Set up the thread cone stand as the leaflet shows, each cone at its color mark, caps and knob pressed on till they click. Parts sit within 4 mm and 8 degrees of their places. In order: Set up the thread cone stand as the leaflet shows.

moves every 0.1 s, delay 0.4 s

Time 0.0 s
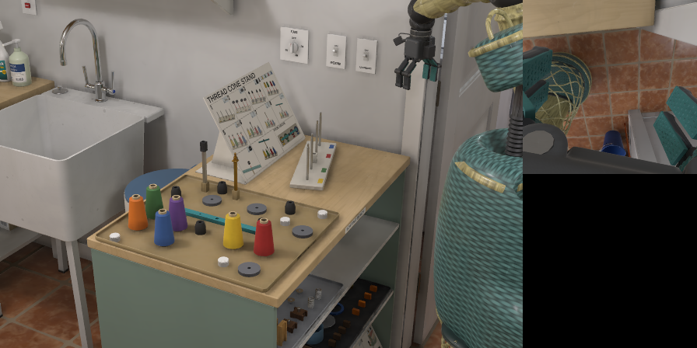C525 R618693814500600500578500562112e643595703

hold
B500500502
B500500506
B500500513
B500500520
B500500526
R499500499 B500500532
B500500538
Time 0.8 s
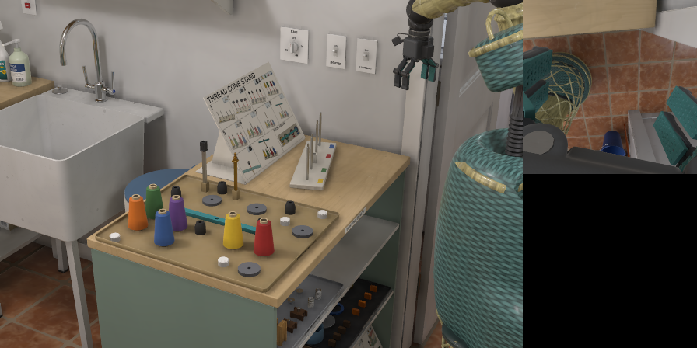C525 R615693813500600500577500564112e642595703

B500500544
R499500500 B500500549
B500500554
R499499499 B500500559
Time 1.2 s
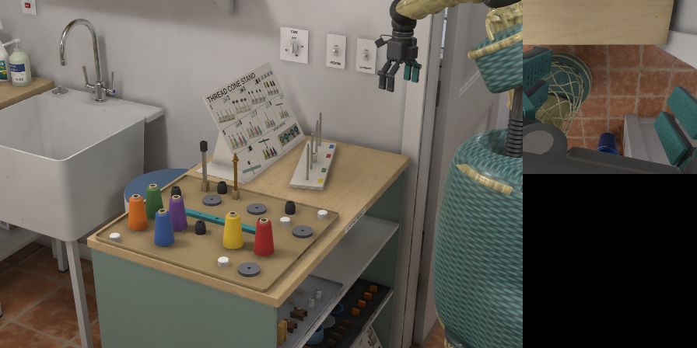C525 R599693809500600500570500571112e637595701

B500500564
B500500568
B500500571
B500500574
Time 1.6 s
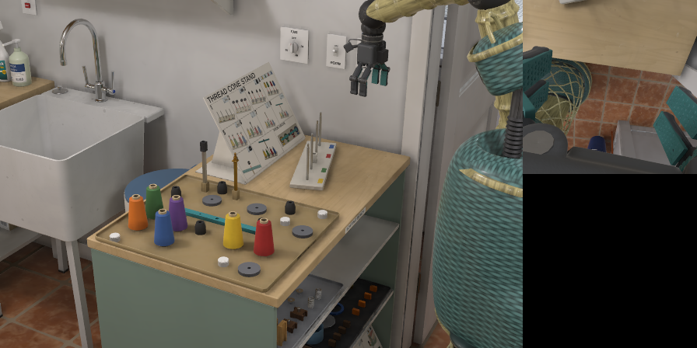C525 R573693798500600500558500582112e628595698

R499500499 B500500577
B500500579
B500500581
B500500582
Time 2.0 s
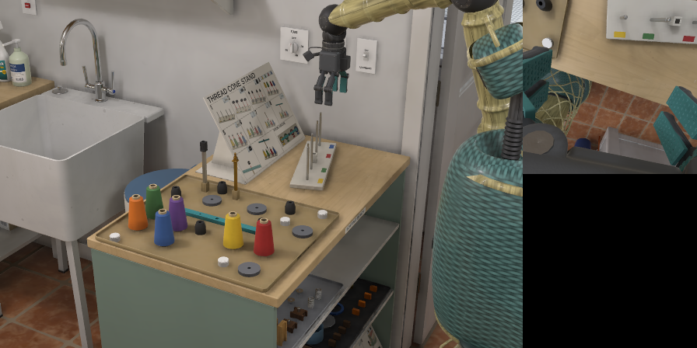C525 R542693777500600500539500592112e617595692

B500500583
B500500583
B500500583
B500500582
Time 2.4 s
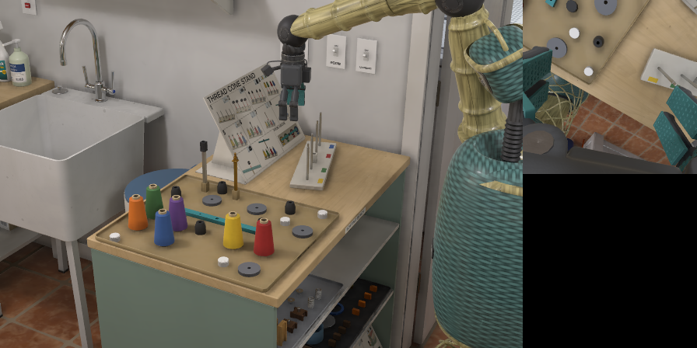C525 R513693745500600500514500599112e607595682

B500500580
B500500579
B500500577
B500500573
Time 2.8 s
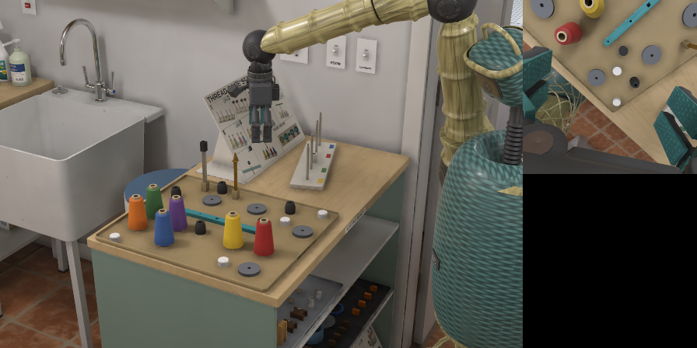C525 R493693707500600500489500599112e600595669

B500500570
R501500501 B500500567
B500500562
B500500558
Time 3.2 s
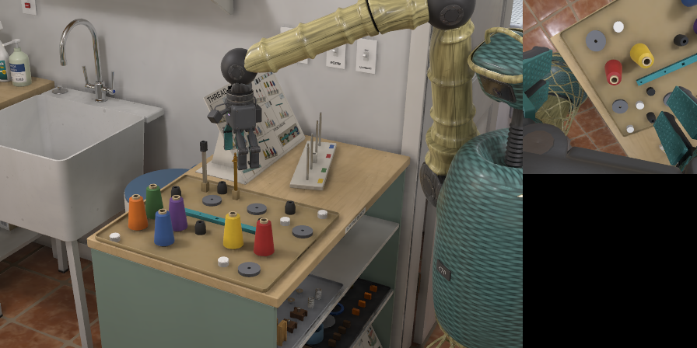C525 R483693667500600500466500594112e597595656

B500500553
B500500548
B500500542
R500500501 B500500536
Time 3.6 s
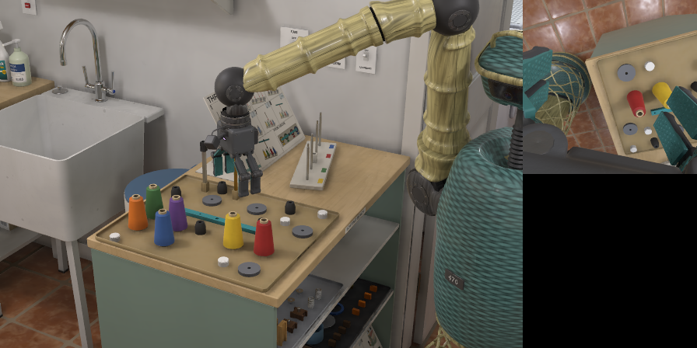C525 R483693634500600500448500585112e596595645

B500500531
B500500525
B500500518
R500499502 B500500511
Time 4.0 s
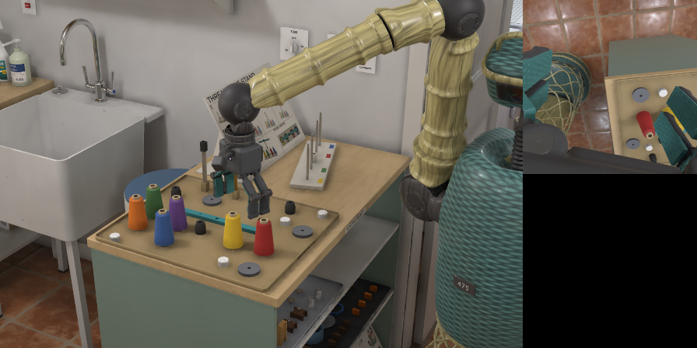C525 R486693612500600500437500578112e597595638

B500500505
B505500502
B514500501
B524500501
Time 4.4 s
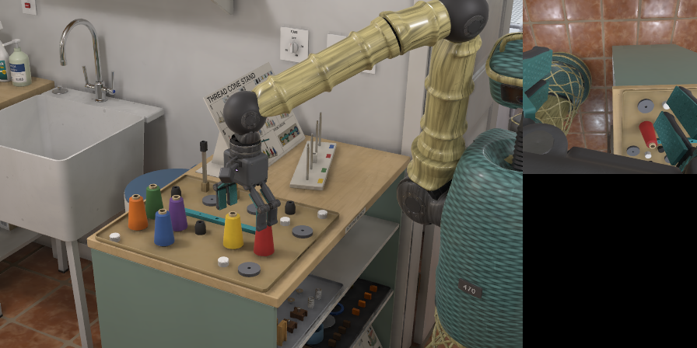C525 R488693602500600500433499574112e597595635

B535500502
B545500503
B552500504
R499501498 B558500504
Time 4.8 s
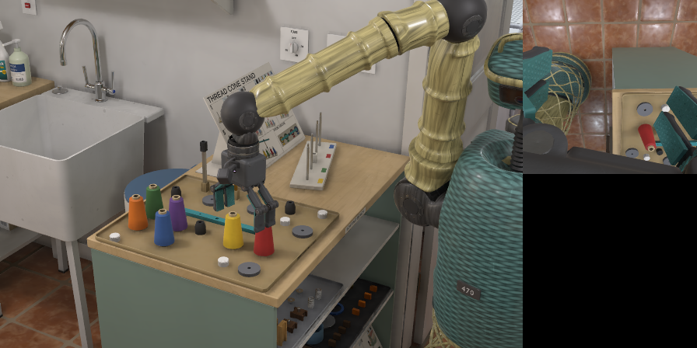C525 R484693598499600500432500573112e593595631

B563500505
B564500505
B564500505
B562500505
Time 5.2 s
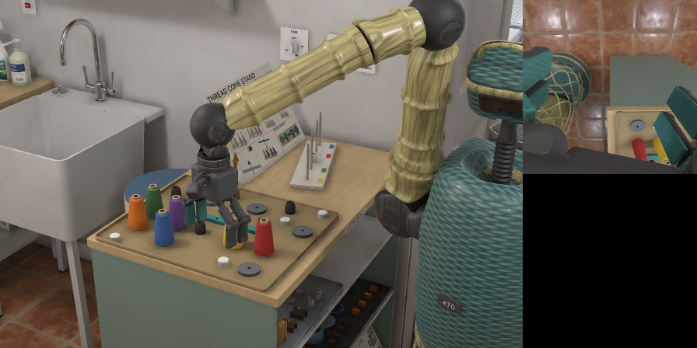C525 R468693580500600500431500573112e577595615

B557500505
B550500504
B542500504
B532500503
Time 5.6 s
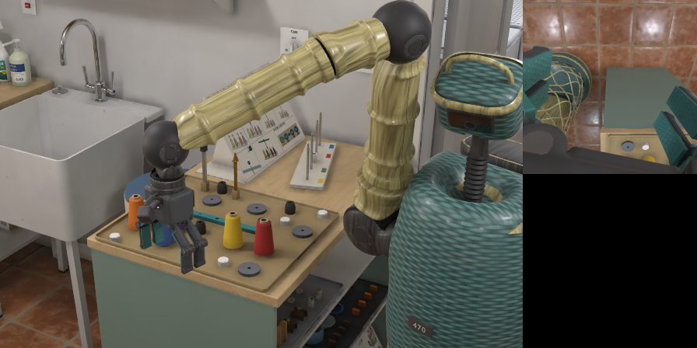C525 R448693558500600500430500572112e557595594

B521500502
B510500501
B502500497
B500500491
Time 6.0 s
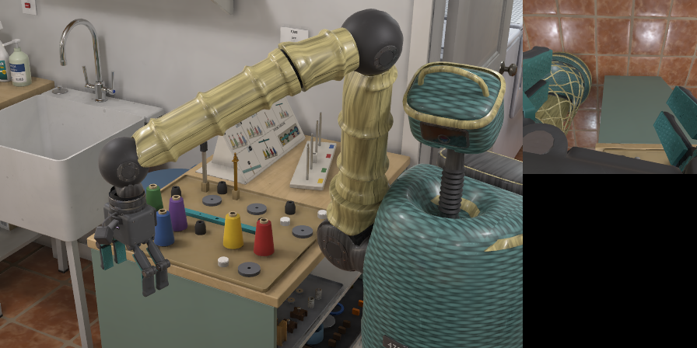C525 R435693543500600500430500571112e543595581

B500500484
B499500478
R500500501 B499500472
B500500466
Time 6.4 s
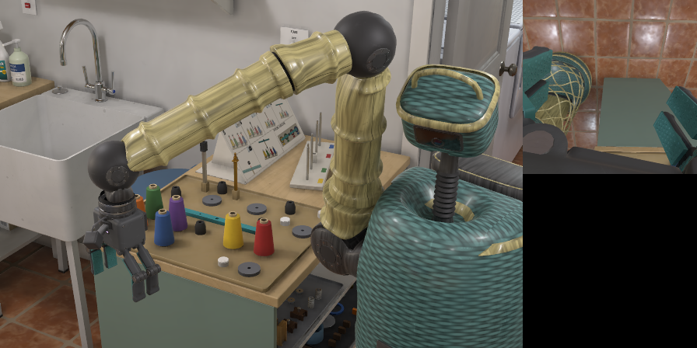C525 R434693543500600500430500572112e541595579

B500500460
B499500454
R500500501 B499500449
B500500444
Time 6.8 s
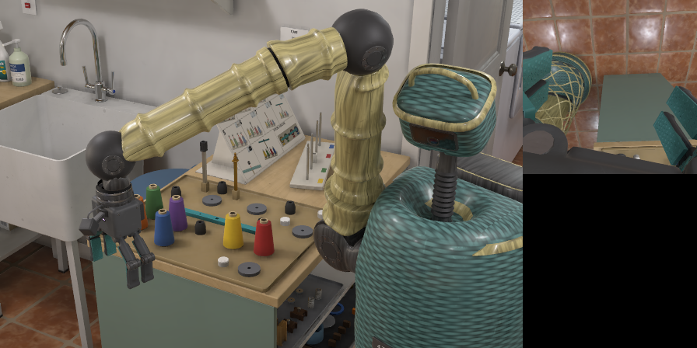C525 R430693557500600500436500577112e540595584

B500500439
R500500500 B500500435
B500500431
B500500427
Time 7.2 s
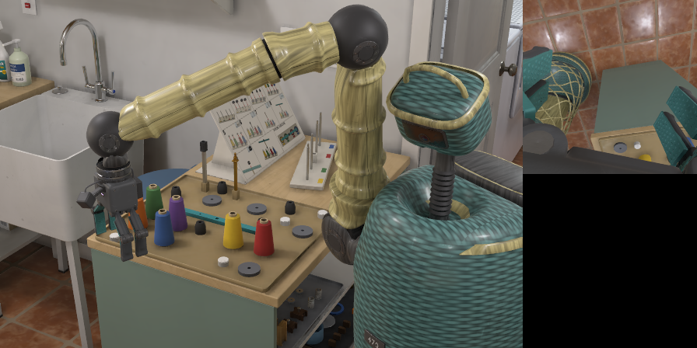C525 R426693584500600500449500586112e540595593

B500500424
R500500500 B500500422
B500500420
B500500419
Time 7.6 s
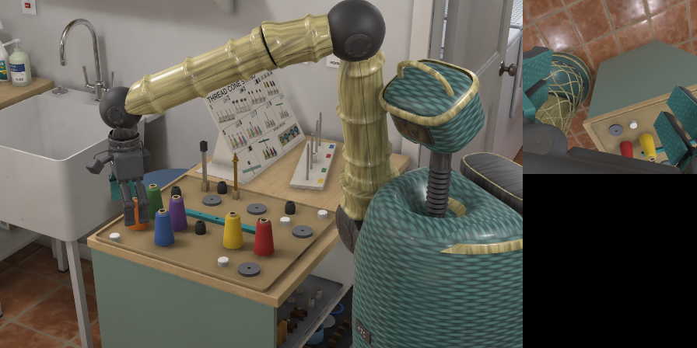C525 R428693620500600500468500595112e541595605

B500500418
B500500417
B500500417
B500500417
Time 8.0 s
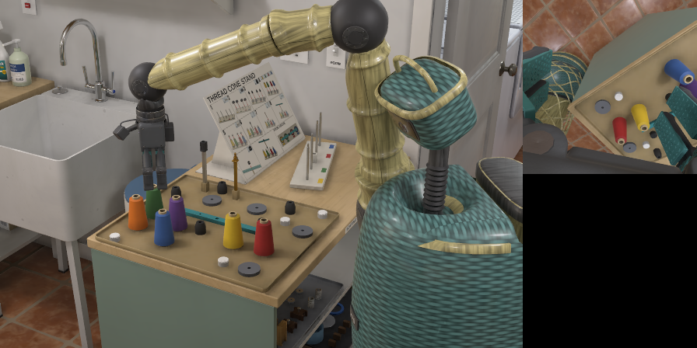C525 R439693660500600500493500600112e545595618

B500500419
B500500421
B500500423
B500500425
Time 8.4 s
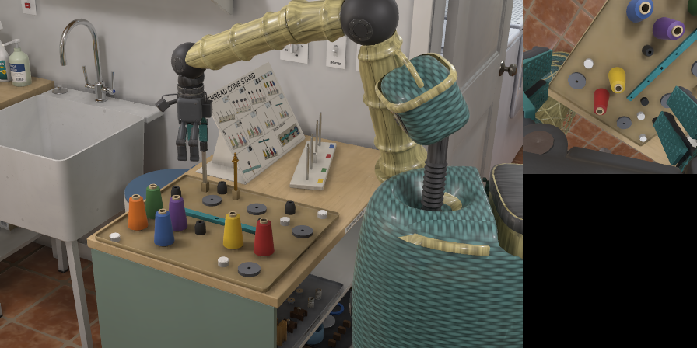C525 R462693698500600500518500598112e553595630

B500500428
B500500432
B500500437
B500500441
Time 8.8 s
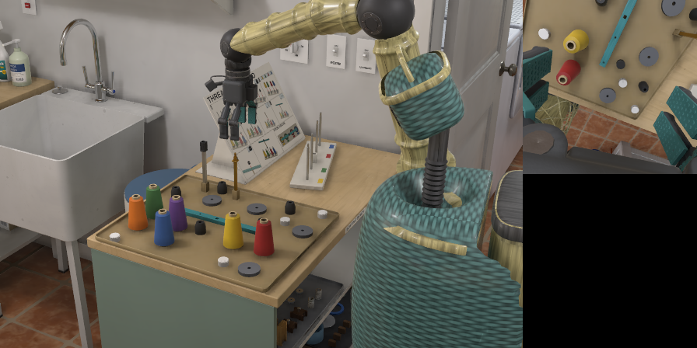C525 R490693727500600500541500591112e563595639

B500500446
R499500499 B500501451
B500501456
B500501462
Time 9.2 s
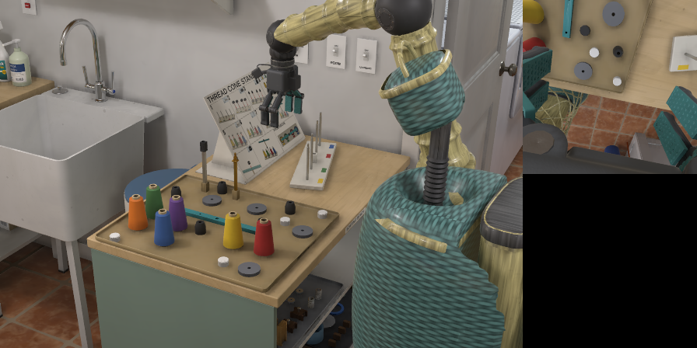C525 R519693745500600500559500581112e573595645

B500501468
B500501475
R499499499 B500501481
B500501487
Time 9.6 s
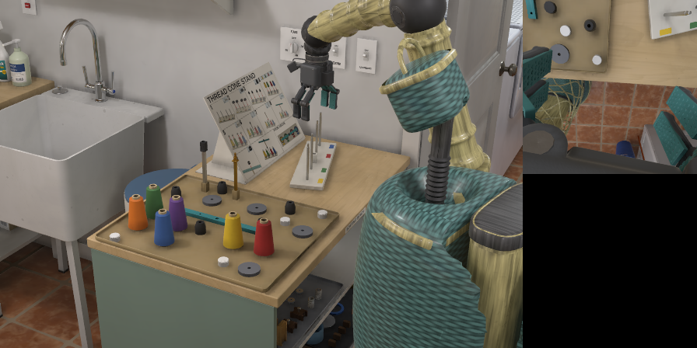C525 R540693754500600500569500572112e580595648

R498500499
hold
R499500500
hold
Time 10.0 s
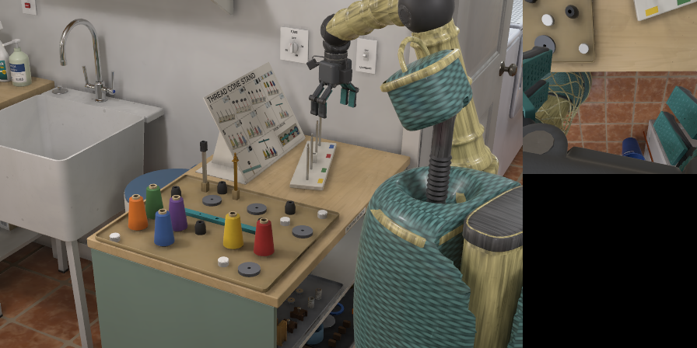C525 R550693757500600500574500568112e583595648

hold
hold
R491507499 B500500500
R482516498500500500460
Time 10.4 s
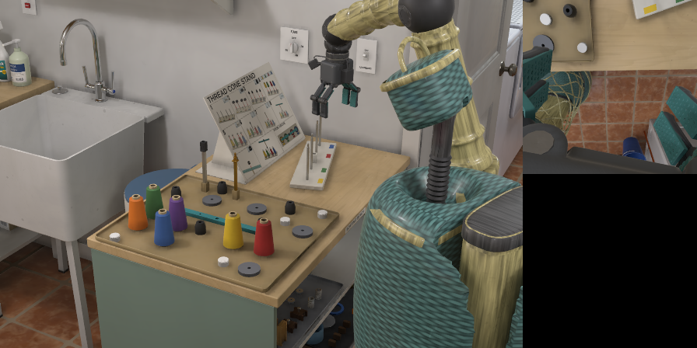C525 R550693757500600500574500568112e583595648

R473525498500500500460
R468531497500500500461
R466534496e488506519
R466534497e490506521
R467534498e491507523
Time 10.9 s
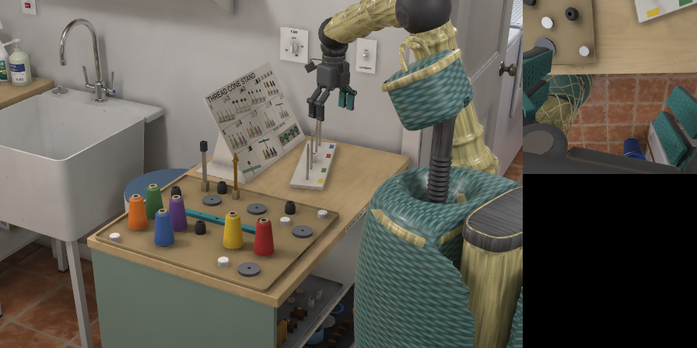C525 R545698757500600500574500568098e579597651

R465535497e491508525
R465534497e484510521
R466534497e484511522
R465534496e486512525
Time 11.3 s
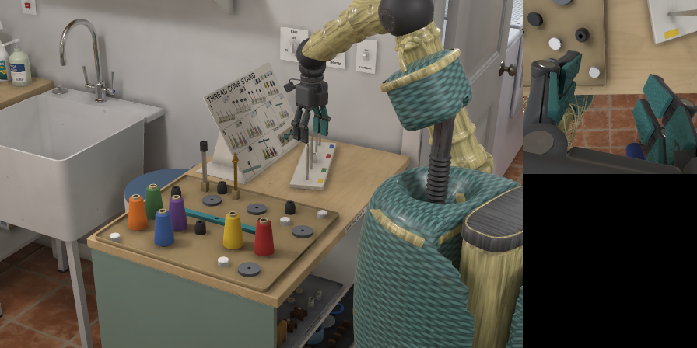C525 R530713756501600500574500568068e572600660

R465534497e481515521
R466535497e481517523
R466535496e483517526
R468535498
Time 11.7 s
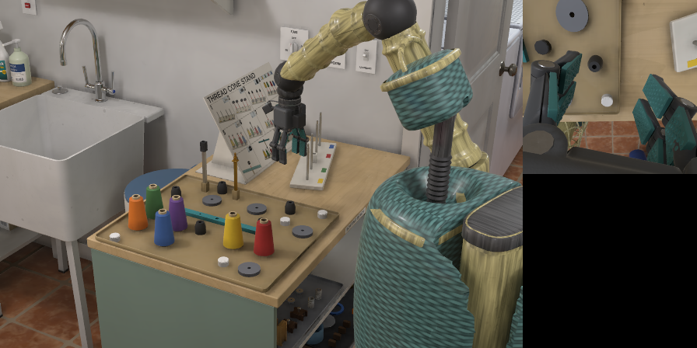C525 R514729755501600500574500568068e565605670

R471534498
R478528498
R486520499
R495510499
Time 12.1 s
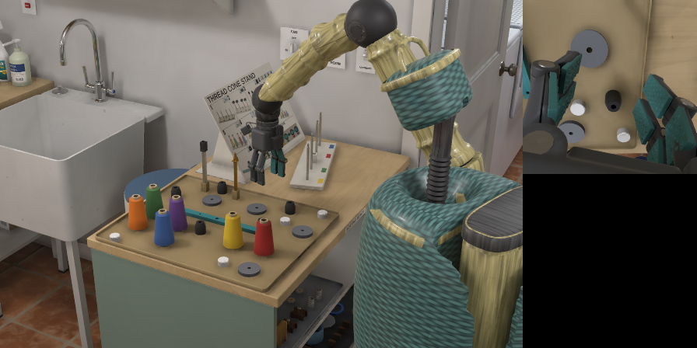C525 R499744754501600500574500568068e555614679

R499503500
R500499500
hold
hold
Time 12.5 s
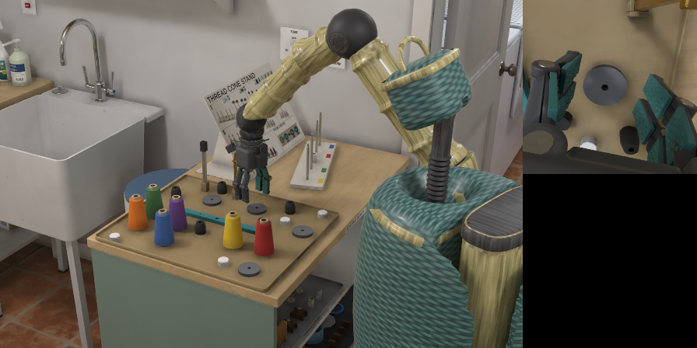C525 R491756753500600500574500568068e549619683

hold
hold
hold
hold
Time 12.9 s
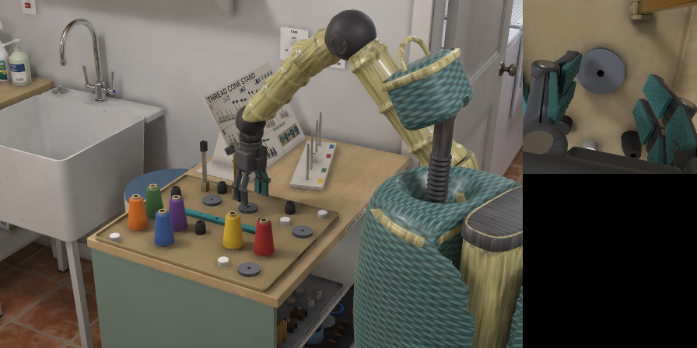C525 R491756753500600500574500568068e549619683

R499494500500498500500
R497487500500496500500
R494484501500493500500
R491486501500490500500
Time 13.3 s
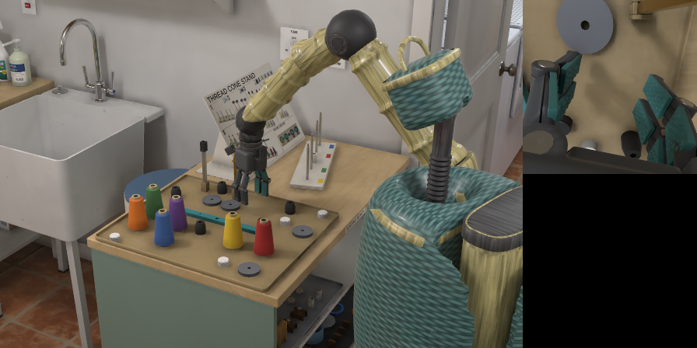C525 R491756753500600500574500568068e549619683

R490492501499488500500
R491497501499488500500
R493504501500491500500
R495510500500494500500
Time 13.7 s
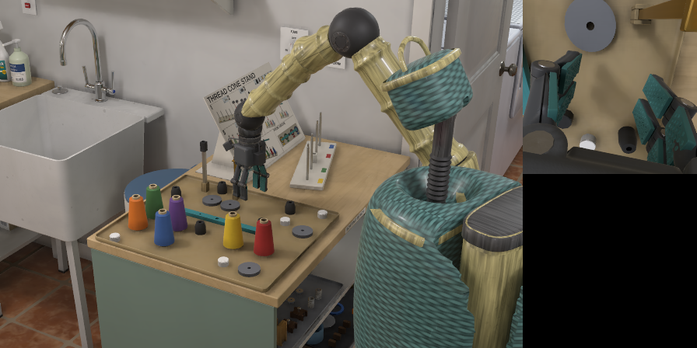C525 R489750753500600500568500574068e551617683

R497515499500497500500
R499515500
R500510500
R500503500500499500500
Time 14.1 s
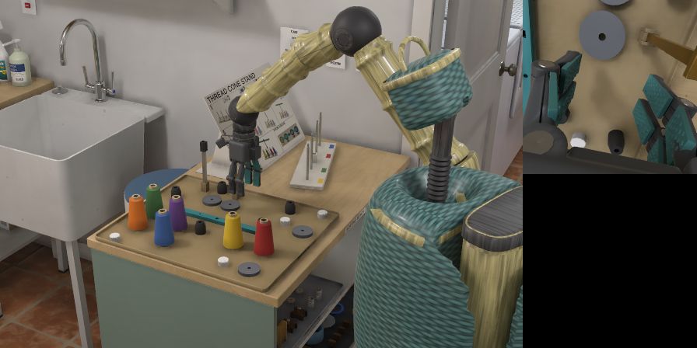C525 R486751754500600500555500583068e551619687

hold
hold
R500486499
R500472499
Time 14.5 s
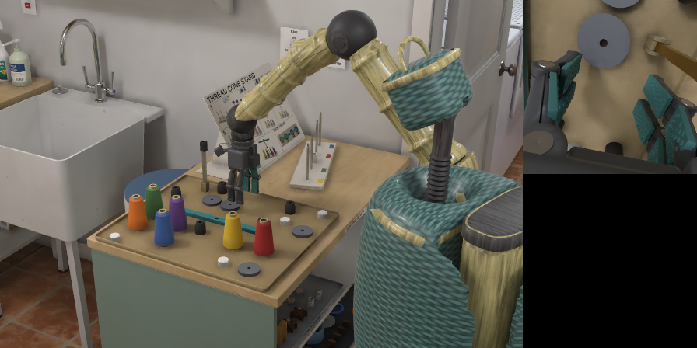C525 R485756754500600500554500584068e550621689

R500458500
R500451500500499500500e516484484
R499450500500496500500e517484485
R499454499500493500500e517486491
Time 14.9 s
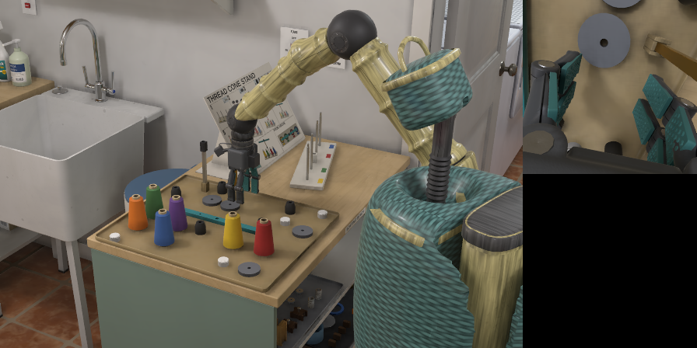C525 R485752754500600500553500585068e552618686

R498461499500489500500e517488497
R498467499500486500500e515491501
R498475499499485500500
R497481498500483500500
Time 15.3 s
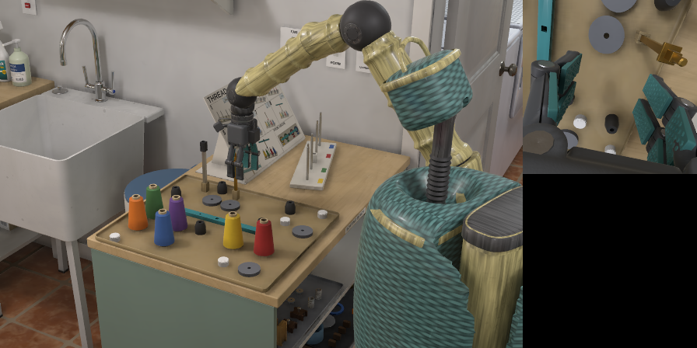C525 R485731754500600500550500587068e560611680

R497488499500482500500
R497492498500482500500
R497496499500482500500
R497498498500482500500
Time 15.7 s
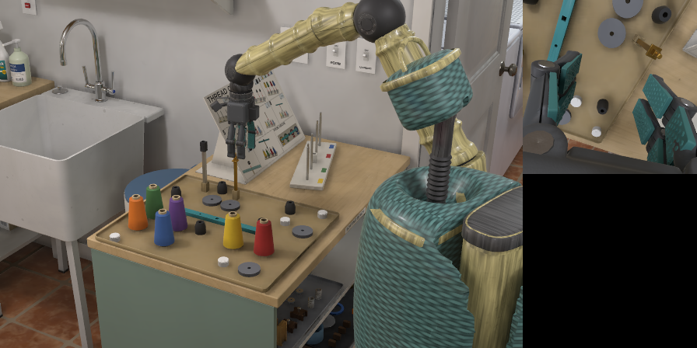C525 R484717753500600500530500595068e567608682

R498501498500482500500
R498503498500482500500
R497505498500482500500
R497506498499482500500
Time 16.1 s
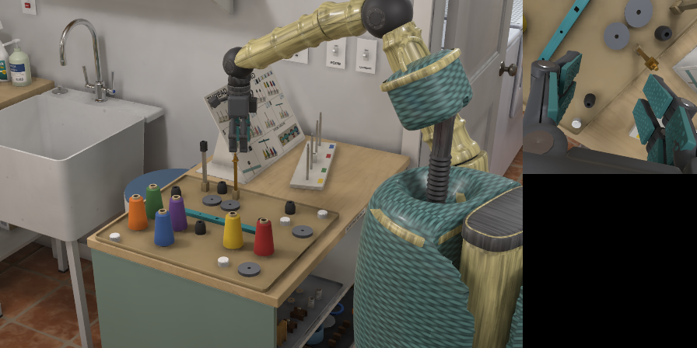C525 R483714753500600500502500600068e571608687

R498507499500482500500
R498508499500482501500
R497509498500482501500
R497510498500482500500
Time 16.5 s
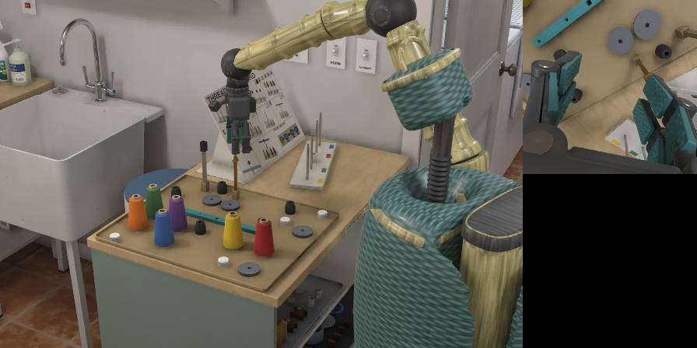C525 R482716752500600500474500596068e573609693

R498511498500482500500
R497511498500482500500
R498511498500483500500
R498512498500483500500e501506511
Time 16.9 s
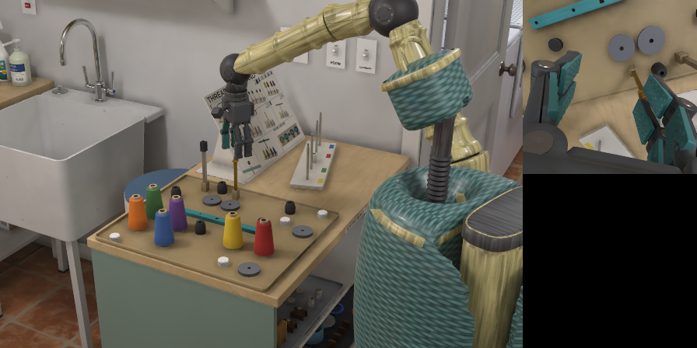C525 R481720751500600500448500585068e575611699

R498514498500482500500e500507512
R497514497500482500500e501508513
R497514498500483501500e501508514
R498514499500483501500
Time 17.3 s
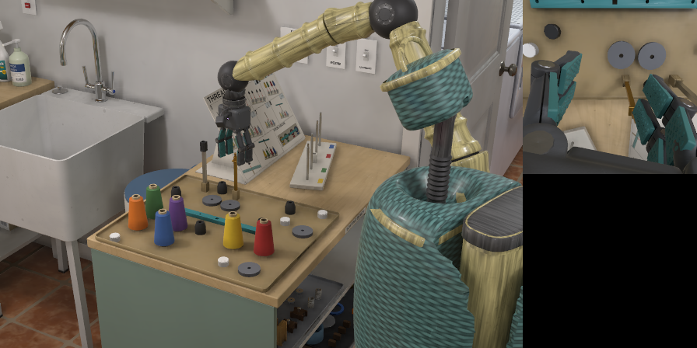C525 R479725751500600500427500568068e576614705

R498514498500482500500
R498515498500482500500
R497517498500483500500
R497518499500483500500
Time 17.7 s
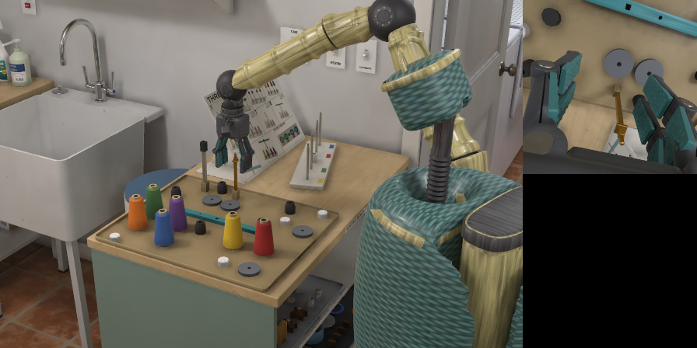C525 R478731750500600500411500545068e576617711

R498519498500483500500
R498520498500484501500
R498523498500485501500
R498525498500486500500
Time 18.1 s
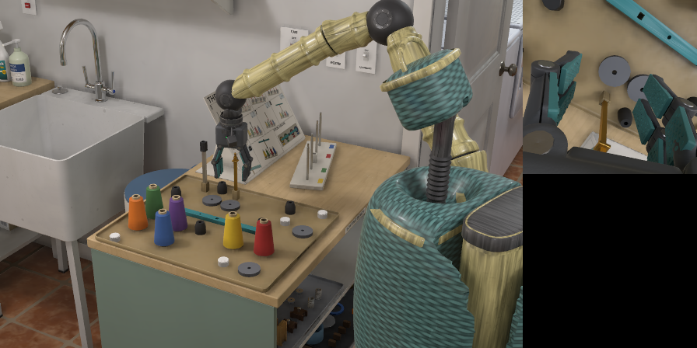C525 R477739750500600500402500519068e576622717

R498524499500490500500
R499520499500494500500
R500511500
R500503500
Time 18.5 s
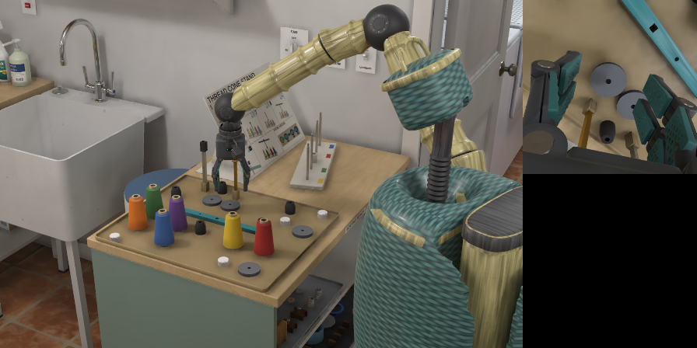C525 R476748749500600500400500495068e574628723

hold
hold
hold
R500508501
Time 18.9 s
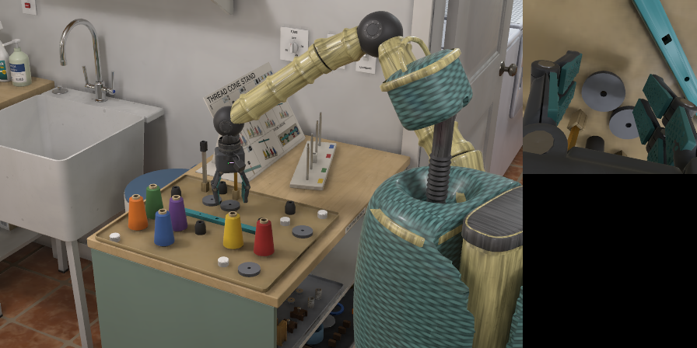C525 R476756749500600500401500487068e572631725

R501516501
R500517501
R500513500
R500508499
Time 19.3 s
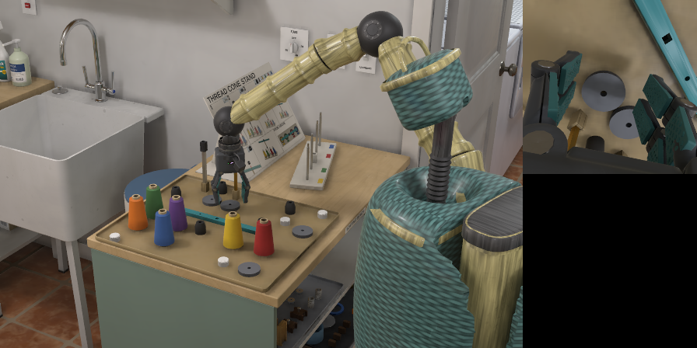C525 R476757749500600500401500487068e572631725

R500504499
hold
R500500500
R500500500500500500468
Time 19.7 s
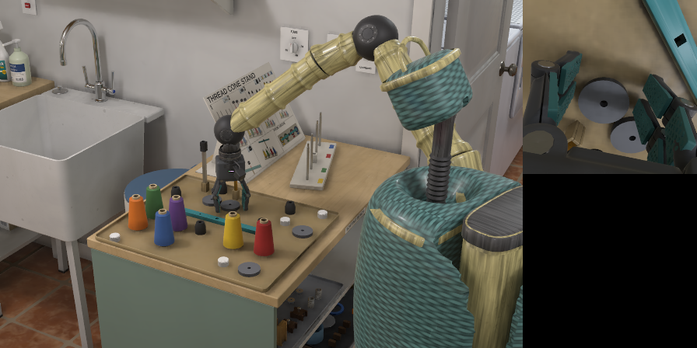C525 R476763749500600500401500487068e570634727

hold
hold
hold
hold
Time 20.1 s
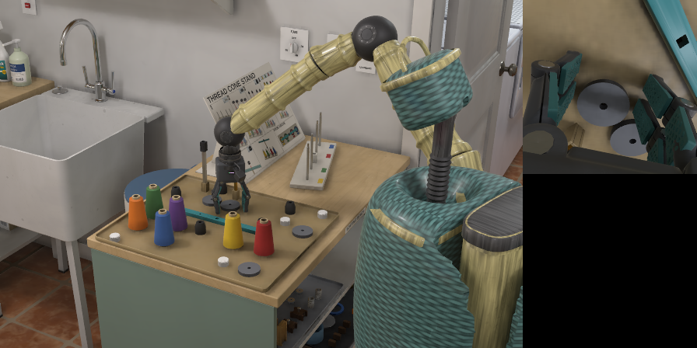C525 R476763749500600500401500487065e570634727

hold
R500487500
R500473500
R500459499
R500452499
R500448500
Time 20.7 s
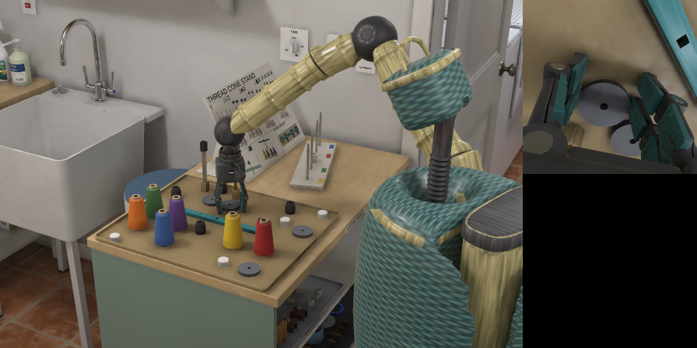C525 R476763749500600500401500487056e570633726

R500449501
R501452503500501500500
R503456506500503500500
R507462512499506499500
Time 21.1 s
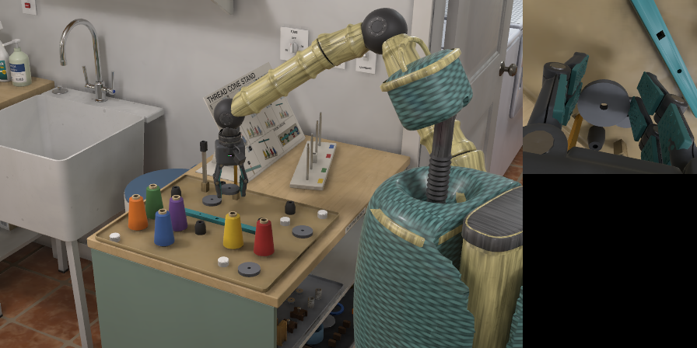C525 R476744749500600500401500487056e578625723

R511467518500509499500
R515473526500512500500
R518478531500515500500
R519484534500517500500
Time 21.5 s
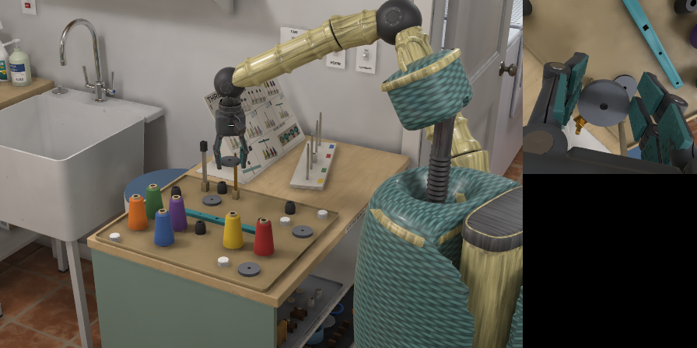C525 R477723751499600500400499490056e585620719

R520489535500517499500
R521493535500517499500
R521496536501517500500
R521499536501518500500
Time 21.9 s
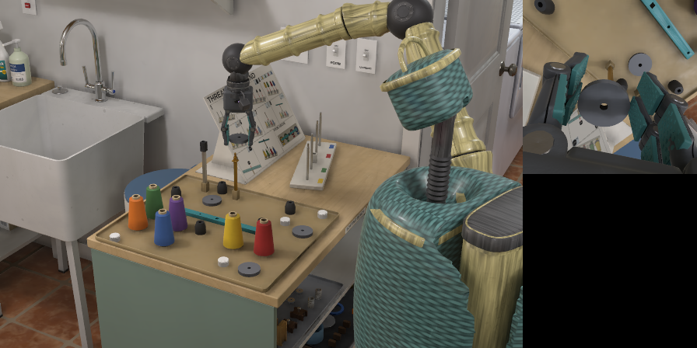C525 R484712763499600500401499511056e591617719

R520500536500518500500
R520502535500517499500
R521504536501517499500
R521504536501518500500
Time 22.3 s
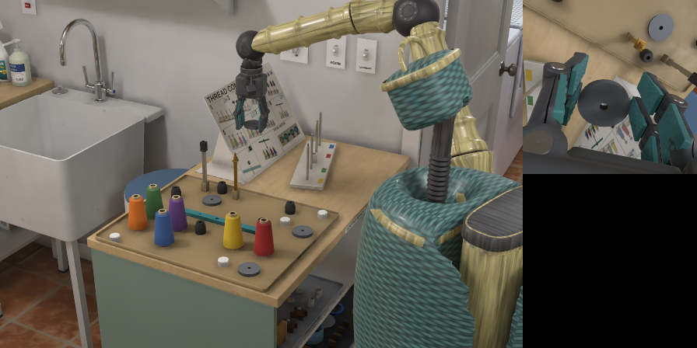C525 R494709779499600500407500537056e594618722

R520504535501518500500
R520506535500517500500
R520507536500517500500
R521508536501518499500
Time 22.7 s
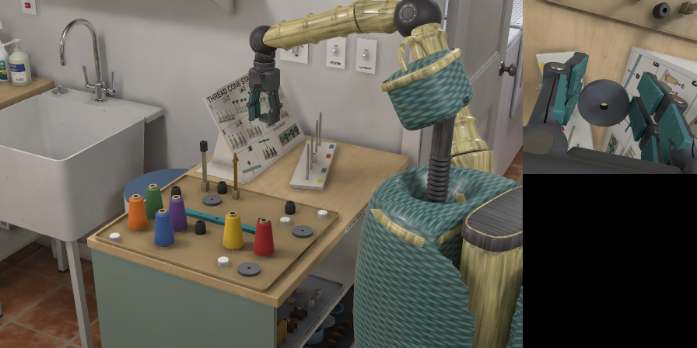C525 R504711795500600500420500561056e596621726

R521507535501518499500
R520507534500517500500
R521508535500517500500
R521509536501517500500
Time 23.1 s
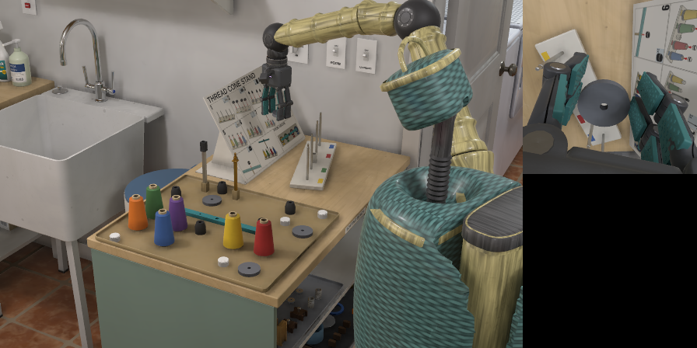C525 R513714811500600499440500580056e596625730

R520508536501517500500
R520507535501517500500
R521508535500518500500
R521509535500518499500
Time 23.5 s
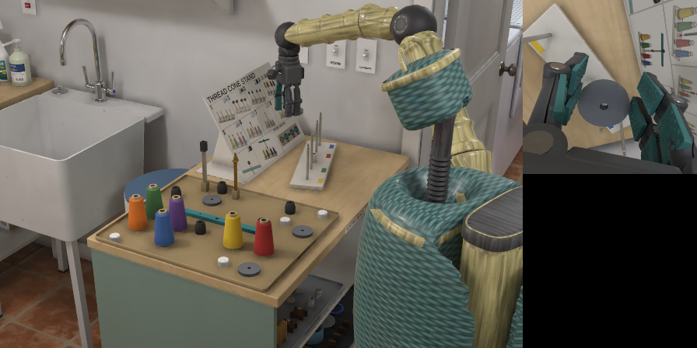C525 R523717827500600499464501593056e595631737

R520509535501517499500
R520508534501517500500
R519507533501516500500
R516507527500513500500
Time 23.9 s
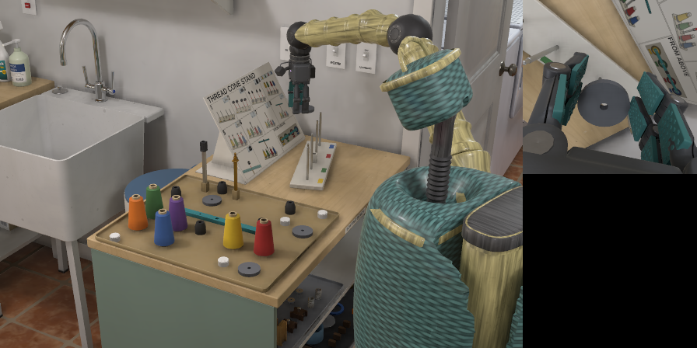C525 R532721843499600499490501600056e594640744

R510507518500509500500
R505503508
R501499501501501500500
hold
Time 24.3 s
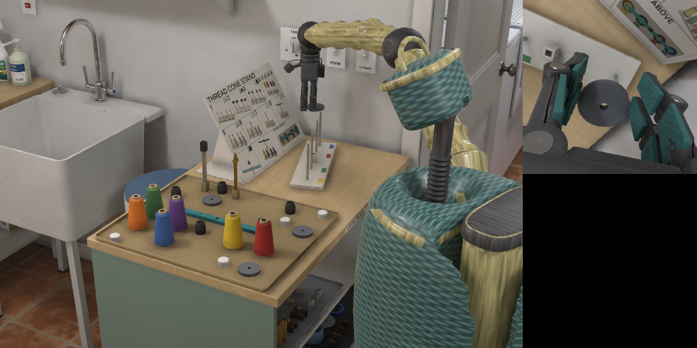C525 R541724858500600499515501599056e593651751

hold
hold
R501501499
R502503498
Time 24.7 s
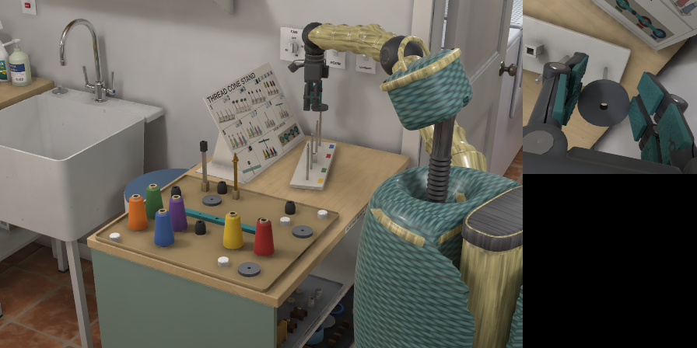C525 R543726861500600500521500598056e593653752

R502504498
R502504498
R501505499
R500505499
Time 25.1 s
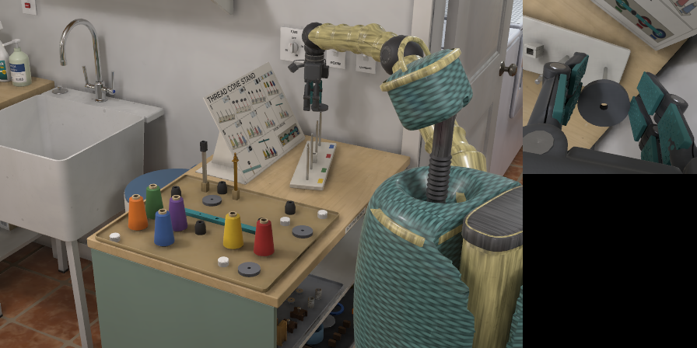C525 R544727861500600500521500598056e593653752

R500505499
R500504499
R500504499
R500505499
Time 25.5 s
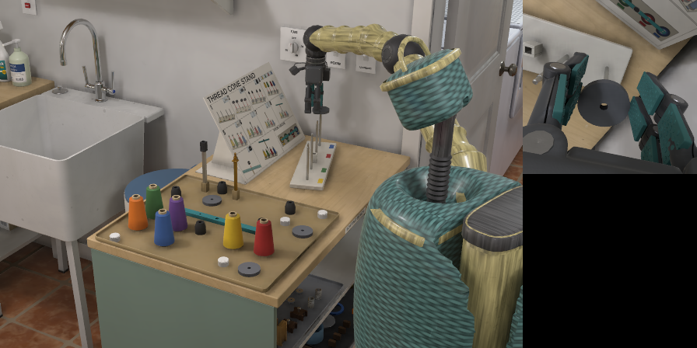C525 R544729861500600500521500598056e594653753

R499505500
R499504500
R500502499
R500501499
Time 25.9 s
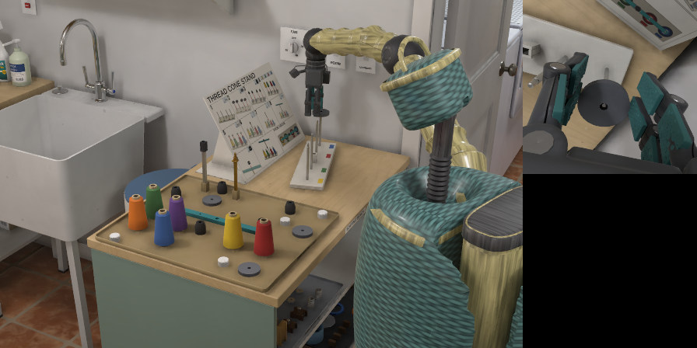C525 R544731861500600500521500598056e594653753

hold
hold
hold
hold
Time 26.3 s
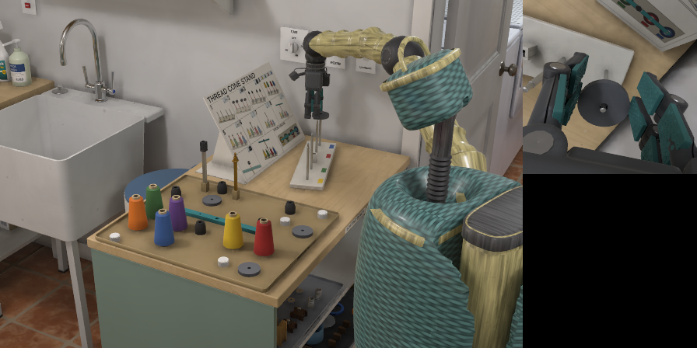C525 R544733861500600500521500598056e594654753

R500498498
hold
R499498499
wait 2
R500509499500500498500
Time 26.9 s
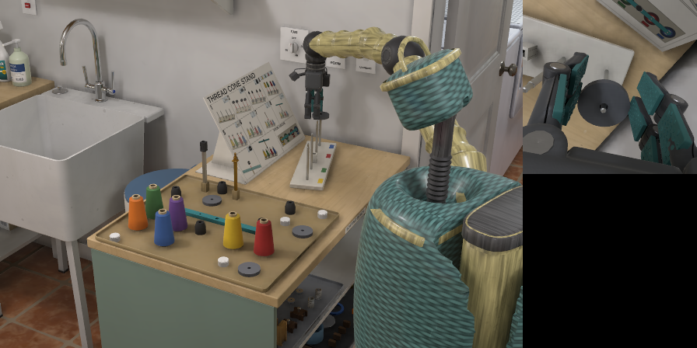C525 R544733861500600500521500598056e594654753

R500521499500500496500
R499532500499500495500
R499538500498500495500
R499538500499500496500
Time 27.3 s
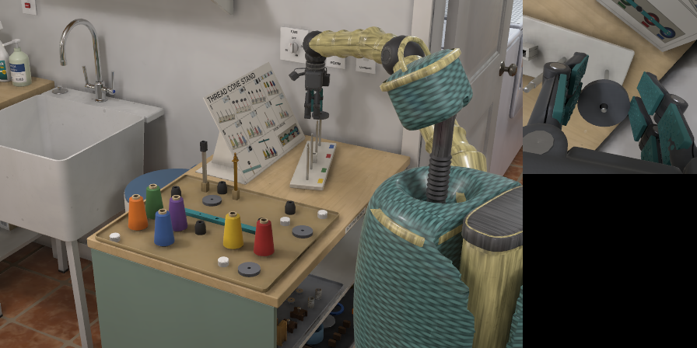C525 R544733861500600500521500598056e593654753

R499535499500500497500
R499526498
R500517499
R500509499
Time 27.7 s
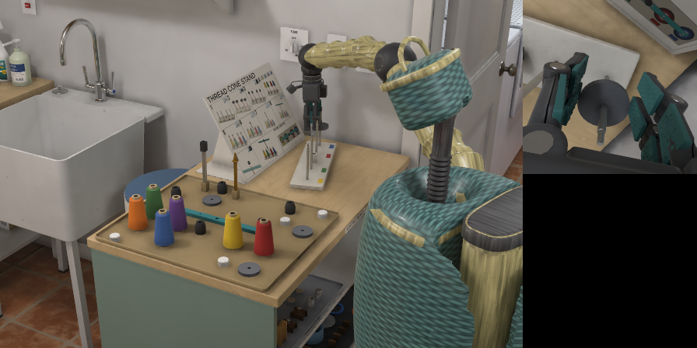C525 R544748861507600498521501598056e588663756

R500505499500500500510
R500501499500500500505
hold
hold
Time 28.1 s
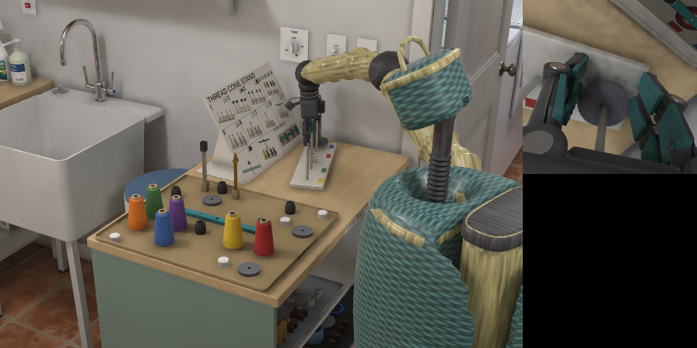C525 R544759861509600498521500598056e586666757

hold
hold
hold
hold
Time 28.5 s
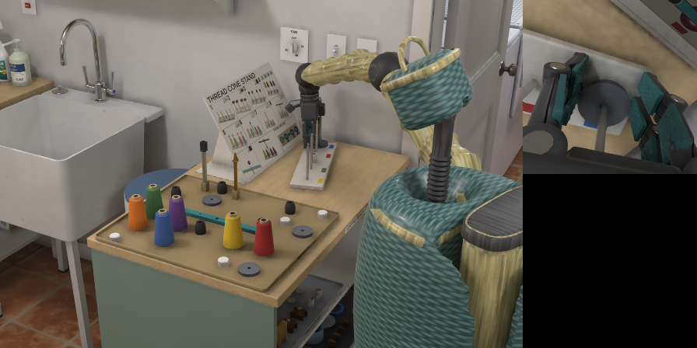C525 R544760861509600498521500598057e586666757

R499486499
R499472499
R500457499
R500450499
R499447497
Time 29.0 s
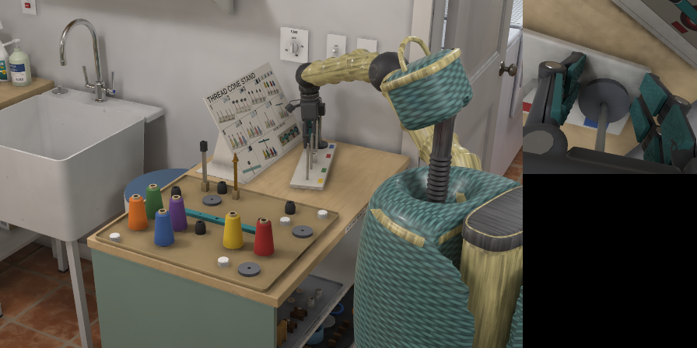C525 R544758861509600498521500598061e586665757

R499449493500501500507
R498454486
R497461478500502500500
R495468467500503500500
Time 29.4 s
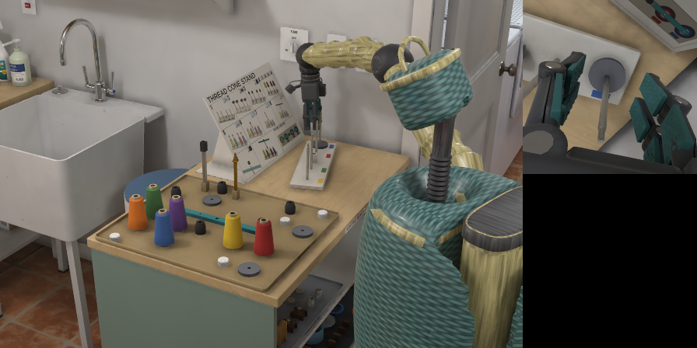C525 R544737860509600498521500598061e588658753

R493475458500504500500
R493482452500504500500
R492490448499504501500
R492497446499505501500
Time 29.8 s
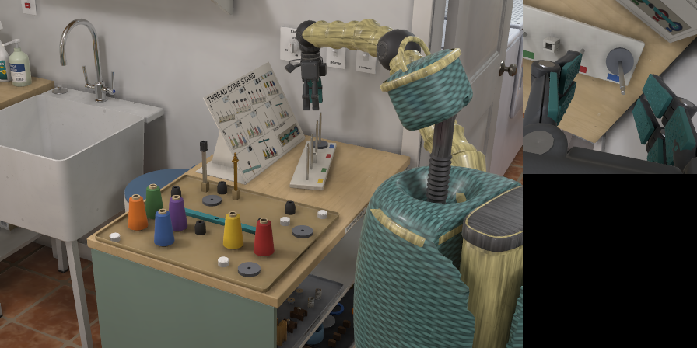C525 R542720851508600498524500597068e590643745

R492501446500505500500
R492504447500505500500
R492507447499505501500
R492510447499505501500
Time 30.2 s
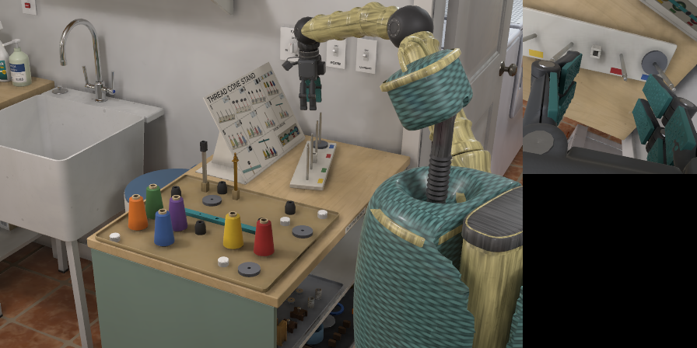C525 R539715829507600498531500595068e594625730

R493512448500504501500
R492512448500504501500
R492513448499505501500
R493515449499505501500
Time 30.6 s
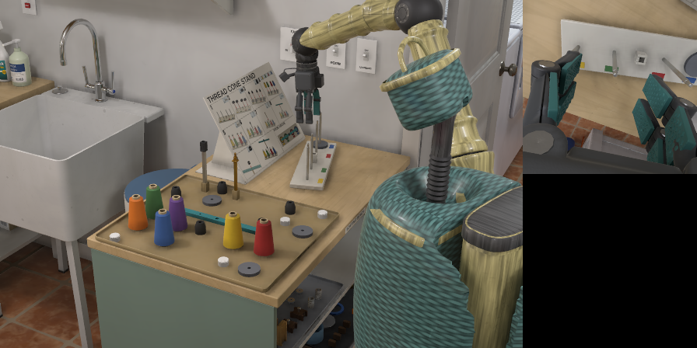C525 R535718805505600498538499592068e594613715

R492516450500504501500
R492516450500504500500
R493517449499504500500
R493517450500504501500
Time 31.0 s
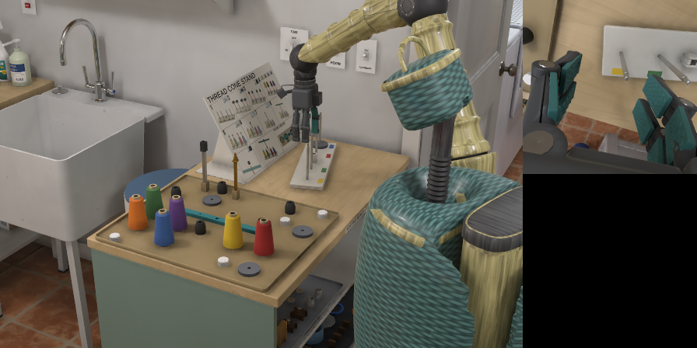C525 R532725782503600499545500590068e593605701

R493518450500505501500
R493518450500504501500
R493520451500504501500
R493521452500504501500
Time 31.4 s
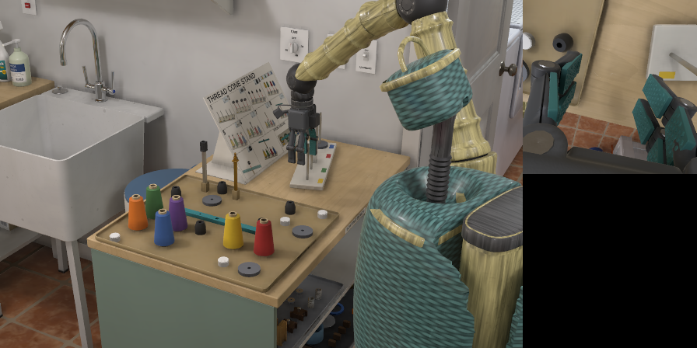C525 R528732760503600499550499587068e589601689

R494523453500504501500
R494525454499504501500
R494526459499504500500
R496525471500503500500
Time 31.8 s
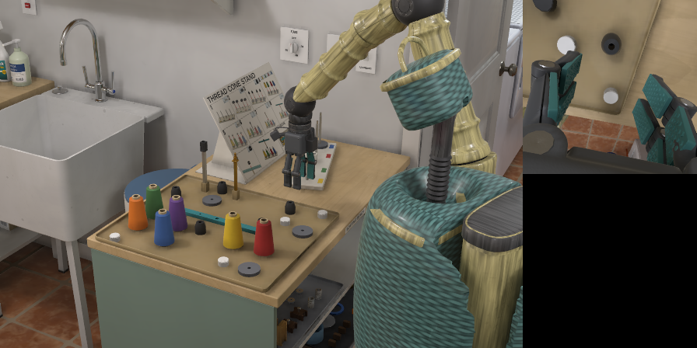C525 R524741738501600500556499583068e584599677

R498521483
R499511493
R500503499
hold
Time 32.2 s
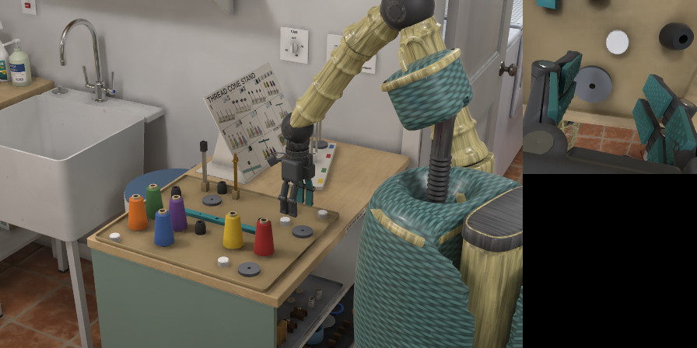C525 R522753721501600501560499580068e576600670

hold
hold
hold
R500500500
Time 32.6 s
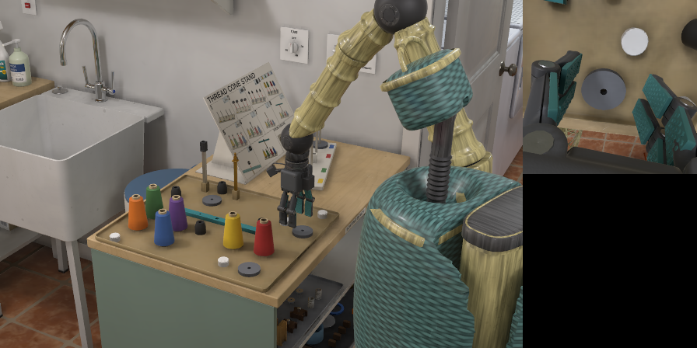C525 R522756719500600500560500580068e574601671

R500501501
hold
R500500500
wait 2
R499508499
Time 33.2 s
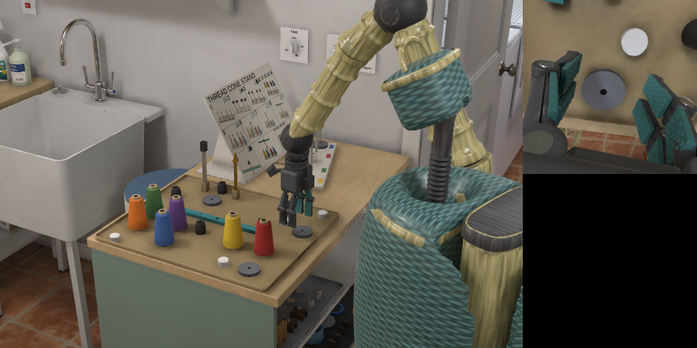C525 R521756719500600500560500580068e574601671

R499515499
R499516499
R499512499
R500507499
R500504500
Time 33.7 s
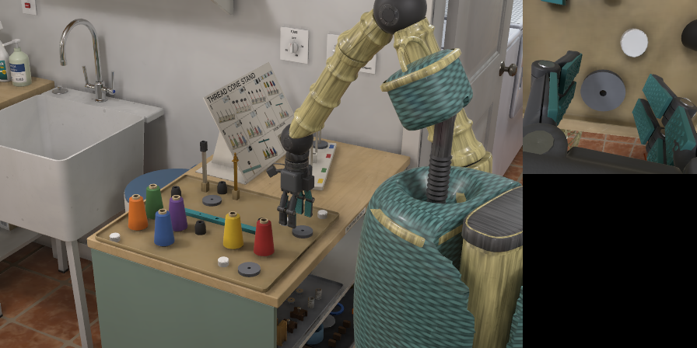C525 R521758719500600500560500580068e572603673

hold
hold
R500499500500500500468
hold
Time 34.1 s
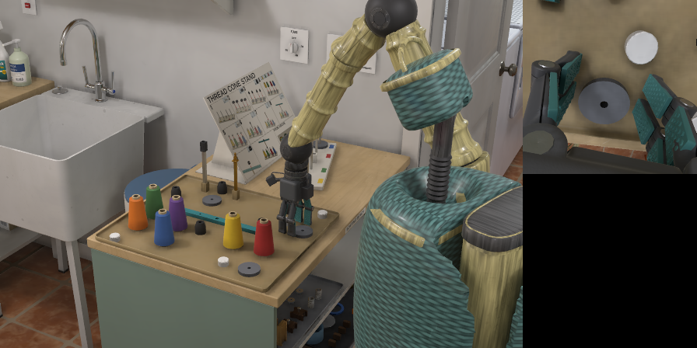C525 R521763719501600500560500580068e569604675

R500500500
hold
hold
hold
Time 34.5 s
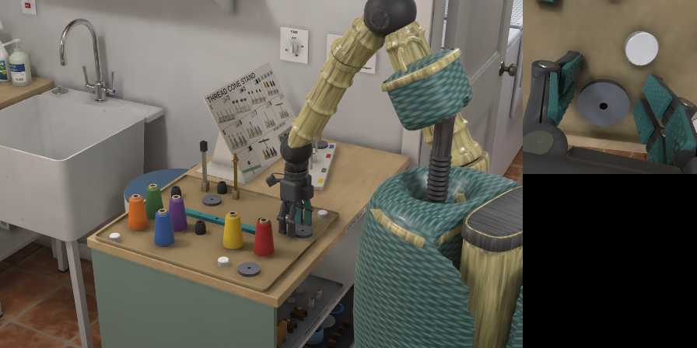C525 R521763719501600500560500580056e569604675

R500487500
R500472501
R501460507
R502454515e528486485
R504456525500499500500e526489493
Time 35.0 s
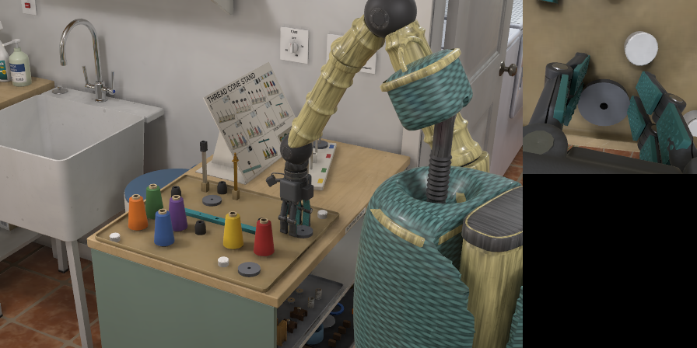C525 R521763719501600500560500580053e571603674

R505461534e522493503
R505468542500499500500e517497513
R506474547500498500500e513501520
R507480550
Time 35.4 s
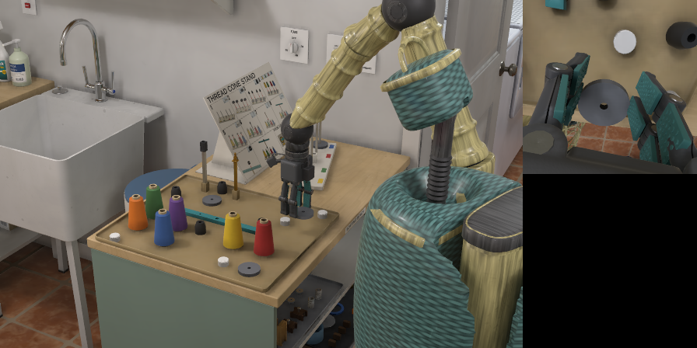C525 R522744724500600500560500580053e583597668

R507485552500499500500
R507489553500498500500
R507493553
R507495553501498500500
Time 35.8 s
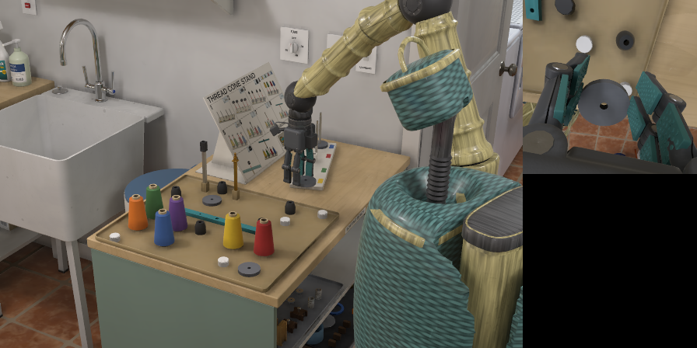C525 R525731743500600500558500581053e590597677

R507496553
R507498553501499500500
R507500554501498500500
R507500554501498500500
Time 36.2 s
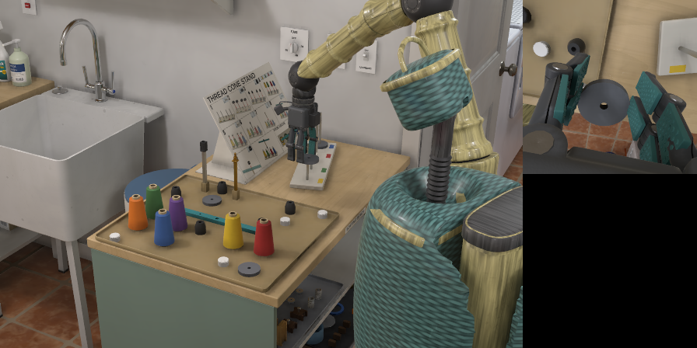C525 R529726767500600499557501582053e593602692

R508499554501498500500
R507499553
R506500553501498500500
R507500553501498500500
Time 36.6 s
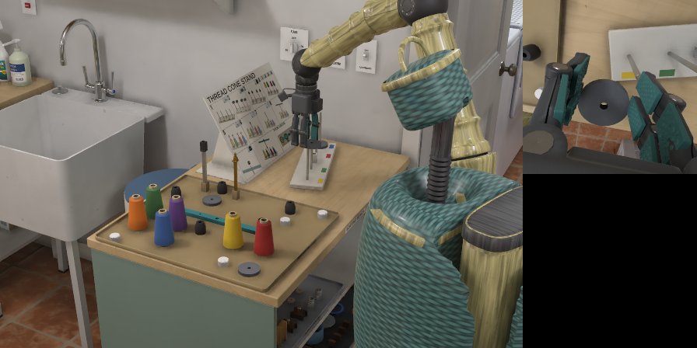C525 R532725791500600499554501584053e593609708

R507500553
R507500553501498501500
R507501551
R506502541501499500500
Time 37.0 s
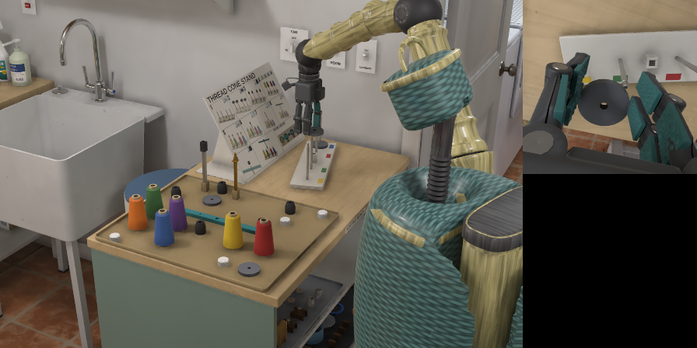C525 R536725815500600499552500586053e594620723

R503501528
R501500513
hold
hold
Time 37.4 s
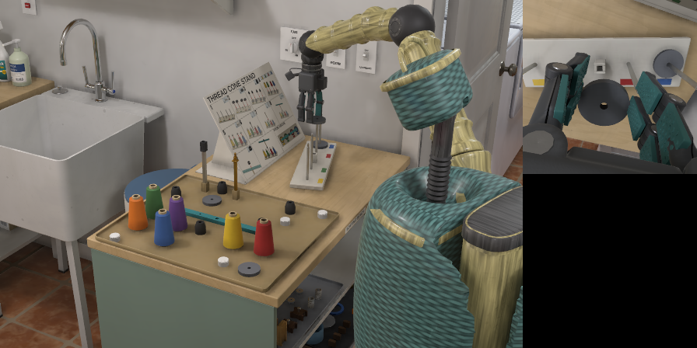C525 R540725838500600499550501587053e593633737

hold
hold
hold
R499499499
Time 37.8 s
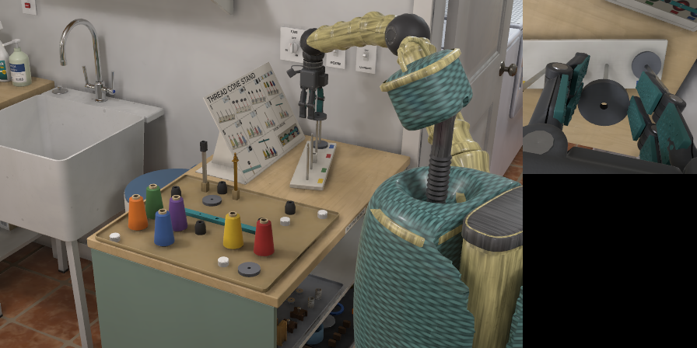C525 R541726843500600500550500587053e593635739

hold
R499499499
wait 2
R500500499
R500503499
R499505500
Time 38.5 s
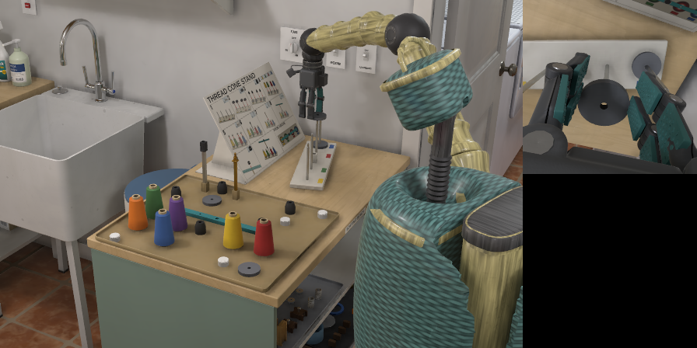C525 R541726843500600500550500587053e593635739

R499505500
R500505500
R500505499
R500505499
R500505499
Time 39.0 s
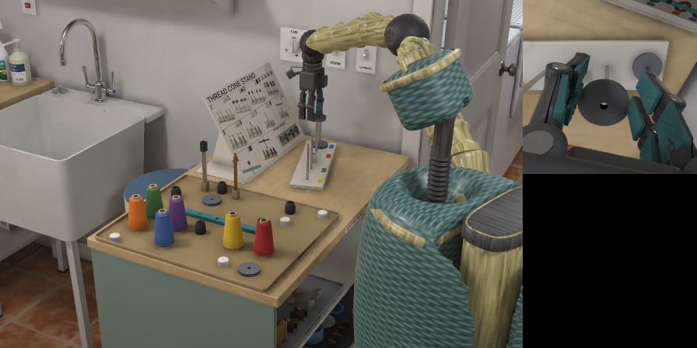C525 R540728843500600500550500587053e592636740

R500505500
R500505500
R499505499
R499504499
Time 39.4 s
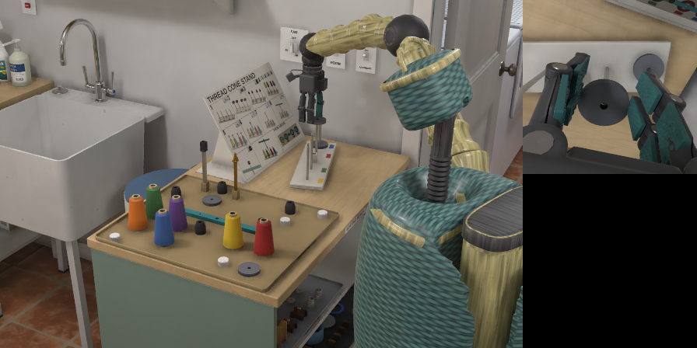C525 R541730843500600500550500587053e592636740

R500502499
hold
hold
R500501500
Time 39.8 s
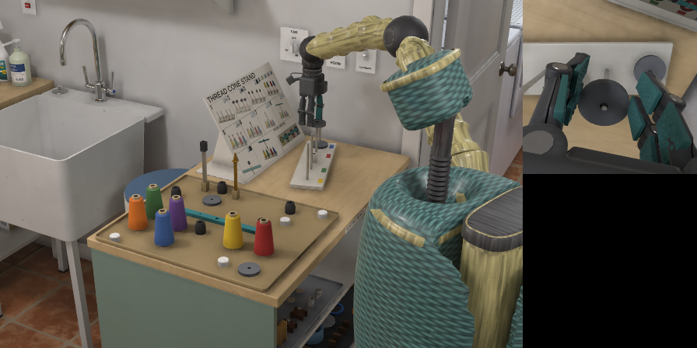C525 R540733843500600500550500587053e592637741

R499509500499500499500
R499520500498500497500
R499531500498500496500
R499537500498500495500
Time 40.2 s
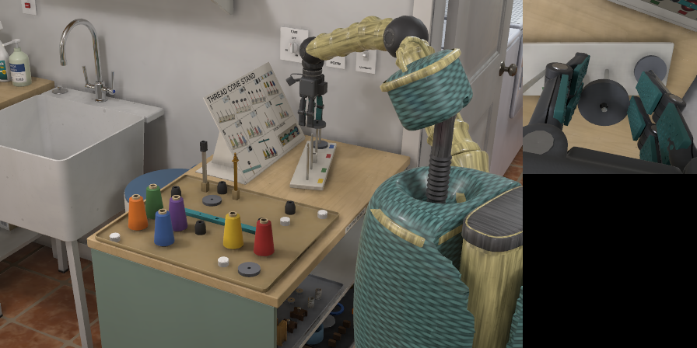C525 R541733843500600500550500587053e592637741

R499538499498500496500
R499535499498500497500
R500527499
R500518500
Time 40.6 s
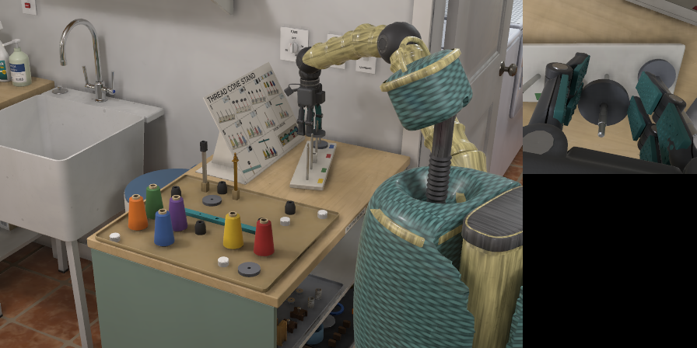C525 R540746843506600497550500587053e587644745

R500509499
R499504499501500500510
R499501499500500500507
hold
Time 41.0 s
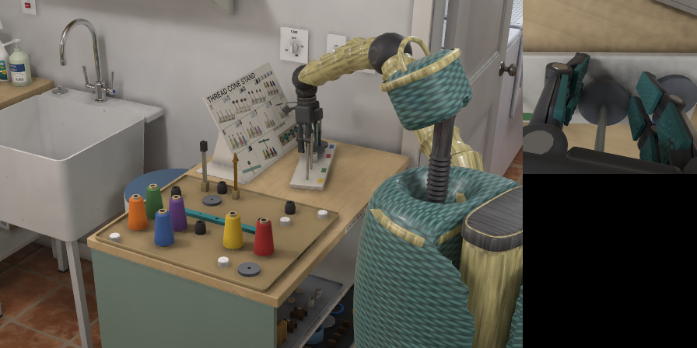C525 R540759843508600495550500587053e584651748

hold
hold
hold
R500487500
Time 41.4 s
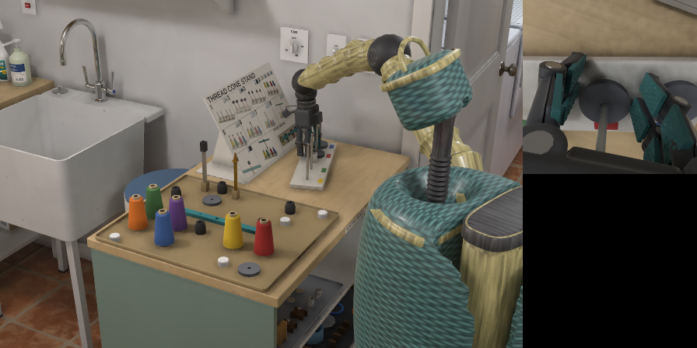C525 R540760843508600495550500587061e583652748

R500474499
R497465497501499500500
R492464495501497500508
R482464491500495501500
R473466486500493501500
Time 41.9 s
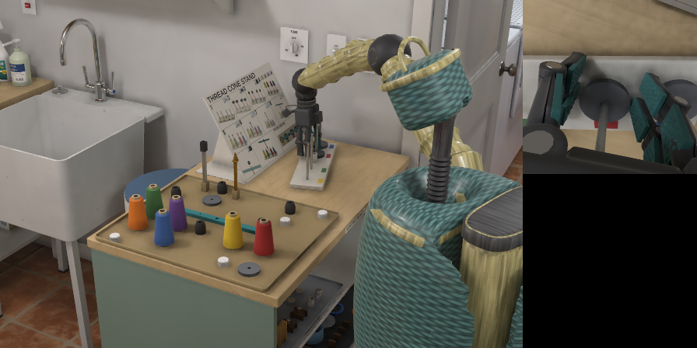C525 R540756844508600495550500587061e584649747

R466469480500491500500
R462473476500490500500
R460478474500489501500
R460480473500488501500
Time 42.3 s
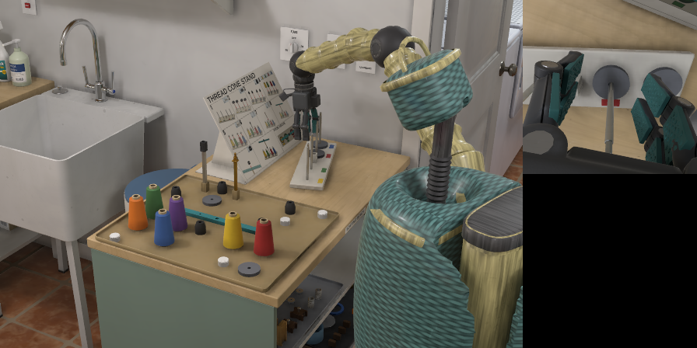C525 R534741841507600496545500590069e583642742

R459482471500488501500
R459484469500488501500
R461486467500488502500
R462487466500488502500
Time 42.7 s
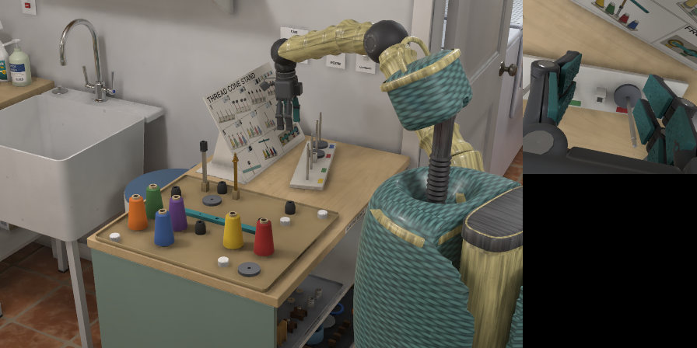C525 R517729830507600498529500596068e577638734

R463487465500488501500
R463488464500488501500
R464489462499487502500
R466490461499487502500
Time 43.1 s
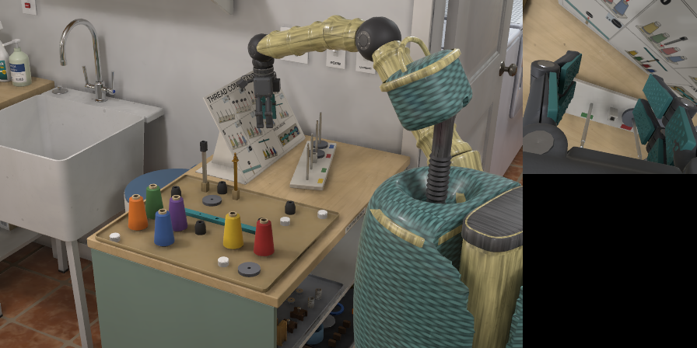C525 R499723817506600500511500599068e571633727

R468491460500488501500
R468492458500488501500
R468495456499487502500
R471497457499487502500
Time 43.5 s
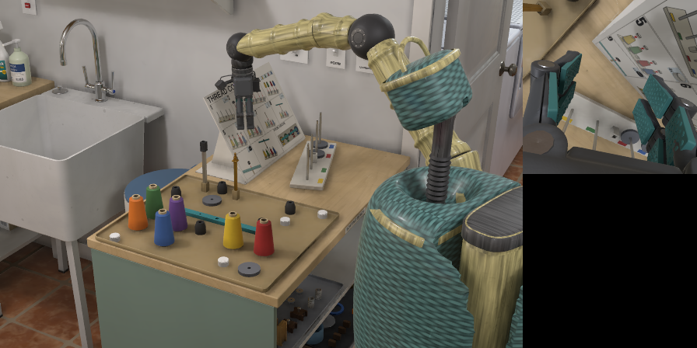C525 R483717800504600500491500600069e565630719

R473501457499488501500
R475506456499489501500
R479513462499490501500
R485518471499492501500
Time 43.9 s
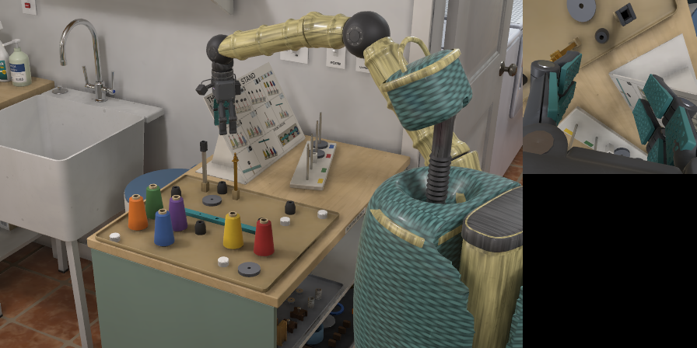C525 R468715782502600501472500596068e561627712

R491525482499495501500
R495531491
R498539496
R500547499
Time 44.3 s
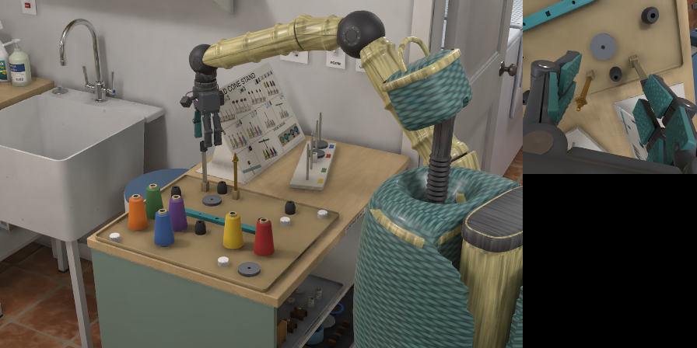C525 R458718764501600500457500590069e557626706

R500550500
R500549500
R501539500
R501527500
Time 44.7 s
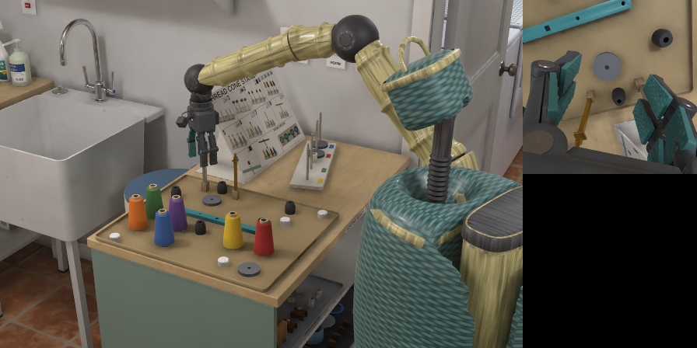C525 R456734760500600500454500589068e553631709

R501513499
R500503499
hold
hold
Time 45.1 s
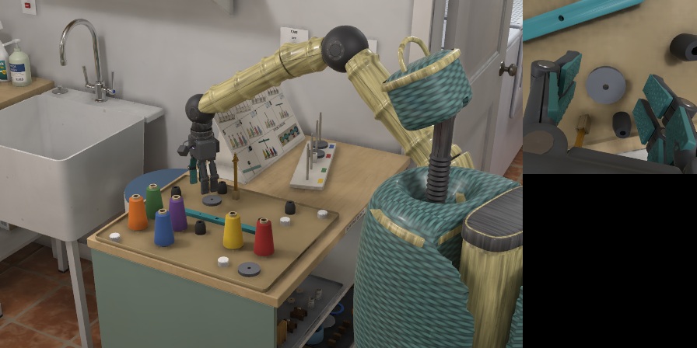C525 R456754761500600500454500589069e548637712

R500508500
R500515501
R499516500
R499513500
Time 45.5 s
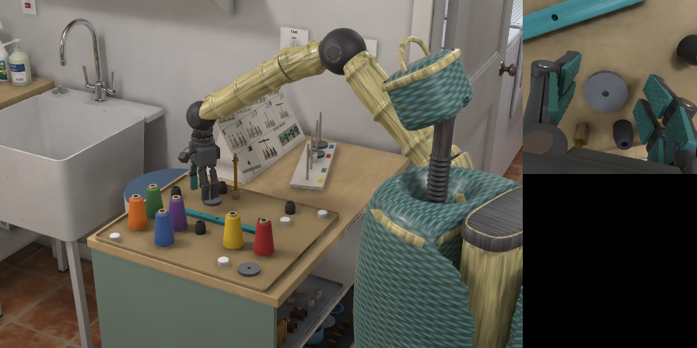C525 R456756760500600500454500589069e548638712

R500508499
R500504500
hold
hold
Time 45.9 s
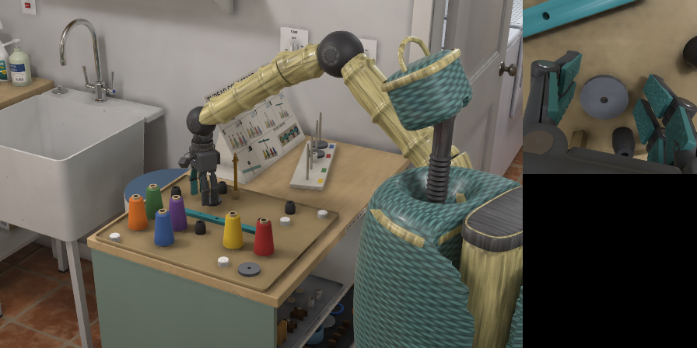C525 R456762761500600500454500589069e546641714

R500500499500500500467
hold
hold
hold
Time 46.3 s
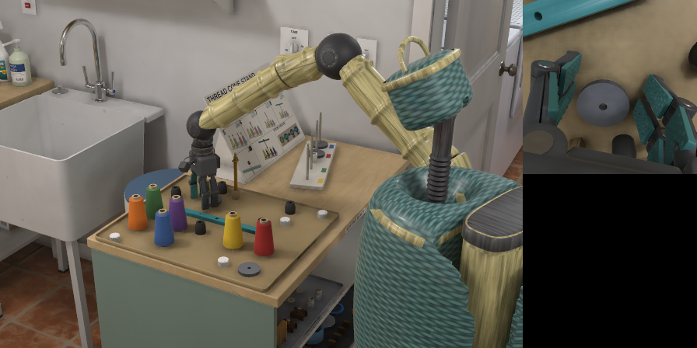C525 R456763761500600500454500589069e546641714

hold
hold
hold
hold
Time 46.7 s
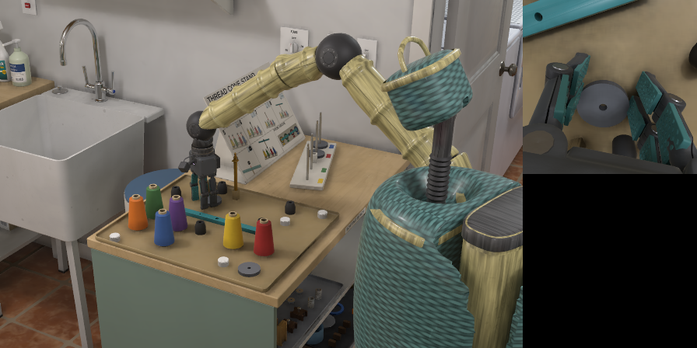C525 R456763761500600500454500589053e546641714

R501500500
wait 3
R500487500
R500472500
R500457500e510481489
R501449500
R502446501
R505448503
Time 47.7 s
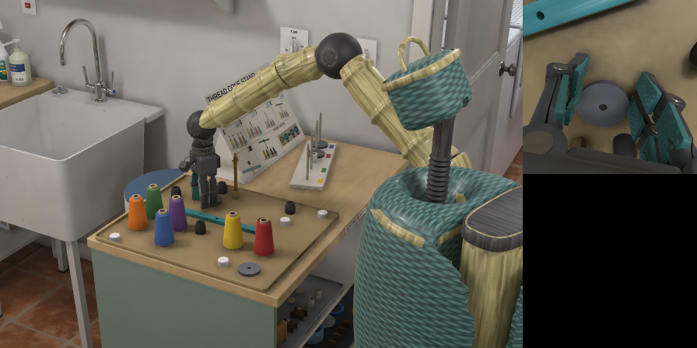C525 R456760761500600500454500589053e548639713

R511452508500501500500
R518457513500503500500
R526465518500504500500
R533473522500505499500
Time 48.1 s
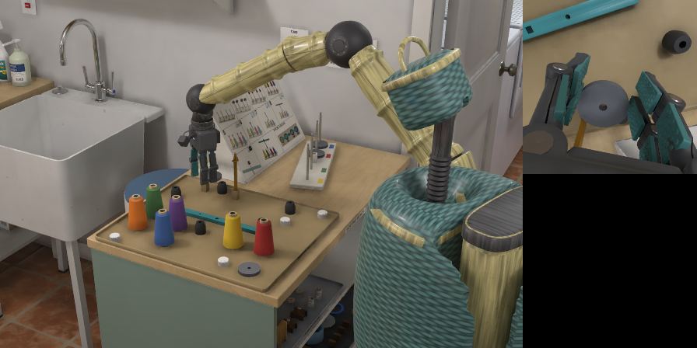C525 R457737761500600500454500589053e554629708

R539482526500506499500
R542489529500506500500
R544496530500506500500
R544501531500507499500
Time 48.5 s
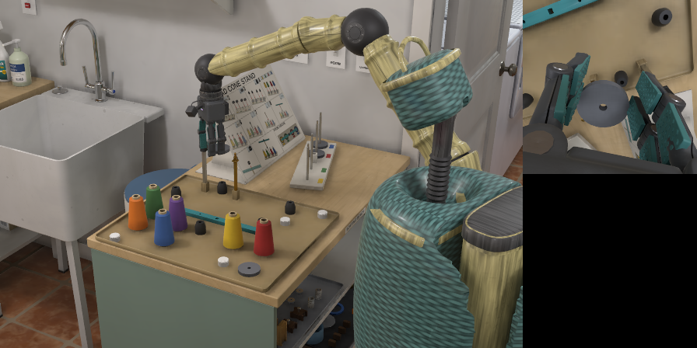C525 R466720768499600500458499591053e565622708

R544505530500507499500
R543507529500506500500
R544508529500506500500
R544508530501507499500
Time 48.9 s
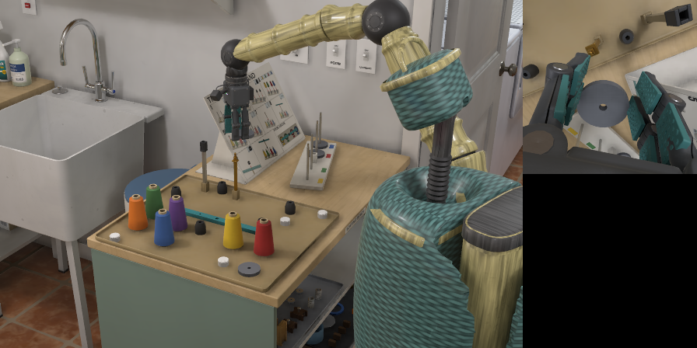C525 R486716780499600500467500594053e578618713

R544509530501507499500
R543508529500507500500
R543508529500506500500
R541509528500506499500
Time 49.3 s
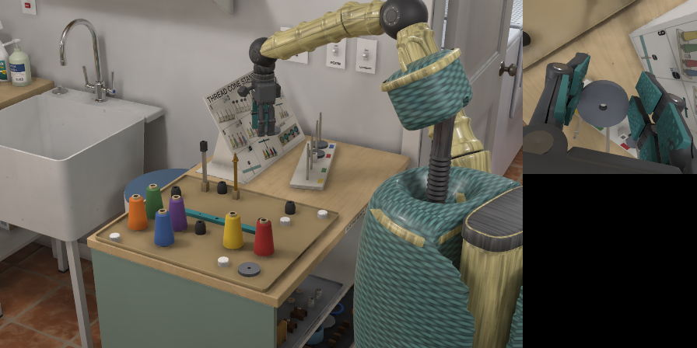C525 R506719794499600500477500597053e589617718

R532508522500505499500
R522506515501503499500
R511503507501502500500
hold
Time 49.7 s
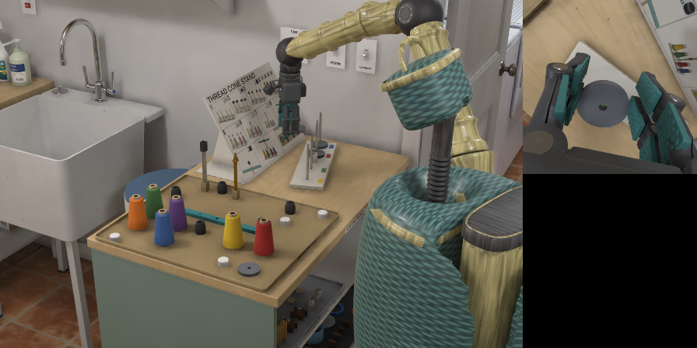C525 R525724807499600500487500599053e599619724

hold
hold
hold
R500502500
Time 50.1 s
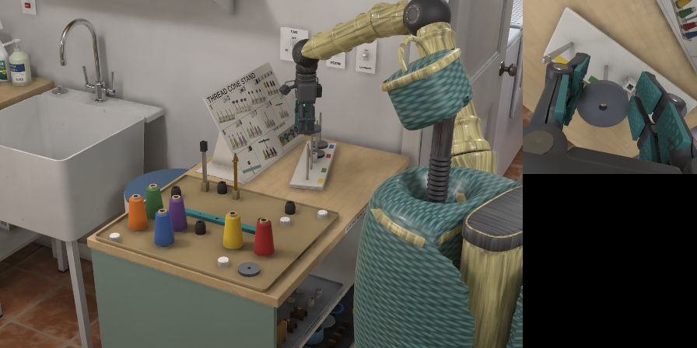C525 R534726812499600500492500600053e602619726

R500504500
R499505500
R499505499
R500505499
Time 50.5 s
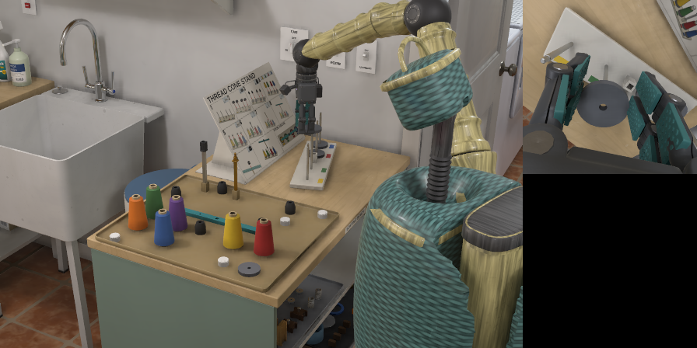C525 R533726812500600500492500600053e602619726

R500505499
R500505500
R500505500
R500505499
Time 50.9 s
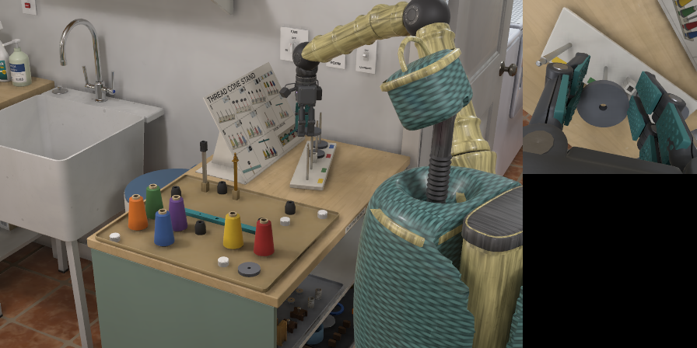C525 R533729812500600500492500600053e601620727

R499505499
R499505500
R500504500
hold
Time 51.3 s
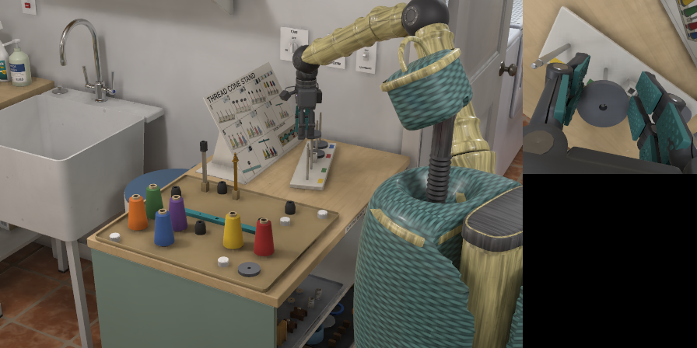C525 R533731812500600500492500600053e601621727

hold
hold
hold
R499510500500500498500
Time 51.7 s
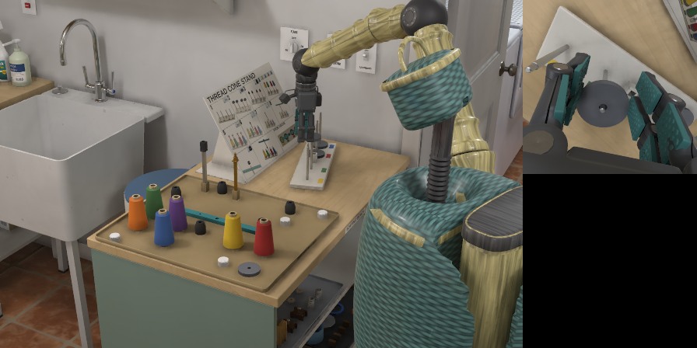C525 R533733812500600500492500600053e601621728

R499521499500500496500
R499532500501500495500
R499537500501500495500
R499538499
R499536499500500498500
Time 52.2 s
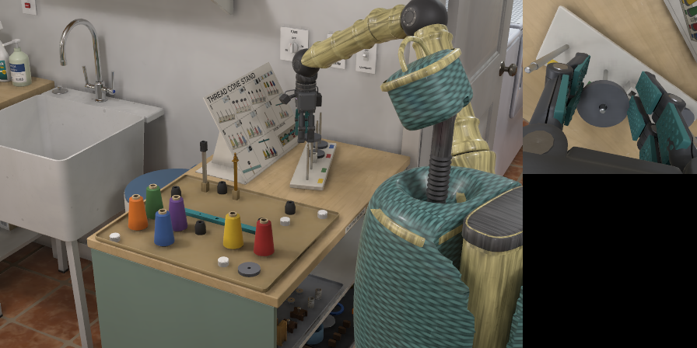C525 R533736812502600500492500600053e597623729

R500527500
R500517500
R500509499
R500505499500500500510
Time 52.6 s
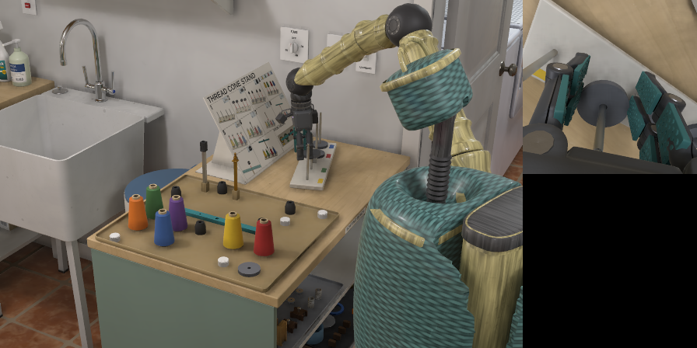C525 R533752812507600501492500600053e589630733

R500502500500500500508
hold
hold
hold
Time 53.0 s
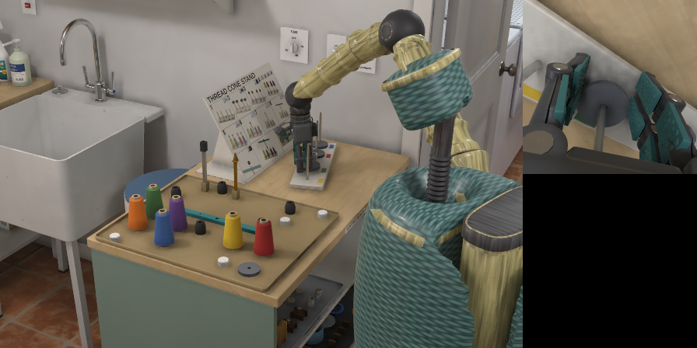C525 R533760812508600500492500600054e588632735

hold
R499486499
R500471499
R500457499
R500449498
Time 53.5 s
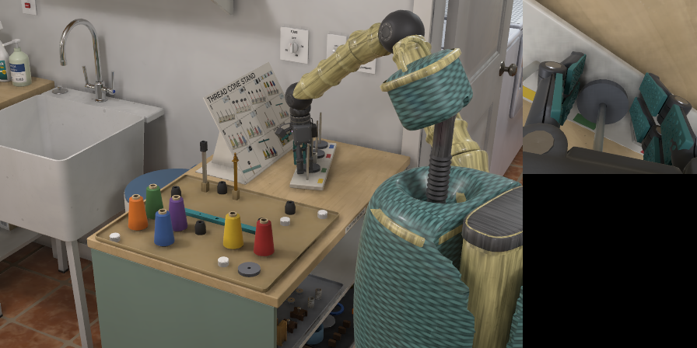C525 R533760812508600501492500600061e588632735

R498446495
R496448491500500499507
R493453483500501500500
R491460474500503500500
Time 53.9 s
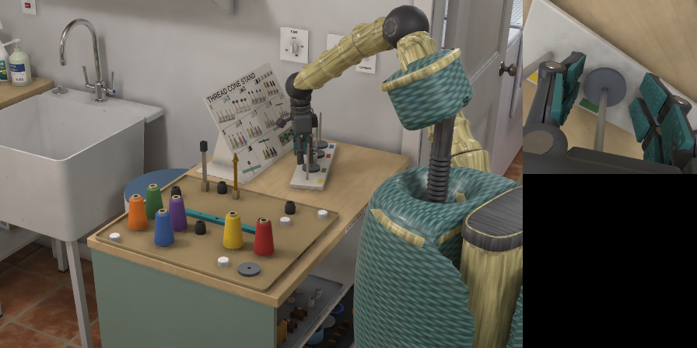C525 R533746812508600501492500600061e592625729

R489469464500504500500
R486476457500504500500
R483485452499504500500
R483492449499505501500
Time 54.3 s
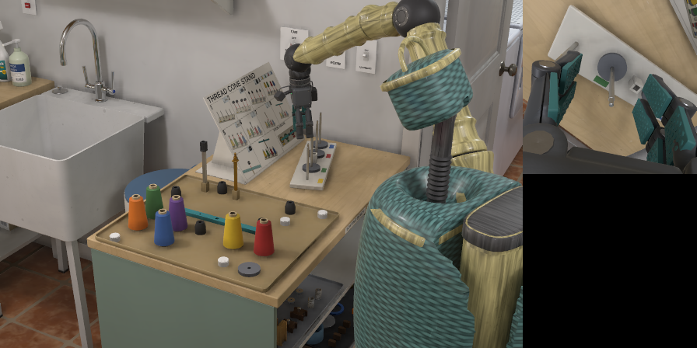C525 R531724806508600501493500600068e595615719

R483499448499505501500
R483502447499505501500e490487466
R483503448499505500500e489488465
R482503448500505500500
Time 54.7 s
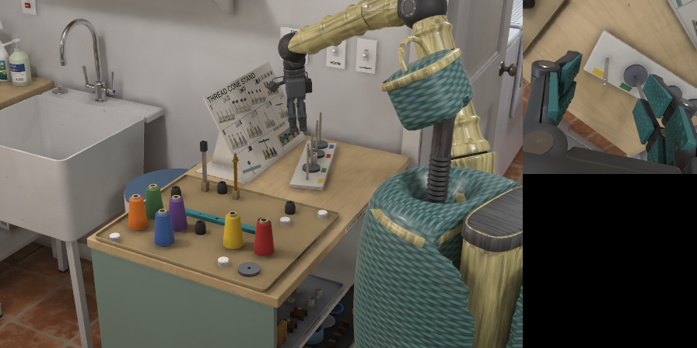C525 R524715787507600501500499600068e594607704

R483504448500505501500
R483504448499505501500
R483504448499505501500
R483504448500505501500
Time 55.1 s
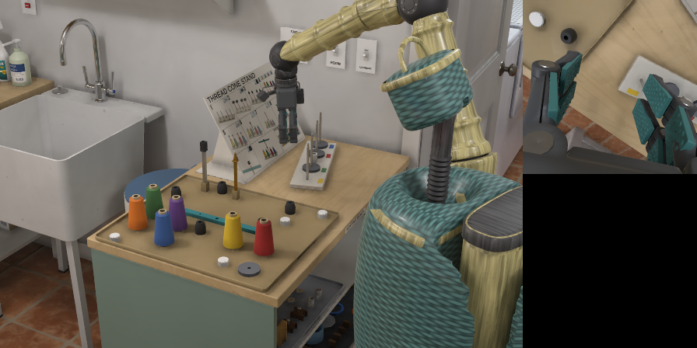C525 R516715764506600500508499600068e589601688

R483503448500505501500
R483503448499505501500
R483504448499505501500
R483506449499505501500e496498476
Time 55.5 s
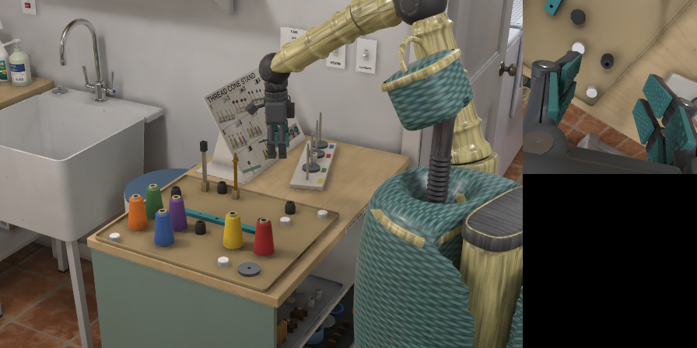C525 R508717741505600500515499599068e585598673

R483507448499505501500e501498487
R483509449499504501500e504498500
R483512450500504501500e504499510
R483515451500505501500e501501513
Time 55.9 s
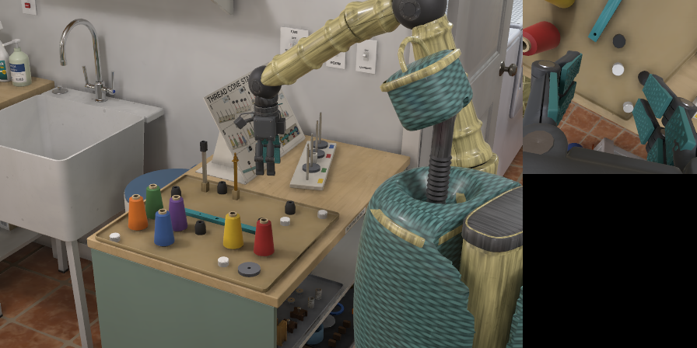C525 R501719718503600500523499597068e582596659

R484519452499505501500e494504511
R485524454499504502500e488506514
R486531459499504501500e482509515
R488537465499503501500e476513516
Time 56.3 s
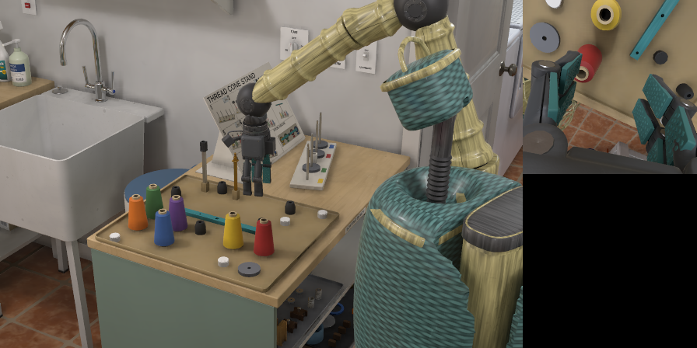C525 R493723695502600501530499595068e582596660

R491543475500502501500e472515513
R494545484e471517517
R498539492499501501500e475515516
R500529498e482511509
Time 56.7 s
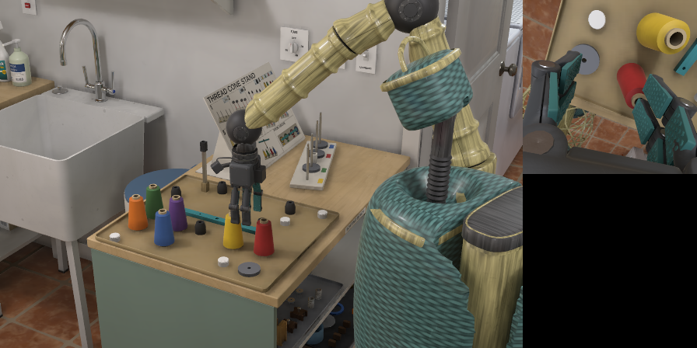C525 R486736676501600500536499593068e574600664

R500514500
R500504499
hold
hold
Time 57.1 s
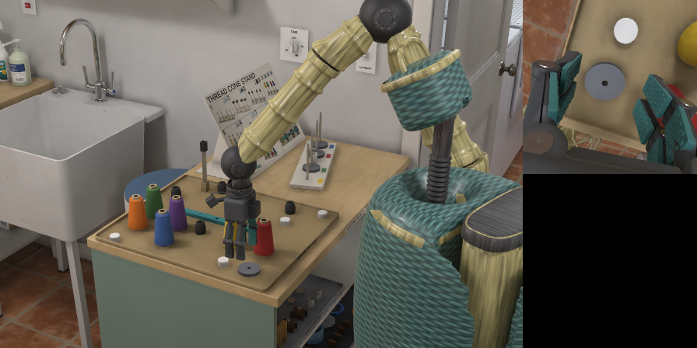C525 R484754670501600500538500592068e563606669

hold
hold
R498507501
R497515501
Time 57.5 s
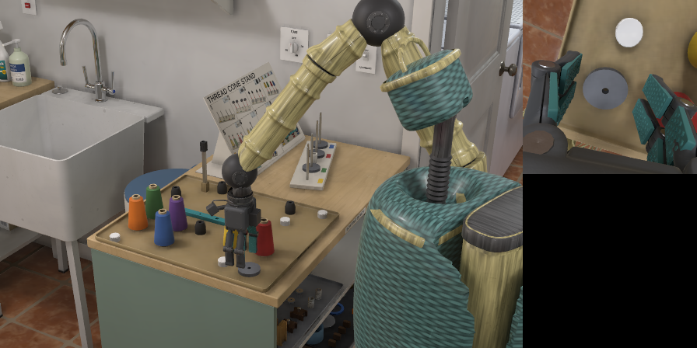C525 R484756670500600500538500592068e562607669

R497516500
R499512500
R500507500
R501504500
hold
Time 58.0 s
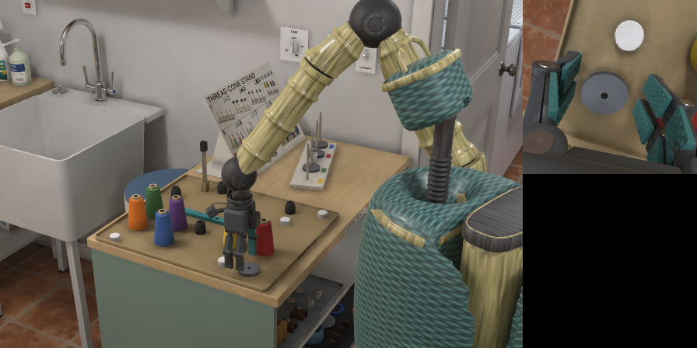C525 R483760670500600500538500592068e558609669

R500500500
R500499500500500500468
R500500500
hold
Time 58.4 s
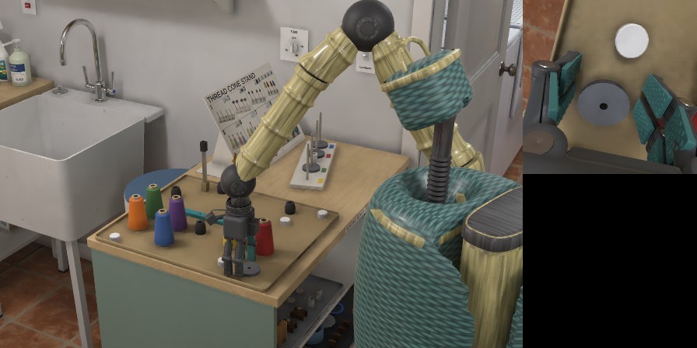C525 R483763670500600500538500592068e556610669

hold
hold
hold
R500487500
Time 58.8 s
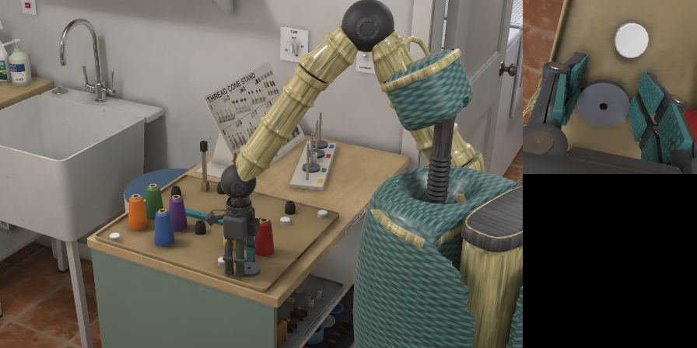C525 R483763670500600500538500592054e556610670

R500472500
R501458502
R503452507
R505453515500499499500
R508458524
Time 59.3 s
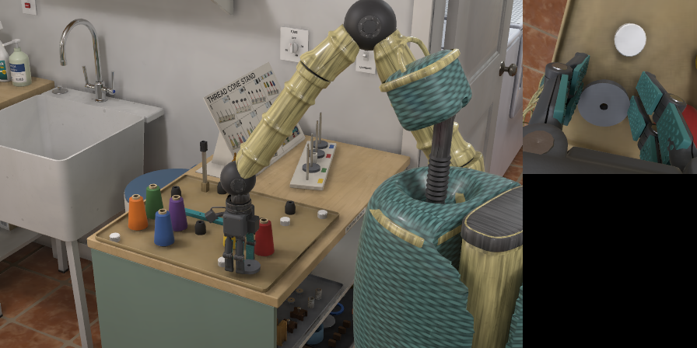C525 R483757670500600500538500592054e561608669

R511465533500499500500
R514471541500498500500
R516477546e530498529
R517483549500498499500e527500529
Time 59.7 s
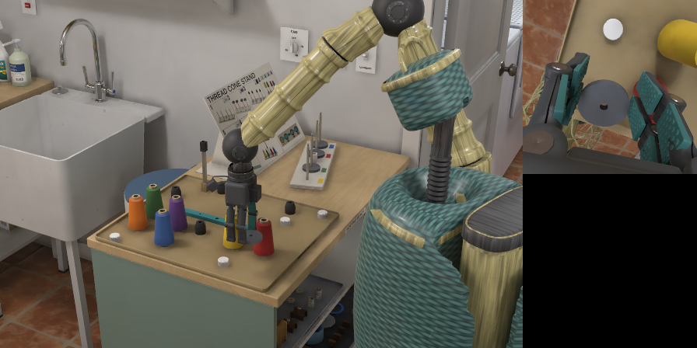C525 R485737676500600500537500593054e576601672

R518488550e523502527
R518492550501498500500
R518495551501498500500
R517497552501498500500
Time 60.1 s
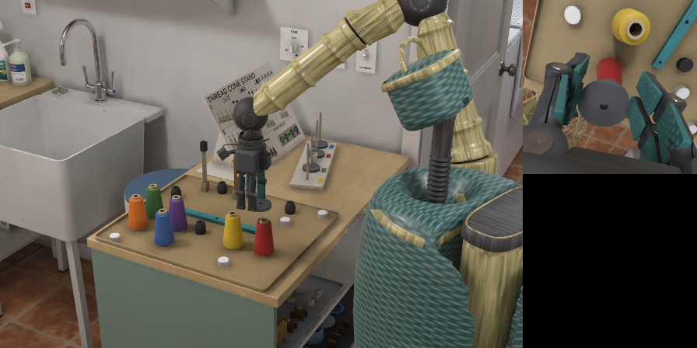C525 R493726696500600499535501594054e590599684

R517499552501498500500
R518501551501498499500
R518501551501497499500
R518501551
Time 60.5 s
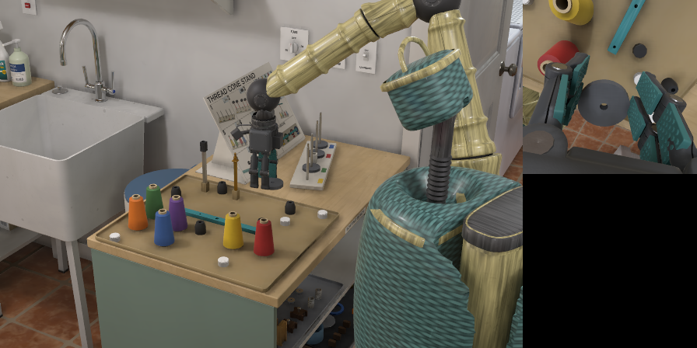C525 R501723719500600500532500595054e600601696

R518501552500498500500e517513527
R518501552500498500500e517514528
R518502552501498500500e515514525
R517501551501498500500
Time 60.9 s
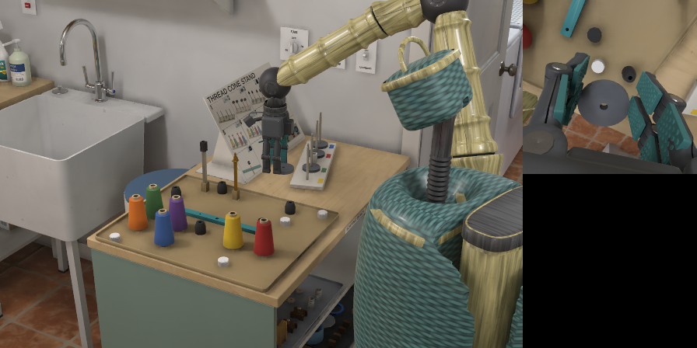C525 R510724742500600500529500596054e607605707

R517501550501498500500
R517501551501498500500
R518502551501498500500
R517502548501498500500
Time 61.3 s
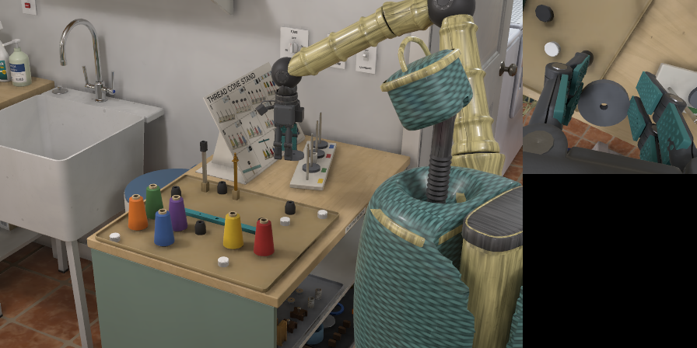C525 R518724765500600499525501597054e615612719

R513502538e507514518
R509503527501499500500
R504501514
R501500503
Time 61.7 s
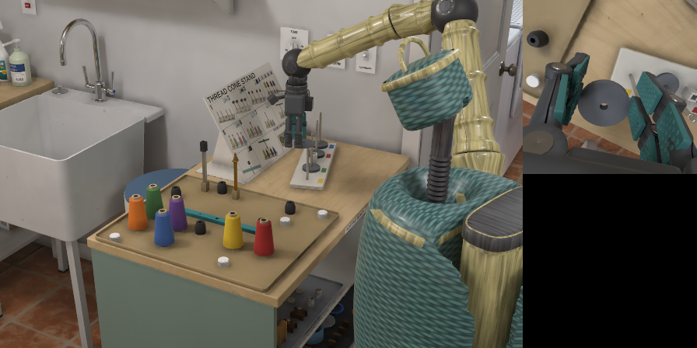C525 R526725787500600499522501597054e619619728

hold
hold
hold
hold
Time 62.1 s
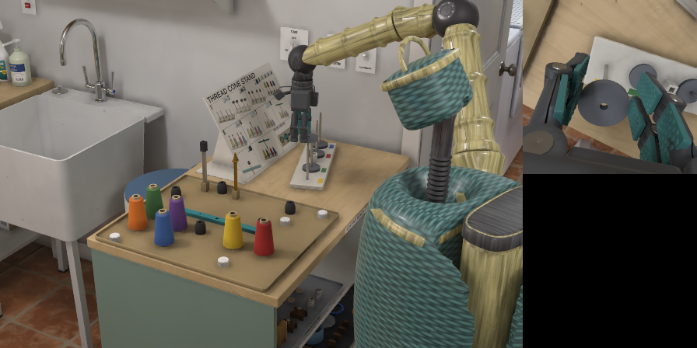C525 R529726795500600500521500598054e621622732

R499501499
R499503499
R499505499
R500505500
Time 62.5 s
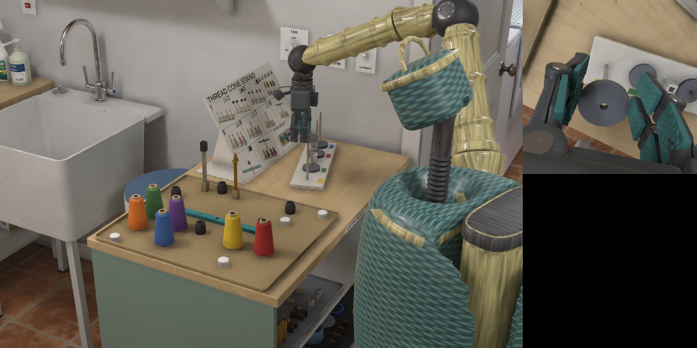C525 R529726795500600500521500598054e621622732

R500505500
R500505499
R500505499
R500505499
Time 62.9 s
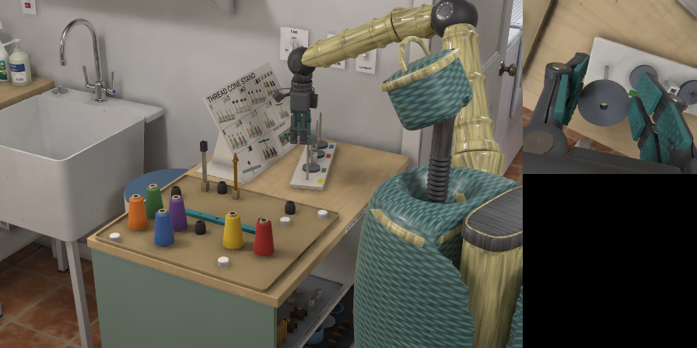C525 R529728795500600500521500598054e620622732

R500505500
R500505500
R499505500
R499505500
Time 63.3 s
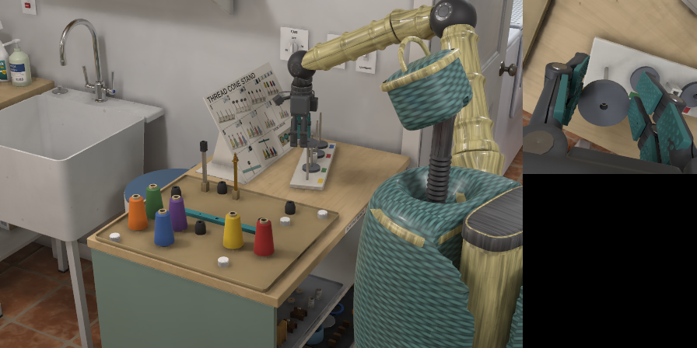C525 R529730794500600500521500598054e620623733

R500503499
R500501499
hold
hold
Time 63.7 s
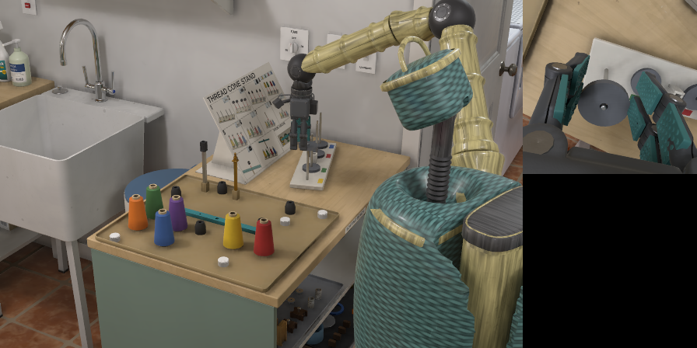C525 R529733795500600500521500598054e619624733

R500510500499500498500
R500521500499500497500
R499532500499500496500
R499537500499500495500
R499538500500500495500e480515511
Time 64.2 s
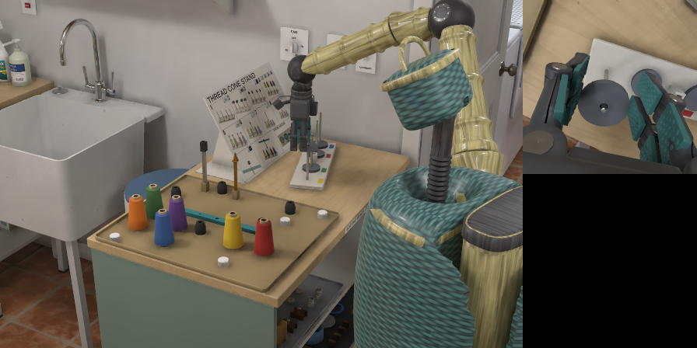C525 R529734794500600500521500598054e618624734

R499535499500500497500e485515511
R500527499
R500517500
R500509499
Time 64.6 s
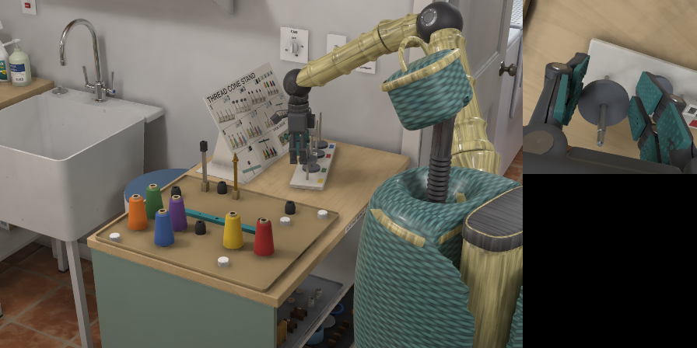C525 R529748795507600498521500598054e609630738

R500505499500500500510
R500502500500500500507
R500500500
hold
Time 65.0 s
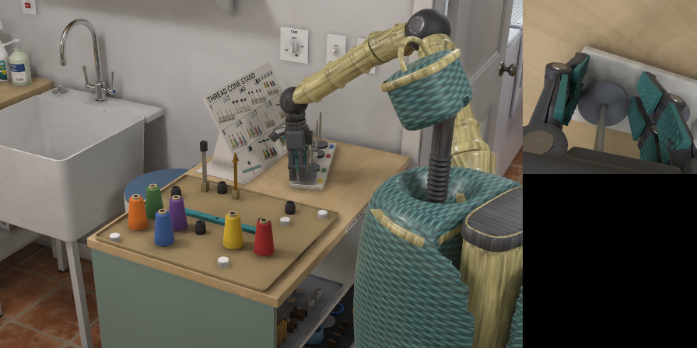C525 R529759795509600498521500598054e606633741

hold
hold
R500487500
R500473500
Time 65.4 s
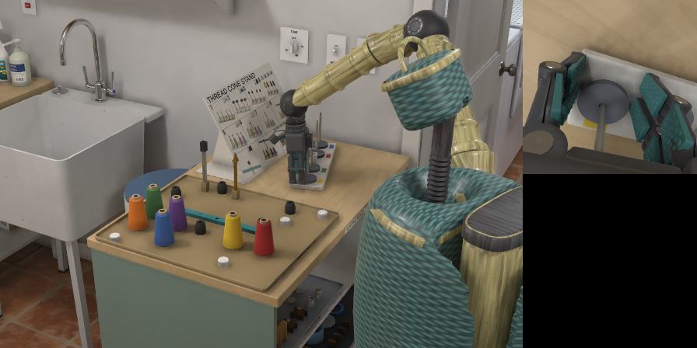C525 R529760795509600498521500598061e606634741

R500459499
R499452498
R499449499e513484487
R499452499e512487488
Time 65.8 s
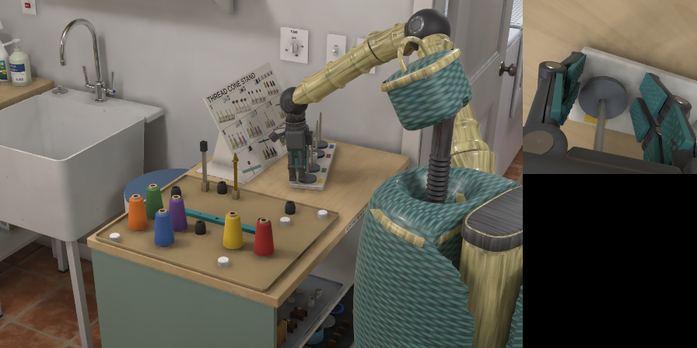C525 R529754795509600498521500598061e607631739

R499461497e508488488
R498471491500500500481e505489489
R497482484500501500500e505489489
R496493477500501501500
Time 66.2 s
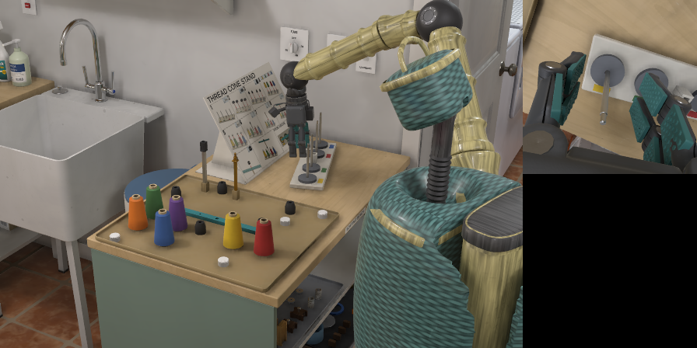C525 R528733794508600498521500598061e613624733

R494505468500502501500
R492515459500502502500
R491521455501502502500
R492525456501502502500
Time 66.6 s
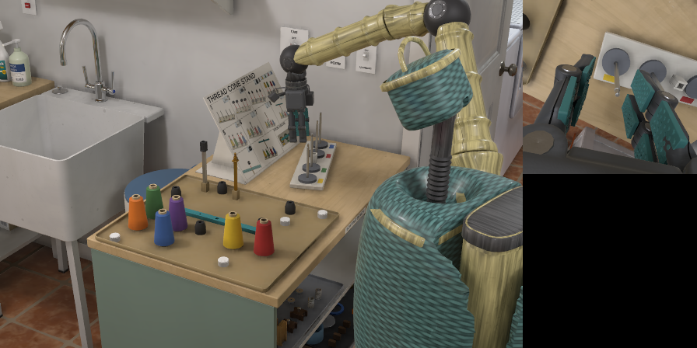C525 R527724788507600498522500597042e615619728

R492528457500502502500e491495492
R492529458500503502500e490497493
R492528459500503503500e486496491
R493526461e484496491
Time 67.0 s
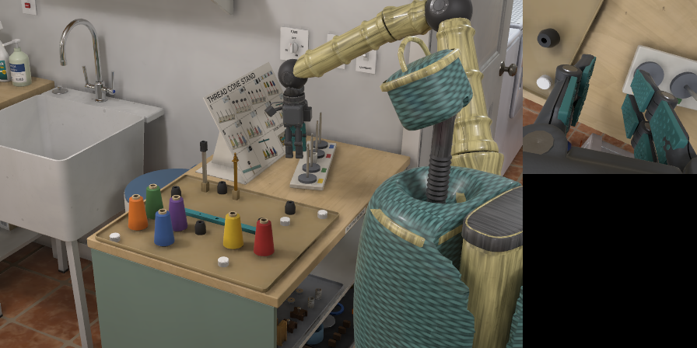C525 R523733769505600500525499597042e612614722

R495522470500501502500
R497518482
R499510492
hold
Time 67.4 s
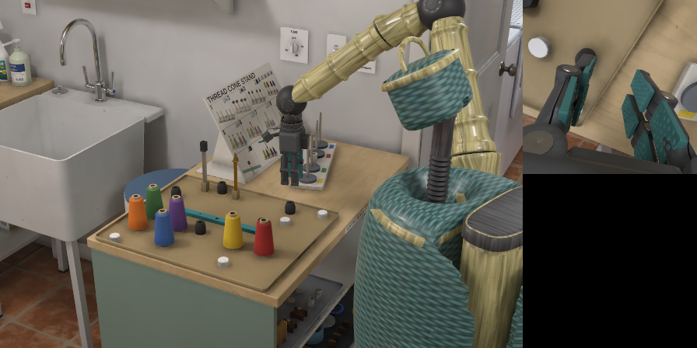C525 R520746751501600500529499596042e606612717

hold
hold
R500509500
R500518499
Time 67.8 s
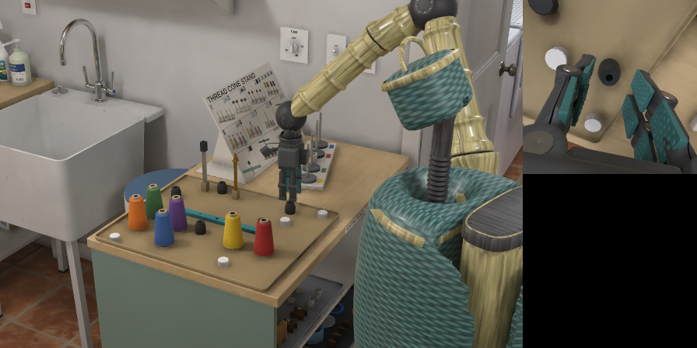C525 R519751746500600500529500596042e603612716

R499520500
R500516500
R501510500
R500505500
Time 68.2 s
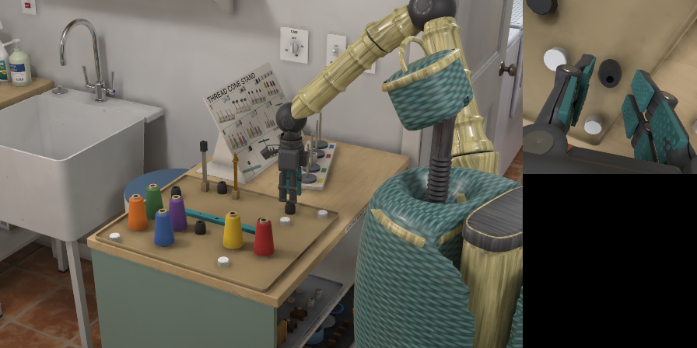C525 R519755746500600500529500596042e600613718

hold
hold
R500499499500501500460
R500499499500501500460
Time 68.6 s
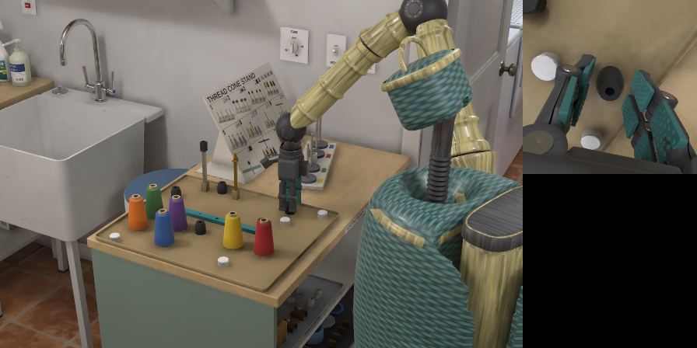C525 R519760746500600500529500596042e597615719

R500500500500500500460
hold
hold
hold
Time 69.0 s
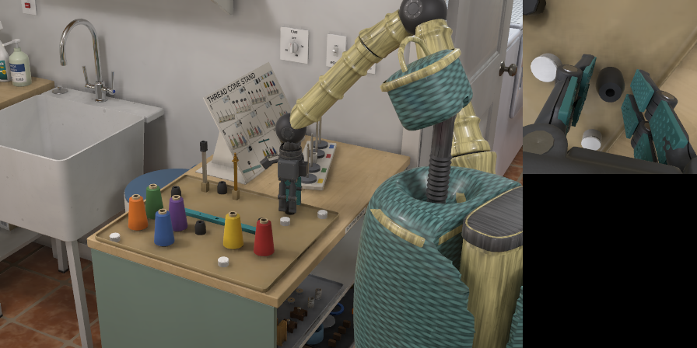C525 R519760746500600500530500595028e597615719

R500487500
R500474501
R502461505e525490494
R503454511e530491495
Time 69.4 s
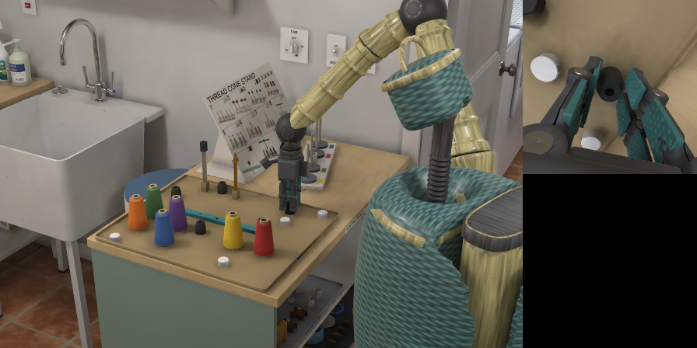C525 R519760746500600500530500595028e597615719

R505454520500499500500
R507459528
R509466536
R510472542500499499500
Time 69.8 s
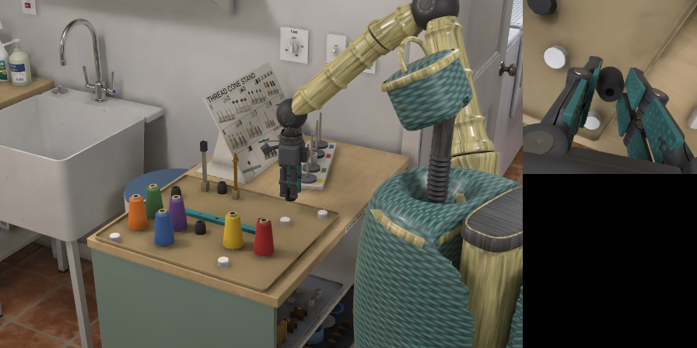C525 R520744749500600500530500595028e607611716

R511479546
R512484547500499500500e513512518
R512488548e511514520
R513492550501499500500e507515519
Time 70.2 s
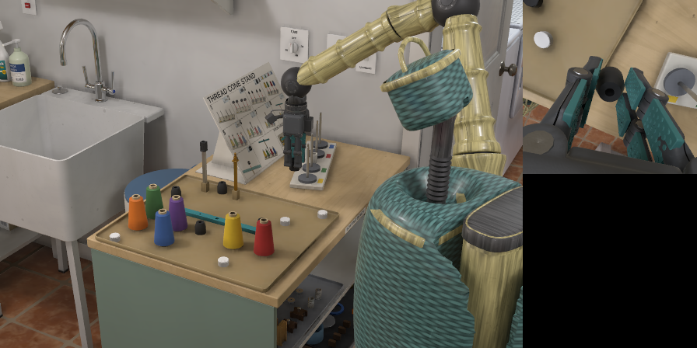C525 R524728764500600500529500596028e618611718

R512496550501498500500
R512498550
R513498550501499500500
R513499550501499500500
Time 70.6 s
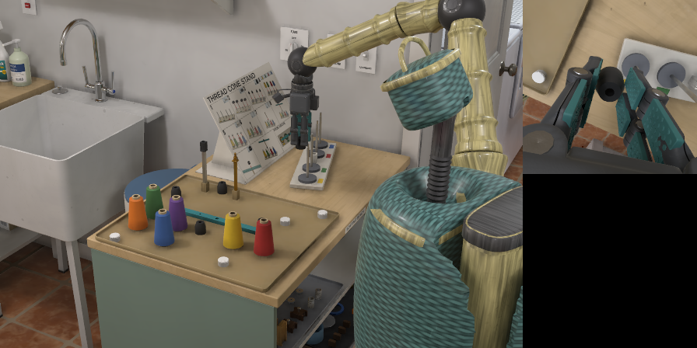C525 R530722786500600499527501596028e623617726

R512500550501499500500
R512500551501499500500e497522521
R512500551501499500500e496523521
R513500550501499500500e493523520
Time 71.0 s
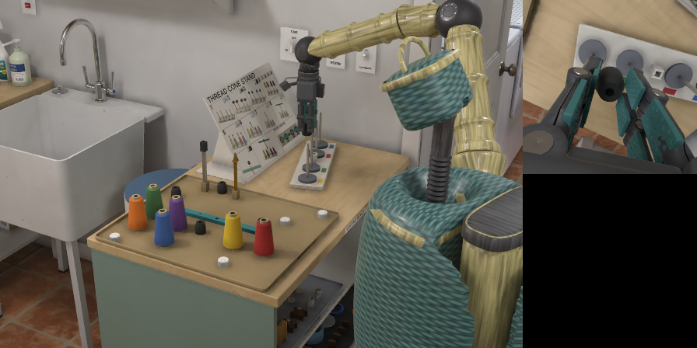C525 R536722808500600499525501597028e623625735

R512500549501499500500
R512500549501499500500
R512500549501499500500
R511501547501499500500
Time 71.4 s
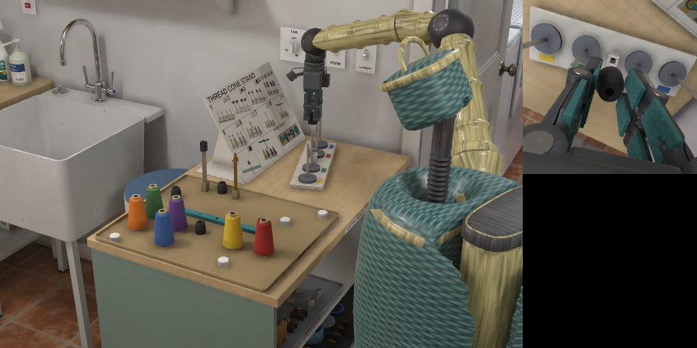C525 R542722831500600499524501597028e621636745

R509502538501499500500
R505502526
R502500512
R500499503
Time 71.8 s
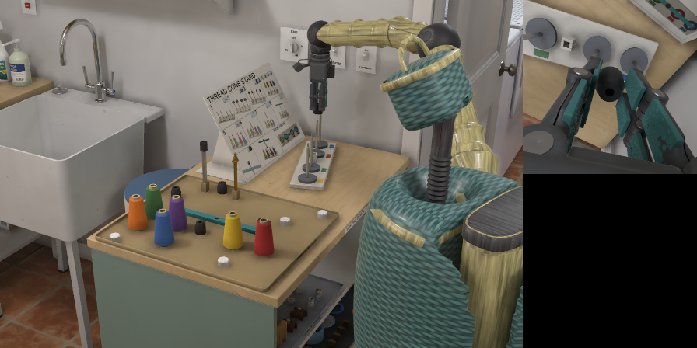C525 R548722853500600499522501597028e614648754

hold
hold
hold
hold
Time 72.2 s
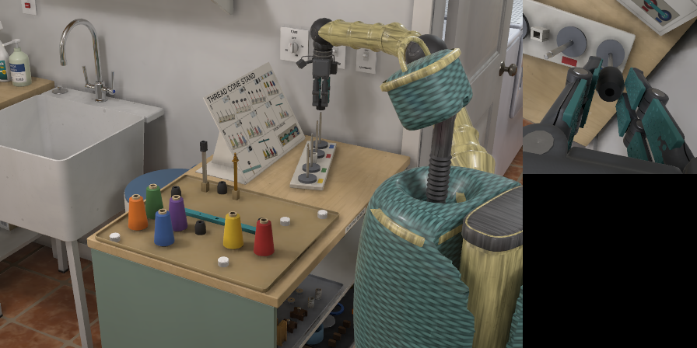C525 R550722860500600500522500598028e611654757

R499498499
hold
R499499499
hold
hold
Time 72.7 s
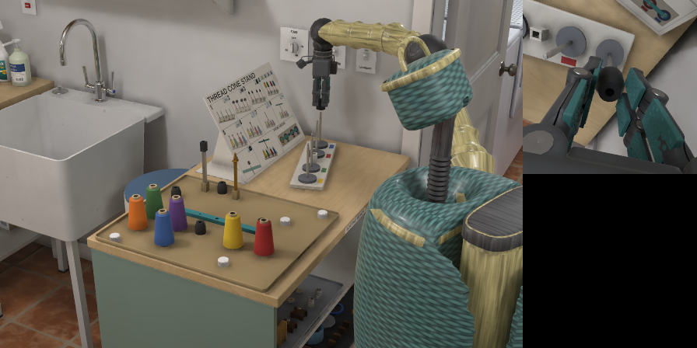C525 R550722860500600500522500598028e611654756

hold
R500501499
R500504499
R501505499
R501505499
R500505499
R499505499
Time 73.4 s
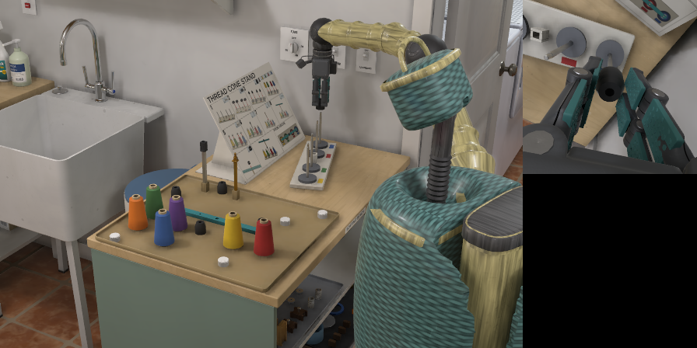C525 R550723860500600500522500598028e611654757

R499505499
R500504499
R500504499
R500504499
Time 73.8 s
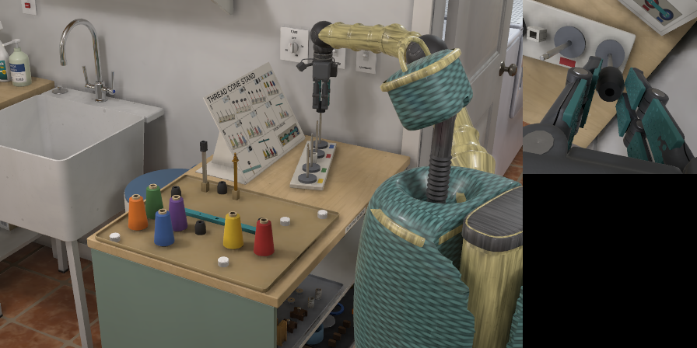C525 R550726860500600500522500598028e611655757

R499505500
R499504500
hold
hold
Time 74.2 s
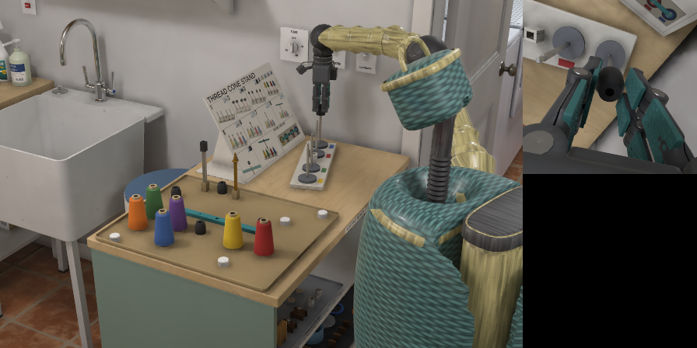C525 R550728860500600500522500598028e611655757

hold
R500508499
R500518499
R500529499e504510506
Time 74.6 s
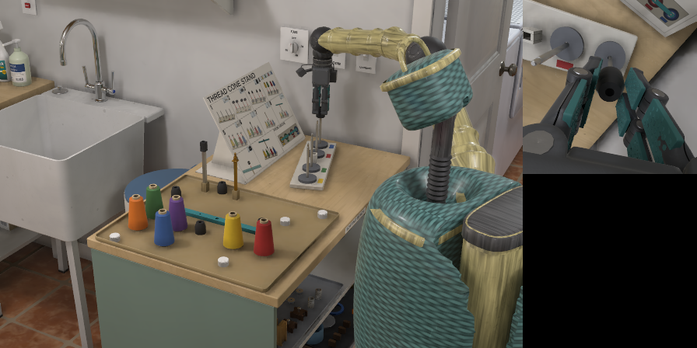C525 R550730860500600500522500598028e611656757

R499534499
R500534500
R500530499
R500523499
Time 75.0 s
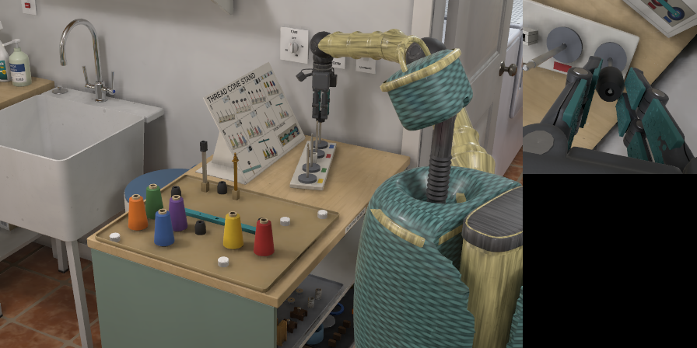C525 R550737860500600500522500598028e612658759

R500515499
R500508499
R500503499500500500510
hold
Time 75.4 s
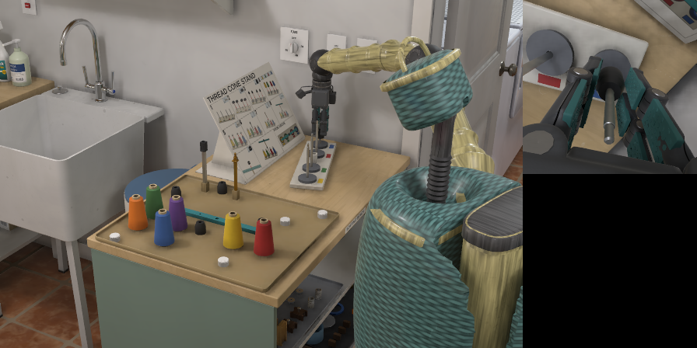C525 R550751860500600500522500598028e612662761

R499500499
hold
hold
hold
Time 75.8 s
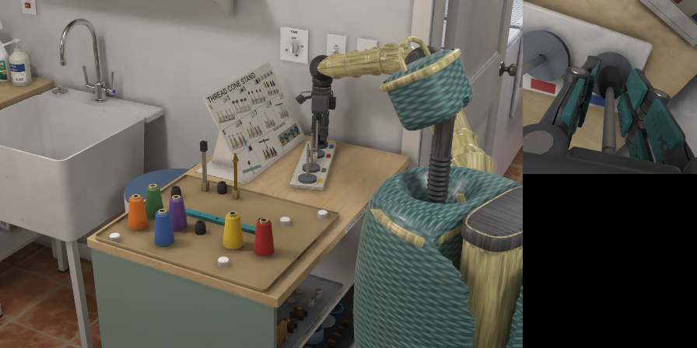C525 R550753860500600500522500598038e612663761

R500486499
R500471500
R500457499
R499450498
R498448498e501486492
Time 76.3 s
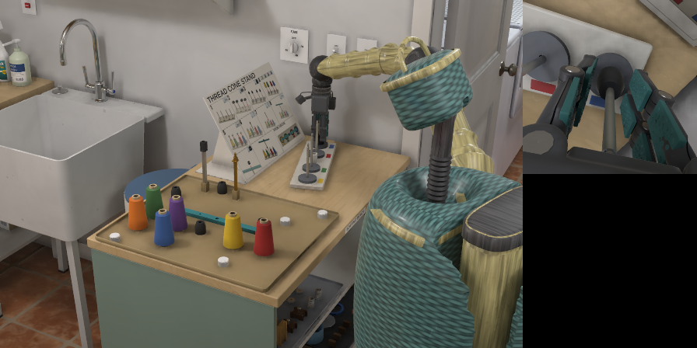C525 R550753860500600500522500598038e612663761

R495450496500500500504
R489455491
R480459485
R472464478
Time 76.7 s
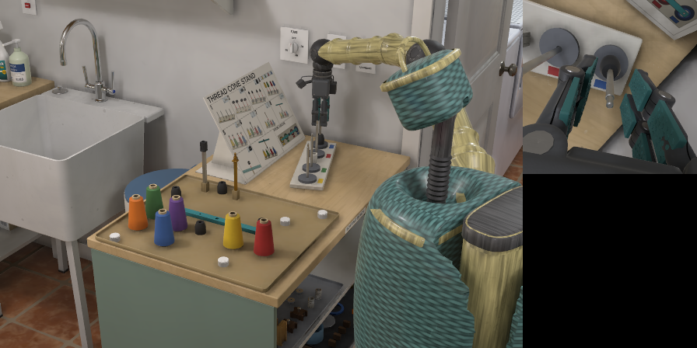C525 R550734860500600500522500598038e612656758

R467469473
R463475471
R460479469
R459484468e482488487
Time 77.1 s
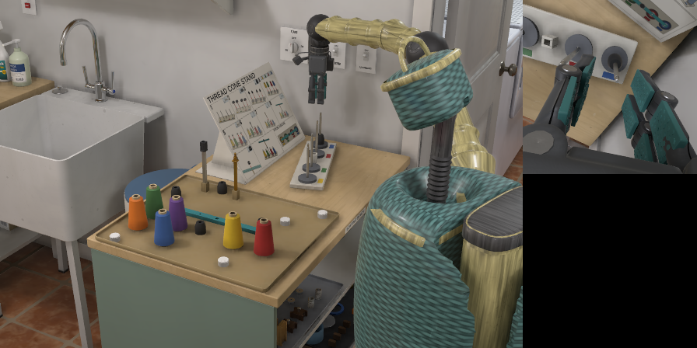C525 R544714855500600500522500598042e608648753

R459487467e482490488
R459489467e481490487
R458491467e479491487
R458493467e477493487
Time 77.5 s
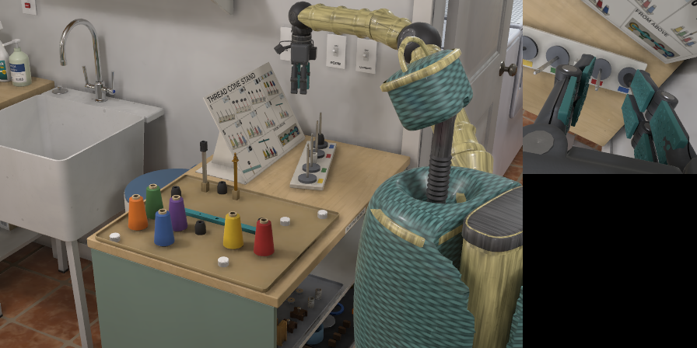C525 R527704842500600500522500598042e600642746

R458494467e476495487
R458495467e475496487
R458497467500500500500e475497487
R458499467e474499487
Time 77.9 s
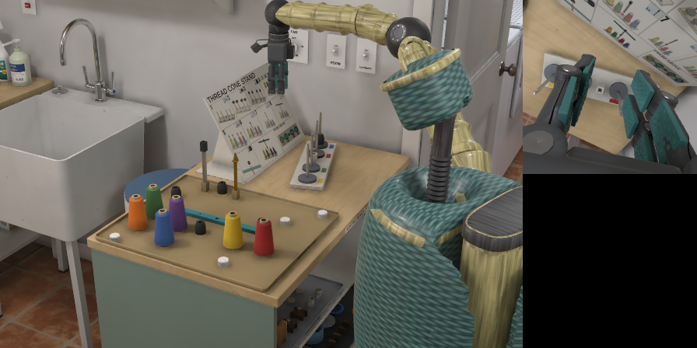C525 R508700828500600500522500598042e590637740

R457500466e473501487
R458502467
R458505467
R458509467
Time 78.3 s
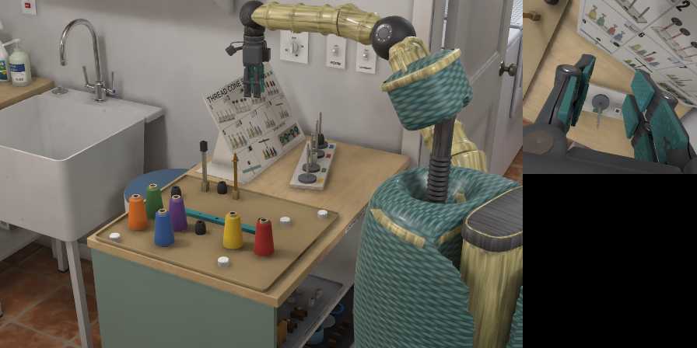C525 R489698813500600500522500598042e579636734

R459512467
R460515469
R461519470
R462525471
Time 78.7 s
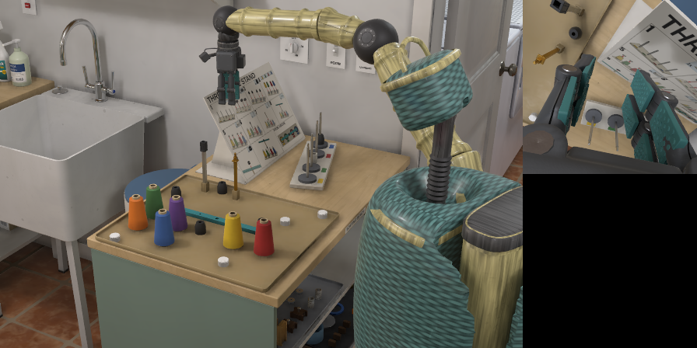C525 R470699799500600500522500598042e566638728

R465529472
R470535475
R473540479e480519498
R478545483e483520501
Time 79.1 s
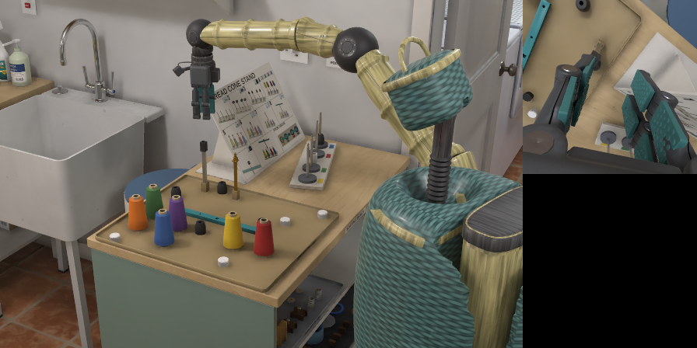C525 R452707785500600500522500598042e553643722

R483548487
R488549490
R493548493
R497540497500500500500
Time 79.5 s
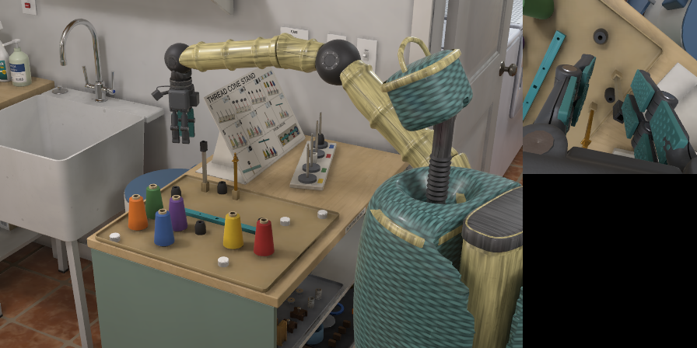C525 R438723775500600500522500598042e543651720

R499528499
R500513499
R500504499
hold
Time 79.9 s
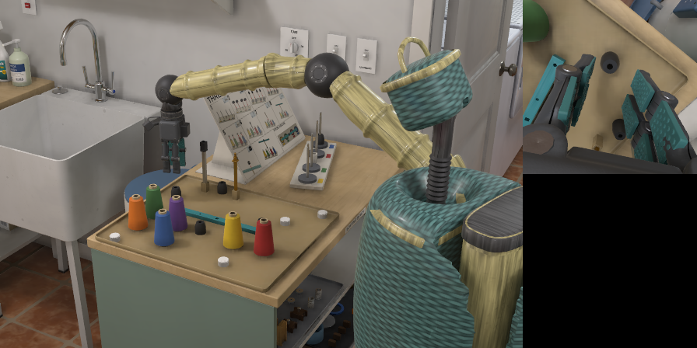C525 R434745771500600500521500598042e538659721

hold
hold
hold
R501499500
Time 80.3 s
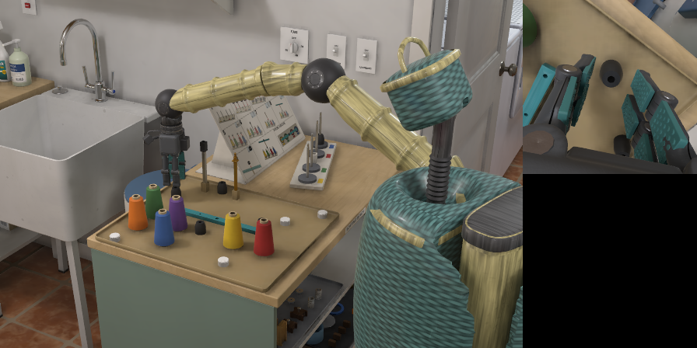C525 R433751771500600500521500598042e538660721

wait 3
R501509500
R501518501
R500520501
R500516501
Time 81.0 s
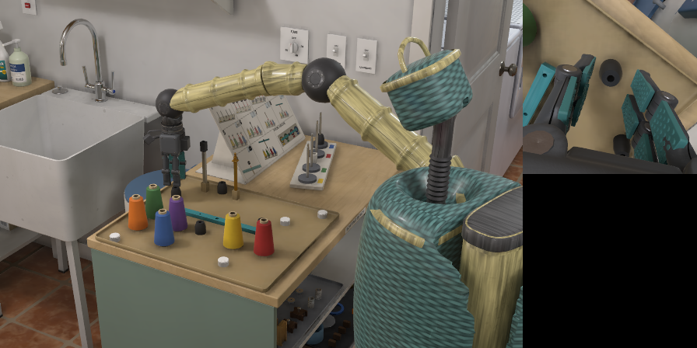C525 R434750771500600500521500598042e538660722

R500510500
R500505499
R500502500
hold
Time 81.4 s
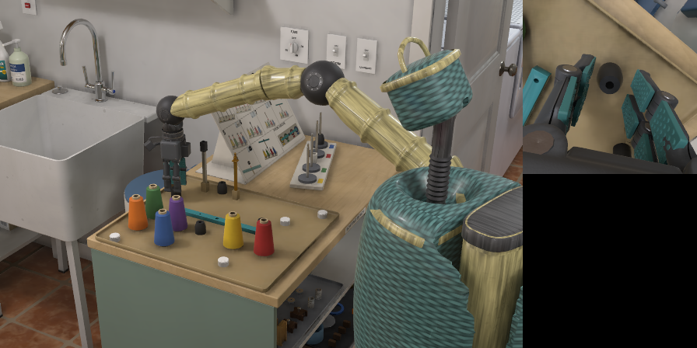C525 R434758772500600500521500598042e537663723

R500500500500500500460
R500500499500500500460
R500500499500500500461
hold
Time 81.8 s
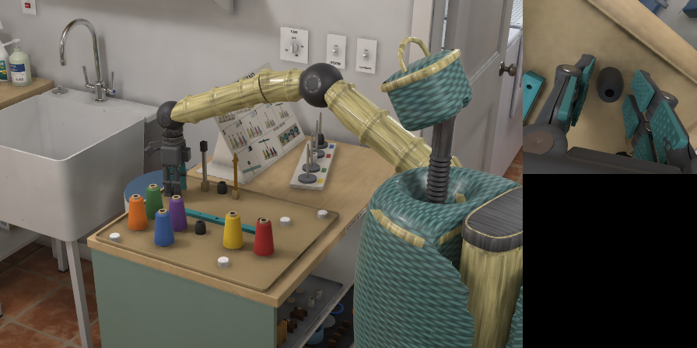C525 R434760772500600500521500598042e537663723

hold
hold
R500486500
R500471500
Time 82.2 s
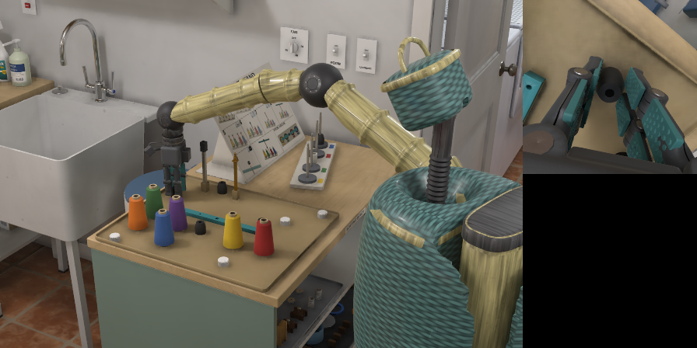C525 R434760772500600500521500598027e537663723

R501457500
R501450500e509483497
R504446502
R508447505
R515450509
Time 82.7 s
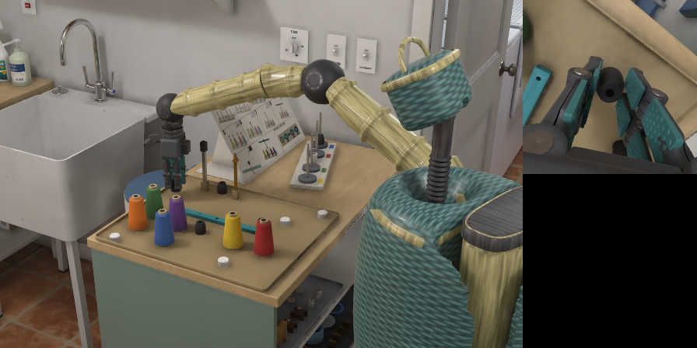C525 R434749772500600500521500598027e538659721

R521454513
R528462518
R534470522
R540479524
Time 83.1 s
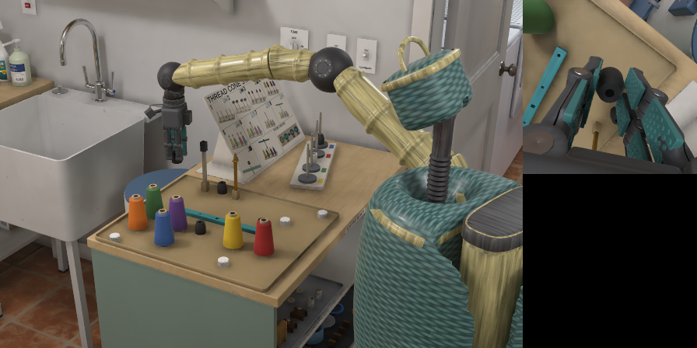C525 R438725774500600500522500598027e544650720

R544487527
R545495528
R545500529e536490517
R545504529e536493518
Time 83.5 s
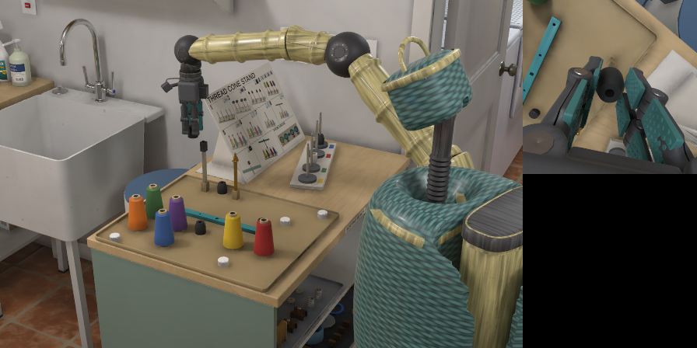C525 R453712783500600500522500598027e556640723

R545505528e534494515
R546506528
R545505528
R545505528
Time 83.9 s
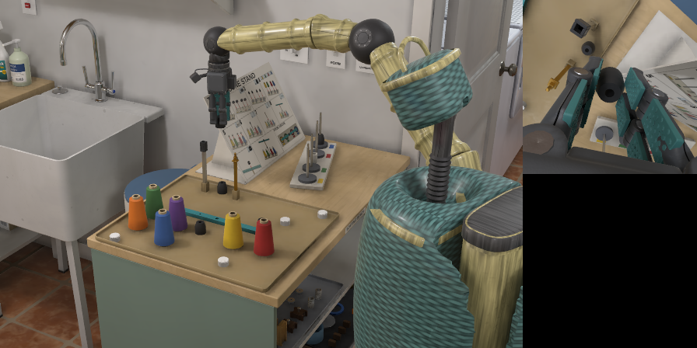C525 R473711796500600500522500598027e572635730

R545506528
R545506528
R545506528e532503513
R546506529e532505513
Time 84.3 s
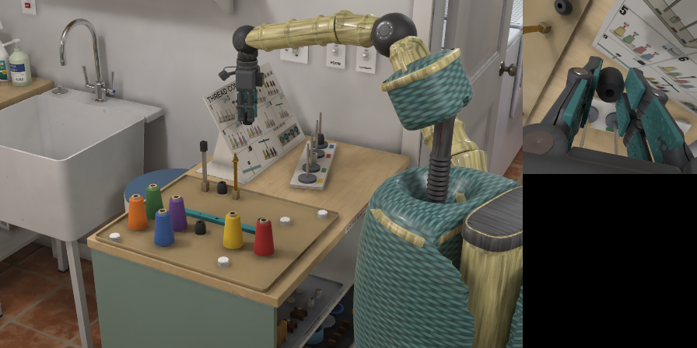C525 R494714808500600500522500598027e587634736

R545506529500500500500
R545506528
R545506527
R544505527
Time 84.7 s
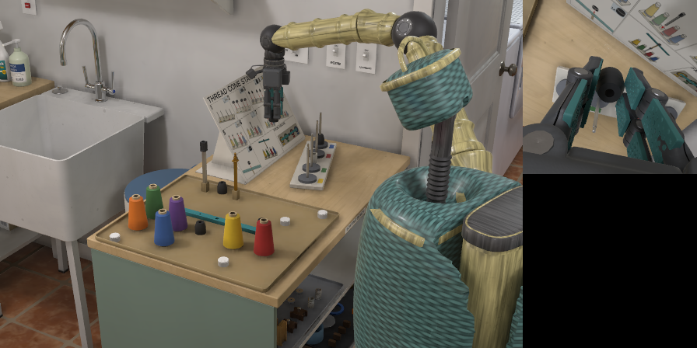C525 R514717821500600500521500598027e601635741

R542506527
R534506521e521509509
R524505514
R512502507
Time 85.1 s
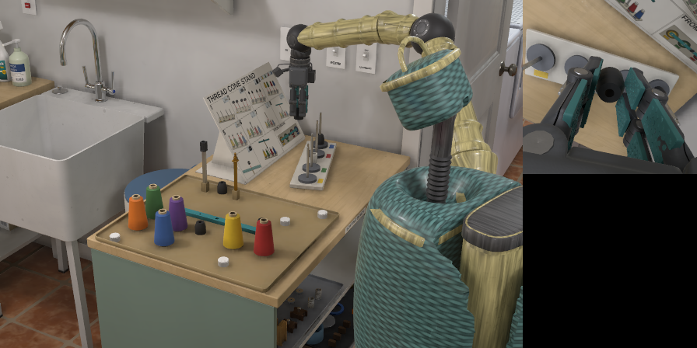C525 R535720833500600500522500598027e613637746

hold
hold
hold
hold
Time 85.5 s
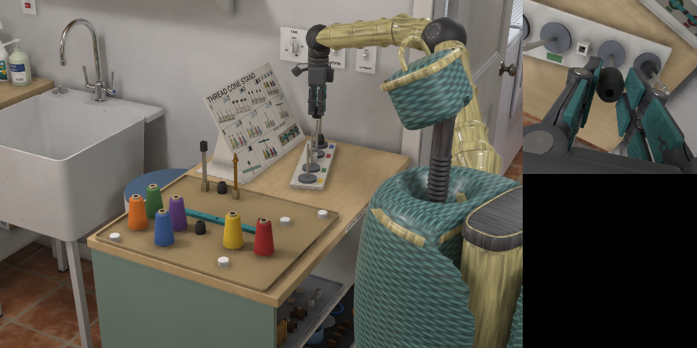C525 R546723841500600499522501598027e620640749

R500501500
R499503500
R499504499
R500505499
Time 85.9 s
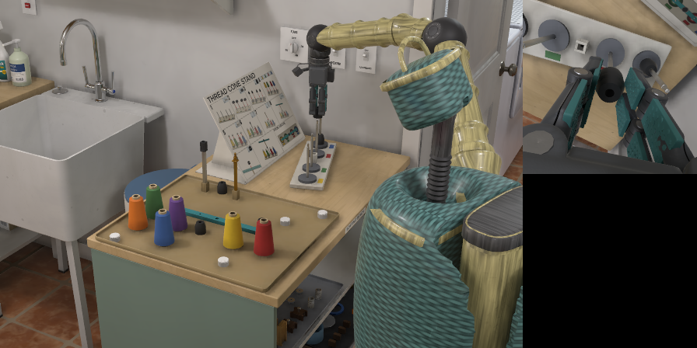C525 R546723840500600500522500598027e619640748

R500505500
R500505500
R499505499
R499504499
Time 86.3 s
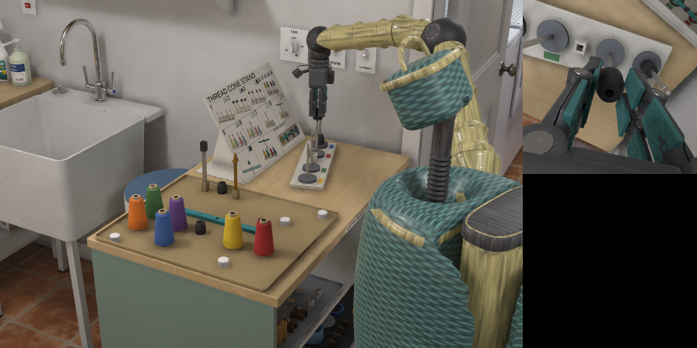C525 R546725841500600500522500598027e619641749

R500504499
R500505499
R500505499
R499505499
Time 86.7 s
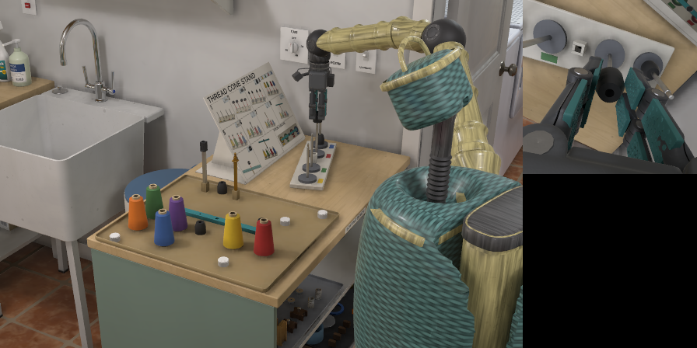C525 R546727841500600500522500598027e619642749

hold
hold
hold
R500498500
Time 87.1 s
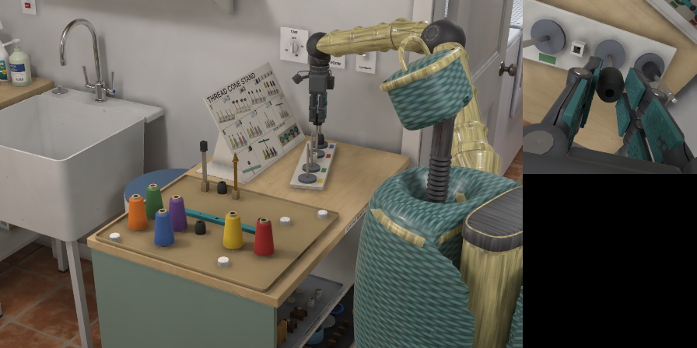C525 R546729841500600500522500598027e619642750

R500496500
hold
R499500500
R499500499
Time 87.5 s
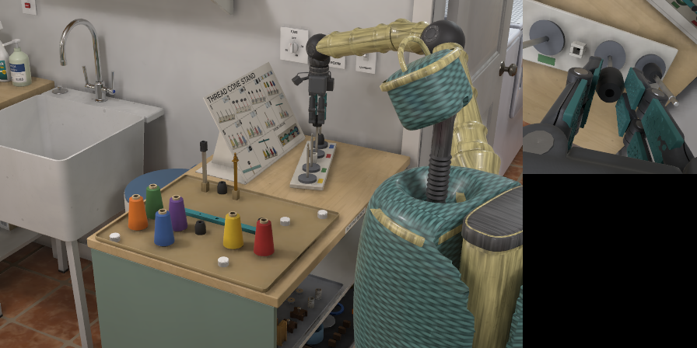C525 R546730841500600499522500598027e619642750

hold
R500500498
hold
R501500499
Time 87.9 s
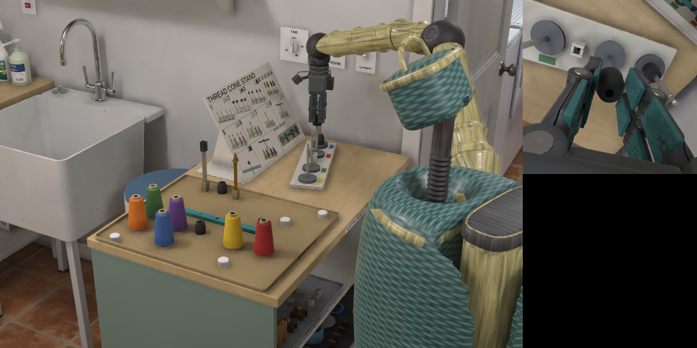C525 R546730841500600500522500598027e619642750

R501499500
R501499500
R500500500
R500501500
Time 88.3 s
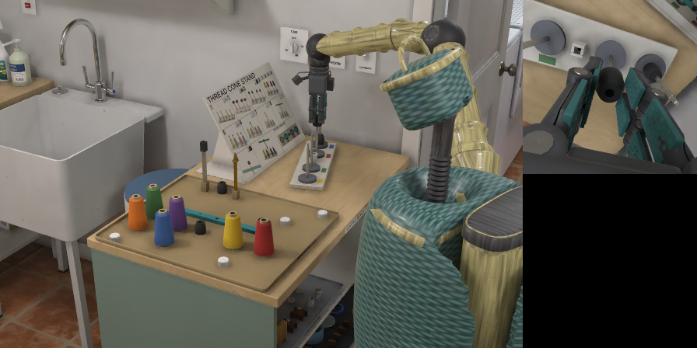C525 R546730840500600500522500598027e619642750

R499502500
hold
R500500499
hold
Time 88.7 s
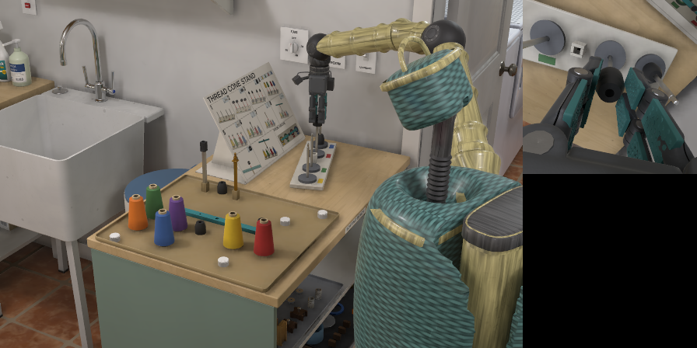C525 R546730841500600500522500598027e619642750

hold
R500508500
R500518500
R500528500
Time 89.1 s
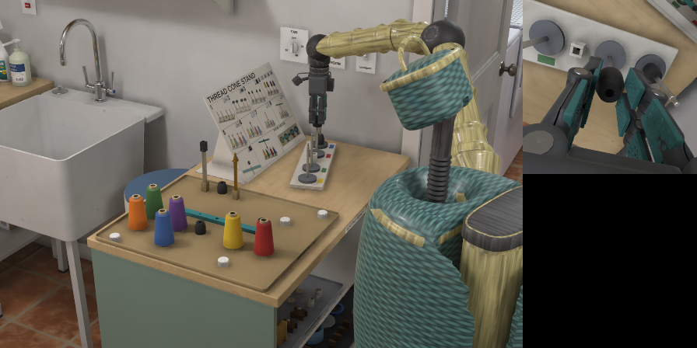C525 R546731841500600500522500598027e619642750

R500533500
R500533499
R500530499
R500522500e502510506
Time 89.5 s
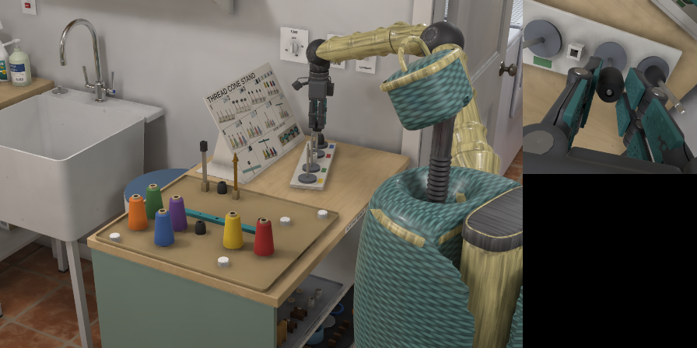C525 R546738841500600500522500598027e618645752

R500514499
R500508499
R500504500500500501510
hold
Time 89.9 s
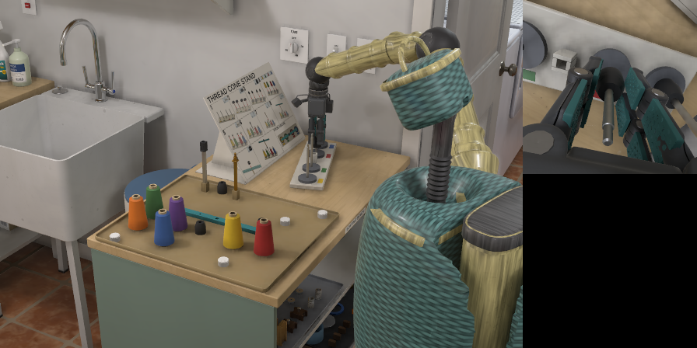C525 R546751841500600500521500598027e617649754

R500499499
hold
hold
hold
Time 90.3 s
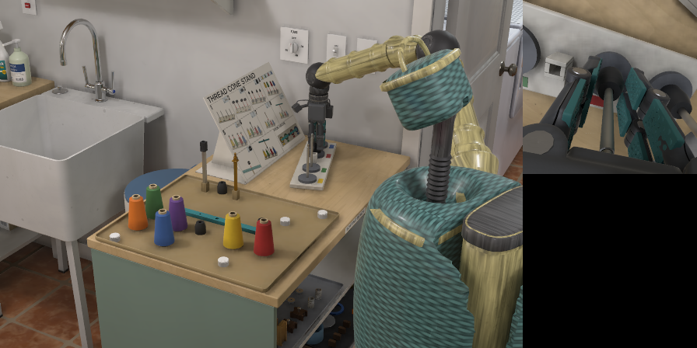C525 R546754841499600500521501598038e618651755

hold
R500487499
R499473499
R499459499
R500453499
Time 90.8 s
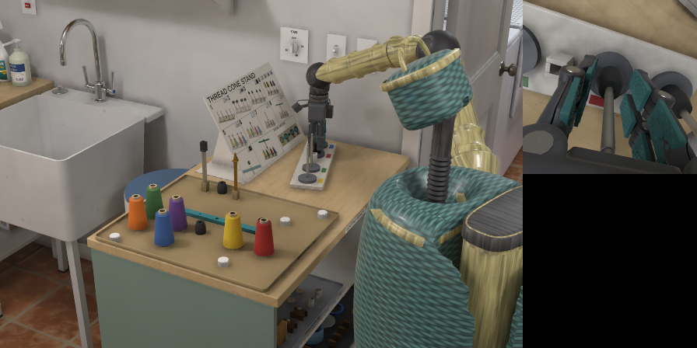C525 R546754841499600500521500598038e618651755

R500454500
R499461498500500499500
R497472494
R494481487500500500505e504490492
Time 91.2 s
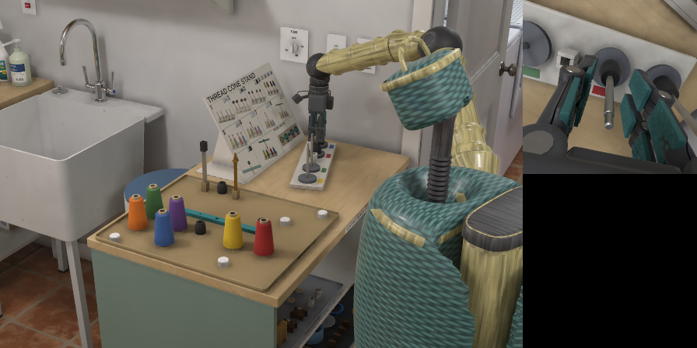C525 R546740841499600500521500598038e619645751

R490489474500500500500e506487490
R486493463
R481496456
R478500452
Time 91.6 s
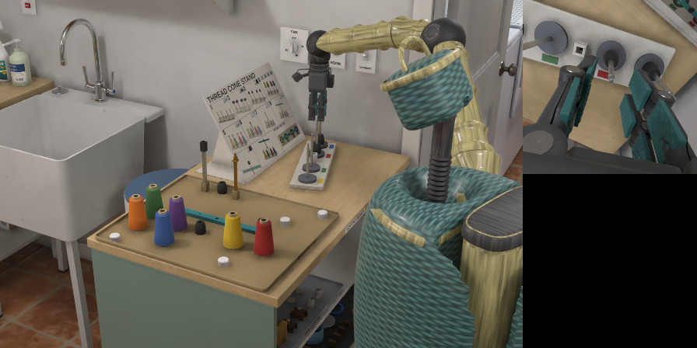C525 R545725839500600500522500598038e620639747

R477505452
R477507454e494486486
R476507455e492488487
R476509455e489488487
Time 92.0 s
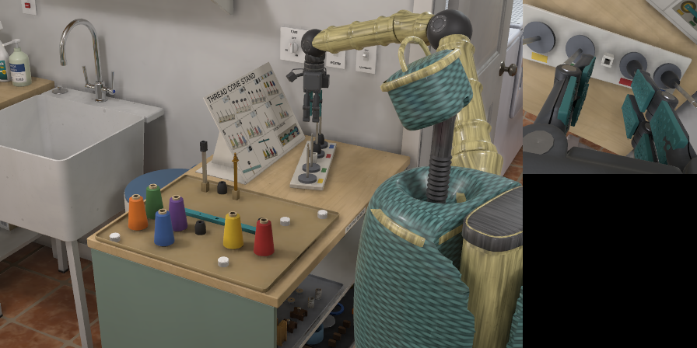C525 R538723822500600500522500598043e620630740

R475509455e486489487
R474509455e483490488
R472510456e481492488
R472511458e479493488
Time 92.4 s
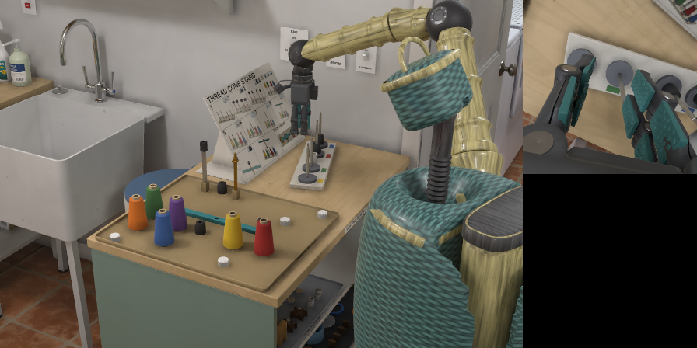C525 R527726802500600501521500598043e616624733

R472511458e477494488
R471511458e475495488
R470511459e473497488
R469511460500500500500e472498487
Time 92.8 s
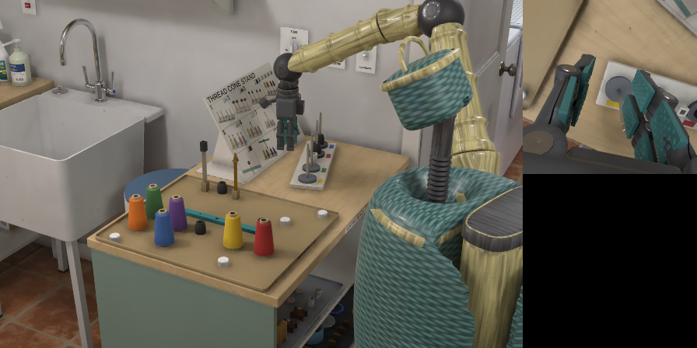C525 R515731782500600500522500598043e607620727

R468511460e471499487
R467510460
R467511462
R467511462
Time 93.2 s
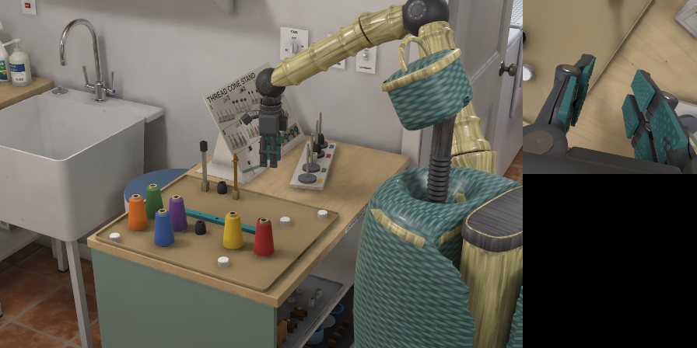C525 R502736764500600500522500598043e595617721

R466511463
R465511463
R464512464e467509487
R463511465e468511488
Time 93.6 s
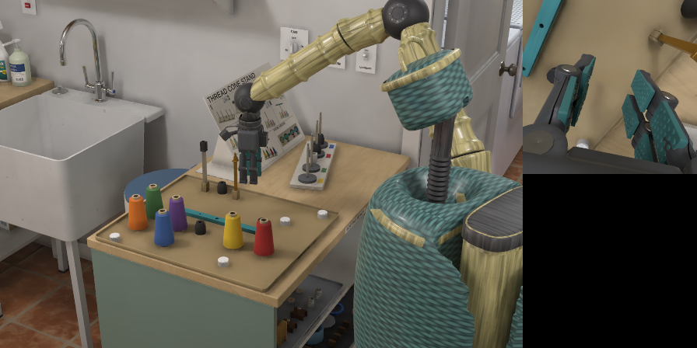C525 R487741747500600501522499598043e581618714

R464511467e467511486
R466511469
R471509475
R480507483
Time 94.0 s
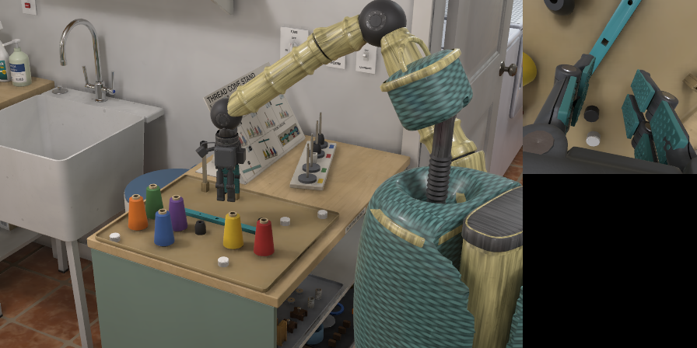C525 R470746731500600501522499598043e565621707

R491504492
hold
R500499500
hold
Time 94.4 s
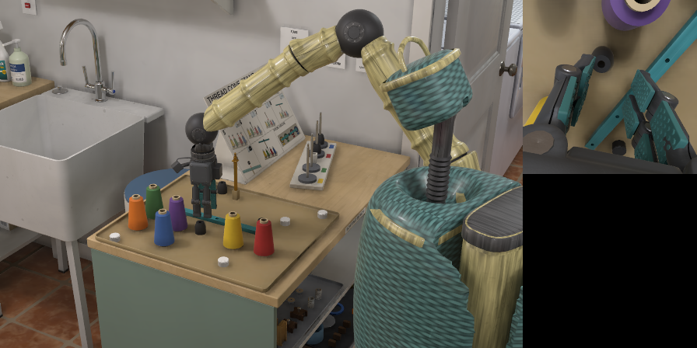C525 R456750719500600501521499598043e554625701

R500501500
R500509500
R500517500
R500519501
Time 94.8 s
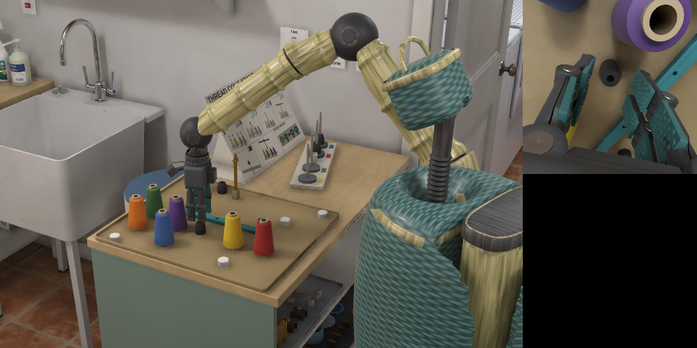C525 R455751718500600501521500598043e553625701

R500515501
R501509500500500500500
R501505500
R500502500
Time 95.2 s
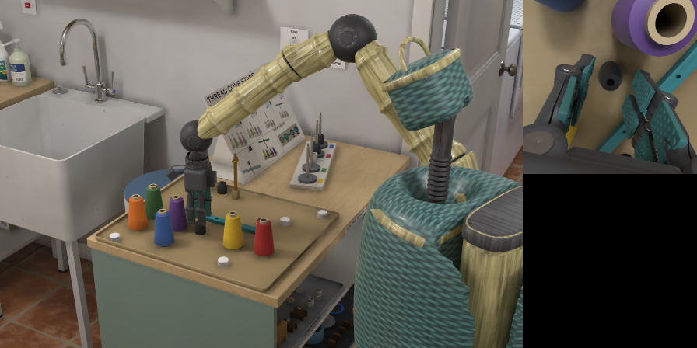C525 R455756718500600500521500598042e551628702

hold
R500500499500500500460
R500500500500500500460
R500500500500500500460
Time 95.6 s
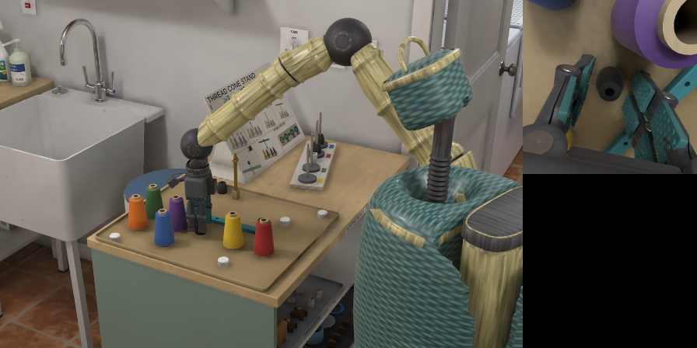C525 R455760718500600500521500598043e550629702

R500499500500500500472
hold
hold
hold
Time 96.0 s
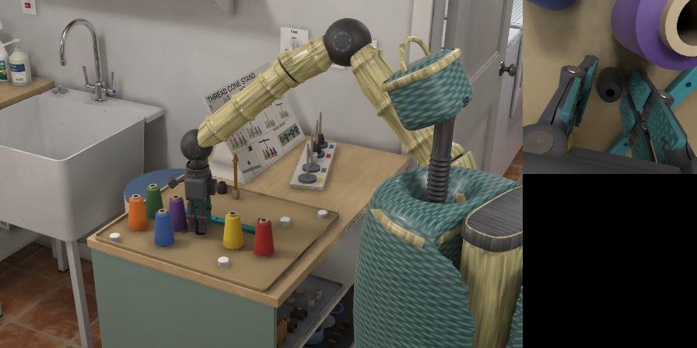C525 R455760718500600500521500598028e550629702

R501492501
R503483503
R510479510
R518480520
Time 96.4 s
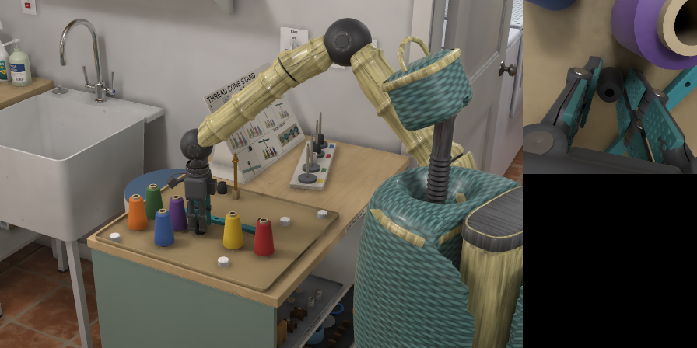C525 R455759718500600500521500598028e550629702

R526482530e528491517
R531483536e533492521
R533484538
R534485539
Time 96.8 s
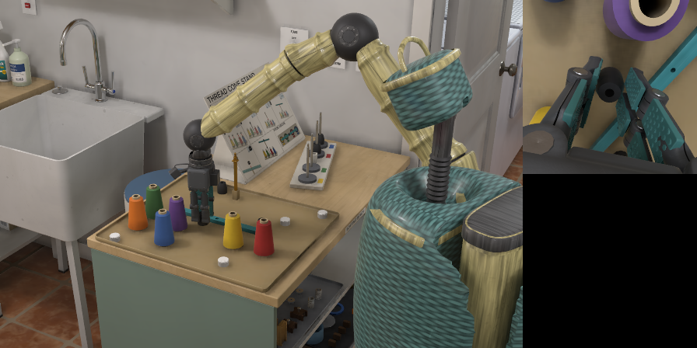C525 R459751723500600500521500598028e556625704

R534486539
R533486539
R534486539
R534486539e533498516
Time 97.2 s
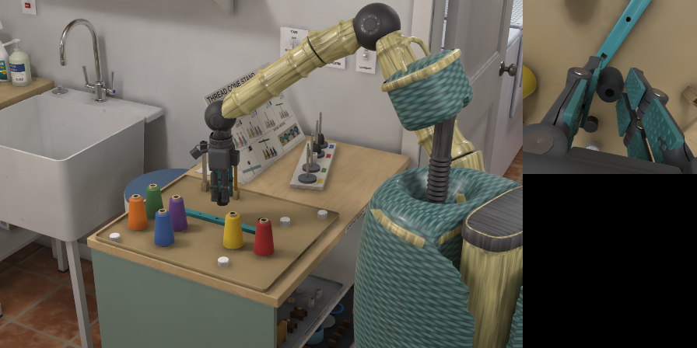C525 R474745739499600500521500598028e571621713

R533486539e533499516
R534487539e531500514
R533486539e530501513
R533486539
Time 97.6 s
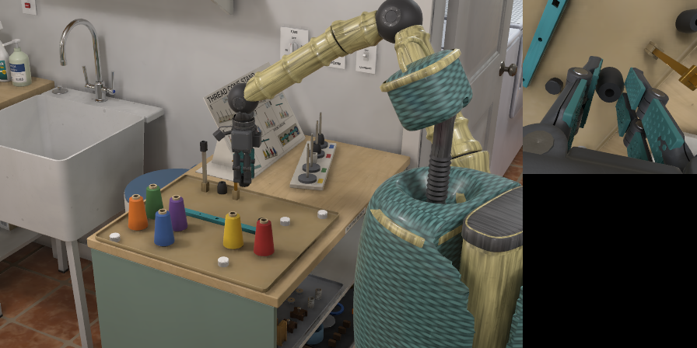C525 R489738757499600500521500598028e586619720

R533486539
R534487539
R534487539
R534487539e527506512
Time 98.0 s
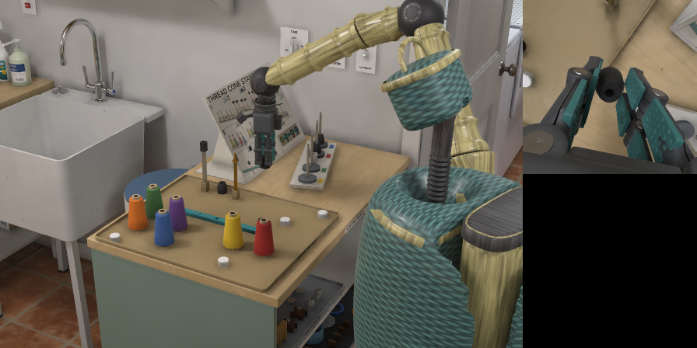C525 R505732774500600500521500598028e601620726

R533487539
R534489539
R532490537
R529491534
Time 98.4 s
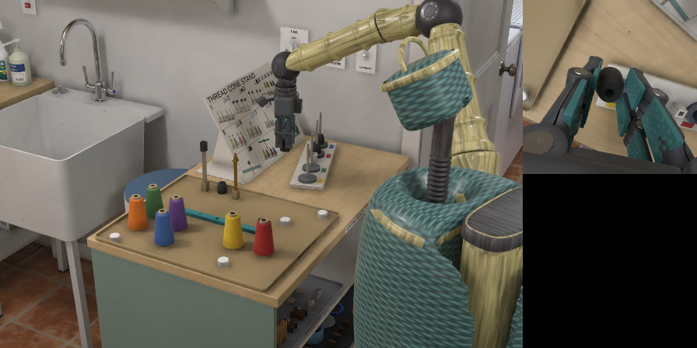C525 R521727792500600500521500598028e613622731

R522496526
R514500517e509507507
R507501507
hold
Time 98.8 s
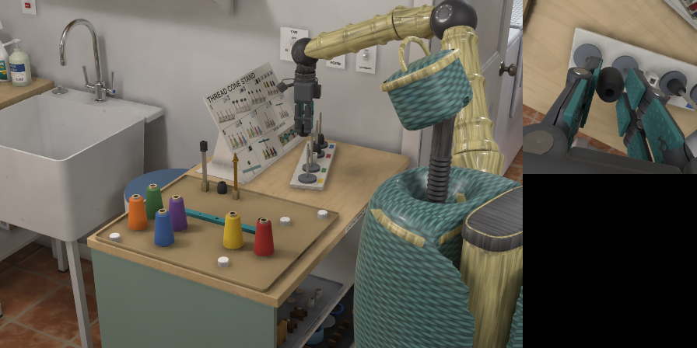C525 R535722808500600500522500598028e622625735

R499499499
hold
hold
hold
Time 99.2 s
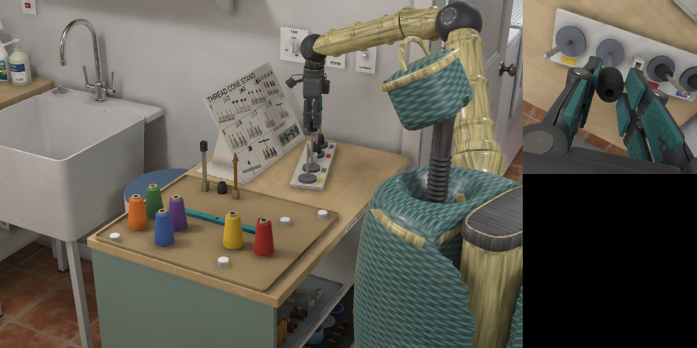C525 R540723813500600500522500598028e625627737

R500501499
R500503499
R500504500
R500505500
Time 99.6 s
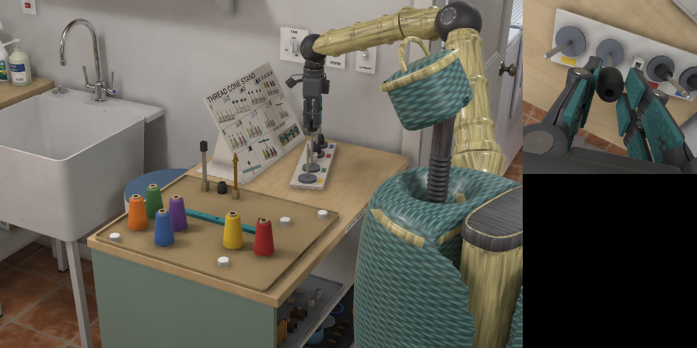C525 R539723813500600500522500598028e625627737

R500505499
R499505499
R499505499
R500505500
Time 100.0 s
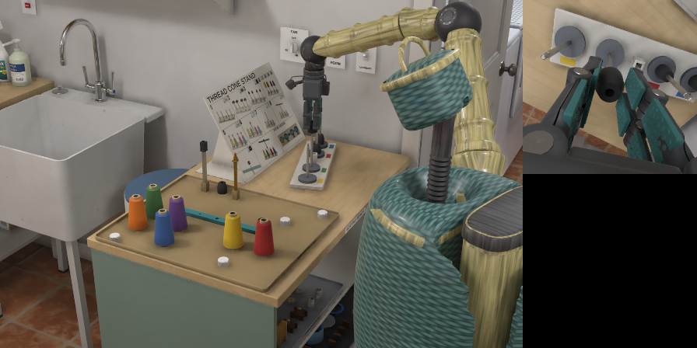C525 R539725813500600500522500598028e625628738

R500505500
R500505499
R500505499
R500505499
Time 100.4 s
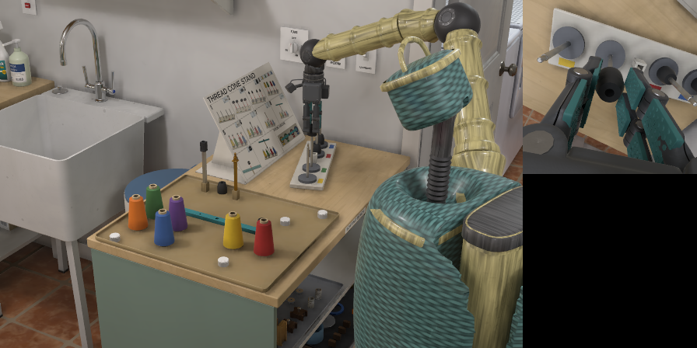C525 R539727813500600500522500598028e624628738

hold
hold
hold
R499509500
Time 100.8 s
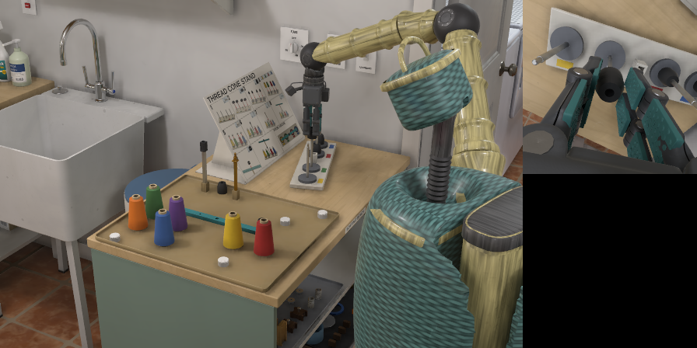C525 R539730813500600500522500598028e624629739

R499519500
R500529500
R500533500
R500533499
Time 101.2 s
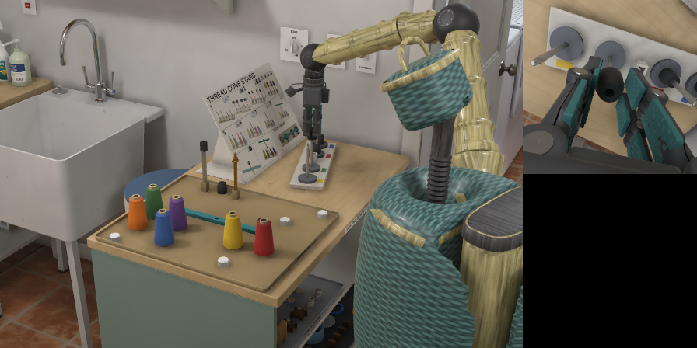C525 R539731813500600500522500598028e623629739

R500531499e498512510
R500523499
R500515500
R499507499
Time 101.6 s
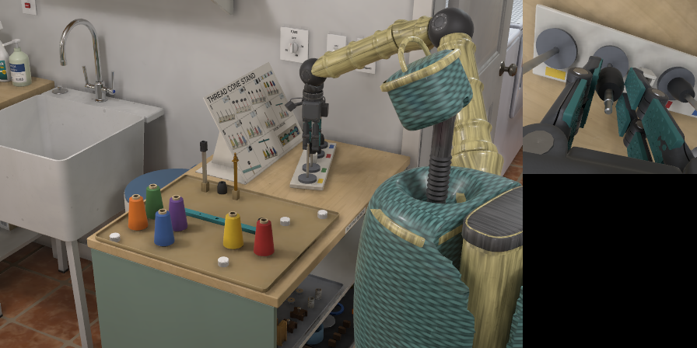C525 R539745813501600500521500598028e620633743

R499504499500500500510
hold
hold
hold
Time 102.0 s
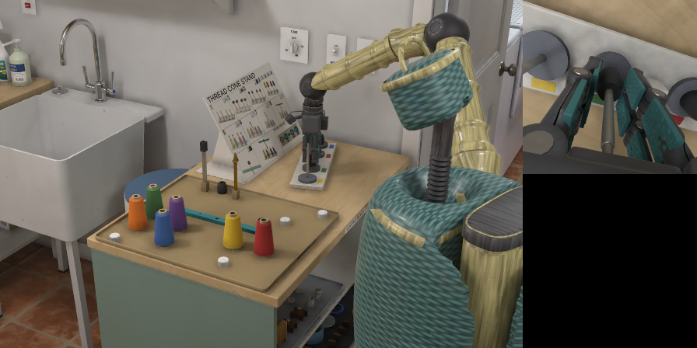C525 R539753813500600500521500598028e620637745

hold
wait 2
R500487500
R500472500
R500458499
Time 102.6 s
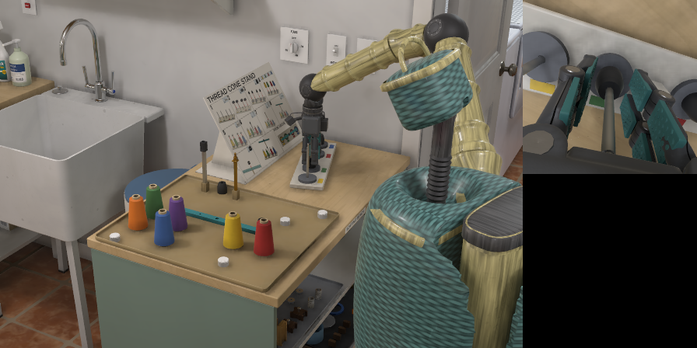C525 R539754813500600500521500598038e620637746

R500451498
R499453498
R497459498500499500500e506490490
R491466496500498500500e501493493
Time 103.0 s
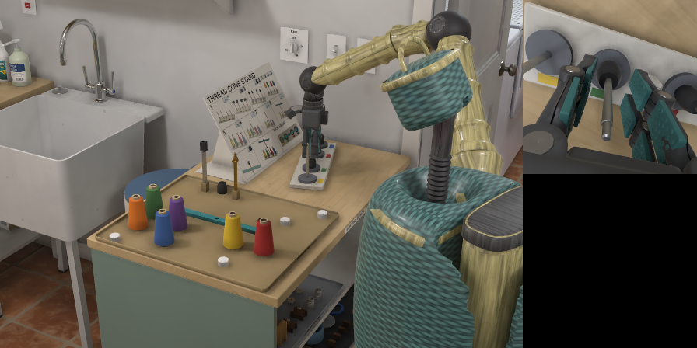C525 R539743813500600500522500598038e622633742

R483472492500496500504e493493494
R470477486500493500500e484494494
R460480480500490499500e476496495
R455486477500489499500
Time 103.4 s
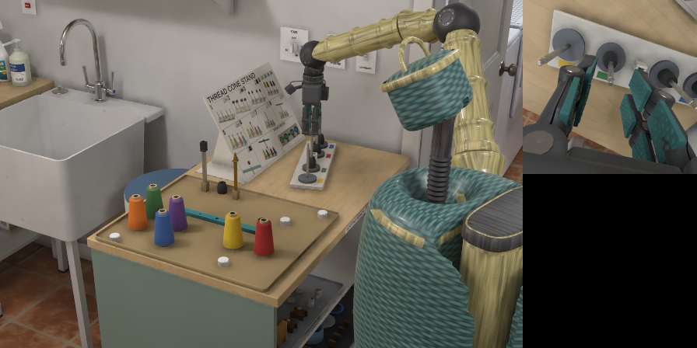C525 R538724812500600500520500598038e624628737

R453490477500488500500
R453494477500488500500
R453496477500488501500
R452498476500488501500
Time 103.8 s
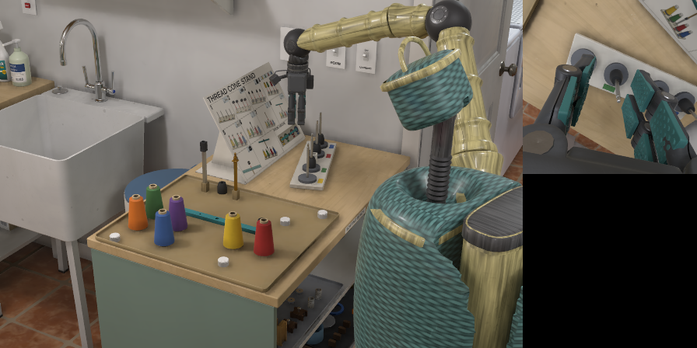C525 R521715804500600500506500600042e614625735

R452498476500488501500e468508498
R452501476500488500500e467510499
R453503477500489500500
R454506478500489501500
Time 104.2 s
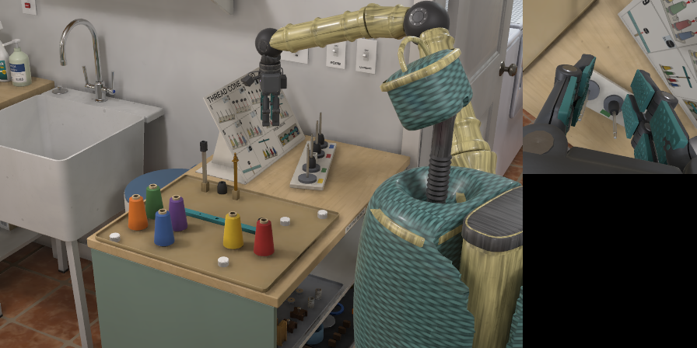C525 R500713794500600500488500599042e599626733

R457510479500489501500
R467513484500492501500
R479517490500495501500
R491523495
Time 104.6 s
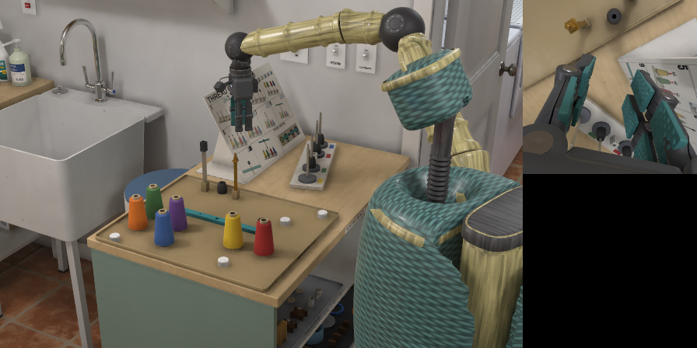C525 R479714784501600500470500595042e584631732

R498528498500499500500
R500529499
R500526499
R500514500
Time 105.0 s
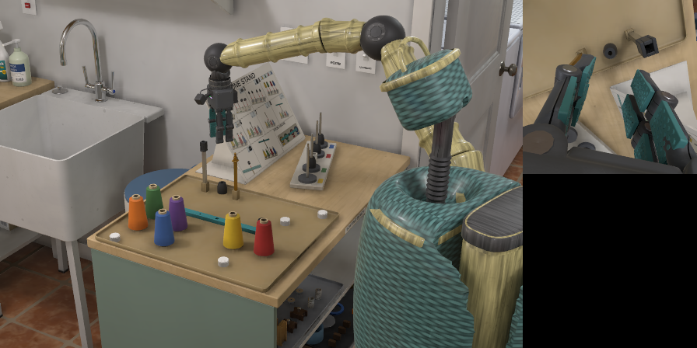C525 R468722779500600500462500592042e575635731

hold
hold
hold
R500511500e501505505
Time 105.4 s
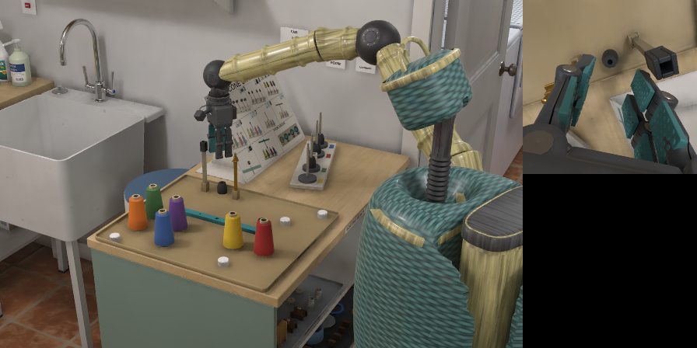C525 R468733779500600500461500592042e573638733

R501522500
R501531500
R500533500
R500534500
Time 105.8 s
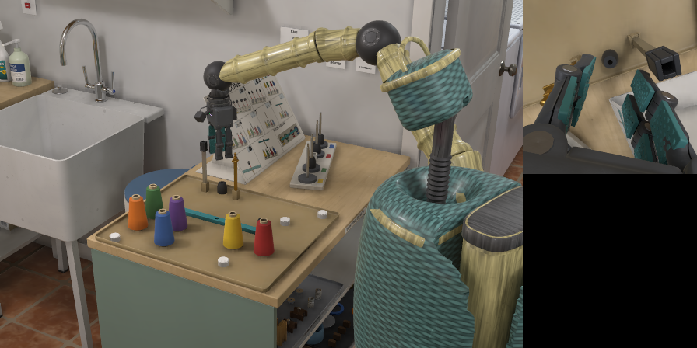C525 R468734779500600500461500592042e573639734

R500534500
R500529500
R500522499
R500512499
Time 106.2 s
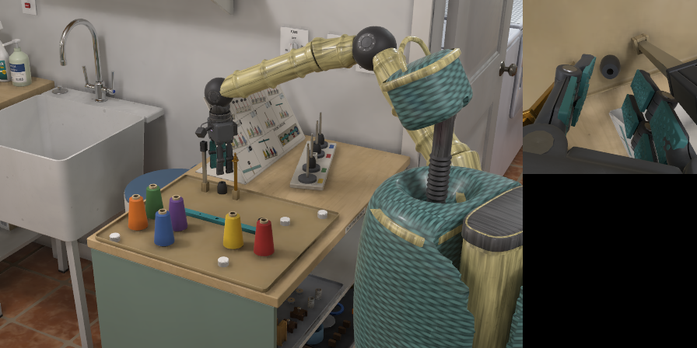C525 R469749779500600500461500592042e570644737

R500506500
hold
hold
R500499499500500500460
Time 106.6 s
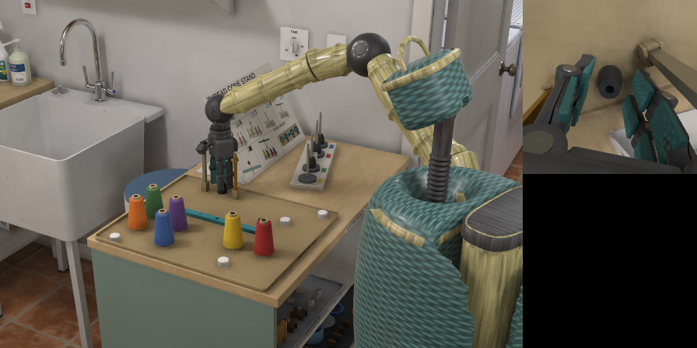C525 R469759779500600500461500592042e568648738

R500499499500500500460
R500500500500500500460
R500501500500500500472
hold
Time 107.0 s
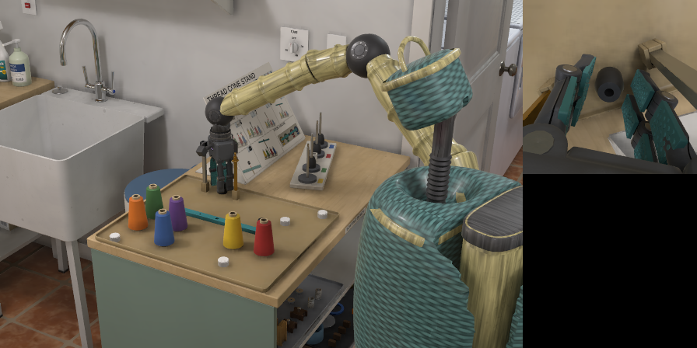C525 R469760779500600500461500592041e568649738

hold
R500487500
R500472500e509491498
R500457499
R500449499
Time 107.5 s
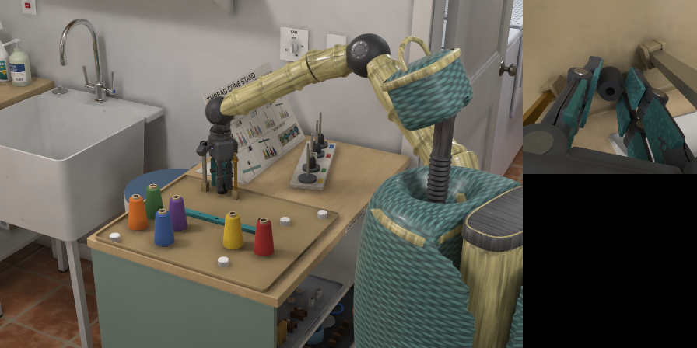C525 R469760779500600500461500592028e568648738

R500446499
R500448499
R500453500
R500461500
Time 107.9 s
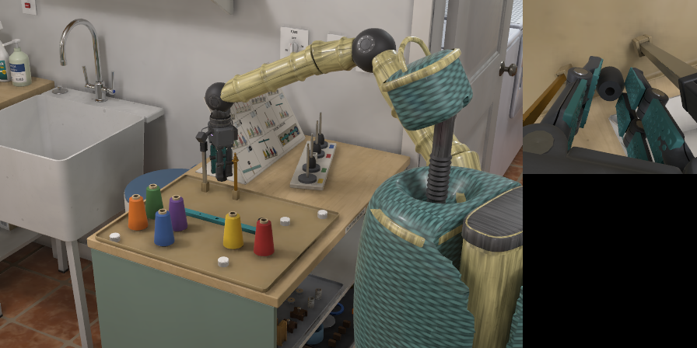C525 R469743780500600500461500592028e572642736

R506472501500502500500
R515483503500504500500
R530489507500508500500e527488502
R542494509500511500500
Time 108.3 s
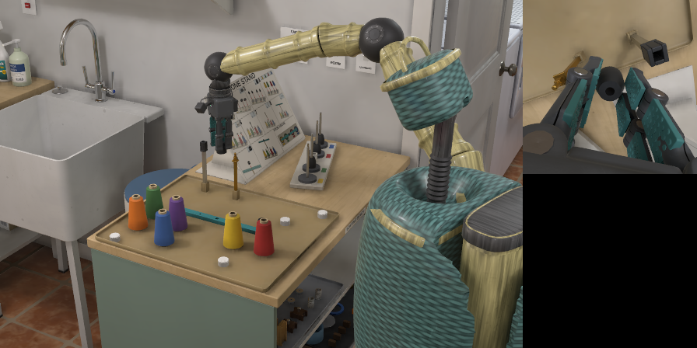C525 R469722779500600500461500592028e575635731

R550497511499513500500
R552500511499514500500
R552503511500514499500
R553505511500514499500
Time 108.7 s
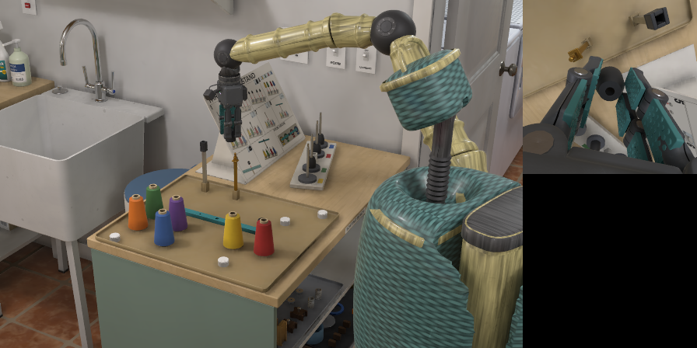C525 R481717782500600501472499596028e587629731

R553505512500514499500e539491499
R553505512500514499500e538493499
R552506511500514499500e536493497
R548506510500513499500
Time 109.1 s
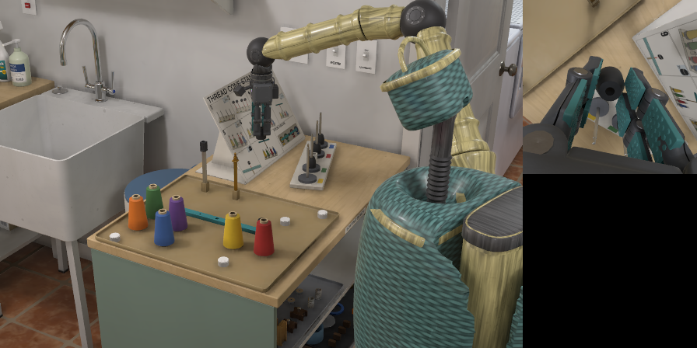C525 R504718787499600500494500600028e605623730

R539506508500510499500
R527505506500507499500
R514503503500504499500
hold
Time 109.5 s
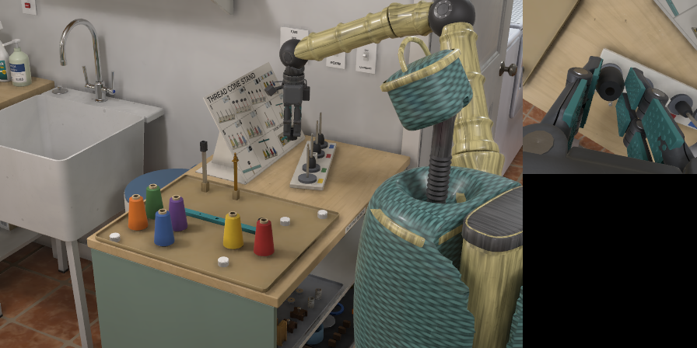C525 R528721792499600500515500599028e621620729

hold
hold
hold
R500502500
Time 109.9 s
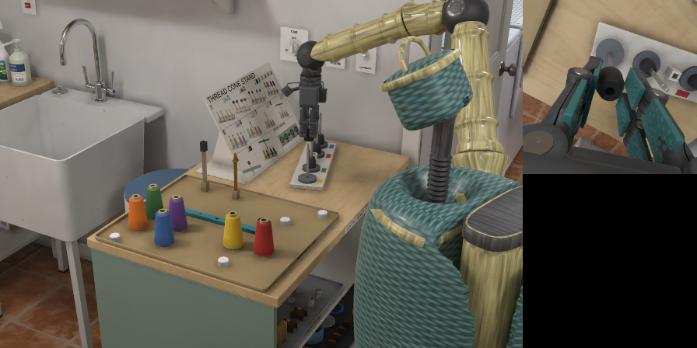C525 R535722793500600500522500598028e626619728

R499504500
R499505500
R500505499
R500505499
R500505500
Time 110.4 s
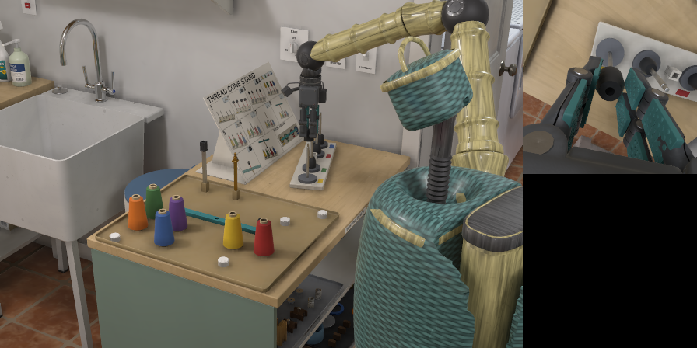C525 R535723793500600500522500598028e625619729

R499505500
R500506500
R500505499
R500505499
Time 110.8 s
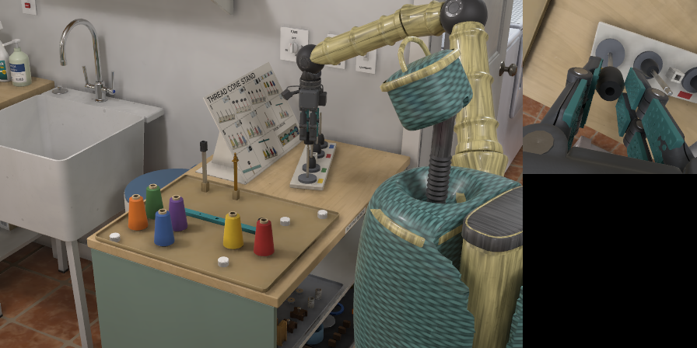C525 R535725793500600500522500598028e625620729

R500505500
R500504500
hold
hold
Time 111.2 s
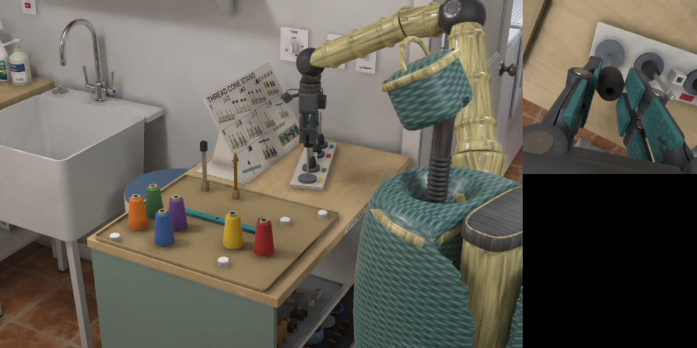C525 R535728793500600500522500598028e624620730

hold
R499502500
hold
R499501499
hold
R500502499
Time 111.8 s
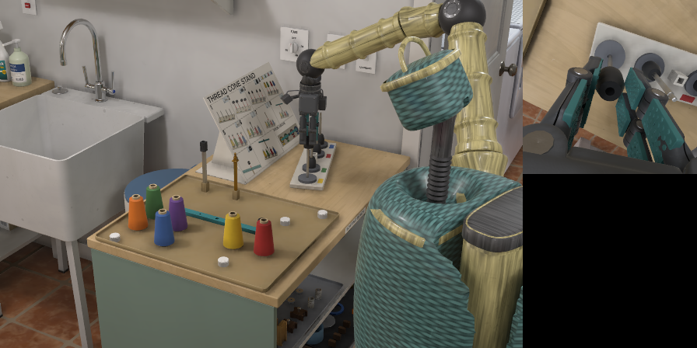C525 R535728793500600500522500598028e624620730

hold
R501502500
hold
R500503501
hold
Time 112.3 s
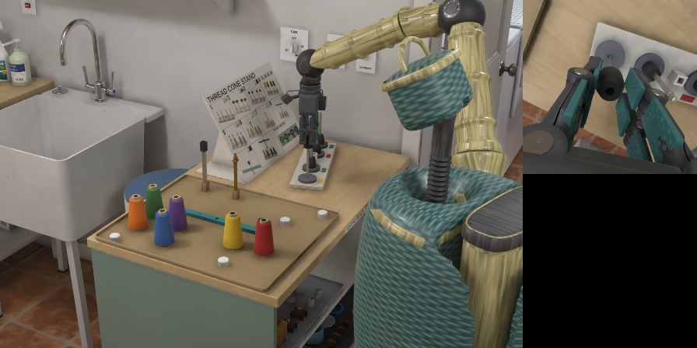C525 R535728793500600500522500598028e624620730

R499503501
hold
R500505500
hold
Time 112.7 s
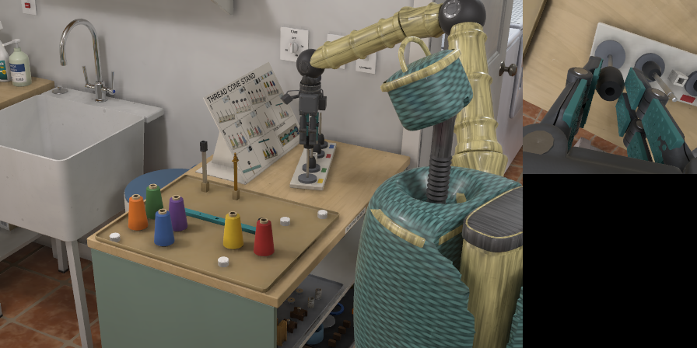C525 R535728793500600500521500598028e624621730

hold
hold
R499503500
R498502500
R498502499
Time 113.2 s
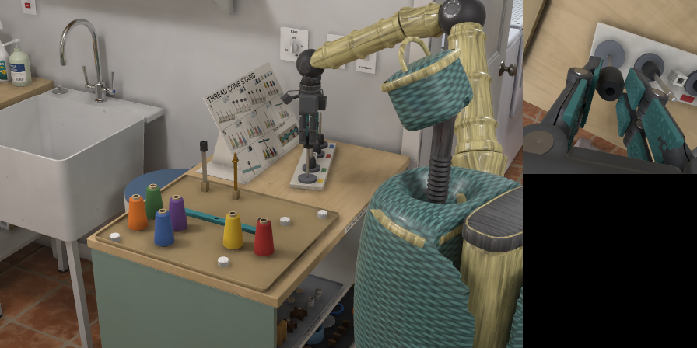C525 R535728793500600500522500598028e624620730

hold
R501499498
R502499498
hold
R502500500
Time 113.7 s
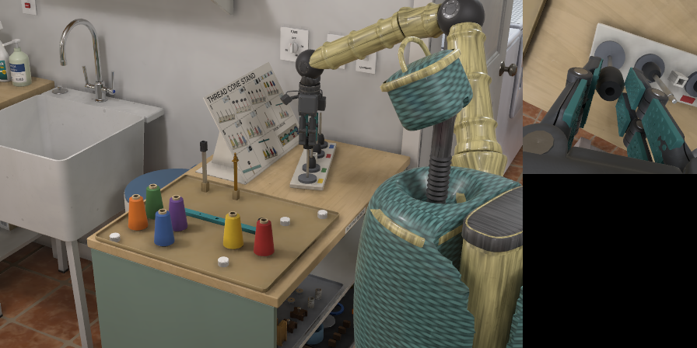C525 R535729793500600500522500598028e624621730

hold
R501500501
hold
R500501500
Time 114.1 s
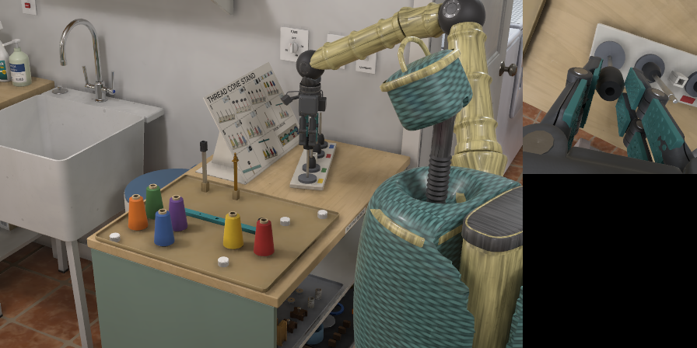C525 R535729793500600500521500598028e624620730

R500502500
R500502499
hold
hold
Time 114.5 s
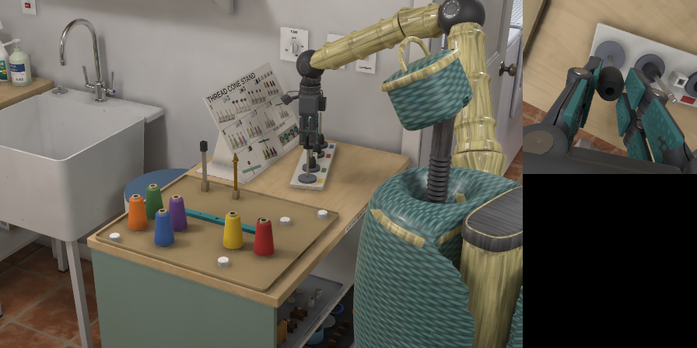C525 R535729793500600500521500598028e624621730

hold
R501509499
R501519499e498507508
R500529500
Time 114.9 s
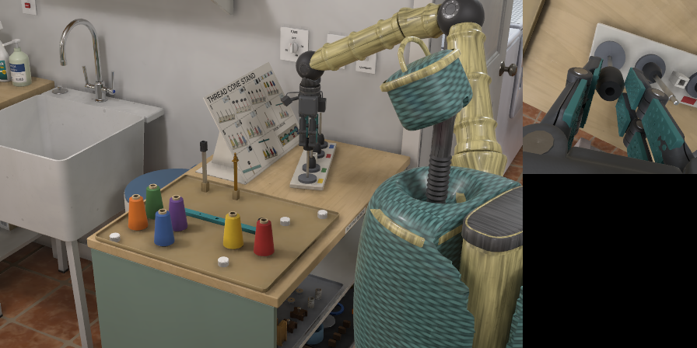C525 R535730793500600500522500598028e624621730

R500534500
R500535499
R500531499
R500523499
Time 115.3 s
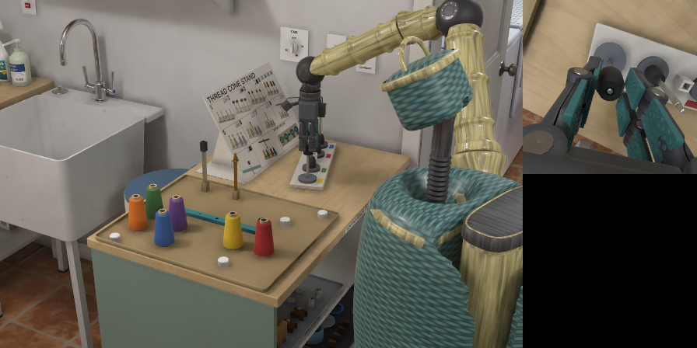C525 R535737793500600500521500598028e623623733

R500515499
R500509499
R500504500500500500510
R500501500
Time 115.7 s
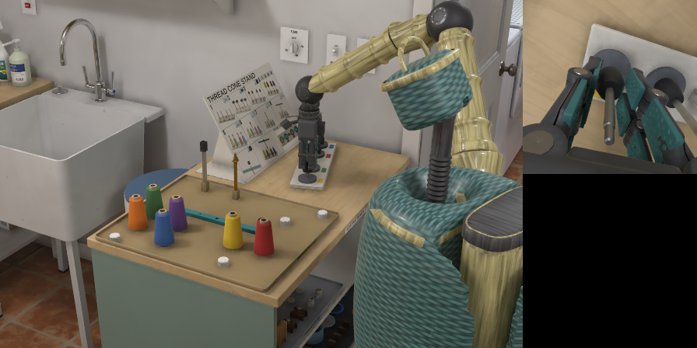C525 R535751793500600500521500598028e618627737

hold
hold
hold
hold
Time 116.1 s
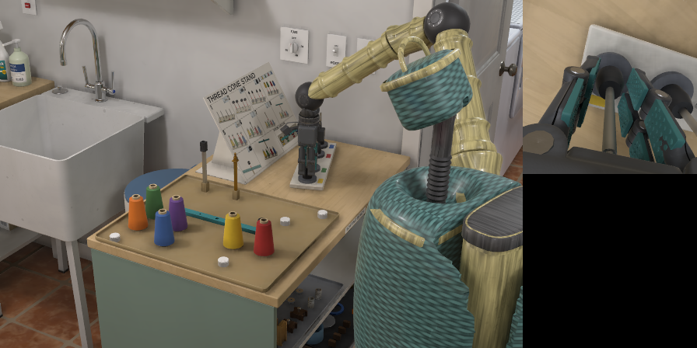C525 R535754793500600500521500598038e617628738

R500487499
R500473499e511492493
R500459499e515489489
R500453499e514486486
R499454499
R498461499
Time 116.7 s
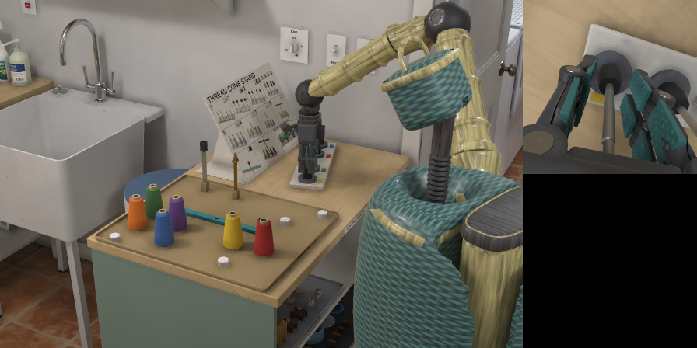C525 R535748793500600500521500598038e620626736

R494471495
R487479489500500500520
R477485479
R467488471e480492489
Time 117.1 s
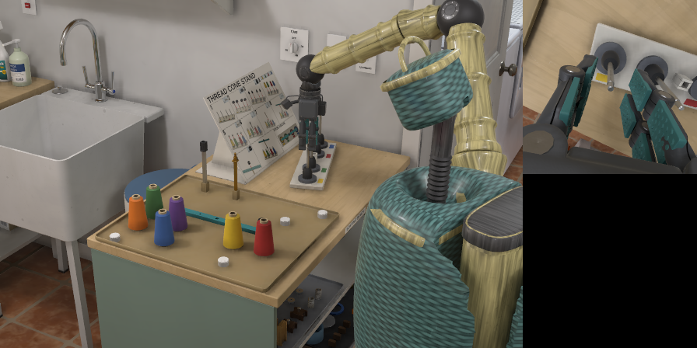C525 R535728793500600500522500598038e624620730

R462492466e475493489
R461497465e472494488
R461501465e470495488
R461502465e469496489
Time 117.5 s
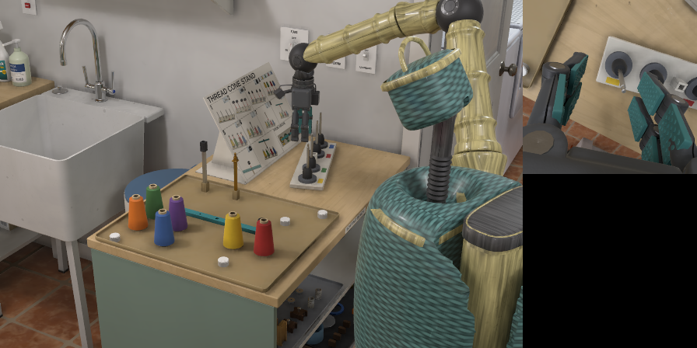C525 R525721784500600500522500598058e619617725

R461504465e469498489
R461505465e468499489
R460505465e468500488
R461506465e467501488
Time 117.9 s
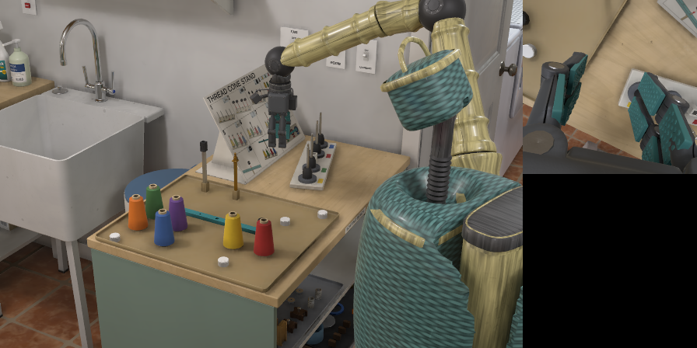C525 R507721769500600500522500598058e606614720

R461507465e467503488
R461507465
R462507465
R461506465
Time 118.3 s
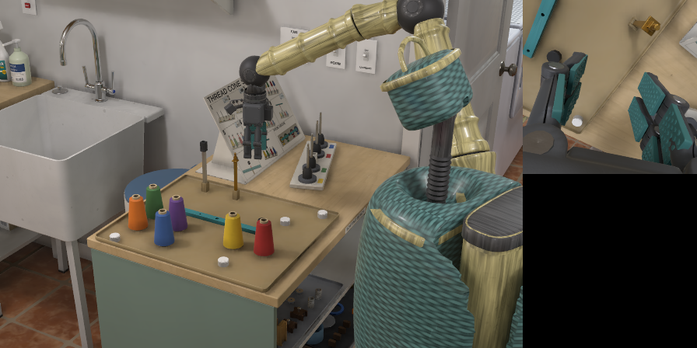C525 R490723754500600501522499598058e591614714

R461507465500500500500
R461507465
R461507465e469510487
R461507465e469512487
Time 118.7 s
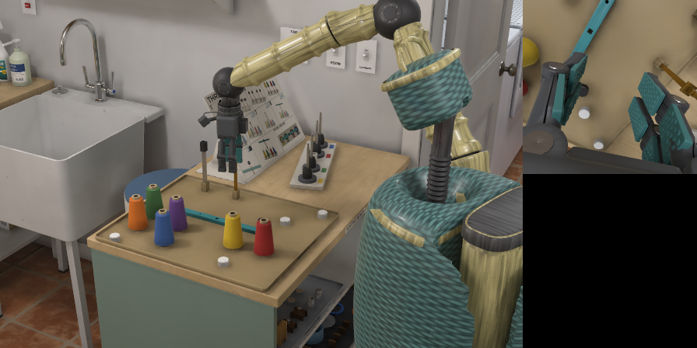C525 R472726739500600500522500598058e575615707

R462508466
R461507465
R462507465
R464507467
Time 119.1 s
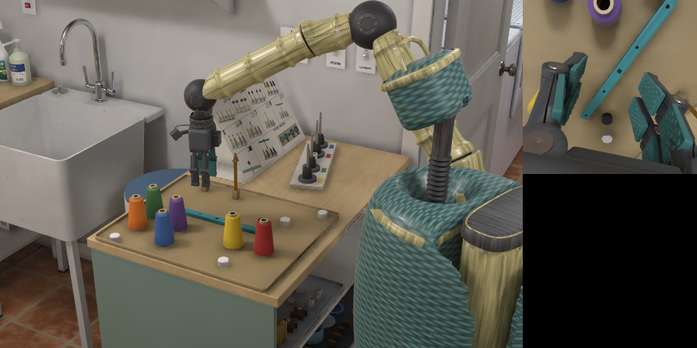C525 R454729723500600501522499598058e560620700

R471507474
R480506483
R491503491
R498500497
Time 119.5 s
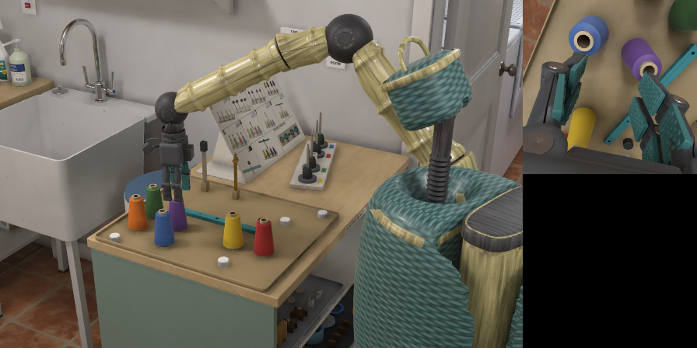C525 R437732708500600501522499598058e546626691

R500499500
R500500500499500500500
R500500500
hold
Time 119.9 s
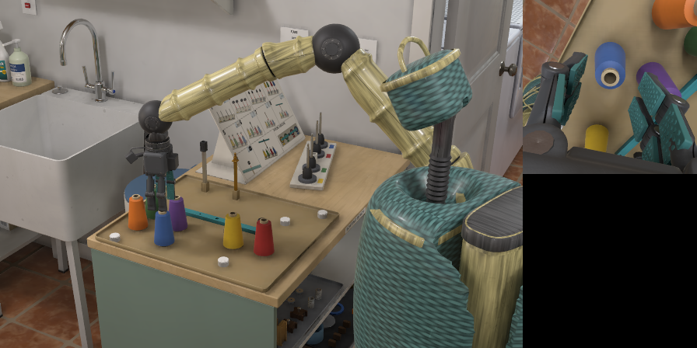C525 R431734703500600501522499598058e541629688

R501501500
R500508500
R500517501
R500524501
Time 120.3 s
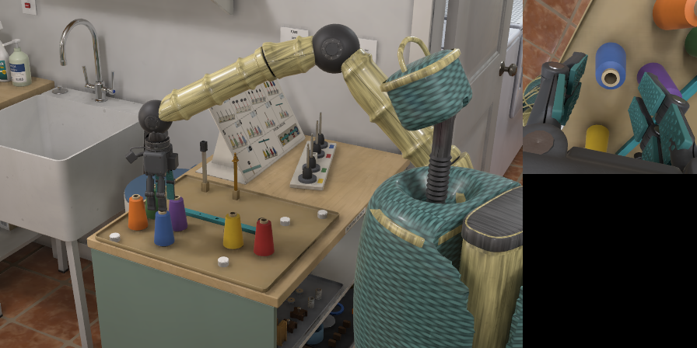C525 R431734703500600500522500598058e541629689

R500526500
R500521500
R500514500
R500508500
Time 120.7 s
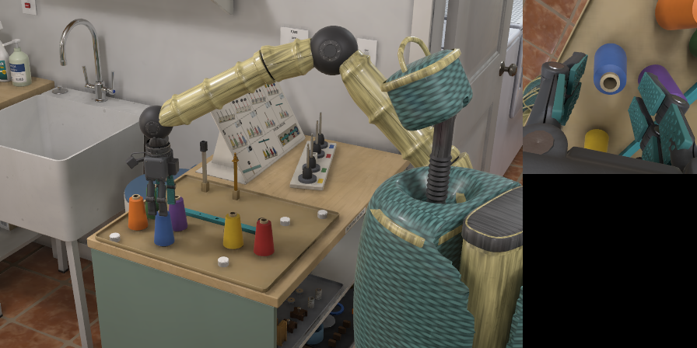C525 R431741704500600500522500598058e539631689

R500505499
hold
hold
R500500500500500500460
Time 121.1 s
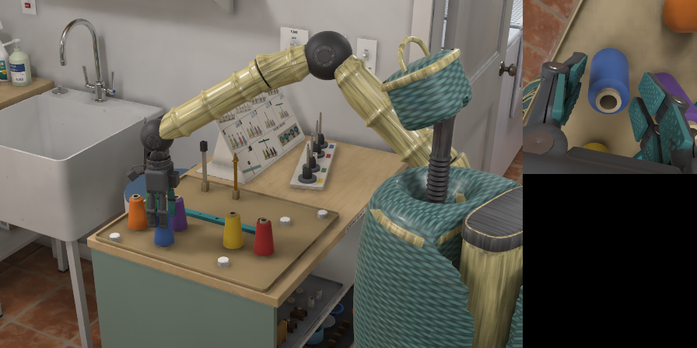C525 R431748704500600500522500598058e537634690

R500500500500500500460
R500500500500500500460
R501500500500500500490
R500500500500500500490
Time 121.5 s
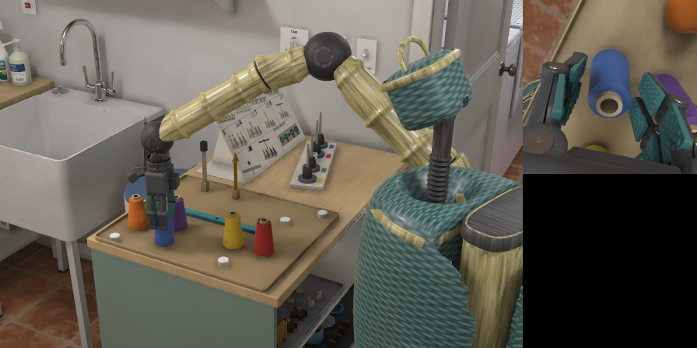C525 R431748703500600500522500598055e536634690

R500500500501500500490
hold
hold
hold
hold
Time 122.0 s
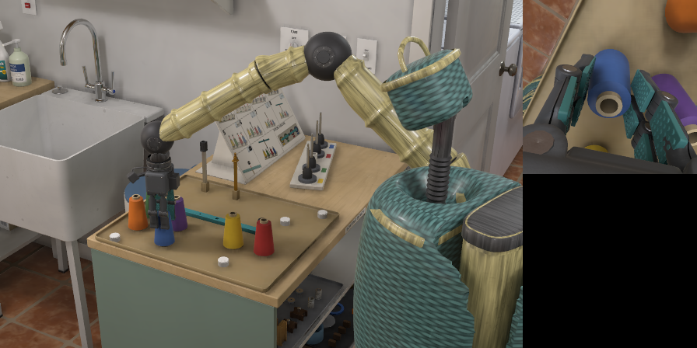C525 R431748704500600500522500598042e536634690

R500500500500500500500
R500498500
R500486500
R501472500e510490501
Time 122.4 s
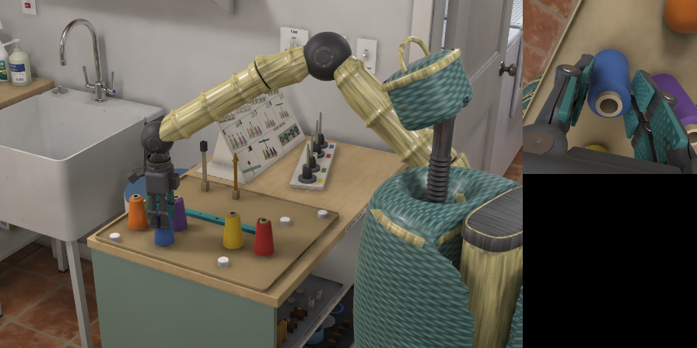C525 R431748704500600500522500598042e536634690

R504459504
R507452510
R512452517
R518457524
R523464531
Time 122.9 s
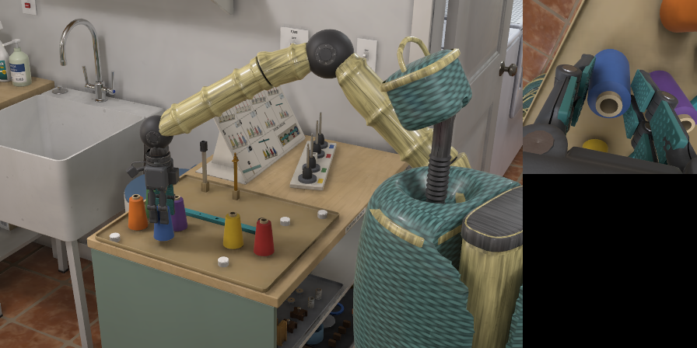C525 R432740704500600500522500598042e541630690

R527471536
R529477539
R530482541
R531487542e528495523
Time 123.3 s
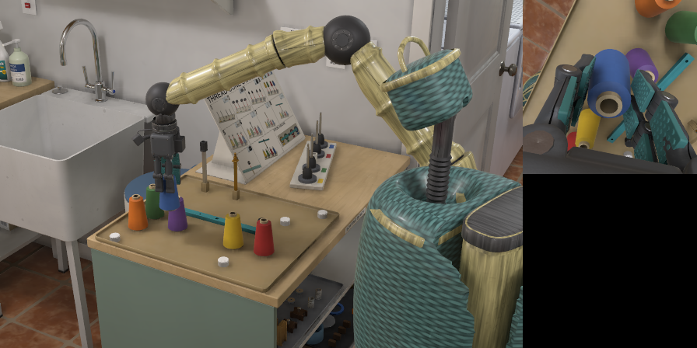C525 R438720713500600500522500598042e552622693

R532490543
R533493544
R532494543
R532496543
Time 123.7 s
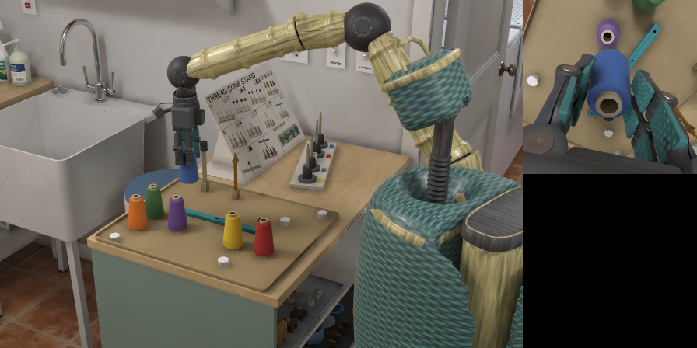C525 R452711730500600500522500598042e565618702

R532498544
R532500544
R532500543e525505522
R532501543e525506522
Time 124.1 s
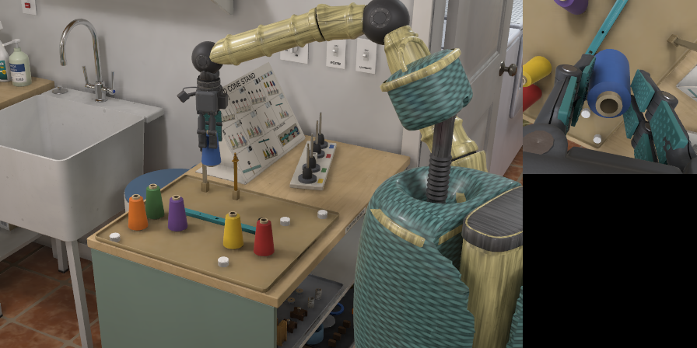C525 R466708749500600500522500598042e576617711

R532501544e523506519
R532501543500500500500
R532500543
R532500543
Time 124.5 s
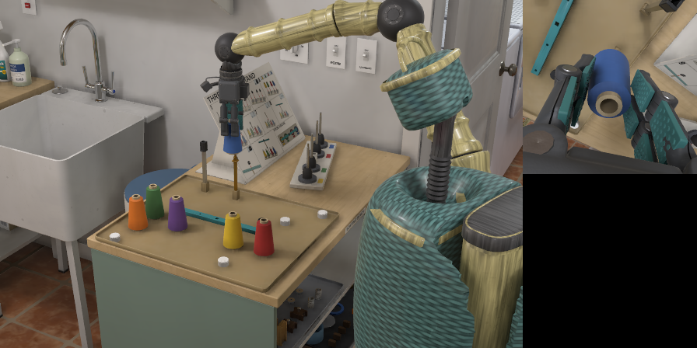C525 R481708769500600500522500598042e587619720

R532500543501500500500
R532500543
R532500543e518513518
R532501543
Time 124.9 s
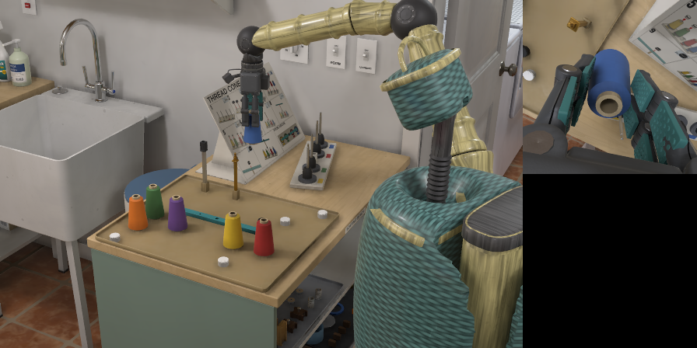C525 R496708788500600499522501598042e596623728

R532502544
R532501544
R531500543
R532500543
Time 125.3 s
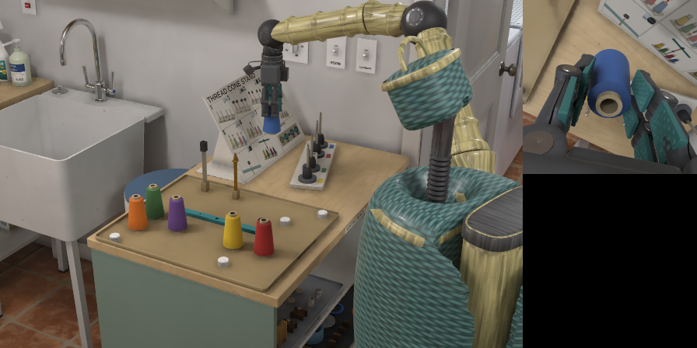C525 R511709808500600500522500598042e604628736

R532501543
R532501543e509521518
R531501543e506523518
R532502543
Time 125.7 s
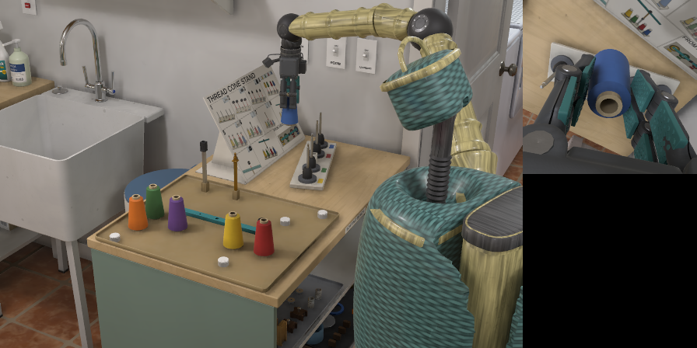C525 R525710827500600499522501598042e609635743

R530502541
R524502532501500500500
R516501522
R508499511
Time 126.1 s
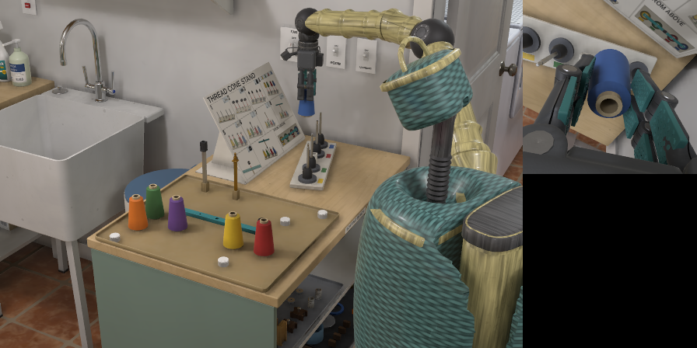C525 R540710847500600499522501598042e611645751

hold
hold
hold
hold
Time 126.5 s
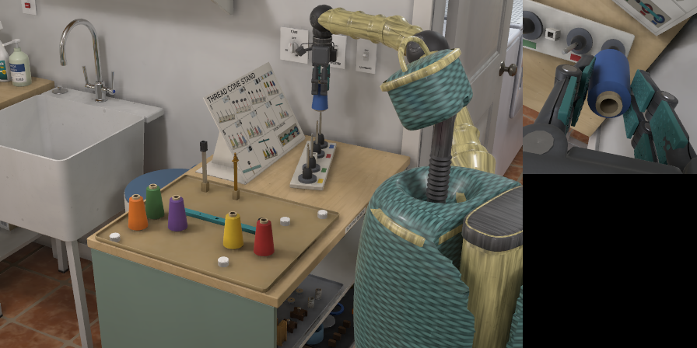C525 R550711860500600500522500598042e610652755

hold
R499499499
R498499499
hold
hold
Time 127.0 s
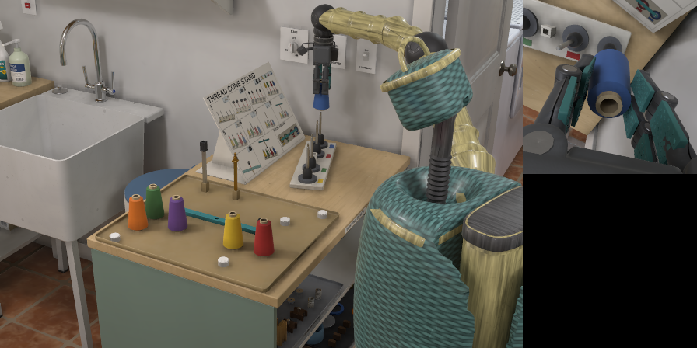C525 R551711860500600500522500598042e610652755

hold
R500509498
R501521498
R501532499
R500539500
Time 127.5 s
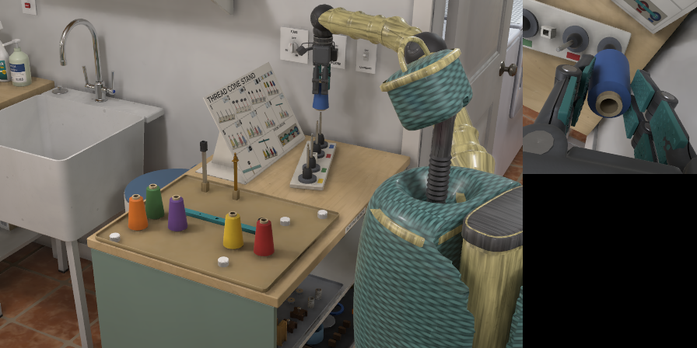C525 R550711860500600500522500598042e610652755

R500541499
R500538499
R500528499e505510506
R499520499
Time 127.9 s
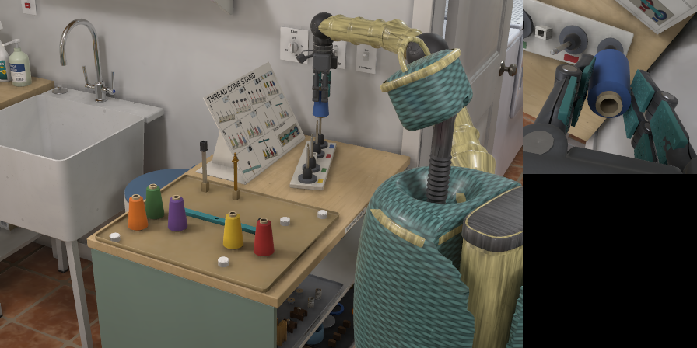C525 R550722860500600500522500598042e611654757

R500515499
R499511499
R499507499
R500504499500500500513
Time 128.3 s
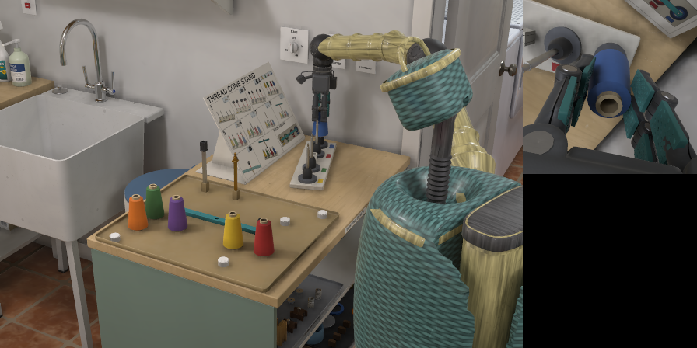C525 R550738860500600500522500598042e613659759

R500502499
hold
hold
hold
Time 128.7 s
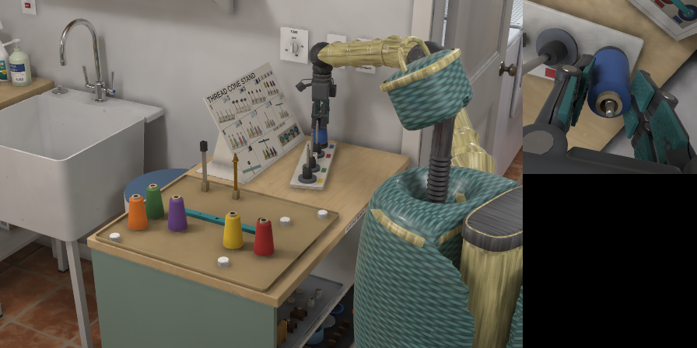C525 R550743860500600500522500598042e613660760

hold
R500486499
R500473499
R499466497
R498467494
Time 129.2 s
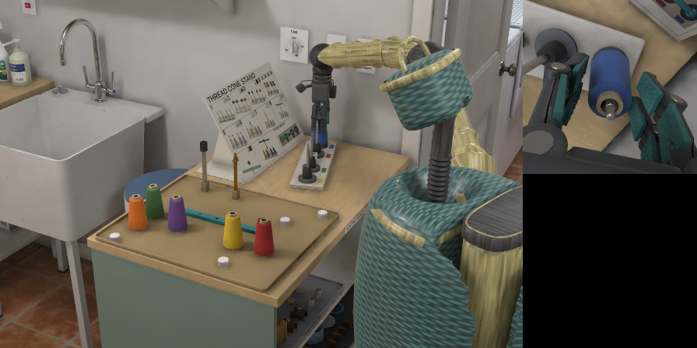C525 R550743860500600500522500598055e613660760

R496472486
R494476477500500500503
R490480463
R486484453e516470481
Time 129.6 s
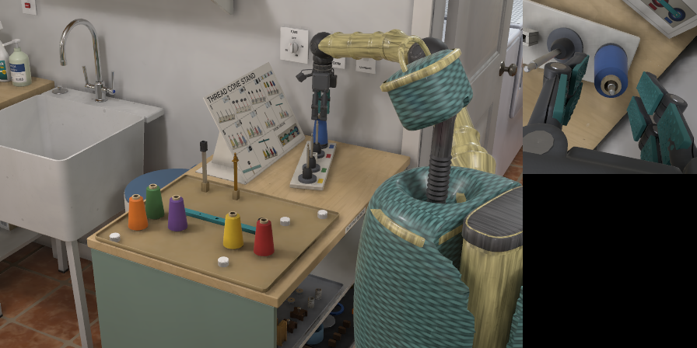C525 R550730859500600500522500598055e613655757

R485489449
R485493449
R485497448
R485499447
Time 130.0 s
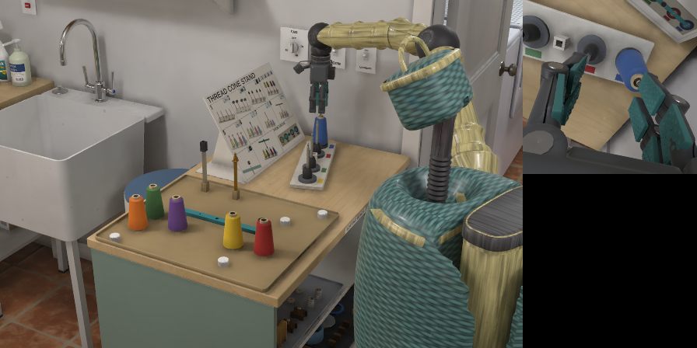C525 R546722844500600501522499598058e618643750

R485500447e506480482
R484501448e504482483
R485503448e501483483
R485504448e500483483
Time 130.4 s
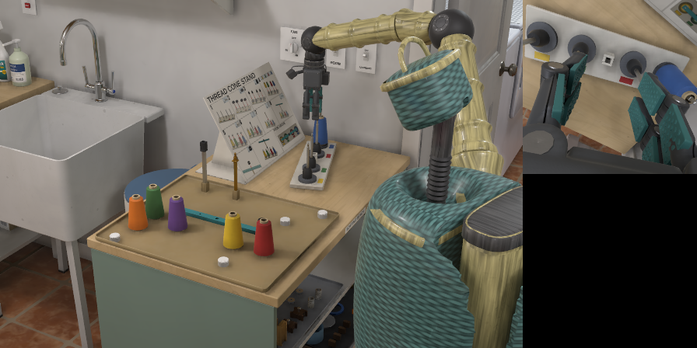C525 R539720821500600501522499598058e623631740

R485504448e497484483
R485504448e495485483
R484505448e494486483
R484505449e492487483
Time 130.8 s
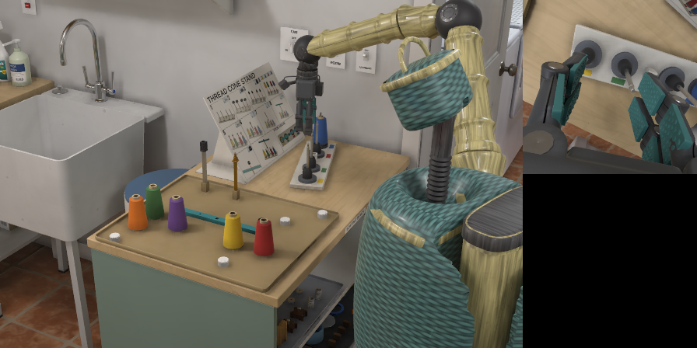C525 R532721798500600501522499598058e624622732

R485505449e491487483
R485505449e490487482
R485505448e488488482
R485506448e487489482
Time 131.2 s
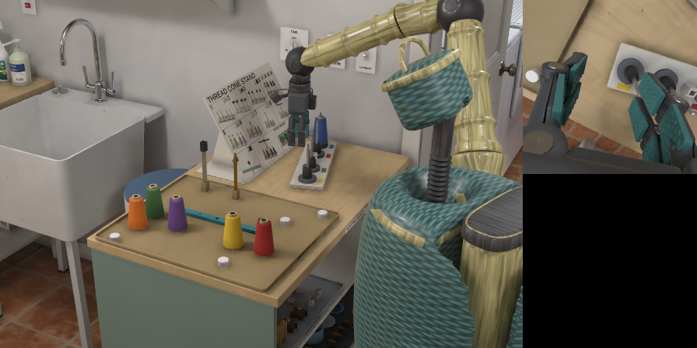C525 R525724776500600501521499598058e621615723

R485505449e486490481
R485505449e485490481
R485505449499500500500e483491481
R485506449e482491480
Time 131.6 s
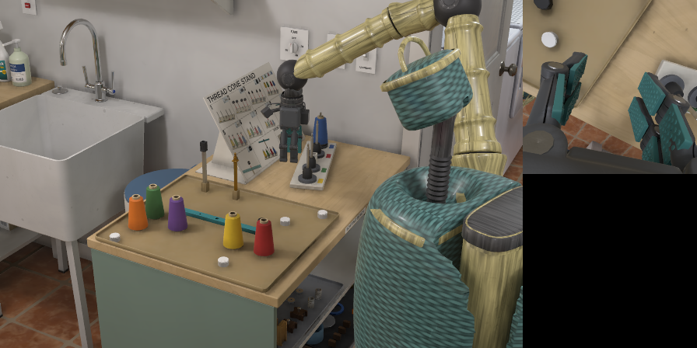C525 R518726753500600501521499598058e615609715

R485506449e482492480
R485505449e481493479
R485505449e481494478
R484506449e480495478
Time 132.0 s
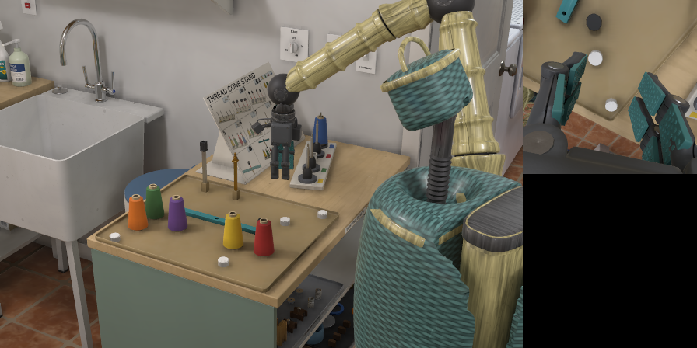C525 R511729730500600500522500598058e608604705

R484506450e479495478
R486506452e480496479
R489505461499500500500e484498484
R491504473e488500489
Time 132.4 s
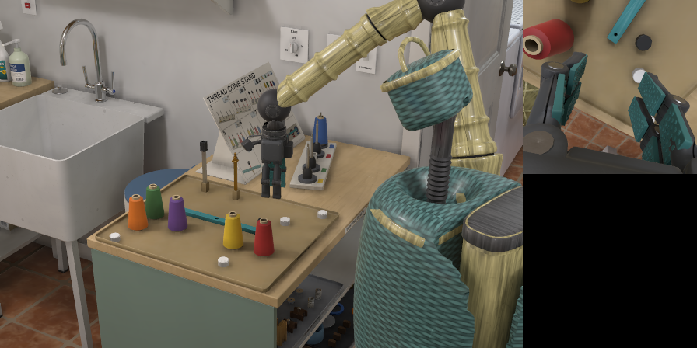C525 R504731708500600501522499598058e599601694

R495502487e494501496
R498501496e499501501
Re500501502
R500500500500500500500
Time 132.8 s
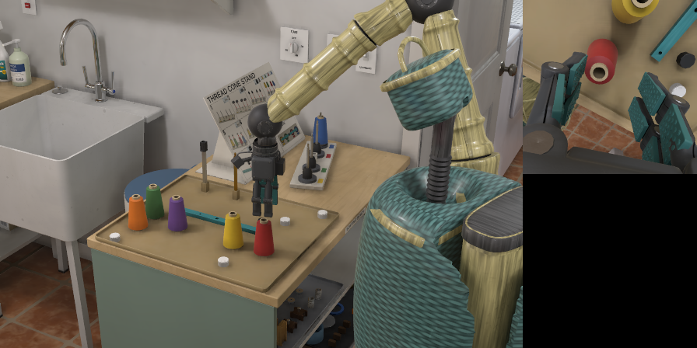C525 R499734690500600500522500598058e591599685

R500501500
R500508500
R500516500
R500523500
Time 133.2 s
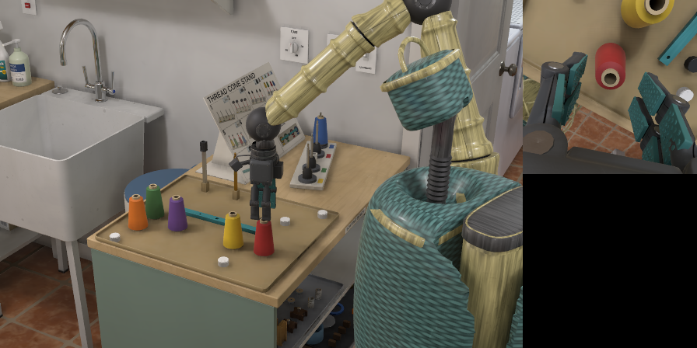C525 R498734689500600500521500598058e591599685

R500526500
R500521500
R500515500
R501509500
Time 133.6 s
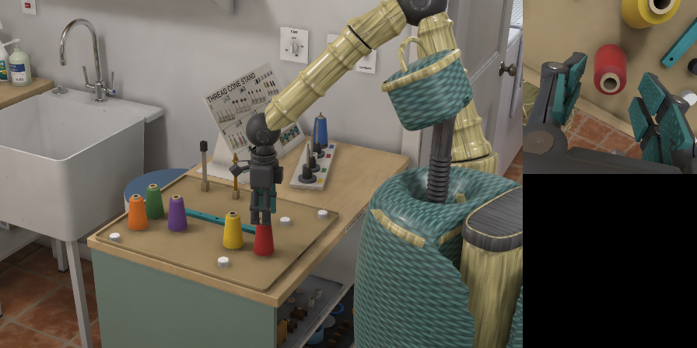C525 R498741689500600500521500598058e586601686

R500504500
R500501500
hold
R500500499500500500460
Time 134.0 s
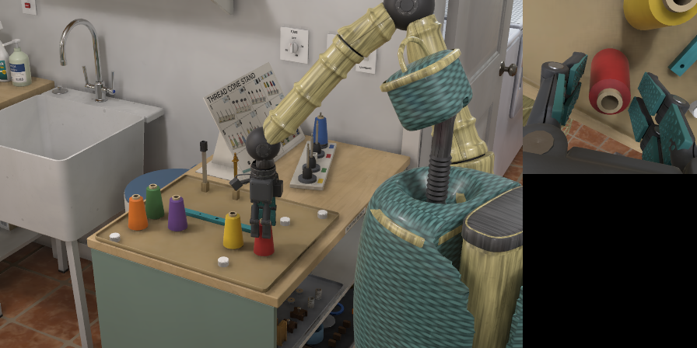C525 R498748690500600500521500598058e581603686

R500500499500500500460
R500500500500500500460
R500500500500500500460
R500500500500500500490
R500500500500500500490
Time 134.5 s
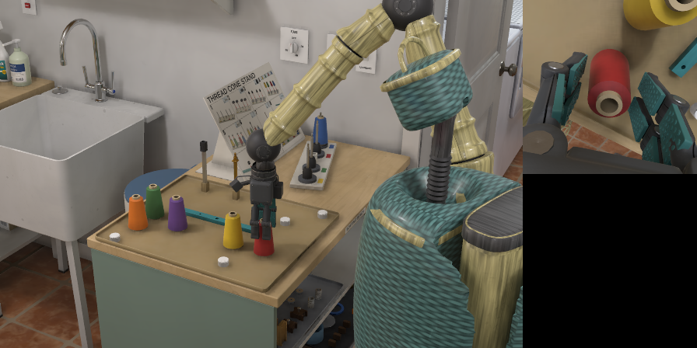C525 R498748690500600500521500598053e581603686

R500500499500500500490
hold
hold
R500500500
hold
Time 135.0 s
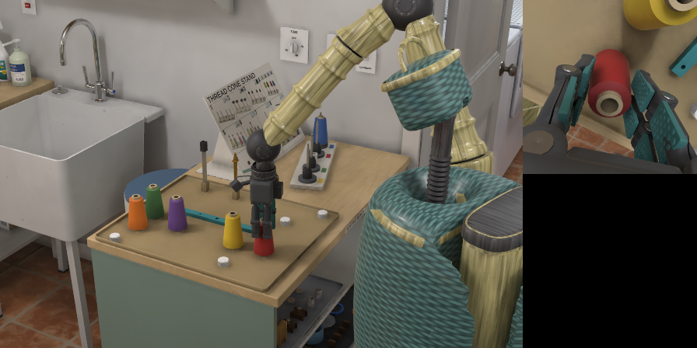C525 R498748690500600500521500598042e581603686

hold
hold
hold
R501500500
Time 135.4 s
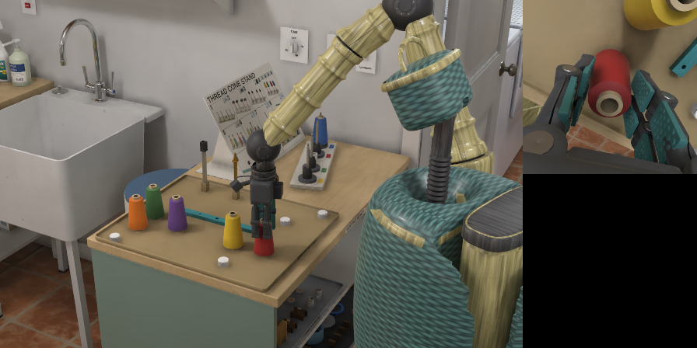C525 R498748690500600500521500598042e581603686

hold
hold
hold
R500488501e509497503
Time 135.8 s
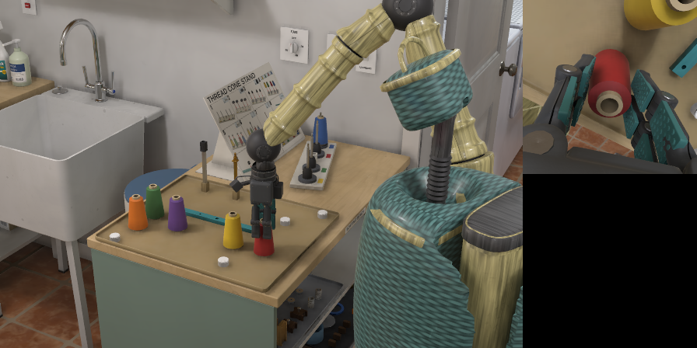C525 R498748690500600500521500598042e581603686

R500474502
R502463507
R504458514
R506459524
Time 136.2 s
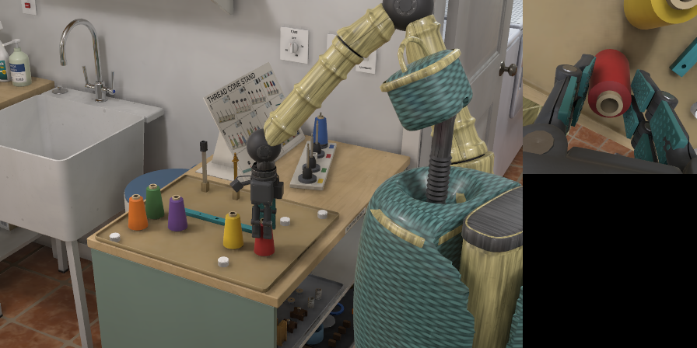C525 R499746690500600500521500598042e583603687

R510465533
R512471540
R513477544
R513483548e523506522
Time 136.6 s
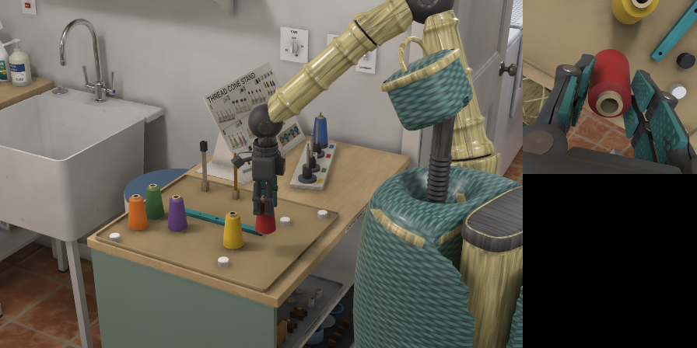C525 R501729696499600500521500598042e596599688

R514488550
R515491550
R515494550
R514496550
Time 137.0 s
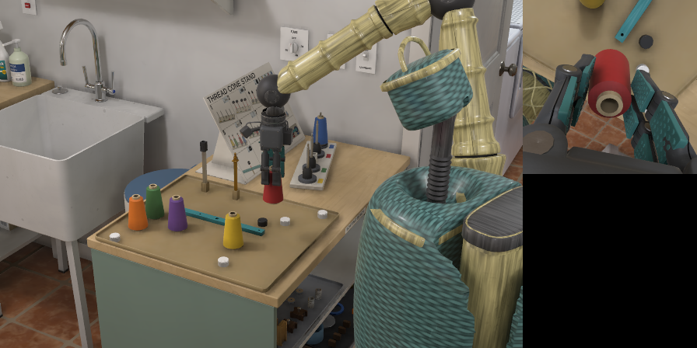C525 R507718715500600500522500598042e609600697

R514497551
R515498552e513513523
R515498551
R514498551
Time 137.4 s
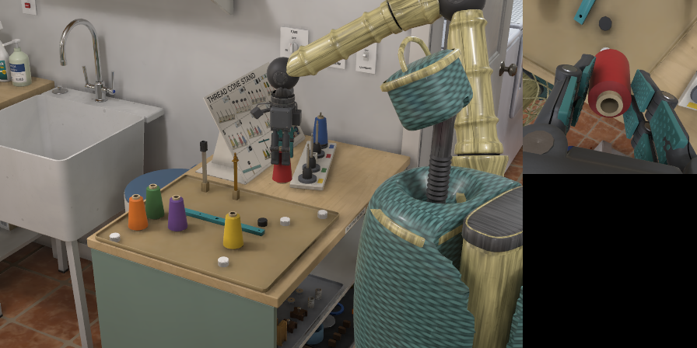C525 R514715737500600500522501598042e617604706

R514497551
R514497551
R515498551
R515498551e507516521
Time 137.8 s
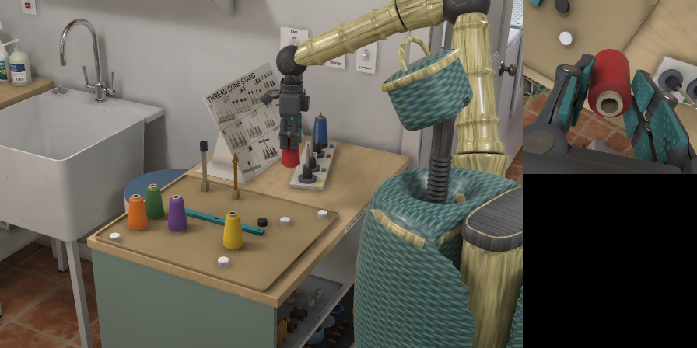C525 R521714760500600499522501598042e622610716

R515498550
R514498551
R514497551
R514498550
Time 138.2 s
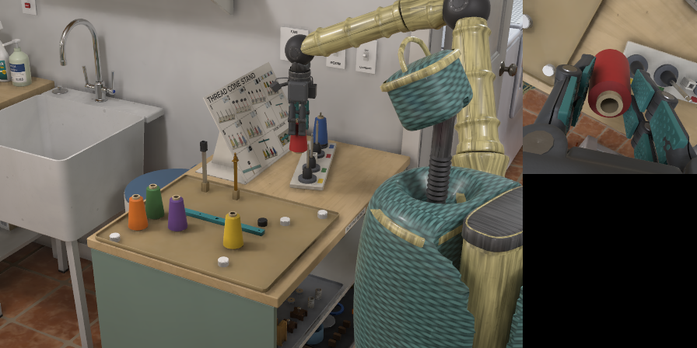C525 R528713783500600499522500598042e625616725

R514498550
R514498551e499520521
R514498551e498522521
R515499550e493521519
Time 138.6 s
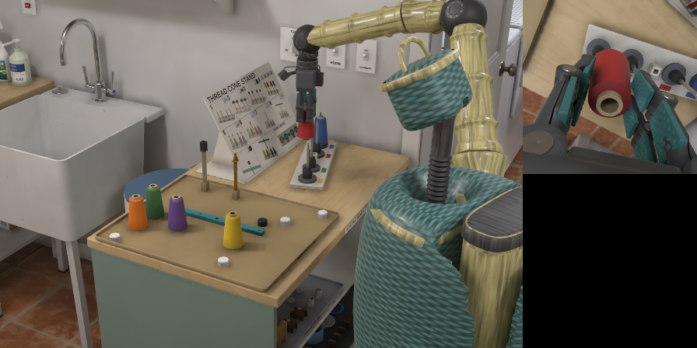C525 R535712805500600499522501598042e626623733

R514499547e491521517
R510499537501500500500e491517514
R507500526e493513510
R503499513e496506504
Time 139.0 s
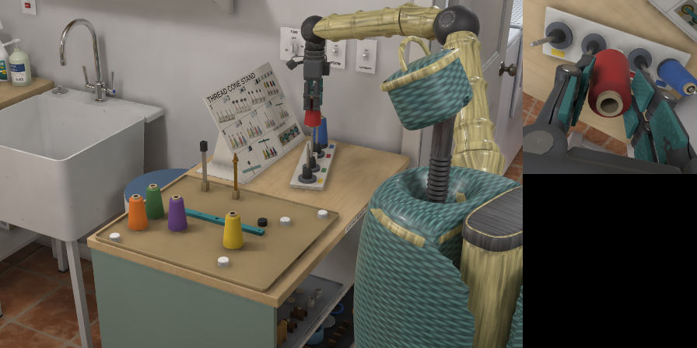C525 R542711828500600499522501598042e624633742

R500499503e498501501
Re500499499
hold
hold
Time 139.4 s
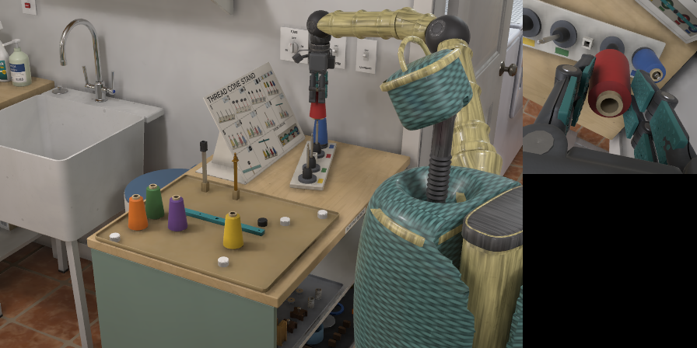C525 R546712841500600499522500598042e621639747

hold
hold
R499498499
hold
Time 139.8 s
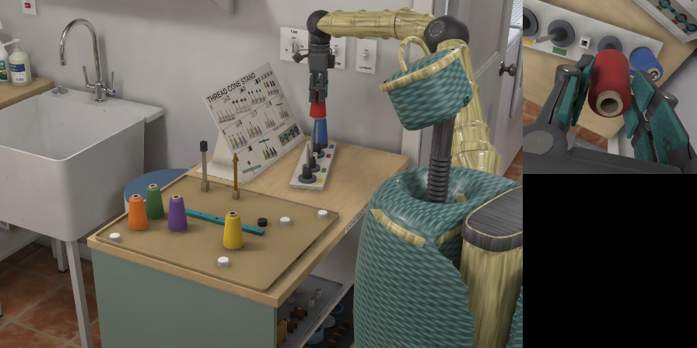C525 R546711841500600500522500598042e621639747

hold
hold
R499509499
R499521499
R500533499
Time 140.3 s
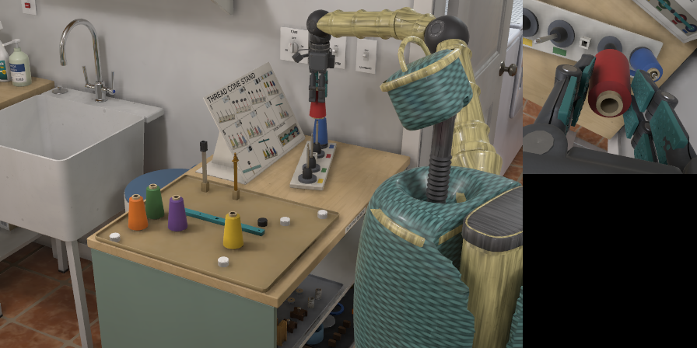C525 R546711841500600500522500598042e620639747

R500540500
R500541499
R500538499500500501500
R500529498
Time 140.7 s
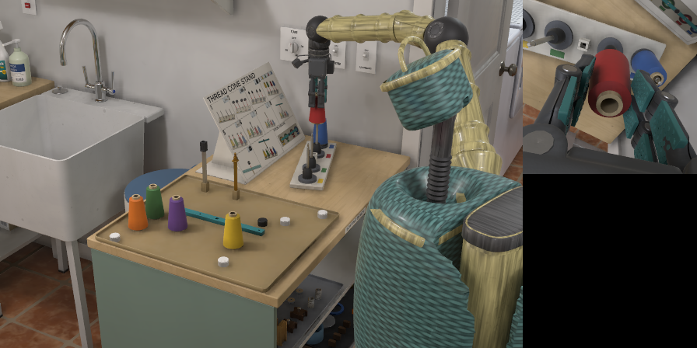C525 R546720840501600500522500598042e620641749

R500520499
R499514499
R500512499
R500508499
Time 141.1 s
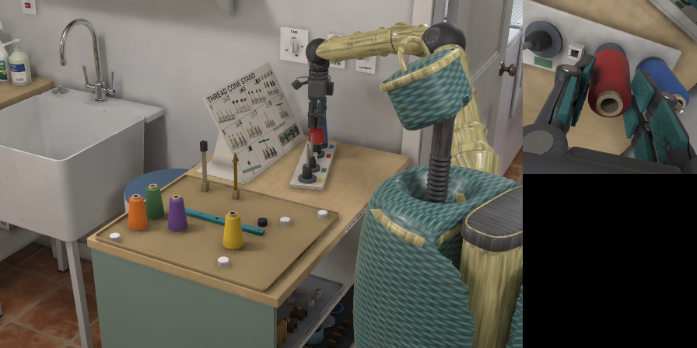C525 R546737840500600500522500598042e620645752

R500505500500500500513
hold
hold
hold
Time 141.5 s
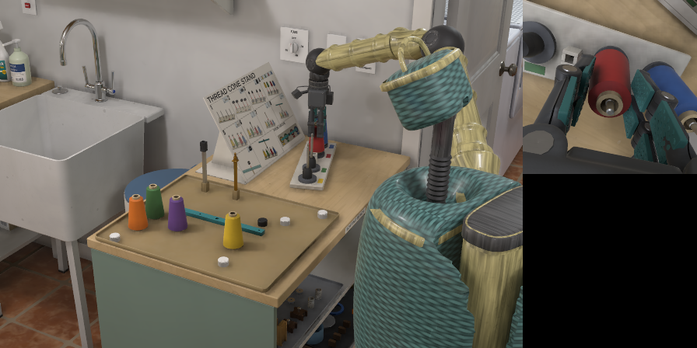C525 R546743840500600500522500598042e620647753

hold
hold
R500487499e503497498
R499474499e504494496
R498467497
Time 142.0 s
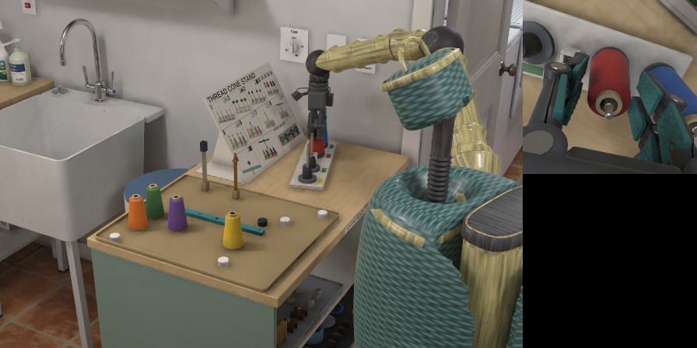C525 R546743840500600500522500598055e620647753

R494467494500500500503
R486470489
R478474482500501499500
R470478475500502499500
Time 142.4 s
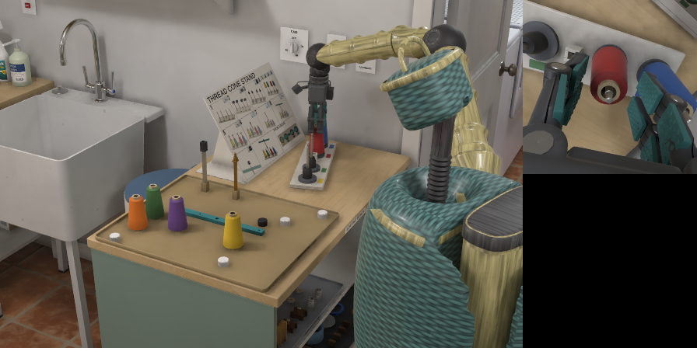C525 R546734840500600500522500598055e621645752

R463481469500502500500
R460487467500502500500e480488488
R460491467500503500500e479490489
R459494467500503500500e477491488
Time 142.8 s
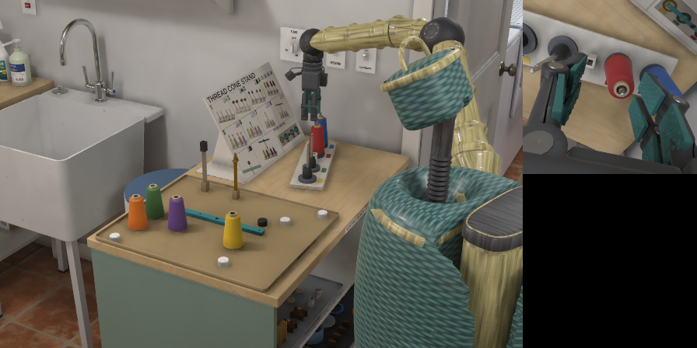C525 R536722833500600500523500597058e616638746

R459495466500502500500
R459496465499502500500
R459497466499503500500
R459499467500503500500
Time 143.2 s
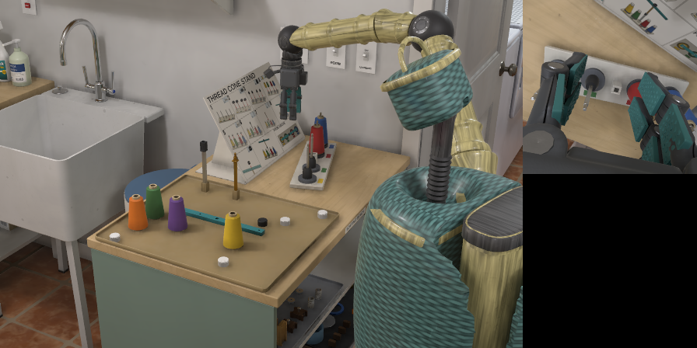C525 R518718819500600501527499596058e606633741

R459500467500502500500
R459500466500502501500e474499489
R459501466500503501500e474500489
R459502466e471500487
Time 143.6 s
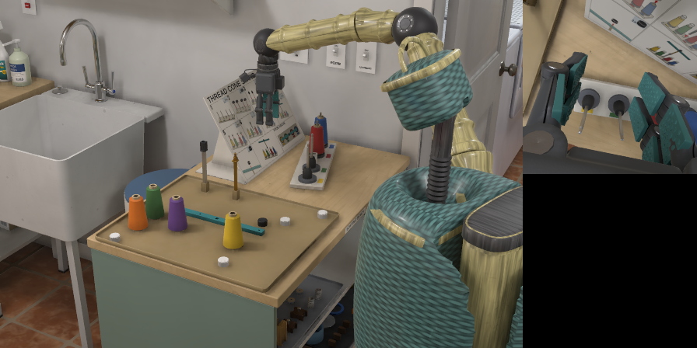C525 R500717804501600500531499595058e593630734

R458501466500502500500e470501486
R459501466500503500500e470503485
R460502466499503500500
R460503467
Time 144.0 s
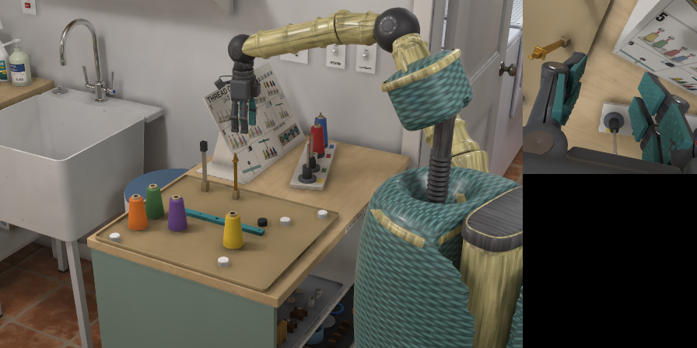C525 R481717789500600500534500594058e580629728

R459504467500502501500
R459504466500503501500
R459505466500503500500
R459507467500502500500
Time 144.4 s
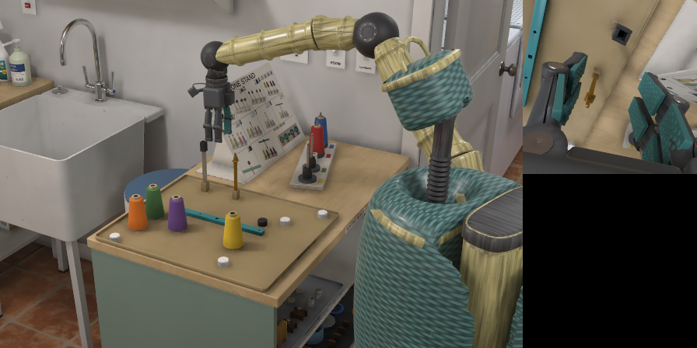C525 R463718774501600500538500593058e566631721

R460509467500502501500
R461511467500503501500e470516486
R461512468
R464518472500502500500
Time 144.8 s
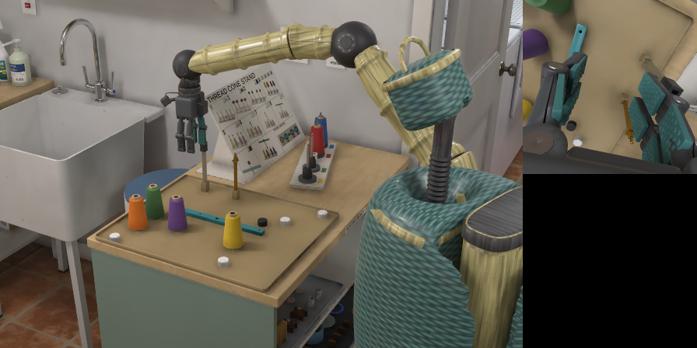C525 R444720760501600500541500591058e551636713

R470521476
R481521483500501501500
R491518492500501501500
R497510498
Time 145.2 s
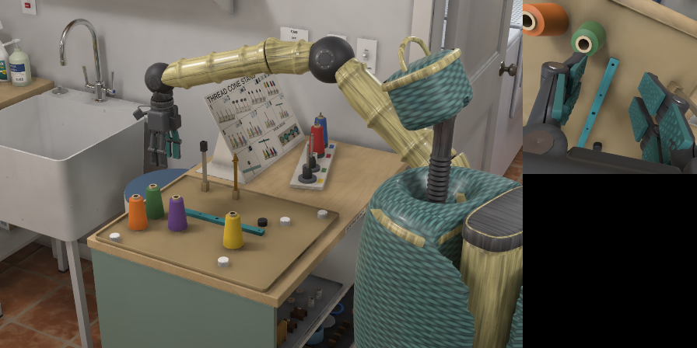C525 R427726746501600500545500589058e537644706

hold
hold
R501500499
R501502500
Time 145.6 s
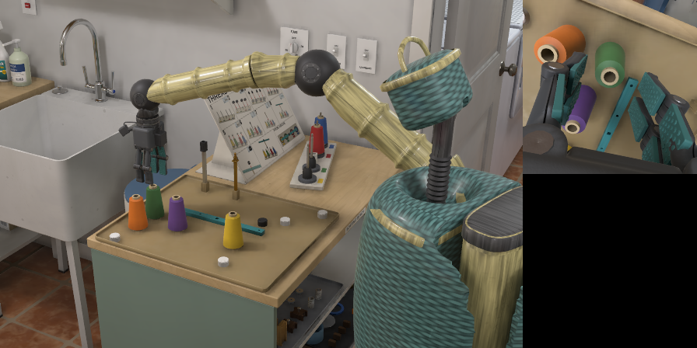C525 R421734741500600500546500589058e532649704

R501509500
R501517500
R500523500
R500525500
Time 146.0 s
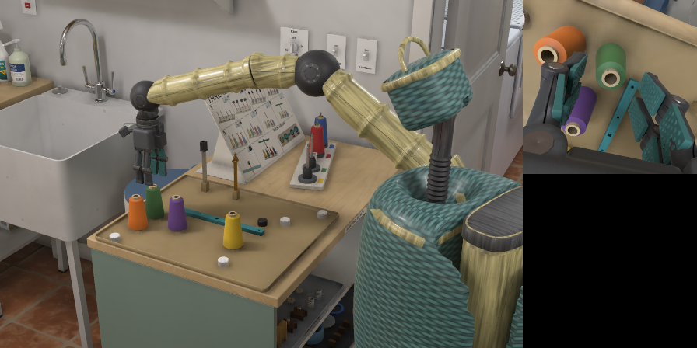C525 R421734741500600500546500589058e532649704

R500521499
R500515499
R500509499
R500505500
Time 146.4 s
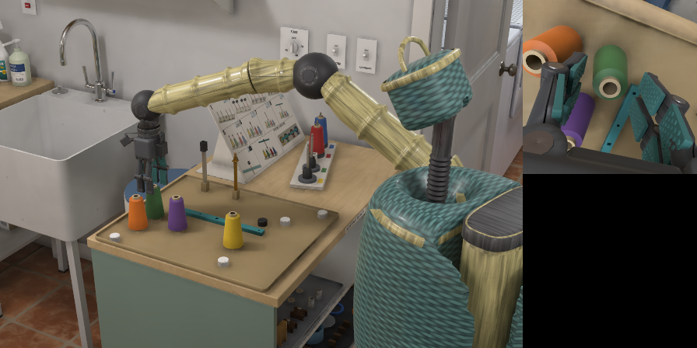C525 R421744741500600500546500589058e531652705

hold
hold
R500499499500500500460
R500499499500500500460
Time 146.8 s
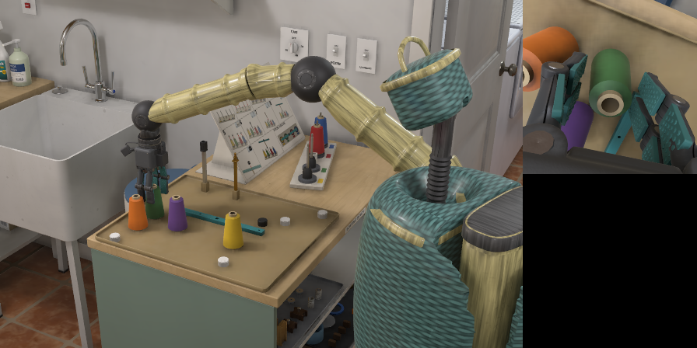C525 R421749741500600500546500589058e530654706

R500500500500500500460
R500500500500500500460
hold
hold
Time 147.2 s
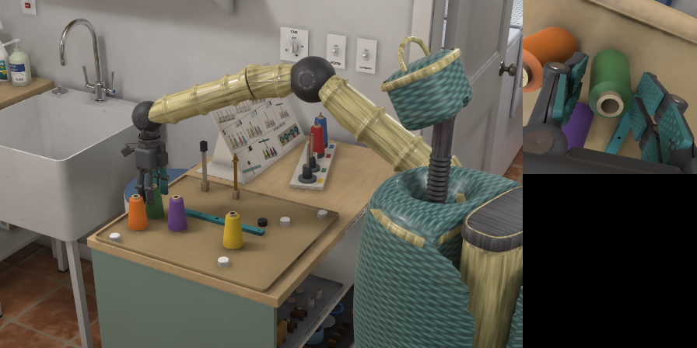C525 R421748741500600500546500589041e530654706

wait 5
R501500500
hold
hold
hold
R501487500
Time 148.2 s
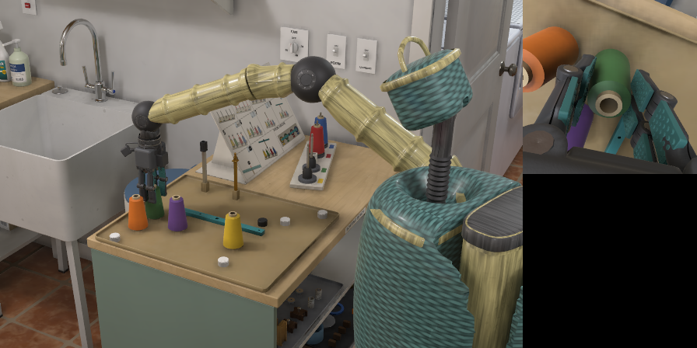C525 R421748741500600500546500589041e530653706

R502472501
R506457504e512484501
R513451507500499500500
R522453513500498500500
R529458517500498500500
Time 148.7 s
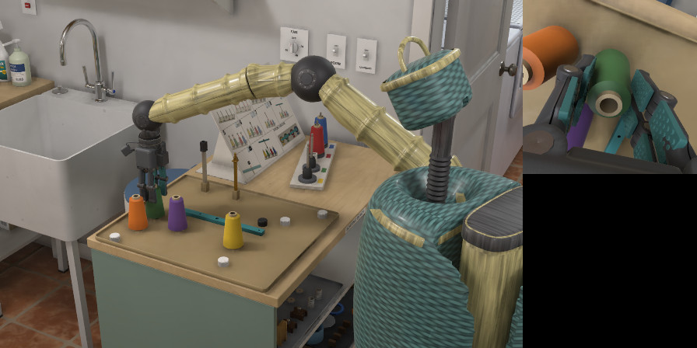C525 R421745742500600500546500589041e531651705

R535465522499498500500
R539472525499498499500
R542478527500497499500
R544482527500497499500
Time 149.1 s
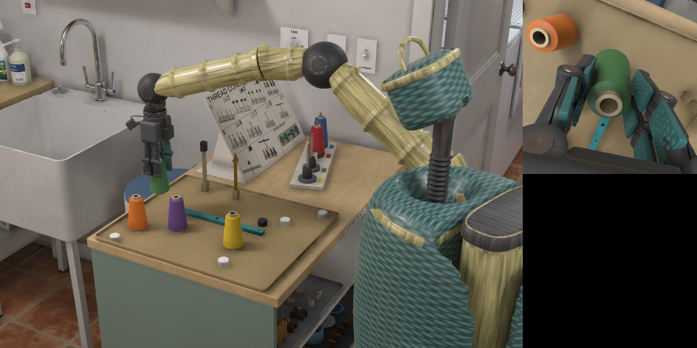C525 R429725746499600501544500590041e542640707

R546486527500497500500e539483516
R546490528500497500500e540486517
R547493529500497499500e538489516
R546495528500497499500e537490515
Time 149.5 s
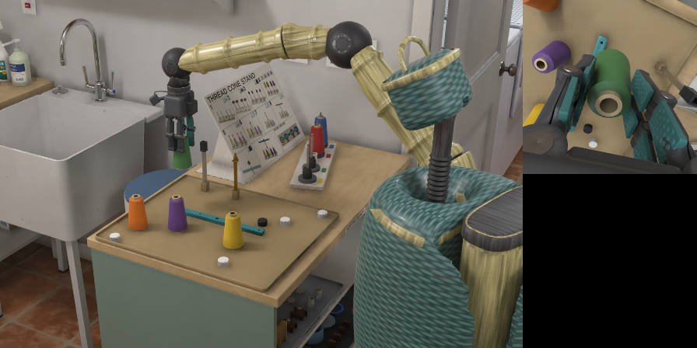C525 R447713757500600500541500591041e557629712

R546497528500497499500e537492514
R547498529500497500500
R546500529500497500500
R546500529500497499500
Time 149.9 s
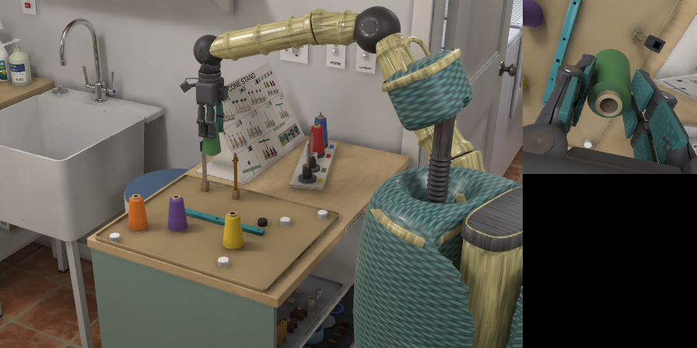C525 R468709769500600500536500593041e575624719

R546500528500497499500
R547500528500497500500e537500513
R547501528500497500500e537502513
R547501528500497499500e535503512
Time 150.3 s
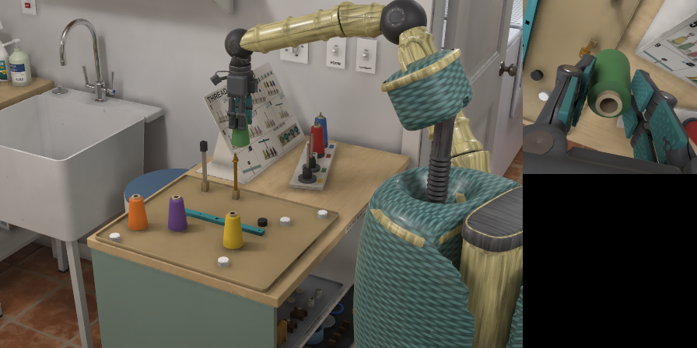C525 R489709782499600500532500595041e592622725

R545501528500497499500e534504511
R545501528501497500500e533505510
R546501528501498500500e533505509
R544501526500498499500e530506508
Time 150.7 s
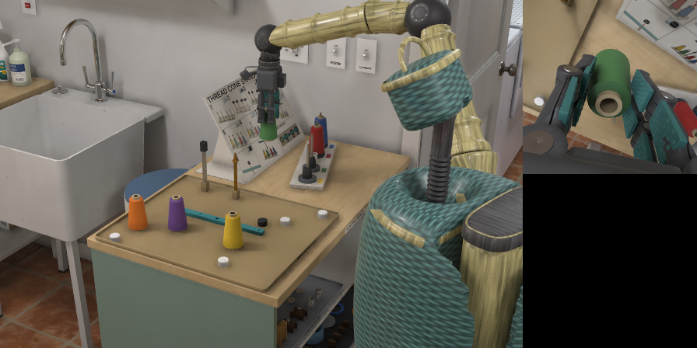C525 R510710795499600500527501596041e609622731

R535502522500498499500
R523502515500498500500
R512501507
hold
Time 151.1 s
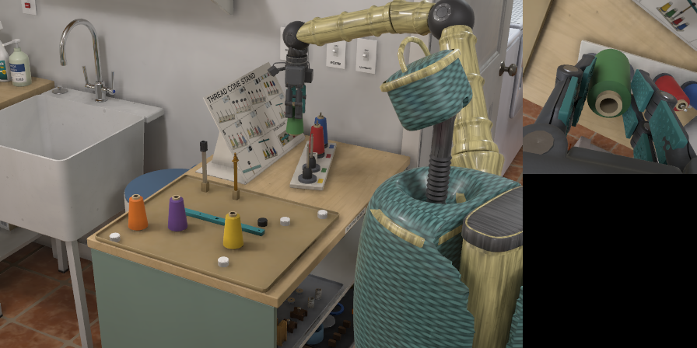C525 R531711807499600500524500597041e624625735

hold
hold
hold
hold
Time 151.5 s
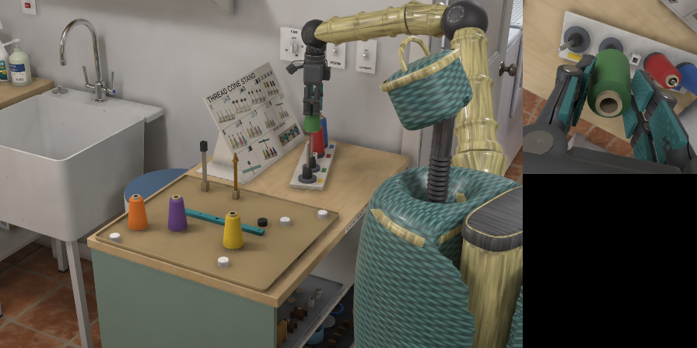C525 R540712813499600500521501598041e628626736

R499509499
R499521499
R500532500
R500539500
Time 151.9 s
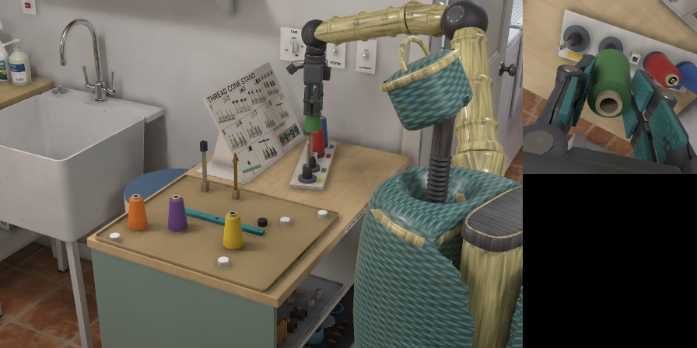C525 R540712813500600500521500598041e628626736

R500541499e497512512
R500538500e498512511
R500529500e497510508
R500520499e497507505
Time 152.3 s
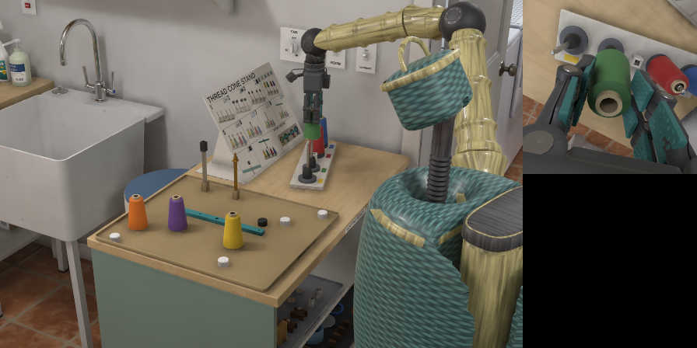C525 R540723813500600500521500598041e627629739

R500514498e498504504
R499511499e498503504
R499508500e498503503
R500505500500500500514e499502501
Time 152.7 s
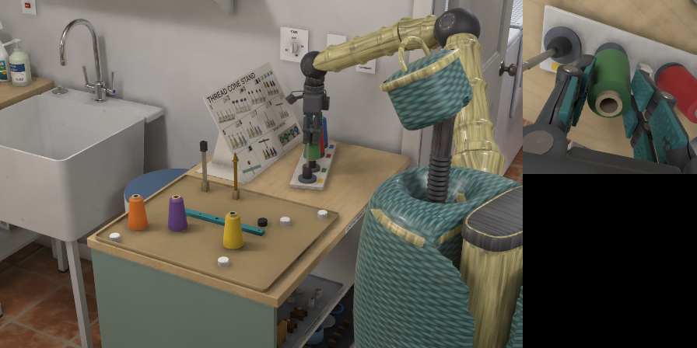C525 R540738813500600500521500598041e625634743

R500502499e500501500
hold
hold
hold
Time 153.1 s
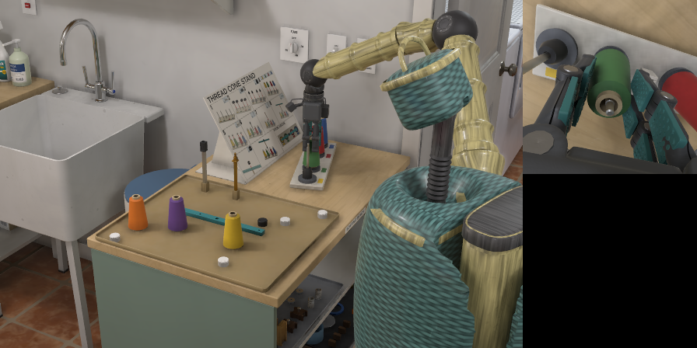C525 R540743813500600500521500598041e625635744

hold
R500486499
R500473499
R499466497
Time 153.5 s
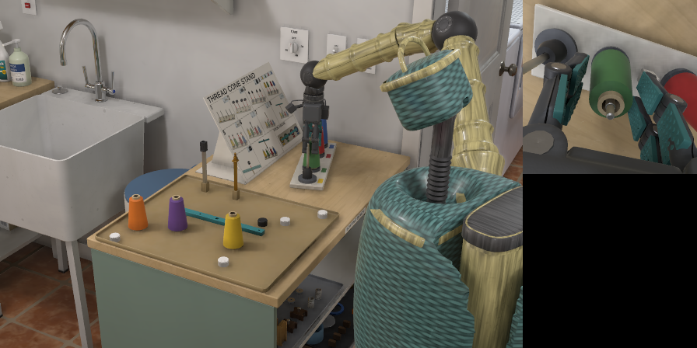C525 R540743813500600500521500598055e625635744

R497467494500500499503
R493471487e502488489
R488477479500500500500
R483482468
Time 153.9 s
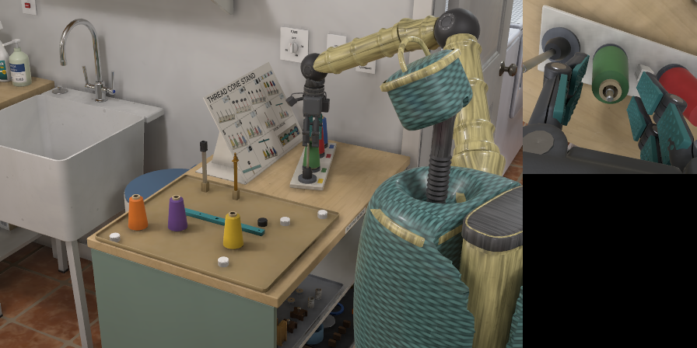C525 R540734812499600500521500598055e626632741

R478487458
R475492453
R476496453e489486484
R476500454e488488485
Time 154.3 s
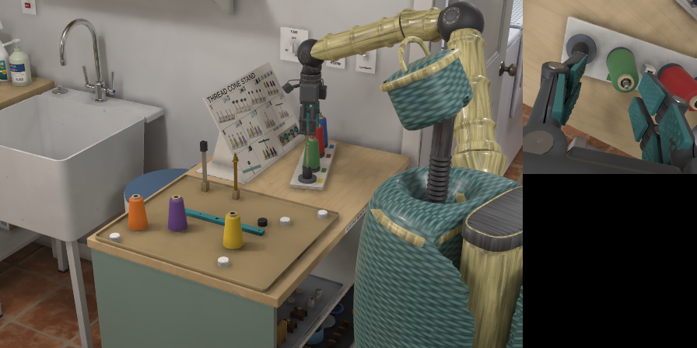C525 R535723803500600500521500598058e626625735

R475503453e485488485
R475505452e483489485
R475505453e482490485
R476506454e481491485
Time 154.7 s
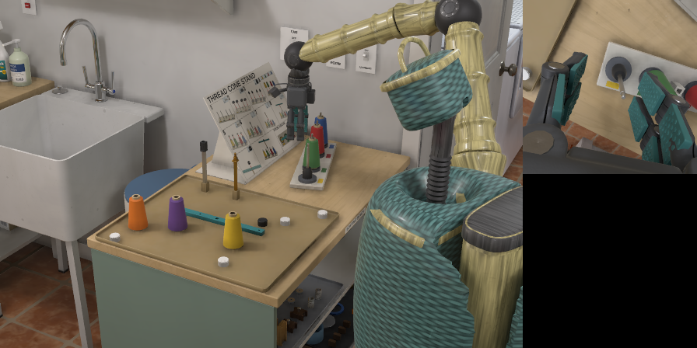C525 R523721783500600500521500598058e620618727

R476507454e480492485
R476507453500500500500e478492484
R476506453e477493484
R476506453
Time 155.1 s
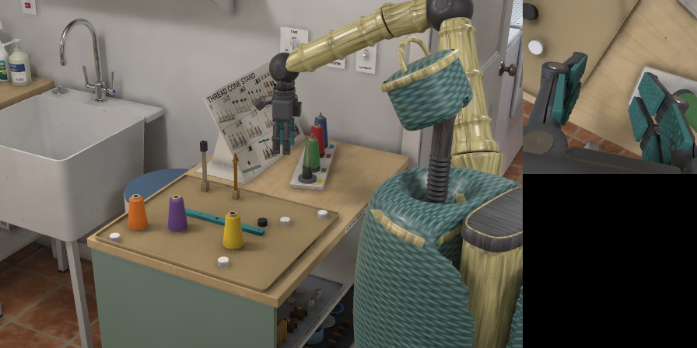C525 R512724762500600500521500598058e612613720

R475507454499500500500
R476508454
R475507454
R476507453e476498482
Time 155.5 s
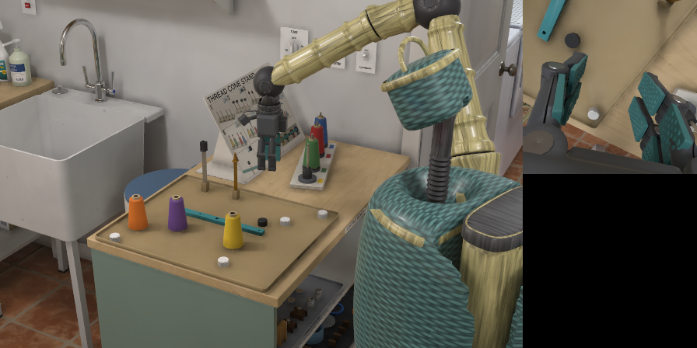C525 R501727741500600501521499598058e601609712

R476507454e476499482
R476508455e474499481
R477508457e475500481
R482507465e480501485
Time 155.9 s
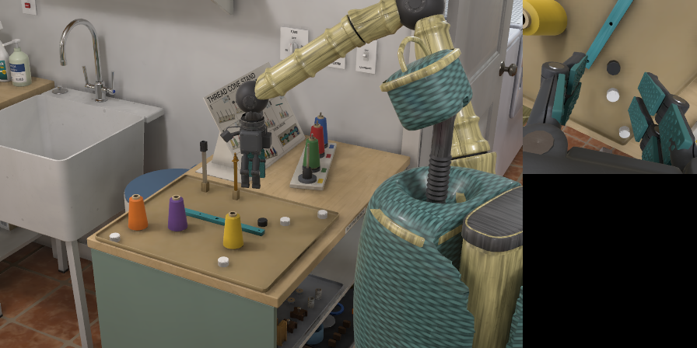C525 R490730721500600501521499598058e589608703

R488505476e486501490
R494502488e493501496
hold
R500500500
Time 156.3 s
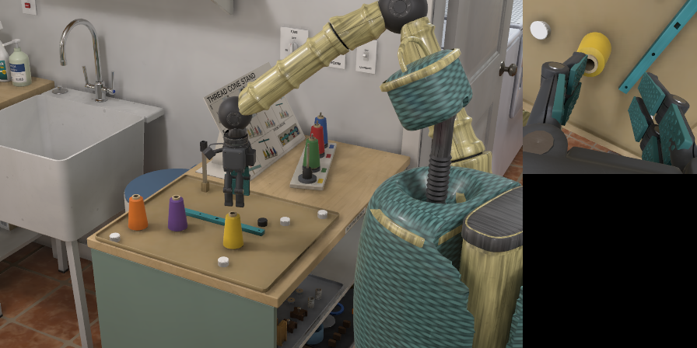C525 R480733702501600501521499598058e578607694

hold
R500502500
R500508500
R501516500
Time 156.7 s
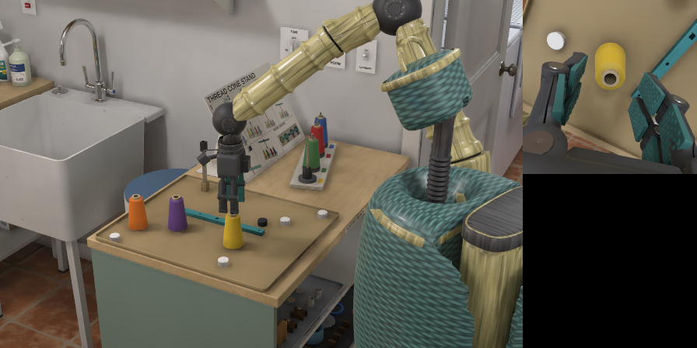C525 R478734699500600500521500598058e576607693

R501523500
R500526500
R500521500
R500515500
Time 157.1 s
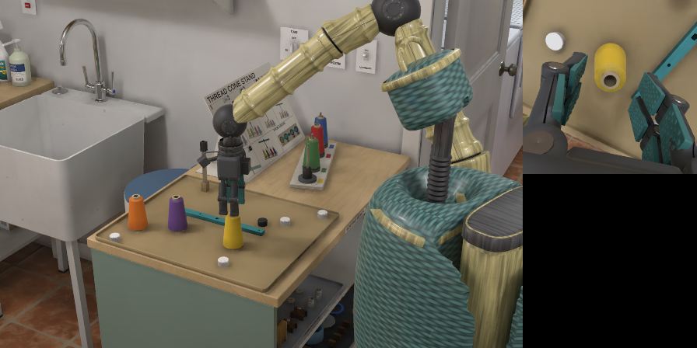C525 R478738699500600500521500598058e574609693

R500508500
R500504500
hold
hold
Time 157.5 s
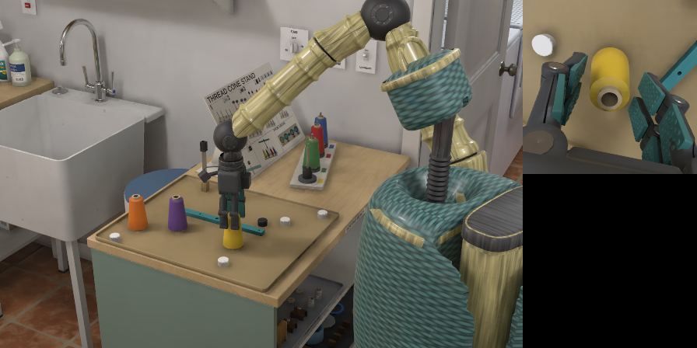C525 R478747699500600500521500598058e569611694

R501500500500500500460
R500500500500500500460
R500500500500500500460
R500500499500500500490
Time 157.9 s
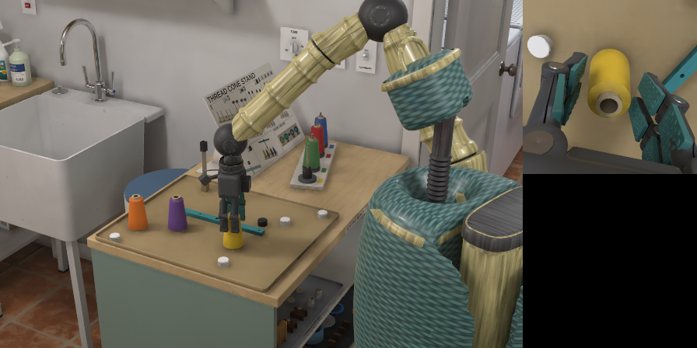C525 R478748699500600500521500598058e569612694

R500500499500500500490
R500500500500500500490
R500500500
hold
hold
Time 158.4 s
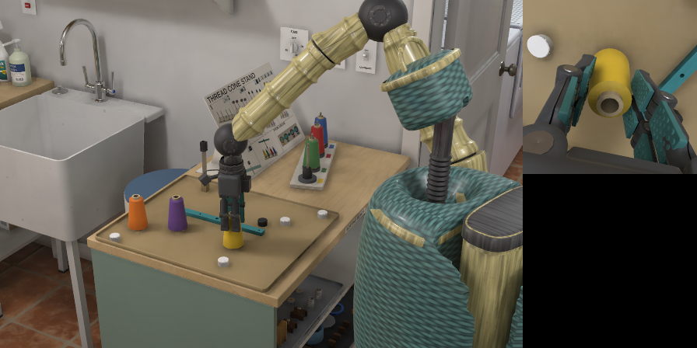C525 R478748699500600500521500598041e568612694

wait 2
R500489500
R502478502
R506473508
R510473516e524493509
R515474528e528495514
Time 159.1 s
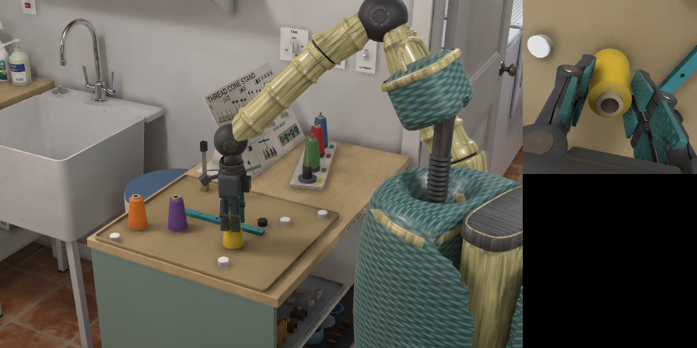C525 R478748699500600500521500598041e570611694

R520476536e531496516
R523481540e531498518
R524485542e530499518
R525487543e529500518
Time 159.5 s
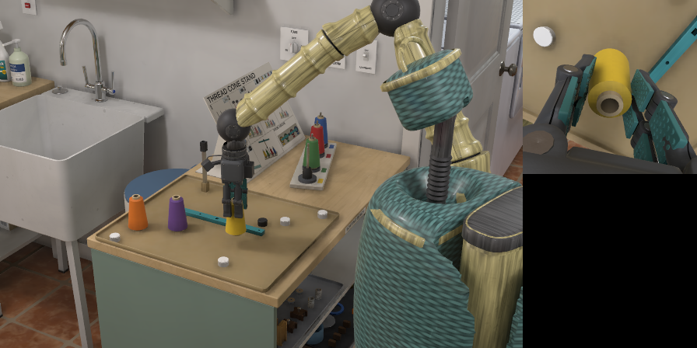C525 R482736705500600500521500598041e580608697

R525488543e528501517
R525488542e527503516
R525489542e527504515
R525489543e526504515
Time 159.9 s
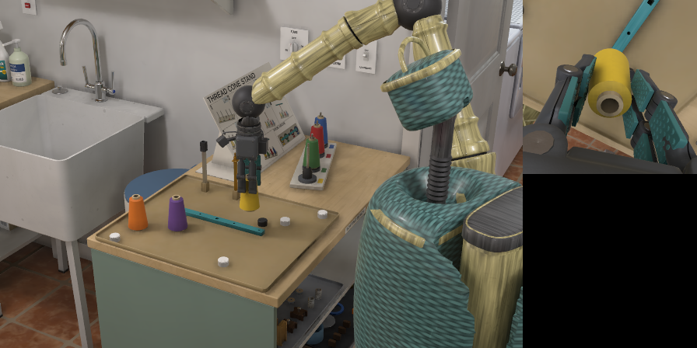C525 R492728723500600500521500598041e595607705

R525489544e525505515
R525489543e524506514
R525489542e523506513
R525488543e522506513
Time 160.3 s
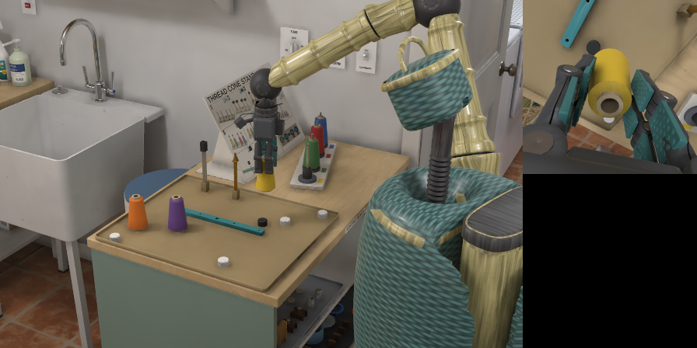C525 R504724742500600500521500598041e607609713

R524488543e521507513
R525489543e520509512
R525489543
R524489542
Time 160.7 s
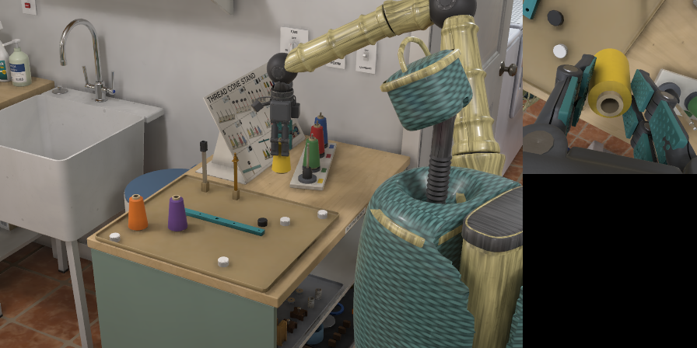C525 R516719761500600499521501598041e618612720

R522490540501500500500
R518494532
R513496522
R506497511
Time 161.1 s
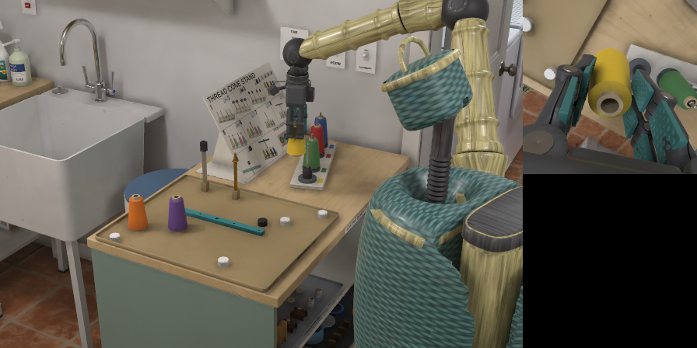C525 R527714780500600499521501598041e627616725

R501498502
hold
hold
hold
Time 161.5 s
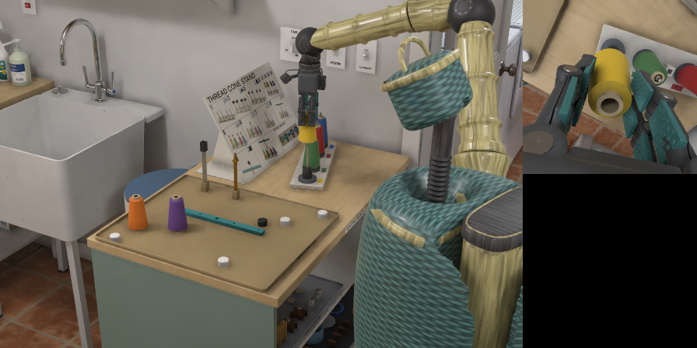C525 R535712793500600500521500598041e630619728

hold
R499510499e501504505
R499521499
R500533501
R500540500
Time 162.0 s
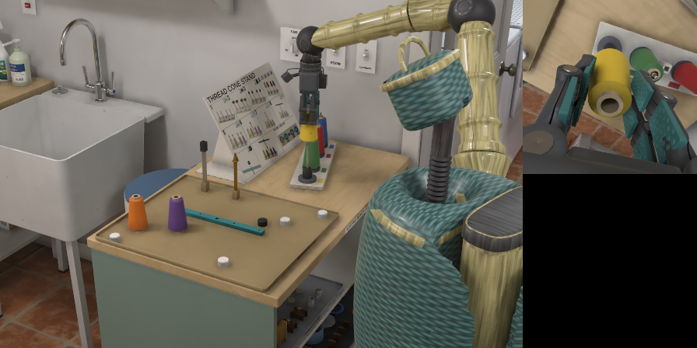C525 R535711793500600500521500598041e630619728

R500541499
R500538499e494512513
R500529500
R500521500
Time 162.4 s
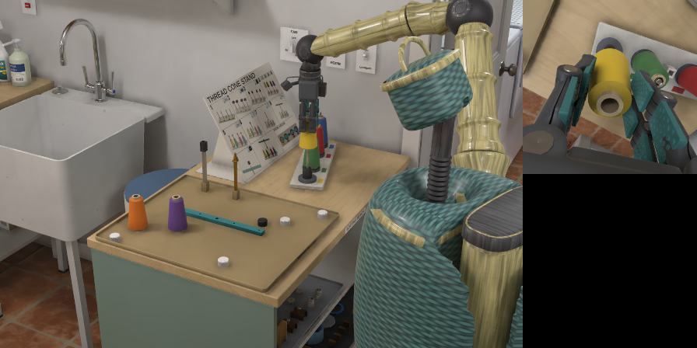C525 R535723794500600500521500598041e628622732

R500515499
R500511499
R500508499
R500506500500500500514
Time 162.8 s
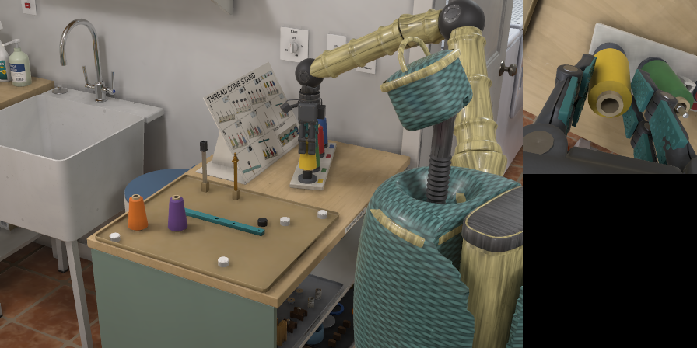C525 R535738794500600500521500598041e625626736

hold
hold
hold
hold
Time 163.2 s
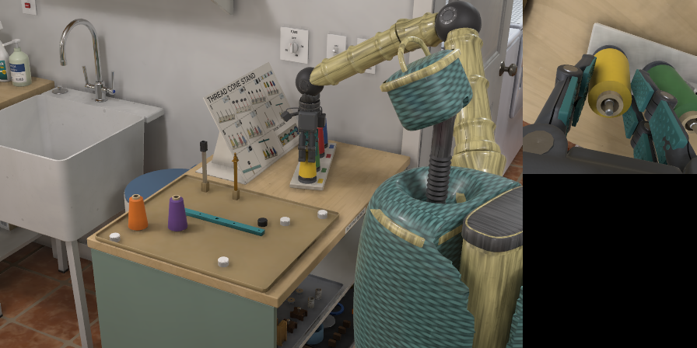C525 R535743793500600500521500598041e624627737

hold
R499487499
R499474499
R500464499
R500463498e510491491
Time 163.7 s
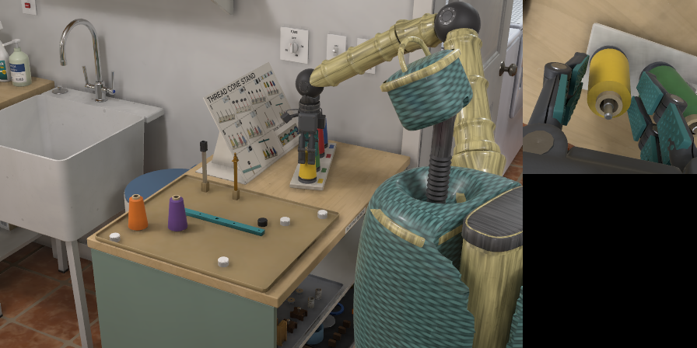C525 R535743793500600500521500598055e624627737

R498472494
R497483488500500500485
R492492477
R489500466
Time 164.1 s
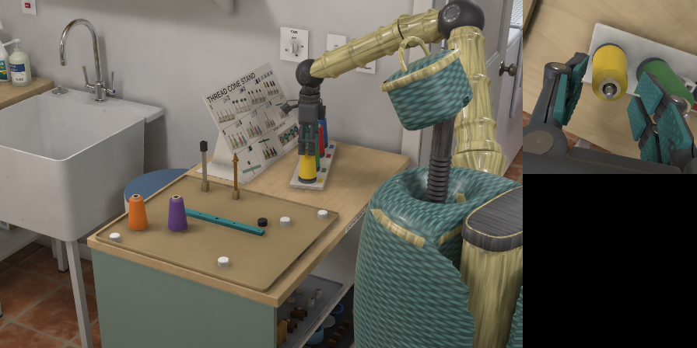C525 R535731793500600500521500598055e627623733

R487509459
R486516455
R486521454e486493491
R486523454499500500500e485495492
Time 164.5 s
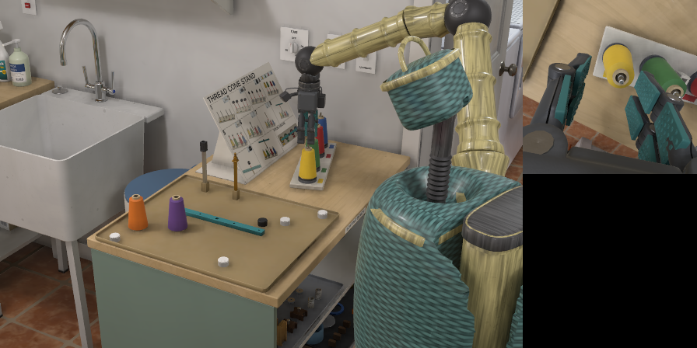C525 R533725786500600501521500598040e627619728

R487524455e481495491
R487524456e478495491
R486525456e476496491
R487526456e473497491
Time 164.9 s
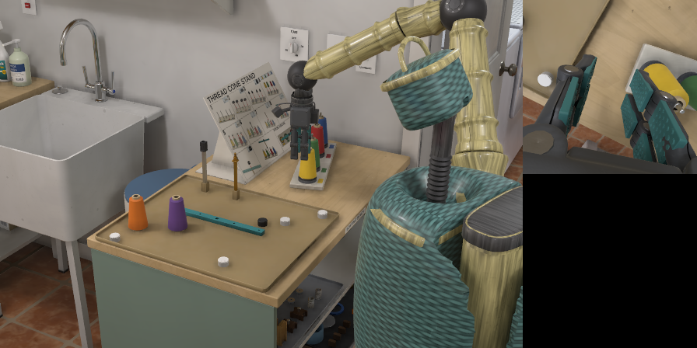C525 R526733766500600501521499598040e620615723

R487526457e472497490
R488524460e471498490
R491520468e476500492
R494515478e482501495
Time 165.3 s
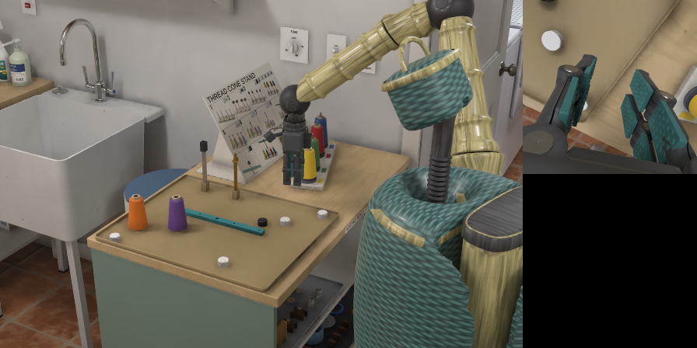C525 R520744746500600500521500598040e609612718

R497508489e491502499
Re498502501
hold
hold
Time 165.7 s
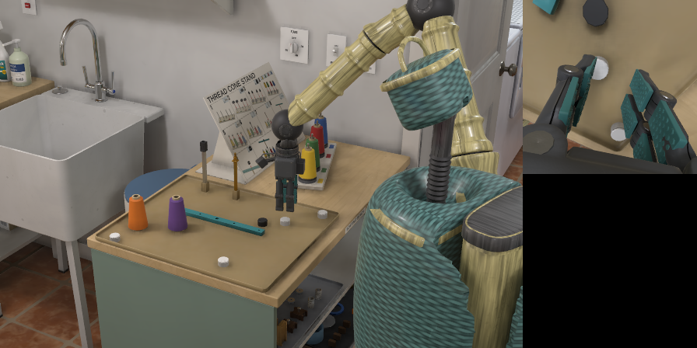C525 R515754731500600500521500598040e598612714

hold
R500508500
R500516500
R500517500
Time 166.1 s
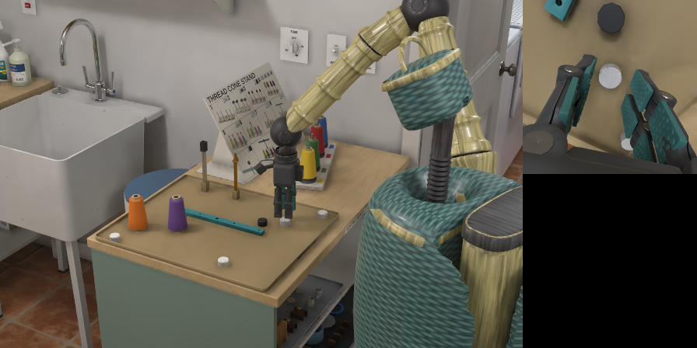C525 R514755729500600500521500598040e597612714

R500513500
R500507499
R500504499
hold
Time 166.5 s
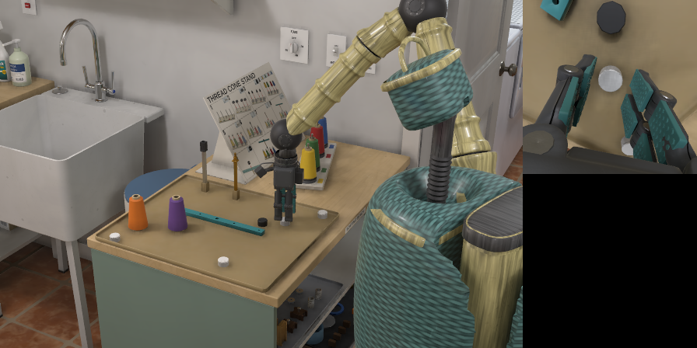C525 R514760729500600500521500598040e594614715

hold
R500500500500500500460
hold
hold
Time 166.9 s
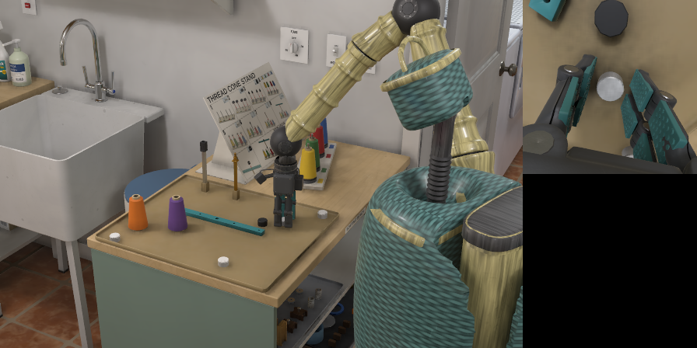C525 R514763729500600500521500598040e592614716

hold
hold
hold
R500487500
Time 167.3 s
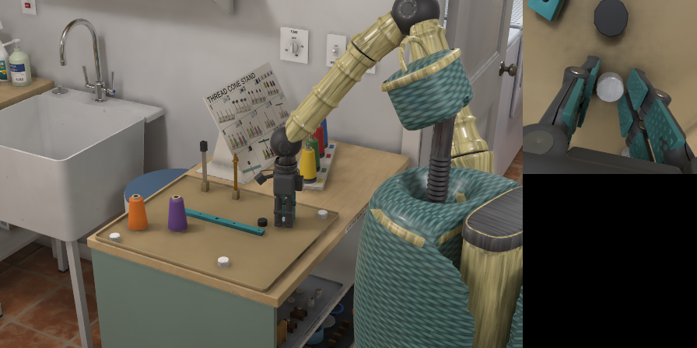C525 R514763729500600500521500598025e592614716

R501472501
R502460506e530490496
R504455514e534492499
R505456525e534495502
R507460532e532499506
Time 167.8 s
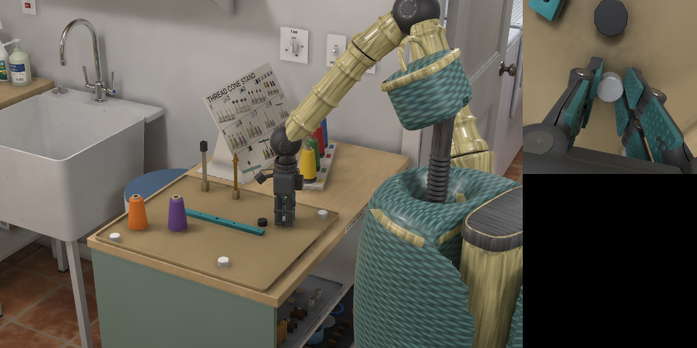C525 R514759729500600500521500598025e596612714

R510467539e527503509
R511474545e523505511
R512481549e518509515
R512485551e515511516
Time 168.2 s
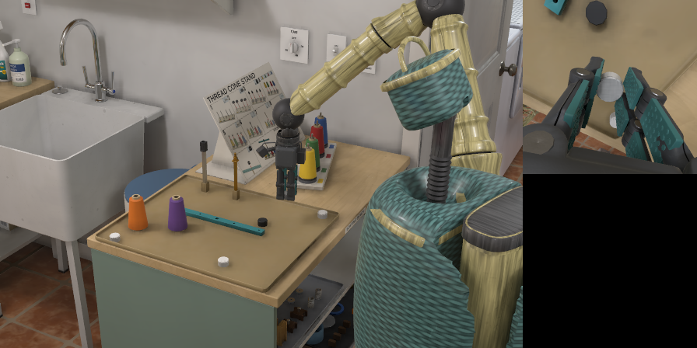C525 R517740737499600500521500598025e612610715

R513489551e512512516
R513492551e509513517
R513495552e507514518
R513497552e505515518
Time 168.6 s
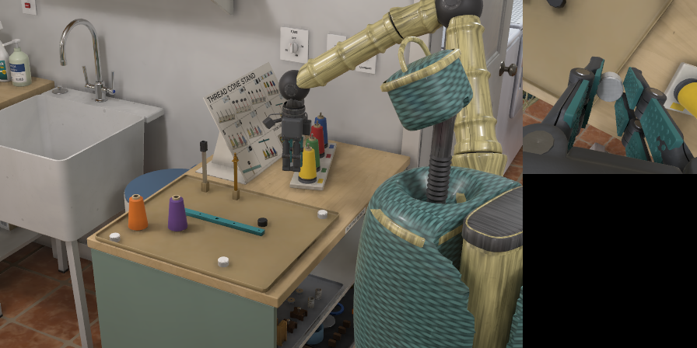C525 R522729757499600499521501598025e621613721

R513498552e504516519
R513498552e502517518
R513500552e500517518
R512500552e499518518
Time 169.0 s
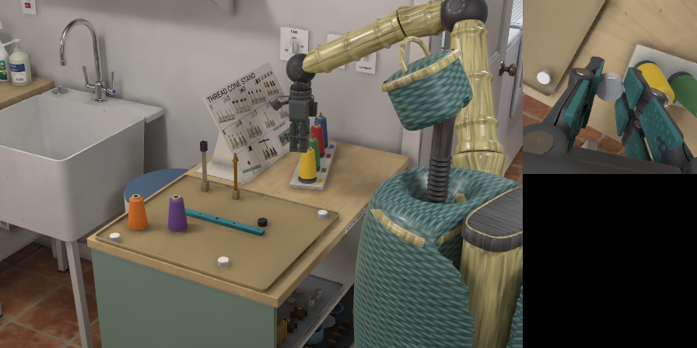C525 R528726780500600499521501598025e625620730

R513499552e497519518
R513499552e495520518
R513499552e494521518
R513500552e491522518
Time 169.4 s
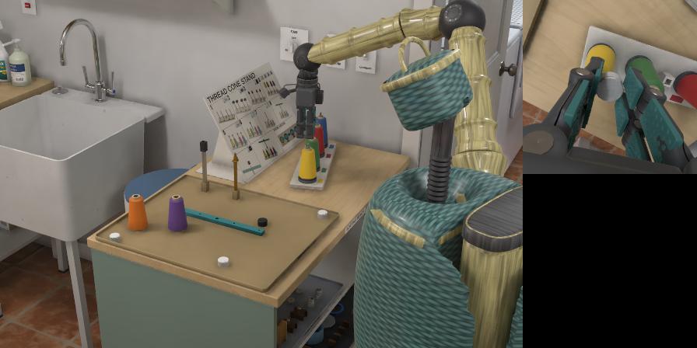C525 R535725803500600499521501598025e626628738

R513500552e489523518
R512500552e486525519
R512500551e484528518
R511501549
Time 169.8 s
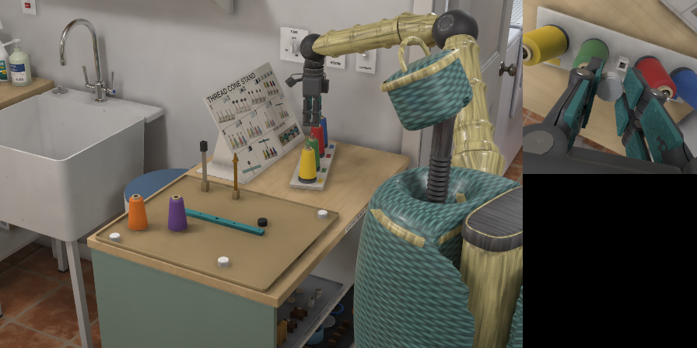C525 R541725827500600499521501598025e623638747

R509502539
R506502527
R503500513
R500499503
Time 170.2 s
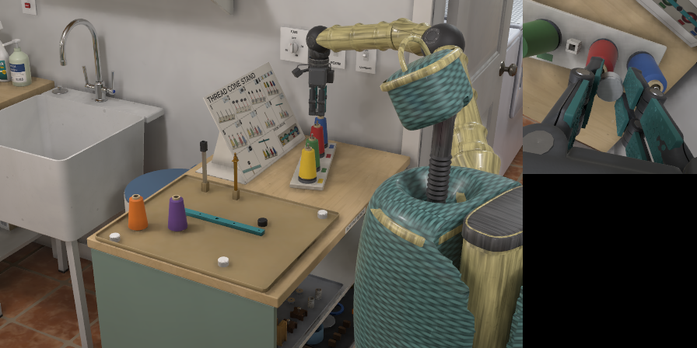C525 R548725850500600499521501598025e616651755

hold
hold
hold
hold
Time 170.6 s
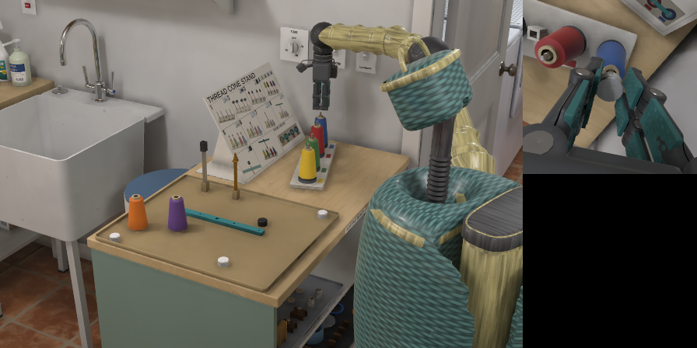C525 R551726860500600500521500598025e613656758

R499499499
R498498499
hold
hold
hold
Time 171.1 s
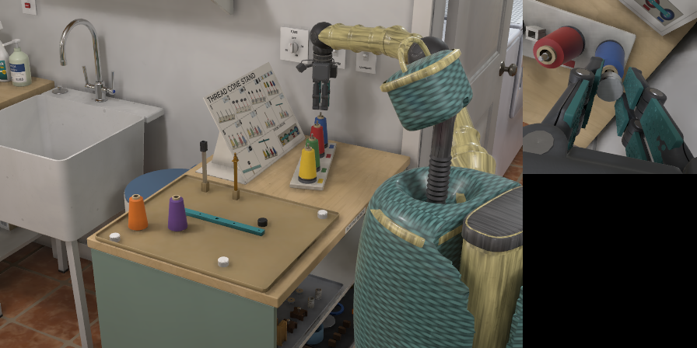C525 R550726860500600500521500598025e612656758

R500501499
R500503499
R500504499
R501505499
R501505499
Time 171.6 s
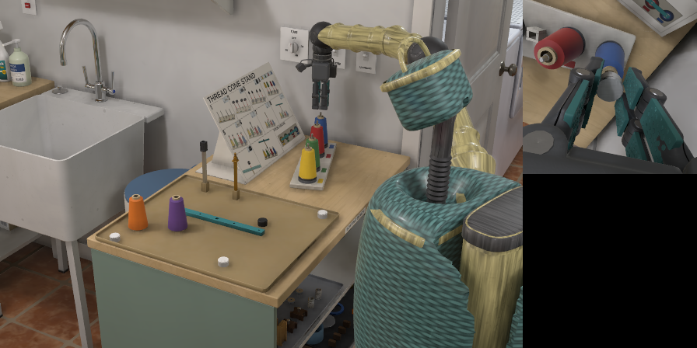C525 R550725860500600500521500598025e612656758

R500505500
R500505500
R500505499
R500505499
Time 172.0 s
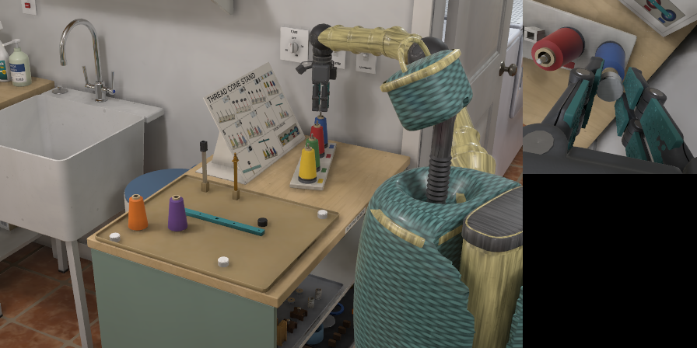C525 R550728860500600500521500598025e613656758

R500504499
R499505499
R500505499
R500506499
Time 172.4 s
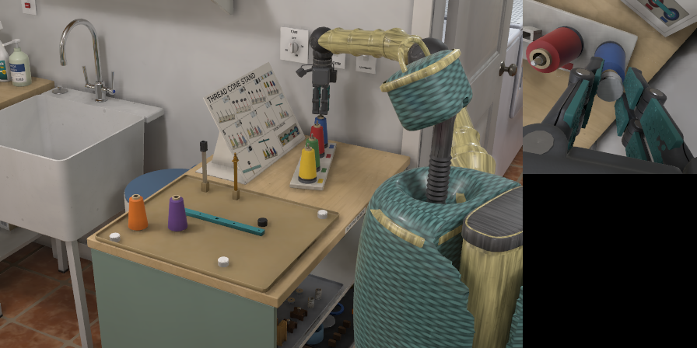C525 R550730860500600500521500598025e613657758

R500508499
R500510500
R500500500
hold
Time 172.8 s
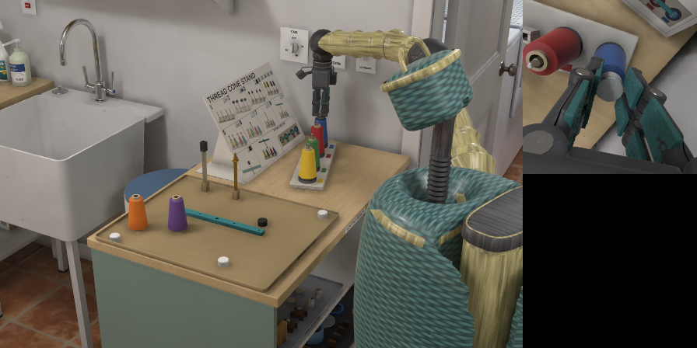C525 R550732860500600500521500598025e613657758

hold
hold
R499500499500500500500
hold
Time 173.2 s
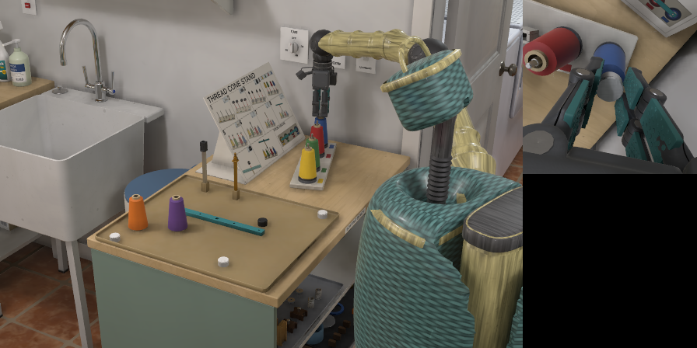C525 R550732860501600500521500598025e613657758

R500499499
R500498499
hold
hold
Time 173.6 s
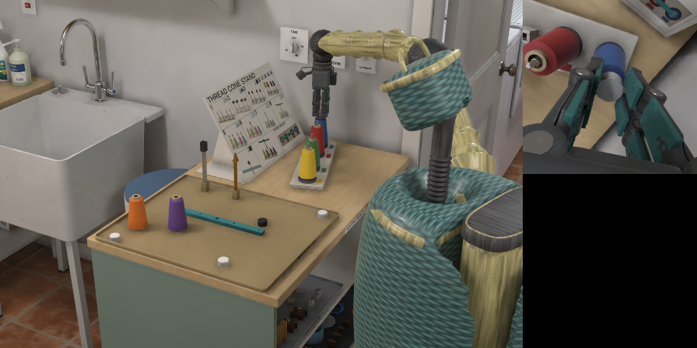C525 R550732860500600501521499598025e613657758

hold
hold
R500498499500500500511
R500497499
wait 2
R499495499
R499485498
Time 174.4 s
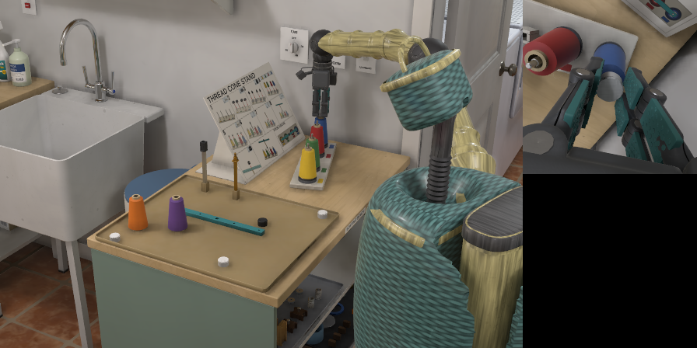C525 R550732860500600500521500598034e613657758

R498479494
R495480488
R490486477500500500504
R485491464
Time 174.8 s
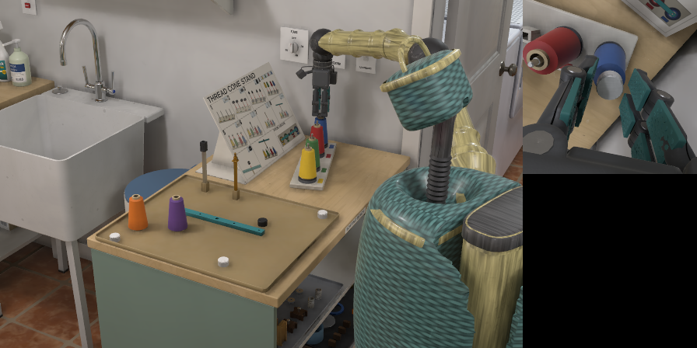C525 R550730860500600500521500598036e613656758

R481494454
R480498449e511474483
R479502449e510478485
R480505450
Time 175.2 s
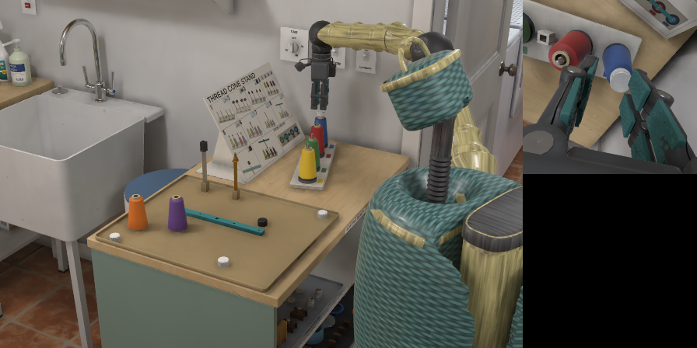C525 R547723853500600500522500598039e615647753

R480507450
R479507449
R479507449
R480508450e496486486
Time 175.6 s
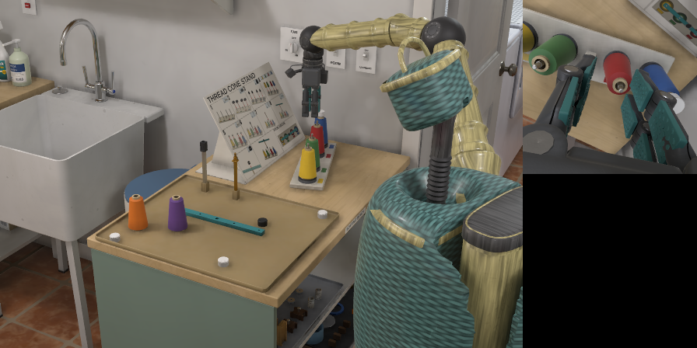C525 R538723831500600501521499598040e619636745

R480509450e494488487
R480510451499500500500e492488487
R479510450e489488487
R479509450
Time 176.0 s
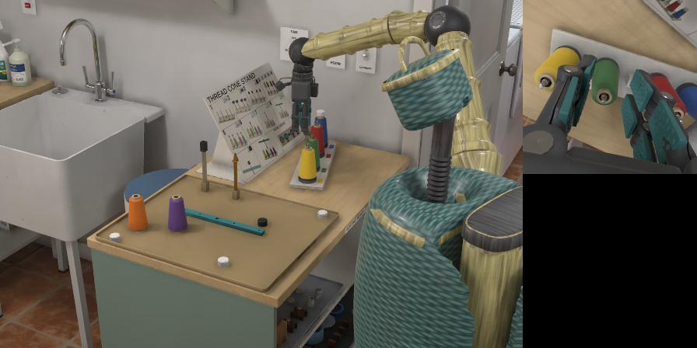C525 R529726808500600501521499598040e618628738

R480509450
R480510451
R479510451
R479510451e482492486
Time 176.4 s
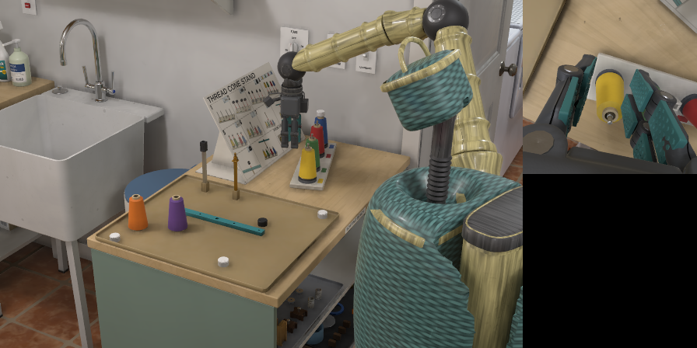C525 R519731787500600501521499598040e613622731

R480510450e482493486
R480510450499500500500e479493484
R480510451e477493483
R480510451e477493482
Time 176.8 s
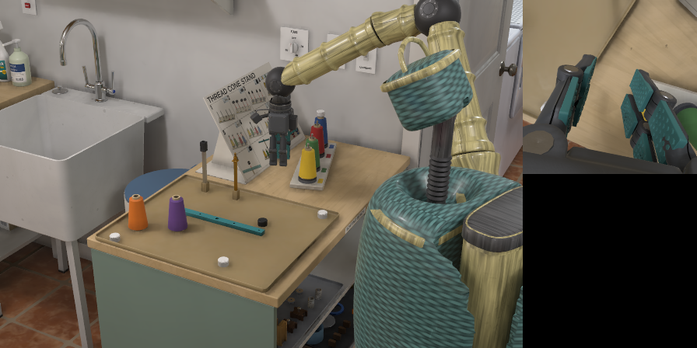C525 R510735765500600501521499598040e604617723

R480510451e476494481
R480510451e475496480
R480510451e475497480
R480510451e474497479
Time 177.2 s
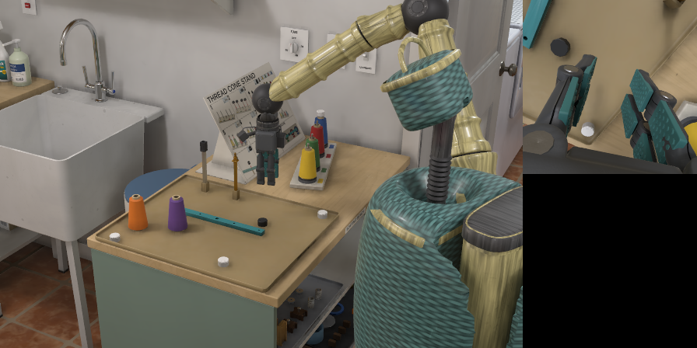C525 R500740743500600500521499598040e594613715

R480510451e473498478
R479510451e473500477
R480511451e473501477
R480511451e473502476
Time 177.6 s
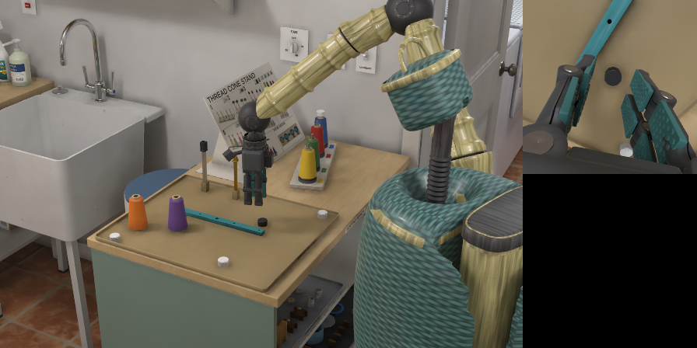C525 R491745721500600500521500598040e582611705

R480510451e473502475
R480510452e474504475
R483510457e477505477
R487509467e482504483
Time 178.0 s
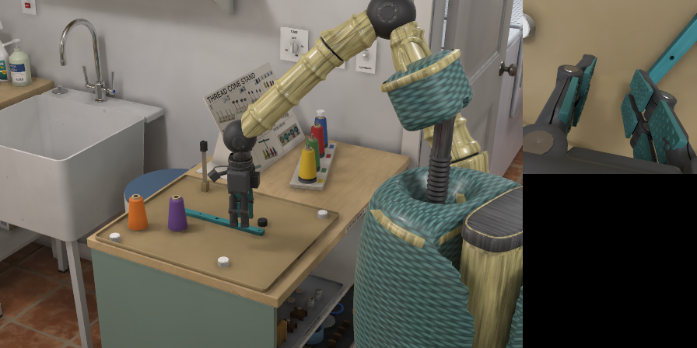C525 R482750699500600500521500598040e569611693

R492505480e488503490
R496502492e495502497
Re500501501
R500499500
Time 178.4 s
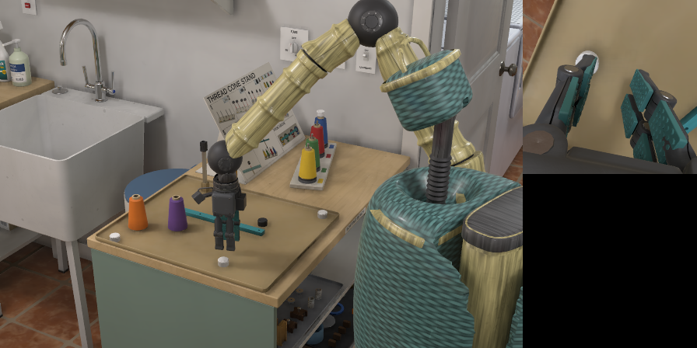C525 R473754679500600500521499598040e559613683

hold
hold
hold
R500500501
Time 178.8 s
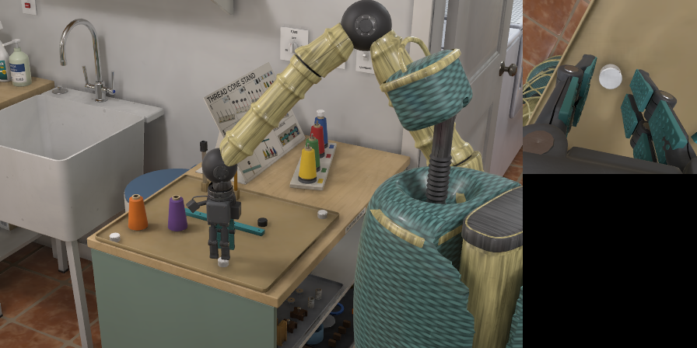C525 R472755676500600500521500598040e558613682

hold
hold
R501509500
R502516500
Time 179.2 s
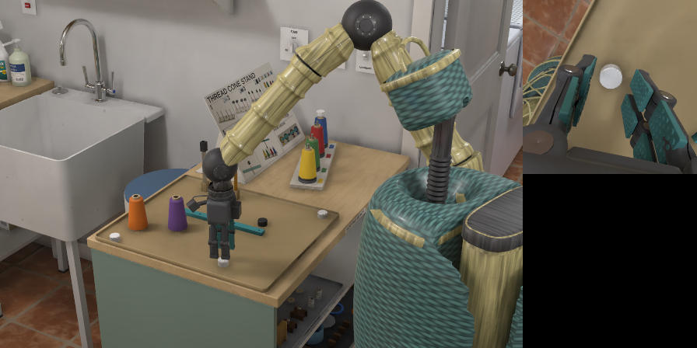C525 R472755676500600500521500598040e558613682

R501517500
R500513500
R500508500
R500504500
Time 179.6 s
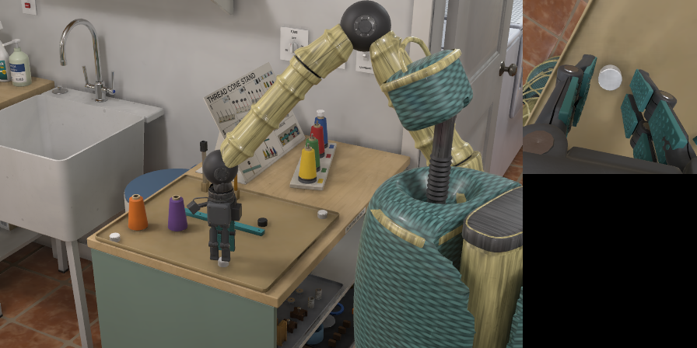C525 R472759676500600500521500598040e556615682

R500502500
hold
R500500499500500500460
hold
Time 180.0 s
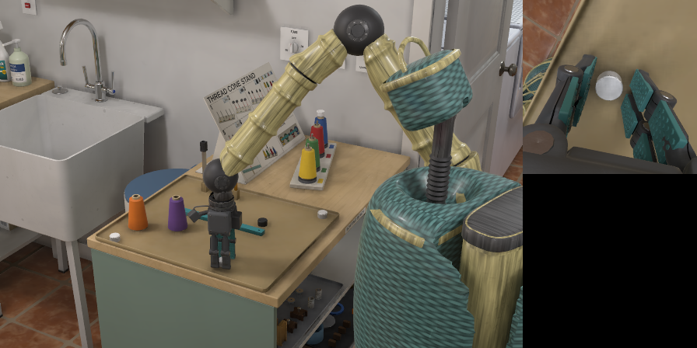C525 R472763676500600500521500598040e553616682

hold
hold
hold
hold
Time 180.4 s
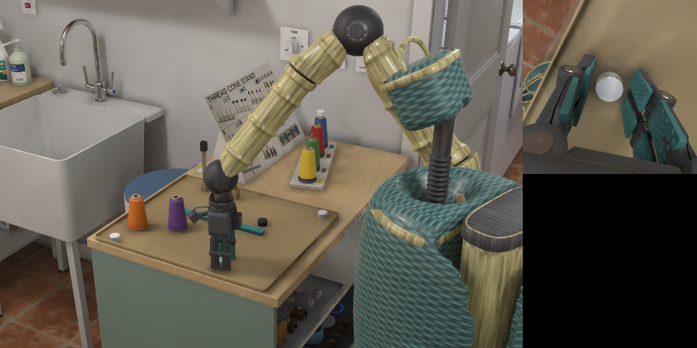C525 R472763676500600500521500598025e553616682

R501487501
R501474502
R504463507
R506460514e529486510
R509461524e532487516
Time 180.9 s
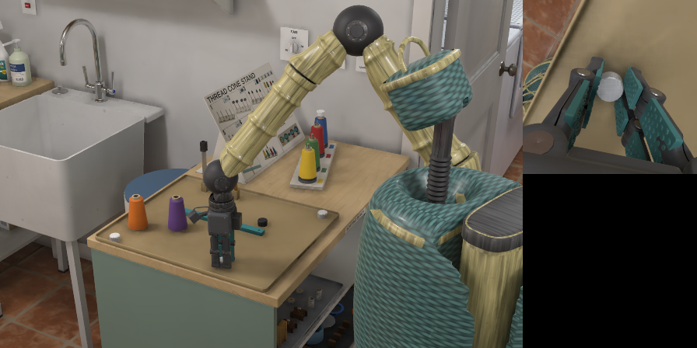C525 R472761676500600500521500598024e554615682

R513465532e533490518
R516471538e533493520
R518477542e530495521
R519483545e528497521
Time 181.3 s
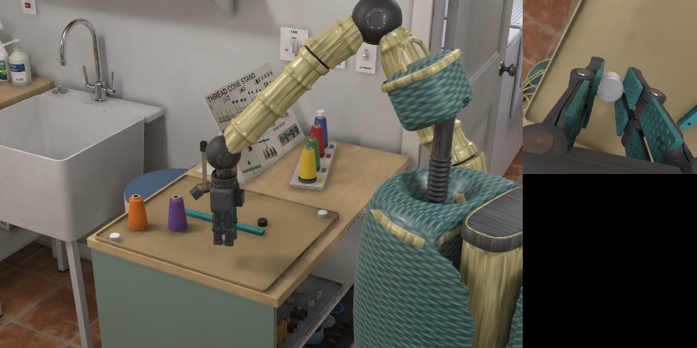C525 R475744682500600500521500598024e567609686

R520487546e527500521
R520490547e525502521
R520492547e524502521
R520495547e523504522
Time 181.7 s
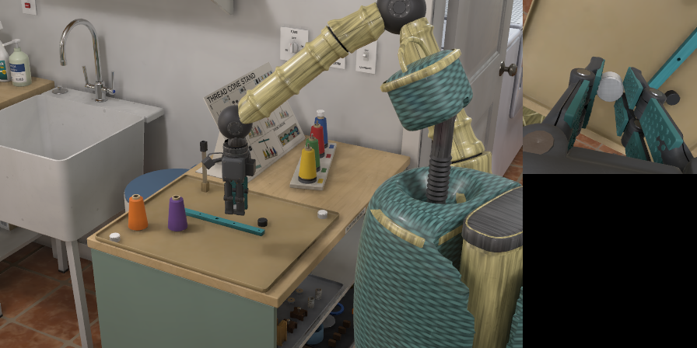C525 R483733701500600499521501598024e582607695

R521496548e522505521
R521497548e521506520
R520497548e520507520
R520498548e520508519
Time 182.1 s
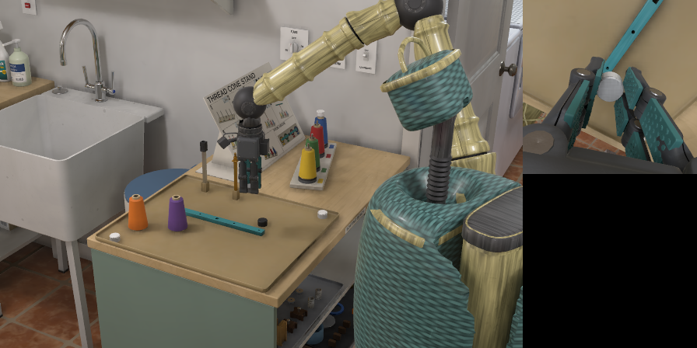C525 R493730722500600499521501598024e593608706

R520498548e519509519
R521498547e518509518
R521497548e518510518
R520497548e517511518
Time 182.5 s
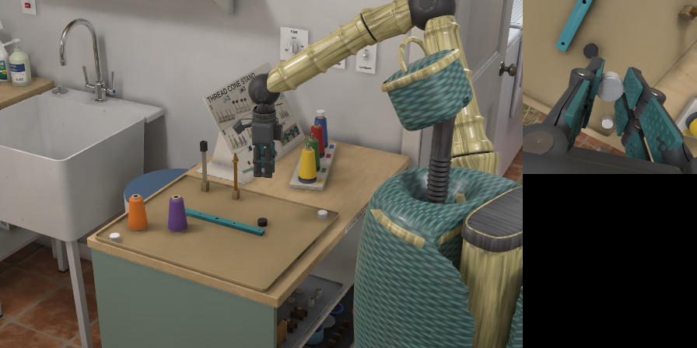C525 R502729743500600499521501598024e603612715

R520498548e515511517
R520498547e514511516
R520498547e514512516
R520498547501500500500e512513516
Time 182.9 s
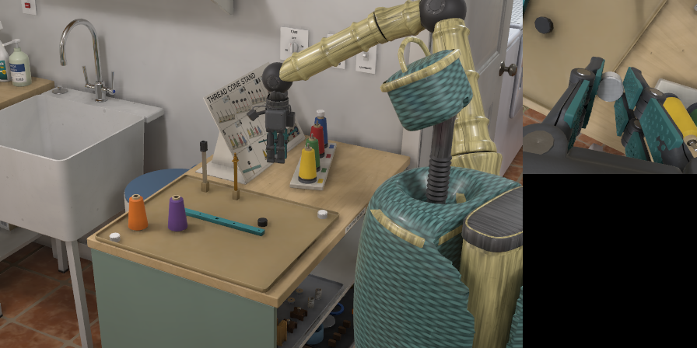C525 R512728765500600499521501598024e612616724

R520498548e511514516
R520497548
R520497548
R520498547
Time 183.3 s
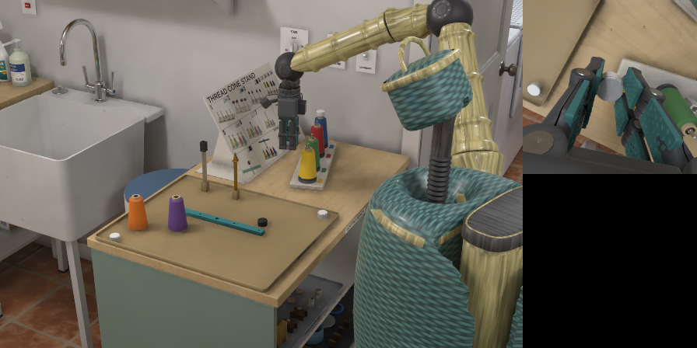C525 R522727786500600499522501598024e618622732

R519498547
R520498548e505519517
R520498548
R520499547
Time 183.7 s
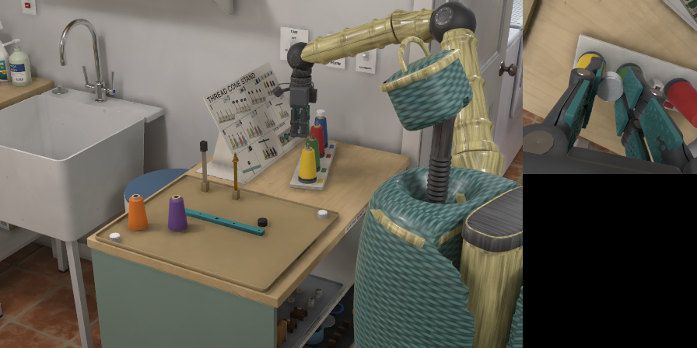C525 R531726807500600499522501598024e622629739

R519499544
R514500535
R510501524
R505500512
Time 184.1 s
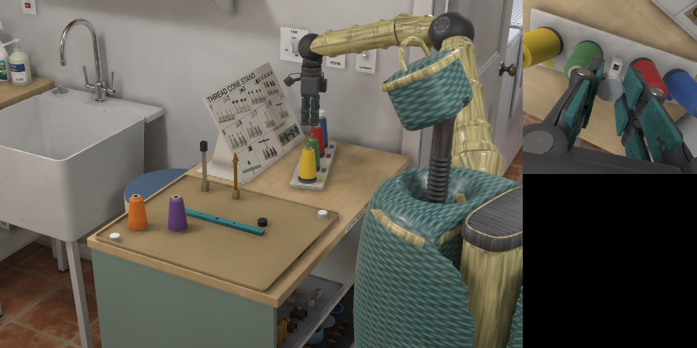C525 R541725829500600499522501598024e623638746

hold
hold
hold
hold
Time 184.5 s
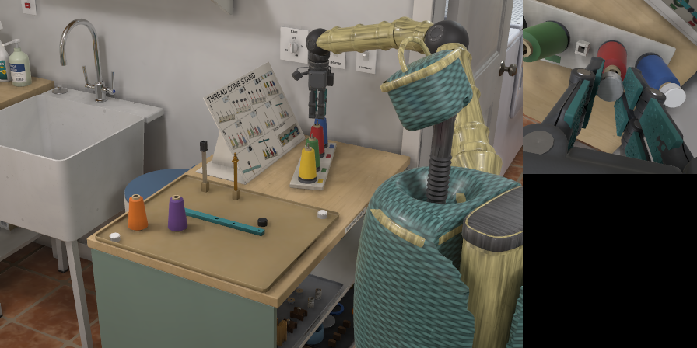C525 R546726841500600499522500598024e621643750

hold
R500501499
R499503499
R499505500
R499505500
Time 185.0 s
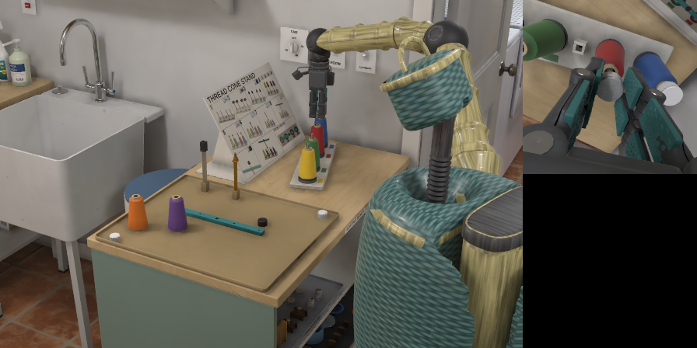C525 R546726841501600500522500598024e621643750

R500505499
R500505499
R500505499500500501500
R499505500
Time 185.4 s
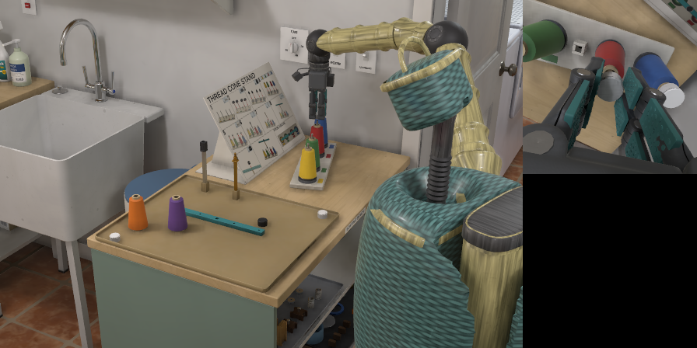C525 R546727841501600500522500598024e621643751

R500505500
R500505499
R500505499
R500505500e501504503
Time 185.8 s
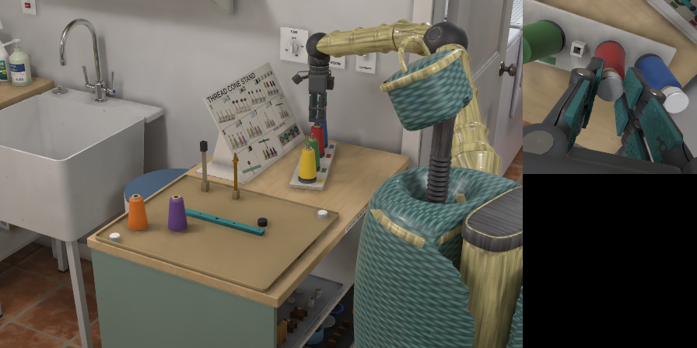C525 R546730841500600500522500598024e621644751

R499506500e501504503
R499508500e500503502
R500509500e500503502
R499500500
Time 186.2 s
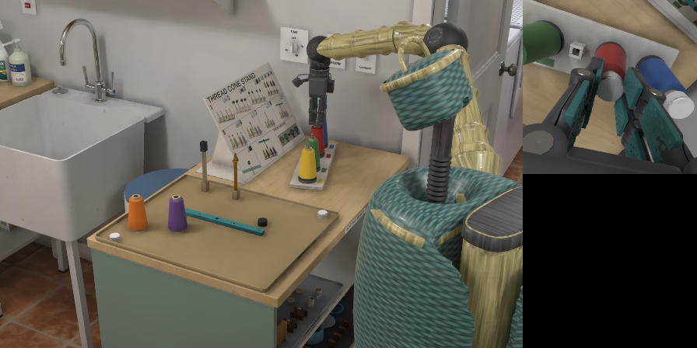C525 R546732840500600500522500598024e622645752

R500500500
hold
hold
hold
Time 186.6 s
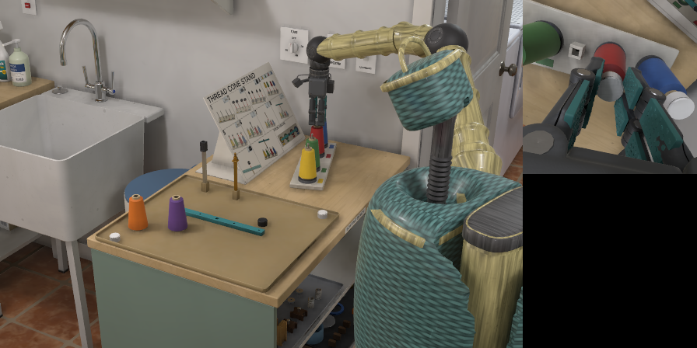C525 R546732840500600500522500598024e621645752

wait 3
R500499500
R500498500
hold
hold
R500499499500500500500
hold
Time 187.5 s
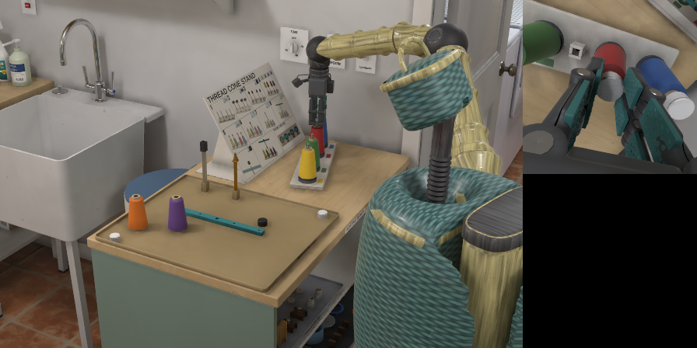C525 R546732840500600500522500598024e622645752

hold
hold
R500499499500500500512
R500498500
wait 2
R499495499
R500486499
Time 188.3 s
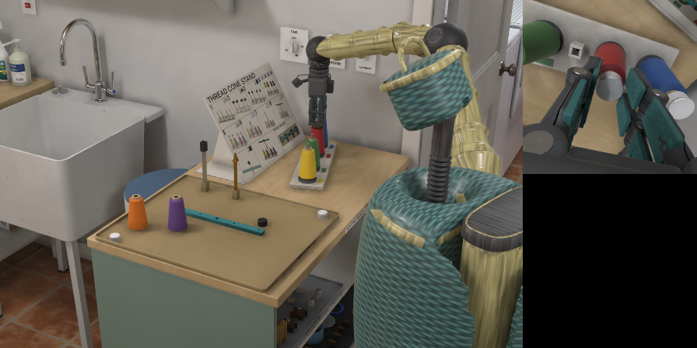C525 R546732841500600500522500598036e621645751

R500479495500499500500
R499480488500496500500
R498485478500492500504
R498491464500488500500
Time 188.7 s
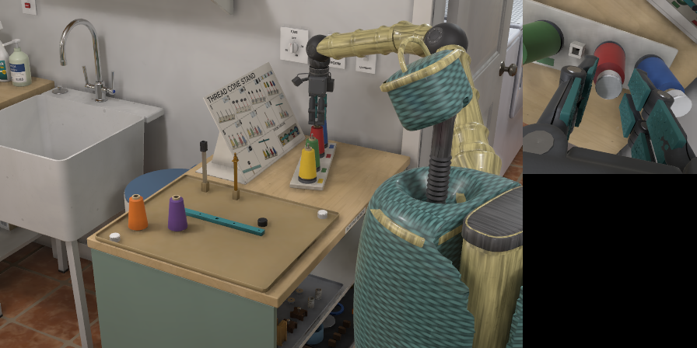C525 R546729841500600500522500598036e621644751

R498495452500485500500
R498498446500483500500e528484486
R498501444500481500500
R498504445499481500500
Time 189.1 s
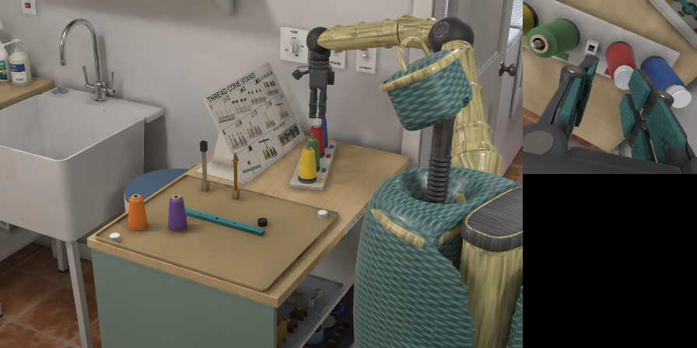C525 R545723831500600500510500599040e627638746

R498505445499482500500
R497505445499482500500
R498506445499482500500e518496492
R498507445499482499500e516498494
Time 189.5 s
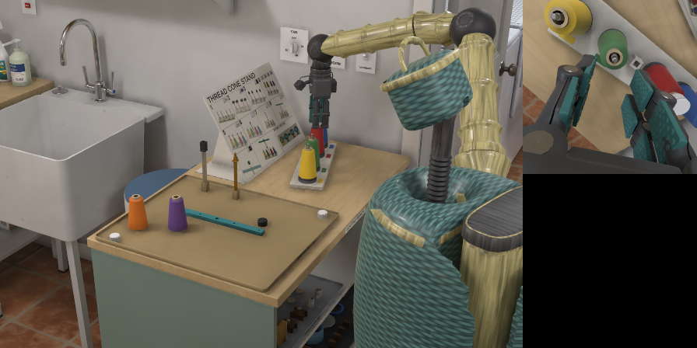C525 R544723807500600501482499598040e638631740

R498509446499482499500
R497511446499481500500
R497513446499482500500
R498516447499483500500
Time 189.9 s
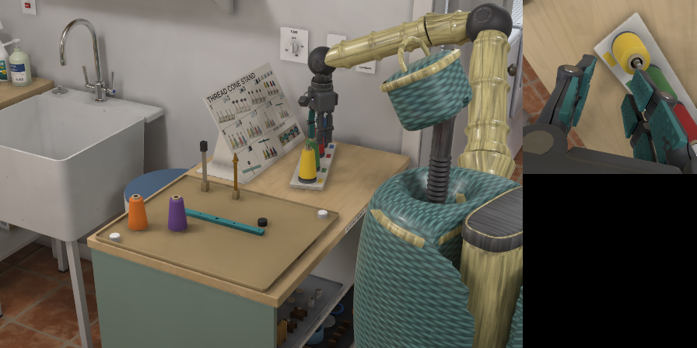C525 R543726783500600501456499590040e646628735

R498520449499483500500
R498525451499483500500e496503504
R498529456499485500500e492505507
R498534465499488500500e486505508
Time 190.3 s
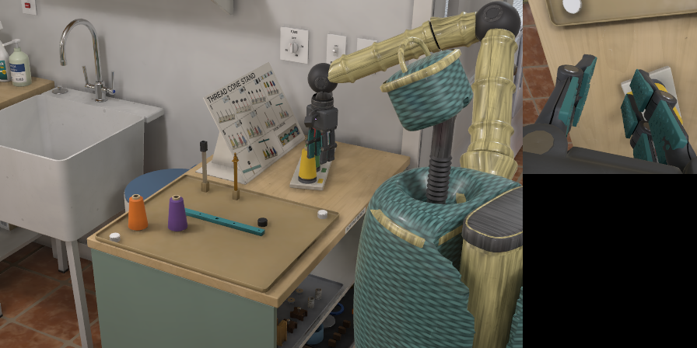C525 R542732759500600501433499574040e648626733

R498535474499492500500e483506509
R499532485499495500500
R500523493
R500511498
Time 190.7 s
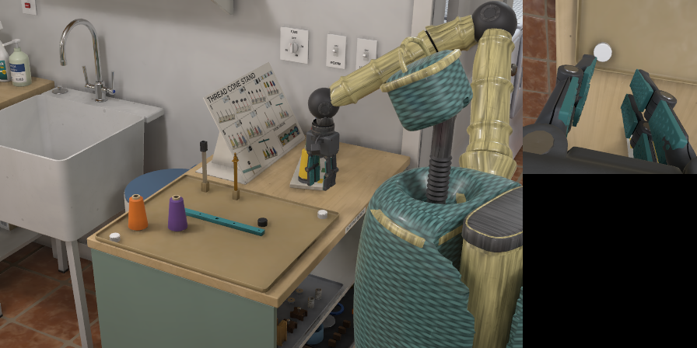C525 R541745740500600501418500557040e644627734

hold
hold
R499508499
R498516499
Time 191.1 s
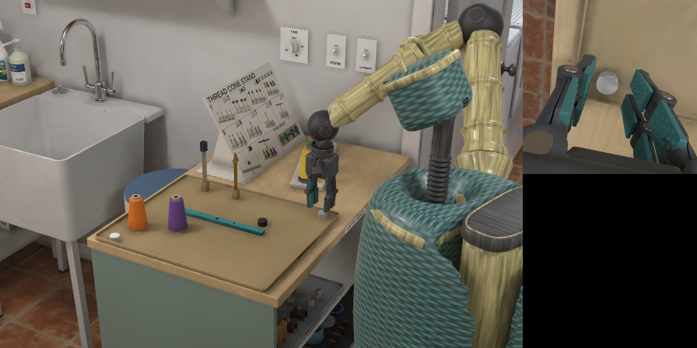C525 R540755736501600500416500554040e638628737

R498517499
R500513499
R501508500
R500504500
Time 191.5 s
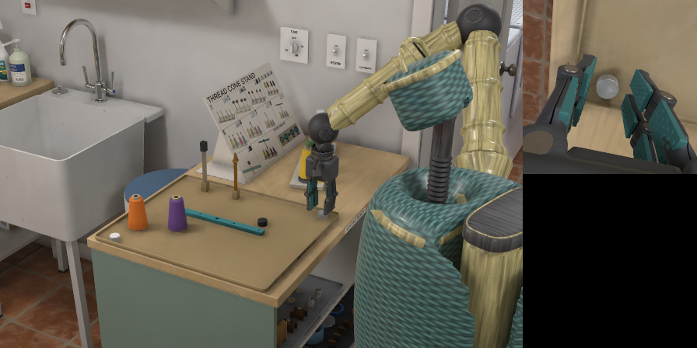C525 R540759736500600500416500554040e636629738

hold
hold
R500500500500500501460
R500500500
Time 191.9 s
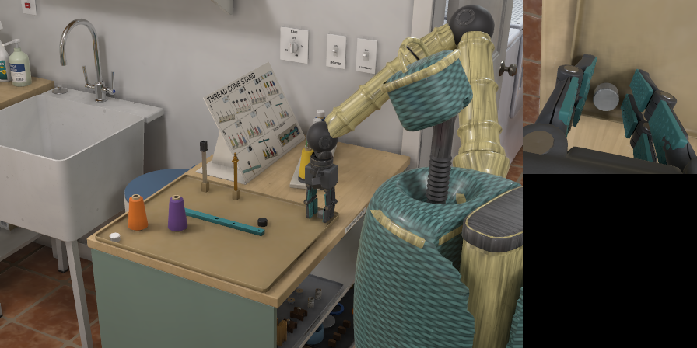C525 R540763736500600500416500554040e633630739

R500500500500500500500
hold
hold
hold
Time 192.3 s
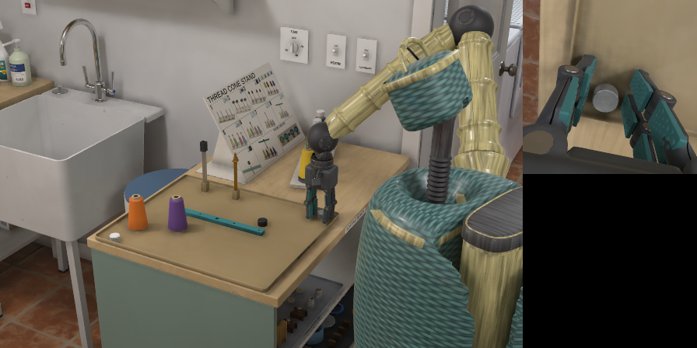C525 R540763736500600500416500554027e634630739

R500487500
R500474500e515495494
R500465503500502500500e520494492
R499461509500504500500e520493490
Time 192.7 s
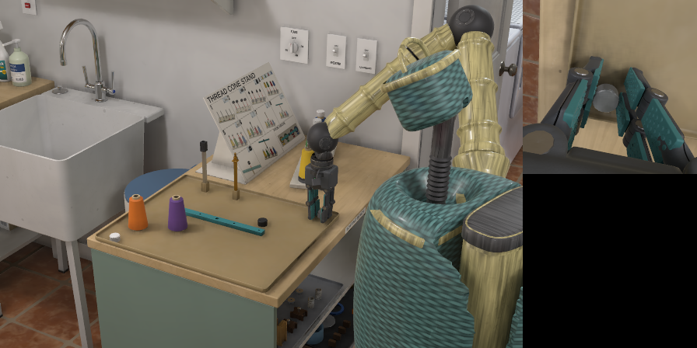C525 R540763736500600500416500554027e633630739

R498461516500507499500e517494491
R498464523500511499500
R498470528500513500500
R497475532500514500500
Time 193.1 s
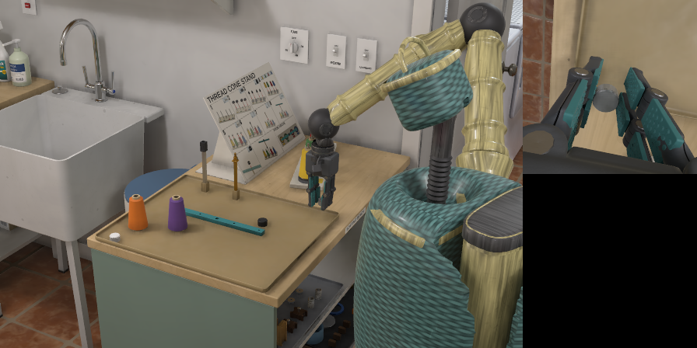C525 R540749738499600500417499556027e642627735

R497480534500515499500
R497483535501516499500
R497486536501517500500
R497489537501517500500e493500502
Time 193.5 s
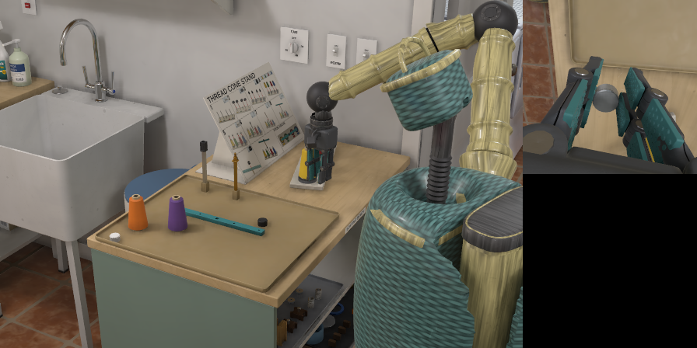C525 R539735750499600499429500571027e646625733

R497492537500517500500
R497494538500517500500
R497495537501517500500
R497495537501517500500
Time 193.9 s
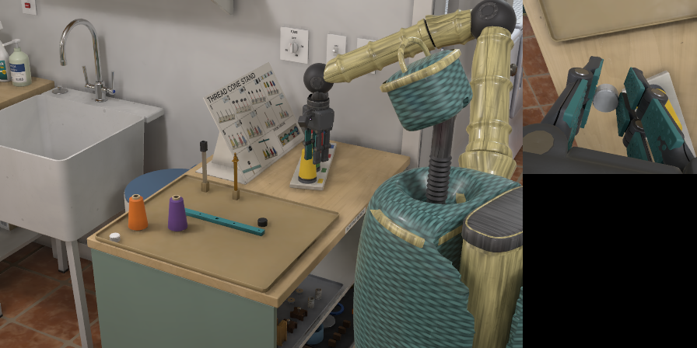C525 R538728766500600500450500587027e644624732

R496496537501517500500
R497498537501517500500e484505507
R497499537501517500500
R497499537501517500500
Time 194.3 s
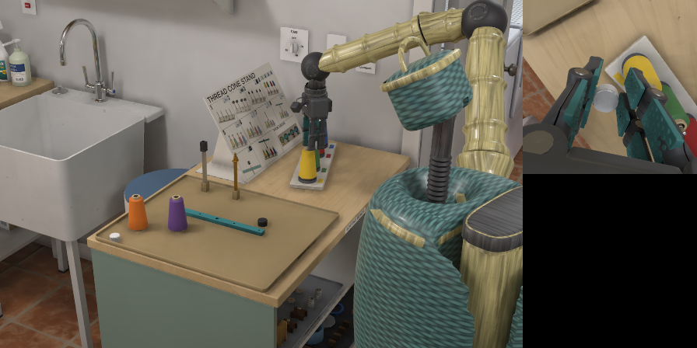C525 R537726783500600499474501597027e638625734

R497498537501517500500
R497499534500516500500
R498500527500512500500
R499502519501509500500
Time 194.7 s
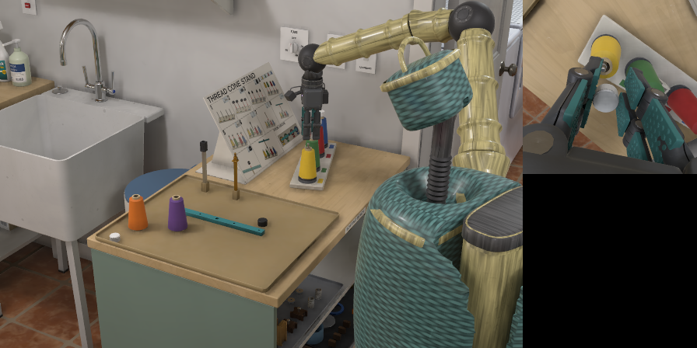C525 R537725800500600500501500600027e631627737

R499501510
hold
hold
hold
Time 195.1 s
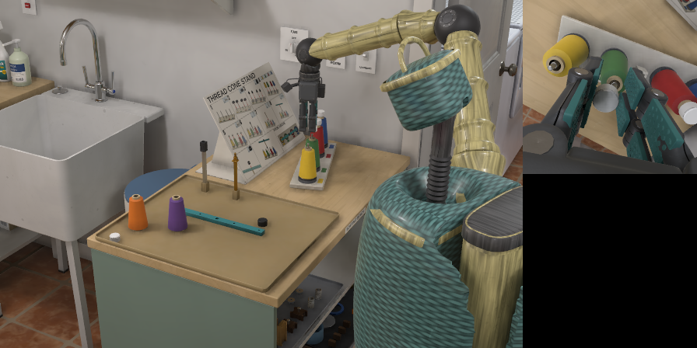C525 R536726813500600499520501598027e624630740

hold
hold
hold
R499499498
hold
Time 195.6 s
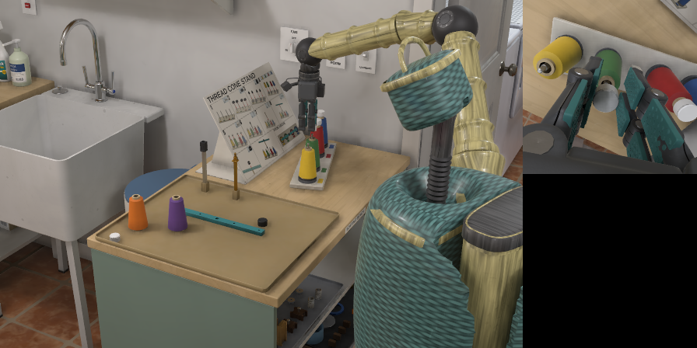C525 R536726814500600500521500598027e623630740

hold
hold
R500501500
R500503500
R500505500
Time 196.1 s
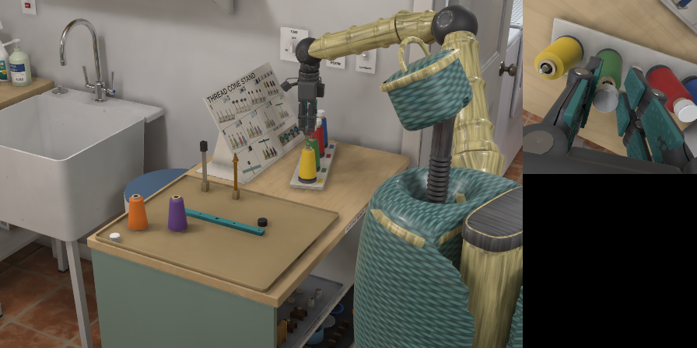C525 R536726813500600500521500598027e623630740

R500505499
R500505499
R500505499
R500505500e501504503
R500505500e501504503
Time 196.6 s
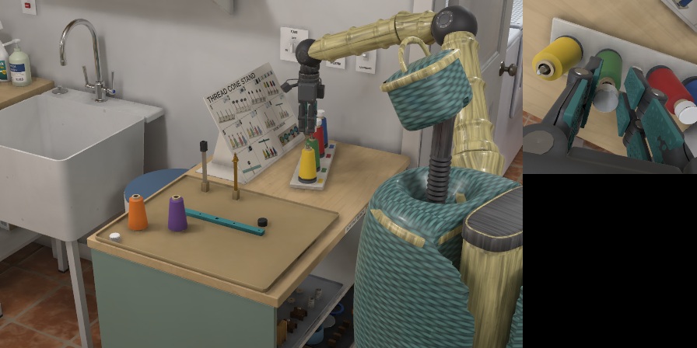C525 R536727814500600500521500598027e623631740

R500506500e500503503
R500505499
R500505499
R500505500
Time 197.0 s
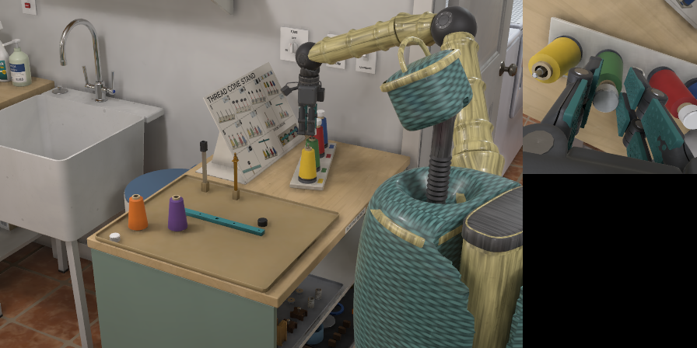C525 R536730813500600500521500598027e623632741

R500507500
R500509500
R500500500
hold
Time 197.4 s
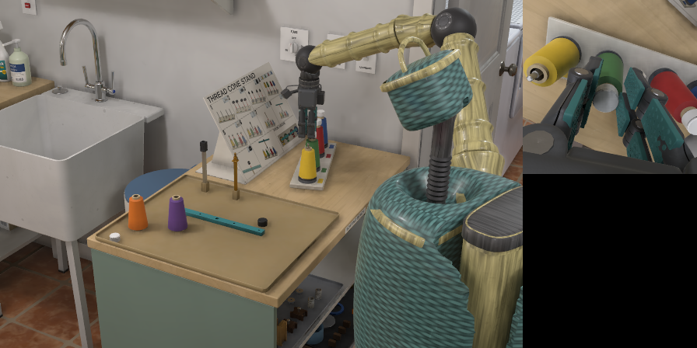C525 R536732813500600500521500598027e623632742

hold
hold
hold
hold
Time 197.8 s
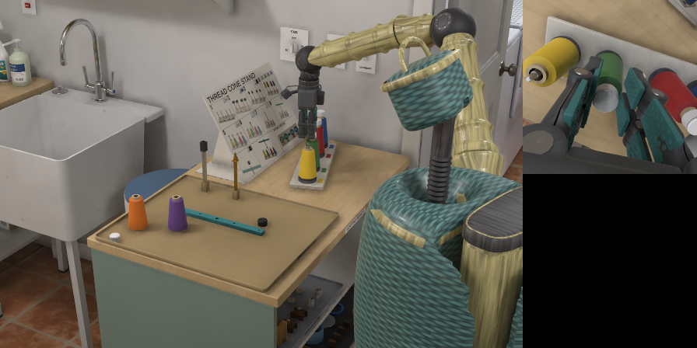C525 R536732814500600500521500598027e623632742

R499499499
R499498499
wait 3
R500498499500501500510
R500498499500501500509
hold
hold
R499495500
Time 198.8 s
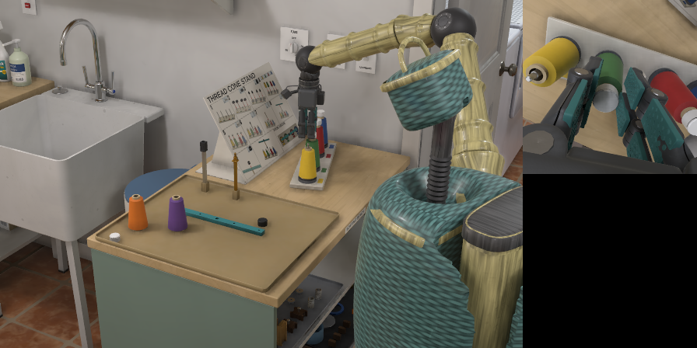C525 R536732814500600500521500598027e623632741

R499485500
R496479496500499500500
R490481491500497500500
R480486484500495500504
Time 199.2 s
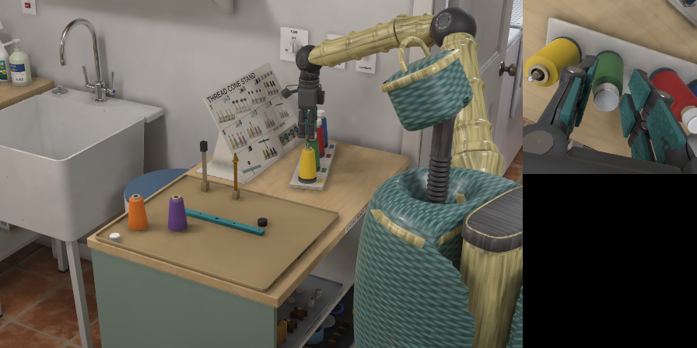C525 R536731813500600500522500598036e623632741

R469491476500492500500
R462493470500490499500e479496495
R458495467500489499500
R457498467500489500500
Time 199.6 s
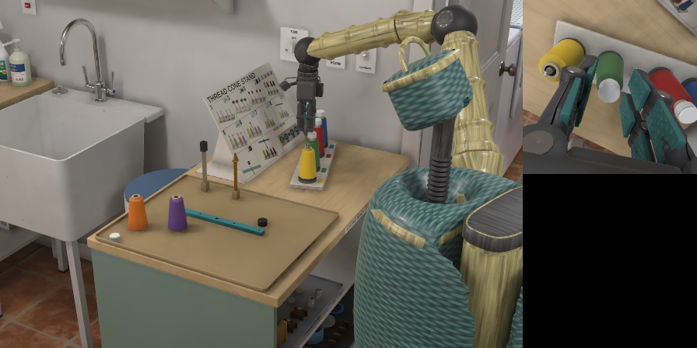C525 R533723811500600500519500598036e621629738

R458501467499489501500
R458501467499489501500
R458501467500489500500e473502495
R457501466500489500500
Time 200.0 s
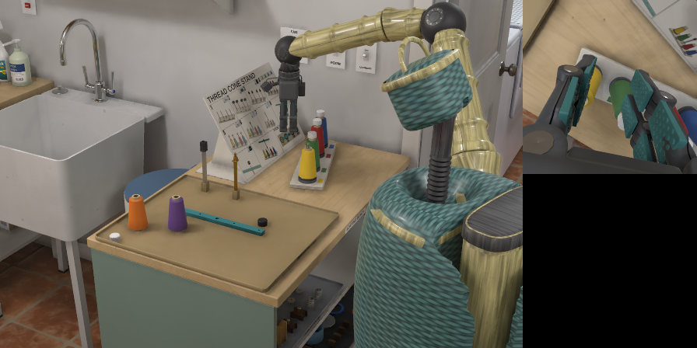C525 R515721798501600500503500600040e610627736

R457502467500489501500
R458501467500489501500
R458501467500489500500
R457501467500489500500e469507494
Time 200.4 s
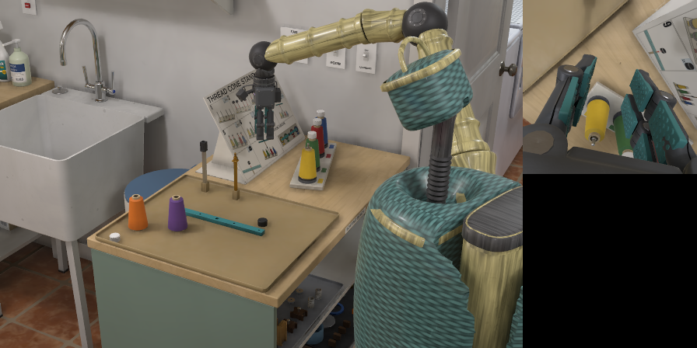C525 R496721784501600500486500599040e597627733

R457502467499489501500
R459502468499489501500
R459502468500489501500
R457501467500489501500
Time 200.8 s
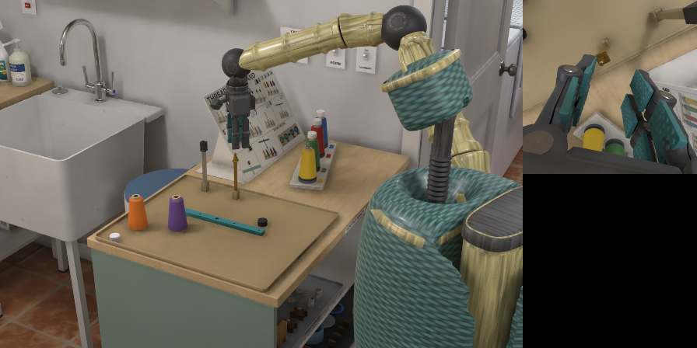C525 R477722769501600500470500595040e583629729

R457502466500489500500
R458502467500489500500
R458502467500489501500e467516488
R458501467500489501500
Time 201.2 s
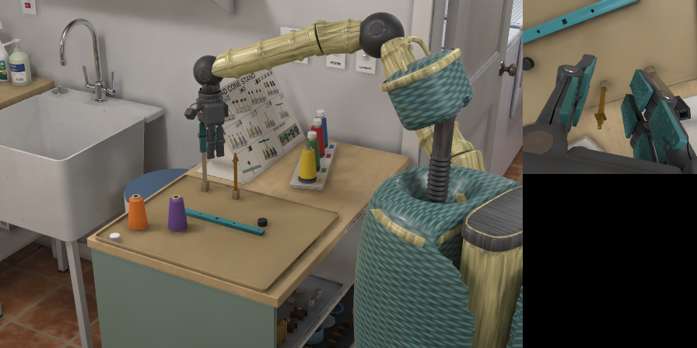C525 R458722755500600500454500589040e568633725

R458503468500489501500
R457504467500489501500
R458507467500489500500
R459512468500490501500
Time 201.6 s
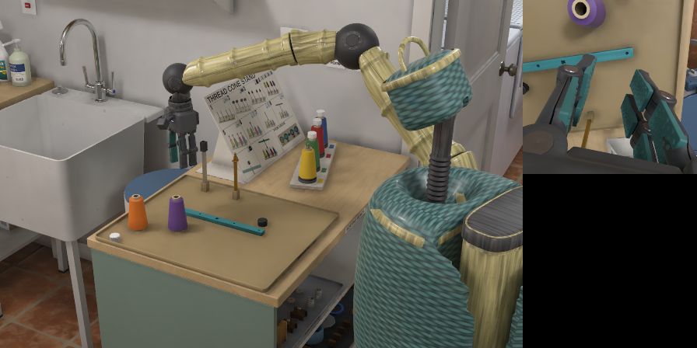C525 R439723740501600500439500579040e552640718

R461518470500490501500
R464524472500490501500e467531483
R467531474500492501500e470534486
R474538480500494501500
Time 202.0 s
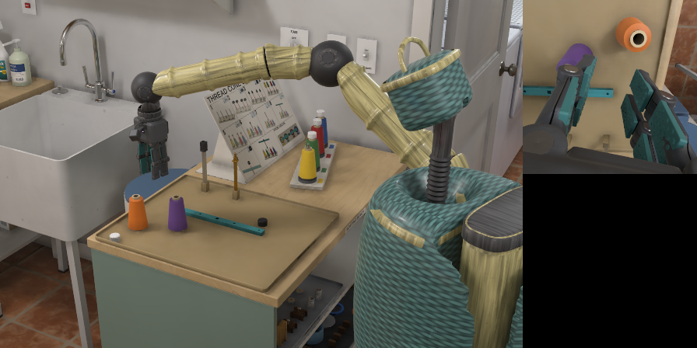C525 R420725726501600500427501568040e535650709

R481544486500495501500
R489542492500497501500
R495534496
R499520499501499500500
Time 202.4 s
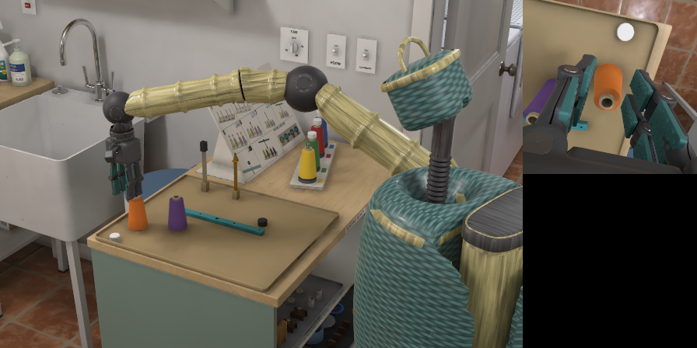C525 R404737714501600500418501557040e521665702

R500508500
hold
hold
hold
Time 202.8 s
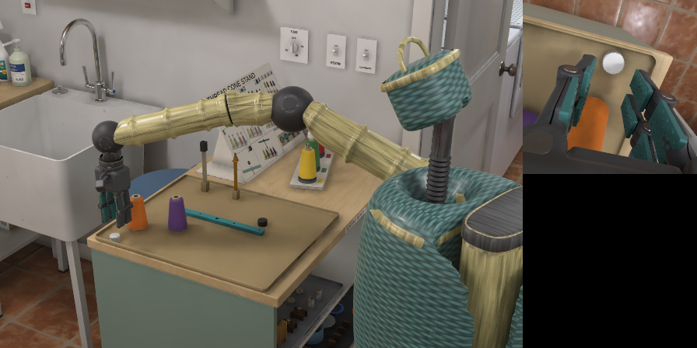C525 R399754711500600500416501554040e516673700

hold
R501499500
R501499501
hold
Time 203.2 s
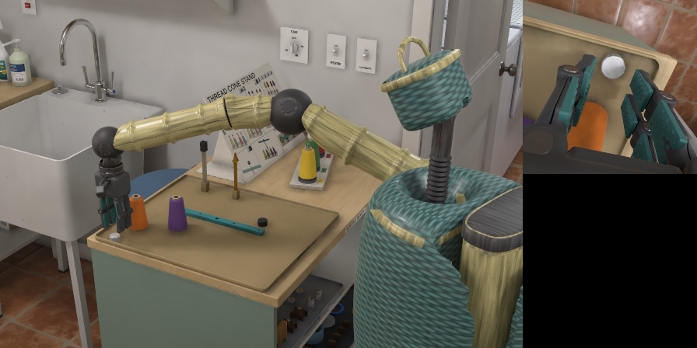C525 R399755711500600500415500553040e516673700

hold
hold
R500509500
R501517501
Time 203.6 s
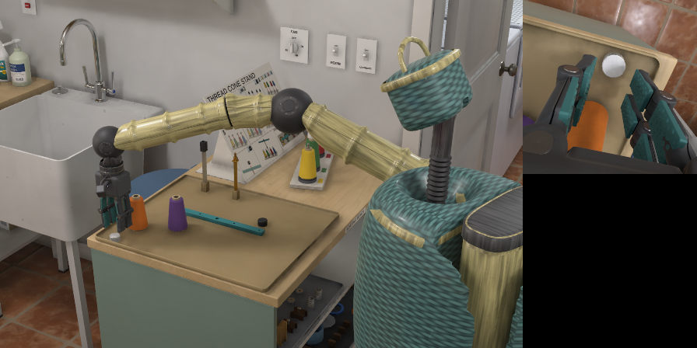C525 R399755711500600500415500553040e517673701

R500518500
R500514500
R501509499
R500505500
hold
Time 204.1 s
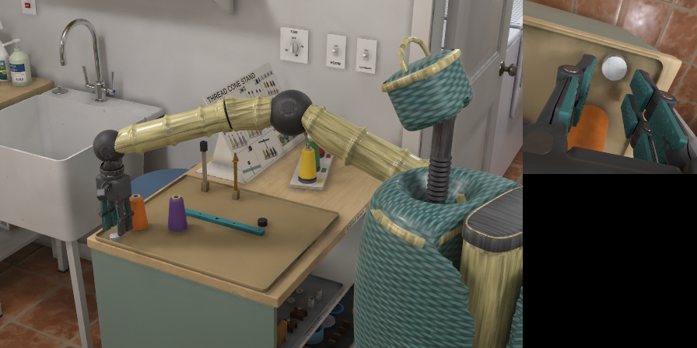C525 R400759711500600500415500553040e516675701

hold
R501499500500500500460
hold
R500500500
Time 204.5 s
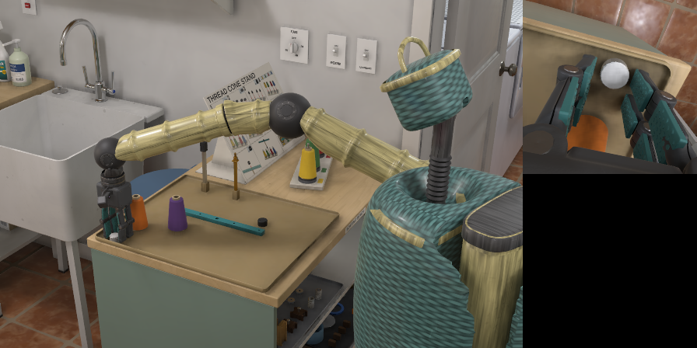C525 R399763711500600500415500553040e515676701

hold
hold
hold
R500487499
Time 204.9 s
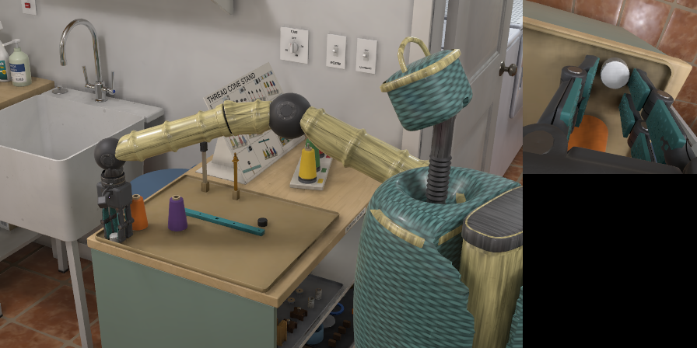C525 R400763712500600500415500553027e516676701

R500473500
R503459501500501500500e508483501
R505453503
R511451508500503500500
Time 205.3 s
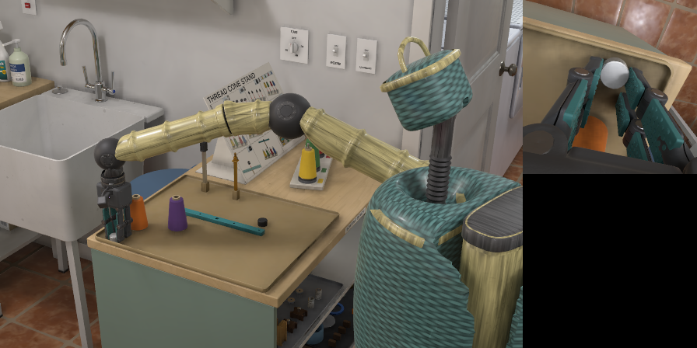C525 R399761711500600500415500553027e516675701

R519454511500505500500
R527459515499507500500
R534466520499508500500
R539474524500509499500
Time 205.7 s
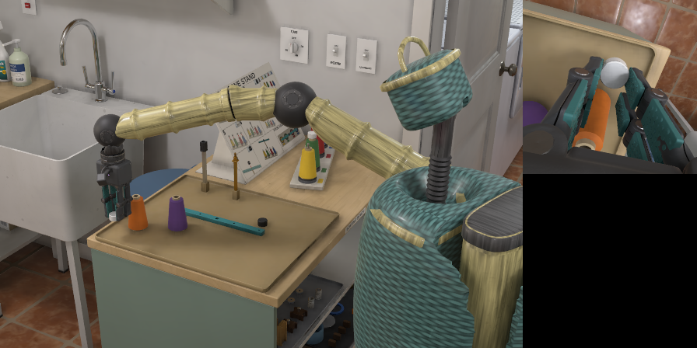C525 R402742713500600500417500556027e520665701

R542479525500511499500e537470520
R543484525500511499500
R544489527499511499500
R545493527499512499500
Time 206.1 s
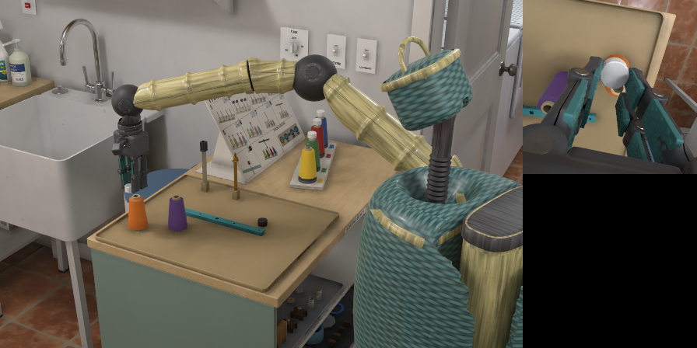C525 R416726721499600500424499565027e535649708

R545496527500512499500
R545498527500511499500e538482515
R546499527500511499500e539485516
R546501527500512499500
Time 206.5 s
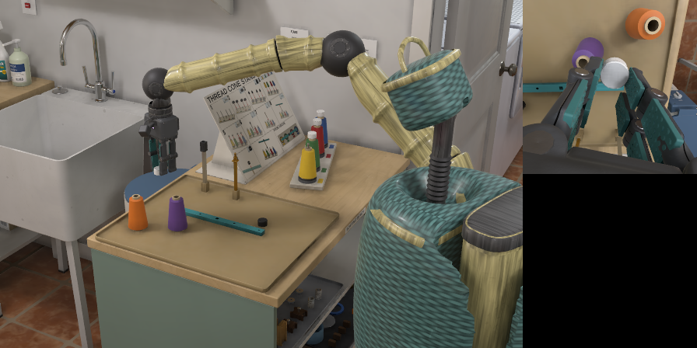C525 R436721733499600500437500577027e552637716

R545501527500512500500
R544501526500511499500
R545502526500511499500
R545502527500512499500e536492509
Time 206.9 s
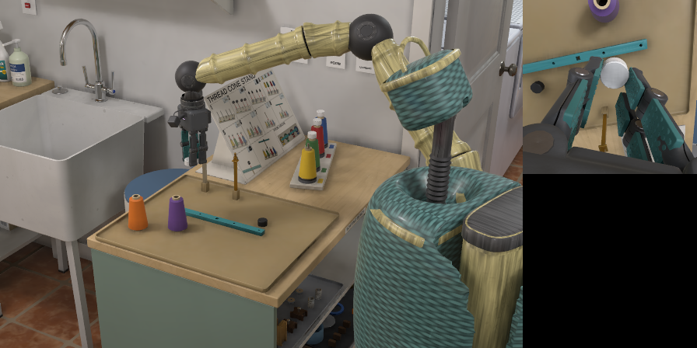C525 R457721745500600500452500588027e570629722

R545501527500512500500
R545502527500511500500
R545502527500511499500
R544502526500511499500
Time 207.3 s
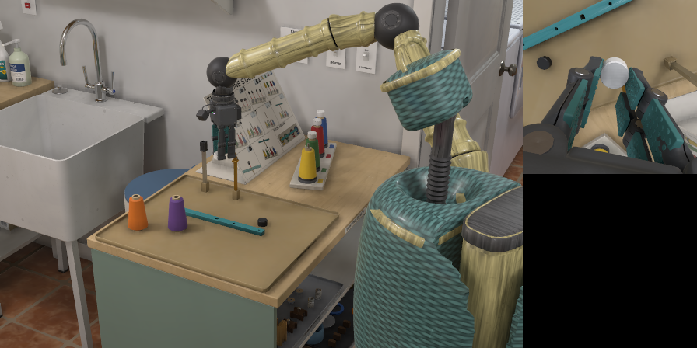C525 R477722756500600500468500595027e586624726

R544502526500511499500e533496505
R545502527501512499500e533497505
R545502527500512499500
R544502527500511499500
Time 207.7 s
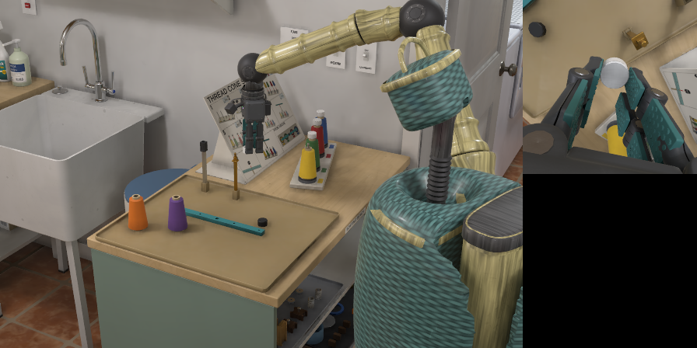C525 R497723768499600499485500599027e602622728

R544503526500511499500
R544502526501511500500
R542502525501511500500e528501502
R533502520500509499500e522503502
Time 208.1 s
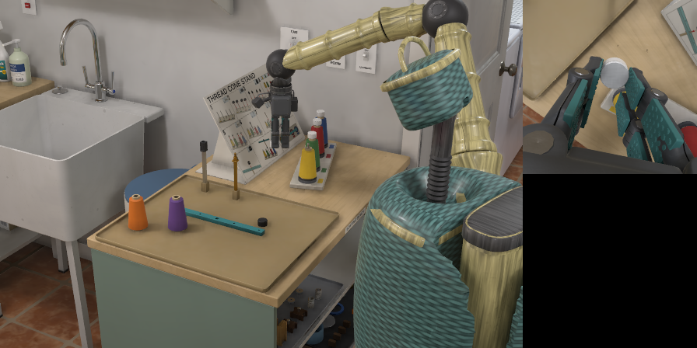C525 R518724780500600499503501600027e617621730

R523503514500506499500
R511501507
hold
hold
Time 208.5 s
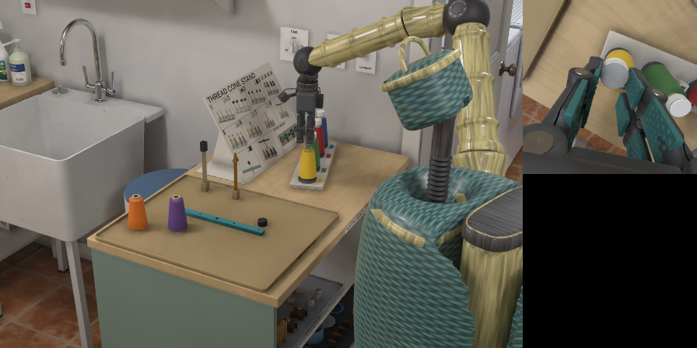C525 R536726791499600500519501598027e629621731

hold
hold
hold
R500501499
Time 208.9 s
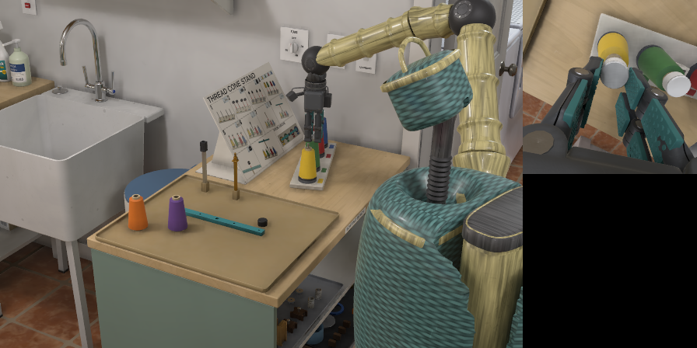C525 R539726792500600500521500598027e631621731

R500503499500501500500
R500505500
R499505500
R499505499
R500505499
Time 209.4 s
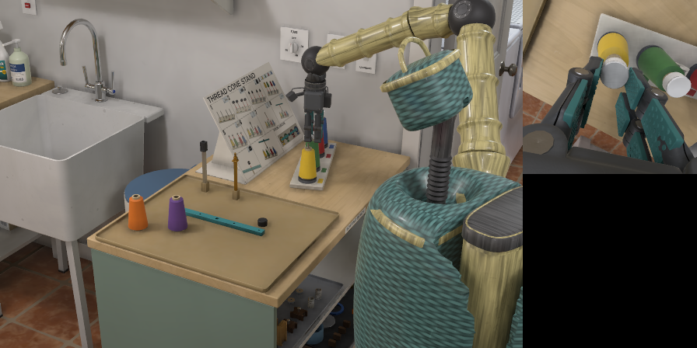C525 R539727792500600500521500598027e631621731

R500505500
R500505500
R500506500
R500505499
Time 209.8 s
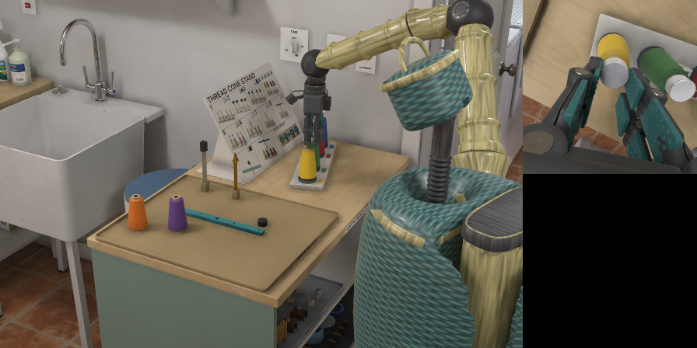C525 R539729792500600500522500598027e630622731

R500505499
R500506499
R500508500
R500510499
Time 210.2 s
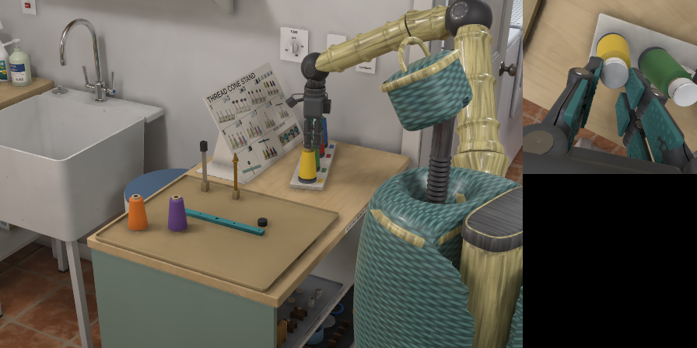C525 R539732792500600500522500598027e629623732

R499500500
hold
hold
hold
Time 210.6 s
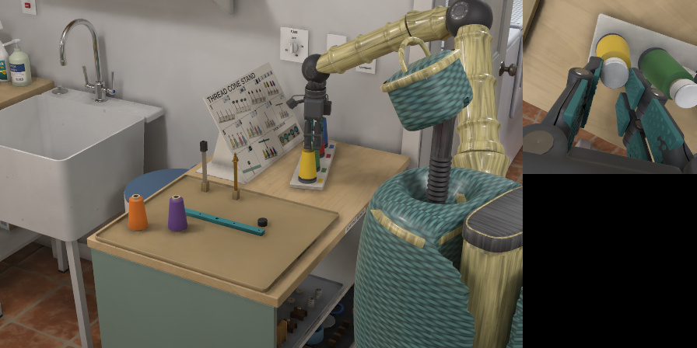C525 R539732792499600500522500598027e630623732

hold
hold
R500499499
R500498499
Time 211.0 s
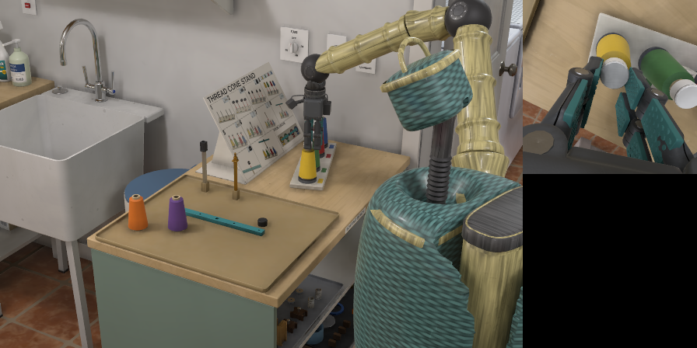C525 R539732792500600500522500598027e629623732

hold
hold
hold
R500499499
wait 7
R500499499500500500510
R500498499500500500509
R500497499
hold
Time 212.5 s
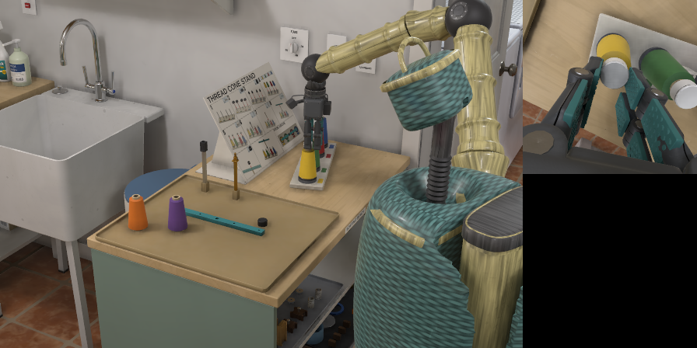C525 R539732792500600500522501598027e629623732

R500497500
R500489500
R498481499
R492479498
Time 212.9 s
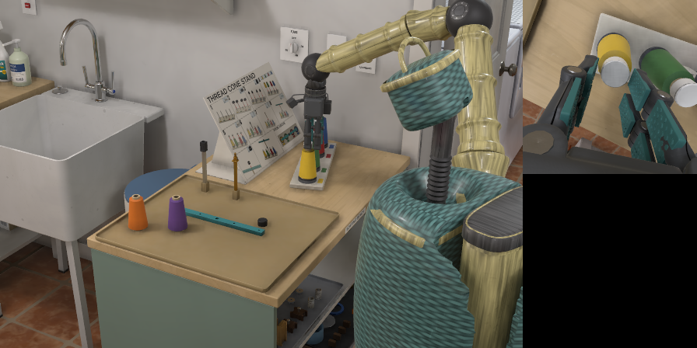C525 R539731792500600499522501598036e630623732

R483482497500501499494
R469486497500503499500
R457489496500504500500
R452492494500505500500e460502499
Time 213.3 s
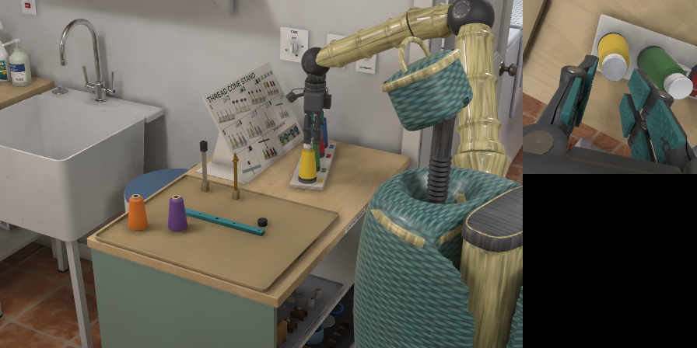C525 R537724792499600500522501598036e630621730

R450495493500505500500e458504499
R449497494501505500500e457506499
R449498495501505501500e456507498
R449499494500505501500e456509497
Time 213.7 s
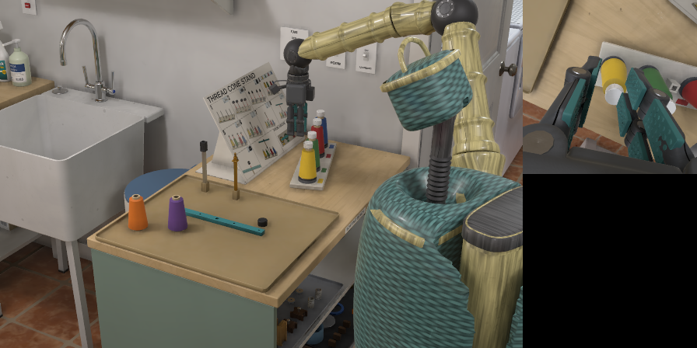C525 R520719790500600499527501596030e615620729

R450499494500505500500e456512497
R449499494500505500500
R449499494500505501500
R449499494500505501500
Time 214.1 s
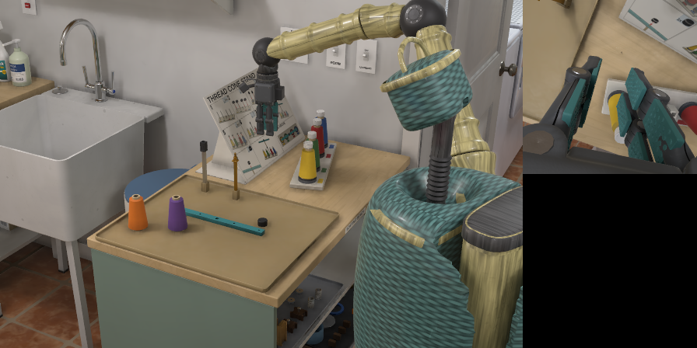C525 R498718788500600500535500594030e595623728

R450499495501505501500
R450499495501505501500
R454499495500505500500
R464501496500504500500
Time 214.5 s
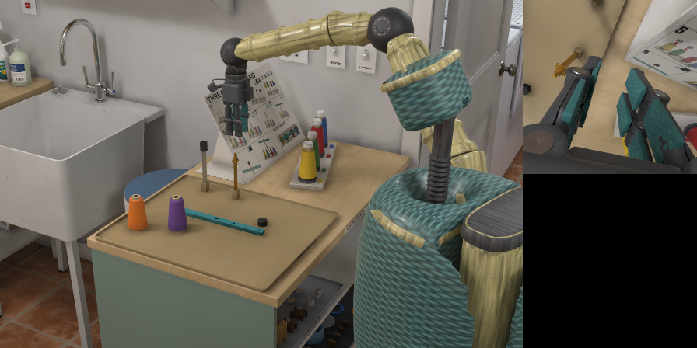C525 R475717786501600499542500591030e574631726

R475502497
R488500498501501501500
hold
R501499500500500501500
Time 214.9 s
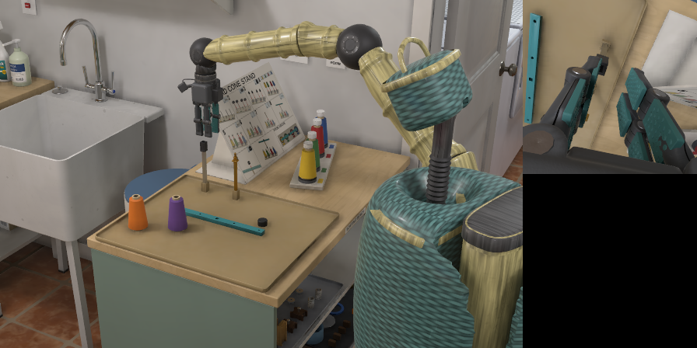C525 R455717784501600499549500587030e556641723

hold
R500502500
R500508500
R501514500
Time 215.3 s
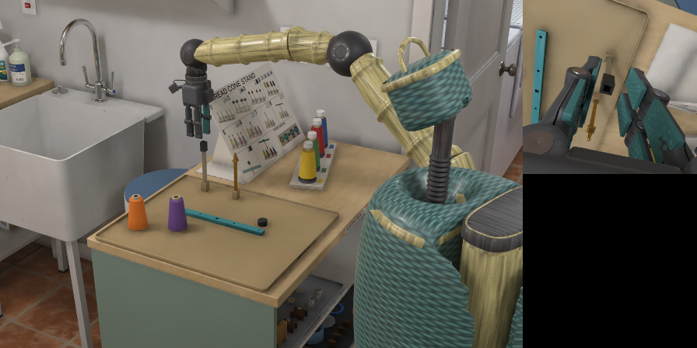C525 R452717784500600500549500587030e554642723

R501519500
R500520500
R500515500
R500510500
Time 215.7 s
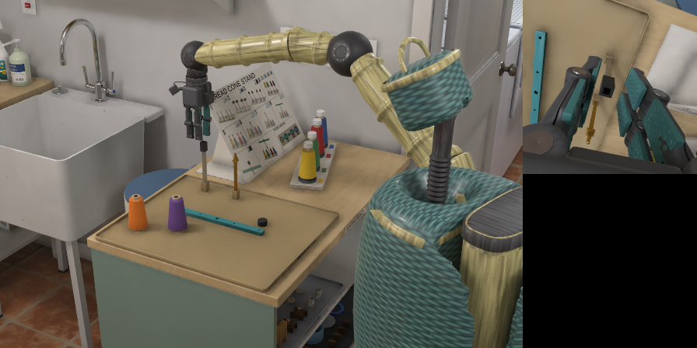C525 R452721784500600500549500587030e554643723

R501506500e502502504
hold
R500501500
R499500499500499500470
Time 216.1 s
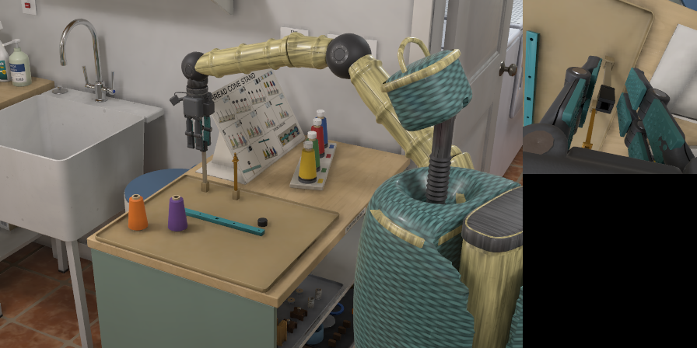C525 R452728784500600500549500587030e553645724

hold
hold
hold
hold
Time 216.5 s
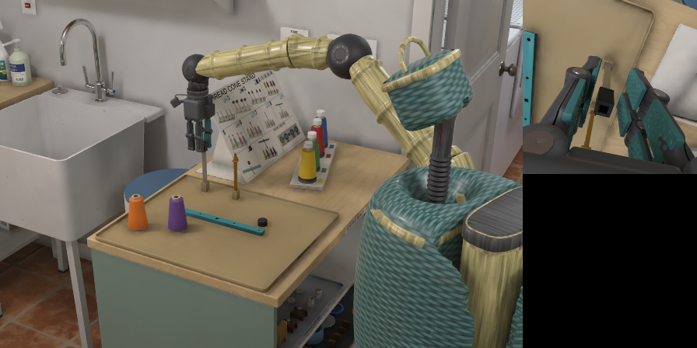C525 R452729784500600500549500587027e554645725

hold
R500488500
R501475500
R502463500
R504458501
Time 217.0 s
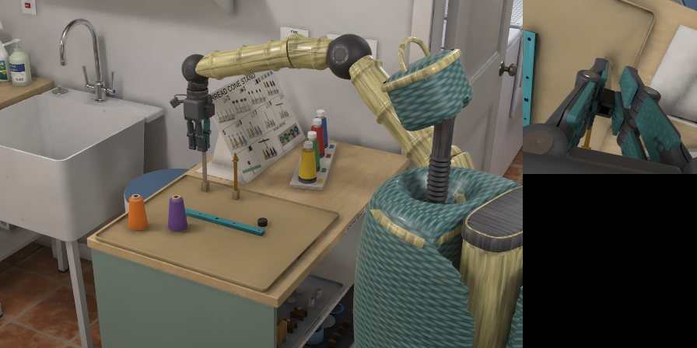C525 R452729784500600500548500587016e554645725

R509461504
R516469508500498500500
R525474514500497500500
R533480517500497500500
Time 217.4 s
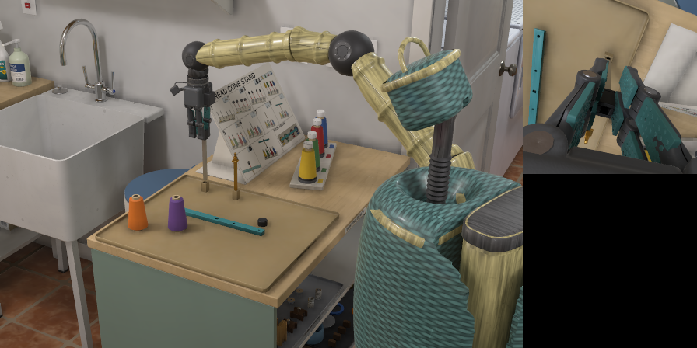C525 R453714785500600500548500587016e556641723

R540487519500496500500e533487511
R543493521500496499500e535489513
R545498523500496499500
R545502523500495499500
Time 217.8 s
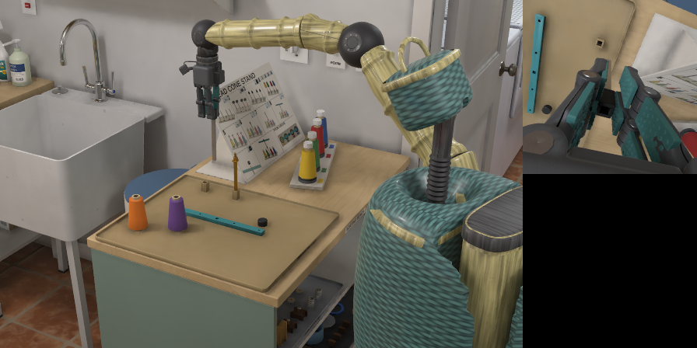C525 R464703790499600500545500589016e564635724

R544504522500495500500
R544506522500496500500
R544507522500496500500
R544507522500496500500e534501513
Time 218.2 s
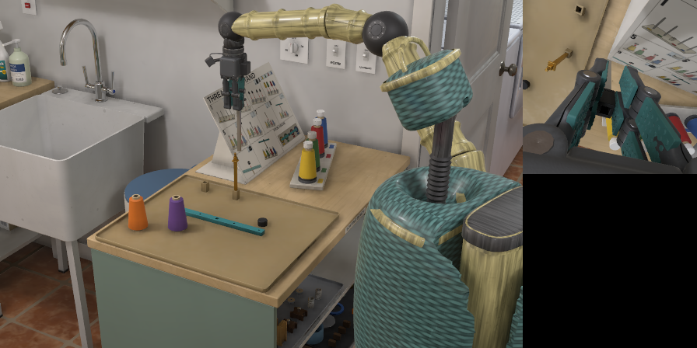C525 R484702800500600500539500592016e580630729

R544507522500496499500e534502513
R544507522500495499500
R544508522500495500500
R544508522500496500500
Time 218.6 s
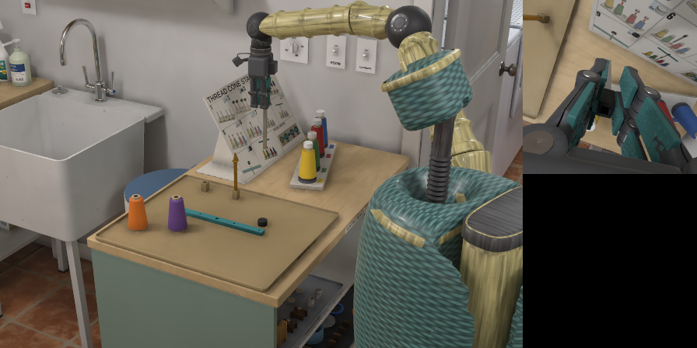C525 R504705810499600500533500594016e596629734

R543507522500496500500
R540508520500496499500
R532507516500497499500
R522504511501498500500
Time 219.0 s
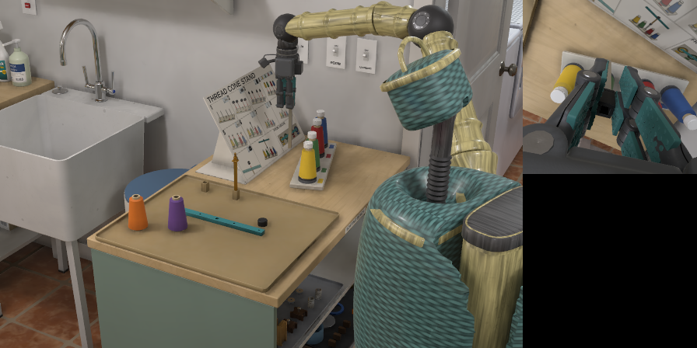C525 R524709819499600500526501597016e611630739

R511502505
Re503503502
hold
hold
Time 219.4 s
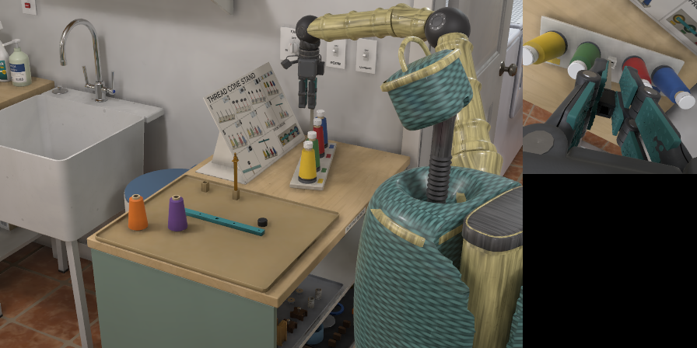C525 R538712827500600500521500598016e620632742

hold
hold
hold
R499499498
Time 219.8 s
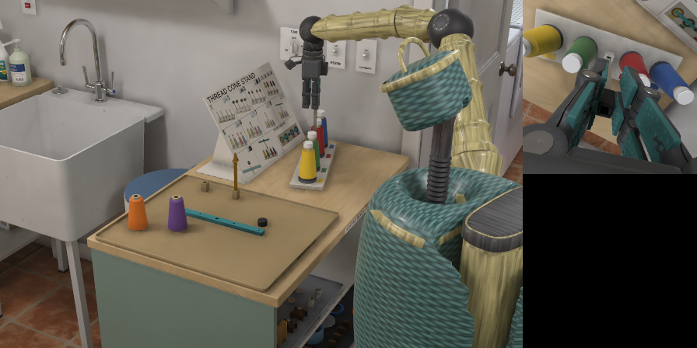C525 R539713827500600500521500598016e621633742

hold
hold
hold
hold
R500502500
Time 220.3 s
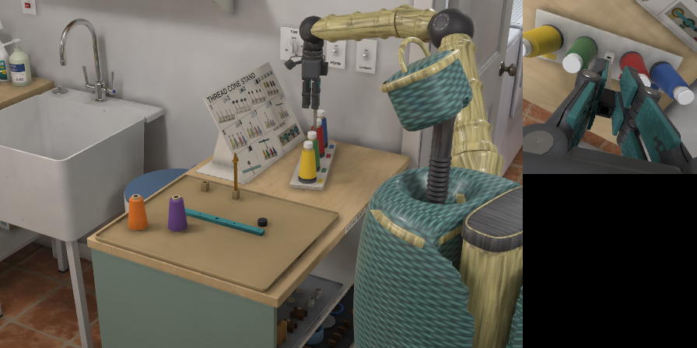C525 R539712827500600500521500598016e622633742

R500504500
R500505500
R500505499
R500504499
R500504499
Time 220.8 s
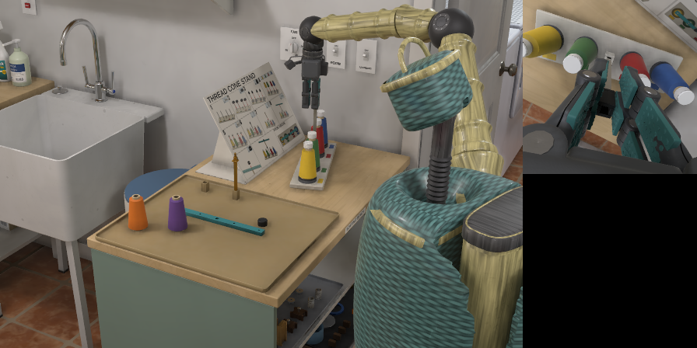C525 R539713827500600500521500598016e621633742

R499505500
R499505500
R500505500
R500504499
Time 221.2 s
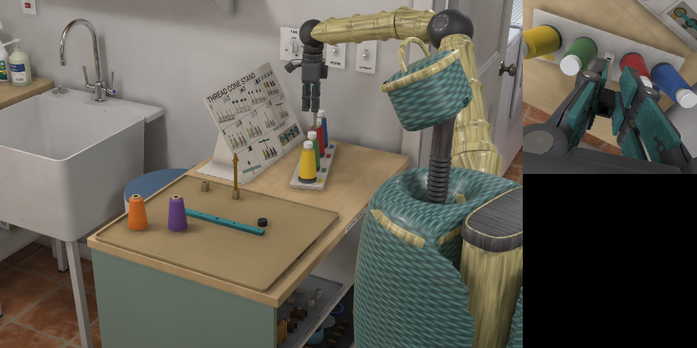C525 R539716827500600500521500598016e621633743

R500503499
R500503499
R499504499
R499504500
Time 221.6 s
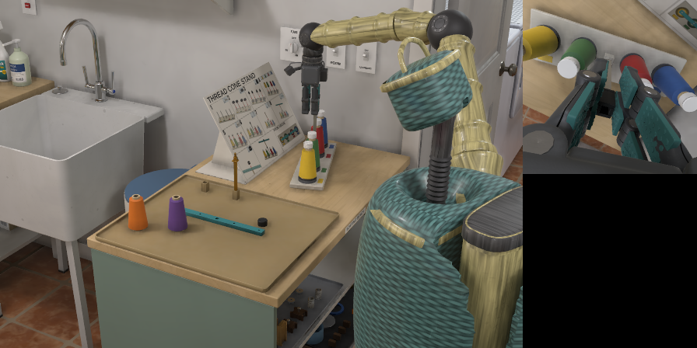C525 R539718827500600500521500598016e621634743

hold
R500500499
hold
hold
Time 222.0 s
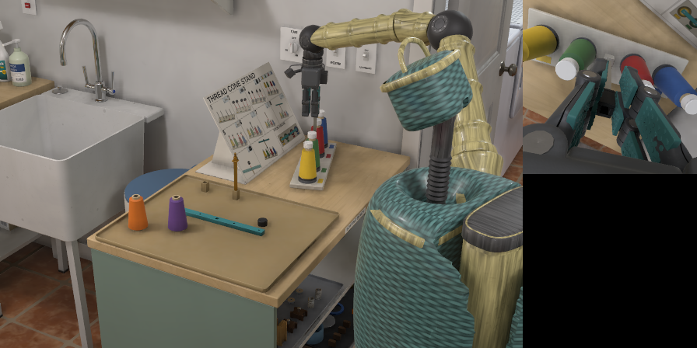C525 R539720827500600500521500598016e621634743

R500505499
R499510499
R499511500
R500509500499500500500
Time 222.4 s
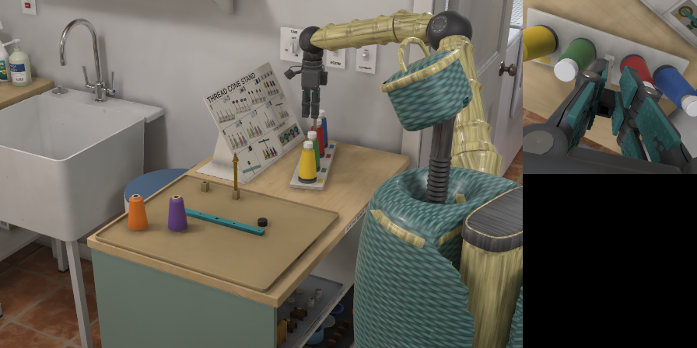C525 R539720827500600500521500598016e621634743

R500505499
R500502499500500500514
hold
R499500499
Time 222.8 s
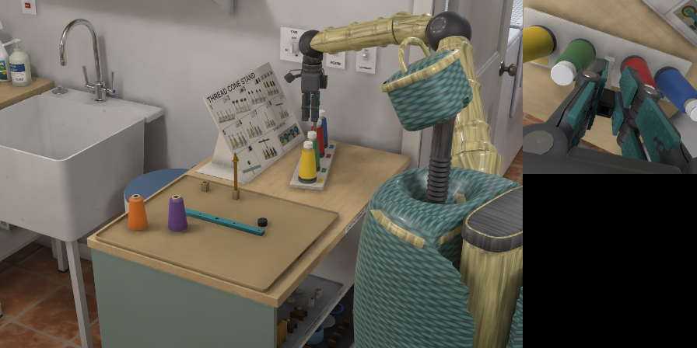C525 R539725827500600500521500598016e621636745

hold
hold
R500499499
hold
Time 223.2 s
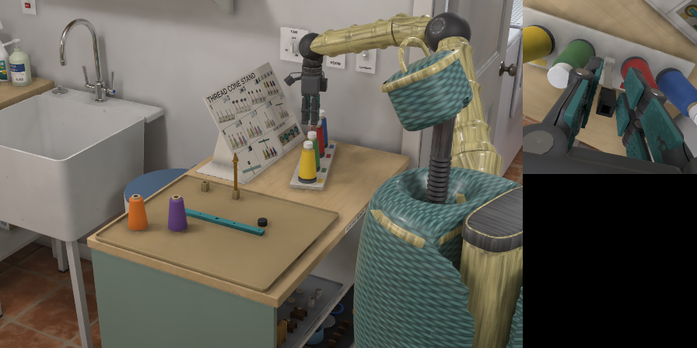C525 R539726827500600500521500598030e620636745

hold
hold
R500487500
R500475499
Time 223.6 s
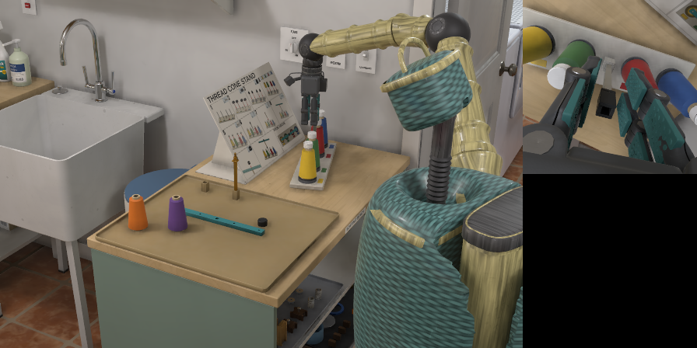C525 R539726827500600500521500598030e620636745

R498473497e502494496
R495479494500500500494
R486485488500502500500
R477489480500503499500
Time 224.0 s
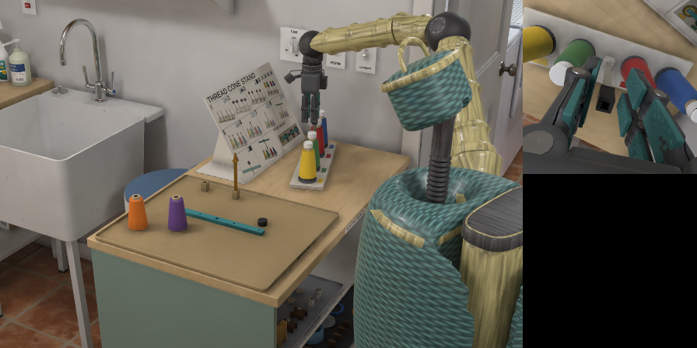C525 R539721827500600500521500598030e621634743

R468492470500504499500
R463497464500505500500
R461502463500506500500e478491488
R461504464500506500500
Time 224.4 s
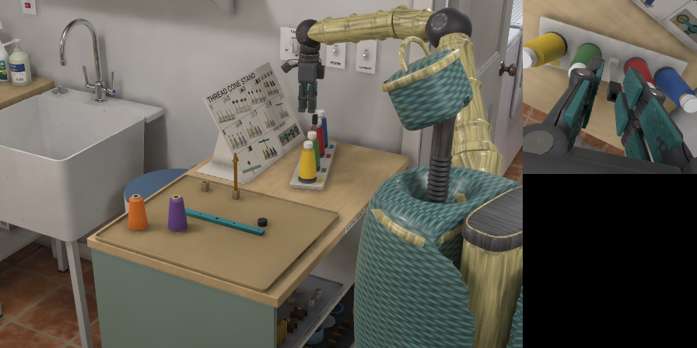C525 R533713822500600500524500597024e618631740

R461506464500505500500
R461506464500505500500
R462506463499505500500
R461506464499505501500
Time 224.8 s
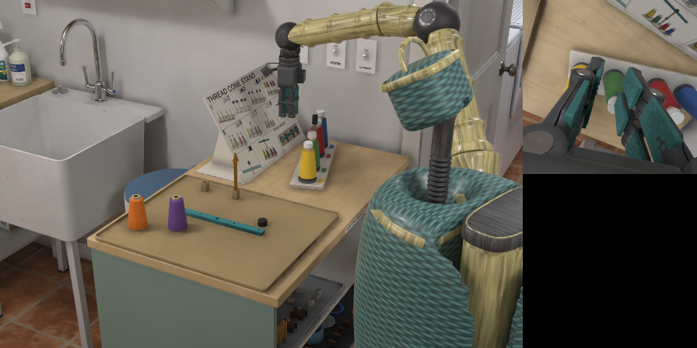C525 R516714806500600500532500595024e607626734

R462506464500506501500e473497487
R462506464500506500500e473499487
R462507464500505500500
R464508466500505500500
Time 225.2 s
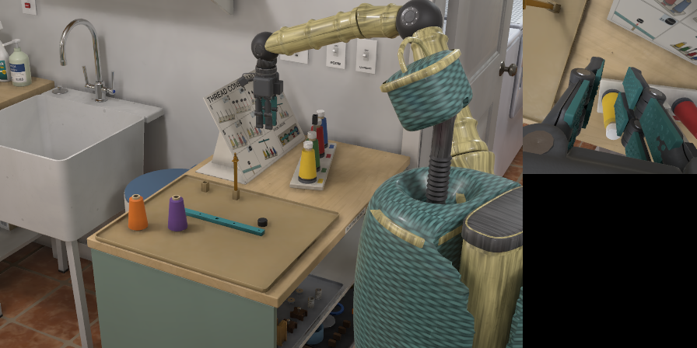C525 R498716791500600500539500592024e594623728

R471507473500504500500
R480505481499503501500
R490502491
hold
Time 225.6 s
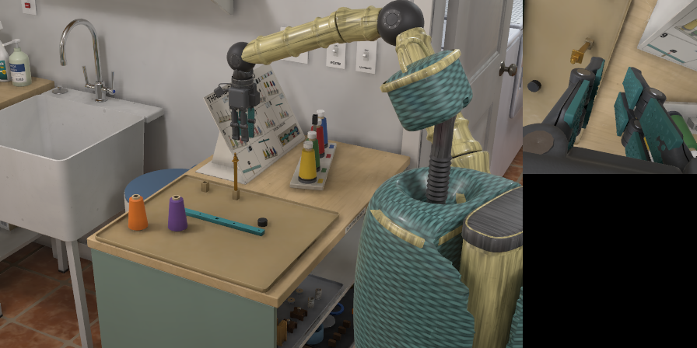C525 R482720775501600500547499588024e581623721

hold
hold
R500510499
R501519499500499500500
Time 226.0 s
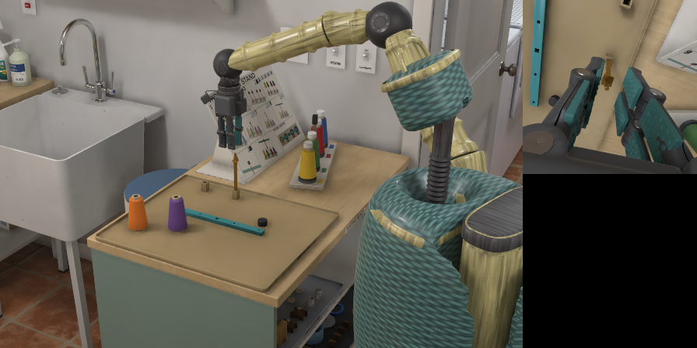C525 R476721770500600500549500587024e577623719

R501521500
R500517500
R500511499
R500505500
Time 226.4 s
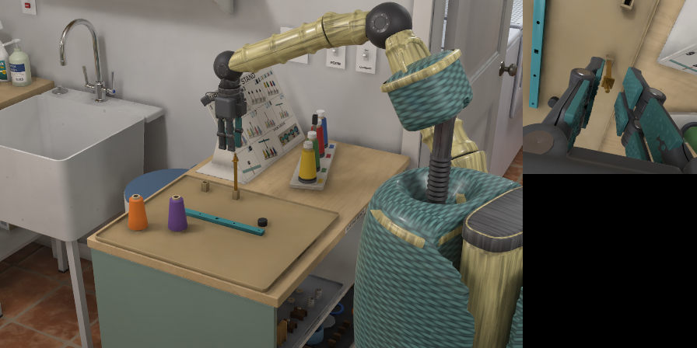C525 R476725770500600500549500587024e576624719

R500502500
hold
hold
R500499499500500500476
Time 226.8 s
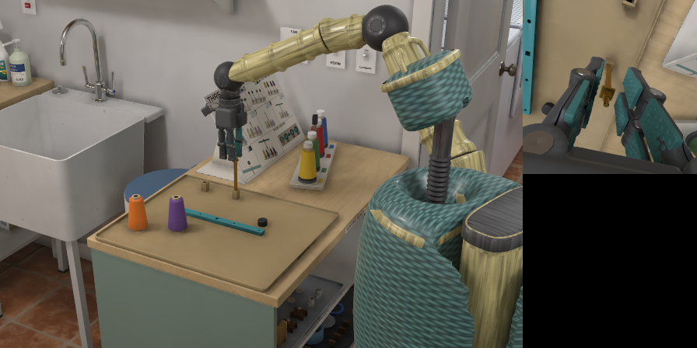C525 R476731770500600500548500587024e575626721

hold
hold
R500500500
hold
hold
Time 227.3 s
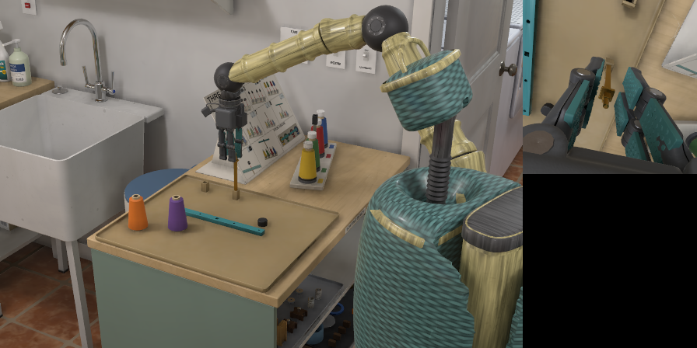C525 R476731770500600500549500587021e575626720

hold
hold
R500501500
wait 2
R500489500
R500476501
R501466501e509492496
R503463502e510491496
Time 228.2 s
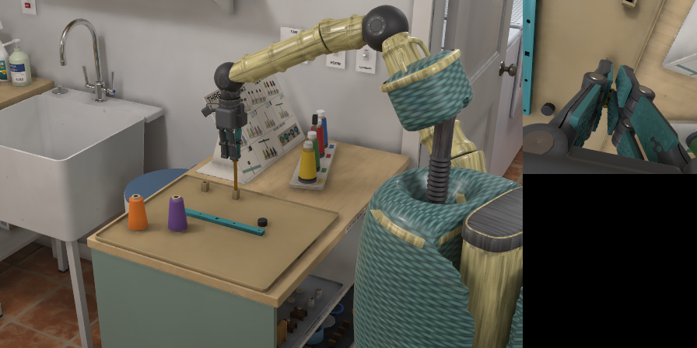C525 R476731770500600499549501587007e575626721

R509464509500499500500e513491498
R516465515500497500500e518493501
R524468521500497500500e522495505
R529471527500496500500e525496508
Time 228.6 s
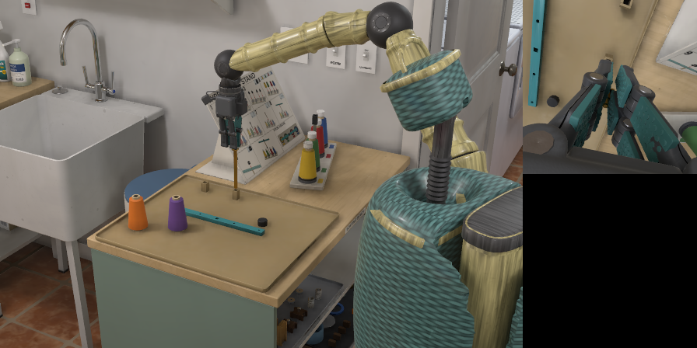C525 R477718771500600500549500587007e578622719

R532474530500496499500e526498510
R533478530500496499500
R534480531501495500500
R535481532501495500500
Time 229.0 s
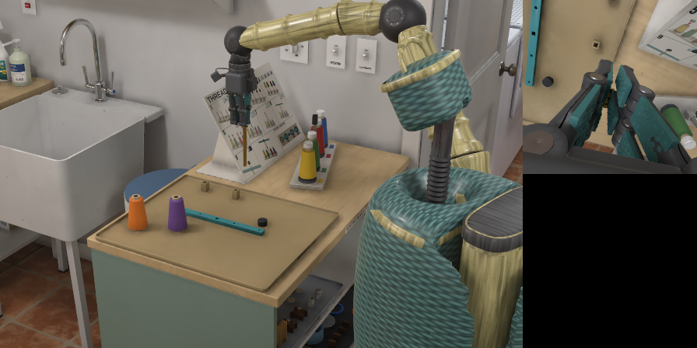C525 R487703780499600500544501590007e588619720

R535483532500495500500
R534485533500495499500
R535486532500496499500
R535485531500496500500e522507512
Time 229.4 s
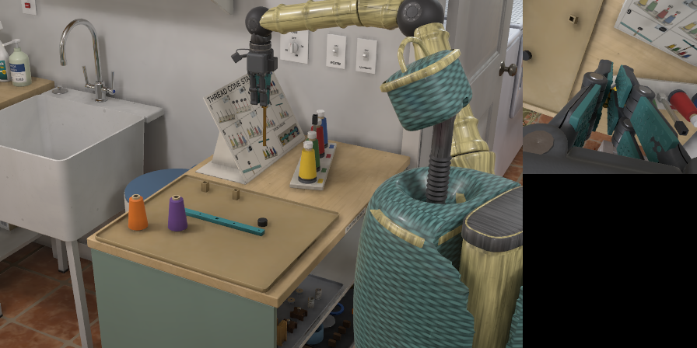C525 R502694794500600500538500593007e600619725

R536485532501495500500e521508513
R535486533501495500500e518508512
R534487532500495500500
R532487529500495499500
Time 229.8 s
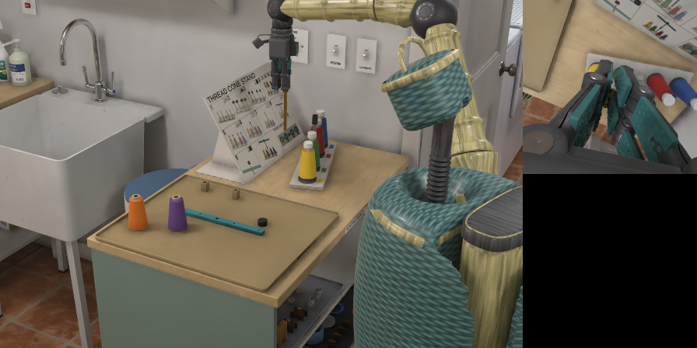C525 R518688808500600499531501595007e609622730

R526490523501497499500
R518494516501498500500
R508497508
R502499502
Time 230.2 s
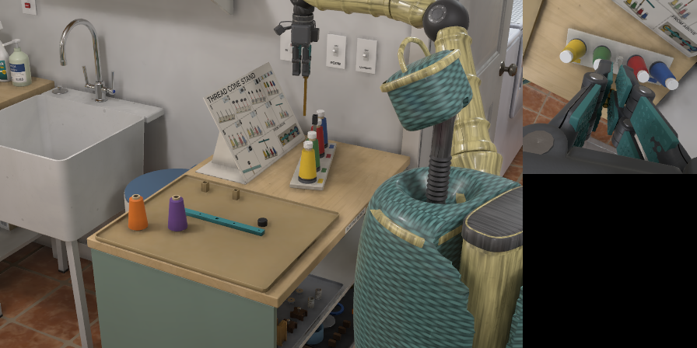C525 R534682822500600499523501597007e617626735

hold
hold
hold
hold
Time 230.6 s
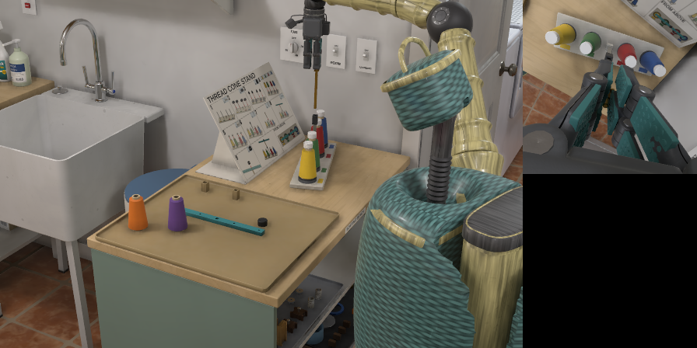C525 R539681827500600500522500598007e619627737

R499501499
R500503499
R500504499
R500504499
R500505499
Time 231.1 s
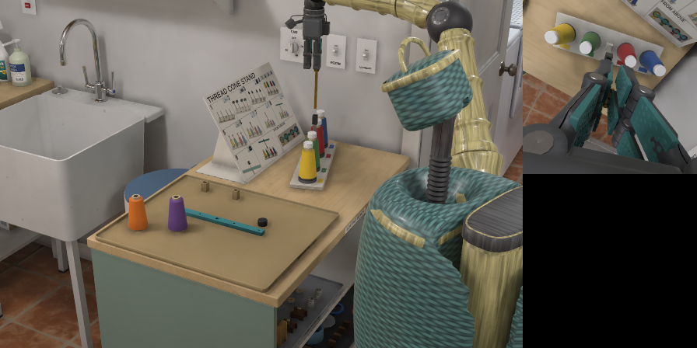C525 R539681827500600500522500598007e619627736

R500505500
R500505500
R500505499
R500504499
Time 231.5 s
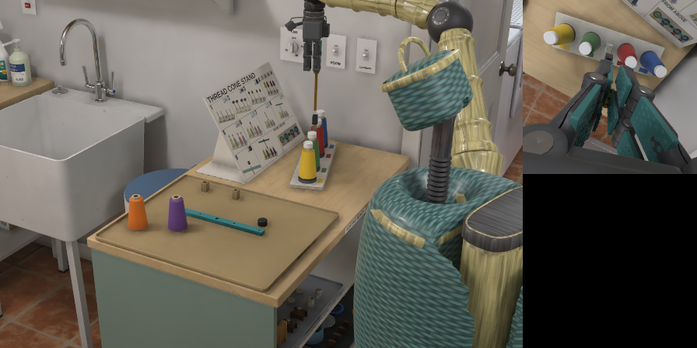C525 R539683827500600500522500598007e619627737

R499504499
R499504499
R500504499
R500503499
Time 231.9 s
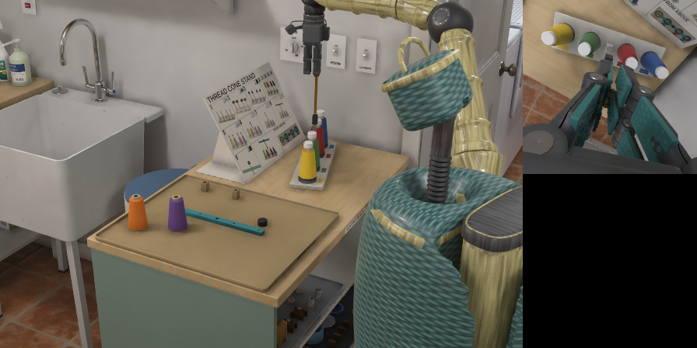C525 R539686827500600500522500598007e620627737

R500503499
R499503499
hold
R500499500
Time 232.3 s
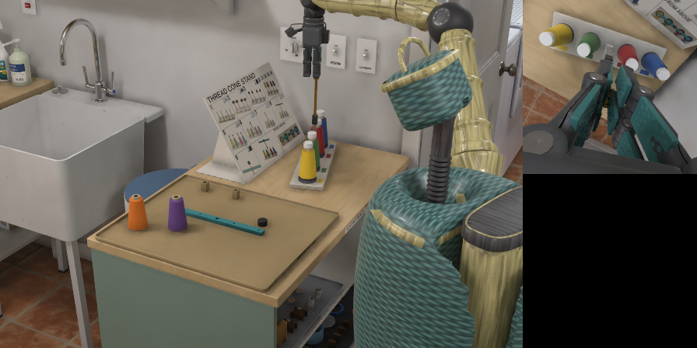C525 R539688827500600500522500598007e620628737

hold
hold
hold
R499499499
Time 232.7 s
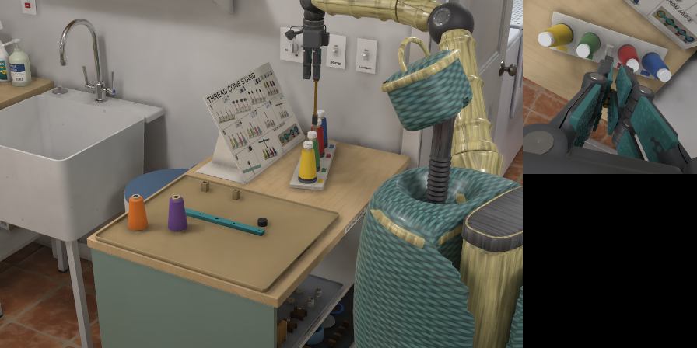C525 R539689827500600500522500598007e620628738

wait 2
R500504499
R500510499
R500509499
R499505499500500499517
R499501499e501503503
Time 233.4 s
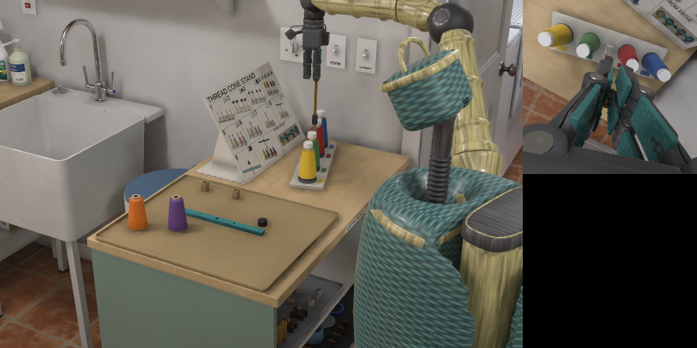C525 R539689827500600500522500598007e620628738

R499500499500500500500e503503503
Re502501501
hold
R500499499
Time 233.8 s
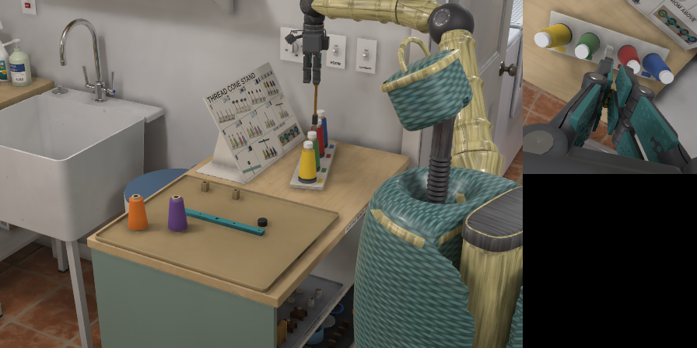C525 R539692827501600500522500598019e620629738

hold
hold
hold
R500488499
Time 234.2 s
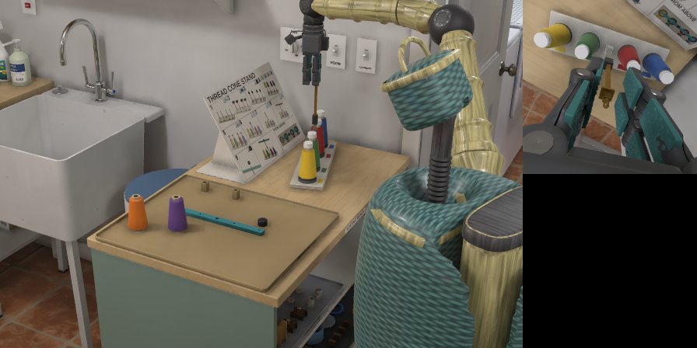C525 R539693827500600500522500598024e621629739

R499476499
R498474497
R495481494500500500510
R490491487500501500500
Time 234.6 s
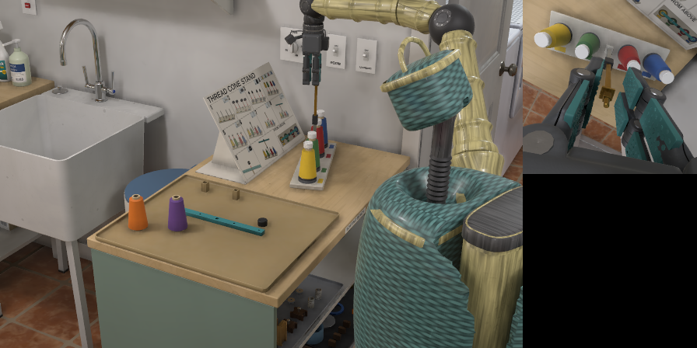C525 R539691827500600500522500598024e621629738

R485500480500502500500
R478509470500502500500
R473516463500503500500
R472521462500504500500e493491490
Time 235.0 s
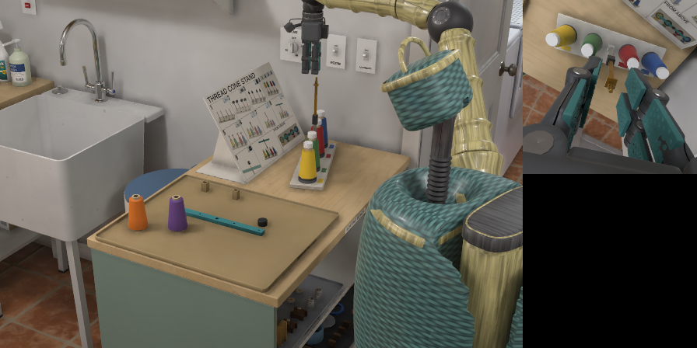C525 R537683824500600500522500597034e619626736

R472524463500503500500e492493492
R473526463499503500500e489494491
R473527463499503500500e487494491
R473527463500503500500e486495492
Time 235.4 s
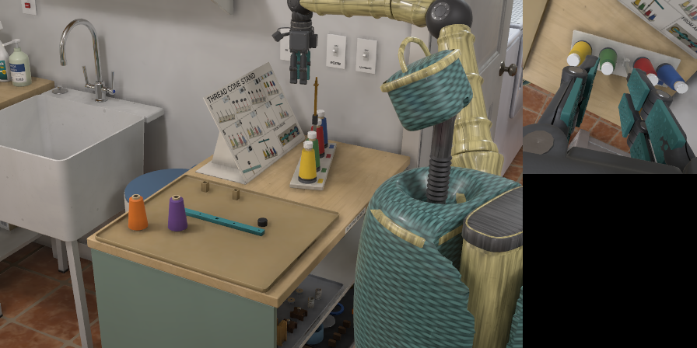C525 R526689810500600500527500596034e616622731

R474527464500503500500
R474528465499503500500
R474529465499503501500
R474529464500503501500
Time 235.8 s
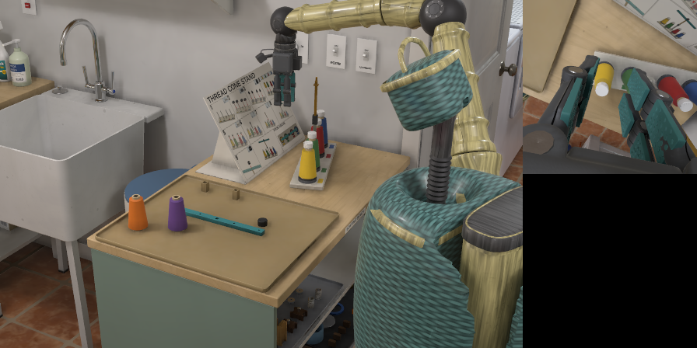C525 R513701794501600500531499595034e610619727

R474529465500503500500
R474529465500503500500e476501493
R474530465500504500500
R475529465499504501500
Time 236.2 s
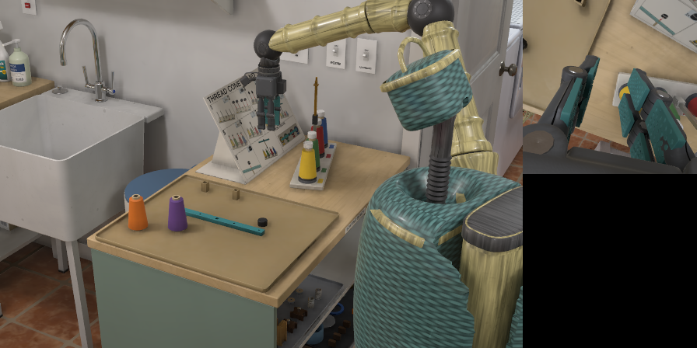C525 R502714778500600500536500593034e601617722

R475529465499503501500
R475530465500503500500
R474529466500503500500
R474530465500503500500e470508491
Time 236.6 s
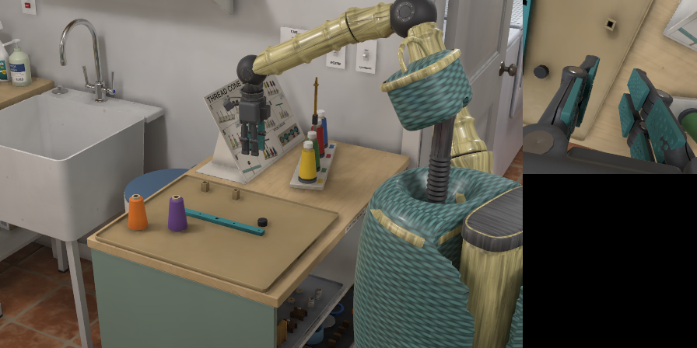C525 R490728763500600500541500591034e588618718

R475530466500503501500
R475529467500503501500
R476528468
R481523474500502500500
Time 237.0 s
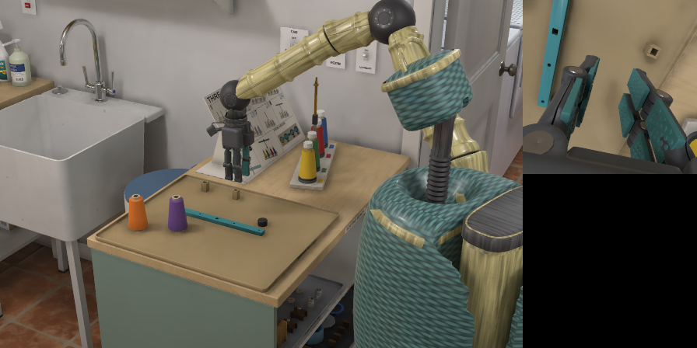C525 R478741747501600500545499589034e574620713

R488517482
R494508491
hold
hold
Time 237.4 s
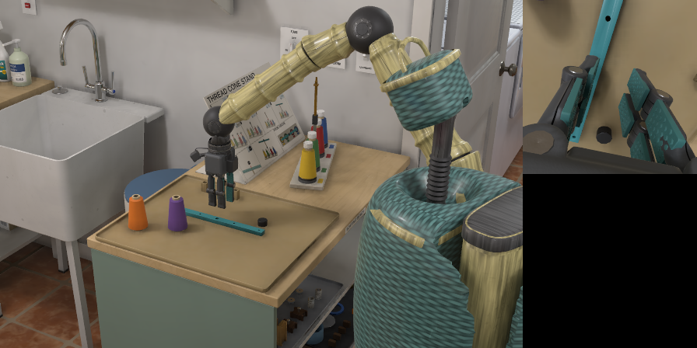C525 R468753734501600500548499587034e561625708

hold
hold
hold
R500508501
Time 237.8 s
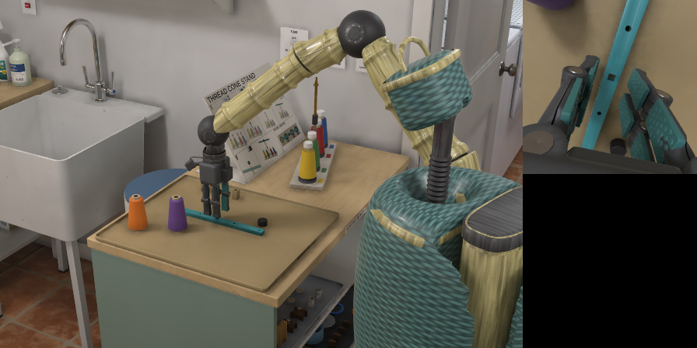C525 R466755732500600500549500587034e558625707

R500515501
R500516501500501500500
R501512500
R501507499
R500504500
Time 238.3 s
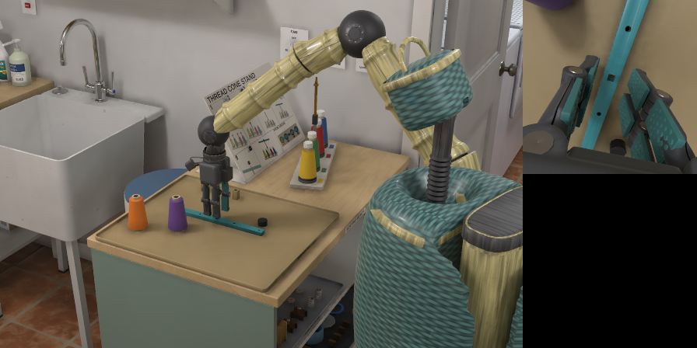C525 R466758732500600500549500587034e557627708

hold
R500501500
R500500499500500500466
hold
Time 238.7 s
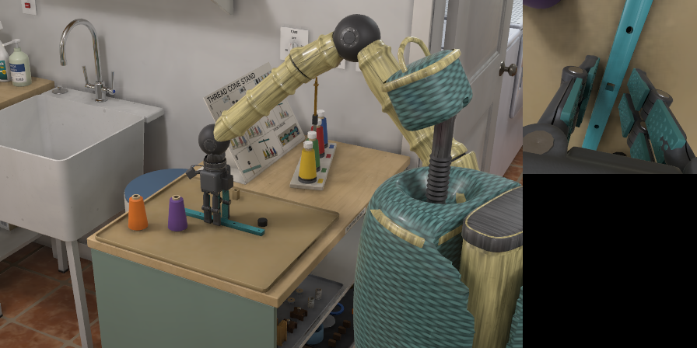C525 R466762732500600500550500587034e555628708

R500500500
hold
hold
hold
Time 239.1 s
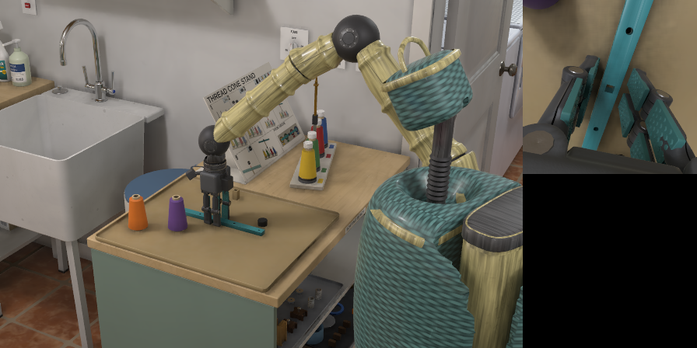C525 R466763732500600500550500587021e555629708

hold
hold
R501501500
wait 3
R500487501
R501473502
R505459507500502500500e521484498
R510453514500505500500e527482500
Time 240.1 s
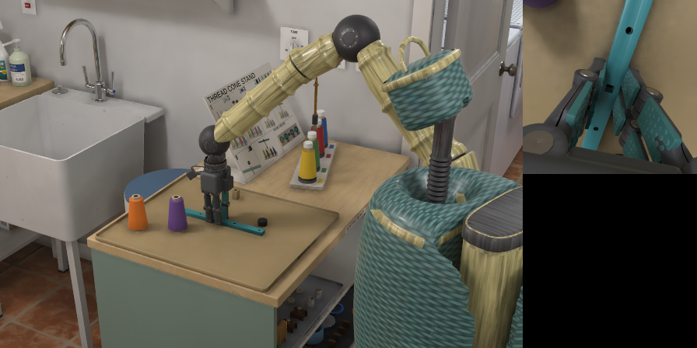C525 R466763732500600500550500587019e556628708

R515454523500508500500
R520459530500511500500
R523465534500512500500
R525469537500513499500
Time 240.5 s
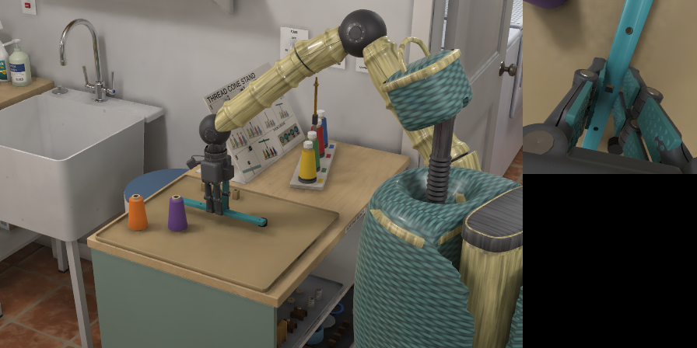C525 R468750735500600500552500586019e564622707

R526473539500514499500
R526474540500514500500
R527474540500514500500
R527473540500514499500e519496506
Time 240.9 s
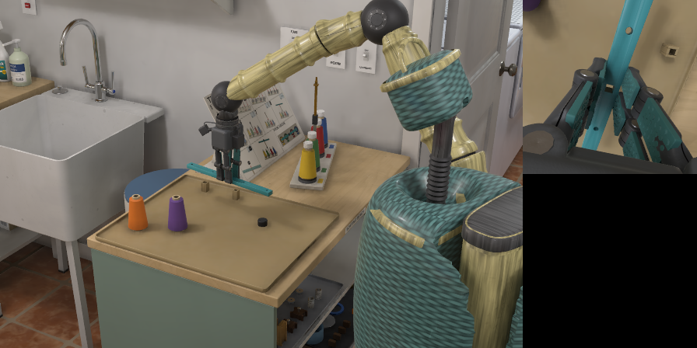C525 R478732748500600500565500576019e576616708

R527474539500514499500e517498506
R526475540501514499500e515498505
R526475540501514500500
R527474540501514500500
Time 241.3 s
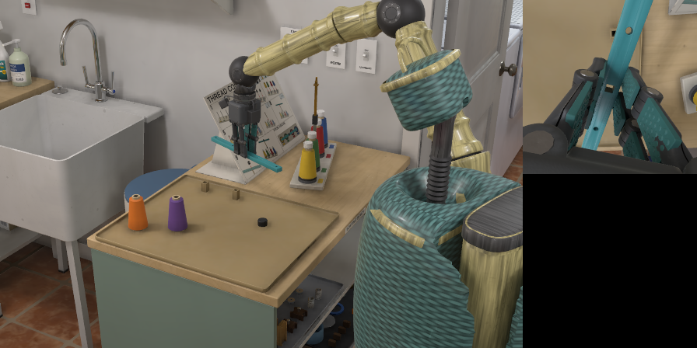C525 R490720766500600499580501560019e585613710

R528475540500514499500
R527475540500514499500
R526476540501515500500
R526476540501515500500
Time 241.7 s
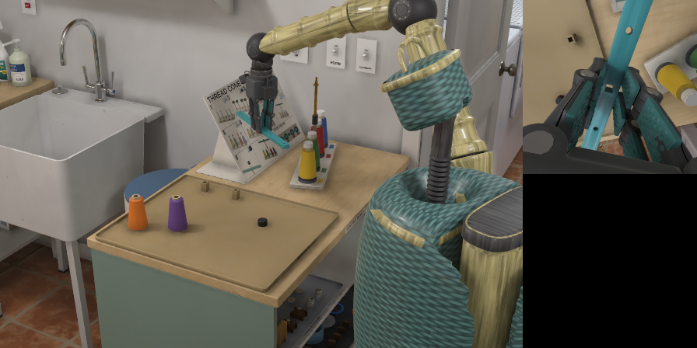C525 R502709784500600500591501541019e592613713

R527476540500514500500e506508513
R527476541500514499500e506509515
R528477542501514499500e503510515
R527478541501514500500
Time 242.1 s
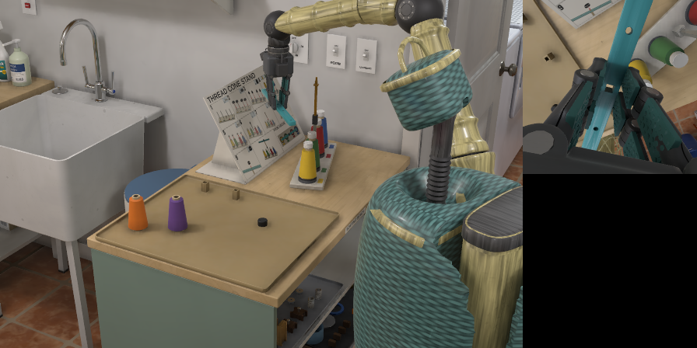C525 R515698802500600500598500519019e595614716

R526481538501514500500
R524485535500513500500
R518493526500509499500
R510499516501506499500
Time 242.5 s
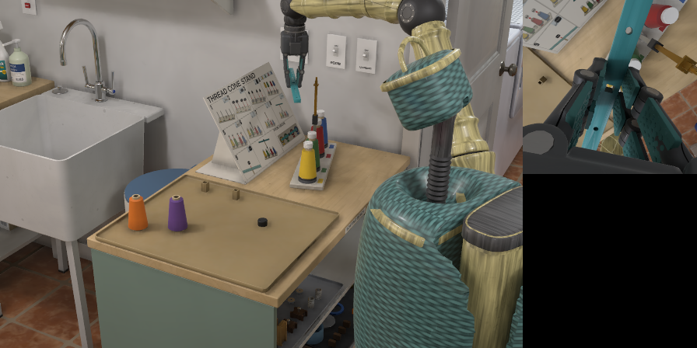C525 R528688820500600500600500497019e597619724

R503501506
hold
hold
hold
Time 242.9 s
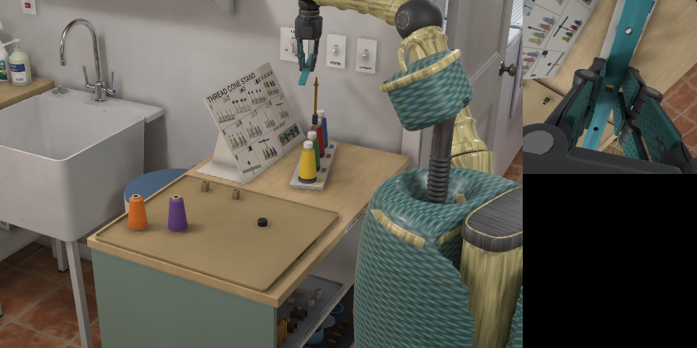C525 R537683834500600499598500480019e597624730

R505501492
R511501484
R512500481
R510500484
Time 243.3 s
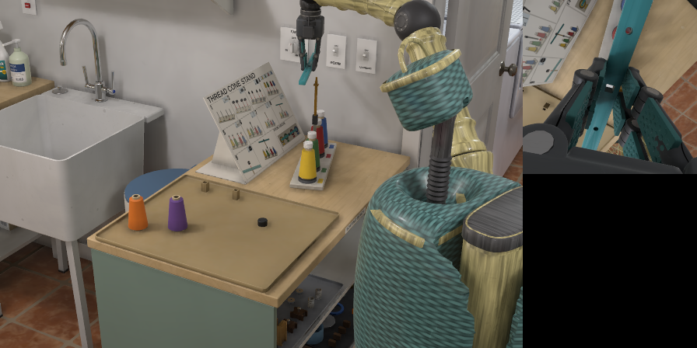C525 R538683835500600500598500479019e596624730

R506501490
R503501495
R501500497
hold
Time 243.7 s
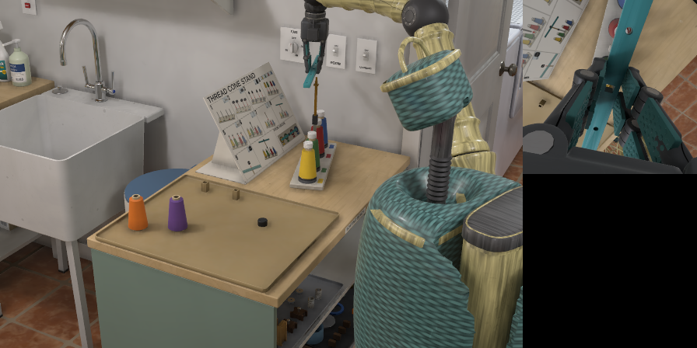C525 R542684829500600501598500479019e602618724

hold
hold
hold
R500500500
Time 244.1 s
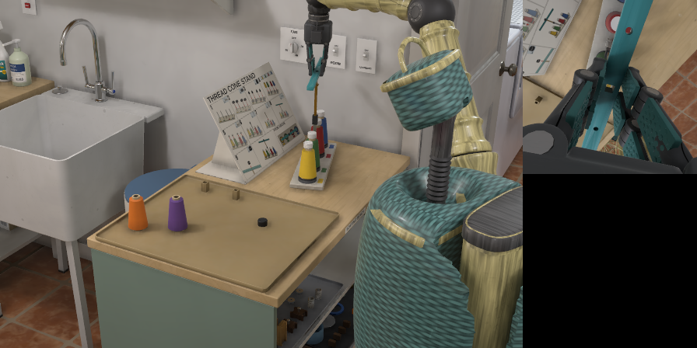C525 R543685827500600500598500479019e603617723

R500501499
R500503499
R500504499
R500505499
R500505499
R500505500
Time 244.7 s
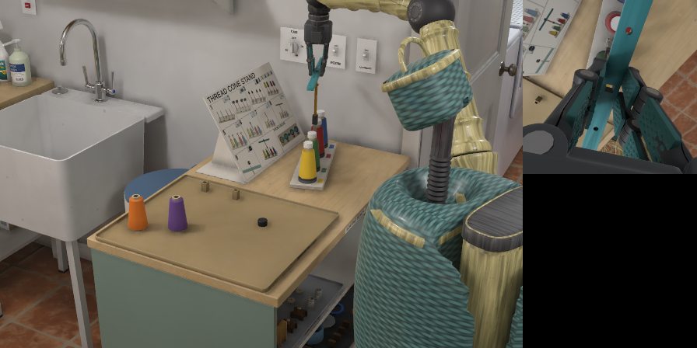C525 R543685827500600500598500479019e603617723

R499504500
R499504499
R500504499
R500504499
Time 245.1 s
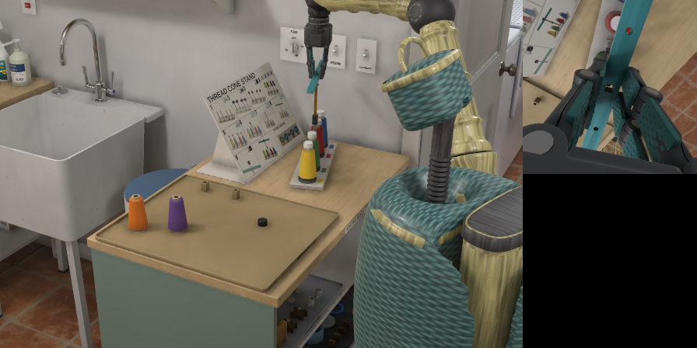C525 R543688826500600500598500479019e603617723

R500503499
R500502500
hold
hold
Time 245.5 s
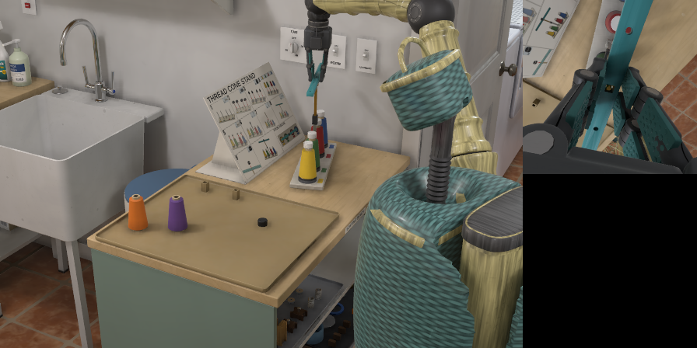C525 R543690827500600500598500479019e603617723

hold
hold
hold
R499498498
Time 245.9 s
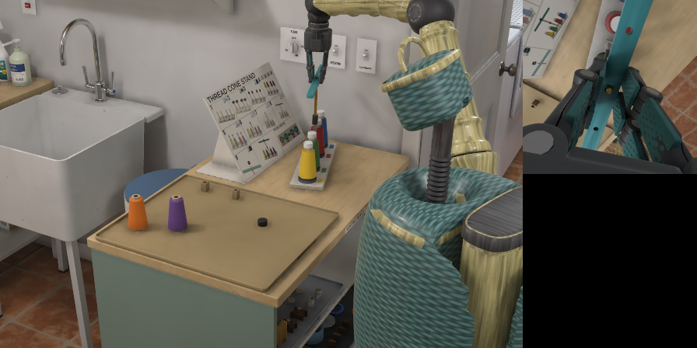C525 R543691827500600500598500479019e603617723

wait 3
R500500500
hold
R500502499e504501503
R500504499e504502503
R500503500e501501502
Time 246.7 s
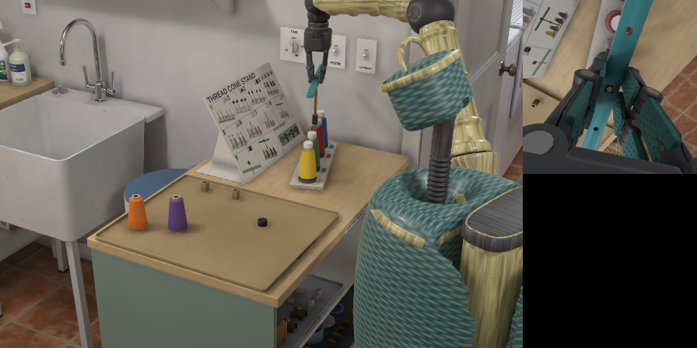C525 R543690826500600500598500479019e603617723

R500502500500500500512e500500501
hold
hold
hold
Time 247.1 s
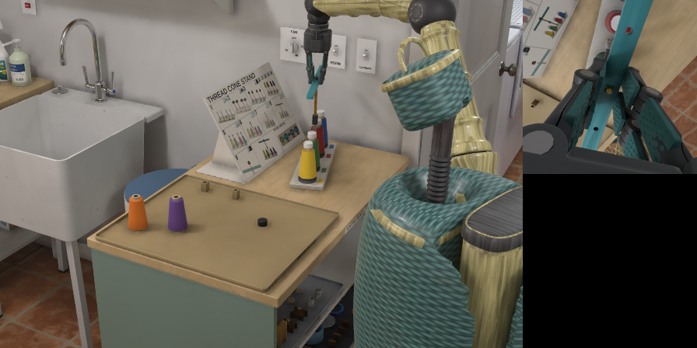C525 R543692826500600500598500479019e604618724

hold
hold
R499488499
R499477499
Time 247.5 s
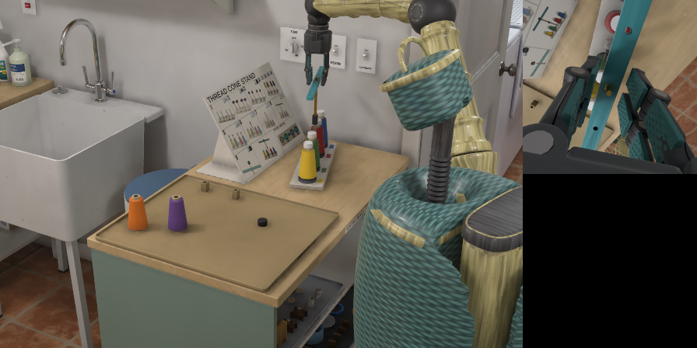C525 R543692827500600500598500479032e604618724

R498475495
R496480491500499500508
R491487479500497500500
R486492467500496500500
R482496457500495500500
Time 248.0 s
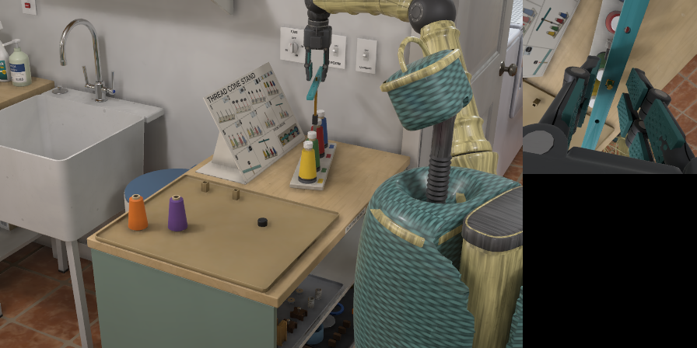C525 R543686826500600500598500479032e604616722

R479500452500495500500
R478504451500495500500
R478507451499494500500e502486476
R479509451499494500500e502489478
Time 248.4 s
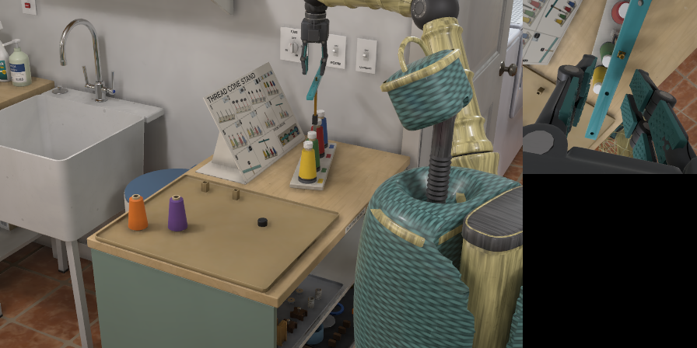C525 R538681816500600500599500484040e604610714

R480511452499494500500e499489477
R479512452499494500500e497490478
R479514452499495500500e496491480
R479517453500495500500e496493481
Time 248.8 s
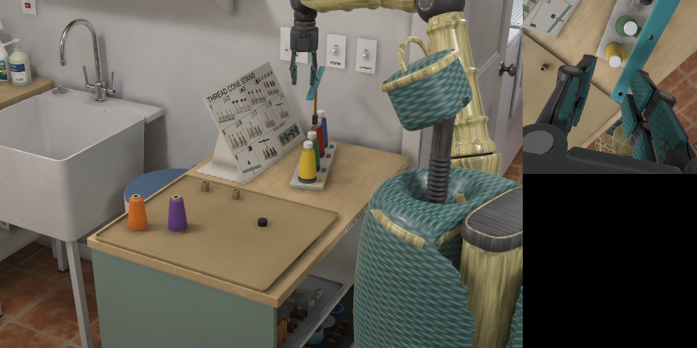C525 R528683794500600500600500492040e604603702

R480519455500495500500e494495482
R481522456499495500500
R481525457499495500500
R482529459499495501500
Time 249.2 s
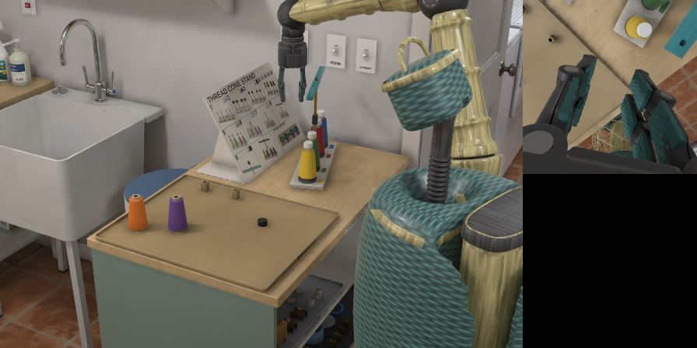C525 R519690773500600500600500501040e602599692

R483532461499495501500
R485535464500496500500
R486538467500496500500
R487542470499496500500
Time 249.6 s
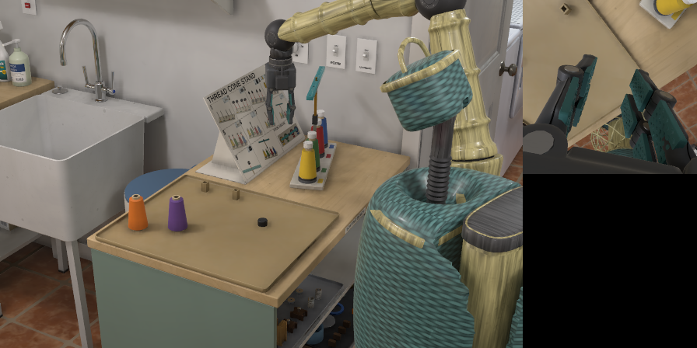C525 R510700753500600500600500509040e597598684

R489545475499497500500e480507505
R492548480500498501500e479509508
R494549484500498501500
R495550488
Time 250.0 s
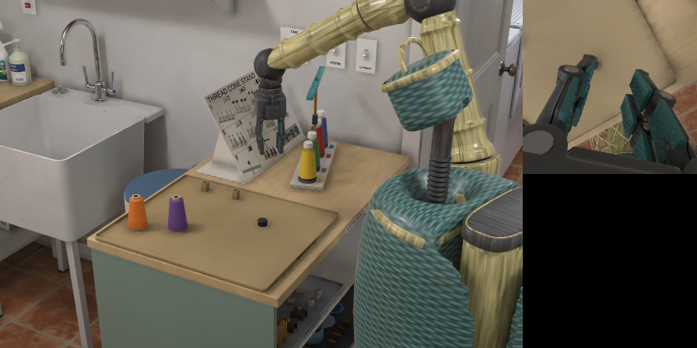C525 R503717738501600500599499515040e589599681

R496549493
R499540496
R500527498
R500513499
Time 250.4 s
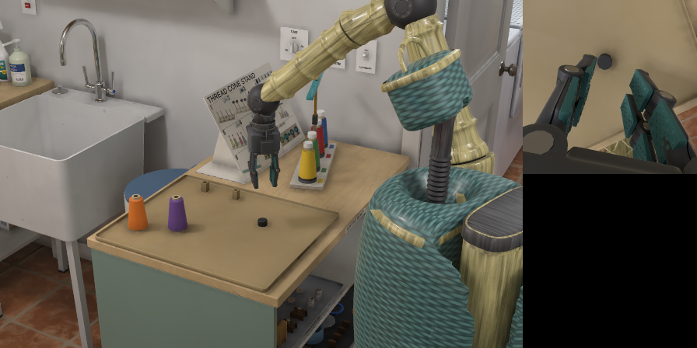C525 R499738729500600500598500519040e577604685

hold
hold
hold
R501508500
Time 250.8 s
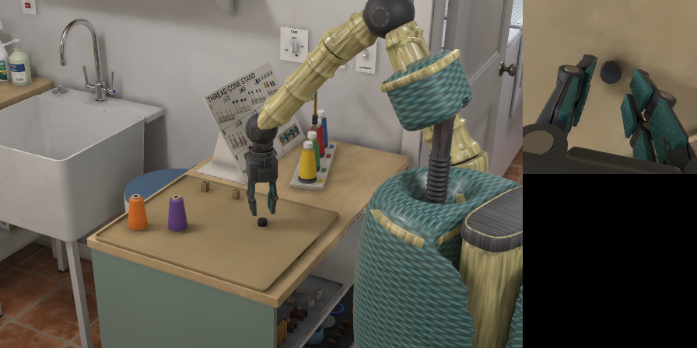C525 R498754728500600500598500519040e570609688

R501515500
R501516501
R501512500
R500508499
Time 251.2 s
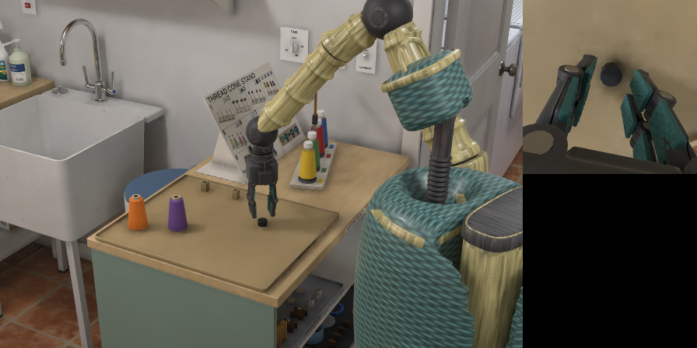C525 R498756728500600500598500519040e569609689

R500505500
hold
hold
R500499500500500500460
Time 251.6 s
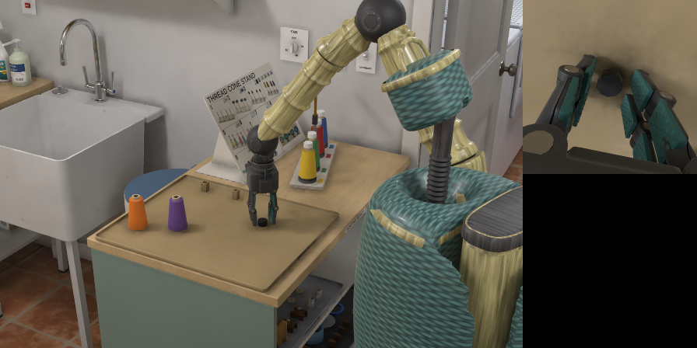C525 R499762728500600500598500519040e566612691

hold
hold
hold
hold
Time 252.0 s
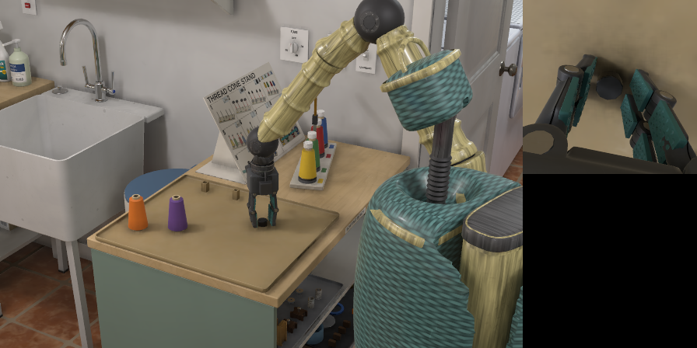C525 R499762728500600500598500519037e566612691

hold
R500487499
R500472500e518488494
R501458501500499500500
R501451503500498500500
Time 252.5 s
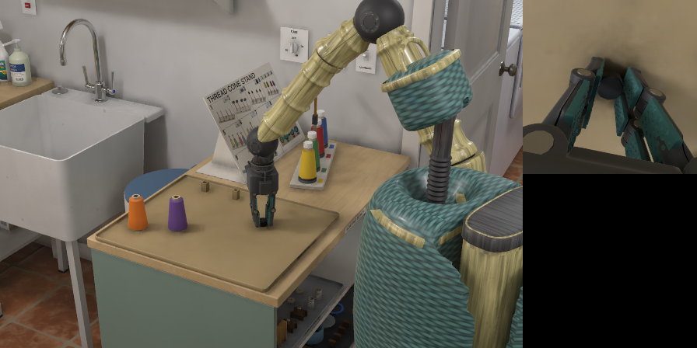C525 R498762728500600500598500519024e566612691

R502448506500498500500
R503447509500497500500
R505448514500495499500
R506450518500494499500e530492504
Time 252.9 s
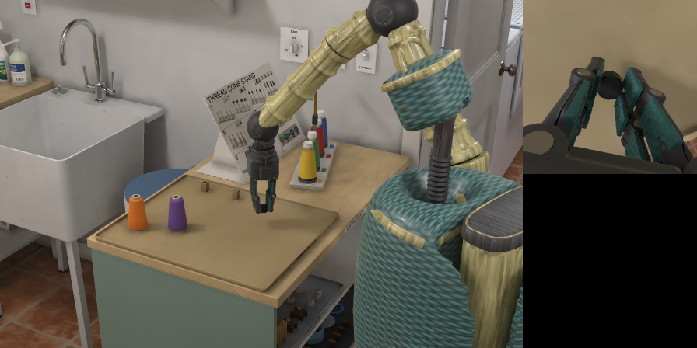C525 R499745729500600500598500520024e576605687

R508453522499493500500e530494510
R510455527499491500500e528496512
R512458532500489500500e526500516
R513462536501488500500e525503519
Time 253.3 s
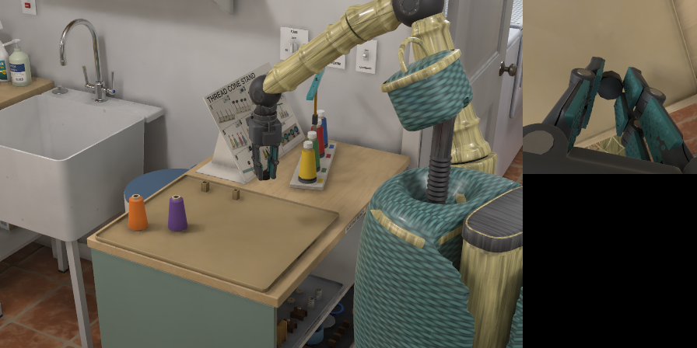C525 R501722734500600500596500527024e590600685

R515467539500487499500
R516471542500486499500
R516476545500485500500
R517479546501485500500
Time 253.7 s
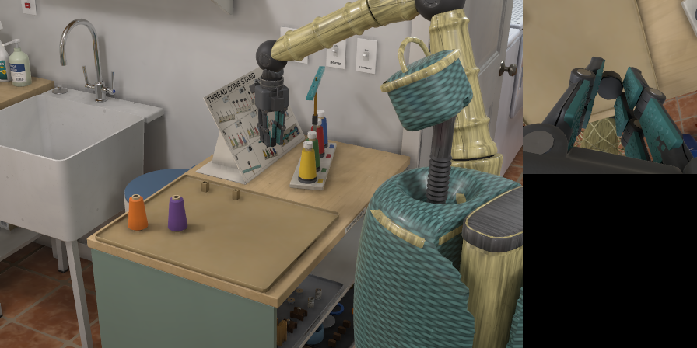C525 R507703748499600500591501542024e603599691

R519483548501485500500
R519486548501484500500
R519489549500483500500e515518533
R518491549500483500500e513519533
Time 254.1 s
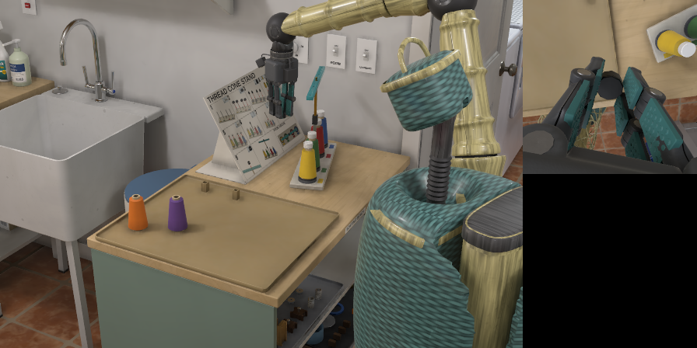C525 R515692768500600499579500561024e611603703

R518492550501484500500e510519529
R519491549501484500500
R519491548501483500500
R519492549501483500500
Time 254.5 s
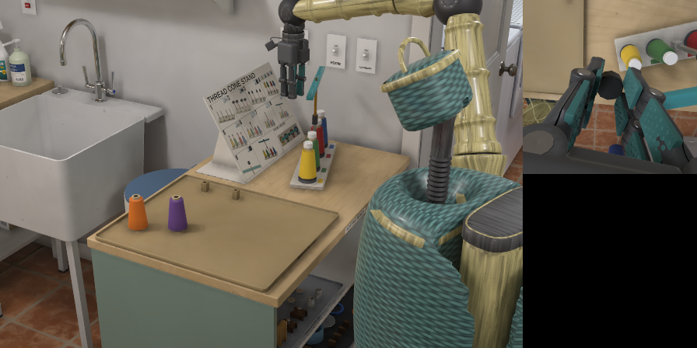C525 R524686789500600499561501579024e618611717

R518493548501484500500
R516495544501485500500
R512498533501489500500
R508500522501493500500
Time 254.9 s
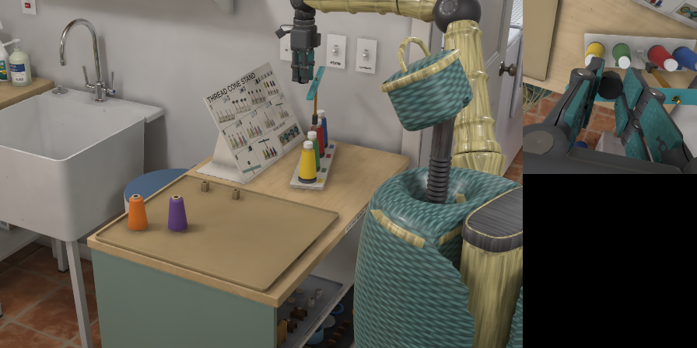C525 R533682811500600499539501592024e620620729

R504500510
hold
hold
hold
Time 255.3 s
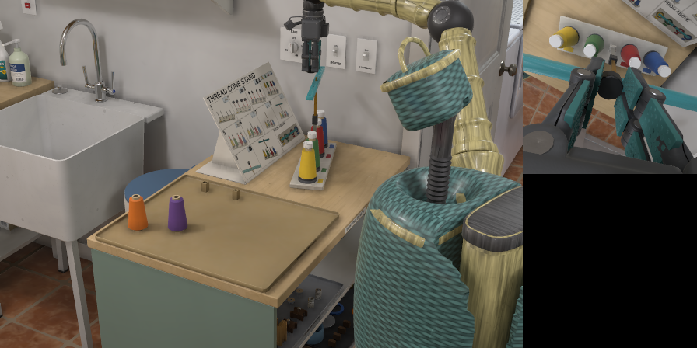C525 R539681827500600500522500597024e619627737

hold
R501501499500499500500
R503502498
R504503497
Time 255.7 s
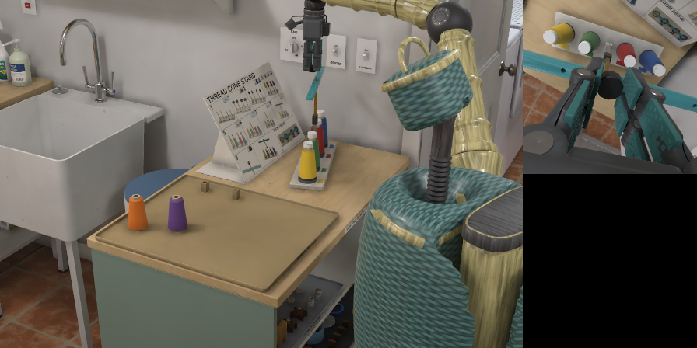C525 R539681828500600500522500598024e619627737

R504503497
R504503498e506501502
R504502498e506502502
R504502498e505500500
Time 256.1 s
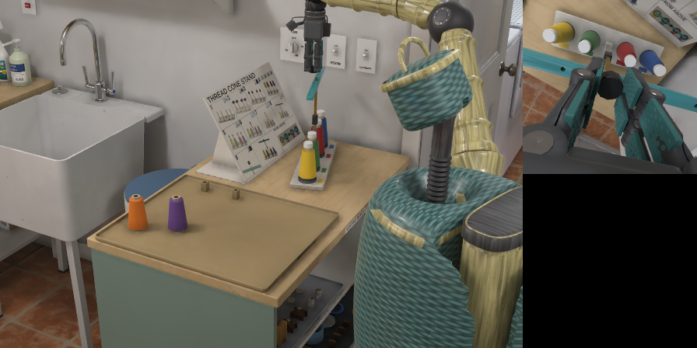C525 R541682827500600500521500598024e620627737

R502503498e503500500
R500504499e502500501
R500505499e501501502
R500505499
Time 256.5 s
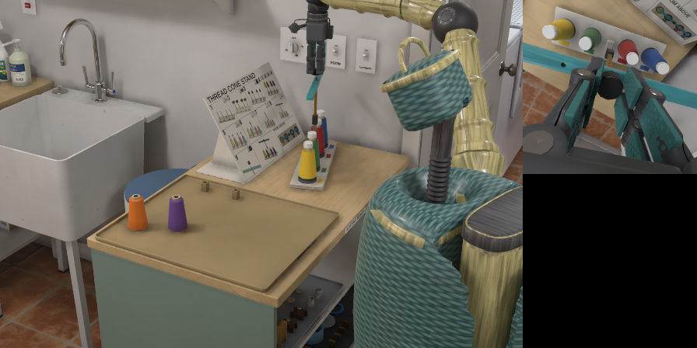C525 R542684827500600500521500598024e623627737

R500505499
R500505499
R499505499
R499505500
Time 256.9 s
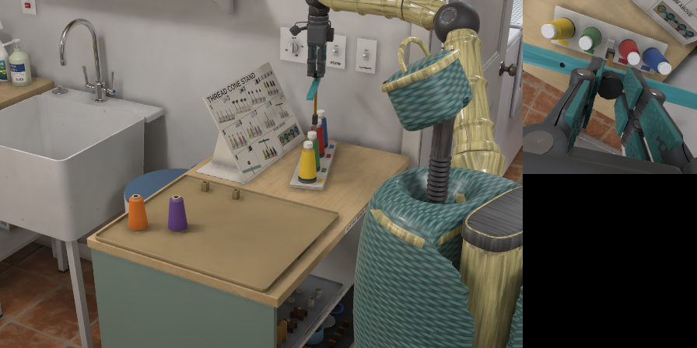C525 R543686826500600500521500598024e624628737

R500505500
R500506499
R500508500
R500510501
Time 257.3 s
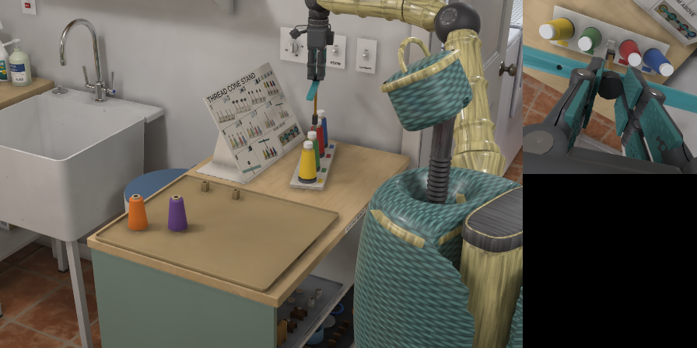C525 R543689826500600500521500598024e624628738

R499501501500500500500
hold
hold
R500500499
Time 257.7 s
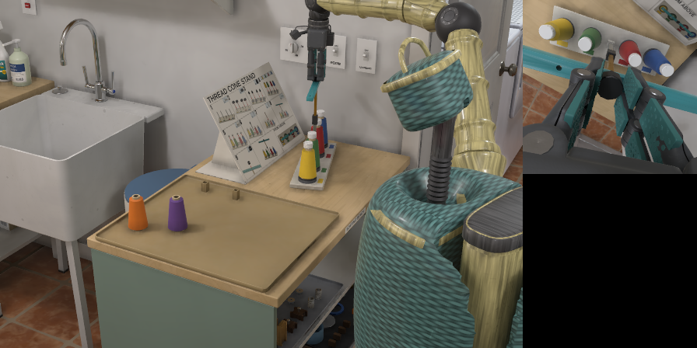C525 R543689826499600501521499598024e624628738

hold
hold
R500499500499500499500
R500498500
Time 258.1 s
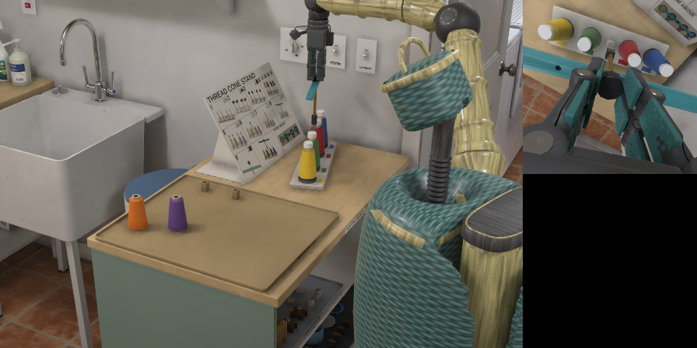C525 R543689826500600501521499598024e624628737

hold
hold
hold
hold
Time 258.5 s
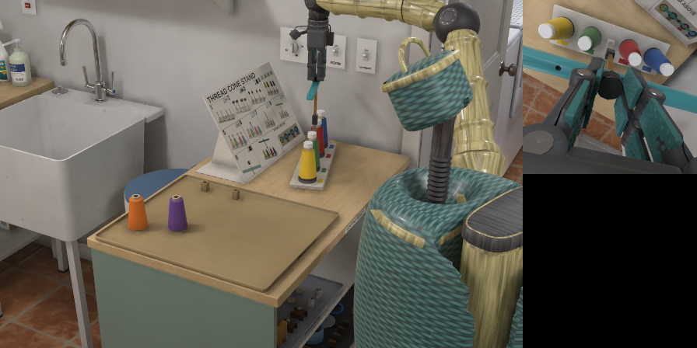C525 R543689827501600500521500598024e623628738

hold
R500500499
hold
R500499499500500500512
hold
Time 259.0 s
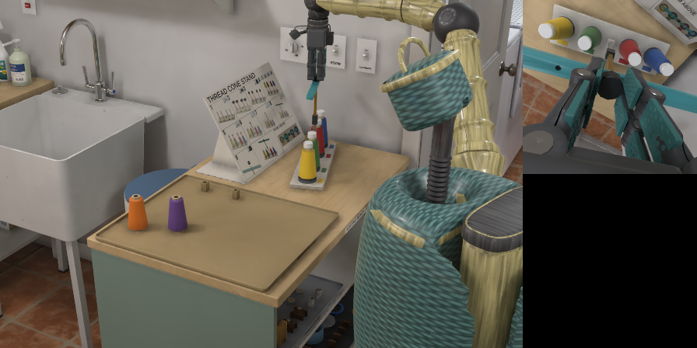C525 R543689826501600500521500598024e623628738

hold
hold
R500498499
R500489499
R500479499
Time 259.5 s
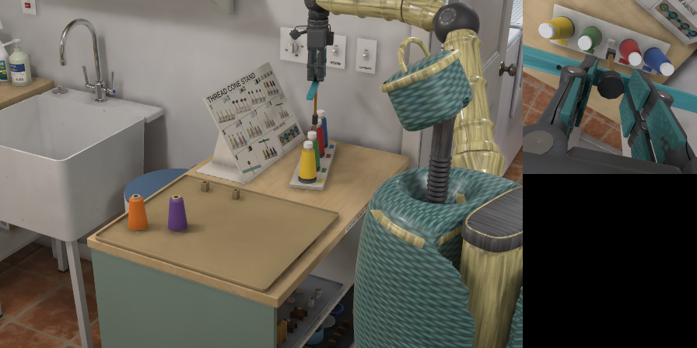C525 R543689826500600500521500598036e623628738

R500473497
R500471494500500500540
R503470485500500500540
R505470477500500500540
R507471471501500500540
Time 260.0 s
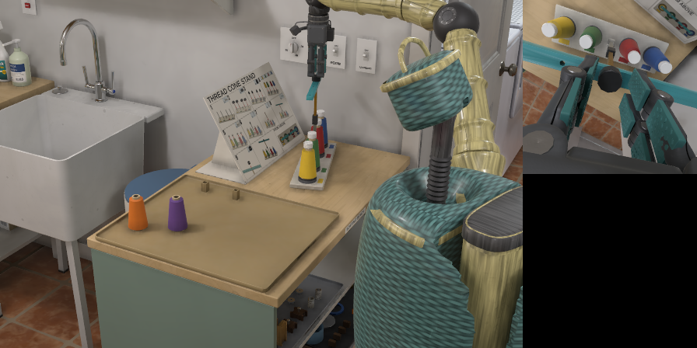C525 R543682826500600500521500598036e622626736

R507476469e519485483
R505484475
R504492484
R501497493
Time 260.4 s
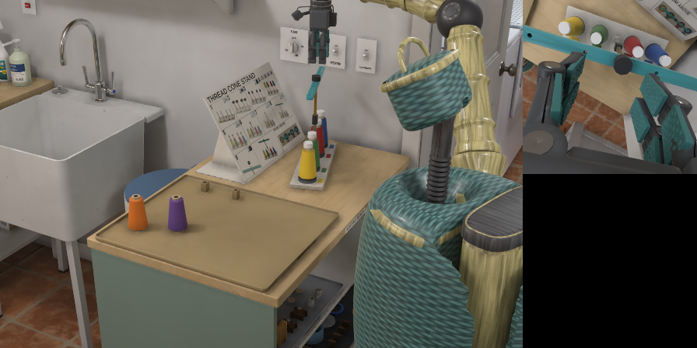C525 R545669819500600500521500598082e627620729

hold
R499499499499500500500
hold
R500500500
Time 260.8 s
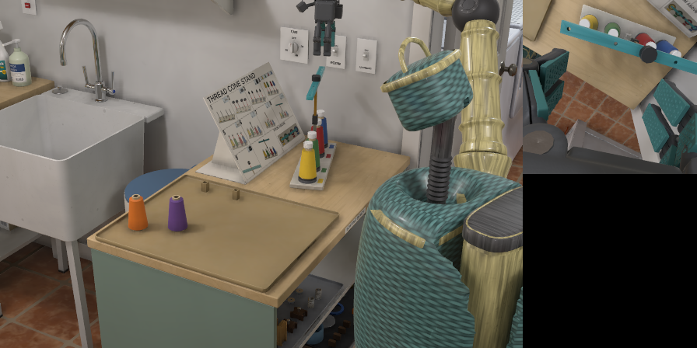C525 R547663810500600501521499598090e632616725

hold
hold
hold
hold
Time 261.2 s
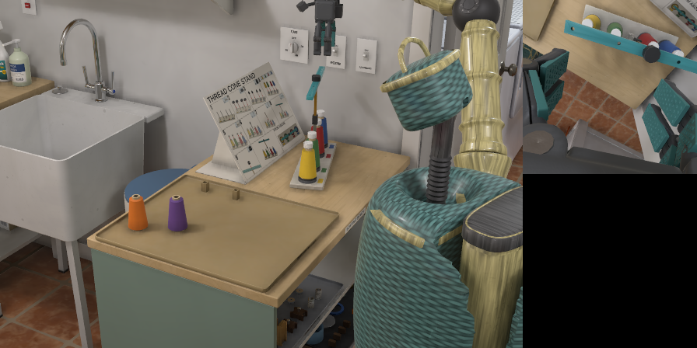C525 R547663809500600500521500598090e632617725

hold
hold
hold
hold
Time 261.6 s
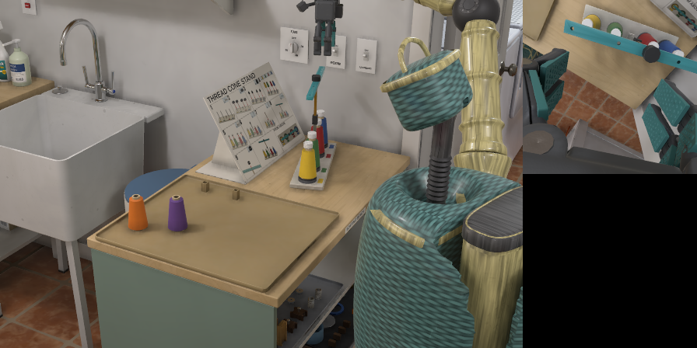C525 R547663810500600500521500598090e631617725

hold
hold
hold
hold
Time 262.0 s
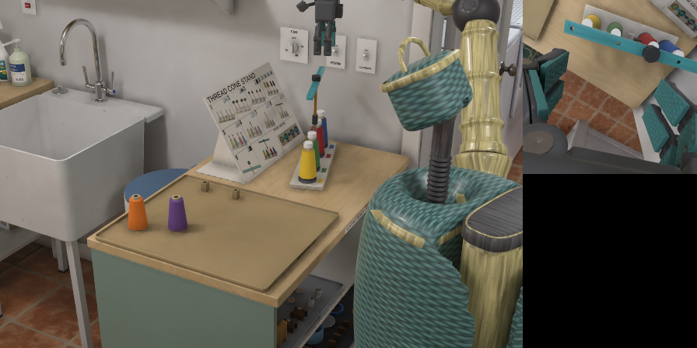C525 R547663810500600500521500598090e631617725

done
